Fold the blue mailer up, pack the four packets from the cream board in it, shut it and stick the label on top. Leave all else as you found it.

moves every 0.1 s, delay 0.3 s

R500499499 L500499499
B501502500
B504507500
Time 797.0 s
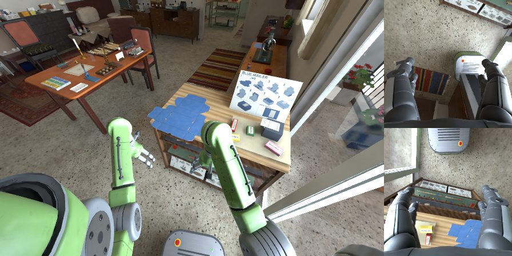C549 R517650317500600500401500517126t518426647i518574647m482574647r482426647e543615250 L431665336500600500599500483126t518574647i518426647m482426647r482574647e448623264

R500500499 B509514501
B513522502
B517529502
B521535502
B525541502
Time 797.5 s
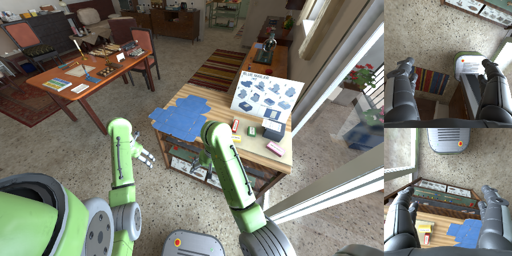C549 R516650317499600500401500517126t518426647i518574647m482574647r482426647e541615251 L430664337499600500599501483126t518574647i518426647m482426647r482574647e447623266

B528546503
B531551503
B533555503
B535558503
B536561504
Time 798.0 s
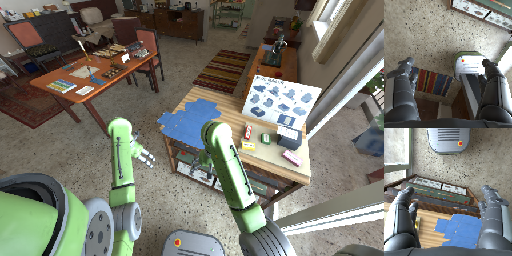C549 R517650317500600500401500517126t518426647i518574647m482574647r482426647e542615250 L430664337500600500599500483126t518574647i518426647m482426647r482574647e448623265

B537562504
L500500499 B538563504
B538563504
B537562504
B536559503
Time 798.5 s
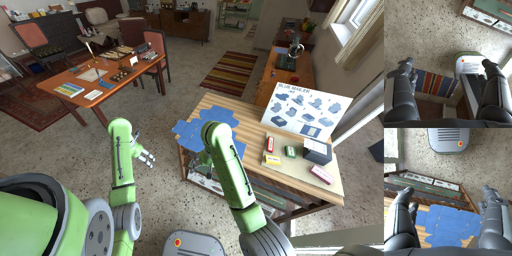C549 R517650317500600499401500517126t518426647i518574647m482574647r482426647e543615250 L431665336500600500599500483126t518574647i518426647m482426647r482574647e448623264

B534556503
B532553503
B529549503
B526544503
B523538503
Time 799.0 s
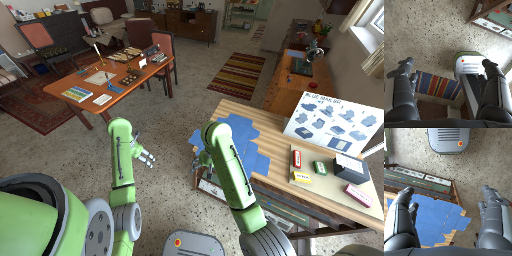C549 R517650316500600499401500517126t518426647i518574647m482574647r482426647e543615249 L431665336500600500599500483126t518574647i518426647m482426647r482574647e449623263

B519531502
B515525501
B511518501
B507511501
hold
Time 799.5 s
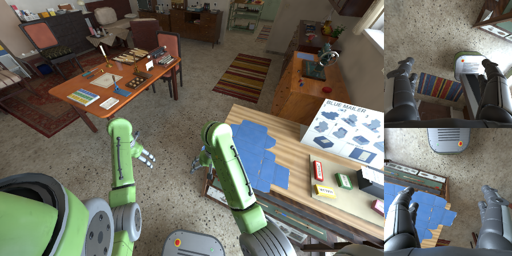C549 R518650316500600499401500517126t518426647i518574647m482574647r482426647e544615248 L432665336500600500599500483126t518574647i518426647m482426647r482574647e449623263

hold
hold
hold
hold
hold
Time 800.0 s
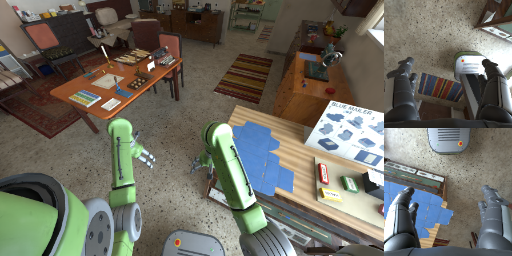C549 R517650316500600500401500517126t518426647i518574647m482574647r482426647e543615250 L431664336500600500599500483126t518574647i518426647m482426647r482574647e448623264

hold
hold
hold
R538497524509501487500t500501500i500499500m500499500r500501500 L515503513503517498500t500499500i500501500m500501500r500499500
R574493549518502473500t500507500i500494500m500494500r500506500 L529507528505534497500t500493500i500507500m500507500r500493500
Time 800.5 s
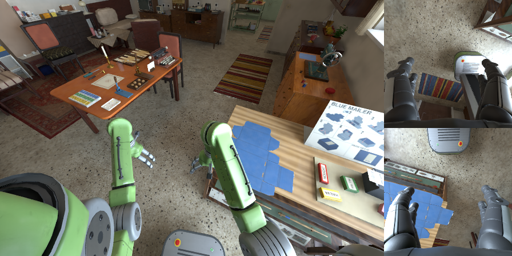C549 R517650316500600499401500517126t518426647i518574647m482574647r482426647e543615249 L431665336500600500599500483126t518574647i518426647m482426647r482574647e448623264

R590483559521503467500t500512500i500488500m500488500r500512500 L537508536507541497500t500488500i500512500m500512500r500488500
R589474557522502466500t500511500i500489500m500489500r500511500 L539506536508542497500t500489500i500511500m500511500r500489500
R586462552522500465500t500509499i500490499m500490499r500510499 L541504534509542497500t500491500i500511500m500511500r500489500
R579453546521499465500t500506500i500489500m500489500r500511500 L541503531510542497500t500494500i500511500m500511500r500489500
R571444541521498465500t500505500i500489500m500489500r500511500 L543501530511542498500t500495500i500511500m500511500r500489500
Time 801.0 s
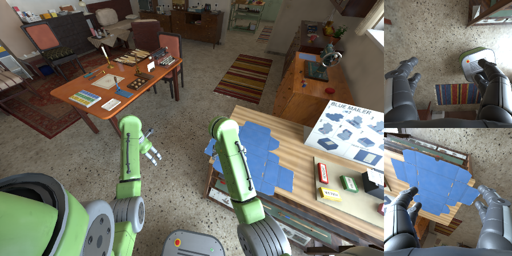C549 R551644339540588524409535524109t518438647i518563647m482563647r482437647e543620256 L444668350506600506576500435109t518563647i518437647m482437647r482563647e449627272

R564439538520497464500t500505500i500488500m500488500r500512500e506506510 L545500529512541499500t500495500i500511500m500511500r500489500
R554435536518495465500t500507500i500489500m500489500r500511500 L547498529513541499500t500493500i500511500m500511500r500489500
R545433533516493465500t500508500i500489500m500489500r500511500 L548498528513541500500t500492500i500511500m500511500r500489500
R535433530514491466500t500508500i500495500m500495500r500505500 L549495527514541501500t500492500i500505500m500505500r500495500
R526435528512489466500t500509500i500495500m500495500r500505500 L551495525515541501500t500492500i500505500m500505500r500495500
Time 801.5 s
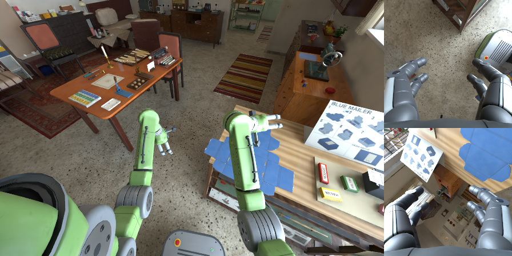C549 R588613362578538549441571538083t518447647i518546647m482546647r482454647e546622263 L467668366517597516512514402083t518553647i518454647m482454647r482546647e453629283

R515438527510488466500t500509500 L553493523516541501500t500491500
R507444526507487467500t500501500i500493499m500493499r500507499 L553491520517540502500t500500499i500506499m500506499r500494499
R499453525504485468500t500513498i500477495m500477495r500523495 L555489518518539502500t500487498i500523495m500523495r500477495
R493461524501484468500t500503500i500497500m500497500r500503500 L556489517519539503500t500499500i500502500m500502500r500498500
R488471524498483469500t500501500i500507501m500507501r500493501 L557488515520539503500t500498500i500494501m500494501r500506501
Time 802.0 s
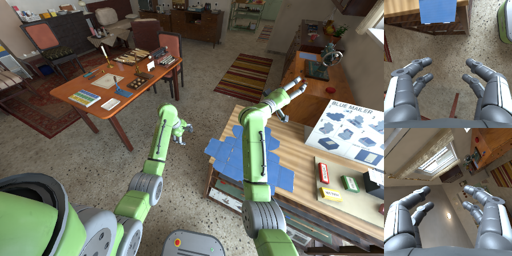C549 R600579378573482565481587546062t518459647i518538647m482538647r482462647e551624268 L494665379529593523444536426063t518541647i518462647m482462647r482538647e460629292

R485480525495483470500 L558486512520538504500
R484492524492483472500 L558484509521537504500
R483503522489483473500 L559483507522537504500
R485515519486483474500 L559481504523536504500
R487524516483483475500e513459498 L560480502524536504500
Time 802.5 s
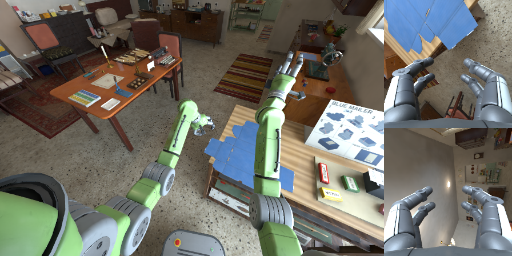C549 R593566393535457584516590539059t518462646i518537646m482537646r482463647e557621270 L524659387542586529411545493059t518538646i518463647m482463647r482537647e471625299

R492536512480484477500e514467501 L560479499525535505500e524487507
R497546508476485479500e515477504 L556479497524532505500e524489505
R505556502473487480500e516491505 L535487497515520503500e513495503
R512560495471488481500e517494507 L513493498506508500500
R519565486469490483500e518494506
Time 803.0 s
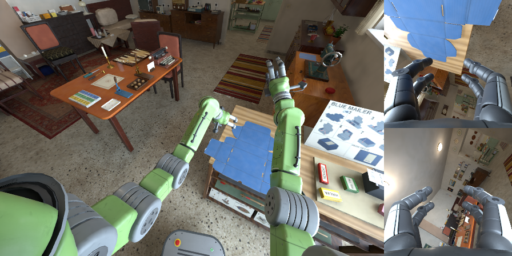C549 R587579401498476597543587523060t518462646i518538646m482538646r482462646e561607269 L553651389553578533423528558060t518538646i518462647m482462647r482538647e481620303

R525565478468492484500e518492506 L498498499
R532567468466494485500e518492505
R539564459465495486500e519492506
R546562448463497487500e519493505
R550556439462498487500e519494505
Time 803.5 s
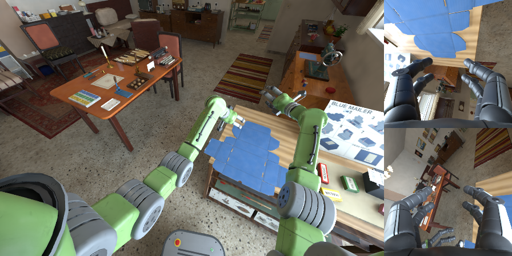C549 R596614395480531593568573489060t518462646i518538646m482538646r482462646e569603270 L559648388557576533431522569060t518538646i518462647m482462647r482538647e484618303

R553548429461500488500e519496504 Le501499502
R551539427463501489500e518495504
R532521451476501493500e512495504
R511507480
hold
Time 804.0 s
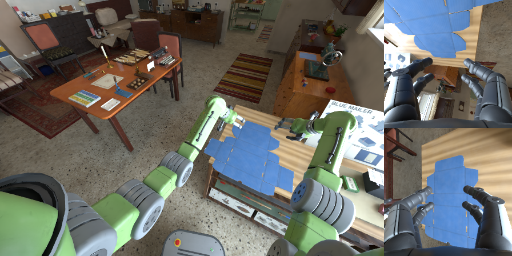C549 R622645363490585552581537455060t518462646i518538646m482538646r482462646e578601271 L559648388557576533431522569060t518538646i518462647m482462647r482538647e484618303

R497499500499500499500
hold
hold
hold
hold
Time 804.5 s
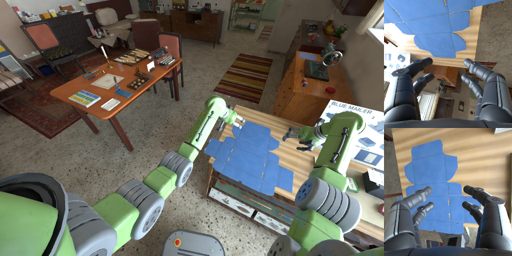C549 R628649355495592539582526449060t518462646i518538646m482538646r482462646e581600271 L559648388557576533431522569060t518538646i518462647m482462647r482538647e484618303

R498498499 L498498498
R497497499
hold
R498499499
hold
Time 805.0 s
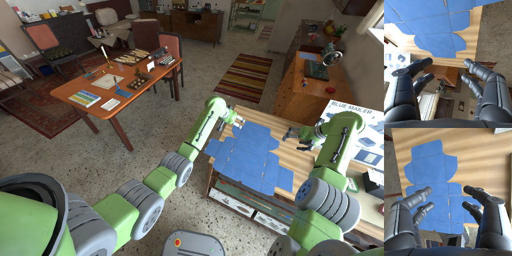C549 R627649355495592539582526449060t518462646i518538646m482538646r482462646e581600271 L559648388557576533431522569060t518538646i518462647m482462647r482538647e484618303

hold
R499500499 L499500498
R499505499e501507502 L498505498e500507501
R498513499e501514501 L498513499e500515501
R498520499e501521502 L498521499e501522502
R499524499e501525502 L499524500e501525501
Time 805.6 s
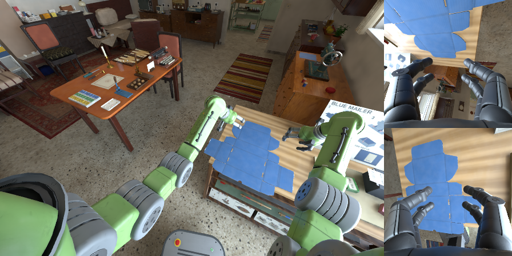C549 R627649355495592539582526449060t518462646i518538646m482538646r482462646e581600271 L559648388557576533431522569060t518538646i518462647m482462647r482538647e484618303

R499529499e501528501 L499529499e501526501
R499529499e501527501 L499528499e500524500
R499523499e501524501 L499525498e500522500
R499521499e501522501 L499521499e501521501
R498521499e501522501 L499521499e501522501
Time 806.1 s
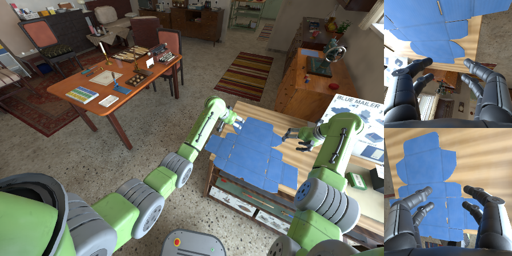C549 R627651355494592539582526449060t518462646i518538646m482538646r482462646e581601271 L559650388557576533431522569060t518538646i518462647m482462647r482538647e484620303

R498521499e501522502 L498521499e501522501
R499521499e501523502 L499522499e501522501
R499521499e501523502 L499521499e501521501
R499517499e501520502 L499518499e501520501
R499511499e501515502 L498511499e501516502
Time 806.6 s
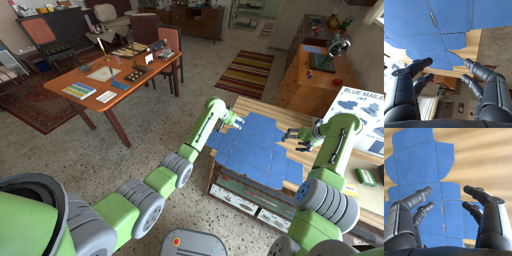C549 R627651355495592539582526449060t518462646i518538646m482538646r482462646e581601271 L559650388557576533431522569060t518538646i518462647m482462647r482538647e484620303

hold
hold
hold
hold
hold
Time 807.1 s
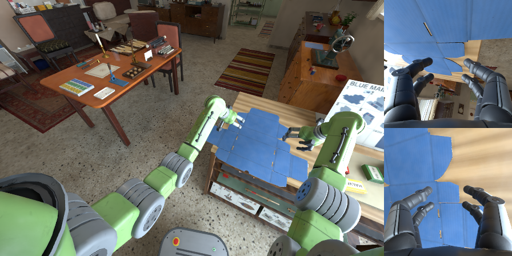C549 R627649355495592539582526449060t518462646i518538646m482538646r482462646e581600271 L558648388557576533431522569060t518538646i518462647m482462647r482538647e484620303

R498511500500499500500 L499512501
R497522501 L498522502
R496523501499499500500 L498524501
R497516500 L498517500
R498511499 L498513498500499501500
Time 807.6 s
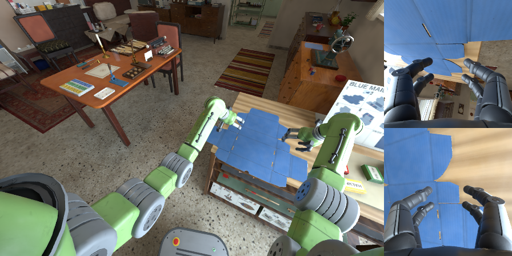C549 R627654355494592539582527450060t518462646i518538646m482538646r482462646e581602272 L559653389557576532431522569060t518538646i518462647m482462647r482538647e483620303

R498509498 L499509497
L499507497
R498506499500500501500
Lt501500501
hold
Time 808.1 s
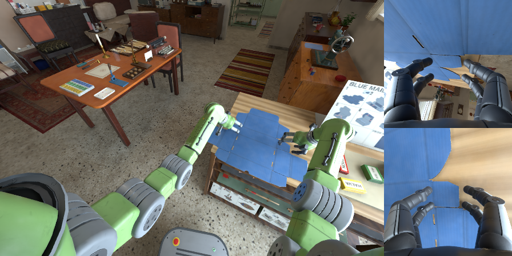C549 R627659356495592539583526451060t518462646i518538646m482537646r482462646e581604272 L559658389556576534430521569060t517538646i518462647m482462647r482538647e484621303

R497505499m500502502 L500506498t502501501
R493503498m500503502 L501504494498501500500
R489501495499499502500 L501502488497502500500t502502501
R487502489 L497502483495501501500
R486502482499500502500 L491503479493500503500
R483502473 L484503471490500506500t502500500
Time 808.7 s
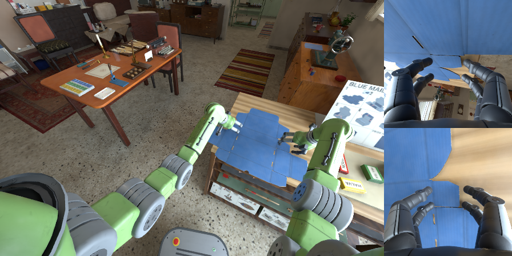C549 R626659356495592538583526451060t518462646i518538646m482538646r482462646e581604272 L559658389555576534431520569060t518538647i518462647m482462647r482538647e484621303

R480502467499501502500m500503501e482514475 L480504465488501507500
R482502469e484517478 L482504468489501507500
R486503477e489514485 L487504477491501505500
R493503488 L493504487494500503500
R497502496m500503500 L497503495497500501500t500502500
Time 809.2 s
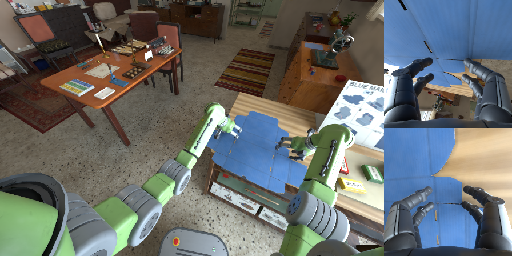C549 R618659345493593537583526450060t518462646i518538646m482537647r482462646e573608263 L553658377550583524430523567059t519538647i518462647m482462647r482538647e482624298

R502499500499501501500 L497500501499500500500
R505494501 L496494505500499499500
R506485501e507497506 L497486506t499502500
R504479500500501500500m500499500 L498480504t499500500
R502484499 L498484501
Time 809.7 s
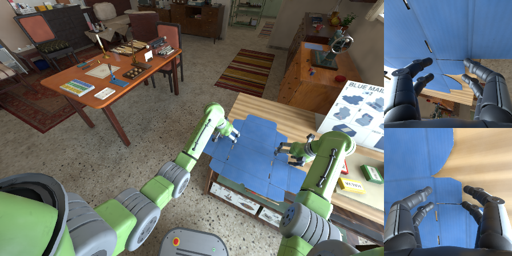C549 R616659340492593536582526449060t518462646i518538646m482539647r482462646e571611260 L550659371546587517429524566059t519538647i518462647m482462647r482538647e481625298

hold
hold
hold
hold
hold
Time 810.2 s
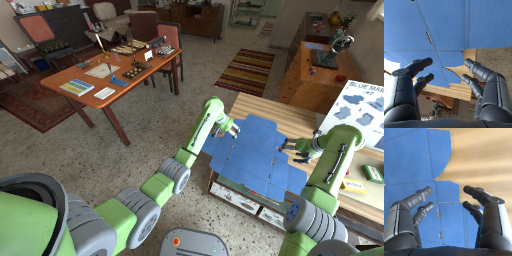C549 R618652340493593536582526449060t518462646i518538646m482539647r482462646e572609260 L549652373546587518428525565060t518539647i518462647m482462647r482538647e482622299

B503499500
B511497501
B520496501
B521495501
B513497501
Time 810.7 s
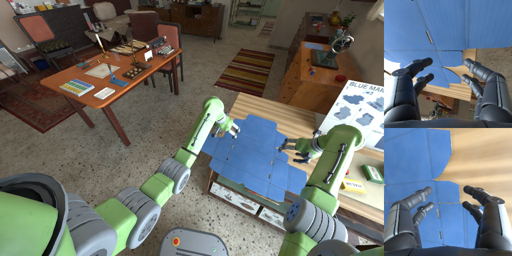C549 R618652340493593536582526449060t518462646i518538646m482539647r482462646e573609262 L549652373546587518429525565060t518539647i518462647m482462647r482538647e482622301

hold
hold
hold
hold
hold
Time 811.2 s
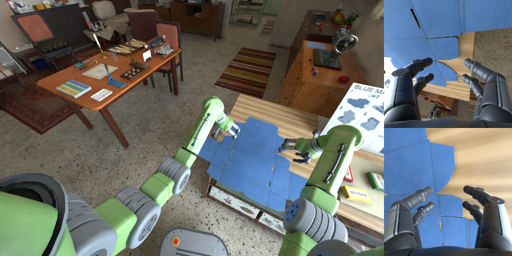C549 R617653339492593535582526448060t518462646i518538646m482539647r482462646e571608258 L548653371546587517428525565060t518539647i518462647m482462647r482538647e480622296

hold
hold
hold
R498497497501500500500
R498498498
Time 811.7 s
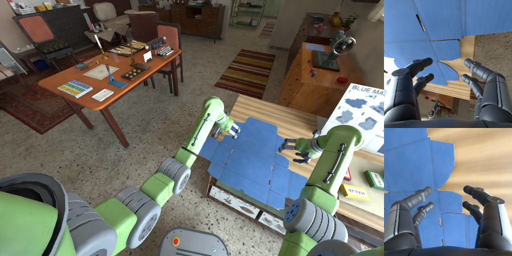C549 R618653340492593536582526449060t518462646i518538646m482539647r482462646e572609260 L549652373546587518428525565060t518539647i518462647m482462647r482538647e481622299

R493498499499499501500 L498499490501499500500
R477496500497498503500e495502503 L496500466505497499500
R462494499495497505500e491506503 L493500443508496498500e492522473
R456492497494496506500e491506504 L492499432509495498500e479534440
R455491497494495506500e491501504 L492497431511495498500e476529439
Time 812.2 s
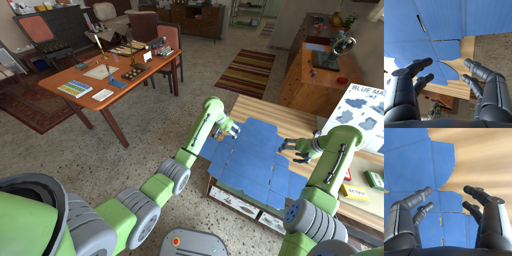C549 R616652340491593535582527449060t518462646i518538646m482539647r482462646e571609260 L549652370546587520428524565060t518539647i518462647m482462647r482538647e480627293

R456493498494495507500e491499504 L492500432510495498500e473526444
R457493500494495507500e492496504 L493499434509495498500e471520449
R457494500494496507500e491494503 L493501434508495499500e468515454
R460498499495496506500e491491501 L493500434509496499500e465511460
R470509499496497505500e493497500 L493500433509496498500e462507467
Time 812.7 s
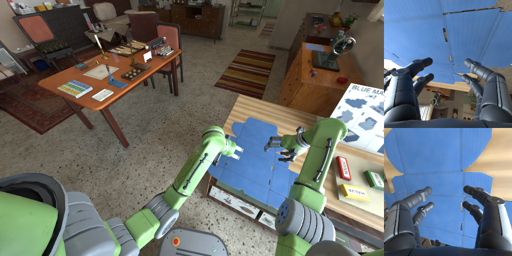C549 R594648340479595525582531452060t518462646i518538646m482539647r482462646e566610262 L545651337546580539423515562060t518538647i518462647m482462647r482538647e467641264

R481519498497498503500e496506500 L493502434509495498500e461505477
R491524499e498505500 L493509438510495498500e464504488
R497522500 L495520449510495498500
R499517500 L496536467510495498500
R500511499 L498548483509496499500
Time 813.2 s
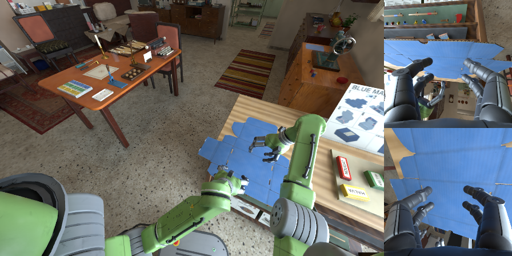C549 R578653339471594516582534454060t518462646i518538646m482539647r482462646e563609262 L541651304544571556417507556060t518538647i518462647m482462647r482538647e448645249

R500509499e500513499 L498553492508496499500e490501502
R499510499m500501500 L501545500507497498500
L507527513
R498509500m500503501 L512508521
Ri500504501m500504501 L511495521
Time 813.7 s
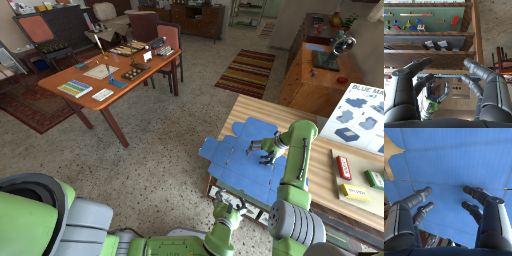C549 R579659340471594517583533454058t518462646i518536646m482536646r482462646e563613262 L540672292539559571413500549060t518538647i518462647m482462647r482538647e439646251

Rm500505502 L508487516
Ri500505502m500506502 L505480511
Ri500506502 L503476506
Rm500507502 L502476504
Ri500507502m500507502 L503476506
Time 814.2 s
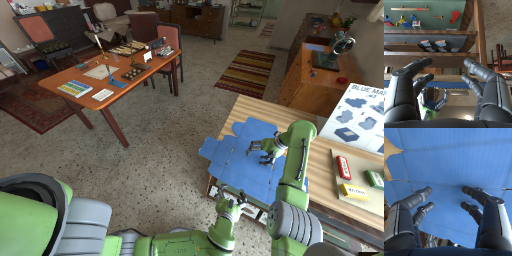C549 R579659340472595516583532454057t518462646i518535645m482535645r482462646e563613262 L545672301540557572413500549060t518538647i518462647m482462647r482538647e444647250

Ri500507502m500508503 L504477508
Rm500509503 L506478511
Ri500507501 L508480514
Ri500508501m500510503 L510483516
L510486518
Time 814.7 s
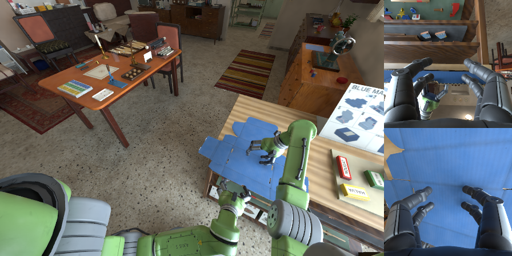C549 R579658340472595516583532454058t518462646i518536647m482535645r482462646e563612263 L546661304540557572413500549060t518538647i518462647m482462647r482538647e448646250

Rm500511503 L511488520499499501500
Ri500508500 L512491521496499502500
Rm500512503 L513494522493499503500
Ri500508500 L513497522491500505500
Ri500508501m500512502 L512500522490500505500
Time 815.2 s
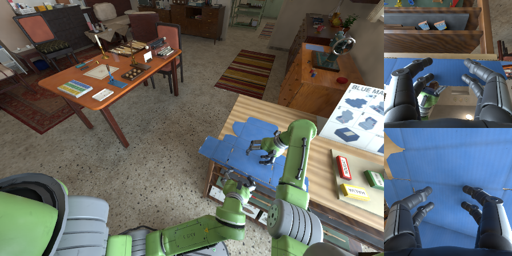C549 R579658341472595516583532454058t518462646i518537647m482536646r482462646e563612263 L550654311540558571413500549060t518538647i518462647m482463646r482538647e455645251

Ri500508501 L511504522490499505500m500498501
Rm500513502 L509506518492499504500
Ri500508501 L505505511495500503500
Ri500509501 L500501500500500500500
Rm500514502 L494497488506499497500
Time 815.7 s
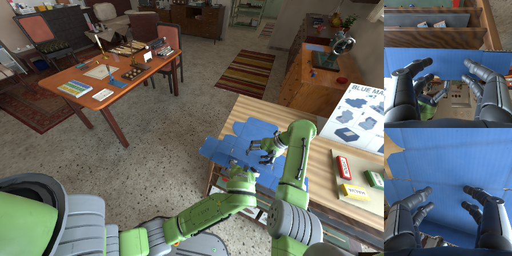C549 R579658341472595516583532454059t518462646i518538647m482536647r482462646e563613263 L557654322534572561413500549060t518538647i518462647m482462647r482538647e472641259

L490492480509499495500
L489485479510500495500
Rm500514501 L492478483508497495500
Rm500514501 L497475490501490495500
Rm500515501 L503477498494484495500m500500499
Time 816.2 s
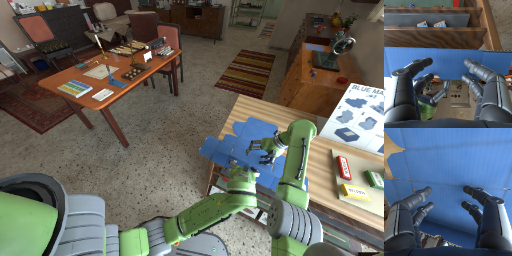C549 R579658341472595516583532454060t518462646i518538647m482537647r482462646e563613263 L554652318536566565413500549060t518538647i518462647m482461647r482538647e465643255

L508482504489481495500
Ri500508500 L511485507486479495500
L511487509485479496500
L509489508487483497500
L505494505493490498500
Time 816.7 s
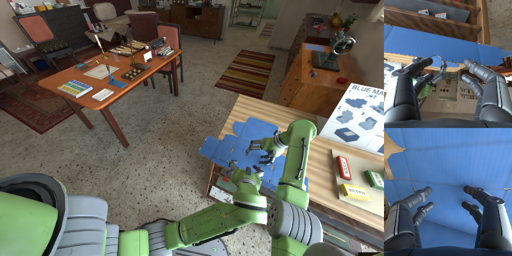C549 R579658341472595516583532454060t518462646i518538647m482537647r482462646e563613263 L554641316527568569404511527060t518538647i518462647m482462646r482538647e477637257

Rm500516501
Lm500501500
Rm500517501
Ri500508501 L500500500
hold
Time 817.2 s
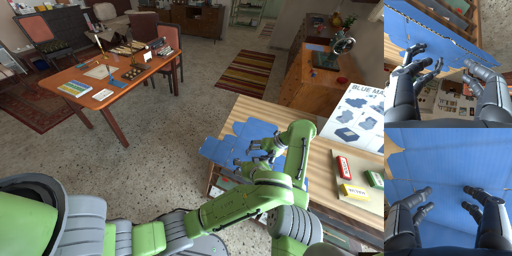C549 R578658340472595516583532454060t518462646i518538646m482537647r482462646e563612263 L557637318516576563402517504060t518538647i518462647m482461646r482538647e485632260

L501501501
hold
L501501501
Rm500517500
hold
Ri500506501m500514501r500501500
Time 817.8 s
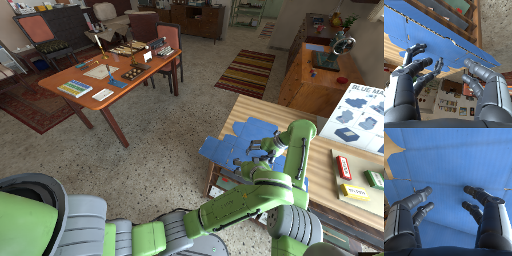C549 R579658341472595516583532454060t518462646i518539646m482537646r482462646e563612263 L557638318516576563402517505060t518538647i518462647m482462646r482538647e485632260

R503506496t500506500i500496501m500498501r500506500 L503500503496494499500
R509499495t500512500i500489501m500489501r500512500 L508499507489485497500
R515491495501500503500t500512500i500488500m500489500r500512500 L511498510485479496500
R519483496503501503500t500505499i500492499m500492499r500508499 L511497510484478496500
R522482498506502505500t500516495i500476492m500476492r500523492 L509496509484478495500
R525485501510503507500t500501500i500498500m500498500r500501500 L508496508484477495500
R528487503512503509500t500508498i500489497m500489497r500511497 L507497509483477495500
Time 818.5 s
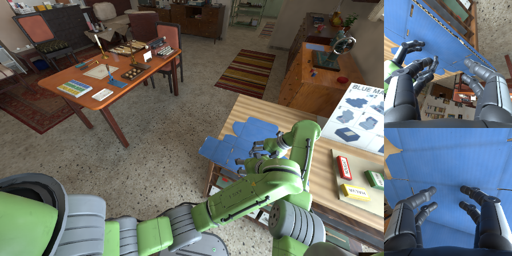C549 R581657339470594516582534454041t518472647i518530647m482529647r482471647e564611261 L559638320508583555403519485060t518538647i518462647m482462646r482538647e492625264

R530489504513504509500t500493502i500509503m500510503r500491503 L508498510483477495500
R530489505513504509500t500495502i500507502r500493502 L509499511484478494500
R529490504512504510500 L509501510484478494500
R528489504512504510500 L507508509484478495500
R528490504513505509500 L507516509485479495500
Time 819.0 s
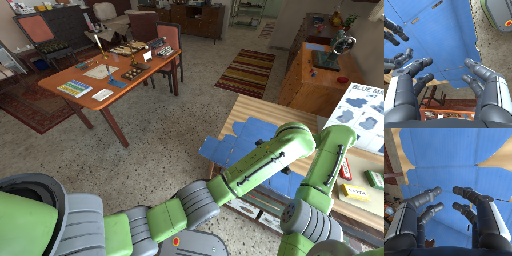C549 R595649340460585534574552458020t518481645i518517644m482517644r482483644e571609261 L564637324497596529420515442060t518538647i518462647m482462646r482538647e502607275

R529492504513505509500e522505500 L505528507489484496500e503494513
R530495504513504509500 L502540503495492497500
R530500504513504509500 L499543500
R531505503513505509500 L499538499
R532509503513505509500 L499529499
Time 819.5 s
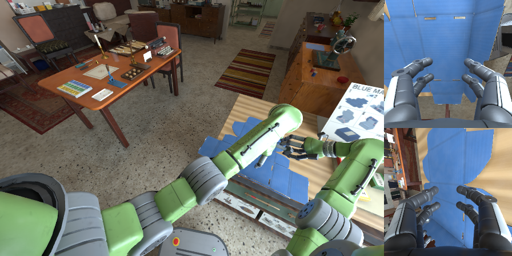C549 R610644343449567554560573467034t518475647i518525646m482525646r482475646e582609261 L569644328499600501449501414060t518538647i518462647m482462646r482538647e506596286

R533512503512504509500 L499520499
R524512502509503507500 L499510499502500499500
R510510501 L497505497505500497500
R500509500 L497504496508500496500
R498508500500501499500 L497504496509500495500
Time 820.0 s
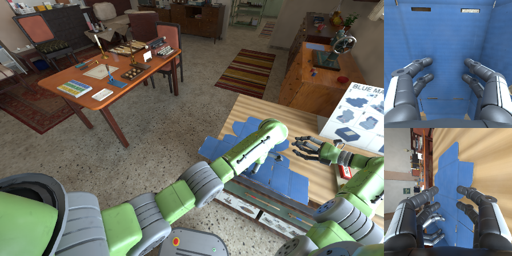C549 R628646346444543571544588481034t518475647i518525646m482525646r482475646e597610262 L569661329500600500450500413060t518538647i518462646m482462646r482539646e505604286

R498508500 L497504497509500495500r500499501
R499509500 L497504497509500495500
R494507505 L498504498507500497500
R485503512 Le497520496
R478500517e492503503 L498505499r500499501e500516499
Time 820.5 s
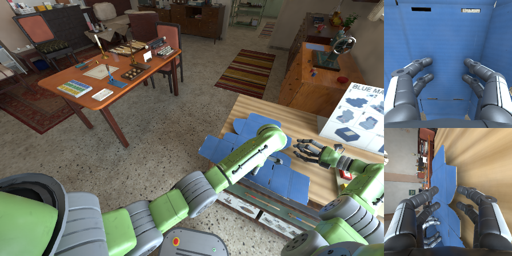C549 R631652347444539573541590484034t518475647i518525646m482525646r482475646e600611263 L569660329508599514451516414060t518538646i518462646m482462646r482539646e499612279

R476499518 Lr500498501
R477499517 Lr500498502
R477499517
R482497512501498498500 L499505500500500500500
R490495504503496496500 L499506501498500501500
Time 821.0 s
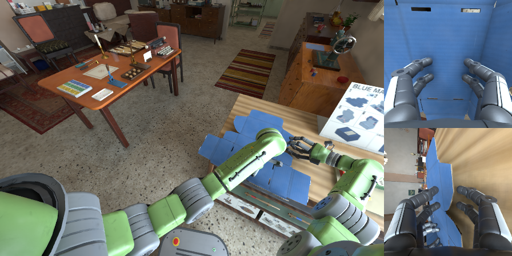C549 R622653354444539573542589484034t518475647i518525646m482525646r482475646e594613265 L569659328509598518451520415060t518538646i518462646m482462646r482538646e498616278

R496492499505494495500 L499507501496500502500
R498492497505494495500 L499507501495500502500
R498491496505494495500 L499508501495500502500
R497491496505494495500 L499508500495500502500i500500501
R497491496505493494500i500498500 L499509500495500502500m500499501
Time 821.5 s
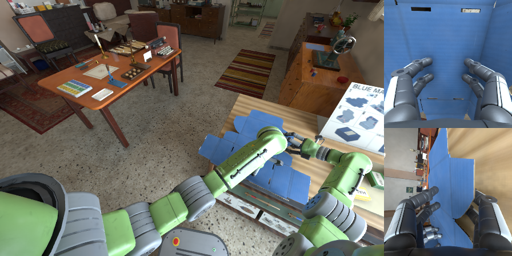C549 R616650358442539572547588491035t518475647i518526647m482525646r482475646e592613267 L569659329507599514451515414060t518538647i518462646m482462646r482538647e501613281

R497491496504493494500 L499509500495500503500
R498491496505494495500i500497499m500498500 L499510500495500503500i500499501
R498492496505494495500 L498510500494500503500
R496489493507491492500i500496499m500496499 L498510499495500502500i500498501
R494484489511486489500m500495499 Lm500498501r500496500
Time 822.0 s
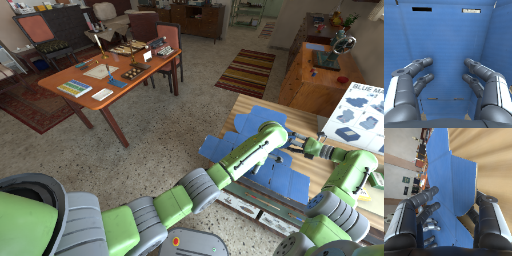C549 R615647356439539568556583502036t518475647i518527647m482527647r482475646e592612267 L569660329503600506450507413059t518538647i518463646m482463646r482539647e503609284

R491485483514484488500 Lm500497501
R489491478516483489500i500497500m500494499 Li500497501
R486499475518483491500i500497500
R485503475518483492500m500494499 Lr500496500
R484506477518483493500m500494499 Lm500497500r500496500
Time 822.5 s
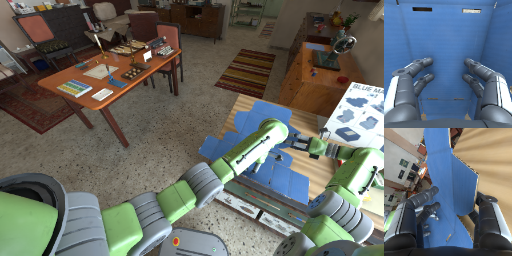C549 R612640350431538562566568531034t518475647i518525646m482527647r482475646e592611265 L569660329501600501450501413059t518538647i518463647m482463647r482539647e505606286

R483508479519483493500 Li500497500
R486508484514488495500m500494499 Lm500497500r500495500
R493504492507494498500i500499499
Rm500494498
Li500497501r500495501
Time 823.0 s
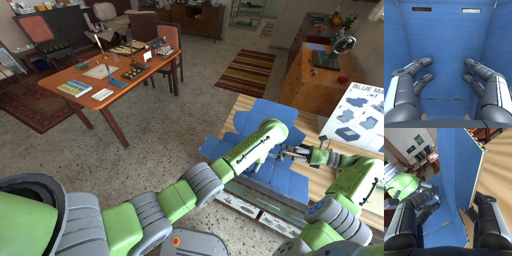C549 R604642339421531553561544566033t518475647i518524647m482526647r482475646e591613263 L569660329500600501450501413060t518538647i518463647m482462647r482539646e505606286

Rm500494498
R499499500499500500500t500501500m500495499
R496503498503498499500t500506500i500501501m500499500r500504501
R492509494510494497500r500504500
R488514492515493495500t500506500m500499500r500505500
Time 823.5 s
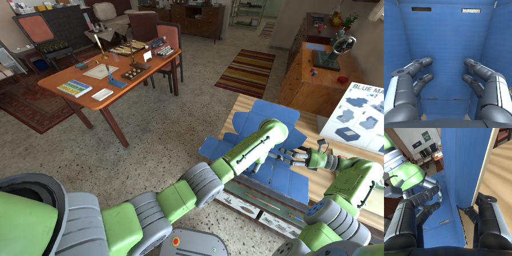C549 R603643337419529550558538572033t518475647i518524646m482525646r482475646e591614262 L569660329500600501450501413060t518538647i518462647m482462646r482539646e505606286

R487515491516494495500t500506500m500499500r500506500
R488514492515496496500t500506500 Lr500494501
R490512494513497496500t500506500i500497499r500505500
R492510496510497497500t500506500i500497499r500505500 Li500496501
R494509498508498498500t500506500i500497499r500505500
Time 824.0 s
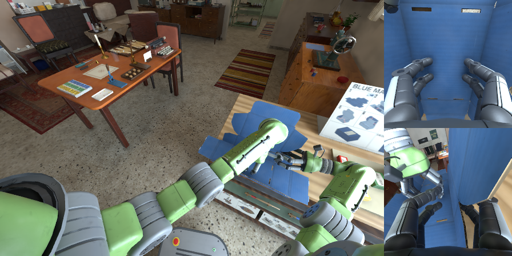C549 R599647334416525549554520582030t518483647i518529648m482527647r482480647e589618261 L569660329500600500450500413060t518538647i518462647m482462647r482539646e505606286

R496507499505498499500t500506500i500498499r500505500
Rt500506500r500505500e498510499
Ri500498499r500506500 Lm500499500
Ri500498500r500506500 Li500496500r500494501
Ri500498499r500503499 Lm500500501
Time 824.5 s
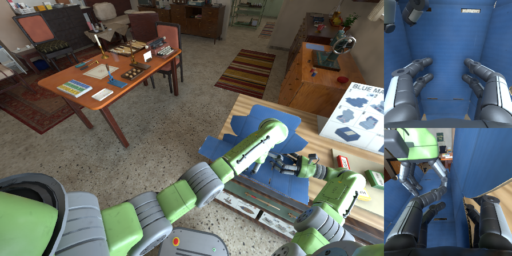C549 R596652332415520549550501587023t518493647i518532647m482527647r482488647e587622260 L569660329500600500450500413060t518538647i518462647m482461647r482538646e505606287

Rt500509495i500484496m500485496r500512494
Rt500520488i500467488m500468487r500525483
Rt500527480i500453478m500455476r500535472 Li500499500
R499500499i500462480m500460476r500528477
Rt500519486i500465482m500462478r500525480 Li500502500
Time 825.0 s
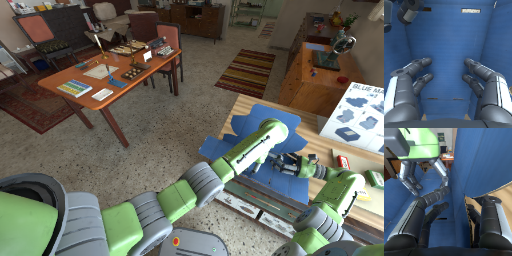C549 R596652332415520549550501587018t518498646i518532647m482527647r482496645e587623259 L569660329500600500450500413062t518538647i518460647m482461647r482539647e506606287

Li500503500r500492500
Lm500499500
Lt500499500i500501500m500501500r500493500
R499501499499500499500 L497506499t500494500i500506500m500506500r500492500
R499504499498500498500 L497503498t500488500i500511500m500512500r500488500
R499506498497500498500 L498499498t500488500i500512500m500512500
R499508498497500497500 L498495499t500489500i500512500m500512500r500488500
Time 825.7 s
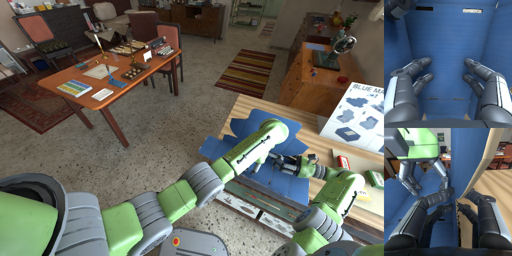C549 R595652332415520549550501586000t518507641i518519644m482518644r482506639e586623259 L569660329500600500450500413061t518538647i518460647m482462647r482540647e506606286

R499510498497500497500 L499492500t500495500i500507500m500506500r500489500
R498512497496500497500i500465481r500527478 L500491500t500496500i500505500m500506500r500495500
R498514497496499497500 L500491500t500499500i500501500m500501500
R498516497495499497500 L500490500t500492498i500511497m500511497r500490497
R498517497 L500477500t500499500i500503500m500501500r500498500
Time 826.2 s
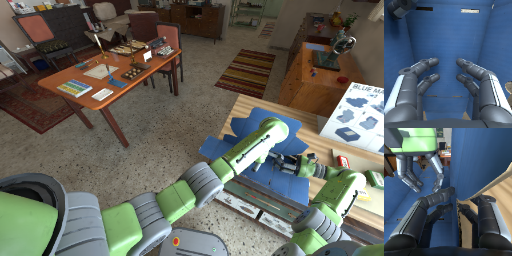C549 R596653333417525550551499586000t519508641i518520644m482517644r482505640e586624259 L569658329500600500450500413031t518522647i518476647m482477647r482523647e506605286

L498456501499500500500t500495499i500508498m500509498r500492498
L485452509496500493500t500503501i500497501m500497501r500503501
L465469519490501484500e462502512
L449488525486501478500m500495501e447517514
L444499528485501476500e444520514
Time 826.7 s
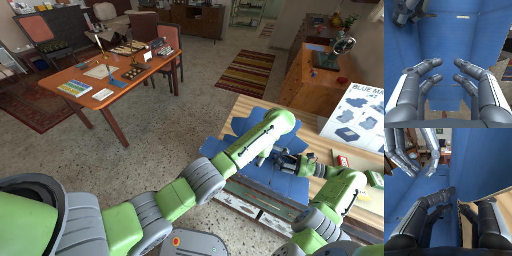C549 R597653334417527550551498586000t520508640i518520644m482517644r482504641e586624260 L569644330502600500450501413019t518517646i518483645m482484646r482517646e506599287

L444505528484501475500t500501500e447518514
L444507528484501475500e451514515
Re499501500 L449510529485499474500e457514516
Re499500500 L458515529486496474500e463516516
Re498508499 L471523528487491475500e481509509
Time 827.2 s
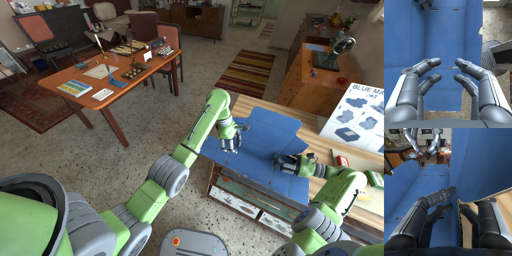C549 R597653333418527550551498586000t520508640i518520644m482517644r482504641e587624260 L541640343545585474449501414026t518521647i518479646m482479646r482521646e477607295

L483529528489487477500
L496529530490488480500
L507524535492494483500
L516517534494499487500
L525508524497503492500
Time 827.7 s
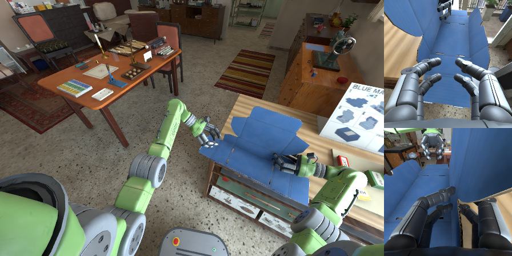C549 R597653333418527550551498586000t520508640i518520644m482517644r482504641e587625259 L528650358580551468463501407026t518521647i518479646m482479646r482521646e463613303

L530501510499506497500
Re499502500 L528499494501504500500e515503502
L521501481501500501500
L508504471500497501500
L499504467500495500500i500501500
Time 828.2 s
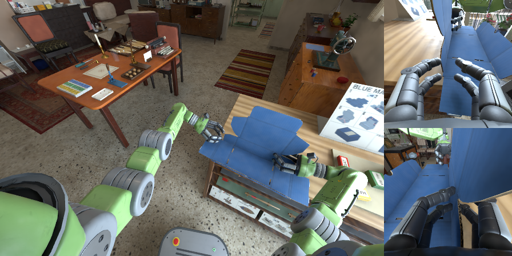C549 R597653333418527550551498586000t520509640i518521644m482516644r482504641e586624259 L539653366584537461458500409026t518521647i518479646m482479646r482521646e469606319

L500505465500494500500
L508505465500494500500i500503500
L517503469500493500500
L524503474499491500500i500504500
L530502481499490500500
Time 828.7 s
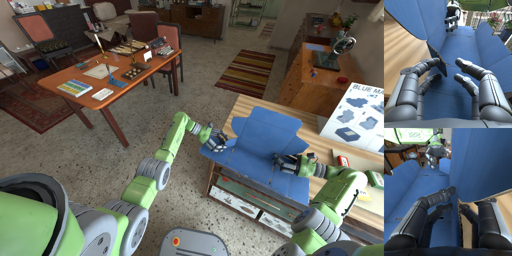C549 R597653333418527550551498586000t520509640i518521644m482516644r482504641e587624259 L541654352587538468466501406028t518521647i518477647m482479646r482521646e466620301

L533502488500491500500
L535502498500491499500i500501499
L531502505500491499500
L519502505500494500500
L503500502i500498500
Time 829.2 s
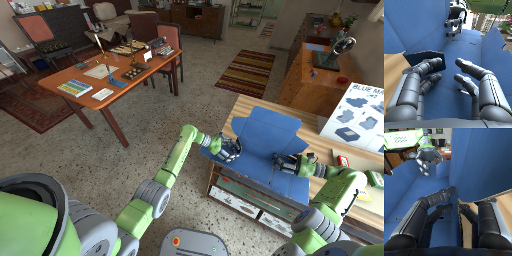C549 R597653334418527550551498586000t520509640i518521644m482516644r482504641e586624260 L556656343591537484483500401024t518521647i518481646m482479646r482521646e467629283

L482494500500501500500i500498501
L464490502500503500500i500497501
L454493510500506501500
L451499517500508502500
L450503522500509502500
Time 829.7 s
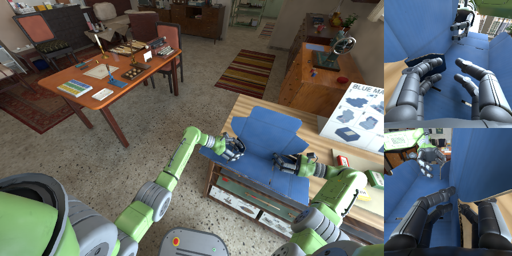C549 R597653334418527550551498586000t520509640i518521644m482516644r482504641e586624260 L553653344592537488486500401025t518521647i518480646m482479646r482521646e465629281

L449506518500509503500
L448504501500506502500
L453502486500503501500
L471501486
L490501494
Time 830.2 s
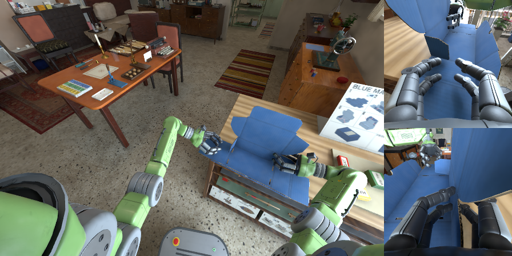C549 R597653333418527550551498586000t520509640i518521644m482516644r482504641e586624259 L526654350589540476474500403026t518521647i518479647m482479646r482521646e459625289

hold
hold
hold
L499500497500501501500
L489500479500506501500
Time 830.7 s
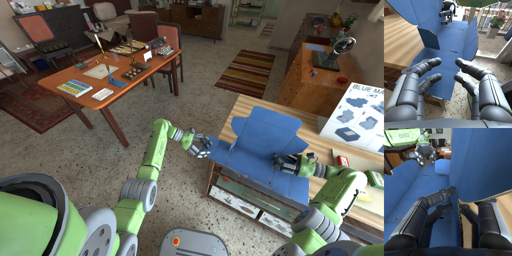C549 R597653333418527550551498586000t520509640i518521644m482516644r482504641e586624259 L519655347588540476473500404026t518521647i518479647m482479646r482521646e456626286

L480500460500512500500
L483501453500513500500
L494501458500511500500
L512501471
L527501487499501500500
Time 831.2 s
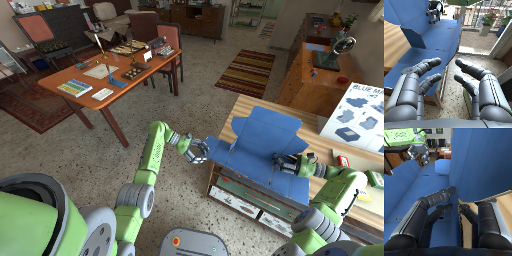C549 R597653333418527550551498586000t520509640i518521644m482516645r482504641e587624259 L513654336585541467463501407026t518521647i518479647m482479646r482521646e455626281

L531501502499496500500
L528501512499493500500
L527502515499491500500
L530502513500491500500
L531500507500492500500
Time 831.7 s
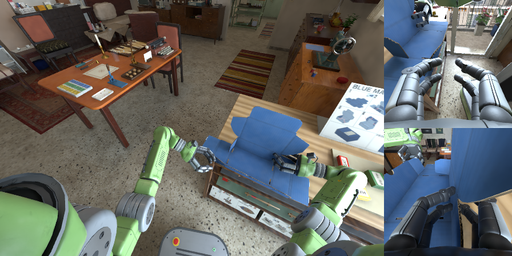C549 R597653333418527550551498586000t520509640i518521644m482517645r482504641e587624260 L522654328585541466462501407025t518521647i518480646m482479646r482521646e456627274

L531501500500494500500
L531501492500496500500i500498501
L530501487i500497501
L530500485
L529500485t500499500
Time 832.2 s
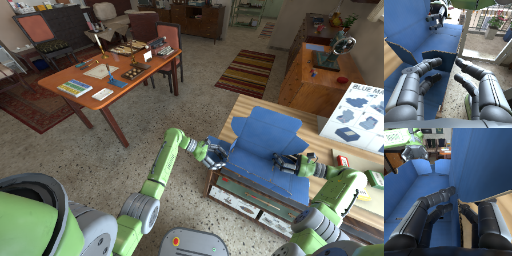C549 R597653333418527550551498586000t520509640i518521644m482516645r482504641e587624259 L538655330588540475473500404025t518521647i518480646m482479646r482521646e459629272

L519500490
Li500501500
Lt500498500
Li500502500m500501500
hold
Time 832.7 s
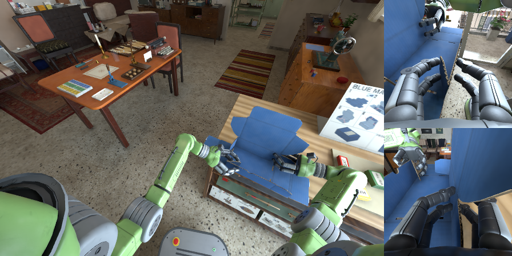C549 R597653334418527550551498586000t520509640i518521644m482516645r482504641e586624260 L548654324588540476474500404029t518522647i518477647m482478647r482521646e461630270

Lt500498499
L502501501
L502502502i500501499
Lm500501500
Li500501499
Lt500497499
hold
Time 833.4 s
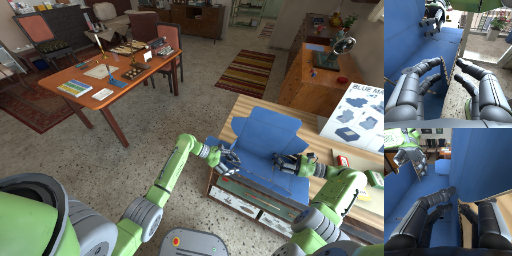C549 R597653334418527550551498586000t520509640i518521644m482517645r482504641e586624260 L548655324588540476474500404027t518522647i518479646m482479647r482521646e461630270

L492501506t500504499i500495500m500494500r500506500
R498516496496499499500 L474501516t500511499i500487500m500488500r500512500
L461499524502501500500t500518499i500480499m500484500r500516500
R497517496497499499500 L458498528506503499500t500517499i500486500
L463496529512507497500t500507501i500494500
R498517496497499499500 L472495528519510495500t500500501
L479493527523512493500t500497501i500501500
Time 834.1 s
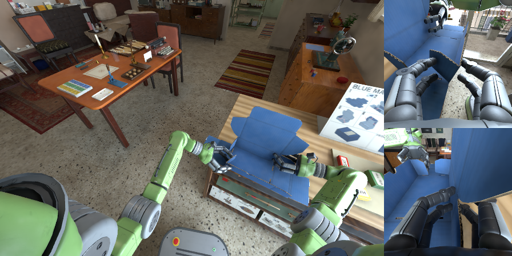C549 R597653333418528550551497586000t520509640i518521644m482516645r482504641e586625259 L539655330588540476473501404049t518533646i518467646m482469647r482531647e459630272

L481493527525513493500i500501500
R498517497496499500500 L481492527525513494500t500499500
R498517497497499499500 L482492526525513494500
R498518496 L483493524524512494500
R498518496497499499500 L483495523524512493500
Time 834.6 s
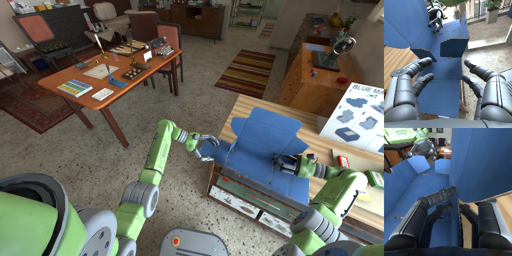C549 R597653333418527550551494586000t520509640i518521644m482516645r482504641e586625259 L522651345588540474458540419061t518539647i518461646m482462647r482538646e457626287

L484499518525511494500
R498518497497499499500 L485505511526510495500
L487511503527508495500
L488515497527507495500
R498518497497499500500 L489519492527506496500
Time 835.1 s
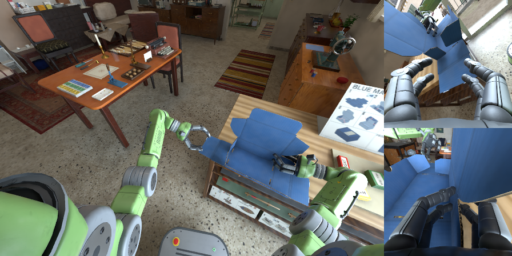C549 R597653333419527551551492586000t520509640i518521644m482516644r482504641e586626258 L513649356587541473451575456061t518538647i518461646m482462647r482538646e454624297

R498518497497499499500 L489520491527506496500
L493516493521505497500
R498518497 L497509497510503498500
hold
hold
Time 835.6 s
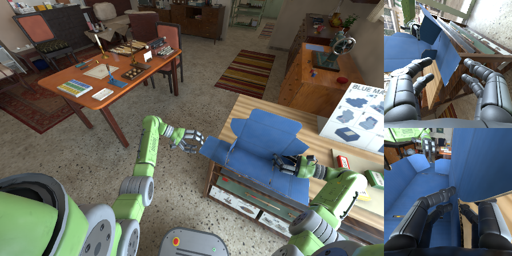C549 R597653333419527552551489585000t520509640i518521644m482516644r482504641e585626258 L506656354588544482455589499061t518538647i518461646m482462647r482538646e452631289

hold
hold
hold
L503500501
hold
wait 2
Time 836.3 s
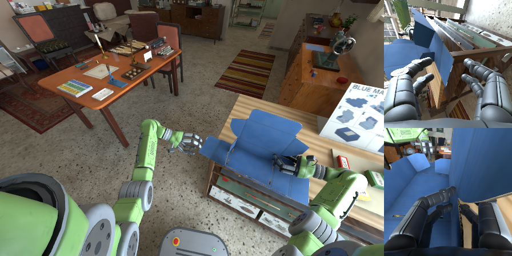C549 R597653333419527552551489585000t520509640i518521644m482516644r482504641e585626258 L505658353589543484457590508061t518538647i518461646m482462647r482538646e452633287

L512500496
L521499490
L525498487
L523494487
L517483488500500498500
L512471490499501495500
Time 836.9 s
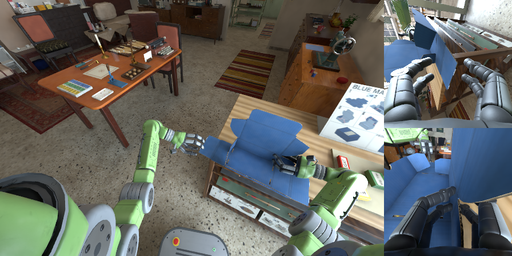C549 R597653333419527552551489585000t520509640i518521644m482516644r482504641e585626258 L509658351589544484457590508061t518538647i518461646m482462647r482538646e453634285

L509466492496502491500
L509466492493503487500r500499500
L512468491491504484500r500498500
L516471490489504482500
L521475488487505480500r500497500
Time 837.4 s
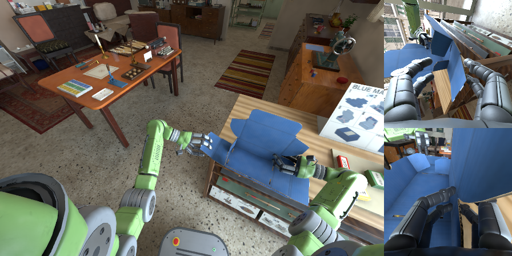C549 R597653333419527552551489585000t520509640i518521644m482516644r482504641e585626258 L517645344592535481465594506061t518538647i518462646m482462647r482540647e454633281

L526480487486507480500r500497500
L531489486484508484500
L532500487482508490500
L526515490480506501500
L518526495481502511500
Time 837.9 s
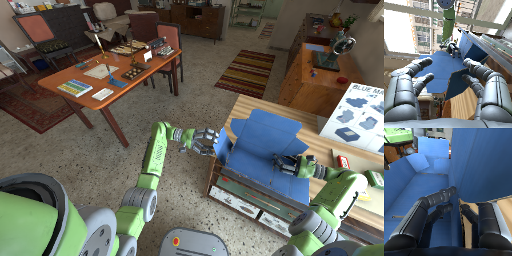C549 R597653333419528552551489585000t520510640i518522644m482516644r482504641e585626258 L525631338595502470494599488061t518538647i518462646m482462647r482538646e456633281

L509531498486496517500r500502501
L503530498491491520500r500503501
L499528498495487522500
L498526497497485521500r500502500
L500517497498483514500
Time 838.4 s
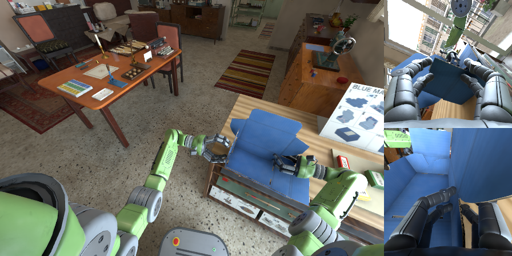C549 R597653333419528552551489585000t520510640i518522644m482516644r482504641e585626258 L535638333594497466488590458061t518538647i518462646m482462647r482535646e459635280

L502508496499481507500
L503504496500480504500i500501500
L503503496501481502500
L504501499506488498500
L505499503511495495500
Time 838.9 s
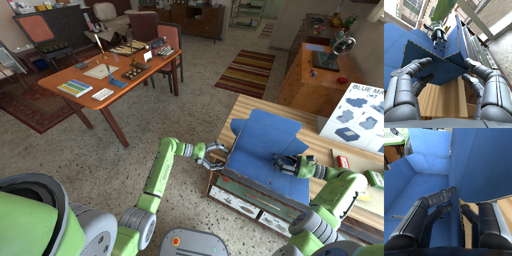C549 R597653333419527552551489585000t520510640i518522644m482516644r482504641e585626258 L535649332597523492477582447061t518538647i518461646m482462647r482538647e455637263

L506497506515499493500i500501501
L507497506515501493500i500501501
L506499504510502496500
L504501503504501498500
hold
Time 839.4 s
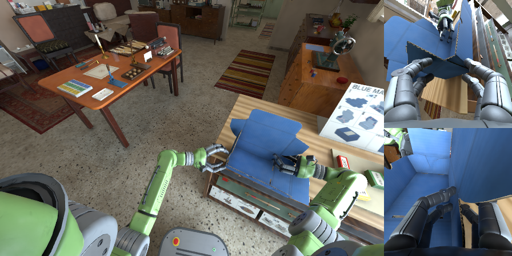C549 R597653333419527552551489585000t520510640i518522644m482516644r482504641e585626258 L536648332598517513490589456060t519539646i518462646m482462647r482538647e453639251

hold
hold
L506494499505502508500t500499501
L510488498509504516500i500499500
L512488498510506520500i500499499
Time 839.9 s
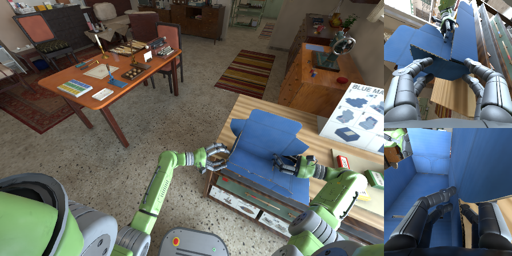C549 R597653333419527552551489585000t520510640i518522644m482516644r482504641e585626258 L537648333599511513494593464060t519539646i518463647m482462647r482538647e453640252

L511493498509507520500t499498500
L511496499508507521500
L511498499507506522500t499497499
L511500499506506522500t500496499
L511502500504506522500
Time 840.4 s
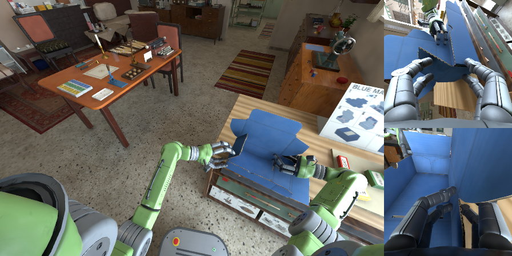C549 R597653333419528552551489585000t520510640i518522644m482516644r482504641e585626258 L540644331593537508466592480062t518540647i518462646m482462647r482538647e455636258

L511503500503506523500
L511504500503506524500i500500501
L510505501501506523500
L508506502499506523500
L505507502497506523500
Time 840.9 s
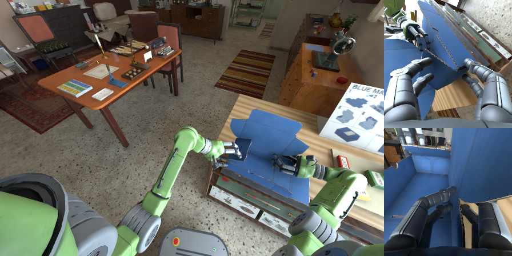C549 R597653333419528552551489585000t520510640i518522644m482516644r482504641e585626258 L544645330573568504432573494060t518538647i518462646m482462647r482538647e463630268

L503506503496508522500i500501500
L499504504495511520500
L497502505494512517500t500501500
L497501504496508511500t500502500
Lm500503500
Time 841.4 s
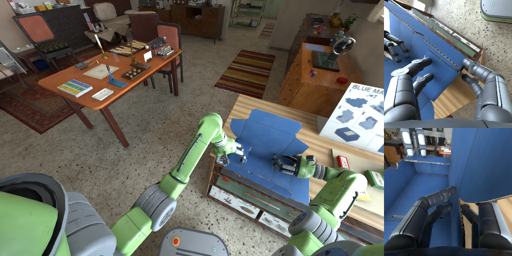C549 R597653333419527552551488585000t520510640i518522644m482516644r482504641e585626258 L545647330542591493409542503058t518536646i518461647m482461647r482538647e476617280

Lm500505500
Lm500506500
L502502502500501501500
L505504509502509499500m500507500
L509505516505517497500
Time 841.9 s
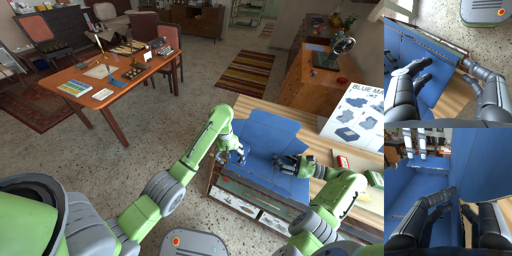C549 R597653333419528552551489585000t520510640i518522644m482516644r482504641e585626258 L543647331529595486405531510060t518538646i518462647m482458647r482538647e479613284

L512505518510518496500m500506500
L514504516515516494500
L515503514517515493500
L514503513516513493500
L510502509510508495500m500498500
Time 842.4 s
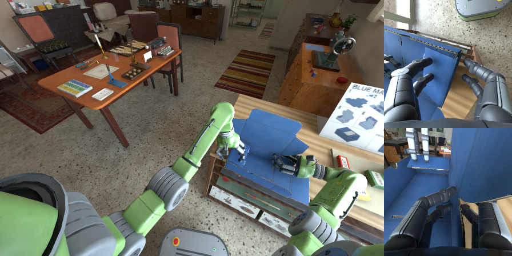C549 R597653333419528552551489585000t520510640i518522644m482516644r482504641e585626258 L547648336531594489412533534060t518538646i518462647m482463647r482538647e482615287

L505502504505503498500m500496500
L502502502i500502500
hold
Lt500497500i500501500m500503500r500497500
L502504503506499500500t500495500i500501500m500505500r500495500
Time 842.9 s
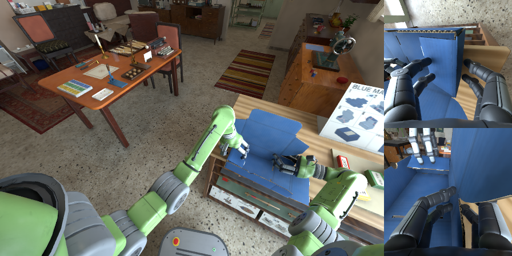C549 R597653333419528552551489585000t520510640i518522644m482516644r482504641e585626258 L551649340538592501422532554061t518538646i518460647m482464647r482538647e482620286

L502507504513498499500i500501500m500505500r500495500
L502508504517498499500t500495500i500501500m500505500r500495500
L503507505517497499500t500495500i500501500m500505500r500495500
L503507506517496499500t500495500i500501500m500505500r500494500
L503508506517496499500t500495500i500501500m500505500r500494500
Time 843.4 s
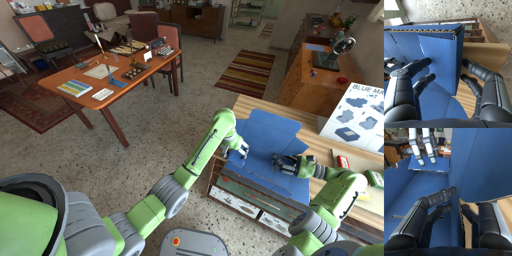C549 R597653333419527552551489585000t520510640i518522644m482516644r482504641e585626258 L551650341539592510421528555058t518534646i518460647m482467647r482535647e481623283

L502508506517496499500t500495500i500501500m500505500r500494500
L502508506517496498500t500495500i500501500m500506500r500494500
L502507507517495498500t500495500i500501500m500506500r500494500
L502506507517495498500t500495500i500501500m500506499r500494499
L503506507517495497500t500495500i500501500m500501499r500494499
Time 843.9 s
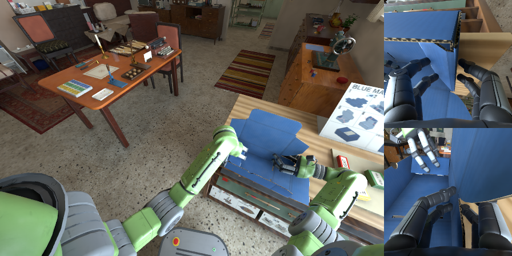C549 R597653333419527552551489585000t520510640i518522644m482516644r482504641e585626258 L552653345540582541418512556052t518525646i518458646m482474647r482526647e475634271

L503505507516495497500t500495500r500494500
L501503506510496498500t500495498i500510499m500509497r500492497
L500502504505497500500t500484493i500531494m500529489r500476489
L499501504503494504500t500474486i500548485m500542477r500463477
L499500503504491507500t500474485i500540485m500541474r500462475
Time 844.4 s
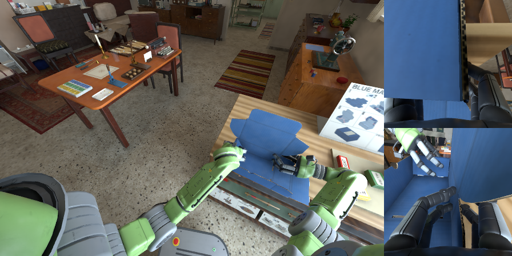C549 R597653333419527552551489585000t520510640i518522644m482516644r482504641e585626259 L553654348539565565414501551046t518518647i518457646m482478646r482518647e471640264

L499498502503493505500t500479488i500525490m500535479r500467479
L500497502i500521492r500467479
L502495502i500515494m500532480
L501496502500499500500m500533480
L501497502i500516493
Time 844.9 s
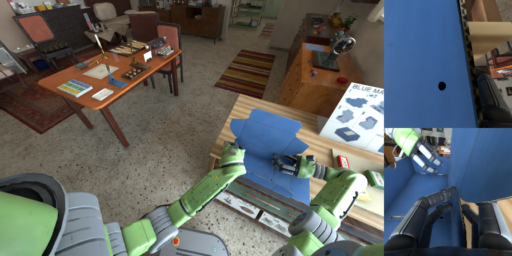C549 R596653333419528552551489586000t520510640i518522644m482516644r482504641e585626258 L551654349528564572410492542003t518507642i518489640m482489642r482508642e473639264

hold
Li500517492
hold
Lt500485492i500514493m500529484r500473483
L500502502t500490495i500508497m500523489r500480489
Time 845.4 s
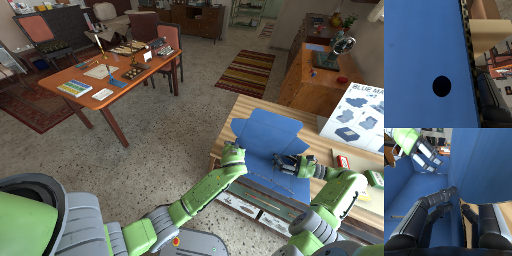C549 R597653333419527552551489585000t520510639i518522644m482516644r482504641e585626258 L551653349528564572410492542003t519508642i518488640m482489642r482508643e473639265

L500506502t500494497i500503499m500519492r500484492
L500509501t500496498i501500500m500515494r500487493
L501511501t500497499i500498501m500513496r500489495
L501514501t500498500i500497501m500511497r500491496
L501517501t500499499m500509497r500492496
L501520502t500498499i500493503m500510497
L500519502
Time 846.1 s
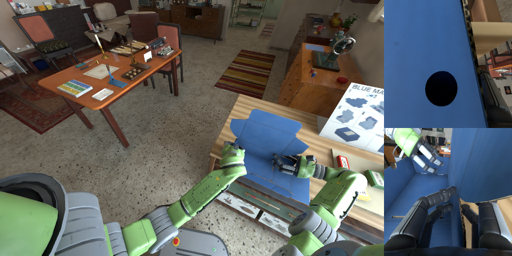C549 R597654333419528552551489586000t520510640i518522644m482516644r482504641e585626259 L551655349528563573409493542006t519509643i518487641m482489643r482509643e473639265

Li500495502m500509496
L500517502
Lr500492497
Li500499500m500508497
hold
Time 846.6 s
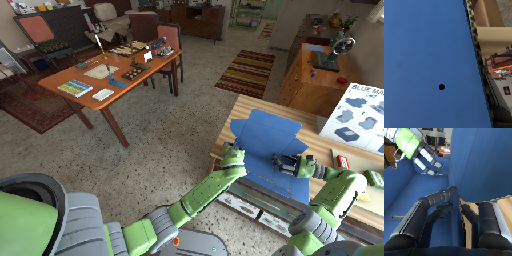C549 R597654333419528552551488585000t520510640i518522644m482516644r482504641e585626259 L551657350527564572409493541015t518510643i518479644m482489643r482510643e473639265

Lt500498499i500499500
L499512502
L499510502
Li500499500
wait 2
R497517499 L499510502
R496517500 L497510503 B500499498
R493517502 L494510504 B500498496
R490518505495498501500 L491510506500500500500 B499497494
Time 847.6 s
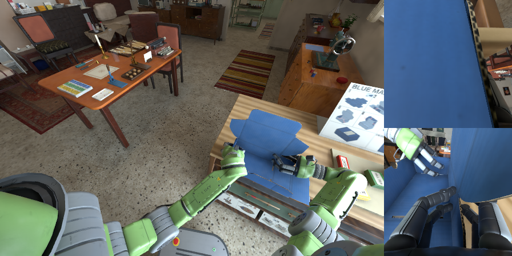C549 R596654333419528552551488585000t520510640i518522644m482516644r482504641e585626259 L551657350527564572409492541017t518511644i518478644m482489643r482510643e473639265

R488517507495497501500 L488510507500499500500 B498496492
R486517508495497500500 L486510508500499500500 B498496490
R483517509495497500500 L483510509500499500500 B498495488
R480517511495497500500 L480510510500498500500 B498494486
R478517513495496500500 L478510511500498500500 B497493485
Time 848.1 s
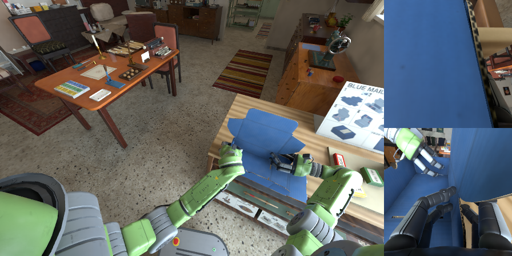C549 R593654336418527550549489587000t520510640i518522644m482516644r482504641e584627260 L547657351525564573408492539017t518511643i518478644m482489643r482510644e472640265

R476517514495496500500 L476510511500498500500 B497492484
R474517515495496500500 L473510512500497500500 B497491482
R472517516495495500500 L471510512500497500500 B497491480
R470517517495495500500 L470510512500497500500 B496491479
R468517517495495500500 L468510513500497500500 B496490478
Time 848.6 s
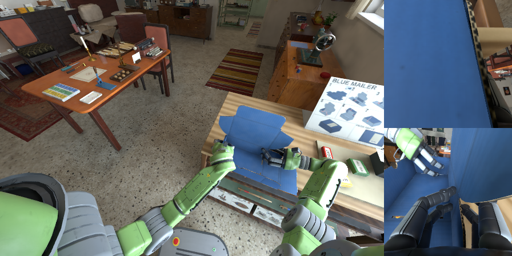C549 R584654342416528546545488589000t520510640i518522644m482516644r482504641e581627263 L538657355522564574406492534017t518511643i518478644m482489643r482510644e468640264

R467517517496495500500 L466510512500496500500 B496490477
R466517517496495500500 L465510512500496499500 B496489476
R464517517495495499500 L464510512500496499500 B496489476
R464517517495494499500 L463510511500496500500 B496489475
R464517516495494500500 L463510511500496500500 B495489475
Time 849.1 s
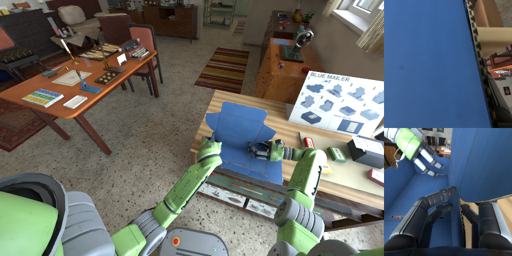C549 R568654352412527539537488592000t520510640i518522644m482516644r482504641e576628269 L521657361515564575404492526017t518511643i518478644m482489643r482510643e462641261

R463517516495495499500 L463510511500496500500 B495489475
R463517515496495499500 L463510509500496500500 B496489476
R463517514496495499500 L463510508500497500500 B496489476
R463517513495495499500 L463510508500496500500 B496489476
R464517512495495499500 L464510507500496500500 B496489477
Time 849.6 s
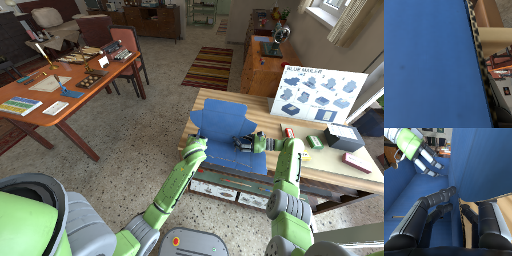C549 R552654360409527531529489595000t520510640i518521644m482516644r482504641e572627275 L504657365509564576402492518017t518511643i518478644m482489643r482510643e457642259

R465517511496495499500 L466510507500497499500 B496490478
R467517510496495498500 L467510506500497499500 B496490478
R469517509496495498500 L469510505500497500500 B496491479
R471517508495496498500 L471510504500497500500 B496491481
R473517506496497498500 L474510503500498500500 B497492483
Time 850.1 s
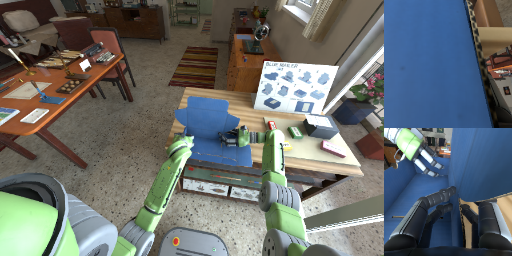C549 R533654368406527522520489597000t520510640i518521644m482516644r482504641e566625283 L485657369502564577401492509017t518511643i518478644m482489643r482510643e453642255

R475517505496497499500 L476510503500498500500 B498493484
R478517504496497499500 L478510502500498499500 B498494486
R481517504496497498500 L481509502500499499500 B497494488
R483517503496497498500 L484510502500499500500 B498495489
R486517501 L487510502 B499496491
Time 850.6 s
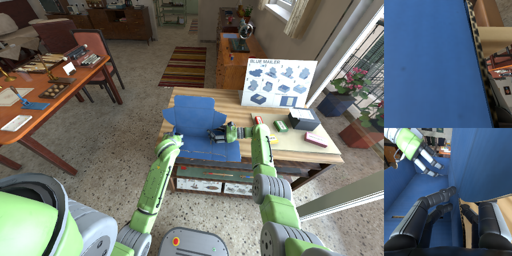C549 R519654372405527517514489598000t520509640i518521644m482516644r482504641e562623289 L471657370497564577400492503017t518511643i518478644m482489643r482510644e452642253

R490517500496499498500 L490510501500500499500 B499497493
R493517500496499498500 L493509502500500499500 B499498496
hold
hold
R499502503500500500500 L499502503500500500500
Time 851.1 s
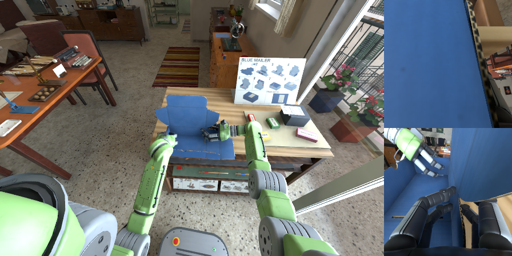C549 R513654374405527514511489599000t520509640i518521644m482516644r482504641e559621292 L465657370494564577400492499017t518511643i518478644m482489643r482510644e452642251

hold
L500503502
hold
hold
R500503498
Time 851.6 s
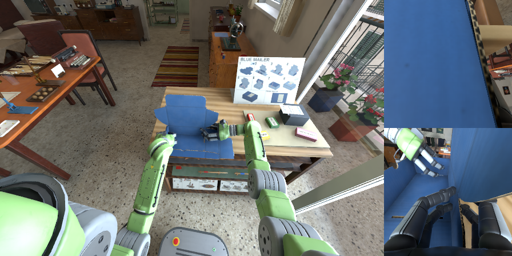C549 R512653373405526514511488599000t519509640i518521644m482516644r482504641e559621290 L464657370493564577400491499017t518511643i518478644m482489643r482510644e452642251

R500499499500500500500 Lt500498499
hold
hold
hold
Rt499513490i500471487m500472485r500522484 Lt500495498i500505499m500513494r500487494
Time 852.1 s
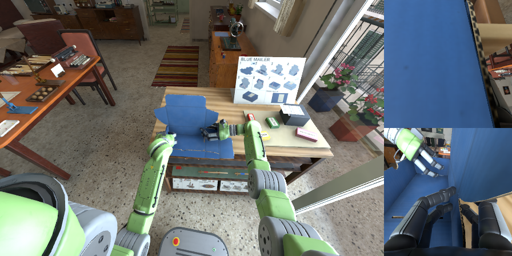C549 R512653373404526514511488599000t519509640i518521644m482516644r482504641e559621290 L464657369494564577400491499017t518511643i518478644m482489643r482510644e452642250

Rt500504497i500489497m500490496r500508495 Lt500485492i500520492m500526485r500474484
Rt500499500i500500501m500501500r500500501 Lt500480488i500528487m500533478r500467477
Rt500499500i500501500r500499500 Li500522489
Rt500499500i500501500m500501500r500499500 Li500515494m500534478
Rt500498500i500502500m500501500r500498500 Li500514494r500468478
Rt500491501i500506500m500506500r500492501
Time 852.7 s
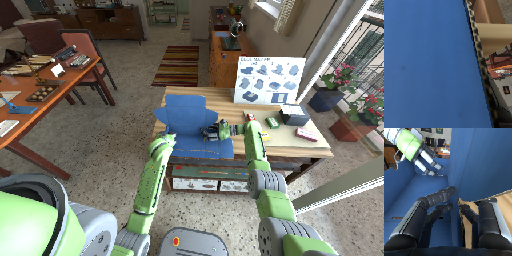C549 R512653373405526514511488599000t519507641i518523645m482518645r482502642e559621290 L464657369493564577400491499003t518509642i518489640m482490642r482509643e452642250

Rt499475504i500512501m500511501r500479503
Rt499477504i500510501m500509501r500480503
Rt499484503i500505501m500504501r500486503
R500500499t500494502i500500501m500500501r500494502
R501501498i500497501m500497501 L500505498500500500500
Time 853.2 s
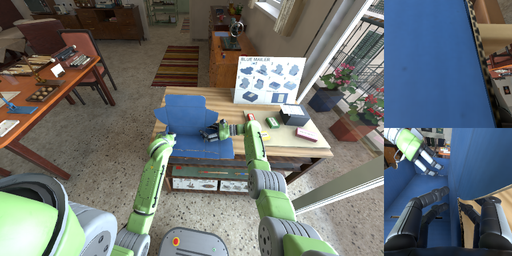C549 R512653373405526514511488599031t519486645i518533645m482527646r482486644e559621290 L464657369494564577400491499003t518508642i518489641m482490642r482509643e452642250

R503502498499500499500t500499501i500496501m500496500r500499501 L500507498500500501500
R504501498i500495500m500496499 L501510498500500502500
R504499499i500495500m500496500 L500512498500500502500
R504499499i500495500m500496500 L500515498500500502500
R507499499499500500500i500496500 L500517498499500502500
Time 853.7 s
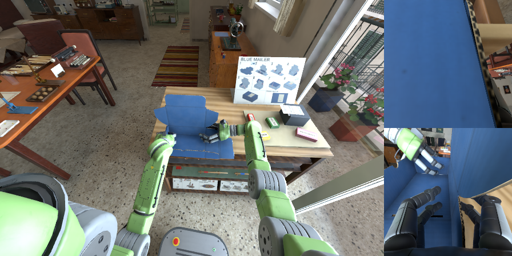C549 R513654373405527514511489599035t519479647i518531647m482525646r482479646e559621290 L464657369492563577401489499003t518508642i518489640m482490642r482509643e451642250

R523501499495503501500i500496500 Lt500481489i500516493m500532480
R541502499491505501500i500495500
R549502499491505498500
R546500499494504495500i500497500
R531499498496503493500
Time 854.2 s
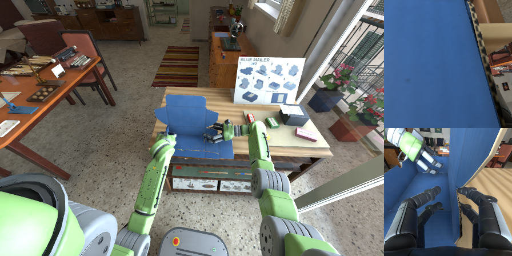C549 R521654373405527515514494599029t518479647i518525647m482521646r482479647e562621291 L464657370491562578401487498003t518508642i518489640m482490642r482509643e452642251

R513499497498502493500
R492500495499501495500 L499517498
R479501491
R478502482500502500500
R482503474500504500500
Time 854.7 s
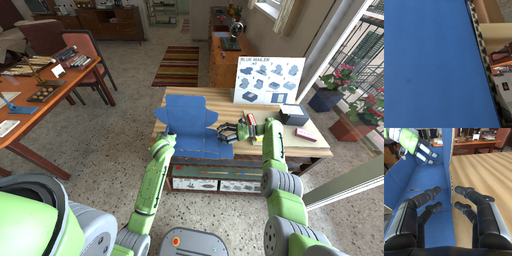C549 R537654371409537518520500598026t518479647i518521647m482521646r482479647e568618289 L464657370491562578401487498003t518508642i518489640m482490642r482509643e451642251

R481504472500506500500
R475504475500507500500
R469504483500508501500i500497499
R466503492500508501500
R465502502500509501500i500496499
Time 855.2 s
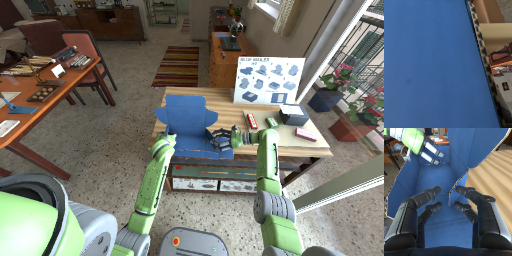C549 R525655360411538526528500596028t518479647i518523647m482521646r482479647e559629270 L464657370491562578401487498003t518508642i518489640m482490642r482509643e451642251

R466502510500510500500
R471501518500510500500i500498500
R477501522500509500500
R486501516500506500500i500501501
R497501505
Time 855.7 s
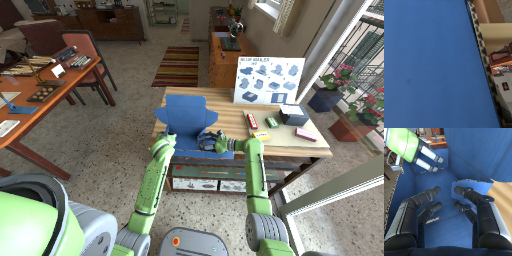C549 R508656361417538541544500590023t518479647i518519646m482521646r482479647e552634260 L464657370491562578401487498003t518508642i518489640m482490642r482509643e452642251

R514496492500499500500i500502501
R530491482500497500500i500502501
R542492481500495500500i500502500
R549498485499492499500i500502500
R554503489499491498500
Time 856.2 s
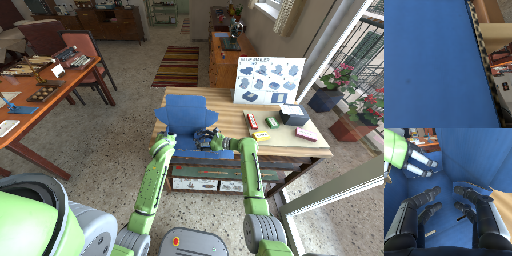C549 R511654361418538543547500588024t518479647i518520647m482521646r482479647e552634258 L464657370491562578401487498003t518508642i518489640m482490642r482509643e452642251

R553505487499491498500
R544505473499493498500
R532502461
R517501471
R506500489
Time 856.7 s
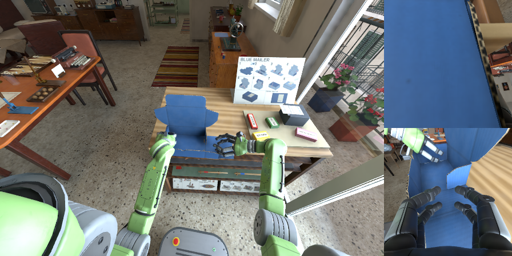C549 R536655351414540533535500593026t518479647i518521647m482521646r482479647e560631260 L464657370491562578401487498003t518508642i518489640m482490642r482509643e451642251

R500501500499499500500
hold
hold
hold
R500501501
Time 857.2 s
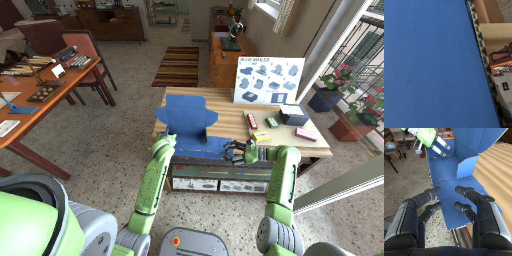C549 R541655343414541532535500594026t518479647i518521647m482521646r482479647e559631255 L464657370491562578401487498003t518508642i518489640m482490642r482509643e451642251

R501502502
hold
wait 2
R497500477500493500500
R492500455500486500500
R482501460500487500500
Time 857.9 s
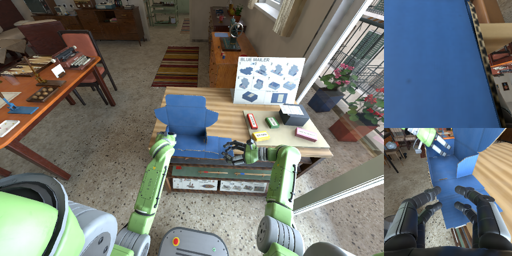C549 R541655343414541531534500594026t518479647i518521647m482521646r482479647e560631256 L464657370491562578401487498003t518508642i518489640m482490642r482509643e451642251

R472501480499493500500
R469501501499499500500
R472500515500504500500
R477500523500508500500
R480501525500510500500
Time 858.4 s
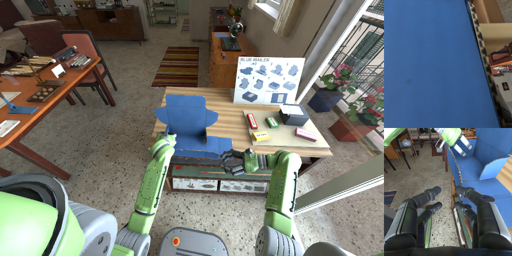C549 R533655329411541519521500598026t518479647i518521647m482521646r482479647e555631248 L464657371491562578401487498003t518508642i518489640m482490642r482509643e451642251

R479501522500508500500
R475501518500506500500
R470500512500504500500
R467500507
R466501505
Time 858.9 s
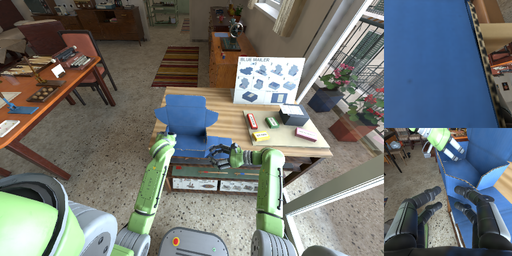C549 R521655340414541529532500595024t518479647i518520646m482521646r482479647e553633248 L464657370491562578401487498003t518508642i518489640m482490642r482509643e451642251

R468501504
R479500502
hold
R499501501i500499500
hold
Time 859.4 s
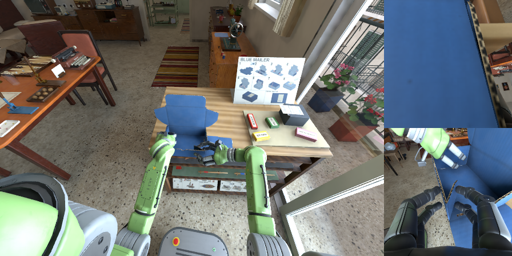C549 R505655343414541531535500594027t518479647i518522647m482521646r482479647e550634247 L464657370491562578401487498003t518508642i518489640m482490642r482509643e451642251

hold
Ri500498500
R511500500t500494500i500504500m500505500r500494500
R530500498t500487499i500511499m500511500r500489500
R545500497502499499500t500484500i500519499m500516500r500484500
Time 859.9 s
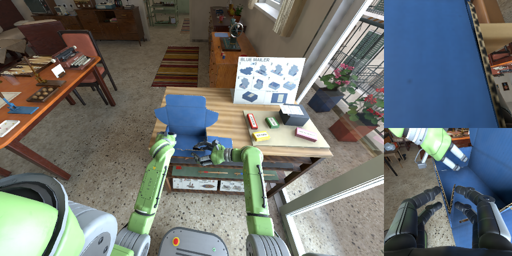C549 R504655343414541532535500594027t518479647i518522647m482521646r482479647e550634247 L464657370491562578401487498003t518508642i518489640m482490642r482509643e451642251

R550499499506497498500i500517499m500513500
R547497503512493496500i500508500
R540495507518489494500i500501500
R534493510522487492500i500498500
R531493511524487491500r500499500
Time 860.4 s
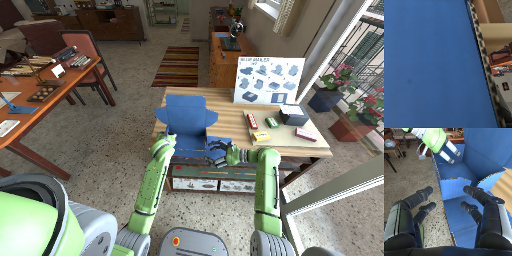C549 R523655342414540532532494594061t518463647i518540646m482536647r482464647e553634248 L464657370491562578401487498003t518508642i518489640m482490642r482509643e451642251

R530493510524487491500
R530493510524487491500
R529493510524488491500
R528495509524488491500
R523499505524489491500
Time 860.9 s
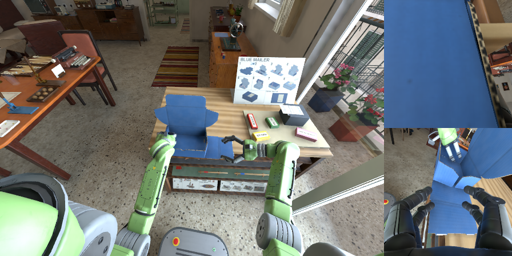C549 R542650346413540529504448586061t518462647i518539646m482538646r482462647e562631260 L464657370491562578401487498003t518508642i518489640m482490642r482509643e451642251

R518504500524490490500
R512510494524492489500
R508515490525493488500
R505518488525493488500
R504520487525493488500
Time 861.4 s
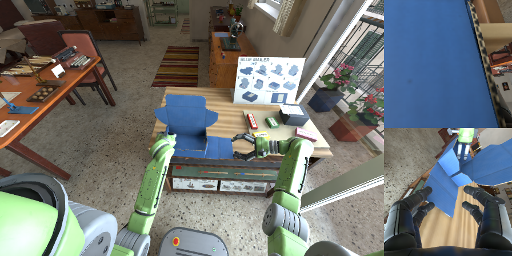C549 R554650347414542530481420557061t518462647i518539646m482538646r482462647e567630264 L464657370491562578401487498003t518508642i518489640m482490642r482509643e451642251

R502516489519495491500
R501508495509498495500
R499502500
R499500501500500500500
R499501501
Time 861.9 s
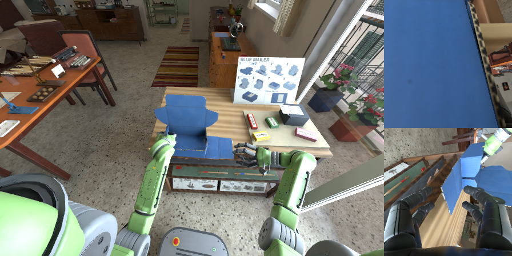C549 R556659341419544538460410519061t518462647i518539646m482538646r482462647e563638255 L464657370491562578401487498003t518508642i518489640m482490642r482509643e451642251

hold
hold
R488499502
R477498503
R472497504
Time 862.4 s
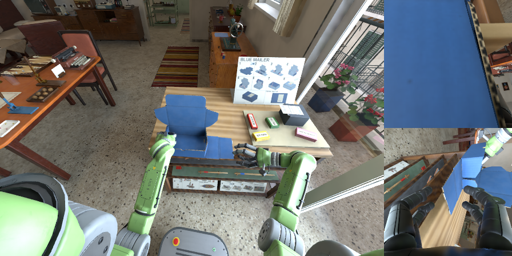C549 R556659341419544539461410519061t518462647i518539646m482538646r482462647e563638255 L464657370491562578401487498003t518508642i518489640m482490642r482509643e451642251

R474494505
R483484507501500502500
R493475512501500503500
R499476523502500504500
R500483532502499505500
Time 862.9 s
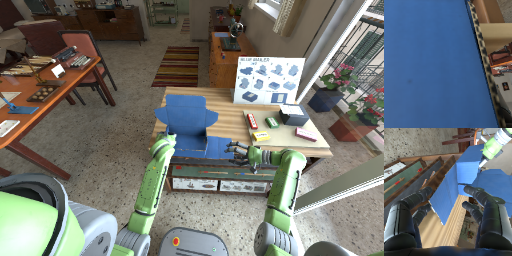C549 R545655343418543539461410519061t518462647i518539646m482538646r482462647e559638253 L464657370491562578401487498003t518508642i518489640m482490642r482509643e452642251

R496483531503497508500
R491477526505497511500
R485474517507497516500t500502499
R479473510509498520500
R472478505509498523500
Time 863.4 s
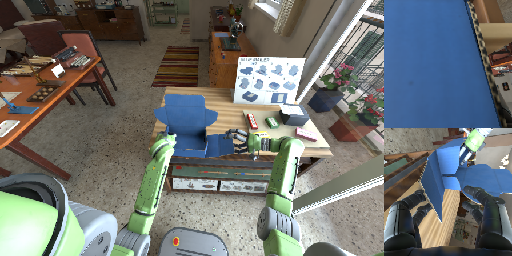C549 R543643356412531537472405513062t518460647i518539646m482538646r482462647e564634265 L464657370491562578401487499003t518508642i518489640m482491642r482510643e451642251

R467486503509498524500t500503500
R468501504508497520500
R471514505505496513500
R477522506500495500500t500499501
R482523506496494488500
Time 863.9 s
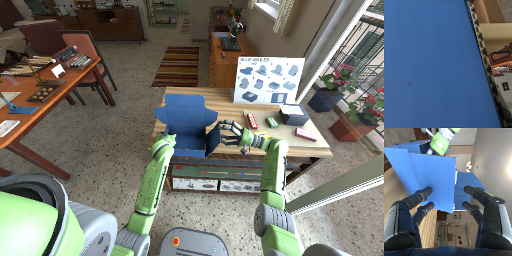C549 R530633359407491534509400497059t518464646i518539646m482538646r482462647e561636266 L464657370491562578401487498003t518508642i518489640m482491642r482510643e451642251

R487515505496495480500t500497501
R489506503498497477500t500496500
R489501501500499475500
R489499501501499475500i500499500
R489500501500499476500t500501500
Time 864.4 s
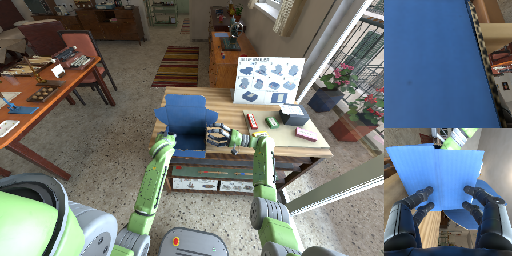C549 R521642361404506526494400500059t518463647i518539646m482538646r482462647e560635271 L464657370491562578401487498003t518508642i518489640m482491642r482509643e451642251

R488501502500499476500t500501500i500498501
R489501502502499476500
R490502501504499477500
R490504500506500477500
R490505500507500477500
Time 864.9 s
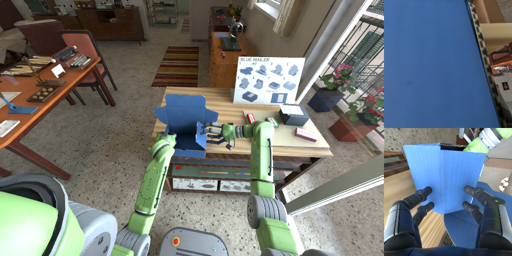C549 R516643362417549525449414498060t518462647i518538647m482538646r482462647e555631273 L464657370491562578401487498003t518508642i518489640m482491642r482509643e451642251

R491505501507500477500
R492504501506500479500
R494503501504501486500
hold
hold
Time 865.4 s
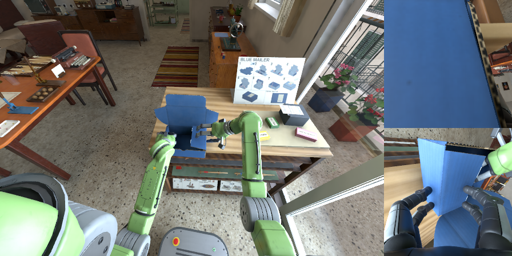C549 R513645362442575532420442489060t518462647i518538647m482538646r482462647e549630272 L464657370491562578401487498003t518508642i518489640m482491642r482509643e451642251

Ri500500499
R499502501500500499500t500503500i500497499m500497500r500503500
R500506502504501494500t500505500i500495500m500495500r500505500
R501509503508503489500t500505500r500505500
R501511503510505486500t500499500i500500501m500495500r500505500
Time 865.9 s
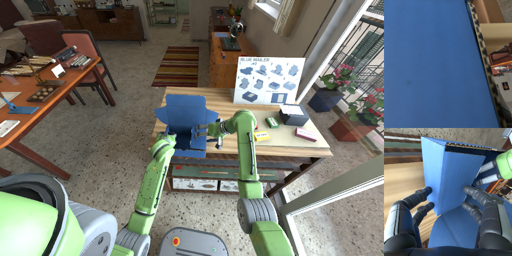C549 R512645362446577534417446489060t518462647i518538646m482538647r482462647e548630272 L464657370491562578401487498003t518508642i518489640m482491642r482509643e451642251

R499510503511506486500i500501500m500495500r500505500
R498510503511507486500m500495500r500505500
R498510503511508487500m500495500r500505500
R499511503511508487500i500499500m500495500r500505500
R500511504511509487500i500499500m500495500r500505500
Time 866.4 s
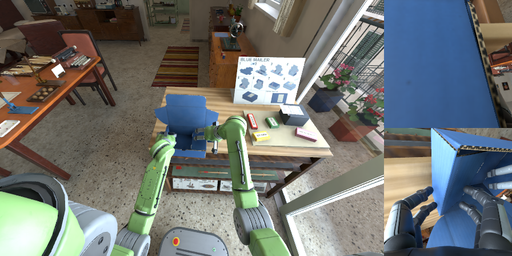C549 R513650363467580551406468489060t518464647i518540647m482530647r482470647e544635265 L464657370491562578401487498003t518508642i518489640m482491642r482509643e452642251

R500510504511509488500i500499500m500495500r500505500
R500509504512510488500i500499500m500495500r500505500
R501508504512510489500i500499500m500495500r500505500
R501506504510510490500i500499500m500495500r500501500
R501503503507506493500i500499500m500499500r500501500
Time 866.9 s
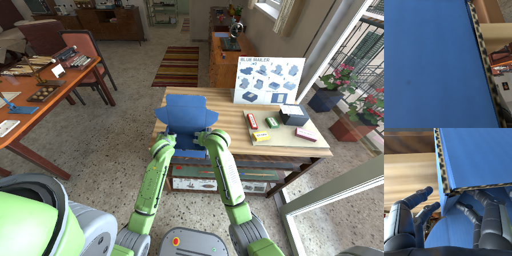C549 R514654365494572569400491501062t518463647i518541647m482523647r482477647e541640256 L464657370491562578401487498003t518508642i518489640m482491642r482509643e452642251

R502502503503503496500t500514497i500480497m500482493r500518493
R504502502500506495500t500527493i500461490m500466483r500534483
R504500501499510493500t500533487i500451480m500457472r500542473
R502498500499508494500t500521491i500467485m500463476r500537476
R502498500t500512495i500473488
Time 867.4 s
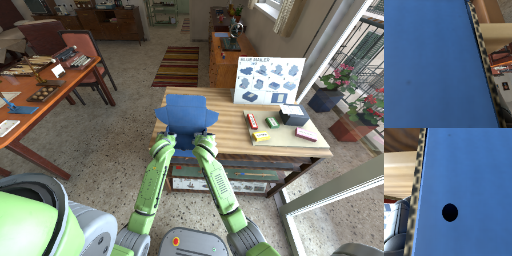C549 R516655366511564576401503512031t518477644i518525644m482514644r482486644e540642254 L464657370491562578401487498003t518508642i518489640m482491642r482509643e452642251

R500498500t500508497i500493499m500469481r500532479 L500517498498500501500
R500498501
R500498501m500469480r500533478
Ri500491497
hold
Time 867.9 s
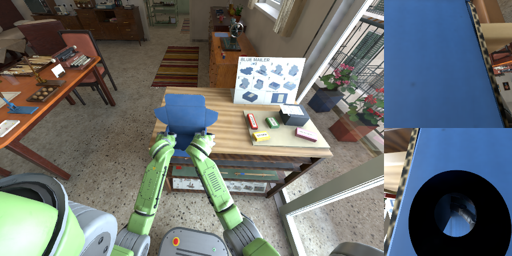C549 R517654366519564574402508519004t519489640i518509640m482509642r482490643e538641256 L465657370491562578401487499003t518508642i518489640m482491642r482510643e452642251

hold
R501503501t500503498i500499500m500476486r500526484
R501507501t500499500i500505503m500481490r500521489
R501510501t500496502i500511505m500486494r500516492
R500511501t500490503i500518505m500494498r500508496
R499513501t500490503i500509501r500507497
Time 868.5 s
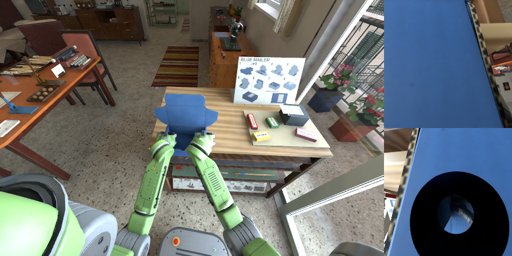C549 R517655366519564574402508519007t519488641i518510641m482509642r482490643e538641256 L465657370491562578401487499003t518508642i518489640m482491642r482509643e452642251

R500516501t500494502i500501499r500509497
R500515501t500499500i500495498m500492497r500511496
R500501502500500500500i500496499 L500501502500500500500
hold
Rt500501500
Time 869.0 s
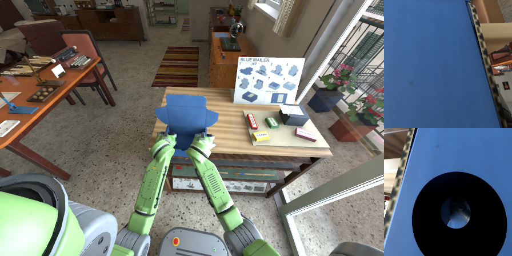C549 R517657367519563575402507519029t519478644i518523644m482509642r482488644e538642256 L465657371491562578401487499003t518508642i518489640m482490642r482509643e452642251

hold
hold
Ri500501500m500493497r500511495
Rt500499500r500510495
Ri500501501m500494498r500510496
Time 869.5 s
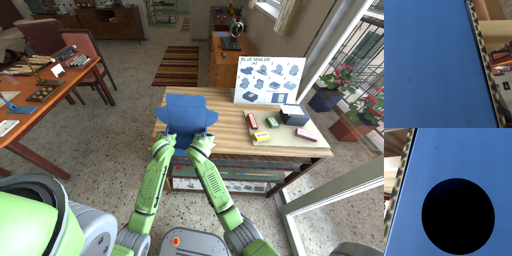C549 R517657366519563575402507519024t519479644i518519643m482509642r482488644e538641254 L465657370491562578401486499003t518508642i518489640m482490642r482509643e452642250

hold
Ri500501500r500509496
Rt500499500i500501500
R500504497 L500505497500500500500t500485492i500510496m500527484r500472483
R500510494499499499500 L501512494499500500500t500490495i500504499m500521489r500478488
R500514492 L501517492t500493496i500499501m500517492r500482491
R501514493 L501517492498500500500t500494497i500496502m500514494r500485492
R501514496498499499500i500502501m500495498 Lt500496498i500494503m500512495r500487494
Rr500510496 L500516497t500496499i500494502m500511496r500488495
Lt500497499i500493502m500510496r500489495
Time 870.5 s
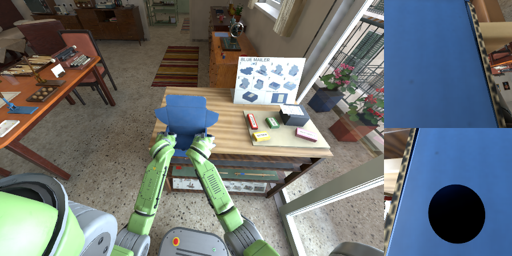C549 R516658366519563575402507519026t519477644i518520643m482508642r482487644e539642254 L465658370491562578401487499005t518509642i518487641m482490642r482510643e452642250

Li500492503m500509497r500490496
Lt500498499m500508497
Li500491503r500491496
hold
hold
Li500490503
Lm500507497
hold
Lm500507498r500492497
Lt500498499
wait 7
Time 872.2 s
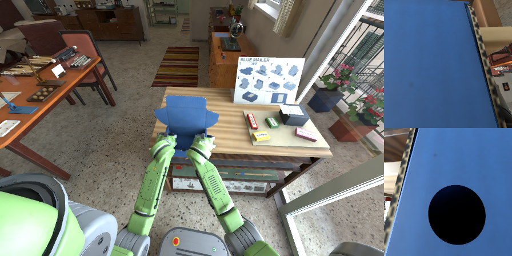C549 R517658366519563575402507519025t519477644i518519642m482508642r482487644e539642254 L465658369491562578401487499008t518510643i518486641m482489643r482510643e452642251

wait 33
R501509499499499499500 L500510499
R500505498 L500506499500500500500
R500502499500500499500 L501503499
R501501499500500500500 L501501499
R503501500 L504501500i500492503
R508501503500499500500 L509501502t501499499
R515501507 L517502506i500495502
R522501510 L523502510501499500500
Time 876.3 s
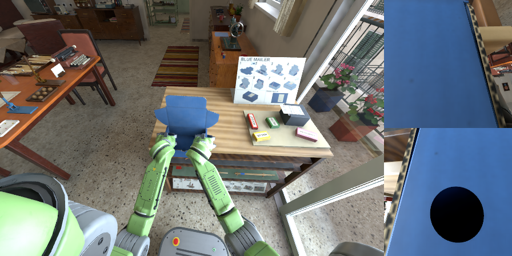C549 R517657365519564575402507519026t519477644i518520643m482509643r482488644e539642253 L465657368490563577401487499010t518510643i518483642m482489643r482510644e452642250

R529501514500498500500 L530502512
R534501517 L535502514500499500500
R538501518501498500500 L538502516500499500500
R539501519 L540502517500499500500t499498500
R538501519500498500500 L539502517500499500500
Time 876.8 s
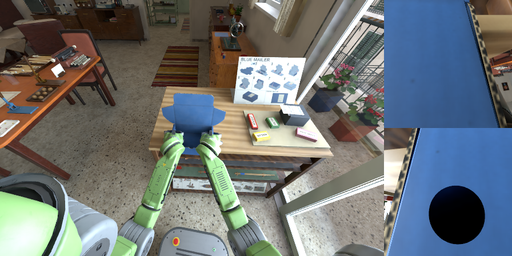C549 R529657371518564575402507517027t519477644i518520643m482509643r482488644e542642255 L477657374489563577401487497011t519510643i518483642m482489643r482511644e455641258

R536501518 L536502515501499500500
R531501515 L532502513501499500500
R526501512 L527502510i500496502
R518501508501499500500 L519502507
R511501505 L512502504
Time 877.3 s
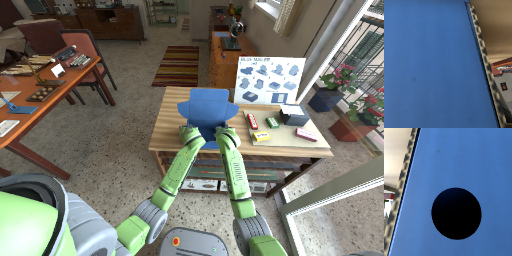C549 R546657380516564575401507515027t519477644i518521643m482509643r482488644e545641259 L494657382487562577401487495011t518510643i518483642m482489643r482511644e463639269

R505501502500499499500 L506502502
hold
hold
hold
hold
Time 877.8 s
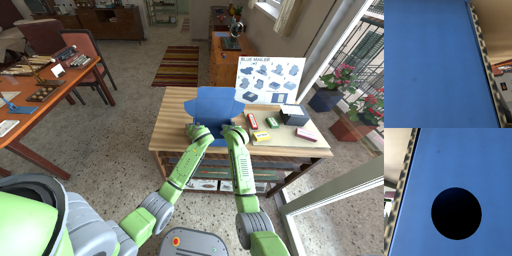C549 R554657383516564575401507515027t519477644i518521643m482509643r482488644e548640262 L502657385487563577401487494011t518510643i518483642m482489643r482511644e468637275

hold
hold
hold
Li500497501
hold
hold
hold
hold
hold
hold
hold
hold
hold
hold
hold
Lm500506498
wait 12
L500500500500500500500
hold
hold
L500500499t500499499i501498501
L500499499500500500500
Lr501492497
hold
hold
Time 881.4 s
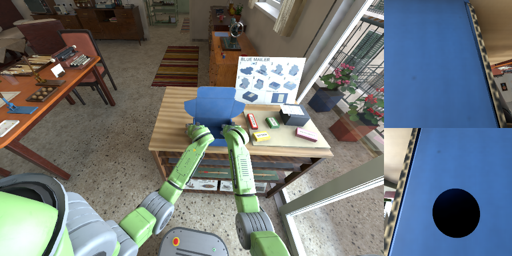C549 R554657383516564575401507515027t519477644i518521643m482509643r482488644e547640262 L501657385487563576401487494012t518510643i518482642m482489643r482511644e468637274

Rm500495498r500508497 L500500500t500499500m500505499r500495498
Rt500496502i500506502m500504501r500499500 Li500499500m500501499r500498499
Rt500489502i500513503m500519503r500484502 Lt500501500m500499500r500501500
Rt500486503i500517504m500527504r500475503 Lt500502500i500498500m500499500r500501500
Rt500489501i500518503m500524502 Lt500503500i500497500m500498500r500502500
Ri500518503m500514501 Lt500503500i500496501m500497500r500502500
Rt500498500i500518502 Lt500508501i500491502m500491501r500509501
Ri500518502 Lt500516503i500480504m500484503r500517502
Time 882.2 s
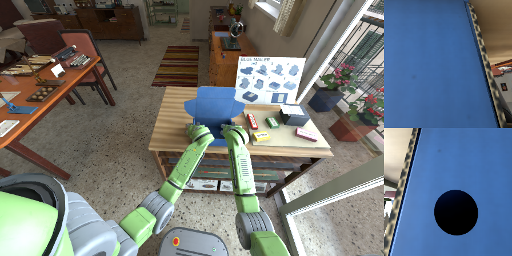C549 R554657383516564576401507514045t519465646i518526645m482529646r482471647e547640262 L501657385487563577401487494014t518512643i518482642m482488643r482512644e468637275

Ri500517501 Lt500521503i500469504m500479503r500522502
Ri500516501 Li500467503
Ri500514501 Lt500509500i500469501m500490500r500510500
Ri500513501 Li500473500
Li500477499r500502500
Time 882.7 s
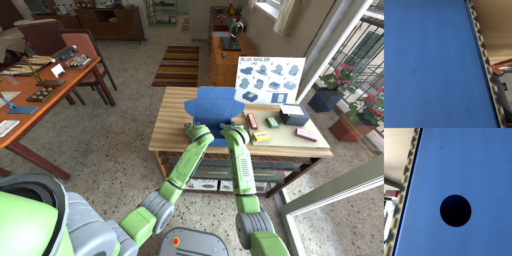C549 R554657383516563576401507514059t519462647i518537646m482538647r482463647e548640263 L501656385487563577401487494049t518532646i518467645m482469646r482531646e468637275

Ri500511501 Li500480498m500499500
R498503499 L500505499i500482498
R499495496 L500498496i500484499
R499484491498499500500i500509500 L500488491499501500500i500488499
R501468484496497502500i500502500 L497472485496503497500i500495500
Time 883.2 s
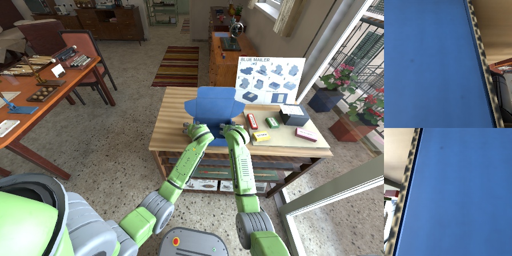C549 R554656384515563576401507514062t519462647i518540647m482538647r482463647e548640263 L501656385488563577401488494070t518537646i518451646m482463646r482537646e468637275

R503456477493496505500i500492500 L495457480492505493500i500512501
R504451474491495505500i500490500 L493452478490507492500i500518501
R505456474489495505500i500492499 L492456477488507492500i500518501
R510470470486499504500 L488470473481507496500i500512500
R514485466483503503500 L484483469475507501500i500508500
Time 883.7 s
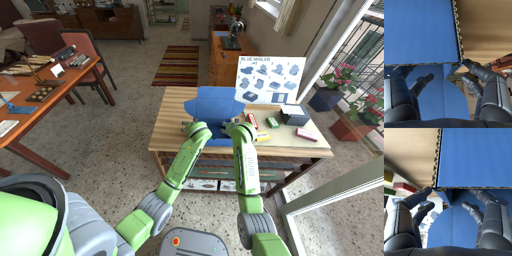C549 R554643375509569572401503510066t519462647i518544647m482538647r482463647e549635263 L500643378496569572400494500077t518537646i518444646m482463646r482538646e466633274

R516492463481504502500 L482489466473507503500i500505500
R517493462481505502500 L483490468475506503500
R517493462482505502500 L489493480485504502500
R516493465483505501500 L495497492i500501500
R510495479 L499500498498500500500
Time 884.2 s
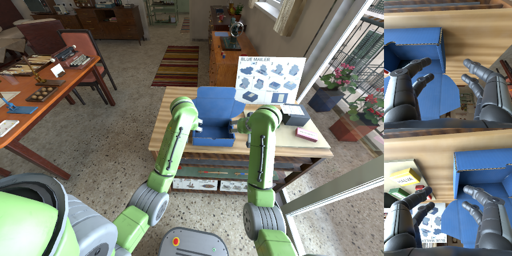C549 R560633358505586551401499510060t519462647i518538646m482538647r482463647e552625265 L494632362506590543401500513061t518537646i518461646m482463646r482538646e464619278

R504498492495501500500
hold
hold
L499499499
hold
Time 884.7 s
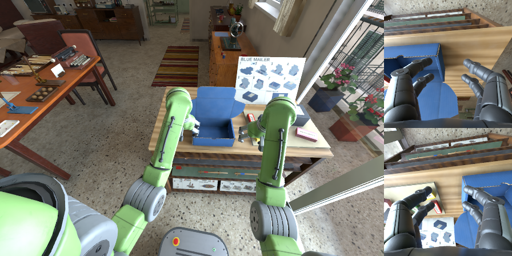C549 R566631347505594534401500516060t519462647i518538646m482538647r482463647e553618265 L492631359506594534401500516060t518537646i518462646m482463646r482538646e464617279

R499499498 L499499498
R499499498 L498498497
R499498498 L497498497
hold
R500499498
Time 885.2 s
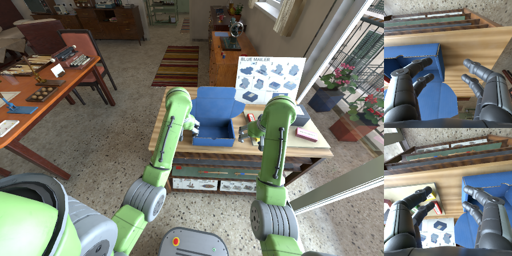C549 R566631346506594533401500516060t519462647i518538646m482538647r482463647e553618264 L492631358506594534401500516060t518537646i518462646m482463646r482538646e464616279

hold
hold
R499498499 L500497499
R499492499e500492500 L500491499e501493502
R500483499e500483500 L500483499e501485502
R500476499e500477501 L499476499e500478501
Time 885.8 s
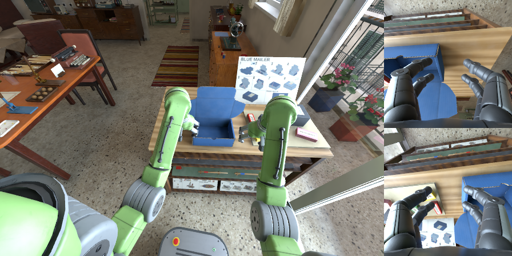C549 R566631346506594533401500516060t519462647i518538646m482538647r482463647e553618264 L491631358506594534401500516060t518537646i518462646m482463646r482538646e463616278

R500473499e500475501 L499473498e500474501
R499473499e500475501 L500474499e500474501
R499477499e500478500 L500478499e500478501
R500484499e500484499 L500485499e500483500
R500493499e500492499 Le499491499
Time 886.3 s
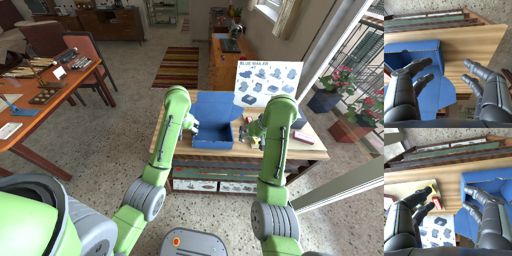C549 R566629346506594533401500516060t519462647i518538646m482538647r482463647e553615264 L491629358506594534401500516060t518537646i518462646m482463646r482538646e464614279

hold
L499499499
hold
hold
B501499501
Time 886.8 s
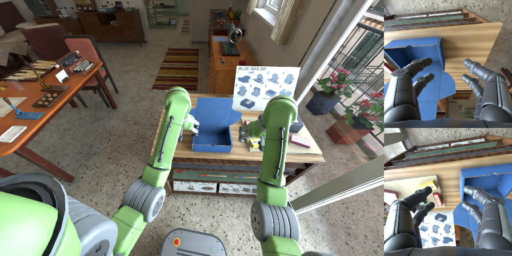C549 R566630346506594533401500516060t519462647i518538646m482538647r482463647e553617264 L491631358506594534401500516060t518537646i518462646m482463646r482538646e463616278

L500499499 B506491507
B515478516
B524466525
B529461529
B529461528
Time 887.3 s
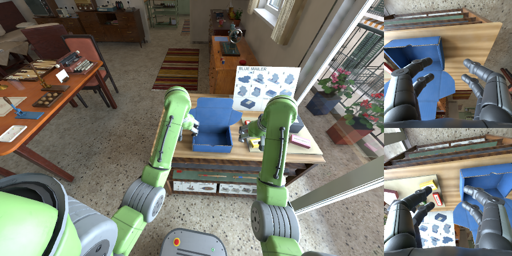C549 R566630346506594533401501516060t519462647i518538646m482538647r482463647e554617264 L491630358506594534401501516060t518537646i518462646m482463646r482538646e465616279

B523468523
B514481514
hold
hold
hold
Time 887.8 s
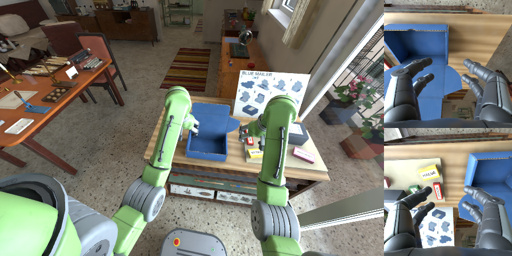C549 R565631346505594533401500516060t519462647i518538646m482538647r482463647e550617263 L490630358505594533401500516060t518537646i518462646m482463646r482538646e461615277

hold
hold
hold
hold
hold
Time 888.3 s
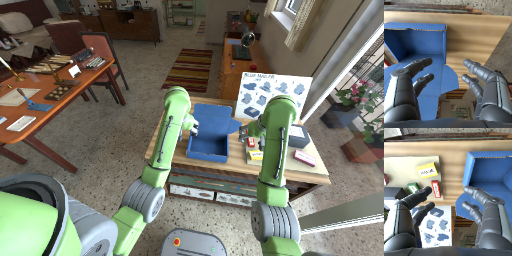C549 R566630346506594533401501516060t519462647i518538646m482538647r482463647e555617265 L492630358506594534401501516060t518537646i518462646m482463646r482538646e465616279

hold
hold
R516513501497495500500t500497500i500503500m500503500r500496500e507500503 L476505498506500499500e500499501
R533528504494490500500t500492500i500508500m500508500r500491500 L454510497513500498500
R540535504493488501500t500487500i500513500m500514500r500486500 L443512495517500497500
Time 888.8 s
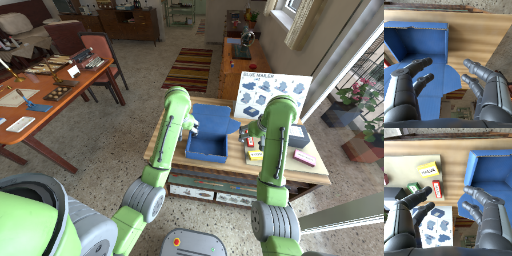C549 R566630346506594533401500516060t519462647i518538646m482538647r482463647e553617264 L491630358506594534401500516060t518537646i518462646m482463646r482538646e464616278

R538533503493488500500t500484500i500517500m500517500r500483500 L442511494517500498500
R531535502495490500500t500486500i500515500m500515500r500485500 L442511495516500498500
R522535502497492500500 L446511495515500498500
R512523501 L466506497509499500500
R505508499500499499500 L487502498504499501500
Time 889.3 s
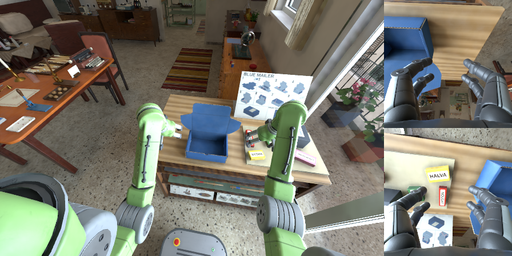C549 R580643347500597524400500500086t519449647i518551647m482551647r482449647e560618268 L470634357509585552401501516060t518537646i518462646m482463646r482538646e454628265

Le499506504
R499500499 L500500499500500500500
hold
hold
hold
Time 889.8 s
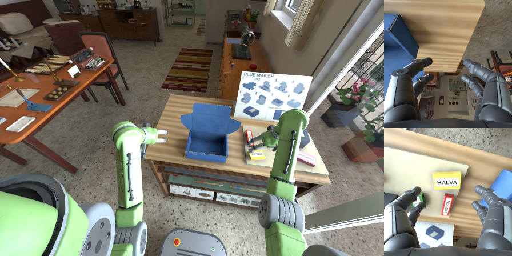C549 R586652348499598521400500493104t519440647i518560647m482560647r482440647e562622269 L455637357510576564401500516060t518537646i518462646m482463646r482538647e451635255

L500499499
R500499499 L501499499
R501499500 L501499500
hold
hold
hold
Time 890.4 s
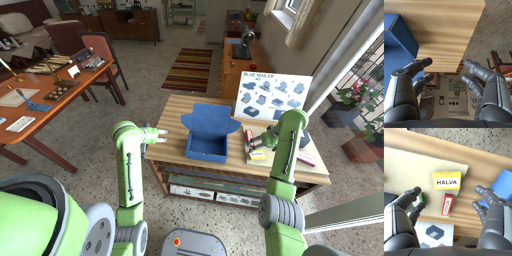C549 R586652348499598521400500493104t519440647i518560647m482560647r482440647e562622269 L455636357510576564401500516060t518537646i518462646m482463646r482538646e451635256

R500514499
R501530500500501500500
R502536500 L500500499
R501531500
R500526499
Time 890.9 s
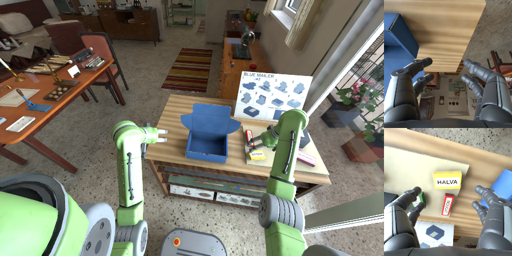C549 R587657348499598521400500493104t519440647i518560647m482560647r482440647e562625268 L455636357510576564401500516060t518537646i518462646m482463646r482538647e451635256

R500520499
R500510499
hold
hold
Rt500504500i500497500m500498500r500501500
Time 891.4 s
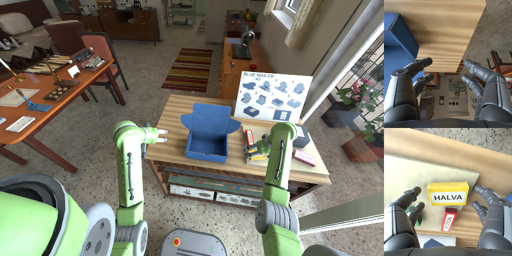C549 R587670349499598521400500494104t519440647i518560647m482560647r482440647e561630266 L455637357510577564401500516060t518537646i518462646m482463646r482538647e451635255

Rt500509500i500492500m500493500r500507500
Rt500512500i500488500m500489500r500510500
Ri500488500m500489500r500510500
Rt500505500i500495500m500489500r500510500
Rt500503500i500495500m500496500r500503500
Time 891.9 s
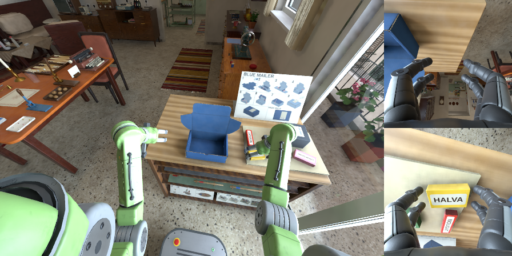C549 R587671349499598521400500494092t519446647i518555647m482556647r482444647e561630266 L455637357510577564401500516060t518537646i518462646m482463646r482538647e451635256

Rt500504500i500501500m500501500r500504500
Rt500496500i500496500m500496500
Rt500502500i500488499m500487499r500512499
Rt500508500i500479498m500479498r500519498
Rt500512499i500479497m500478497r500522497
R500494499i500481498r500523497
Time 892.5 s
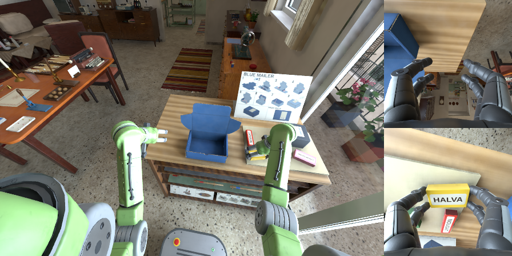C549 R587671349499598521400500494079t519452647i518547647m482547647r482453647e561630266 L455637357510577564401500516060t518537646i518462646m482463646r482538647e451635256

R499486499
R497471499i500481498m500480498
R494458500t500510500
R490452501500501500500
R483455501
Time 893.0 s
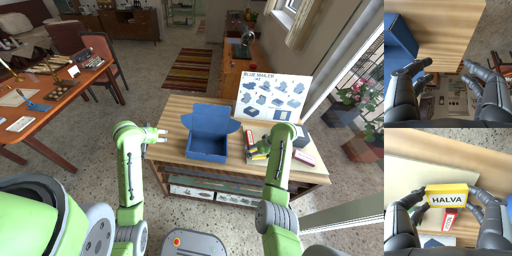C549 R587669349499598521400500494075t519453647i518544646m482544647r482454647e561630266 L455637357510577564401500516060t518537646i518462646m482463646r482538646e451635255

R465470502499503500500
R447486504499505500500
R438495505500506500500
R436498505500506501500
R436499505500506501500e478500504 Le500499501
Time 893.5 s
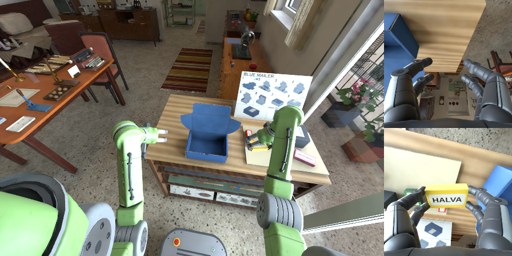C549 R576648350500598521400501497075t519453647i518544646m482544647r482454647e557620269 L455637357510577564401500516060t518537646i518462646m482463646r482538646e451635256

R436499505500505501500
R437499505500505501500
R437500505500505501500
R441504505501505501500
R448507504501505501500
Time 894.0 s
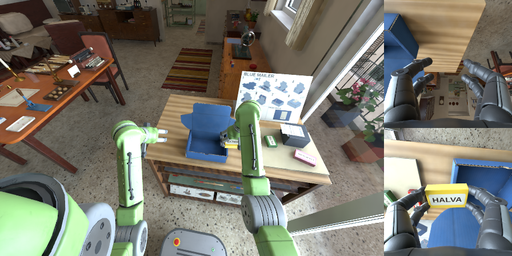C549 R542647353503598521400501508075t519453647i518544646m482544647r482454647e545618271 L455636357510577563401500516060t518537646i518462646m482463646r482538647e451635255

R469505501
R490501499
hold
R502499499
R501502499
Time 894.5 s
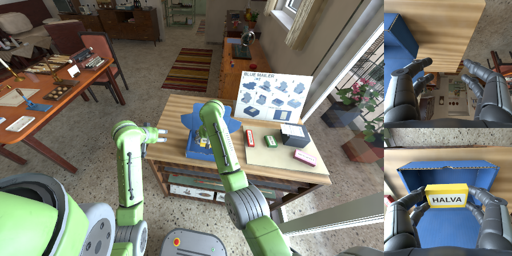C549 R518650355504598521401501516075t519453647i518544646m482544647r482454647e537616273 L456636357510577564401500516060t518537646i518462646m482463646r482538646e452635255

R501515499e500501500 Le500503503
R501528499500501500500
R501534499
R501533498
R501531498
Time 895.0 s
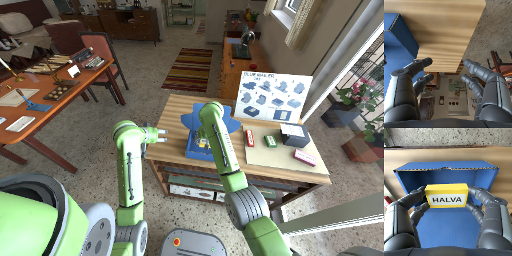C549 R518652355503598521401500516075t519453647i518544646m482544647r482454647e537617273 L455636357510577564401500516060t518537646i518462646m482463646r482538647e451635256

R501528499
R501520499
R500512499
R500505499
hold
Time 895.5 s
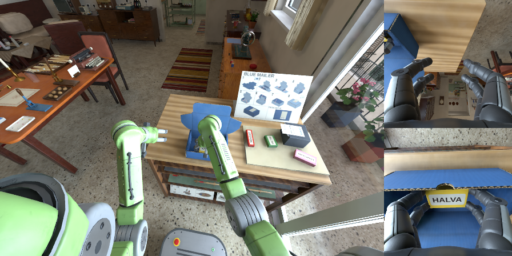C549 R519671355504598520401500516075t519453647i518544646m482544647r482454647e538624270 L455636357510577564401500516060t518537646i518462646m482463646r482538647e451635256

hold
Rt500508500i500486499m500485499r500517499
Rt500503500i500495500m500495500r500506500
Rt500499500i500501500m500501500r500499500
Rt500499500i500501500m500501500r500499500
Rt500498500i500502500m500502500r500498500
Rt500498500i500502500m500502500r500498500
Rt500495500i500507500m500507500r500495500
Rt500496500i500507500r500495500
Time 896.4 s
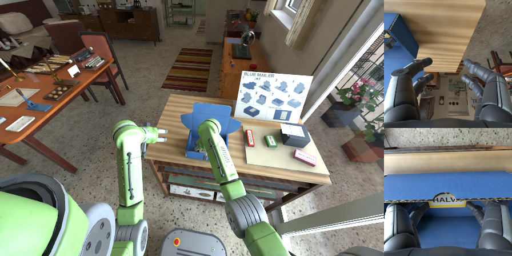C549 R519673355504598521401500517078t519451647i518546646m482546647r482451647e538625269 L455636357510577564401500516060t518537646i518462646m482463646r482538646e451635256

Rr500497500
hold
hold
hold
hold
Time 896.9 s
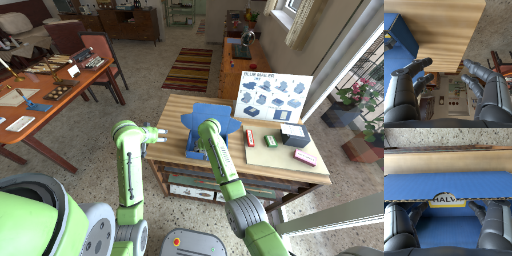C549 R519673355504598521401500517091t519446647i518553646m482553647r482447647e538625270 L455636357510577564401500516060t518537646i518462646m482463646r482538647e451635256

R500494499
R500486499
R501473499
R501463499
R500457499
R500458499
R500473499
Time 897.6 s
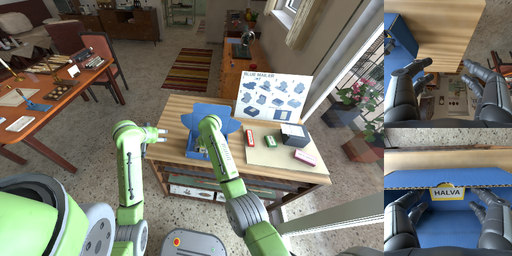C549 R519663355503598521401500516091t519446647i518553646m482553647r482447647e538621270 L455636357510577564401500516060t518537646i518462646m482463646r482538647e451635256

R501489499
R501499499
hold
hold
hold
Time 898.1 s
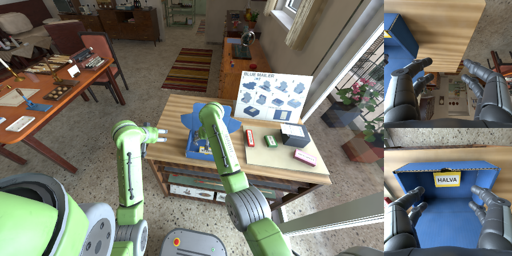C549 R519651355504598521401500516091t519446647i518553646m482553647r482447647e537615272 L455636357510577564401500516060t518537646i518462646m482463646r482538647e451635256

R517491495500488500500t500496500i500505500m500505500r500496500
R534484491500476500500t500491500i500510500m500510500r500490500
R545487490500468500500t500488500i500515500m500515500r500485500
R549495489500465500500t500484500i500516500m500516500r500483500
R550499489500465500500
R549499490500465499500
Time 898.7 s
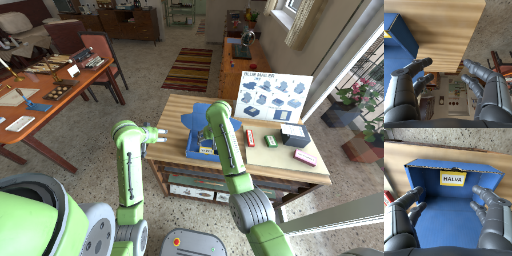C549 R525648354500598521400500500099t519442647i518558647m482558647r482443647e541616270 L456636357510577564401500516060t518537646i518462646m482463646r482538646e452635256

R548499490499464499500m500501500
R548499491499464499500
R549499493500465499500e521490508
R548500499500466499500e521483512 Le500498499
R544500517500469499500e522478530
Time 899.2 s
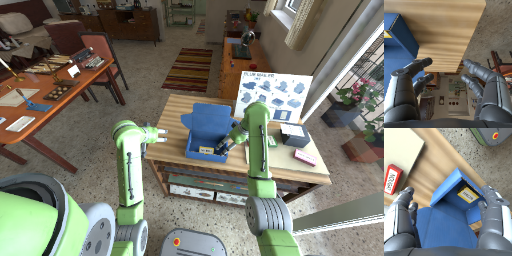C549 R550647349487598517420500440126t519426647i518574647m482574647r482425647e552617268 L455636357510577564401500516060t518537646i518462646m482463646r482538647e451635256

R538500537500473499500e523477546
R528499550500480499500e521472552
R520499554501486499500e517471552 Le500500502
R515504551502490499500
R513513545502492499500
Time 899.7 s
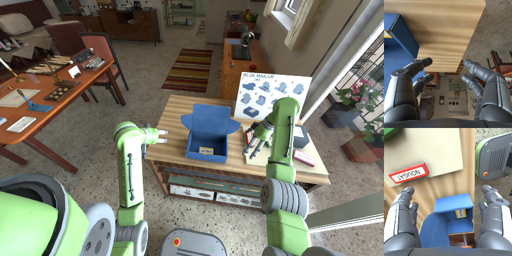C549 R575648357479598505471499404126t519426647i518574647m482574647r482426647e566606286 L455637357510576564401500516060t518537646i518462646m482463646r482538646e451636256

R508512530502495499500
R503505513
hold
hold
hold
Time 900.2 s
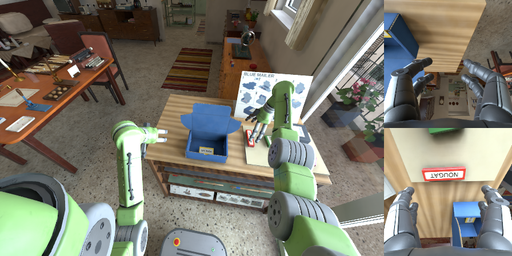C549 R582652378478598501487498401126t519426647i518574647m482574647r482426647e572595303 L455636356510577564401500516060t518537646i518462646m482463646r482538646e451635255

hold
hold
R499500500
hold
hold
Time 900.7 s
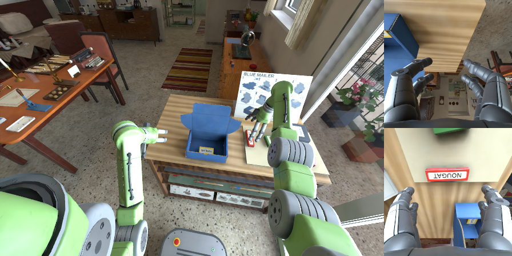C549 R582652379479598503486500401126t519426647i518574647m482574647r482426647e571596303 L455636357510577564401500516060t518537646i518462646m482463646r482538646e451635256

R500514499
R500530500
R499536500
R499531501
R500525500501500499500
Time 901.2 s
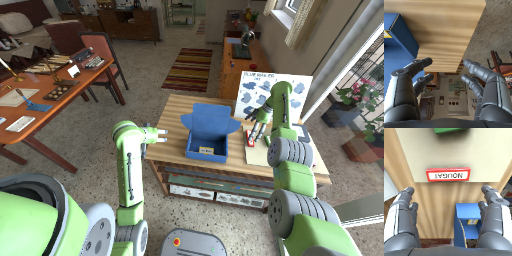C549 R582656379479598502486500401126t519426647i518574647m482574647r482426647e572598304 L455636357510576564401500516060t518537646i518462646m482463646r482538646e451635256

R500519499
R499511498
hold
hold
hold
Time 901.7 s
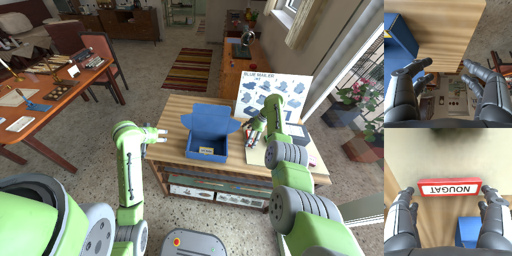C549 R582671379479598503486500401126t519426647i518574647m482574647r482426647e571602304 L455636356510577564401500516060t518537646i518462646m482463646r482538646e451635255

hold
hold
R500498498
R500498497
hold
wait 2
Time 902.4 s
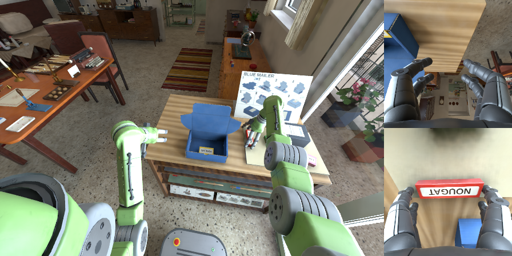C549 R582671379480598503486500401126t519426647i518574647m482574647r482426647e571602304 L455636356510577564401500516060t518537646i518462646m482463646r482538646e451635255

Rt500506500i500494500m500495500r500506500
Rt500511500i500489500m500489500r500512500
Rt500511500i500489500m500489500r500511499
Rt500503500i500499500m500501500r500498499
Rt500502502i500492503m500496502r500503502
Rt500508503i500482505m500486504r500512504
Rt500512503i500476504m500479503r500520504
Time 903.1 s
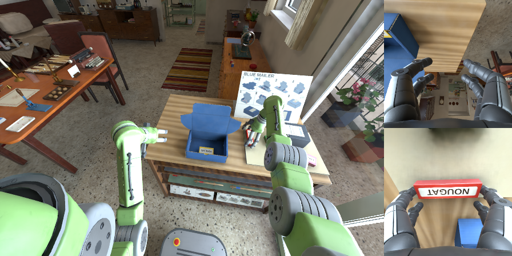C549 R582671379480598503486500401117t519434647i518567646m482564647r482436647e571603303 L455636356510577564401500516060t518537646i518462646m482463646r482538646e451635255

Rt500513503i500479504
R500496499t500517502i500476502m500488500r500513500
R500491499
R499478498
R498462495
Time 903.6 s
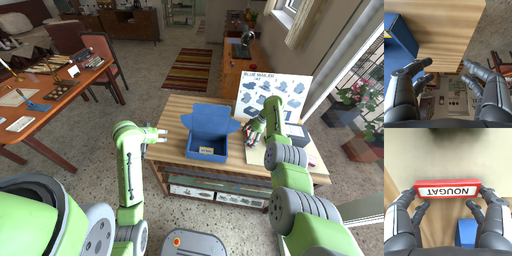C549 R582670379480598503486500401115t519434648i518565648m482545651r482454651e571603304 L455636357510577564401500516060t518537646i518462646m482463646r482538646e451635256

R497452489500502500500t500511501i500480502m500505499r500494499
R494450482500503500500t500508501i500485502m500511499r500489499
R491462470499505501500t500506501i500489502m500514499r500486499
R487481456499508501500t500505502i500492502m500513499r500487499
R483495447499511501500t500504501i500494501m500510498r500490498
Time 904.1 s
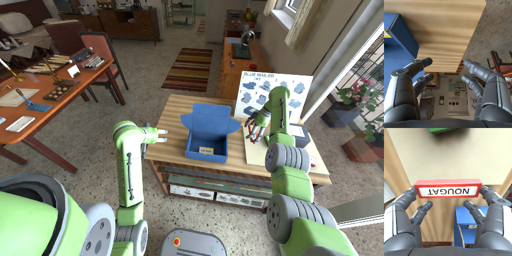C549 R581655376480598504484501401115t519434647i518566647m482543650r482456650e570601301 L455636356510577564401500516060t518537646i518462646m482463646r482538647e451635255

R477499443498515501500t500503501i500495501m500507498r500493498
R470500446498519501500t500508502i500489502m500498500r500502500
R461500465498526501500t500513503i500480503m500487502r500512502
R454500488498533501500t500517503i500475503m500482502r500518502
R450500504498536501500t500516502i500474503m500485501
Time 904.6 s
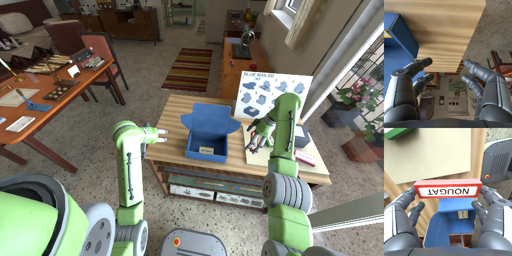C549 R570647350482598510461502408116t519433647i518566647m482560648r482440648e561609274 L455636357510577564401500516060t518537646i518462646m482463646r482538646e451635256

R449501511499537501500t500519501i500471502m500489499r500511499e480503498 Le500499501
R450500513500536501500t500518501
R450499513500536501500t500514501i500477502m500502499r500498499
R451498512501537501500t500511502i500482502m500510500r500490500
R451499512501537501500t500509502i500486502m500513500r500487500
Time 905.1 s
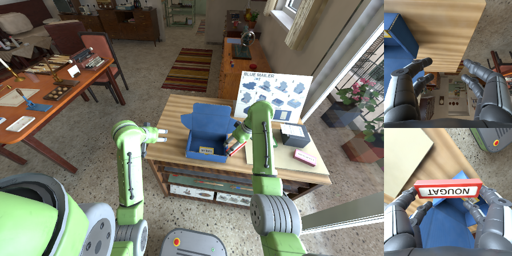C549 R546647352490598518414501449114t519435646i518566647m482539649r482460649e550611267 L455636357510577563401500516060t518537646i518462646m482463646r482538646e451635256

R453504512500535501500t500507502i500488502m500512499r500488499
R458507512500531501500t500506502i500490502m500510499r500491499
R474506507501519500500t500506501i500491501m500508498r500493498
Rt500505501i500492501m500506499r500494499
Ri500493501m500504499
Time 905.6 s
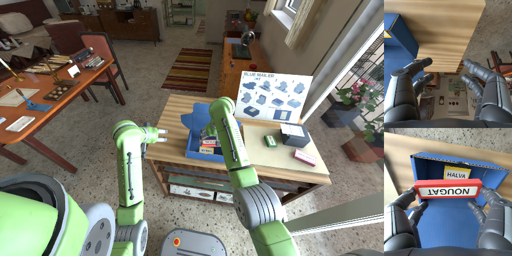C549 R524648358502598520400500506116t519434646i518566646m482552649r482446649e541607272 L455636357510576564401500516060t518537646i518462646m482463646r482538646e451635256

Rt500504501r500497500
R501499499500500501500t500507501i500490502m500498500r500501500
Rt500511502i500484503m500491501r500509501
R501508500t500517503i500475503m500483502r500517502
R502524499500499500500t500519502i500471502m500481501r500519501
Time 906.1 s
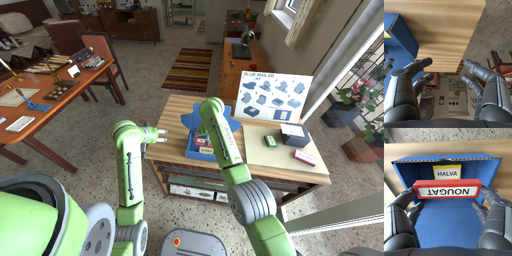C549 R519649360504598521401500517116t519434646i518566646m482559647r482439648e537606275 L455636357510576564401500516060t518537646i518462646m482463646r482538647e451635256

R502534499t500517502i500474503m500489501r500511501
R501536499t500512502i500480503m500501500r500499500
R501529499501499500500t500509502i500484503m500510500r500490500
R501519499t500508501i500487502m500512499r500488499
R500510499t500507501i500489502m500511499r500489499
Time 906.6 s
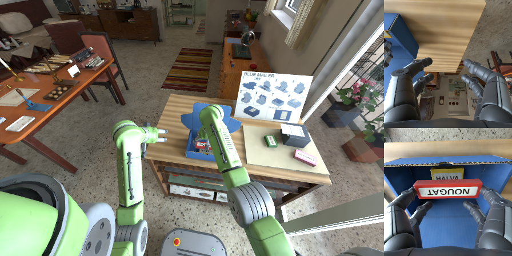C549 R520662360504598520401500516115t519435646i518566646m482541649r482457649e538611274 L455636357510577564401500516060t518537646i518462646m482463646r482538647e451635256

Rt500506501i500491502m500509499r500491499
Rt500505501i500492502m500507499r500493499
Rm500505499r500495499
Rt500504501i500493501
Rt500506501i500490502m500499500r500501500
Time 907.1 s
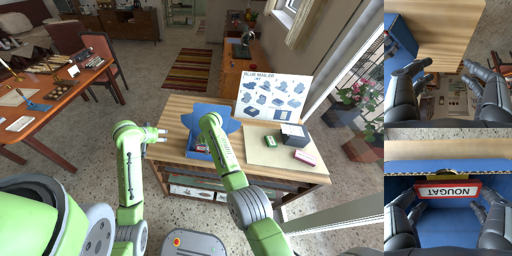C549 R520668360504598521401500515116t519434646i518566646m482556648r482443648e538614273 L455636357510577564401500516060t518537646i518462646m482463646r482538646e451635256

Rt500510502i500484503m500493501r500507501
R501499499t500515503i500477503m500485502r500515502
Rt500519503i500472503m500481501r500519501
Rm500486500
Rt500515502i500478503m500498500r500503500
Rt500511502i500483503m500508500r500492500
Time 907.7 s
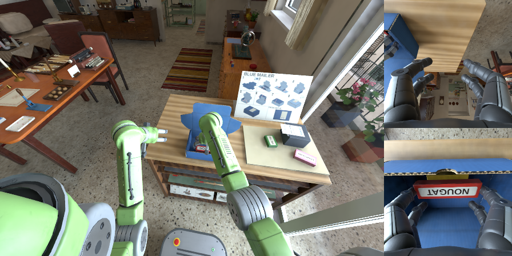C549 R520668360503598521401500515115t519435646i518565646m482549649r482449649e538614273 L455636357510577564401500516060t518537646i518462646m482463646r482538647e451635256

Rt500507501i500488502m500508500r500492500
Rt500502501i500495501m500499500r500501500
Rt500500501i500499500m500494500r500506500
Rt500499500i500501500m500495500r500505500
Rt500499500i500501500m500499500r500501500
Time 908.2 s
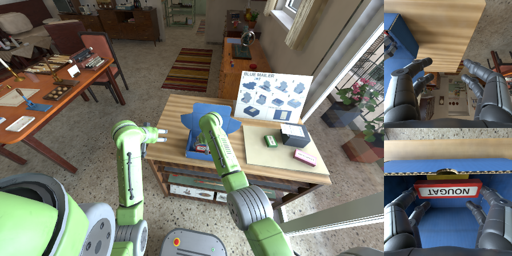C549 R520668360503598521401500515116t519434646i518566646m482547649r482452649e538614273 L455636357510577564401500516060t518537646i518462646m482463646r482538646e451635256

Rt500498500i500502501m500502500r500498500
Rt500496500i500505501m500507500r500492500
Rt500494500i500506500m500518498r500480498
Rt500495500i500504500m500527498r500473498
Rm500524498
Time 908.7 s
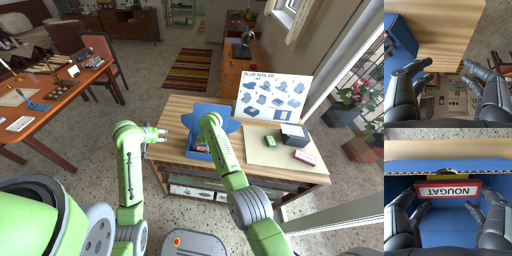C549 R520667360503598521401500515124t519430646i518570646m482545649r482454649e538614273 L455636357510577564401500516060t518537646i518462646m482463646r482538647e451635256

Rr500488498
Rt500501500
R501498499
R501490499
R500479499i500499501
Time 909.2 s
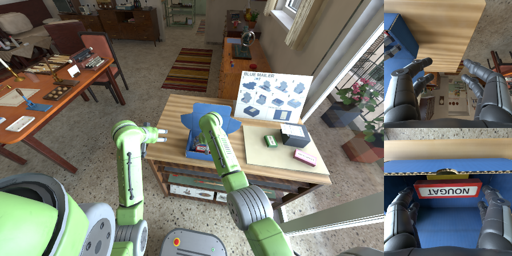C549 R520667360503598521401500515126t519425646i518575646m482574647r482427647e538614273 L455636357510577564401500516060t518537646i518462646m482463646r482538647e451635256

R500464499
R503455499
R521460497500502500500
R541473494499504500500
R557487492499506500500
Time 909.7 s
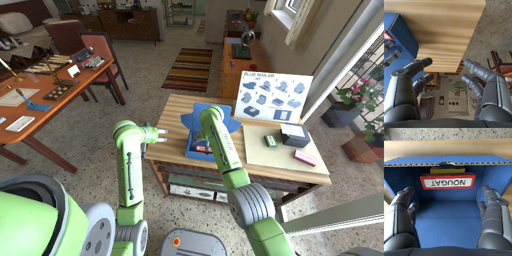C549 R520657360503598521401500515126t519426646i518574647m482574647r482427647e538610273 L455636357510577564401500516060t518537646i518462646m482463646r482538646e451635256

R564495492500506500500
R567499491500506500500
R567499491499506499500
R566499491499506499500
R566499492500506499500
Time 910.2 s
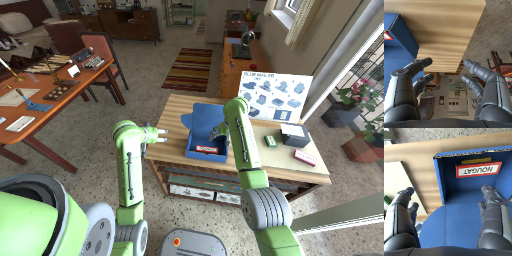C549 R548647357504598521403499524126t519426646i518574647m482574647r482427647e548607269 L455636357510577564401500516060t518537646i518462646m482463646r482538647e451635256

R566500491500506499500
R566500491500507499500
R565499492500507499500
R565499492500506499500
R565499491500506499500
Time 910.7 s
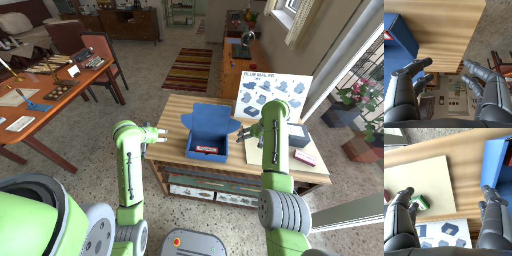C549 R583647352507598519406500535126t519426646i518574647m482574647r482427647e559607269 L455636357510576564401500516060t518537646i518462646m482463646r482538646e451635256

R566499491500506499500
R566499491501506499500
R565499492501507499500
R565499492500507499500
R564500492500506499500
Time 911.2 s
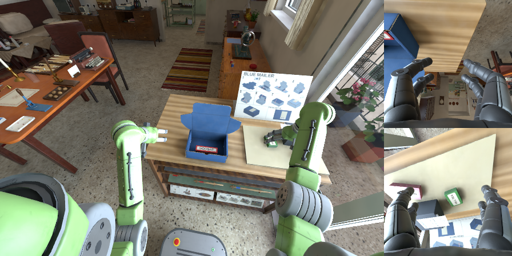C549 R614647348508598518410500544126t519426646i518574647m482574647r482427647e570605272 L455636357510576564401500516060t518537646i518462646m482463646r482538646e451635256

R556508492501505499500
R545515494501504498500
R525512496500503498500
R508503499
hold
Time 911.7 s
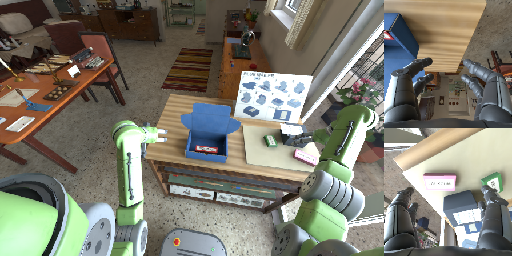C549 R648651344510598517415499553126t519426646i518574647m482574647r482427647e589600277 L455636357510577564401500516060t518537646i518462646m482463646r482538647e451635256

hold
hold
hold
hold
R498499500
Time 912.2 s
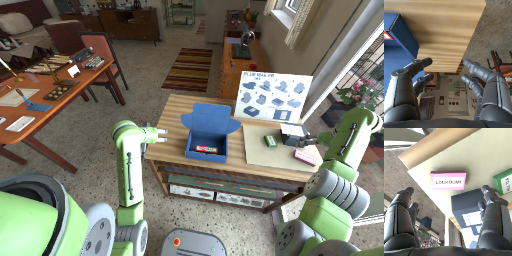C549 R650652344511598517416500554126t519426646i518574647m482574647r482427647e591600277 L455636357510577564401500516060t518537646i518462646m482463646r482538646e451635256

hold
hold
hold
R499515499500501500500t500504501i500498500m500497500r500503500
R499530500i500496501m500496501r500504501
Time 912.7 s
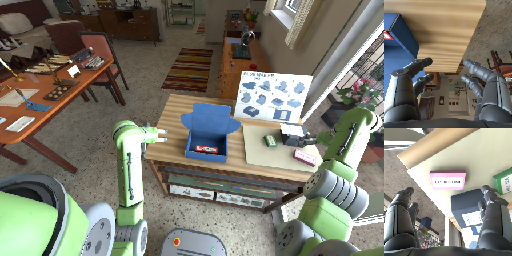C549 R650652344511598517416500554126t519426646i518574647m482574647r482427647e590600277 L455636357510577564401500516060t518537646i518462646m482463646r482538646e451635256

R499536500500501500500t500508502i500489503m500489503r500511503
R499531500t500501500i500499500m500501500r500499500
R499526499t500504501i500494502m500493502r500507502
R499519498t500498499i500504498m500503498r500497498
R499509499t500502501i500497501m500496501r500504501
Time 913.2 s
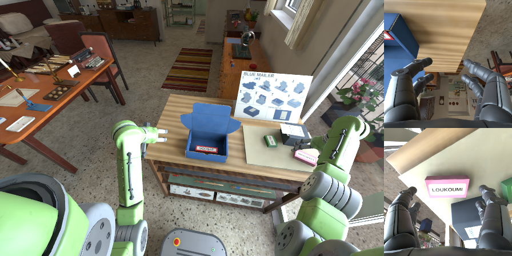C549 R650665344511598517417500555118t519433648i518566649m482567648r482433649e590606277 L455636357510577564401500516060t518537646i518462646m482463646r482538647e451635256

Rt500497499i500504498m500504498r500496498
R499499499
Rr500496498
R499499499r500498499
hold
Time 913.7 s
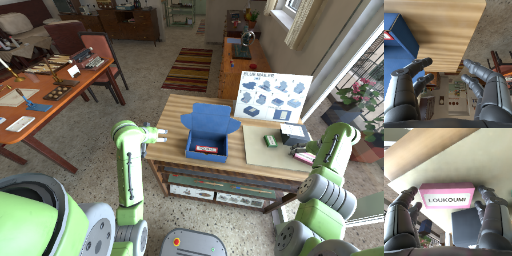C549 R650671344512598517417500555120t519432648i518568648m482567648r482433648e590608277 L455636357510577564401500516060t518537646i518462646m482463646r482538647e451635256

hold
R499498499
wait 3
Rt500506500i500495500m500495500r500506500
Rt500512500i500490500m500489500r500511500
Rt500512500i500489500m500488500r500512500
Rt500508500i500490500m500489500r500511500
Rt500503500i500497500m500496500r500505500
Rt500491500i500496500m500501500r500499500
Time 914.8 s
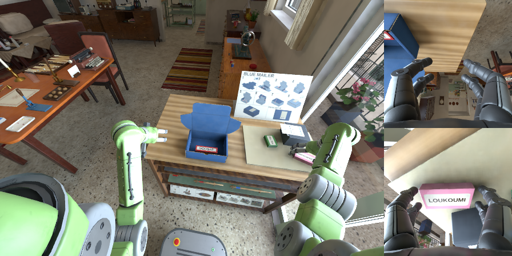C549 R650671344512598517417500555112t519436647i518565647m482564647r482436647e590608277 L455636357510577564401500516060t518537646i518462646m482463646r482538646e451635256

Rt500496500m500496500r500504500
Rt500504501i500488501m500487501r500514501
Rt500514501i500480500m500478500r500523500
Rt500514501i500478500m500477500r500525500
Rt500511501
hold
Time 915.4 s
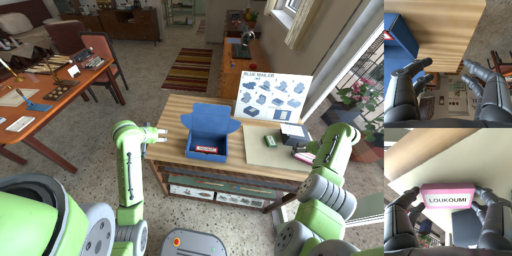C549 R650671344512598517417500556097t519442648i518555647m482555647r482443646e590608277 L455636357510577564401500516060t518537646i518462646m482463646r482538647e451635256

R499495499r500525500
R499490499
R498477499
R496462500
R490452501
R483450502500499500500
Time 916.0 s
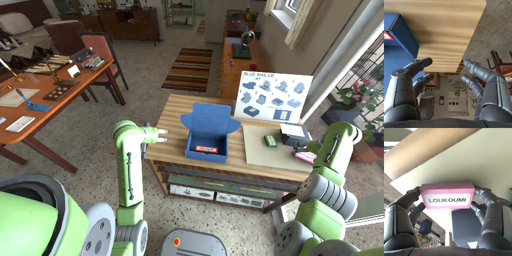C549 R650666344512598517417500555095t519443648i518554647m482554647r482443646e589607277 L455636357510577564401500516060t518537646i518462646m482463646r482538646e451635256

R468461504500497500500
R450480508500495501500
R436495510499494501500
R432498511499493501500
R431499511500493501500
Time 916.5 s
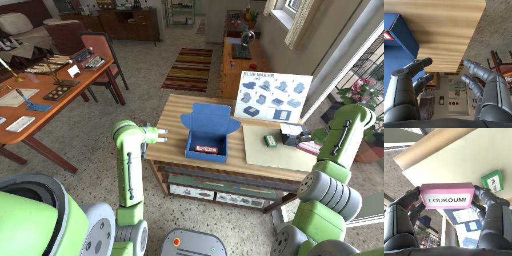C549 R637647346512598518415500552095t519443648i518554647m482554647r482443646e582601276 L455636357510577564401500516060t518537646i518462646m482463646r482538646e451635256

R431499510500494501500
R431500510499494501500
R432500511499493501500
R432500511500493501500
R432500511500493501500
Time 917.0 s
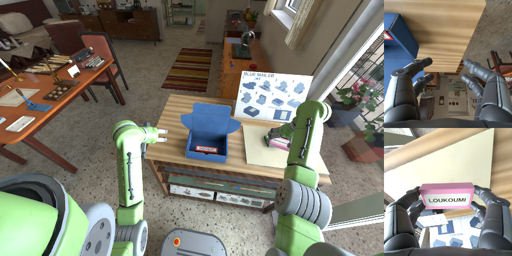C549 R602647352510598519410501543095t519443648i518554647m482554647r482443646e566604272 L455636357510577564401500516060t518537646i518462646m482463646r482538647e451635256

R432499510500493501500
R432499510500493501500
R432500510500494501500
R432500511500494501500
R433499511500493501500
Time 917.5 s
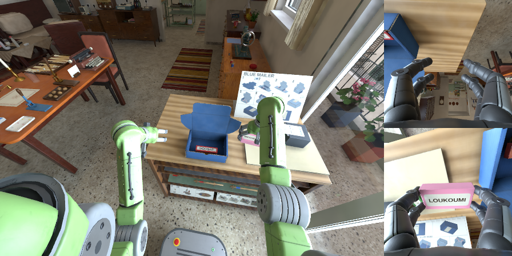C549 R571647358507598520405501532095t519443648i518554647m482554647r482443646e556605272 L455636357510577564401500516060t518537646i518462646m482463646r482538647e451635256

R433499510500493501500
R435502509500494501500
R439506509501494500500
R456506506501495500500
R479503502
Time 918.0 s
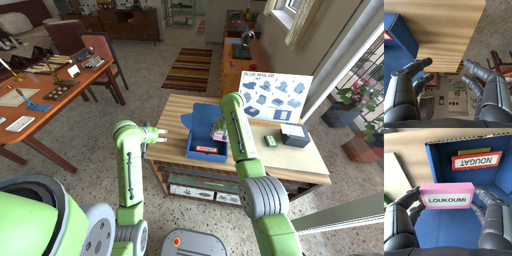C549 R532647365505598520402501521095t519443648i518554647m482554647r482443646e542602278 L455636357510577564401500516060t518537646i518462646m482463646r482538647e451635256

hold
hold
R502498499
R501506502500500501500
R501521507
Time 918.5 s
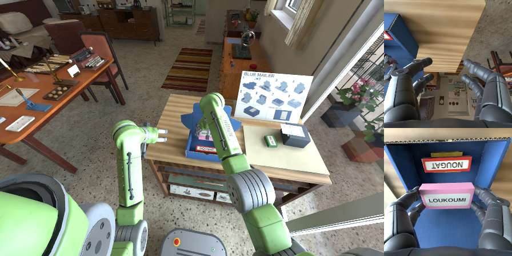C549 R521649367504598521401501516095t519443648i518554647m482554647r482444646e537602280 L455636357510577564401500516060t518537646i518462646m482463646r482538647e452635256

R501532509
R500534508
R500532505501499500500
R501531501
R501525499
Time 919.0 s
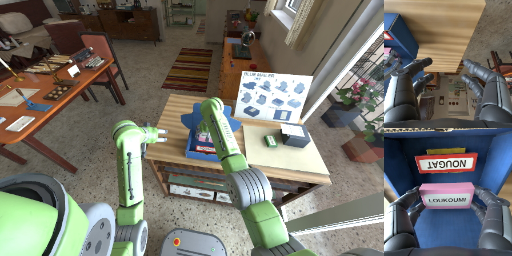C549 R521659370503598520401500516095t519443648i518554647m482554647r482444646e537604282 L455636357510577564401500516060t518537646i518462646m482463646r482538646e452635256

R500517498
R500508499
R500503499
hold
hold
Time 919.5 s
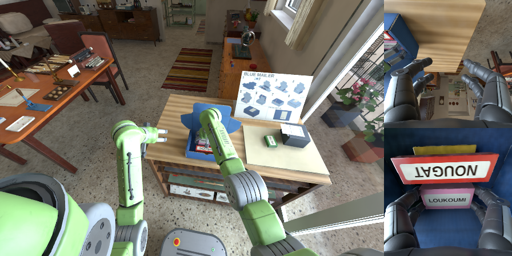C549 R521672371503598520401500516095t519443648i518554647m482554647r482444646e537610283 L455636357510577564401500516060t518537646i518462646m482463646r482538647e451635256

hold
hold
hold
R501499499
R502499498
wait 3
R500500499t500505501i500490501m500489501r500513501
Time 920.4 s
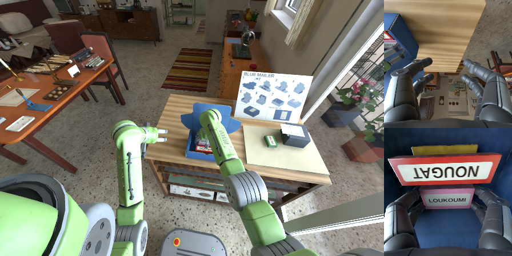C549 R521673371503598521401500516095t519443648i518554647m482554647r482444646e537610282 L455636357510577564401500516060t518537646i518462646m482463646r482538646e452635256

Rt500499500i500500501m500500501r500500501
Ri500501500m500501500r500499500
Rt500499500i500501500m500501500r500499500
Rt500498500i500502500m500502500r500499500
Rt500497500i500503500m500503500r500498500
Rt500495500i500507500m500507500r500494500
Rt500497499r500496500
Ri500504499
hold
R501495499
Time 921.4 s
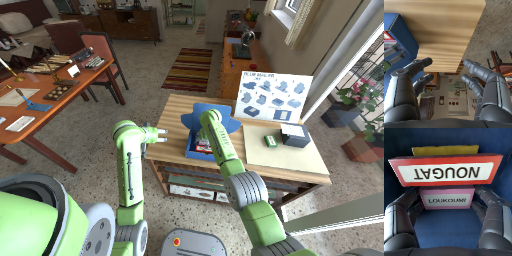C549 R521673371503598521401500516105t519437648i518559647m482559647r482439647e537610283 L455636357510577564401500516060t518537646i518462646m482463646r482538646e451635256

R501489499i500501500
R500478499
R500467498
R499459493
R498457485
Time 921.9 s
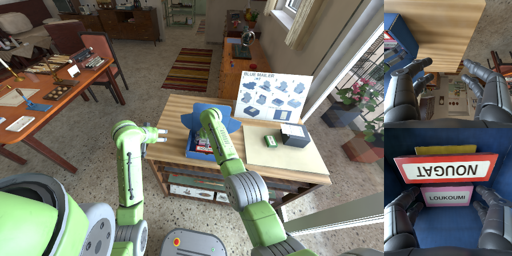C549 R521668371503598521401500516111t519436647i518564647m482563647r482437647e537609282 L455636357510577564401500516060t518537646i518462646m482463646r482538646e451635256

R508462480499505500500
R528470479499514500500
R546482479499522500500e516500483
R557492477499527500500
R562499474499529500500
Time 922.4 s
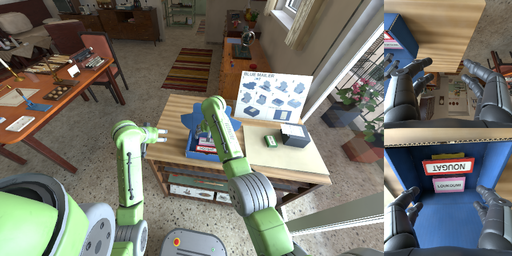C549 R526649364505598521403500524111t519436647i518564647m482563647r482437647e539602277 L456636357510577564401500516060t518537646i518462646m482463646r482538647e452635256

R563500473499529500500
R563500475499530499500
R564500478499531499500
R564500490500530499500
R564500506500528499500
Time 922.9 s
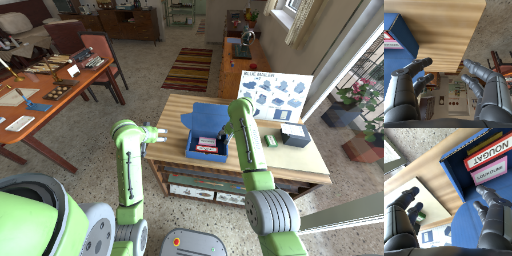C549 R556646351514598516427499568111t519436647i518564647m482563647r482437647e548603267 L455635357510577564401500516060t518537646i518462646m482463646r482538646e451635256

R563500520499526499500
R560500530500524500500
R558499535501524499500
R558498535501523499500
R554503531501521499500
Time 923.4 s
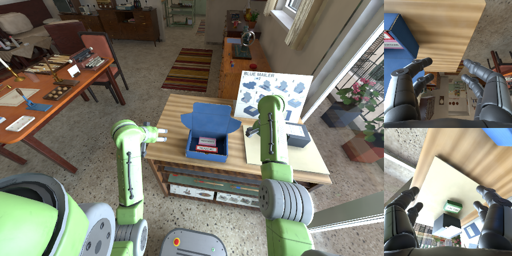C549 R586647354519598507464501593111t519436647i518564647m482563647r482437647e557601273 L455635357510576564401500516060t518537646i518462646m482463646r482538647e451635257

R546512527502518499500
R532514519502513499500
R515507509
R503501502
hold
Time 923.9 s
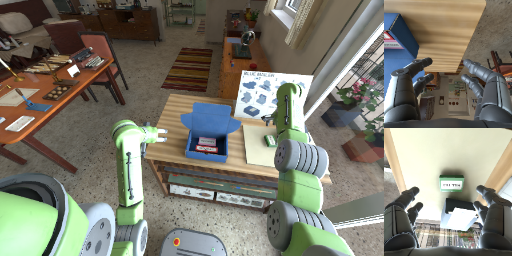C549 R613651370520598498502501600111t519436647i518564647m482563647r482437647e573588299 L455635356510577564401500516060t518537646i518462646m482463646r482538647e451635256

R499499498501500499500
R500499499
R500508500t500506500i500495500m500496500r500505500
R499523500500499500500e500521502 Le500499501
R499533499i500495500r500505500
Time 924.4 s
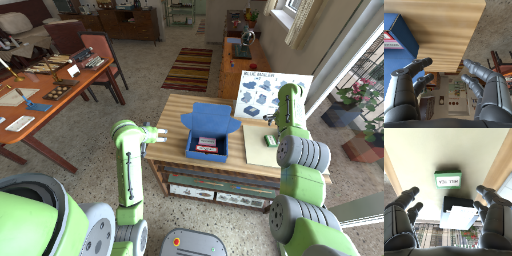C549 R615651371521598500503500600111t519436647i518564647m482563647r482437647e574589299 L455635357510576564401500516060t518537646i518462646m482463646r482538647e451635256

R499534498500499500500t500499500i500498500
R500527499t500504501i500491501m500491501r500509501
R499523499t500501500i500499500m500498500r500501500
R499514499t500504501i500492501m500493501r500508501
R499506499t500499499i500503499m500503499r500496499
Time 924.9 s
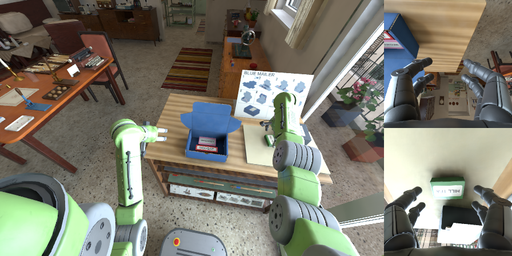C549 R614665371521598499502500600099t519442647i518557647m482558647r482444647e574597300 L455634357510577564401500516060t518537646i518462646m482463646r482538646e451634256

hold
hold
Rt500499500r500498500
Ri500501500
hold
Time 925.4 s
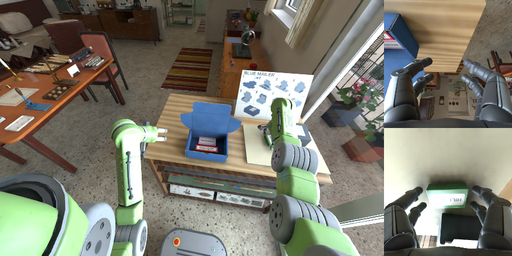C549 R614669372521598500502500600097t519443646i518556647m482557647r482444646e574598300 L455634357510577564401500516060t518537646i518462646m482463646r482538646e451634256

R499499498
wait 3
Rt500506500i500494500m500494500r500506500
Rt500512500i500488500m500489500r500511500
Rt500512500i500487500m500488500r500512500
Ri500488500m500488500r500512500
Rt500504500i500494500m500495500r500505500
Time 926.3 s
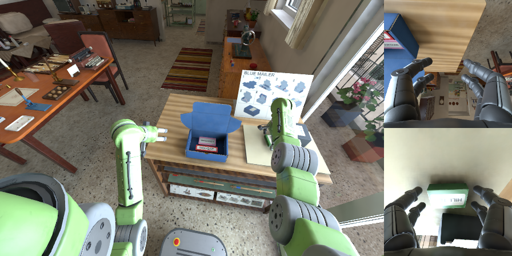C549 R614669371521598500502500600093t519446647i518554646m482555647r482445647e574598300 L455634357510577564401500516060t518537646i518462646m482463646r482538647e451634256

Rt500503500i500499500m500495500r500505500
Rt500496500i500495500m500495500r500505500
Rt500501500i500486499m500487499r500514499
Rt500508500i500478497m500479497r500522497
Rt500510500i500479497m500479497r500523497
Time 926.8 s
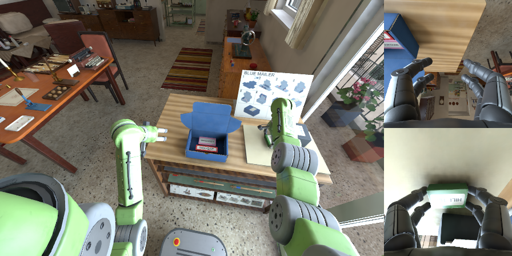C549 R614669371521598500502500600072t519455647i518544646m482544647r482456647e574598300 L455634357510577564401500516060t518537646i518462646m482463646r482538647e451634256

R499496499r500524497
R499490499
R498478498500499500500
R496463497500498500500
R492454496500497500500
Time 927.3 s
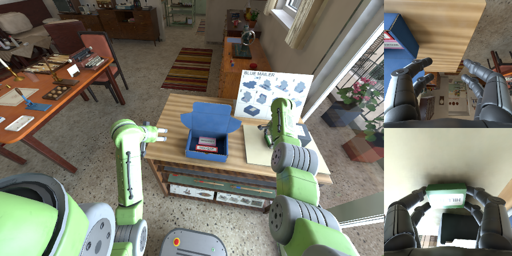C549 R614668371521598500502500600069t519455647i518540646m482540646r482456646e574598299 L455634357510577564401500516060t518537646i518462646m482463646r482538647e451634256

R487452494500495500500
R474462488500490500500
R457480481499483500500
R444494475499478500500
R439499473499475500500
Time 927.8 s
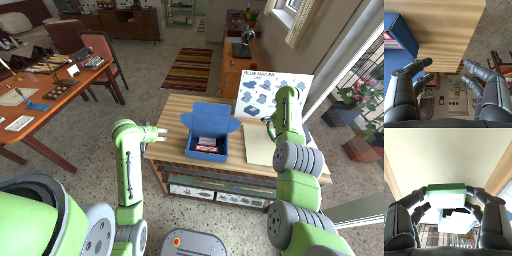C549 R611651370521598501497499600069t519455647i518540646m482540646r482456647e572593297 L455634357510577564401500516060t518537646i518462646m482463646r482538647e451634256

R438499475499475500500
R438500478498474501500
R437501485498473501500
R436501495498472500500
R435501505499472501500
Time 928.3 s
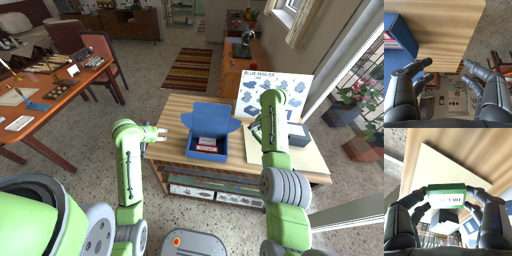C549 R581645359520597511455499590069t519455647i518540646m482540646r482456647e555602276 L455634357510577564401500516060t518537646i518462646m482463646r482538646e451634256

R436500511499471501500
R437500514500471501500
R437500515500471501500
R440502514500472501500
R443506514500474500500
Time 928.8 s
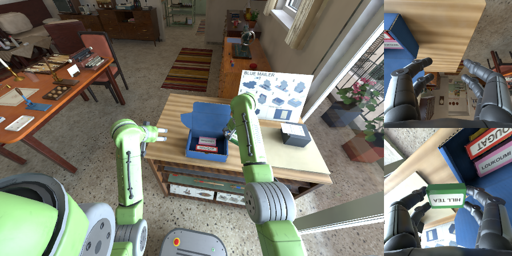C549 R551645359513598517420500561069t519455647i518540646m482540646r482456647e547603274 L455635357510577564401500516060t518537646i518462646m482463646r482538647e451634256

R458507510500480500500
R480503504
hold
R501500498501500501500
hold
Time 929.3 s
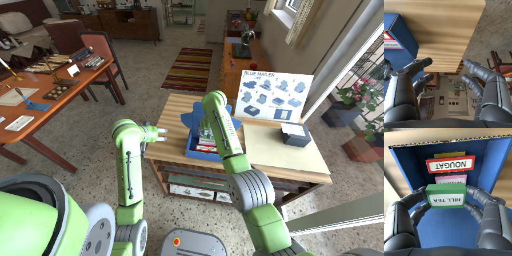C549 R521648367505598520401501516069t519455647i518540646m482540646r482456647e537603281 L456635357510577564401500516060t518537646i518462646m482463646r482538646e452634256

R501499499
hold
hold
R502500500
hold
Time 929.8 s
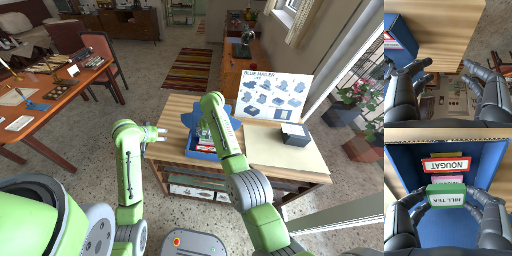C549 R520648367504598521401500516069t519455647i518540646m482540646r482456647e537603281 L455634357510577564401500516060t518537646i518462646m482463646r482538646e451634256

hold
hold
R502515504
R503530508
R503537508
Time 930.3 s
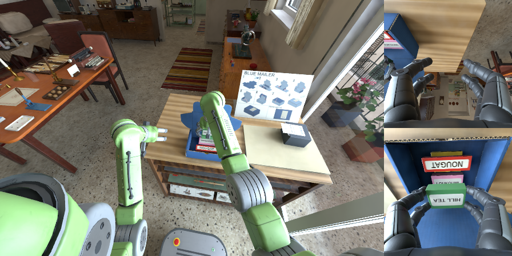C549 R520648367504598521401500516069t519455647i518540646m482540646r482456647e537603281 L455635357510577564401500516060t518537646i518462646m482463646r482538647e451634256

R502533506
R502525502
R501514499
R500506498
hold
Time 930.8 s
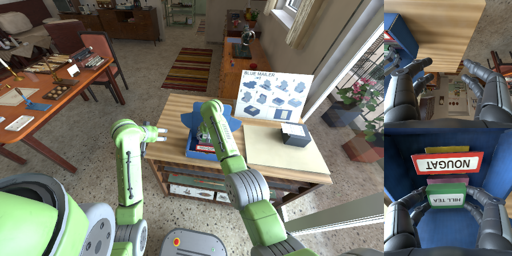C549 R522662370504598520401501516069t519455647i518540646m482540646r482456647e537608283 L455635357510577563401500516060t518537646i518462646m482463646r482538646e451634256

R500500499
hold
hold
hold
Rt500505500i500491499m500491499r500512499
Rt500499500i500499500m500499500r500500501
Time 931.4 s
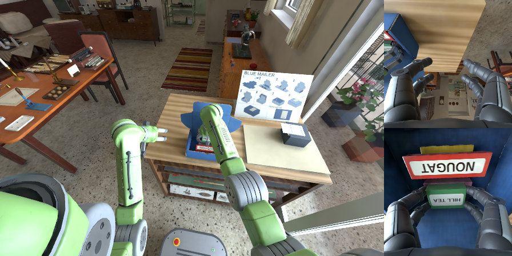C549 R522666371504598521401500516069t519455647i518540646m482540646r482456647e537610283 L455635357510577564401500516060t518537646i518462646m482463646r482538646e451634256

Ri500501500m500501500r500499500
Rt500499500i500501500m500501500r500499500
Rt500498500i500502500m500502500r500499500
Rt500497500i500502500m500502500r500498500
Rt500494500i500510500m500509500r500494500
Rt500497500i500509500m500508500r500495500
Rt500499500i500506500r500498500
Rt500501500
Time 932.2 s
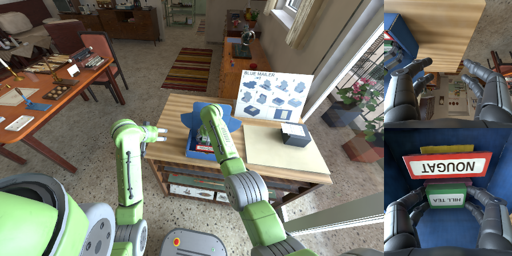C549 R522666371504598521401500516079t519449647i518545647m482545647r482451647e537610283 L455635357510577564401500516060t518537646i518462646m482463646r482538647e451634256

R501494499
R501484499
R499471494
R498459485
R498462483
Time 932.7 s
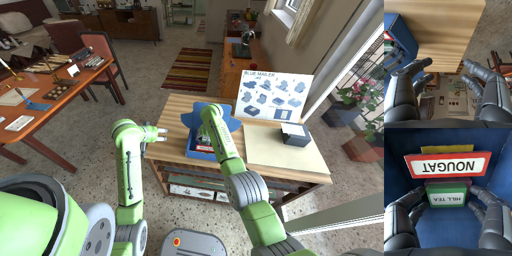C549 R522663371504598521401500516086t519449647i518551647m482551646r482449647e537609283 L455635357510577564401500516060t518537646i518462646m482463646r482538646e451634256

R499479490
hold
hold
hold
hold
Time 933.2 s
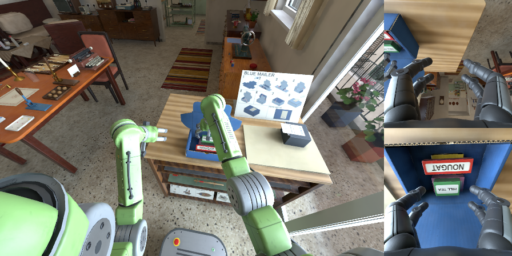C549 R521650366504598521401500516086t519449647i518551647m482551646r482449647e537604280 L455634357510576564401500516060t518537646i518462646m482463646r482538647e451634256

hold
R500499497
hold
hold
hold
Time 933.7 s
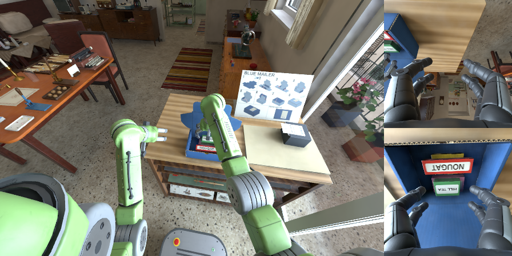C549 R521650366504598521401500516086t519449647i518551647m482551646r482449647e537604280 L455635357510577564401500516060t518537646i518462646m482463646r482538647e451634256

R501497499 L501497499
R501491499e500492501 L501491499e500492501
R501483499e500484501 L500483498e500484501
R500475499e500478502 L500475498e500478502
R500474498e500477502 L500474498e500477503
R501475499e500477501 L501475499e500477502
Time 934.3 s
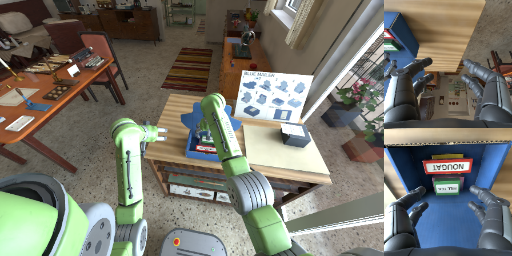C549 R521649366504598521401500516086t519449647i518551647m482551646r482449647e537605279 L456634357510577564401500516060t518537646i518462646m482463646r482538646e451634256

R501478499e500478501 L501477499e500477501
R501478499e500478501 L501478500e500478501
R500481499e500480501 L500482499e500480499
R501489499e500486500 L500489499e500485498
hold
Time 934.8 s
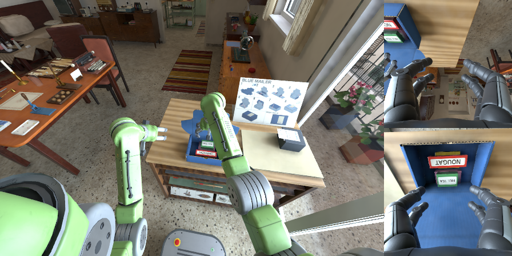C549 R521648366504598521401500516086t519449647i518551647m482551646r482449647e537604280 L456633357510577564401500516060t518537646i518462646m482463646r482538647e451633257

hold
R500499499
hold
Rt500501500i500499500m500499500
R506503496500500504500t500507500i500494500m500493500r500506500 L505496501495495494500t500494500i500506500m500506500r500494500
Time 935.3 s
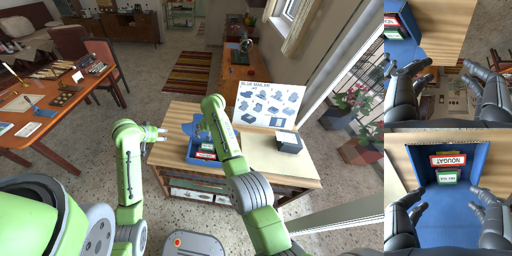C549 R521650366504598521401500516086t519449647i518551647m482551646r482449647e537604280 L455634357510577563401500516060t518537646i518462646m482463646r482538646e451633256

R516508493499499511500t500512500i500488500m500488500r500511500 L513493507488487486500t500489500i500512500m500512500r500488500
R523511491499498515500i500488500m500488500r500511500 L519491511484482480500t500489500i500512500m500512500r500488500
R526512490499498516500t500507500i500488500m500488500r500512500 L521491512482480478500t500489500i500512500m500512500r500488500
R525513490499498516500i500488500m500488500r500512500 L520491512482480477500t500499500i500502500m500502500r500498500
R524513490498498516500t500507500i500488500m500488500r500512500 L518491511482480477500t500490498i500515496m500514496r500485496
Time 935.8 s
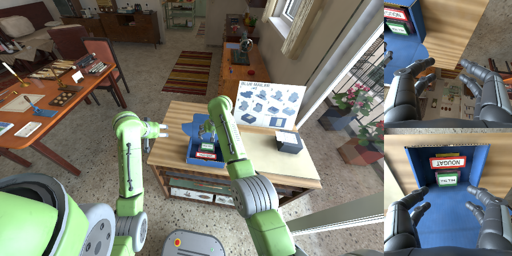C549 R526653364491598520402488515066t519459647i518541647m482541646r482458647e543607277 L460633360515583554402519499041t518528646i518471647m482472646r482528647e452627264

R523512490498498516500t500511500i500488500m500488500r500512500 L517491511482480477500t500498500i500503500m500502500r500497500e498478528
R523513490499498516500t500512500i500488500m500488500r500513500 L517492511482480477500t500497501i500504501m500503501r500497501
R523513490499498516500t500513500i500495500m500495500r500506500 L518492512482480477500t500494499i500509498m500509498r500491498e497486526
R524514489498499516500t500506500i500495500m500495500r500506500 L519493511482480477500t500481492i500527487m500527487r500472487e496489523
R524513490498499517500t500506500 L518492511482480477500t500496499i500506498m500506498r500494498
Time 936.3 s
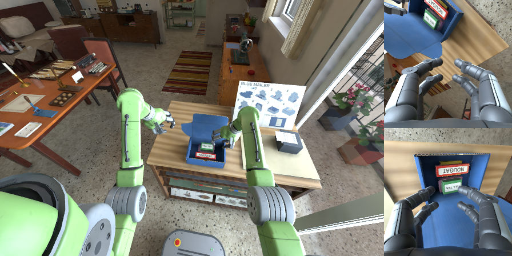C549 R536659359465592517408463512040t519470647i518525647m482525647r482473647e551611273 L469629365532588535421546459022t518520646i518481645m482482645r482518645e451616276

R524514490499498517500t500504498i500493498m500493498r500508498 L518493511482480477500t500507503i500489504m500489504r500511504
R523514490499498516500t500502500i500499500m500499500r500502500 L518493511482480478500
R522513490499498515500r500499500 L518493510483480478500
R515514492499499512500 L519494511483480477500
R506516495500499509500 L521495513483480477500
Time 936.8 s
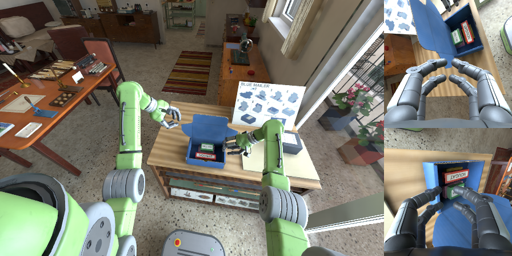C549 R549668354437576513424435511019t519481646i518517646m482517646r482484646e563614273 L481626372559578522469547418017t518517646i518485645m482484645r482515646e449608287

R498515498 L523500518486484481500
R494514499500500501500 L525508524491489488500
R493509500 L520509521496494494500
R496504500 L510505510
hold
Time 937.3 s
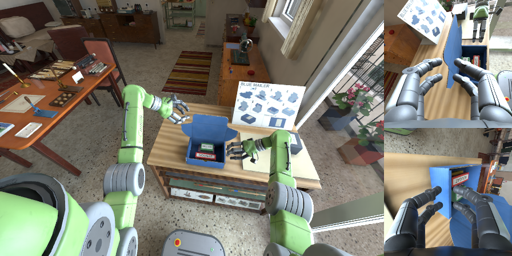C549 R552675352426567512434425510022t519481647i518518647m482518646r482481647e567616275 L491625379575562523508527404022t518519647i518481646m482481646r482518646e448608290

hold
hold
hold
hold
hold
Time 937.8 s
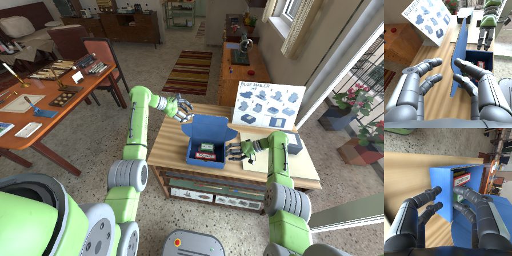C549 R550676352427567512434426510022t519481647i518518647m482518646r482481647e567617275 L495627383577560524512524404022t518519647i518481646m482481646r482518646e450609293

R499499499 L500499499
hold
hold
hold
R500503499 L506504498499500500500
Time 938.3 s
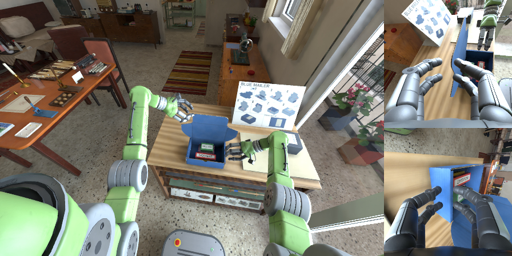C549 R550676352427567512434426511022t519481647i518518647m482518646r482481647e567617275 L496627383576560524512525404022t518519647i518481646m482481646r482518646e450609293

R500507499 L512510497
R499509499 L516513497498500500500
R499509499 L516512497498500500500
R500509499 L516511497498501501500
R499510499 L514511497498501501500
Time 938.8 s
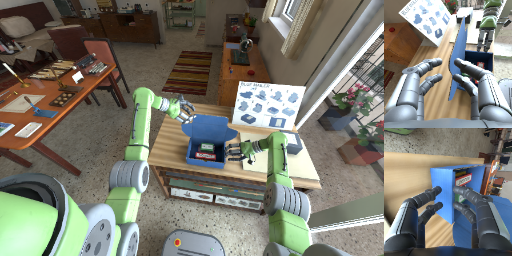C549 R550678352427567512434426510022t519481647i518518647m482518646r482481647e567618275 L499630383576560524512523403022t518519647i518481646m482481646r482518646e451609293

R498509498 L508507498499500500500
R498508498i500494500m500495500 L502503500
Ri500493499m500494499
Ri500491499m500492499
Ri500490499m500491499
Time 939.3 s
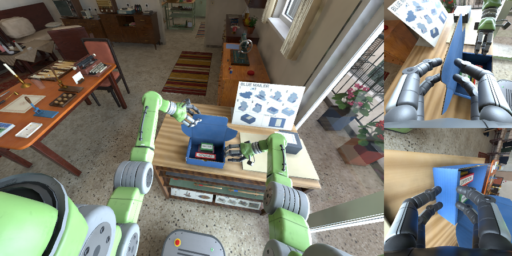C549 R550681353426566513435425510028t519481647i518525647m482524647r482481647e567619277 L505635383576561521511520403022t518519647i518481646m482481646r482518646e453611294

Ri500489498m500490498
Ri500488498m500489498 L499500501
Ri500488498
Ri500487498m500488498
Ri500486497m500488497
Ri500486497m500487497
Ri500485497
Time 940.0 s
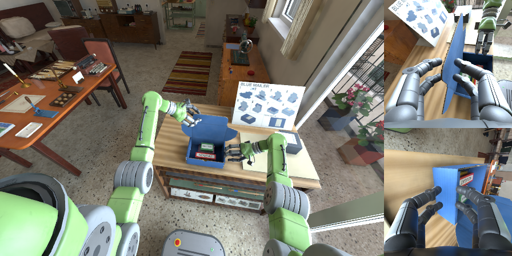C549 R550680353426566513435425509027t519481647i518523647m482523647r482481647e568619277 L505635383576561521511520403022t518519647i518481646m482481646r482518646e454611294

Ri500485497m500487497 Lt500495500i500504500m500504500r500495500
Ri500485496m500487497
Ri500484496m500486497 Lt500495500i500504500r500495500
Rm500486496 Lt501495500i500504500m500504500r500495500
Ri500484496m500486496 Lt501495500i500504500m500504500r500495500
Ri500483495m500486496 Lt500495500i500504500m500504500r500495500
Rm500485496 Lt500495500i500505500m500504500r500495500
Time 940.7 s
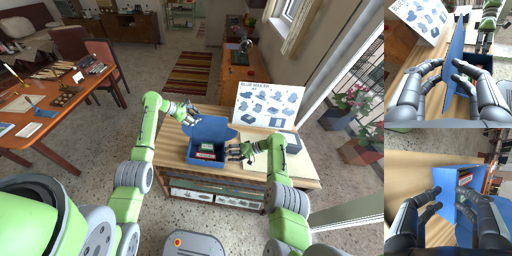C549 R550680354426566513435425509025t519481647i518522647m482521647r482481647e568619278 L505635383576561521511520403011t518513647i518485646m482485646r482513647e454611294

Ri500483495 Lt500495500i500504500m500504500r500495500
Ri500483495 Lt500498500i500505500m500504500r500495500
Ri500483495m500486496 Lt500494497i500509496m500508497r500491496
Lt500482490i500526485m500525486r500475485
Ri500483495 Lt500472481i500539472m500538473r500462471
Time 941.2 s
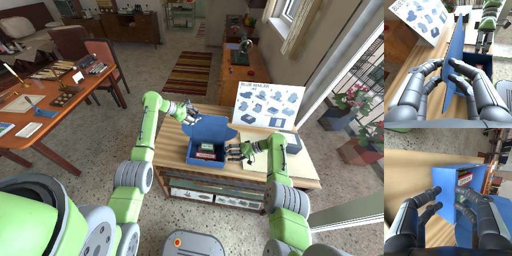C549 R550680354426566513435425509024t519481647i518520647m482520647r482481647e568619278 L505635383576561521511520403001t519507647i518489647m482489647r482507647e454611294

L500501498506501499500t500470479i500541468m500541469r500460468
Rm500486495 L499502494518504498500i500541468
Ri500482495 L498503491526505497500t500472481m500541469r500462470
Rm500485495 L498504490529505497500
Ri500482494 L498505490530505498500t500473481i500542468r500461469
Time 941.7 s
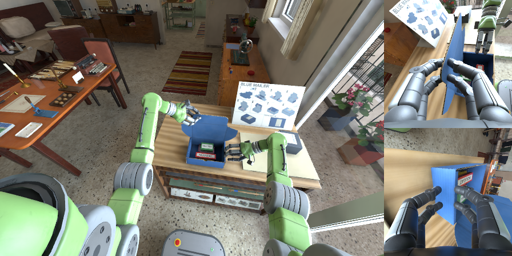C549 R550680354426566513435425509023t519481647i518520647m482520647r482481647e568619277 L505635382578557526508531405000t519504645i518491646m482491646r482504645e453615290

L498507491530506499500
L498508493531506499500
L498509494531505501500m500538471
L498510495531505503500
L499511496530505504500
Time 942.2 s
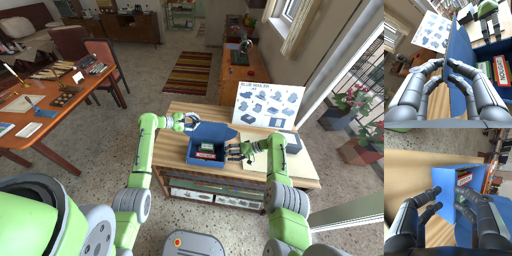C549 R550680354426566513435425510023t519481647i518519647m482519646r482481647e568619278 L505637378582539541502570429000t519503645i518491646m482493645r482505645e452625278

L499512497530504505500
L499512497530504506500
L499512498530502506500
Rm500486496 L500513500531500505500
L500513502531499504500i500541469m500536473r500459467
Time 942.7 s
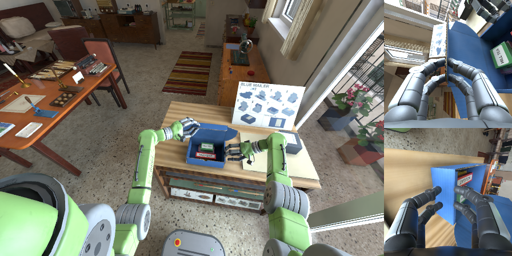C549 R550680354426566513435425510023t519481647i518519646m482519646r482481647e568619278 L504642375585517550492598480000t519504645i518492645m482494644r482506646e452636267

L500512503531498504500
L500510503524498503500
L499505502513498502500
Rm500487496 L499502501i500540471m500535475
hold
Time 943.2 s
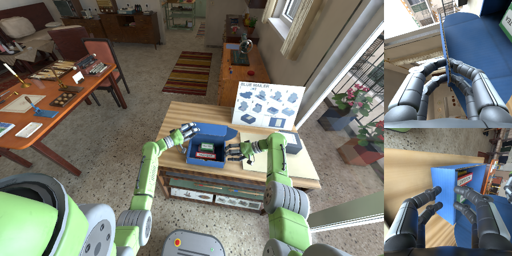C549 R550680354426566513435425510023t519481647i518519646m482519647r482481647e568619278 L504647376584495554486594530000t519504645i518492645m482494644r482506646e452642265

L499500500500500501500
hold
hold
hold
Ri500482495 L499497500491500499500
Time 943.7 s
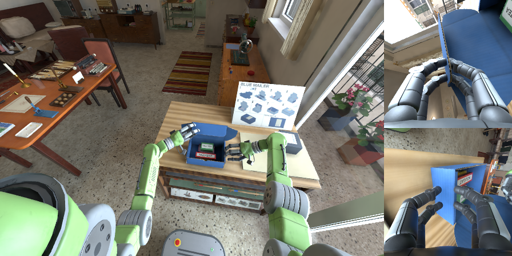C549 R550680354426566513435425510023t519481647i518519646m482519647r482481647e568619278 L504647375584494554486593533000t519504645i518492645m482494644r482506646e452643265

L499493500481501498500
L499491499477502497500t499472481r500458465
L499491499476501497500
L499490500476500497500
Ri500481494 L499490501476500497500
L500490502476499497500
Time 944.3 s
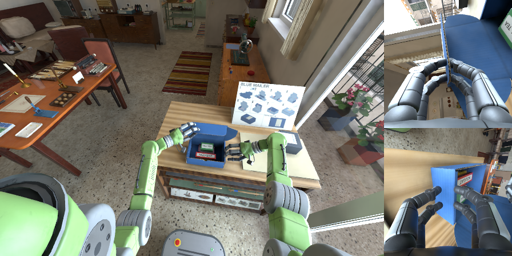C549 R550680354426566513435425510023t519481647i518519647m482519647r482481647e568619278 L504645375585504552490599509000t519504646i518493645m482494644r482506646e452640265

L500491503478499498500
L499494502486499499500
hold
L499499500499500499500
hold
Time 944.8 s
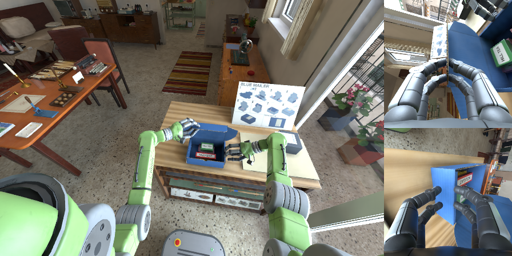C549 R550680354426566513435425510023t519481647i518519647m482519647r482481647e568618278 L504641375585522548494595468000t518504646i518492645m482494644r482506646e452635269

hold
Lt500478486i500532480m500529482r500466476
Lt500492496i500512495m500511495r500487494
Lt500501500i500500501m500500501r500501500
Lt500501500i500499500m500499500
Lt500501499i500499499m500499499r500501499
Lt500501499i500499499m500498499r500501499
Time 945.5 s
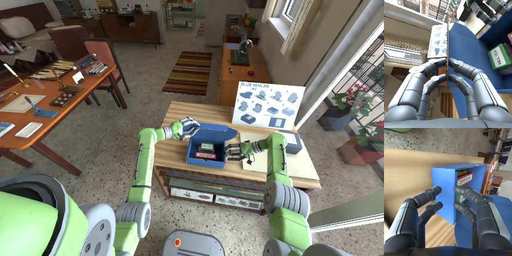C549 R550680354426566513435425510023t519481647i518519647m482519647r482481647e568618278 L504641375585522547494594466000t518506646i518491646m482492645r482507646e451635269

Lt500507500i500495500m500495500r500506500
Lt500511501i500489500m500489501r500511500
Li500488500m500491501
Li500493500m500495501r500506500
Rm500488496 L500499499t500502500i500499501r500502501
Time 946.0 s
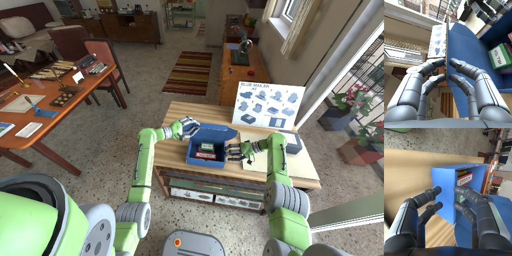C549 R550680354426566513435425510023t519481647i518519647m482519647r482481647e568618278 L504641375585522547495594466008t518511646i518487646m482488645r482511646e452635269

L494497496498500501500i500503501
L488494494496500501500
L485492493495500501500
L484493492495500501500
Ri500481494 L484493492495500501500
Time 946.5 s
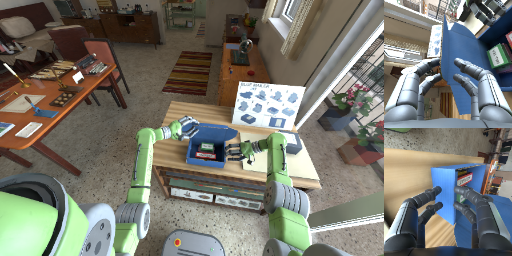C549 R550680354426566513435425510023t519481647i518519647m482519647r482481647e568618278 L502640374585524547494593464023t518519646i518480647m482481646r482519647e451635269

R499509496 L485493493497502501500
R500501496 L487495498508510505500
R501491496i500481493 L489497505519518508500
R508481497502498498500i500484494 L490498508524522510500
R514474499506495498500i500492496m500499500 L490498507525523510500
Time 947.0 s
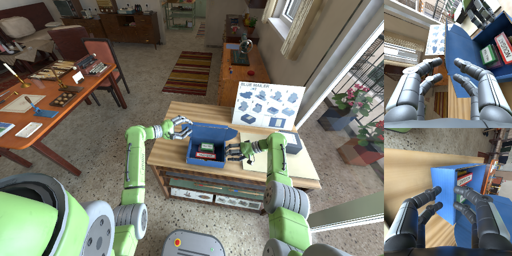C549 R550679354426566513435425510022t519481647i518518647m482518646r482481647e568618278 L493636370585528544491591459022t518519646i518481647m482481646r482519647e450633267

R515471501512488497500i500507503m500508503 L490497506526523511500
R511474503517482496500i500515506m500510504 L490496505526523511500
R510476506520479495500i500515505m500509503 L490496506526523511500
R509478507520478495500i500510503m500505501 L490497507525523511500
R509478507520479495500 L490498507525523511500
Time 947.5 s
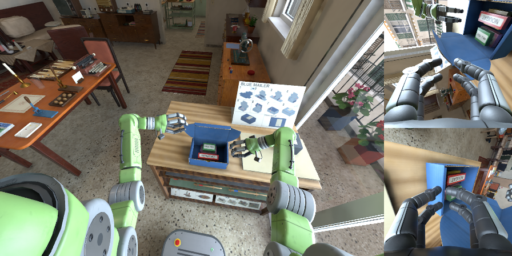C549 R555669353427568512432427494009t519481647i518506643m482512645r482481647e568615275 L488635373593530520468594510022t518519646i518481647m482481646r482519647e445629283

R509478507520479495500 L490497507525523511500
R509478506520479496500 L491497506525522511500
R509477506520479496500 L491496505525522511500
R509477506520480495500 L492497505525523511500
R509477506520480495500 L492496505525523511500
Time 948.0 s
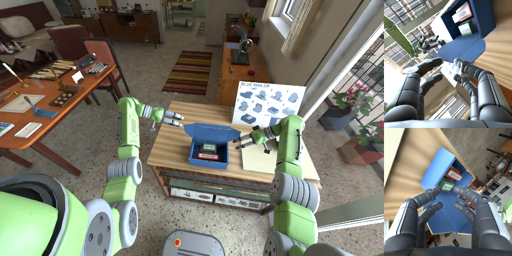C549 R561656357430570509440448439022t519481647i518518647m482519647r482481647e572610281 L482634376589545496470566569022t518519646i518481647m482481646r482519647e441618303

R509478506520479495500 L492497506526522511500
R508479507520479495500 L493500507526522511500
R506482512520480496500 L496505508525522511500
R503487517518482496500 L500511510523521510500
R498499523511488497500 L509521513515513506500
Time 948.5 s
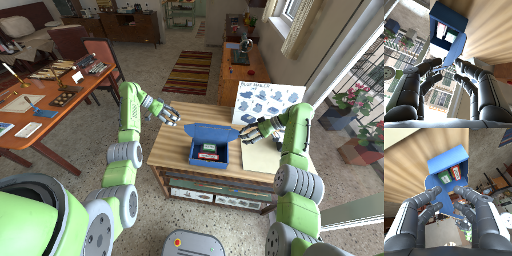C549 R565646361432573509463478410022t519481647i518518647m482519647r482481647e574606284 L478634379577563488493527596022t518519646i518481647m482481646r482519647e441610311

R493508525505495499500 L515527513507505503500
R493508517 L511520508
L504507502
R499500498
hold
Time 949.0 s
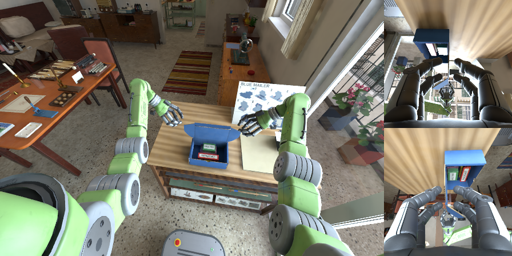C549 R565644372433574510485499401022t519481647i518519647m482519647r482481647e576603293 L481644386566574488517500599022t518519646i518481647m482481646r482519647e445611317

hold
hold
hold
R500500500 L501500499
R500500499
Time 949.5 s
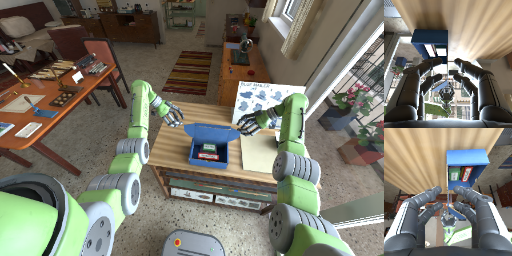C549 R564644372434574511484500401022t519481647i518519647m482519647r482481647e576604295 L481644386566575489516500599022t518519646i518481647m482481646r482519647e446612317

hold
hold
hold
L500499498
R500503499 L506502497
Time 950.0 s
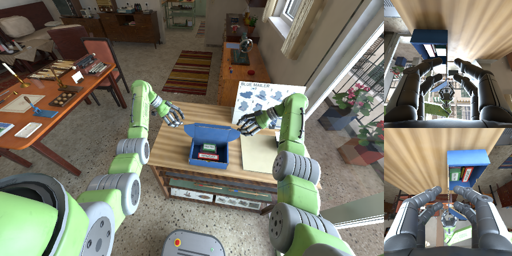C549 R564645372434574511484499401022t519481647i518519647m482519647r482481647e576604294 L481645386566575489516500599022t518519646i518481647m482481646r482519647e446612317

R501510498 L517506495
R498514498501500499500 L523511493
R493515499 L521515494
R487515500 L517517495
R485515500 L516517496
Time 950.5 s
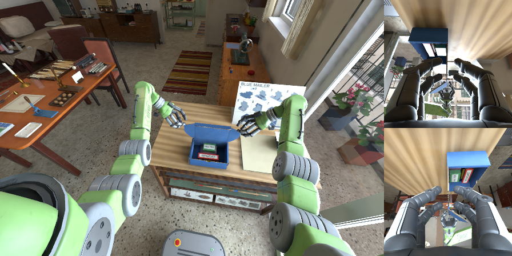C549 R564648372434574511484500401022t519481647i518519647m482519647r482481647e576605294 L487647385566575489516500599022t518519646i518481647m482481646r482519647e449615315

R487511500 L512513497
R494505500 L506506497
hold
hold
hold
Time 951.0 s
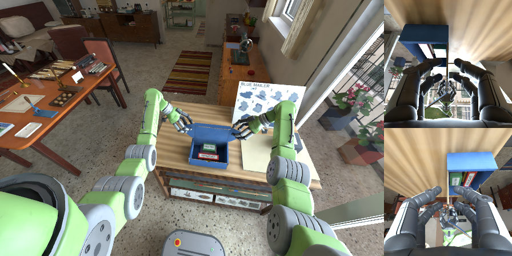C549 R559655373434575511484500401022t519481647i518519647m482519647r482481647e572610294 L494655384566575489516500599022t518519646i518481647m482481646r482519647e452618313

hold
hold
R499498497 L499499498
hold
hold
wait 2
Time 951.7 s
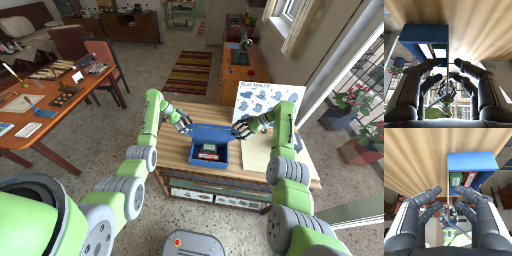C549 R559655373434575511484500401022t519481647i518519647m482519647r482481647e572610293 L494655383566575489516500599022t518519646i518481647m482481646r482519647e452619313

Rt500504500i500497500m500497500r500503500 Lt500498500i500503500m500502500r500497500
Rt500506500i500495500m500495500r500505500 Lt500496500i500505500m500504500r500494500
Rt500506500i500494500m500495500r500505500 Lt500496501i500505500
Rt500506500i500494500m500495500r500505500 Lt500496501i500506500m500504501r500494500
Rt500506500i500494500m500495500r500505500 Lt500495500i500506500m500504501r500494500
Rt500506500i500494500m500495500r500505500 Lt500494499i500506499m500505500r500494499
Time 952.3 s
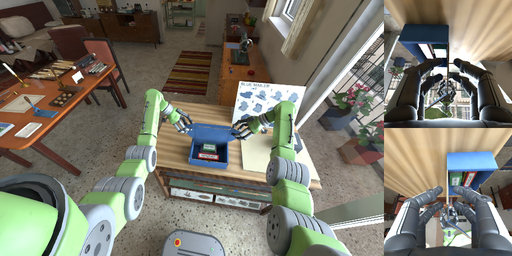C549 R559655373434574511484500401014t519485647i518515647m482516647r482484647e572610293 L494655383566575489516500599016t518516646i518484647m482484646r482516647e452619313

Rt500506500i500494500m500495500r500505500 Lt500494500i500506500m500506500r500494500
Rt500501500i500495500m500495500r500505500 Lt500495500i500505500m500506500r500494500
Rt500500499i500499499m500495500r500506500 Lt500495500i500500499m500506500r500498500
Rt500507497i500492496m500495497r500505497 Lt500497498i500506497m500505497r500495497
Rt500514494i500484492m500487493r500513493 Lt500491495i500515493m500513493r500486493
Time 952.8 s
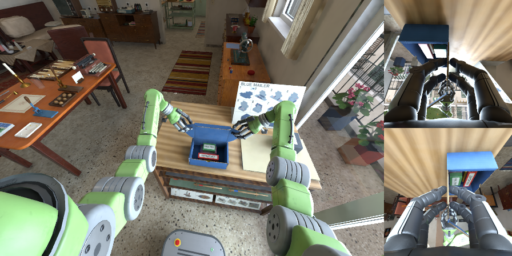C549 R559655373434574511484500401000t519492648i518509648m482509647r482491647e572610293 L494655383566575489516500599001t518508647i518491647m482490647r482508647e452619313

Rt500518491i500477488m500480488r500521488 Lt500486492i500523488m500521488r500479488
R500499497501502500500t500518491i500475487m500479488r500521488 L499498498501498500500t500484492i500524487m500523488r500477487
R498499492503512500500 L498499492503488499500t500485492m500522488
R497500486504522501500i500476487e487540459 L498499486505477498500i500523488r500478488
R495500481506528501500t500517491r500520489 L499500480506472497500
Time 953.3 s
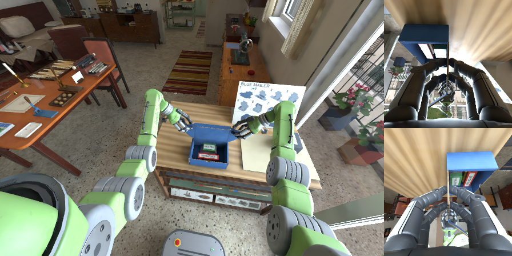C549 R559655373434575511484500401000t519494647i518507647m482507646r482493646e572611293 L494655383566575490516500599000t518506646i518493646m482492646r482506646e452619312

R494501481507529502500 L500501480506471497500i500522488
R493502484507529503500 L502501482506471496500
R491503486507529503500 L504503484506471495500
R490504487508529504500 L505504485506471494500
R489505487508529505500 L506505485506471493500i500520490
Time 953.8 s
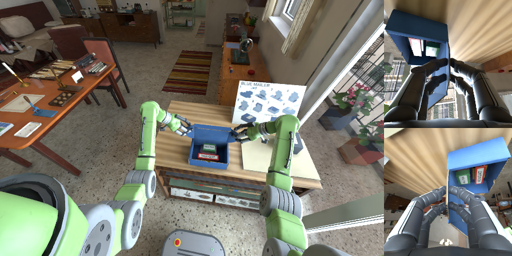C549 R557654368446572544445509417000t519494647i518506646m482507646r482494646e563630268 L494654378565572525473491596000t518507646i518494646m482492646r482506646e452638287

R488506488508529506500 L508506486507471492500
R488506490509529506500 L508506487507471492500
R488506492509529507500 L509506488506471491500
R488505493508528507500 L510505489505471491500
R487504496506528508500 L511504492503472491500
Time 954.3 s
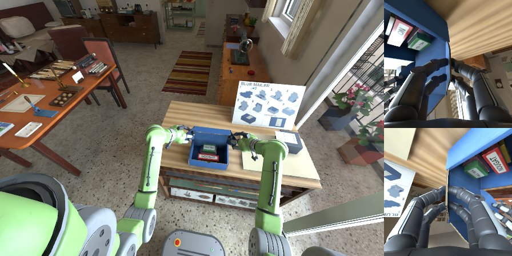C549 R554656362474561574410512458000t519494647i518506646m482507646r482493646e551640242 L496656372548561563428487568000t518507646i518494646m482492646r482506646e454647260

R487503499505529509500 L512503495502472491500
R487502501504529509500 L513502497501471490500
R488501500504526508500 L512502497501473490500
R492505496510517505500 L507505494508483492500
R495510491517506500500 L501510490516494495500
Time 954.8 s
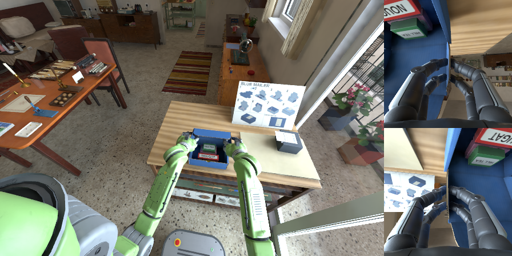C549 R550657360505553585400504504000t519494647i518506646m482507646r482493646e549641232 L499657368521553582404495528000t518507646i518494646m482492646r482506646e453648252

R497514486520500497500 L498514486520500497500
R497515485521498496500 L497515485521502498500
R498516487521498496500 L497516487521502498500
R498516489519498496500 L499517489519502498500
R497512494512498497500 L500512493512502498500
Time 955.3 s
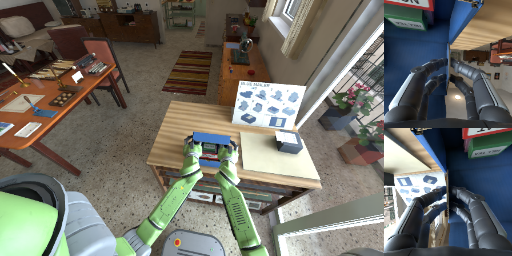C549 R547661356524532591404494527000t519494647i518506646m482507646r482494646e552644223 L500661364505532595400506504000t518507646i518494646m482492646r482505646e447649245

R498505498505499499500 L501505497
hold
hold
Lt500488494i500516493m500517492r500483491
Lt500496498i500506498m500506498r500494498
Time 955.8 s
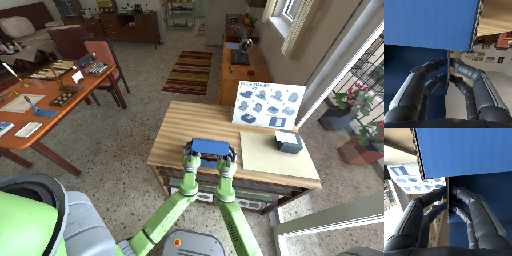C549 R546666353523511597403493524000t519494647i518507646m482507646r482493646e553647219 L500666361508511599401507508000t518507646i518494646m482492646r482506646e444650241

Lt500501500i500499500m500499500r500501500
Lt500501500i500499500m500499500r500501500
Lt500501500i500498500m500498500r500501500
Lt500501500i500498500m500498500r500501500
Lt500505499i500494500m500494500r500506499
Lt500512499i500488500m500489500r500513499
Lt500517499i500485500m500485500r500518499
Li500488500m500489500r500513500
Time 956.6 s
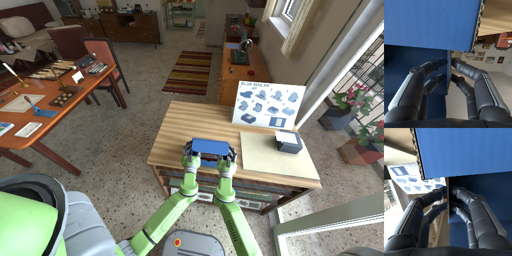C549 R546666353523511597403493524000t519494647i518507646m482507646r482493646e553647219 L500666361509511599401507508006t518512647i518490646m482489647r482510647e444650241

Lt500505500r500506500
Lt500499500
L499500497
L498499488
L496497477
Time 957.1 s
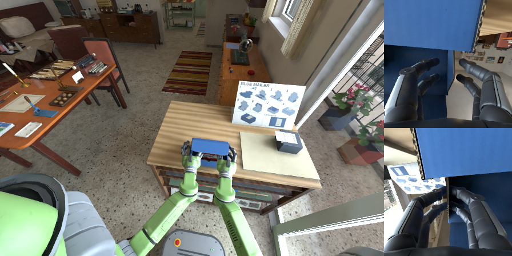C549 R546666353523511597403493524000t519494647i518507646m482507646r482493646e553647220 L500666361509511599401507508036t518527646i518475646m482475647r482526646e444650242

L492497472500499500500
L487497474500499501500
L474498487498499505500
L462499500495499510500
L465494506490500518500
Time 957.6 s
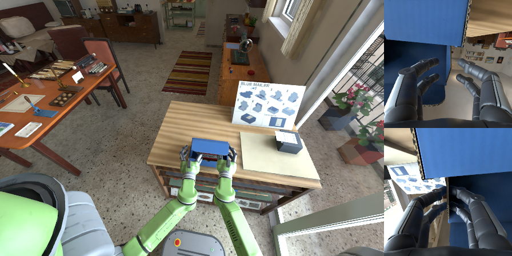C549 R546666353523511597403493524000t519494647i518507646m482507646r482493646e553647220 L497665351508512599400507507035t518526646i518475646m482475647r482526646e437648236

L476489507486500524500
L485485508483501528500
L488484508481503530500
L492481507479507529500
L497479506478511526500
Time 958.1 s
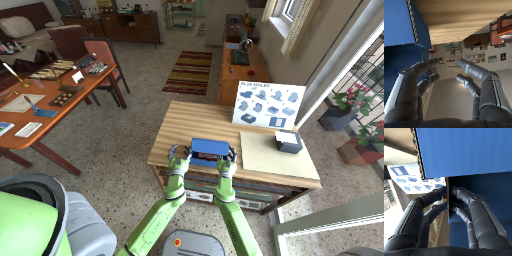C549 R546666353523511597403493524000t519494647i518507646m482507646r482493646e553647220 L482662353500532595404474509035t518526646i518475646m482475647r482526646e438646231

L502477504477516522500
L507476503475519518500
L511474503474520516500
L512473503474521515500
L514474503474522514500
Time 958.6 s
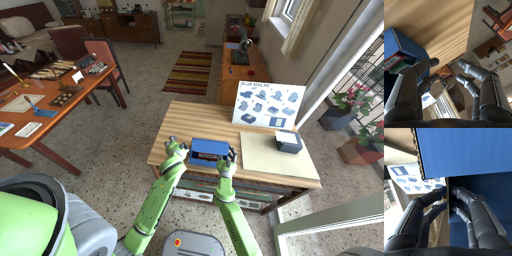C549 R546666353523511597403493524000t519494647i518507646m482507646r482493646e553647220 L481653355498562579426446540035t518526646i518475646m482475647r482526646e447646242

L516476503474522514500
L527482502475522512500
L539490501476521509500
L548498499478519506500
Re500501500 L553503498480517504500e526453528
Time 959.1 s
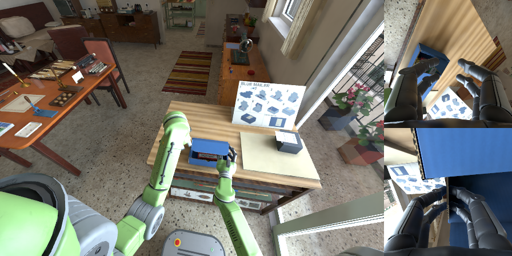C549 R546666353523511597403493524000t519494647i518507646m482507646r482493646e553647219 L489641355502590543464460585035t518526646i518475646m482475647r482526646e461634271

Re500502500 L555507497480516502500e528452527
Re500502500 L555507497481516502500e531453529
Re500502500 L551509498483515501500e532460529
L545512498485513501500e531470528
L528516498491509500500e521488518
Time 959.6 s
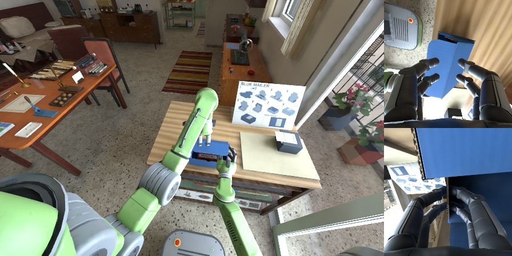C549 R546666353523511597403493524000t519494647i518507646m482507646r482493646e553648219 L518643354500600501501499600035t518526646i518475646m482475647r482526646e478605292

L511518498
L501514498500500499500
R498499499
hold
hold
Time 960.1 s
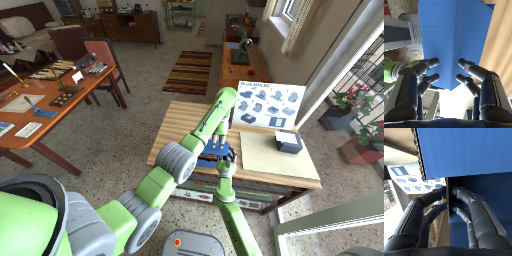C549 R546666353523511597403493524000t518494647i518507646m482507646r482494646e553648219 L530650353497599486515514598035t518526646i518475646m482474647r482526646e487599299

hold
hold
hold
L499501500
hold
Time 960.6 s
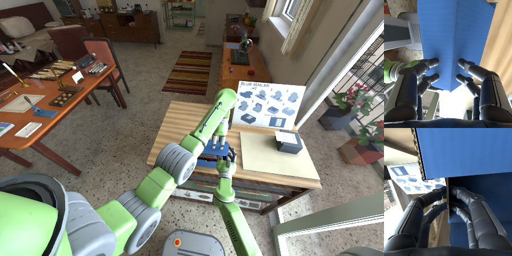C549 R546666353523511597403493524000t519494647i518507646m482507646r482494646e553648219 L530650353498599487514514598035t518526646i518475646m482474647r482526646e487599299

Lm500501500
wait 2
Rt500511494i500486493m500487494r500512494
Rt500502499i500497499m500498499r500502499
Rt500499500i500501500m500501500r500499500 Lm500502500
Rt500499500i500501500m500501500r500499500
Rt500499500i500502500m500502500r500499500
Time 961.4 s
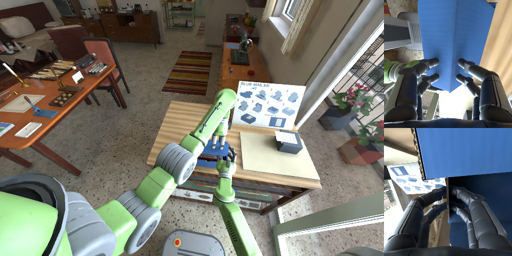C549 R546666353523511597403493524000t519493647i518507647m482508646r482493646e553648219 L530650353498599487514514598035t518526646i518475646m482474647r482526646e487599299

Rt500498500i500503500m500502500r500498500
Rt500493499i500507500m500507500r500492500
Rt500489499i500510500m500510500r500490500
Rt500490498m500507500r500492500
Rt500495499
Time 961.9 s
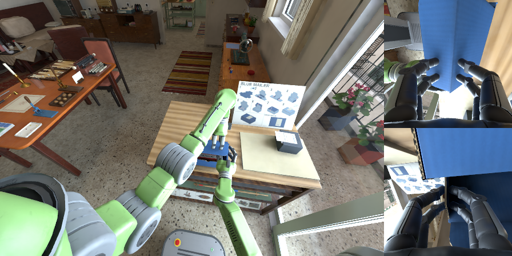C549 R546666353523511597403493524005t519489648i518510647m482510646r482490646e553648219 L530650353498599487514514598035t518526646i518475646m482475647r482526646e487599299

Rt500501500
Rm500501500
hold
hold
R499499495
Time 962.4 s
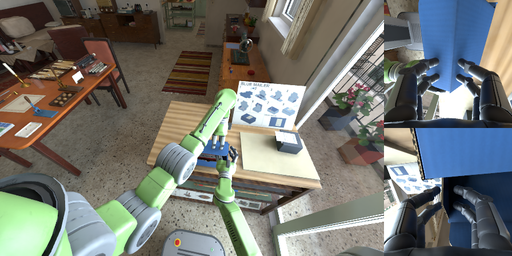C549 R546666353523511597403493524023t518480646i518519647m482518646r482481646e553648219 L530650353498599487514514598035t518526646i518475646m482475647r482526646e487599299

R498498484
R498497474500499500500
R502498470
R512499475497500500500
R526502487489504501500
R533502499482506504500
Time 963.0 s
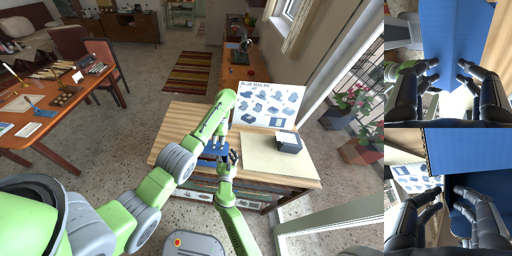C549 R545665347522511597403493523022t518481646i518519647m482519646r482481646e555647214 L530650353498599486514514598035t518526646i518475646m482474647r482526646e487599299

R525501506477506506500
R514500509474504508500 Lm500500499
R507502509473499512500
R503503508475493517500
R500503508476488521500
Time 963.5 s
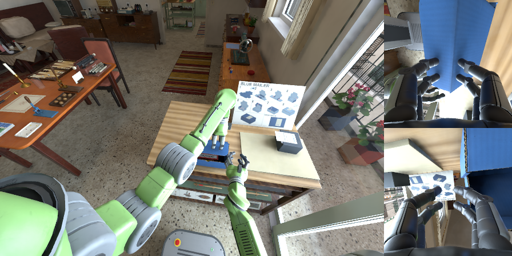C549 R558667342527534590405494531022t518481646i518519647m482519646r482481646e552643210 L530650353498599487514514598035t518526646i518475646m482475647r482526646e487599300

R497504509477485524500 Lm500499500
R496504509479483526500
R496506509480482527500 Lm500499501
R496506509480482527500
R496507509480482528500
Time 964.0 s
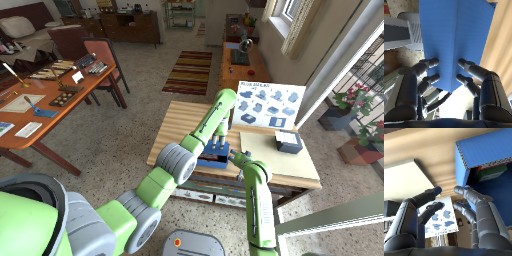C549 R559670346499574568406477524022t518481646i518519647m482519646r482481646e548641230 L530650353498599487514514598035t518526646i518475646m482475646r482526646e487599299

R496507509480482527500
R497508508480483526500
R497506507483486522500 Lm500501500
R497502503490492513500
hold
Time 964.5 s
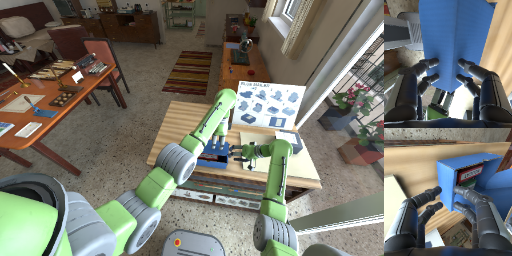C549 R555674350440575526424436508022t518481646i518519647m482519646r482481646e563630266 L530650353498599487514513598035t518526646i518475646m482474647r482526646e487599299

hold
hold
hold
Lt500501500
R499500501 Lt500496499i500507498m500507498r500493498
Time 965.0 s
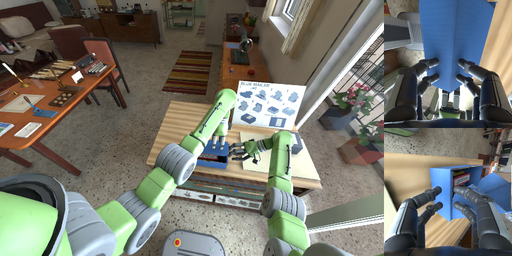C549 R554675351426567511434425510022t518481646i518519647m482519646r482481646e568625274 L530650352498599487514514598035t518526646i518475646m482475647r482526646e486599298

R498500501 Lt500494498i500510497m500511497r500490497
Lt500494499i500509498r500491498
Lt500498500i500503500m500505499r500495499
hold
Lr500498500
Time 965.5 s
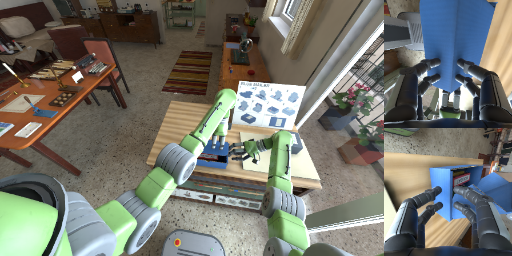C549 R554675351426567511434426510022t518481646i518519647m482519646r482481646e568625274 L530650353498599487514514598027t518523645i518480645m482478645r482523645e487599299

R498504499500501500500 Lt500502501i500497501m500498501r500500501
R496510499500502500500 Lt500503501i500496501m500496501r500501501
R496515499 Lt500503501i500494502m500493502r500504501
R497516499 Lt500503501i500493501m500491502r500506501
R498513499 L498503497506501499500i500495501m500492502
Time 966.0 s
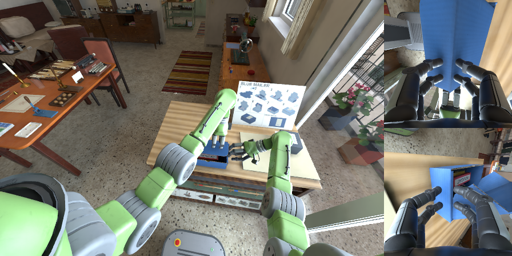C549 R553677351426567512434425511022t518481646i518519647m482519646r482481646e567626274 L530650353498599487514513598025t518523646i518481645m482482645r482520646e487599299

R499499500500500500500i500496500m500497500 L499500500500500500500m500496501r500503501
Rm500494500 Lm500499500r500501500
R497499501i500494499m500494499 Li500499500m500501500
Ri500495499m500497500 Lr500499500
Lm500502500
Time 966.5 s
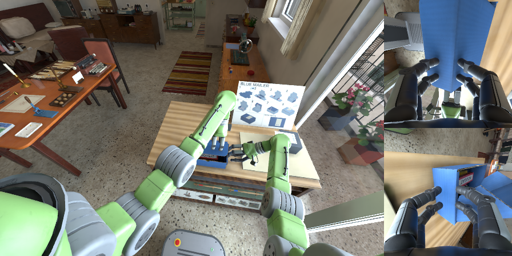C549 R554679353426566513435425510025t518481646i518522647m482521647r482481646e568627276 L530650353498599487514513598035t518526647i518475647m482473647r482526647e486601299

Rm500497499
R498504498m500497499 L498501497505501499500m500502499
R498507497499500498500i500495499 L497504495511501498500
R498510496i500495499m500496500 L496506494514501497500
R498512495499500498500 L496507494515501497500
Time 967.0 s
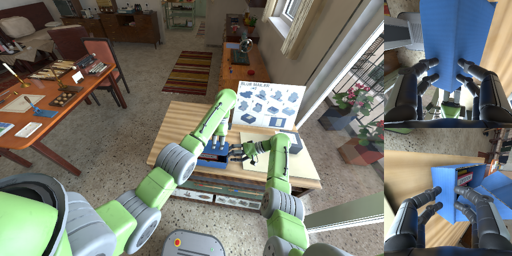C549 R553679352426566513435425510023t518481646i518520647m482520647r482481646e568627275 L530651353498599489515511598036t518526647i518474647m482474647r482526647e486600298

R498512496i500492498 L497510494520501497500
R497511496i500490498m500492498 L498513494525501497500
Ri500488498m500490498 L498516494527500496500m500499501
Ri500486498m500488498 L497517494528500495500
Ri500485497 L497519495528500495500i500501501
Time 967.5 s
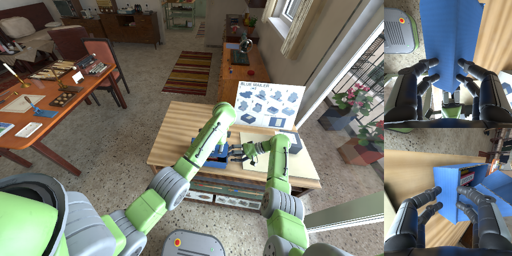C549 R554680353426566513435425510028t518481646i518525647m482525648r482481646e568627276 L529655351504597522516478596036t518526647i518474646m482475646r482526647e479618283

Ri500484497m500486497 L497521495527500496500
Ri500484497m500486497 L497523493522500497500
Ri500483496m500485496 L497525492515500498500t500495499r500495499
Rm500485497 L497527492508500499500t500491498r500491498
Ri500483496 L498521495505500500500t500492498r500492498
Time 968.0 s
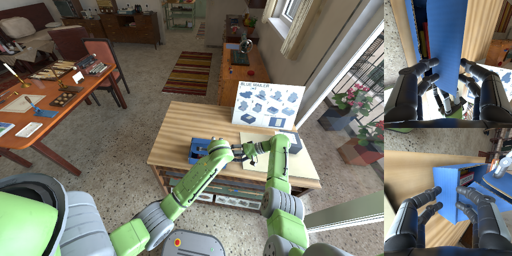C549 R554680353426566513435425510026t518481646i518523647m482523647r482481646e568627276 L529661350511576564512435575042t518533648i518475647m482474647r482533648e466636263

Ri500483496m500485496 L498515493t500494499i500503499r500494499
Ri500482496m500485496 L498510490t500495499m500502499
Rm500484496 L498510490r500495500
Ri500481495 L498514492i500501499
Rm500484496 L499517495
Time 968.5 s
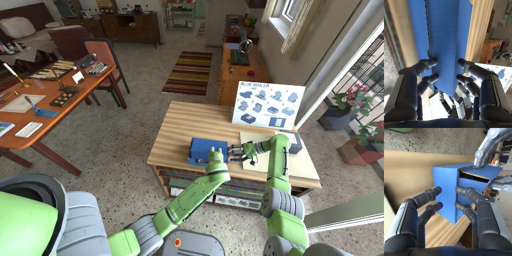C549 R554680353426566513435425510025t518481646i518522647m482522647r482481646e568627276 L528669345511570570512429569034t518525646i518474647m482474647r482525646e460640257

Ri500480495m500483496 L499517497i500499500
L500517499t500498500
Rm500483495 L500516500t500499500r500498499
Ri500480494 L500511501
Lt501500500r500499500
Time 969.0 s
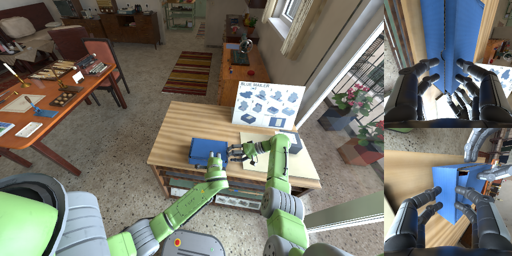C549 R554679353426566513435425510024t518481646i518521647m482521647r482481646e568627276 L528676343511570570512429569032t518523646i518475646m482475646r482524647e458641255

Ri500479494m500483495 Lt500501500
L500501501r500500501
Rm500483494 L500500501
R498506495i500479493 L500495499t500501501
R498497494499500498500 L499489497r500500499
R499487495i500480493m500484494 L499479497500500499500r500501499
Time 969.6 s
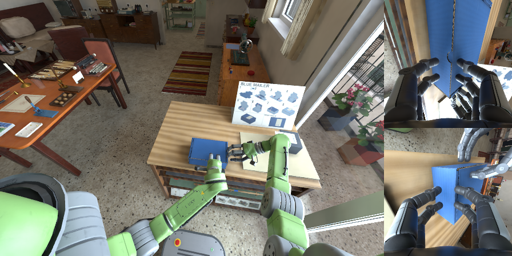C549 R554679353426566513435425510024t518481646i518521647m482520647r482481646e569627276 L528679342512570570511429569033t518524646i518475647m482475646r482524647e458641255

R500476496i500485494 L500470498t500501500
R500464498i500493497m500498499 L501465501
R500458500499500499500i500511504m500511504 L501465502
R499471501i500516506m500514505 L500477502
R499488501i500515505m500512504
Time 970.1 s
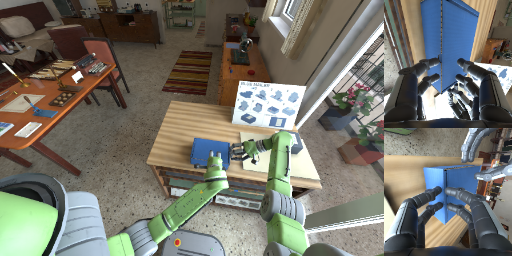C549 R553670351427567513434426511004t518481646i518501640m482504641r482481646e566625272 L527668341512570570511429569035t518526647i518475647m482475646r482525646e457639254

Ri500509502 L499499501
hold
hold
hold
R499499498 L499500498
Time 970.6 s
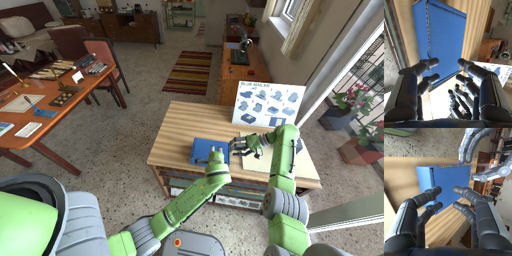C549 R553663351428568512433426512021t518481646i518518646m482518646r482481646e567622273 L528662342512570570511429569035t518526647i518475647m482475646r482525646e459638255

R499499498 L499500498
R499499498
hold
hold
hold
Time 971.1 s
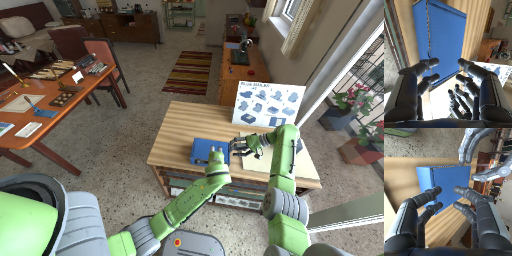C549 R553662351427568512433426512022t518481646i518519646m482519646r482481646e567622273 L528662342512570570511429569035t518526647i518475647m482475646r482525646e459638255

B502494508
B506482523
B511469541
B515459555
B518452564
B519449568
B519450567
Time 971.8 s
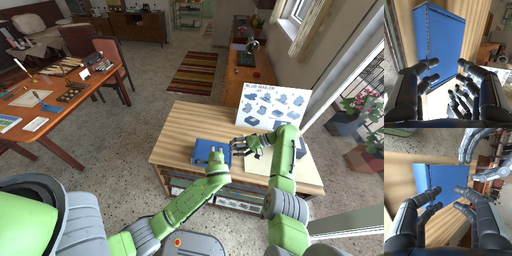C549 R554662351428568512433427512022t518481646i518519646m482519646r482481646e570622274 L529662342512570570511429569035t518526647i518475647m482475646r482525646e462638256

B517456560
B513465548
B508477531
L496498498500500500500 B503490514
hold
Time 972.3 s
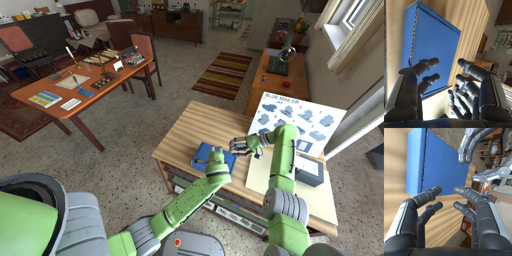C549 R552663351427567512434426512022t518481646i518519646m482519646r482481646e565622273 L527662342512570570511429569035t518526647i518475647m482475646r482525646e457638255

hold
L498500499
hold
hold
hold
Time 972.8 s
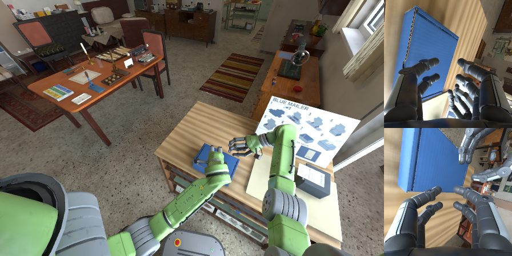C549 R553662351428568512433427511022t518481646i518519646m482519646r482481646e567622273 L528662342512570570511429569035t518526647i518475647m482475646r482525646e460638255

hold
hold
hold
hold
R516497496498500484500t500499500i500501500m500501500r500499500 Lt500494499i500505500m500505500r500495500
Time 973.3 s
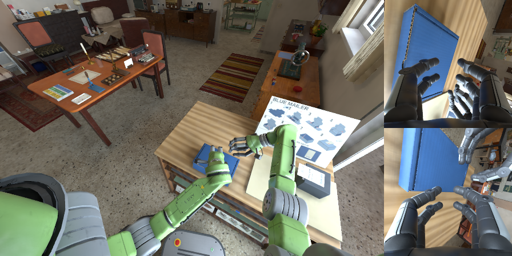C549 R553663351427568512433426512022t518481646i518519646m482519646r482481646e566622273 L527662342512570570511429570035t518526647i518475647m482475646r482525646e459638255

R533495492496499468500 Lt500488499i500511500m500510500r500490500
R540493491496499461500m500501500 Lt500497499i500504499m500503499r500497499
R539494490496499460500 Lt500493498i500511496m500511497r500490497
R539494490495499460500 Lt500497500i500503500m500503500r500497500
R539495491495499460500 Lt500498501
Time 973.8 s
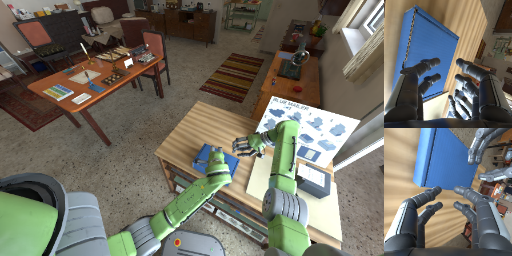C549 R562662349449586509415448513023t518480646i518519646m482519646r482480646e564619272 L528662342512570570511429570021t518518646i518481647m482481646r482519646e459638255

R540496491495499459500 Lt500499502i500500502m500500502r500499502
R540497490495499459500 Lt500497499i500505499m500505499r500495499
R540497490495500460500 Lt500490496i500515494m500515494r500486494
R540498490495500459500 Lt500499500i500500501m500500501r500500501
R540498490495499459500 Lt500503502m500496502r500504502
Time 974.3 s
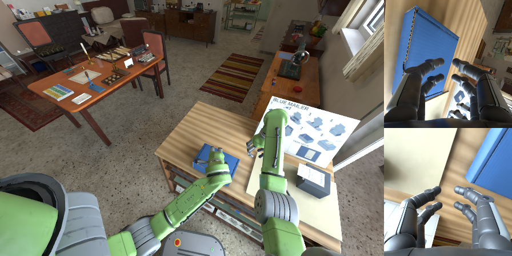C549 R583661345510599502401510513024t518480646i518520646m482520646r482480646e559622273 L528662342512570570511429569014t518515647i518485646m482485646r482515646e459638255

R540498490496499459500 Li500493503
R540499489496499459500 Lr500503501
R541499489495499459500
R542500490495498458500 Li500499500
R539500491496498461500
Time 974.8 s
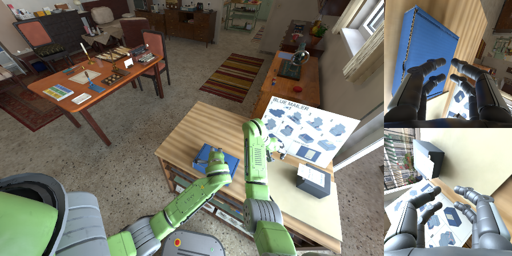C549 R609659339577564493437577508024t518480646i518520646m482520646r482480646e552636267 L528662342512570570511429569011t518514647i518487647m482487646r482513646e459638255

R524500495497498475500
hold
R500499499
R498499498500499499500
R499499498
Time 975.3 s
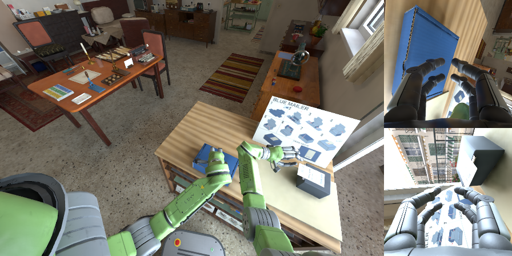C549 R627658336599511492489599501024t518480646i518520646m482520646r482480646e553640265 L528662342512570570511429570012t518514647i518486647m482487646r482514646e459638255

hold
hold
hold
R500499500
L500499500
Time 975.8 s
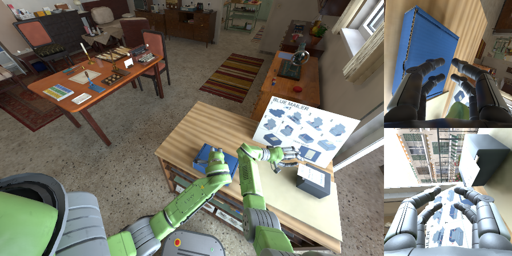C549 R627658335599510493490599500024t518480646i518520646m482520646r482480646e553641264 L528662342512570570511429569012t518514647i518486647m482487646r482514646e459638255

hold
hold
hold
R504516499
R508531498
R512535498500499500500
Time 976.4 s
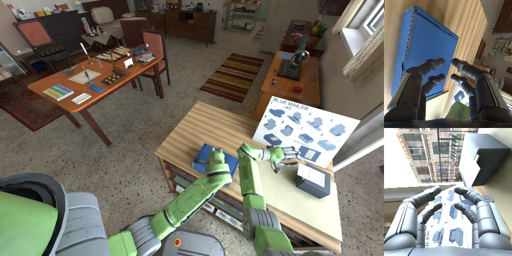C549 R627658336599510493490599500024t518480646i518520646m482520646r482480646e553641264 L528662342512570570511429569012t518514647i518486647m482487646r482514646e460638255

R515529498
R516519498
R516509498
R515502498
R513500498
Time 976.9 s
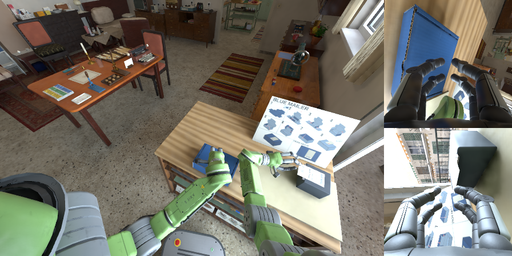C549 R632671335599510493490599500024t518480646i518520646m482520646r482480646e555641267 L528662342512570570511429570012t518514647i518486647m482487646r482514646e459638255

R508500498
hold
R499499499
hold
hold
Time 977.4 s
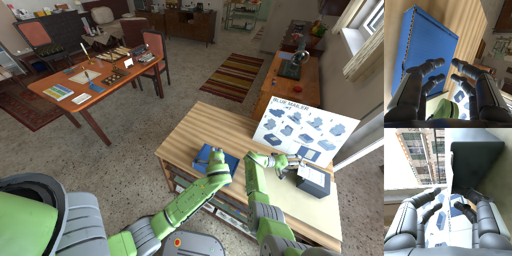C549 R639674335599510493490599500024t518480646i518520646m482520646r482480646e558640269 L528662342512570570511429569012t518514647i518486647m482487646r482514646e459638255

hold
hold
R499498499
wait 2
R499499500
hold
Rt500504500i500496500m500495500r500505500
hold
Rt500504500i500496500m500495500
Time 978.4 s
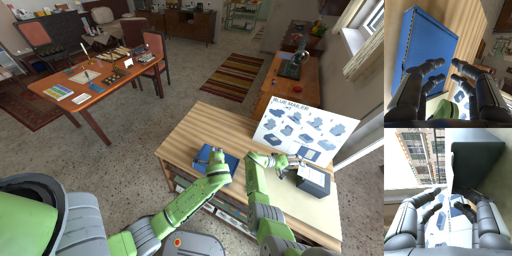C549 R639674335599510494490599500024t518480646i518520646m482520646r482480646e558640269 L528662342512570570511429569012t518514647i518486647m482487646r482514646e459638255

Rt500504500i500495500m500495500r500505500
Rt500504500m500495500r500505500
Rt500504500i500495500m500495500r500505500
Rt500504500i500495500m500495500r500505500
Rt500504500i500495500m500495500r500505500
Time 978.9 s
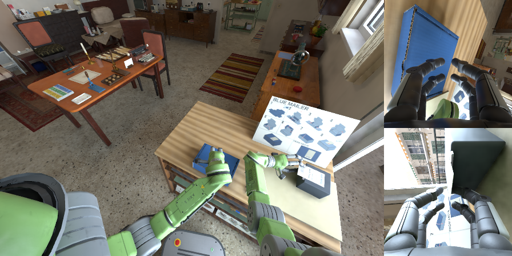C549 R639674335599510494490599500012t518486646i518514646m482513647r482486647e558640269 L528662342512570570511429569012t518514647i518486647m482487646r482514646e459638255

Rt500504500i500495500m500495500r500505500
Rt500504500i500495500m500496500r500505500
Rt500504500i500496500m500497500
Rt500502499i500496498m500495498r500505498
Rt500507496i500489494m500487494r500512494
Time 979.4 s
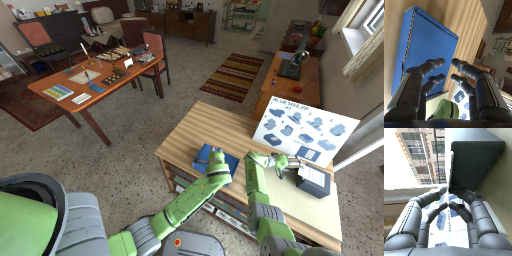C549 R639674335599510494490599500000t518492646i518508647m482507647r482493647e558640269 L528662342512570570511429569012t518514647i518486647m482487646r482514646e459638255

Rt500512493i500481489m500480489r500519489
Rm500480489r500519489
R497496500t500512494i500481490m500480489r500520489 L491497500492498497500
R494492502 L478494502477495492500
R490486504 L468490504466493488500
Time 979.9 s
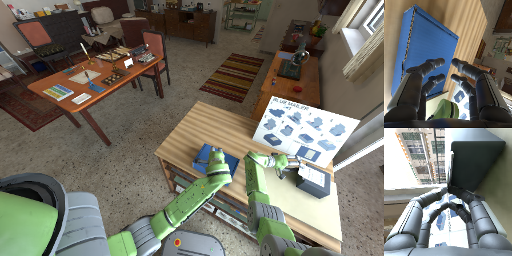C549 R639674335599511494489599500000t519494646i518506646m482505647r482495646e558640269 L528662342512570570511429569012t518514647i518486647m482487646r482514646e459638255

R488480506r500519490 L465489504461493487500
R487476507 L465489504461494487500
R487473508 L465489505461493487500
R487470507 L465491505461493487500
R487465507 L465491505462493487500
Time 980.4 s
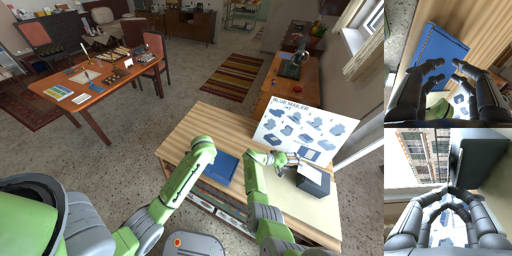C549 R636667337599511494489599500000t519494646i518505646m482505646r482495646e557640268 L516659342521593531494470595012t518514647i518486647m482486646r482514647e462628266

R479469505500496500500 L471492503469494490500
R463482501500487500500 L484495501484497495500
R448495496500479501500 L495498498
R444498493500476501500 L499499496500500500500
R444498494499475501500
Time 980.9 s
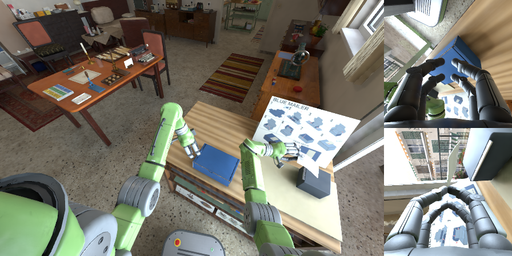C549 R629653340599511496489599500000t519494646i518505646m482505646r482495646e554639267 L501655343539590479484529594012t518514647i518486647m482486646r482514647e459613282

R445499496499475501500
R444500498499475501500
R444500498500475501500e505503458
R444500497500475501500
R445499496500475501500
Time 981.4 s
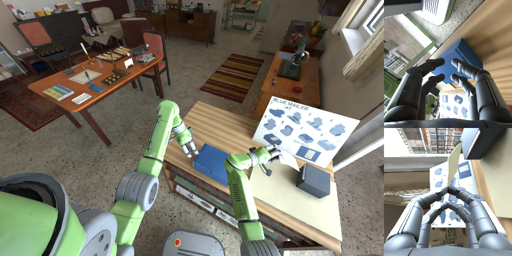C549 R600651341592514536487599494000t519494646i518505646m482505646r482495646e548644242 L500655343540588476484533593012t518514647i518486647m482486646r482514647e459612284

R445499496499475501500
R445500497499475501500
R445500498500475501500
R445500499500474502500
R445500498499474502500
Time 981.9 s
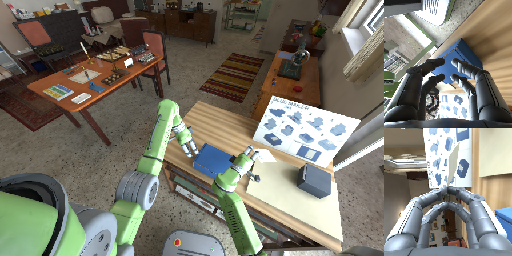C549 R570650340568517572489599487000t519494646i518505646m482505646r482495646e553643222 L500654343540588476484533593012t518514647i518486647m482486646r482514647e459611284

R445499498499474502500
R445499498500474502500 L500499499
R445500498500474502500
R454500498499479501500
R475500498500488501500
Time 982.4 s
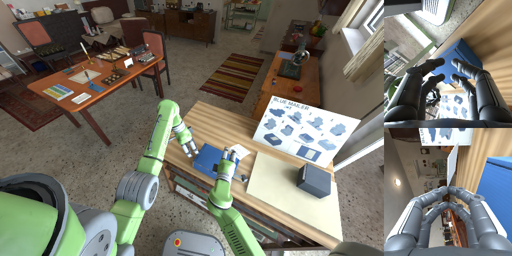C549 R538650341525520595494598481000t519494646i518505646m482505646r482495646e560639214 L500654343540588476484533593012t518514647i518486647m482486646r482514647e459611284

R492500499
hold
hold
hold
hold
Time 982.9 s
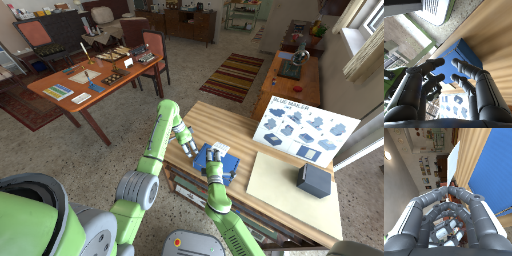C549 R522650340502520598496598480000t519494646i518505646m482505646r482495646e561639213 L500654344540588476484533593012t518514647i518486647m482486646r482514647e459611284

R500502499
hold
hold
R500499499
hold
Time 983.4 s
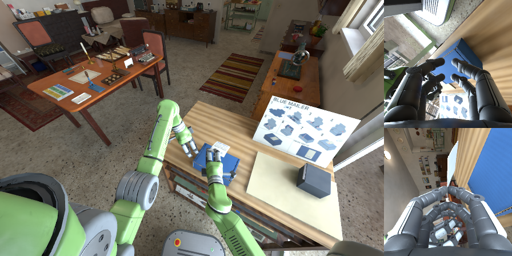C549 R522651340502520598496598480000t519494646i518505646m482505646r482495646e561639213 L500654344540588476484533593012t518514647i518486647m482486646r482514647e459611284

hold
hold
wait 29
R498499501 L498499501 B499498500
R497499504 L496499504 B497496500
R495499506 L495500506 B494494500
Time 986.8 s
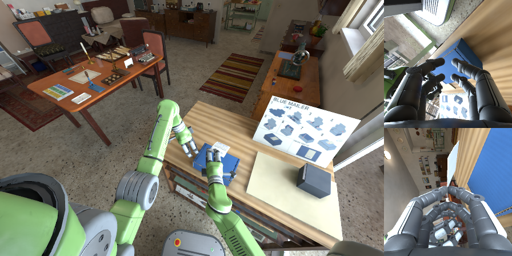C549 R522651340502520598496598480000t519494646i518505646m482505646r482495646e561639213 L500654344540588476484533593012t518514647i518486647m482486646r482514647e459611284

R495499507 L495499507 B492493500
R493499508 L494499507 B491491500
R492499509 L492498509 B490490500
R491500511 L491500511 B489489500
R491500512499500500500 L491500512 B489490500
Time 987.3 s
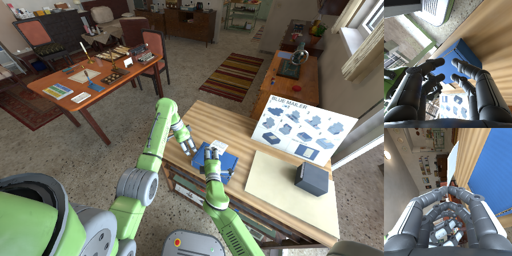C549 R520650344502520598496598480000t519494646i518505646m482505646r482495646e559640217 L497654347540588476484533593012t518514647i518486647m482486646r482514647e459610287

R492499511 L492499512 B490490500
R492499510 L492499510 B491490500
R493500509 L492500509 B491491500
R494499507 L494499507 B492493500
R495499505 L496499505 B494494500
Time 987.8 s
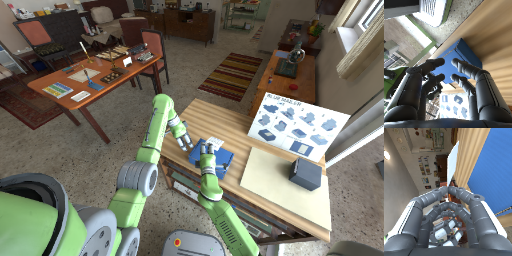C549 R515651351502521598496598479000t519494646i518505646m482505646r482495646e555641224 L493654354540588475484533593012t518514647i518486647m482486646r482514647e457609293

L497499503
R498500501 L498500501 B499499500
R499500501
hold
hold
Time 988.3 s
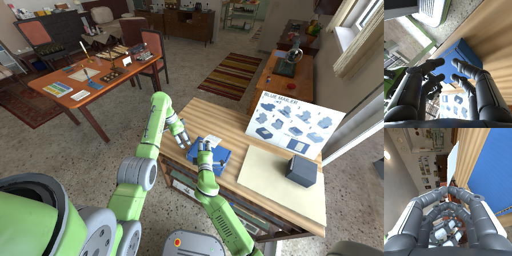C549 R513651353502521598496598479000t519494646i518505646m482505646r482495646e553642227 L491654357540588476484533593012t518514647i518486647m482486646r482514647e456608296

hold
hold
hold
hold
hold
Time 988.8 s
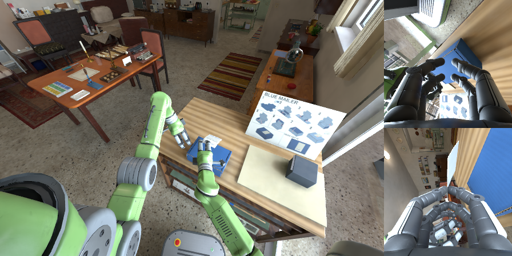C549 R513650353502521598497598479000t519494646i518505646m482505646r482495646e553642227 L491654356540588476484533593012t518514647i518486647m482486646r482514647e457608295

R504509495496500503500 L513499514
R508518491491500506500 L527499529
R510522490489500507500 L537499534
R508521491489500506500 L540501529
R503517491490501506500 L544501515501500500500
R498514491491501505500 L546502499
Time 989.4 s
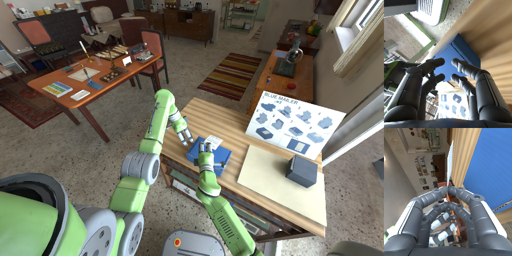C549 R515656351501529596491595471000t519494646i518505646m482505646r482495646e555641225 L498654364540588475484534593012t518514647i518486647m482486646r482514647e462606306

R496512491492500505500 L547503487
R496511492492500504500 L546503481
R497506495495500503500 L545505479
L541508480
L526516485
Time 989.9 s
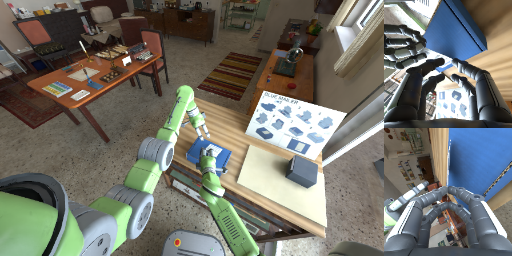C549 R516664347498543590482589457000t519494646i518505646m482505646r482495646e554639223 L519656367540588475484534593012t518514647i518486647m482486646r482514647e470604309

R500500500 L510521489
L501516494
Rt500512494i501483491
hold
hold
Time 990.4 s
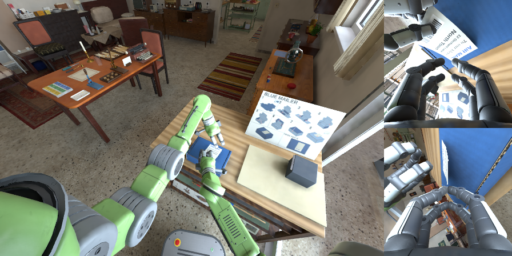C549 R515666346497547588480586453000t519494646i518505646m482505646r482495646e554639223 L535664359540588475484533593012t518514647i518486647m482486646r482514647e477610304

hold
hold
hold
R499498500
hold
R500499499
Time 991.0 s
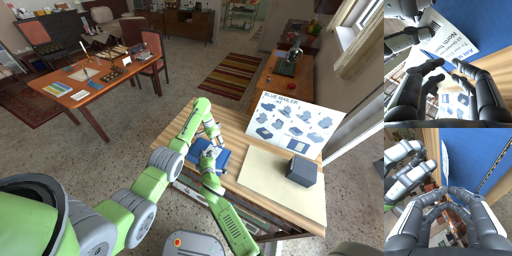C549 R515666346497547588480586453000t519494646i518505646m482505646r482495646e554639224 L535664359540588475484533593012t518514647i518486647m482486646r482514647e477610304

hold
hold
L499510498
L499520497
L499521497
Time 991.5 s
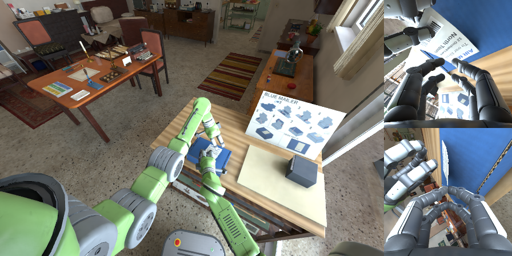C549 R515666346497547588480586453000t519494646i518505646m482505646r482495646e554639224 L535664359540588475484533593012t518514647i518486647m482486646r482514647e477610304

L499515499
L499512499
L499515497
L500517496t501507503
L500519495t501509504
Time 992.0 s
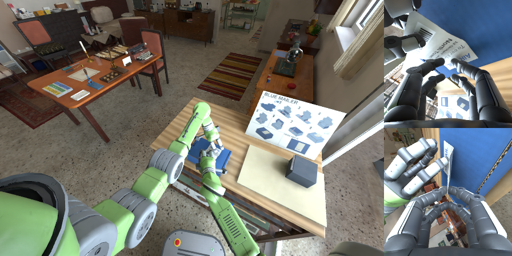C549 R515666346497547588480586453000t519494646i518505646m482505646r482495646e554639224 L535671359540588476484533593008t518510645i518486647m482486646r482514647e477613304

L499518494t501513506
Lt501517508
Lt501520509
Lt501522510i500501500
Rt500509496i501487494m500485493r500515493 Lt501525511
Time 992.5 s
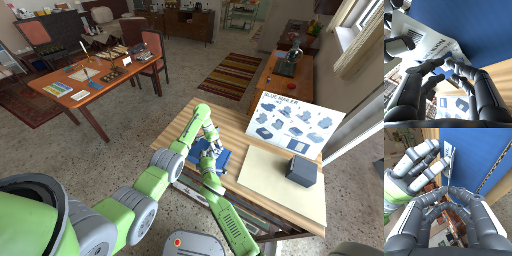C549 R515666347497547588480586453000t519494646i518505646m482505646r482495646e554639224 L535673361540589477484532593002t518503640i518485646m482486646r482514647e478613306

Rt500503499i500495498m500495498r500505498 Lt501527511
Rt500499500i500501500m500501500r500499500 L499516492t502529511i500502500
Rt500499500i500501500m500501500 Lt502531511i500501500
Rt500498500i500502500m500502500r500499500 Lt502533511
Rt500497500i500502500r500498500 L499517493t502534511
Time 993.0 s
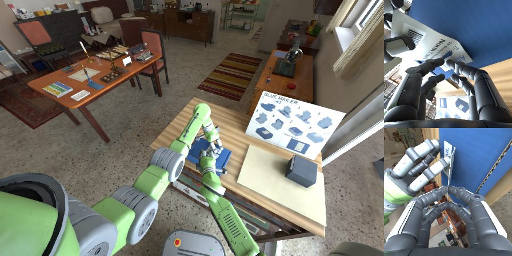C549 R515666347497547588480586453000t519493646i518506646m482506647r482494647e554639225 L535673361540589477484532593002t518504641i518486646m482486646r482514647e478613306

Rt500494500i500506499m500507499r500494499 Lt502535511
Rt500494500i500508499m500507499r500493499 Lt502536510
Ri500507499m500506500r500494500
Ri500505500 Lt502537509
Rt500499501i500502500
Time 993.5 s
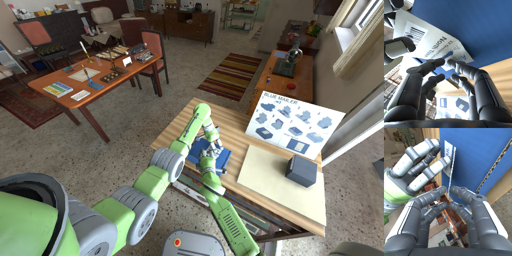C549 R515666347497547588480586454008t519488646i518512647m482511646r482490646e554639225 L536673361540589477484532593003t518506643i518486646m482486646r482514647e478613307

R499500499m500501500r500499500 Lt502538509
R498499498
R497498497i500497499 Lt501538509
R496498495 Lt501539509
R495497494i500494498
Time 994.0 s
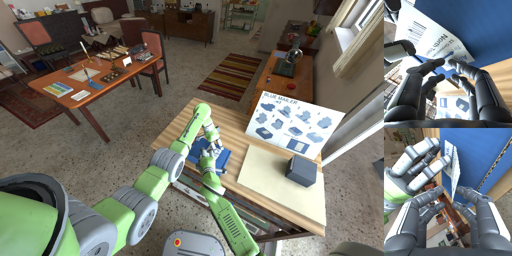C549 R515666347497547588480586454019t519485647i518520647m482515647r482485646e554639225 L536673361540589477484532593004t519507642i518486646m482486646r482514647e478613307

R494496492i500493497 Lt501540510
R493494490i500491496 Lt501541510
R492493488i500490495
R491493487i500490495 Lt500542510
R491492487i500490495 Lt500540509
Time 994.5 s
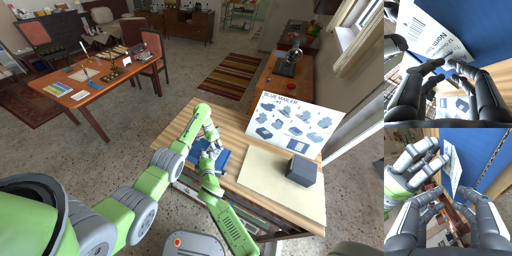C549 R514665344497547588481587454020t519485647i518522649m482515647r482485646e555639223 L535673360539589476483532593003t519506641i518486646m482486646r482514647e478613306

R493495492i500491495
Ri500494497 Lt501540508
R500501502i500498499
Ri500500501 Lt501537508
Ri500502502 Lt502536508
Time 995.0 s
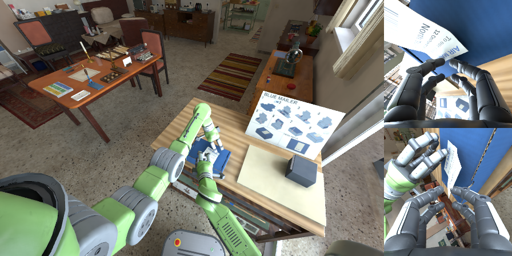C549 R511663340497546589480587454010t519485647i518511644m482515647r482485646e558638223 L536673361540589477483532593007t518510643i518486646m482486646r482514647e478613307

Ri500503502
Ri500503502 Lt502536508
R501502505i500503502 Lt502535508
R501503505i500503501
Ri500503501
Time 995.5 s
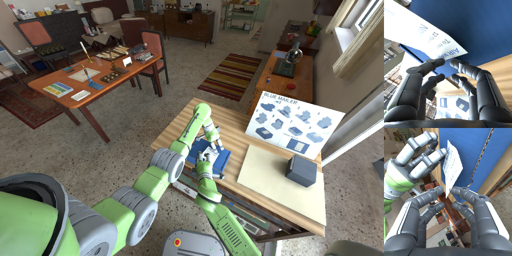C549 R511663340497547588480586454011t519485647i518512645m482515647r482485646e558638223 L536672361540589477484531594008t518511643i518486646m482486646r482514647e478613307

Lt502534509
Ri500502501 Lt502534509
Lt502533509
R500501503
Lt502533509
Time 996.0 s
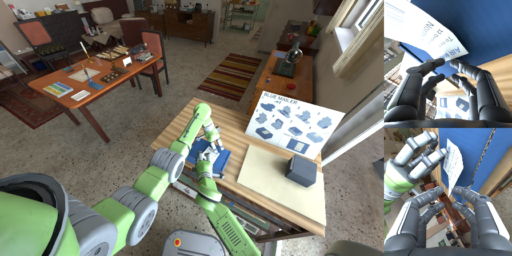C549 R511663341497547588480586454014t519485647i518515647m482515647r482485646e557638224 L536672361540589477484531594008t518510643i518486646m482486646r482514647e478613307

hold
Rt500501499i500499499 Lt502533509
Rt500506499m500495500r500504500 L499512496
Rt500505500 L499500497499500500500
Rt500504500m500495500r500504500 L500485500t502531508
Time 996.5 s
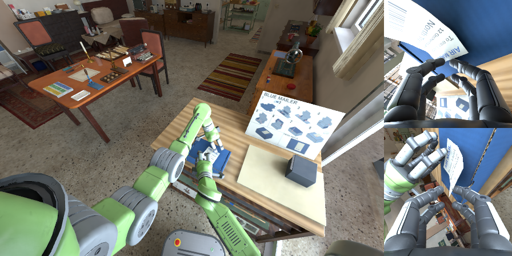C549 R511663341497547588480586454015t519485647i518516647m482515647r482485646e557638224 L536673361540589477484531594007t518510643i518486646m482486646r482514647e478613307

Rt500504500m500495500r500504500 L501470504
Rt500505500m500495500r500504500 L501472504t501514502
Rm500495500r500504500 L500483502500500499500t499485498
Rt500503500m500496500r500505500 Lt498476496
Rt499500500m500499500r500501500 Lt498478495
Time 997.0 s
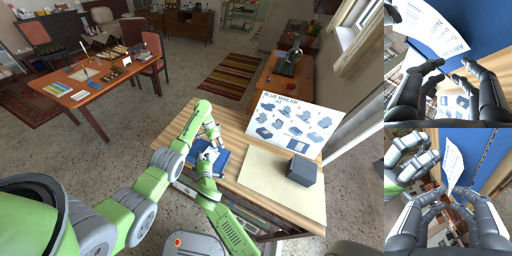C549 R511663340497547588480586453008t519491646i518515646m482510647r482489646e557638222 L536666360539589477483532593036t520538652i518486646m482486646r482514647e478610305

Rt500503498i500494498m500494497r500506497 L499499498
Rt500508496i500487495m500487493r500512494 Lt500495498
R500500499t500512494i500481492m500481489r500518490
R499500497t500508496i500488495m500484492r500515493 Lt500499500
R499499496t500508496i500487495m500484492r500515492
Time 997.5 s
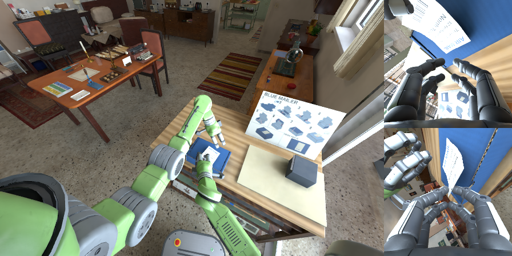C549 R511663340497547588480586453000t519497645i518512645m482506647r482493646e557638222 L536661361540589477483532593013t518515647i518486646m482486646r482514647e478609306

R499499497t500509496
Ri500487494m500483491r500516492
Rt500509495
Rt500510495i500486494m500482491r500517492
R500496500i500485493r500518491 L500498500501498503500
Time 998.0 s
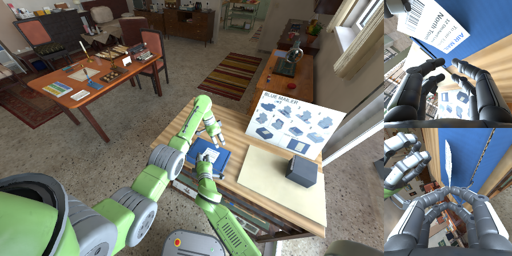C549 R511663339497547588480586453000t519498645i518510645m482505646r482494645e557638221 L536662360540589476483532593012t518514647i518486646m482486646r482514647e478608305

R501487501500501500500m500481490 L500494502504494510500
R503480503 L500490504507491515500
R505480506500501500500 L499489505508490517500
R508485511500501500500 L499489505507489518500
R511492517 L500490504507489518500
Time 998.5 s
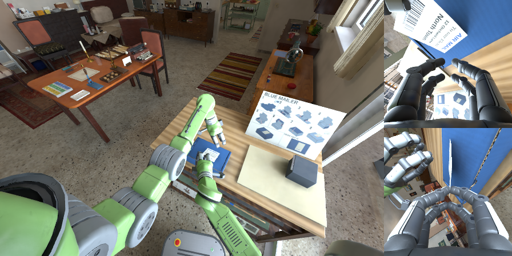C549 R511660340498547588480586454000t519499645i518510645m482505646r482494646e557638222 L536660361533593482476527593011t518514647i518486646m482486646r482514647e479608304

R509501516 L499493502507491516500
R504509507 L497500499506493513500
R499513498 L495504495504495508500
R496514493 L494509491501498504500
R495515491 L493511490
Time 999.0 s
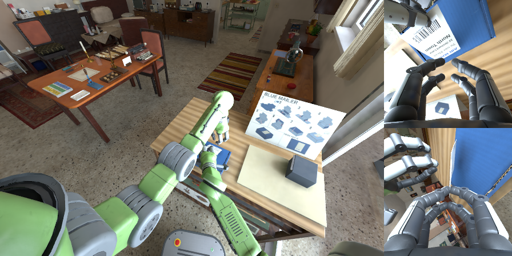C549 R515657347499547588479586453000t519499645i518510645m482505646r482494646e553637225 L534656364503600499453503588011t518514647i518486646m482486646r482514647e488602302

R495515492 L493513489500500500500
R496514494 L494514489
R497514495 L494515489
R498511496 L495512491
L497506495
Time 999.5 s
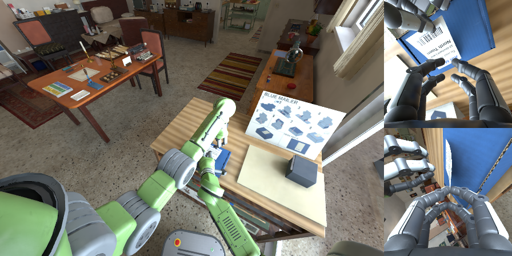C549 R514664344499547588479586454000t519499645i518510645m482505646r482494646e555639223 L531663360500600500451500587011t518514647i518486646m482486646r482514647e486608298

R499501499
L499500499
hold
hold
hold
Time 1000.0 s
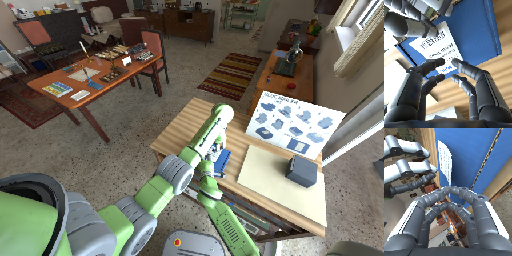C549 R513667343499547588479586454000t519499645i518510645m482505646r482494646e555639223 L530666358500600500451500587011t518514647i518486646m482486646r482514647e485610296

R499498498
hold
hold
hold
L499507499
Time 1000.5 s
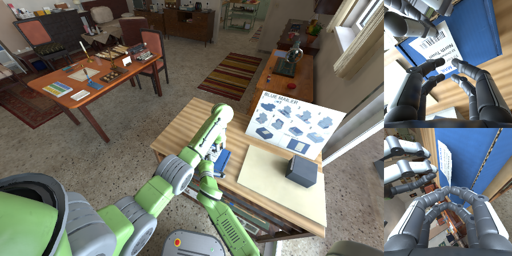C549 R513667343499547588479586454000t519499645i518510645m482505646r482494646e556639223 L530666358500600500451500587011t518514647i518486646m482486646r482514647e485610296

Re500499501 L499515499e500511500
L499517499
L500514499
L500511499
L499510499i500499500
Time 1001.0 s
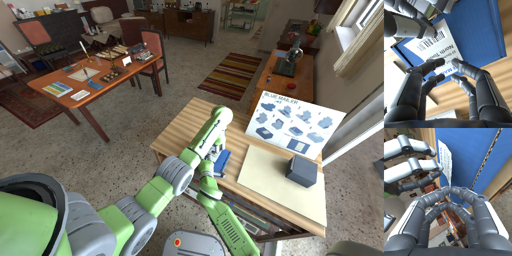C549 R513667343499547588479586454000t519499645i518510645m482505646r482494646e556638223 L530670358500600500451500587011t518514647i518486646m482486646r482514647e485612296

L499510499i500498501
L498512498i500497502
L498513498
Li500496503
Li500495503m500499501
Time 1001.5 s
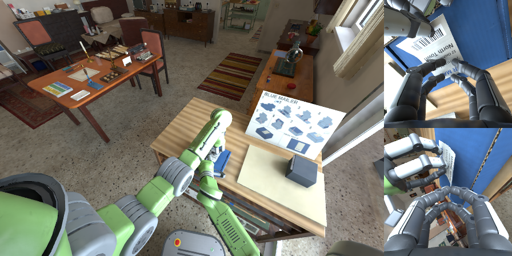C549 R513667343499547588479586454000t519499645i518510645m482505646r482494646e556639223 L530673359500600500451500587009t518514647i518488645m482487646r482513646e485614297

Li500495504
Li500494504r500502501
L498516498t500501500r500502502
Rt500511494i500484493 L498519498i500493504
L498520498
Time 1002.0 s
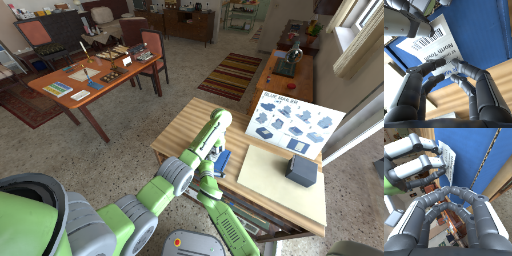C549 R513667343499547588479586454000t519499645i518510645m482505646r482494646e556639224 L530673359500600500451500587009t518514646i518488645m482486646r482513646e485614297

Li500492505r500503502
Ri500482491r500519490
Li500491505
Rt499507496i500486493m500485493r500514493 Lm500499502
Rt500502499i500495498m500495498r500505498 Li500490506r500504503
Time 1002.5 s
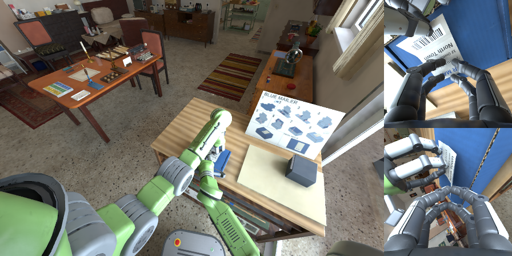C549 R514667344499547588479586454000t519500645i518512646m482505646r482494646e556639224 L531673360501600501451500587009t519514646i518488645m482486646r482513646e485614298

R499497501t500499500i500501500m500501500r500499500 Lt500502501
R498497499t500498500i500501500m500501500r500499500
R496497496t500497500i500501499m500502499r500498499 Lt500501501i500489505r500505503
R494497493t500497500i500499498m500502499 Li500488505
R492495490t500492501i500500497m500506500r500495500
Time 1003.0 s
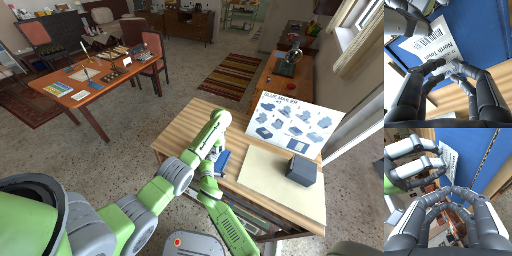C549 R513667343499547588479586454001t519499645i518516648m482506646r482492646e556639224 L531673360501600501452500587010t519514647i518488646m482486647r482513646e485614298

R490493487t500491501i500498496m500506501 Li500487504r500506502
R492495487t500492501i500500498m500505501r500496501 Lt500501500
R496499495i500500501 Lr500507502
Rt500498501i500498501 Li500486505m500498501
R501501502i500496500 Lr500507503
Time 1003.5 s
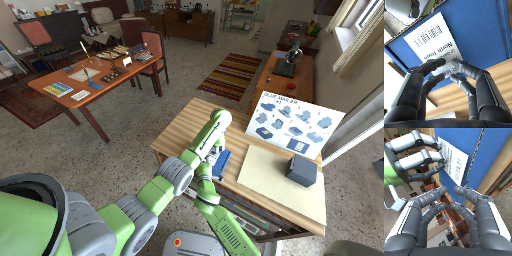C549 R510665338499547588479586454014t519489646i518519646m482512646r482487646e559638223 L531673360501600501452500587010t519514647i518488646m482486647r482512646e486614298

Rt500499500i500495500 Li500485505
R503501502500501500500t500496500i500499500m500504500r500496500 L498519497r500508503
R516498499500507500500t500491500i500507500m500509500r500491500 L499512498499500500500t500500501i500484505
R530495495500514500500t500486500i500513500m500514500r500486500 L500503499500500500500
R541495492500519500500t500487500i500514500m500514500r500486500 L500495499i500483505r500509503
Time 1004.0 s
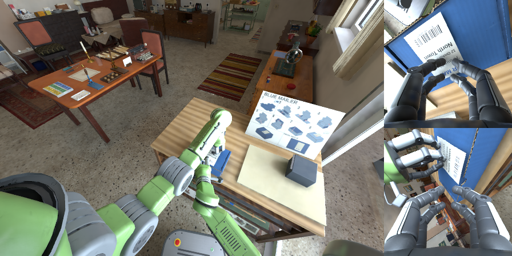C549 R510664337499547588479586454013t519486647i518515647m482514647r482486646e559638223 L531673360501600501452499587010t519514646i518488646m482486646r482513646e485614298

R547497490500521500500 L500487498500502500500
R550498488500523500500 L498484497500514500500t500500499i500495501m500501500r500500499
R550498487500524500500 L496485496500528500500i500509497m500501499r500495498
R550498487500523499500 L494491495500535500500i500513496r500494498
R546498489500522499500 L494495497500536500500
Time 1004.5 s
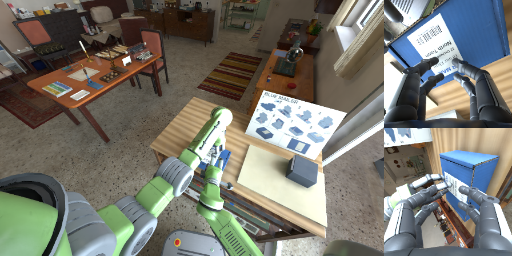C549 R531663331526547584465586463044t519470647i518530647m482530647r482470646e561636217 L530669358501600501459500591026t519514647i518472651m482485647r482520649e484613295

R530499493500515499500 L494498497500536501500
L494499497500536501500
L495500497500536501500i500501499
L495500497500533501500
L497499498500521500500
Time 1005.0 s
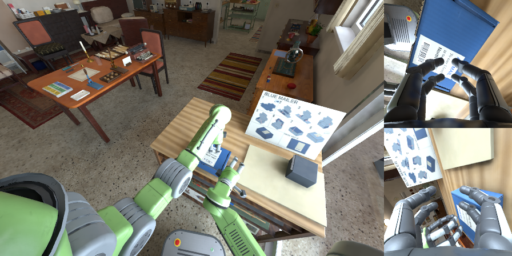C549 R550662327549547573456586474045t519470647i518531647m482531647r482470646e560636216 L528666357501600500516499599013t519514646i518485647m482486647r482515647e483615295

hold
L499500499500501500500
L499500499
Lt500503500i500497500m500497500r500503500
L500500499t500509500i500491500m500491500r500508500
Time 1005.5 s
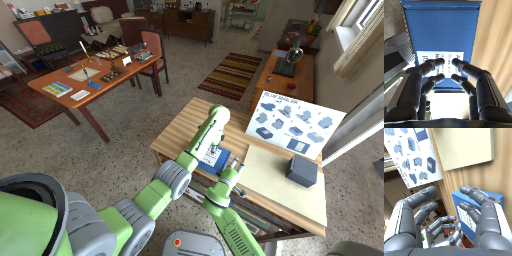C549 R550662327550547573456586474045t519470647i518531647m482531647r482470646e559636216 L526667356500600500552500585012t519514646i518486646m482486647r482515647e483617294

L501500499500499500500t500514500i500486500m500486500r500514500
L500501499r500511500
L499502499
L499503499
L499503499
L499503499
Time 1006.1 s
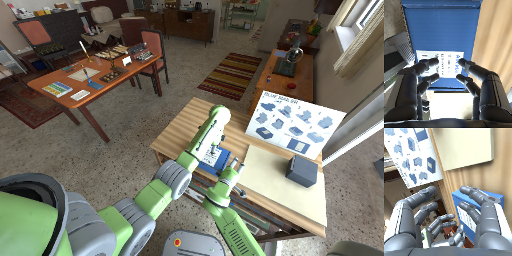C549 R550662327550547573456586474045t519470647i518531647m482531647r482470646e559636216 L527667356500600500551500586039t519528646i518473646m482473647r482527647e483616294

L499504499
L500509499
L500514499
L499518499
L499516499
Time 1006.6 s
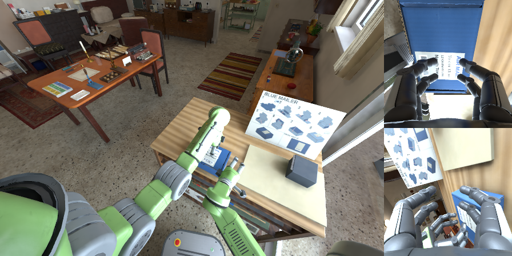C549 R550662327550547573456586474045t519470647i518531647m482531647r482470646e559636216 L527670356500600500551500586041t519529646i518471646m482471647r482528647e483618294

L498513498
L497510497t500501501r500503501
L498499497
L499489497r500503502
L506485495r500502501
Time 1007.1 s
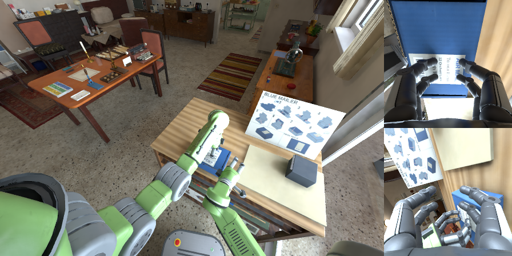C549 R550662328550547573457586474045t519470647i518531647m482531647r482470646e560636217 L528674358501600502551498586040t519528646i518472646m482472646r482527646e483620295

L512489491r500500501
L510501491r500499499
L504511495
L500517499
L499517500
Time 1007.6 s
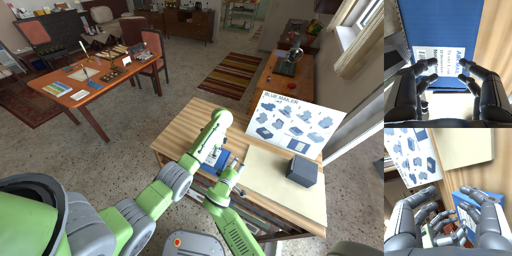C549 R550662327550547573456586474045t519470647i518531647m482531647r482470646e559636216 L531670354500600500551500586041t519529647i518472646m482472646r482529647e484618293

L498513499r500501501
L497510498t500503501
L497499498r500503502
L497488497t500504501r500503502
L494485492
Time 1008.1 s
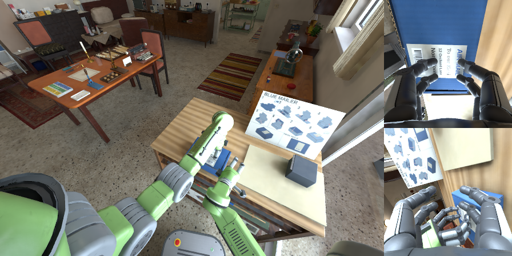C549 R550662328550547573457586474045t519470647i518531647m482531647r482470646e560636217 L532674355501600502551498586038t519526646i518472646m482472646r482527645e485619294

L491490486t499500500
L492502487t500499500r500499499
L496511494
L499517499
L500517500
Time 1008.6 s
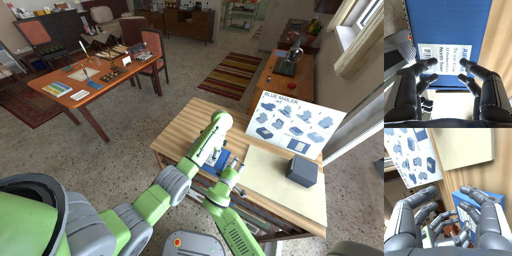C549 R550662327550547573456586474045t519470647i518531647m482531647r482470646e560636216 L528670350500600500551500586042t518529647i518472646m482471646r482529647e482620289

L500512500
L498509498
L498499498r500504502
L497488499t500504502
L492485504t500502501
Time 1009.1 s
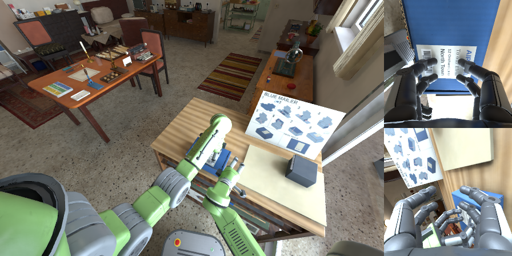C549 R550662328550547573457586474045t519470647i518531647m482531647r482470646e560636217 L529674351500600501551499586038t519526646i518471646m482471646r482526645e482621290

L486489507t499500500r500499500
R499499498 L488502504t500499499
L495511500
L499516499
L500516500
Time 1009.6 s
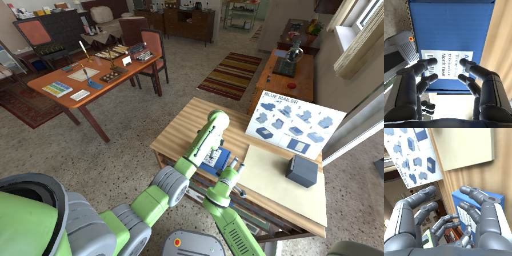C549 R550662327550547573456586474045t519470647i518531647m482531647r482470646e559636216 L525670352500600500551500586042t518529647i518471646m482471646r482529647e480619290

L499512499
Re500499500 L498509497r500503501e500507500
L498499497r500504502
L498488497t500502502
L495485492t500500501r500503501
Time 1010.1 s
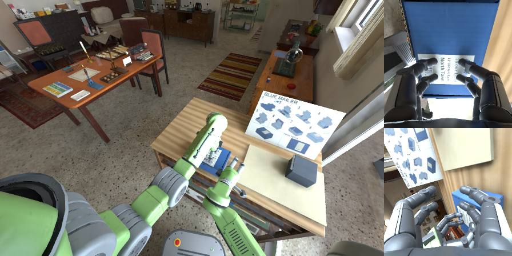C549 R550662328550547573457586474045t519470647i518531647m482531647r482470646e560636217 L525674354501600501551498586040t518527646i518472646m482472646r482526645e480621291

L492489486r500499500
L492502486
L496511493
L499517499
L500516501
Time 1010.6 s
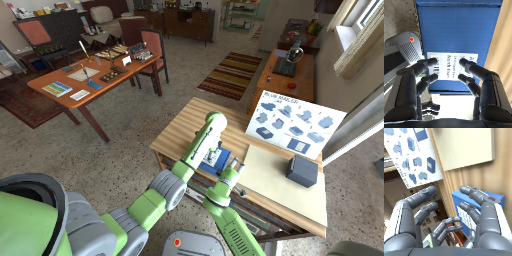C549 R550662327550547573456586474045t519470647i518531647m482531647r482470646e559635216 L522670348500600501551499586041t518529647i518472646m482471646r482529647e478622287

L499512500
L498509498r500503501
L498498497t500504501r500504501
L499487497
L507484495r500502501
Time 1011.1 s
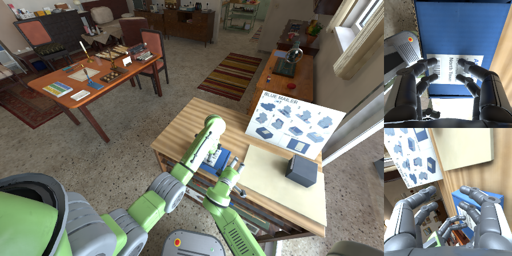C549 R550662328550547573457586474045t519470647i518531647m482531647r482470646e560636217 L523674350501600502551498586038t518526646i518472646m482471646r482526646e478624287

L513490492t500499500r500501500
L510502492t500499500r500499500
L503512496
L499517498r500499500
L499516500
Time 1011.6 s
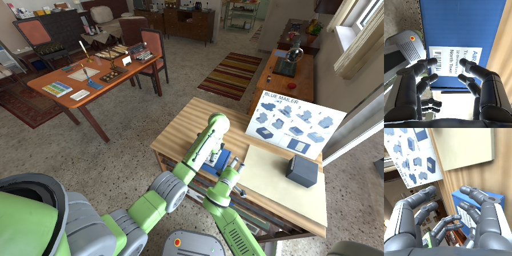C549 R550662327550547573456586474045t519470647i518531647m482531647r482470646e559635216 L526669346500600500551500586041t518529647i518472646m482471646r482530647e479621286

L499512499
L498509498
L498498498t500503501r500503501
L498486498t500503501r500503502
L499476499r500502501
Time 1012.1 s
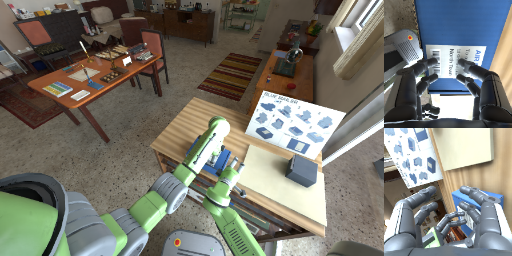C549 R550662328550547573457586474045t519470647i518531647m482531647r482470646e560636217 L527674347501600502551498586039t518527646i518472646m482472646r482527646e480624287

L499473499r500500501
L499482498t500500499r500499499
Lt500499499
Lt500499500
hold
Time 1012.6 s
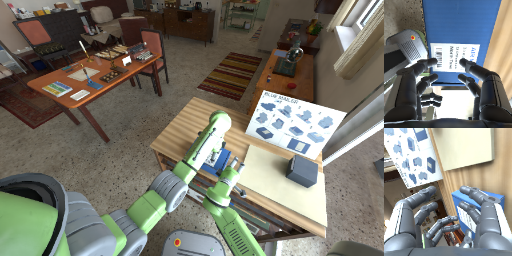C549 R550662327550547573456586474045t519470647i518531647m482531647r482470646e559635216 L526664346500600500551500586042t518529647i518472646m482472646r482529647e480619286

hold
hold
R506487503492500506500t500494500i500506500m500506500r500494500e491500504 L486487502497494497500t500506500i500494500m500494500r500506500
R512475507484500511500t500489500i500511500m500511500r500489500 L471476506493488494500t500512500i500488500m500488500r500512500
R514469510480500513500t500484500i500516500m500516500r500484500 L456475510490482491500t500516500i500484500m500484500r500516500
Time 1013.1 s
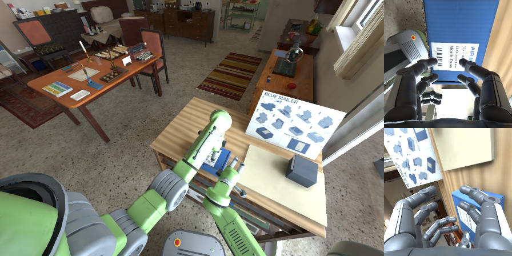C549 R550662327550547573456586474045t519470647i518531647m482531647r482470646e559635216 L526664346500600500551500586041t518528647i518472646m482472646r482529646e480619287

R514470511480500513500r500487500 L446483512488478489500t500514500i500485500m500485500r500515500
R514469512480500513500 L440488514486476488500
R513472510481500512500 L438492515485475487500
R509481506488500508500 L438494515485474487500
R503492501i500501500 L439494513486474487500
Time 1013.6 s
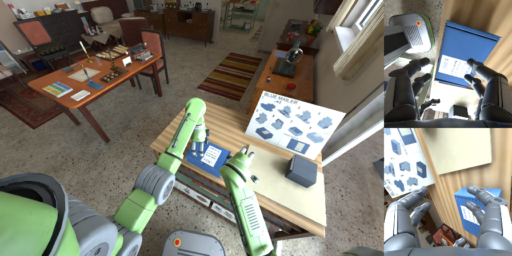C549 R558650332536577552440562450077t519453647i518547647m482547647r482453646e550632230 L505655351519597485522510597077t518547647i518454646m482454647r482547646e467611290

L439493512486474488500
L443493511487476489500
L463496506492485493500
L487499502
hold
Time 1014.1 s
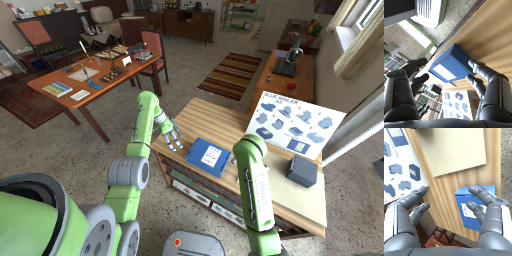C549 R560645333530585544436552443079t519453647i518548647m482547647r482452646e548628238 L476652358547585477485533593080t518548647i518452646m482452647r482548646e452605294

L503499499500500501500
hold
L500499498500500500500
hold
hold
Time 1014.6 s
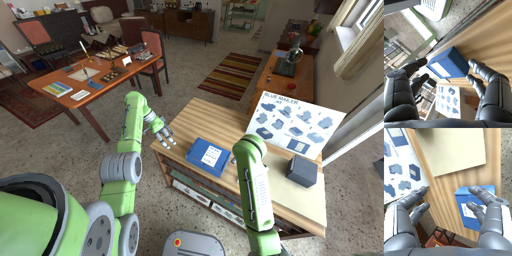C549 R559645333530585544436552444079t519453647i518548647m482547647r482452646e548628238 L471652359552582478478538590080t518548647i518452646m482452647r482548646e446602296

hold
hold
hold
hold
hold
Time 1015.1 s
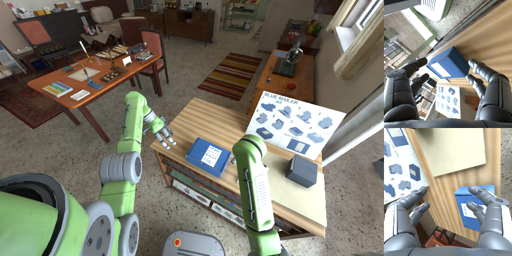C549 R560645333530585544436552444079t519453647i518548647m482547647r482452646e549628238 L471652359553582477478539590080t518548647i518452646m482452647r482548646e446602296

hold
hold
hold
hold
hold
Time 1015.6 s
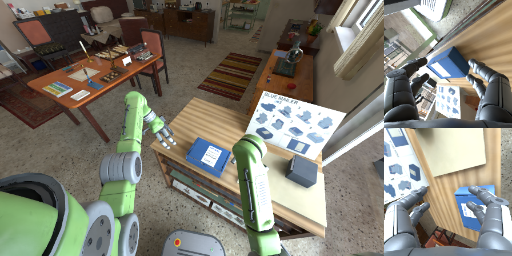C549 R560645333530585544436552444079t519453647i518548647m482547647r482452646e549628238 L471652359553582477478538590080t518548647i518452646m482452647r482548646e446602296

done
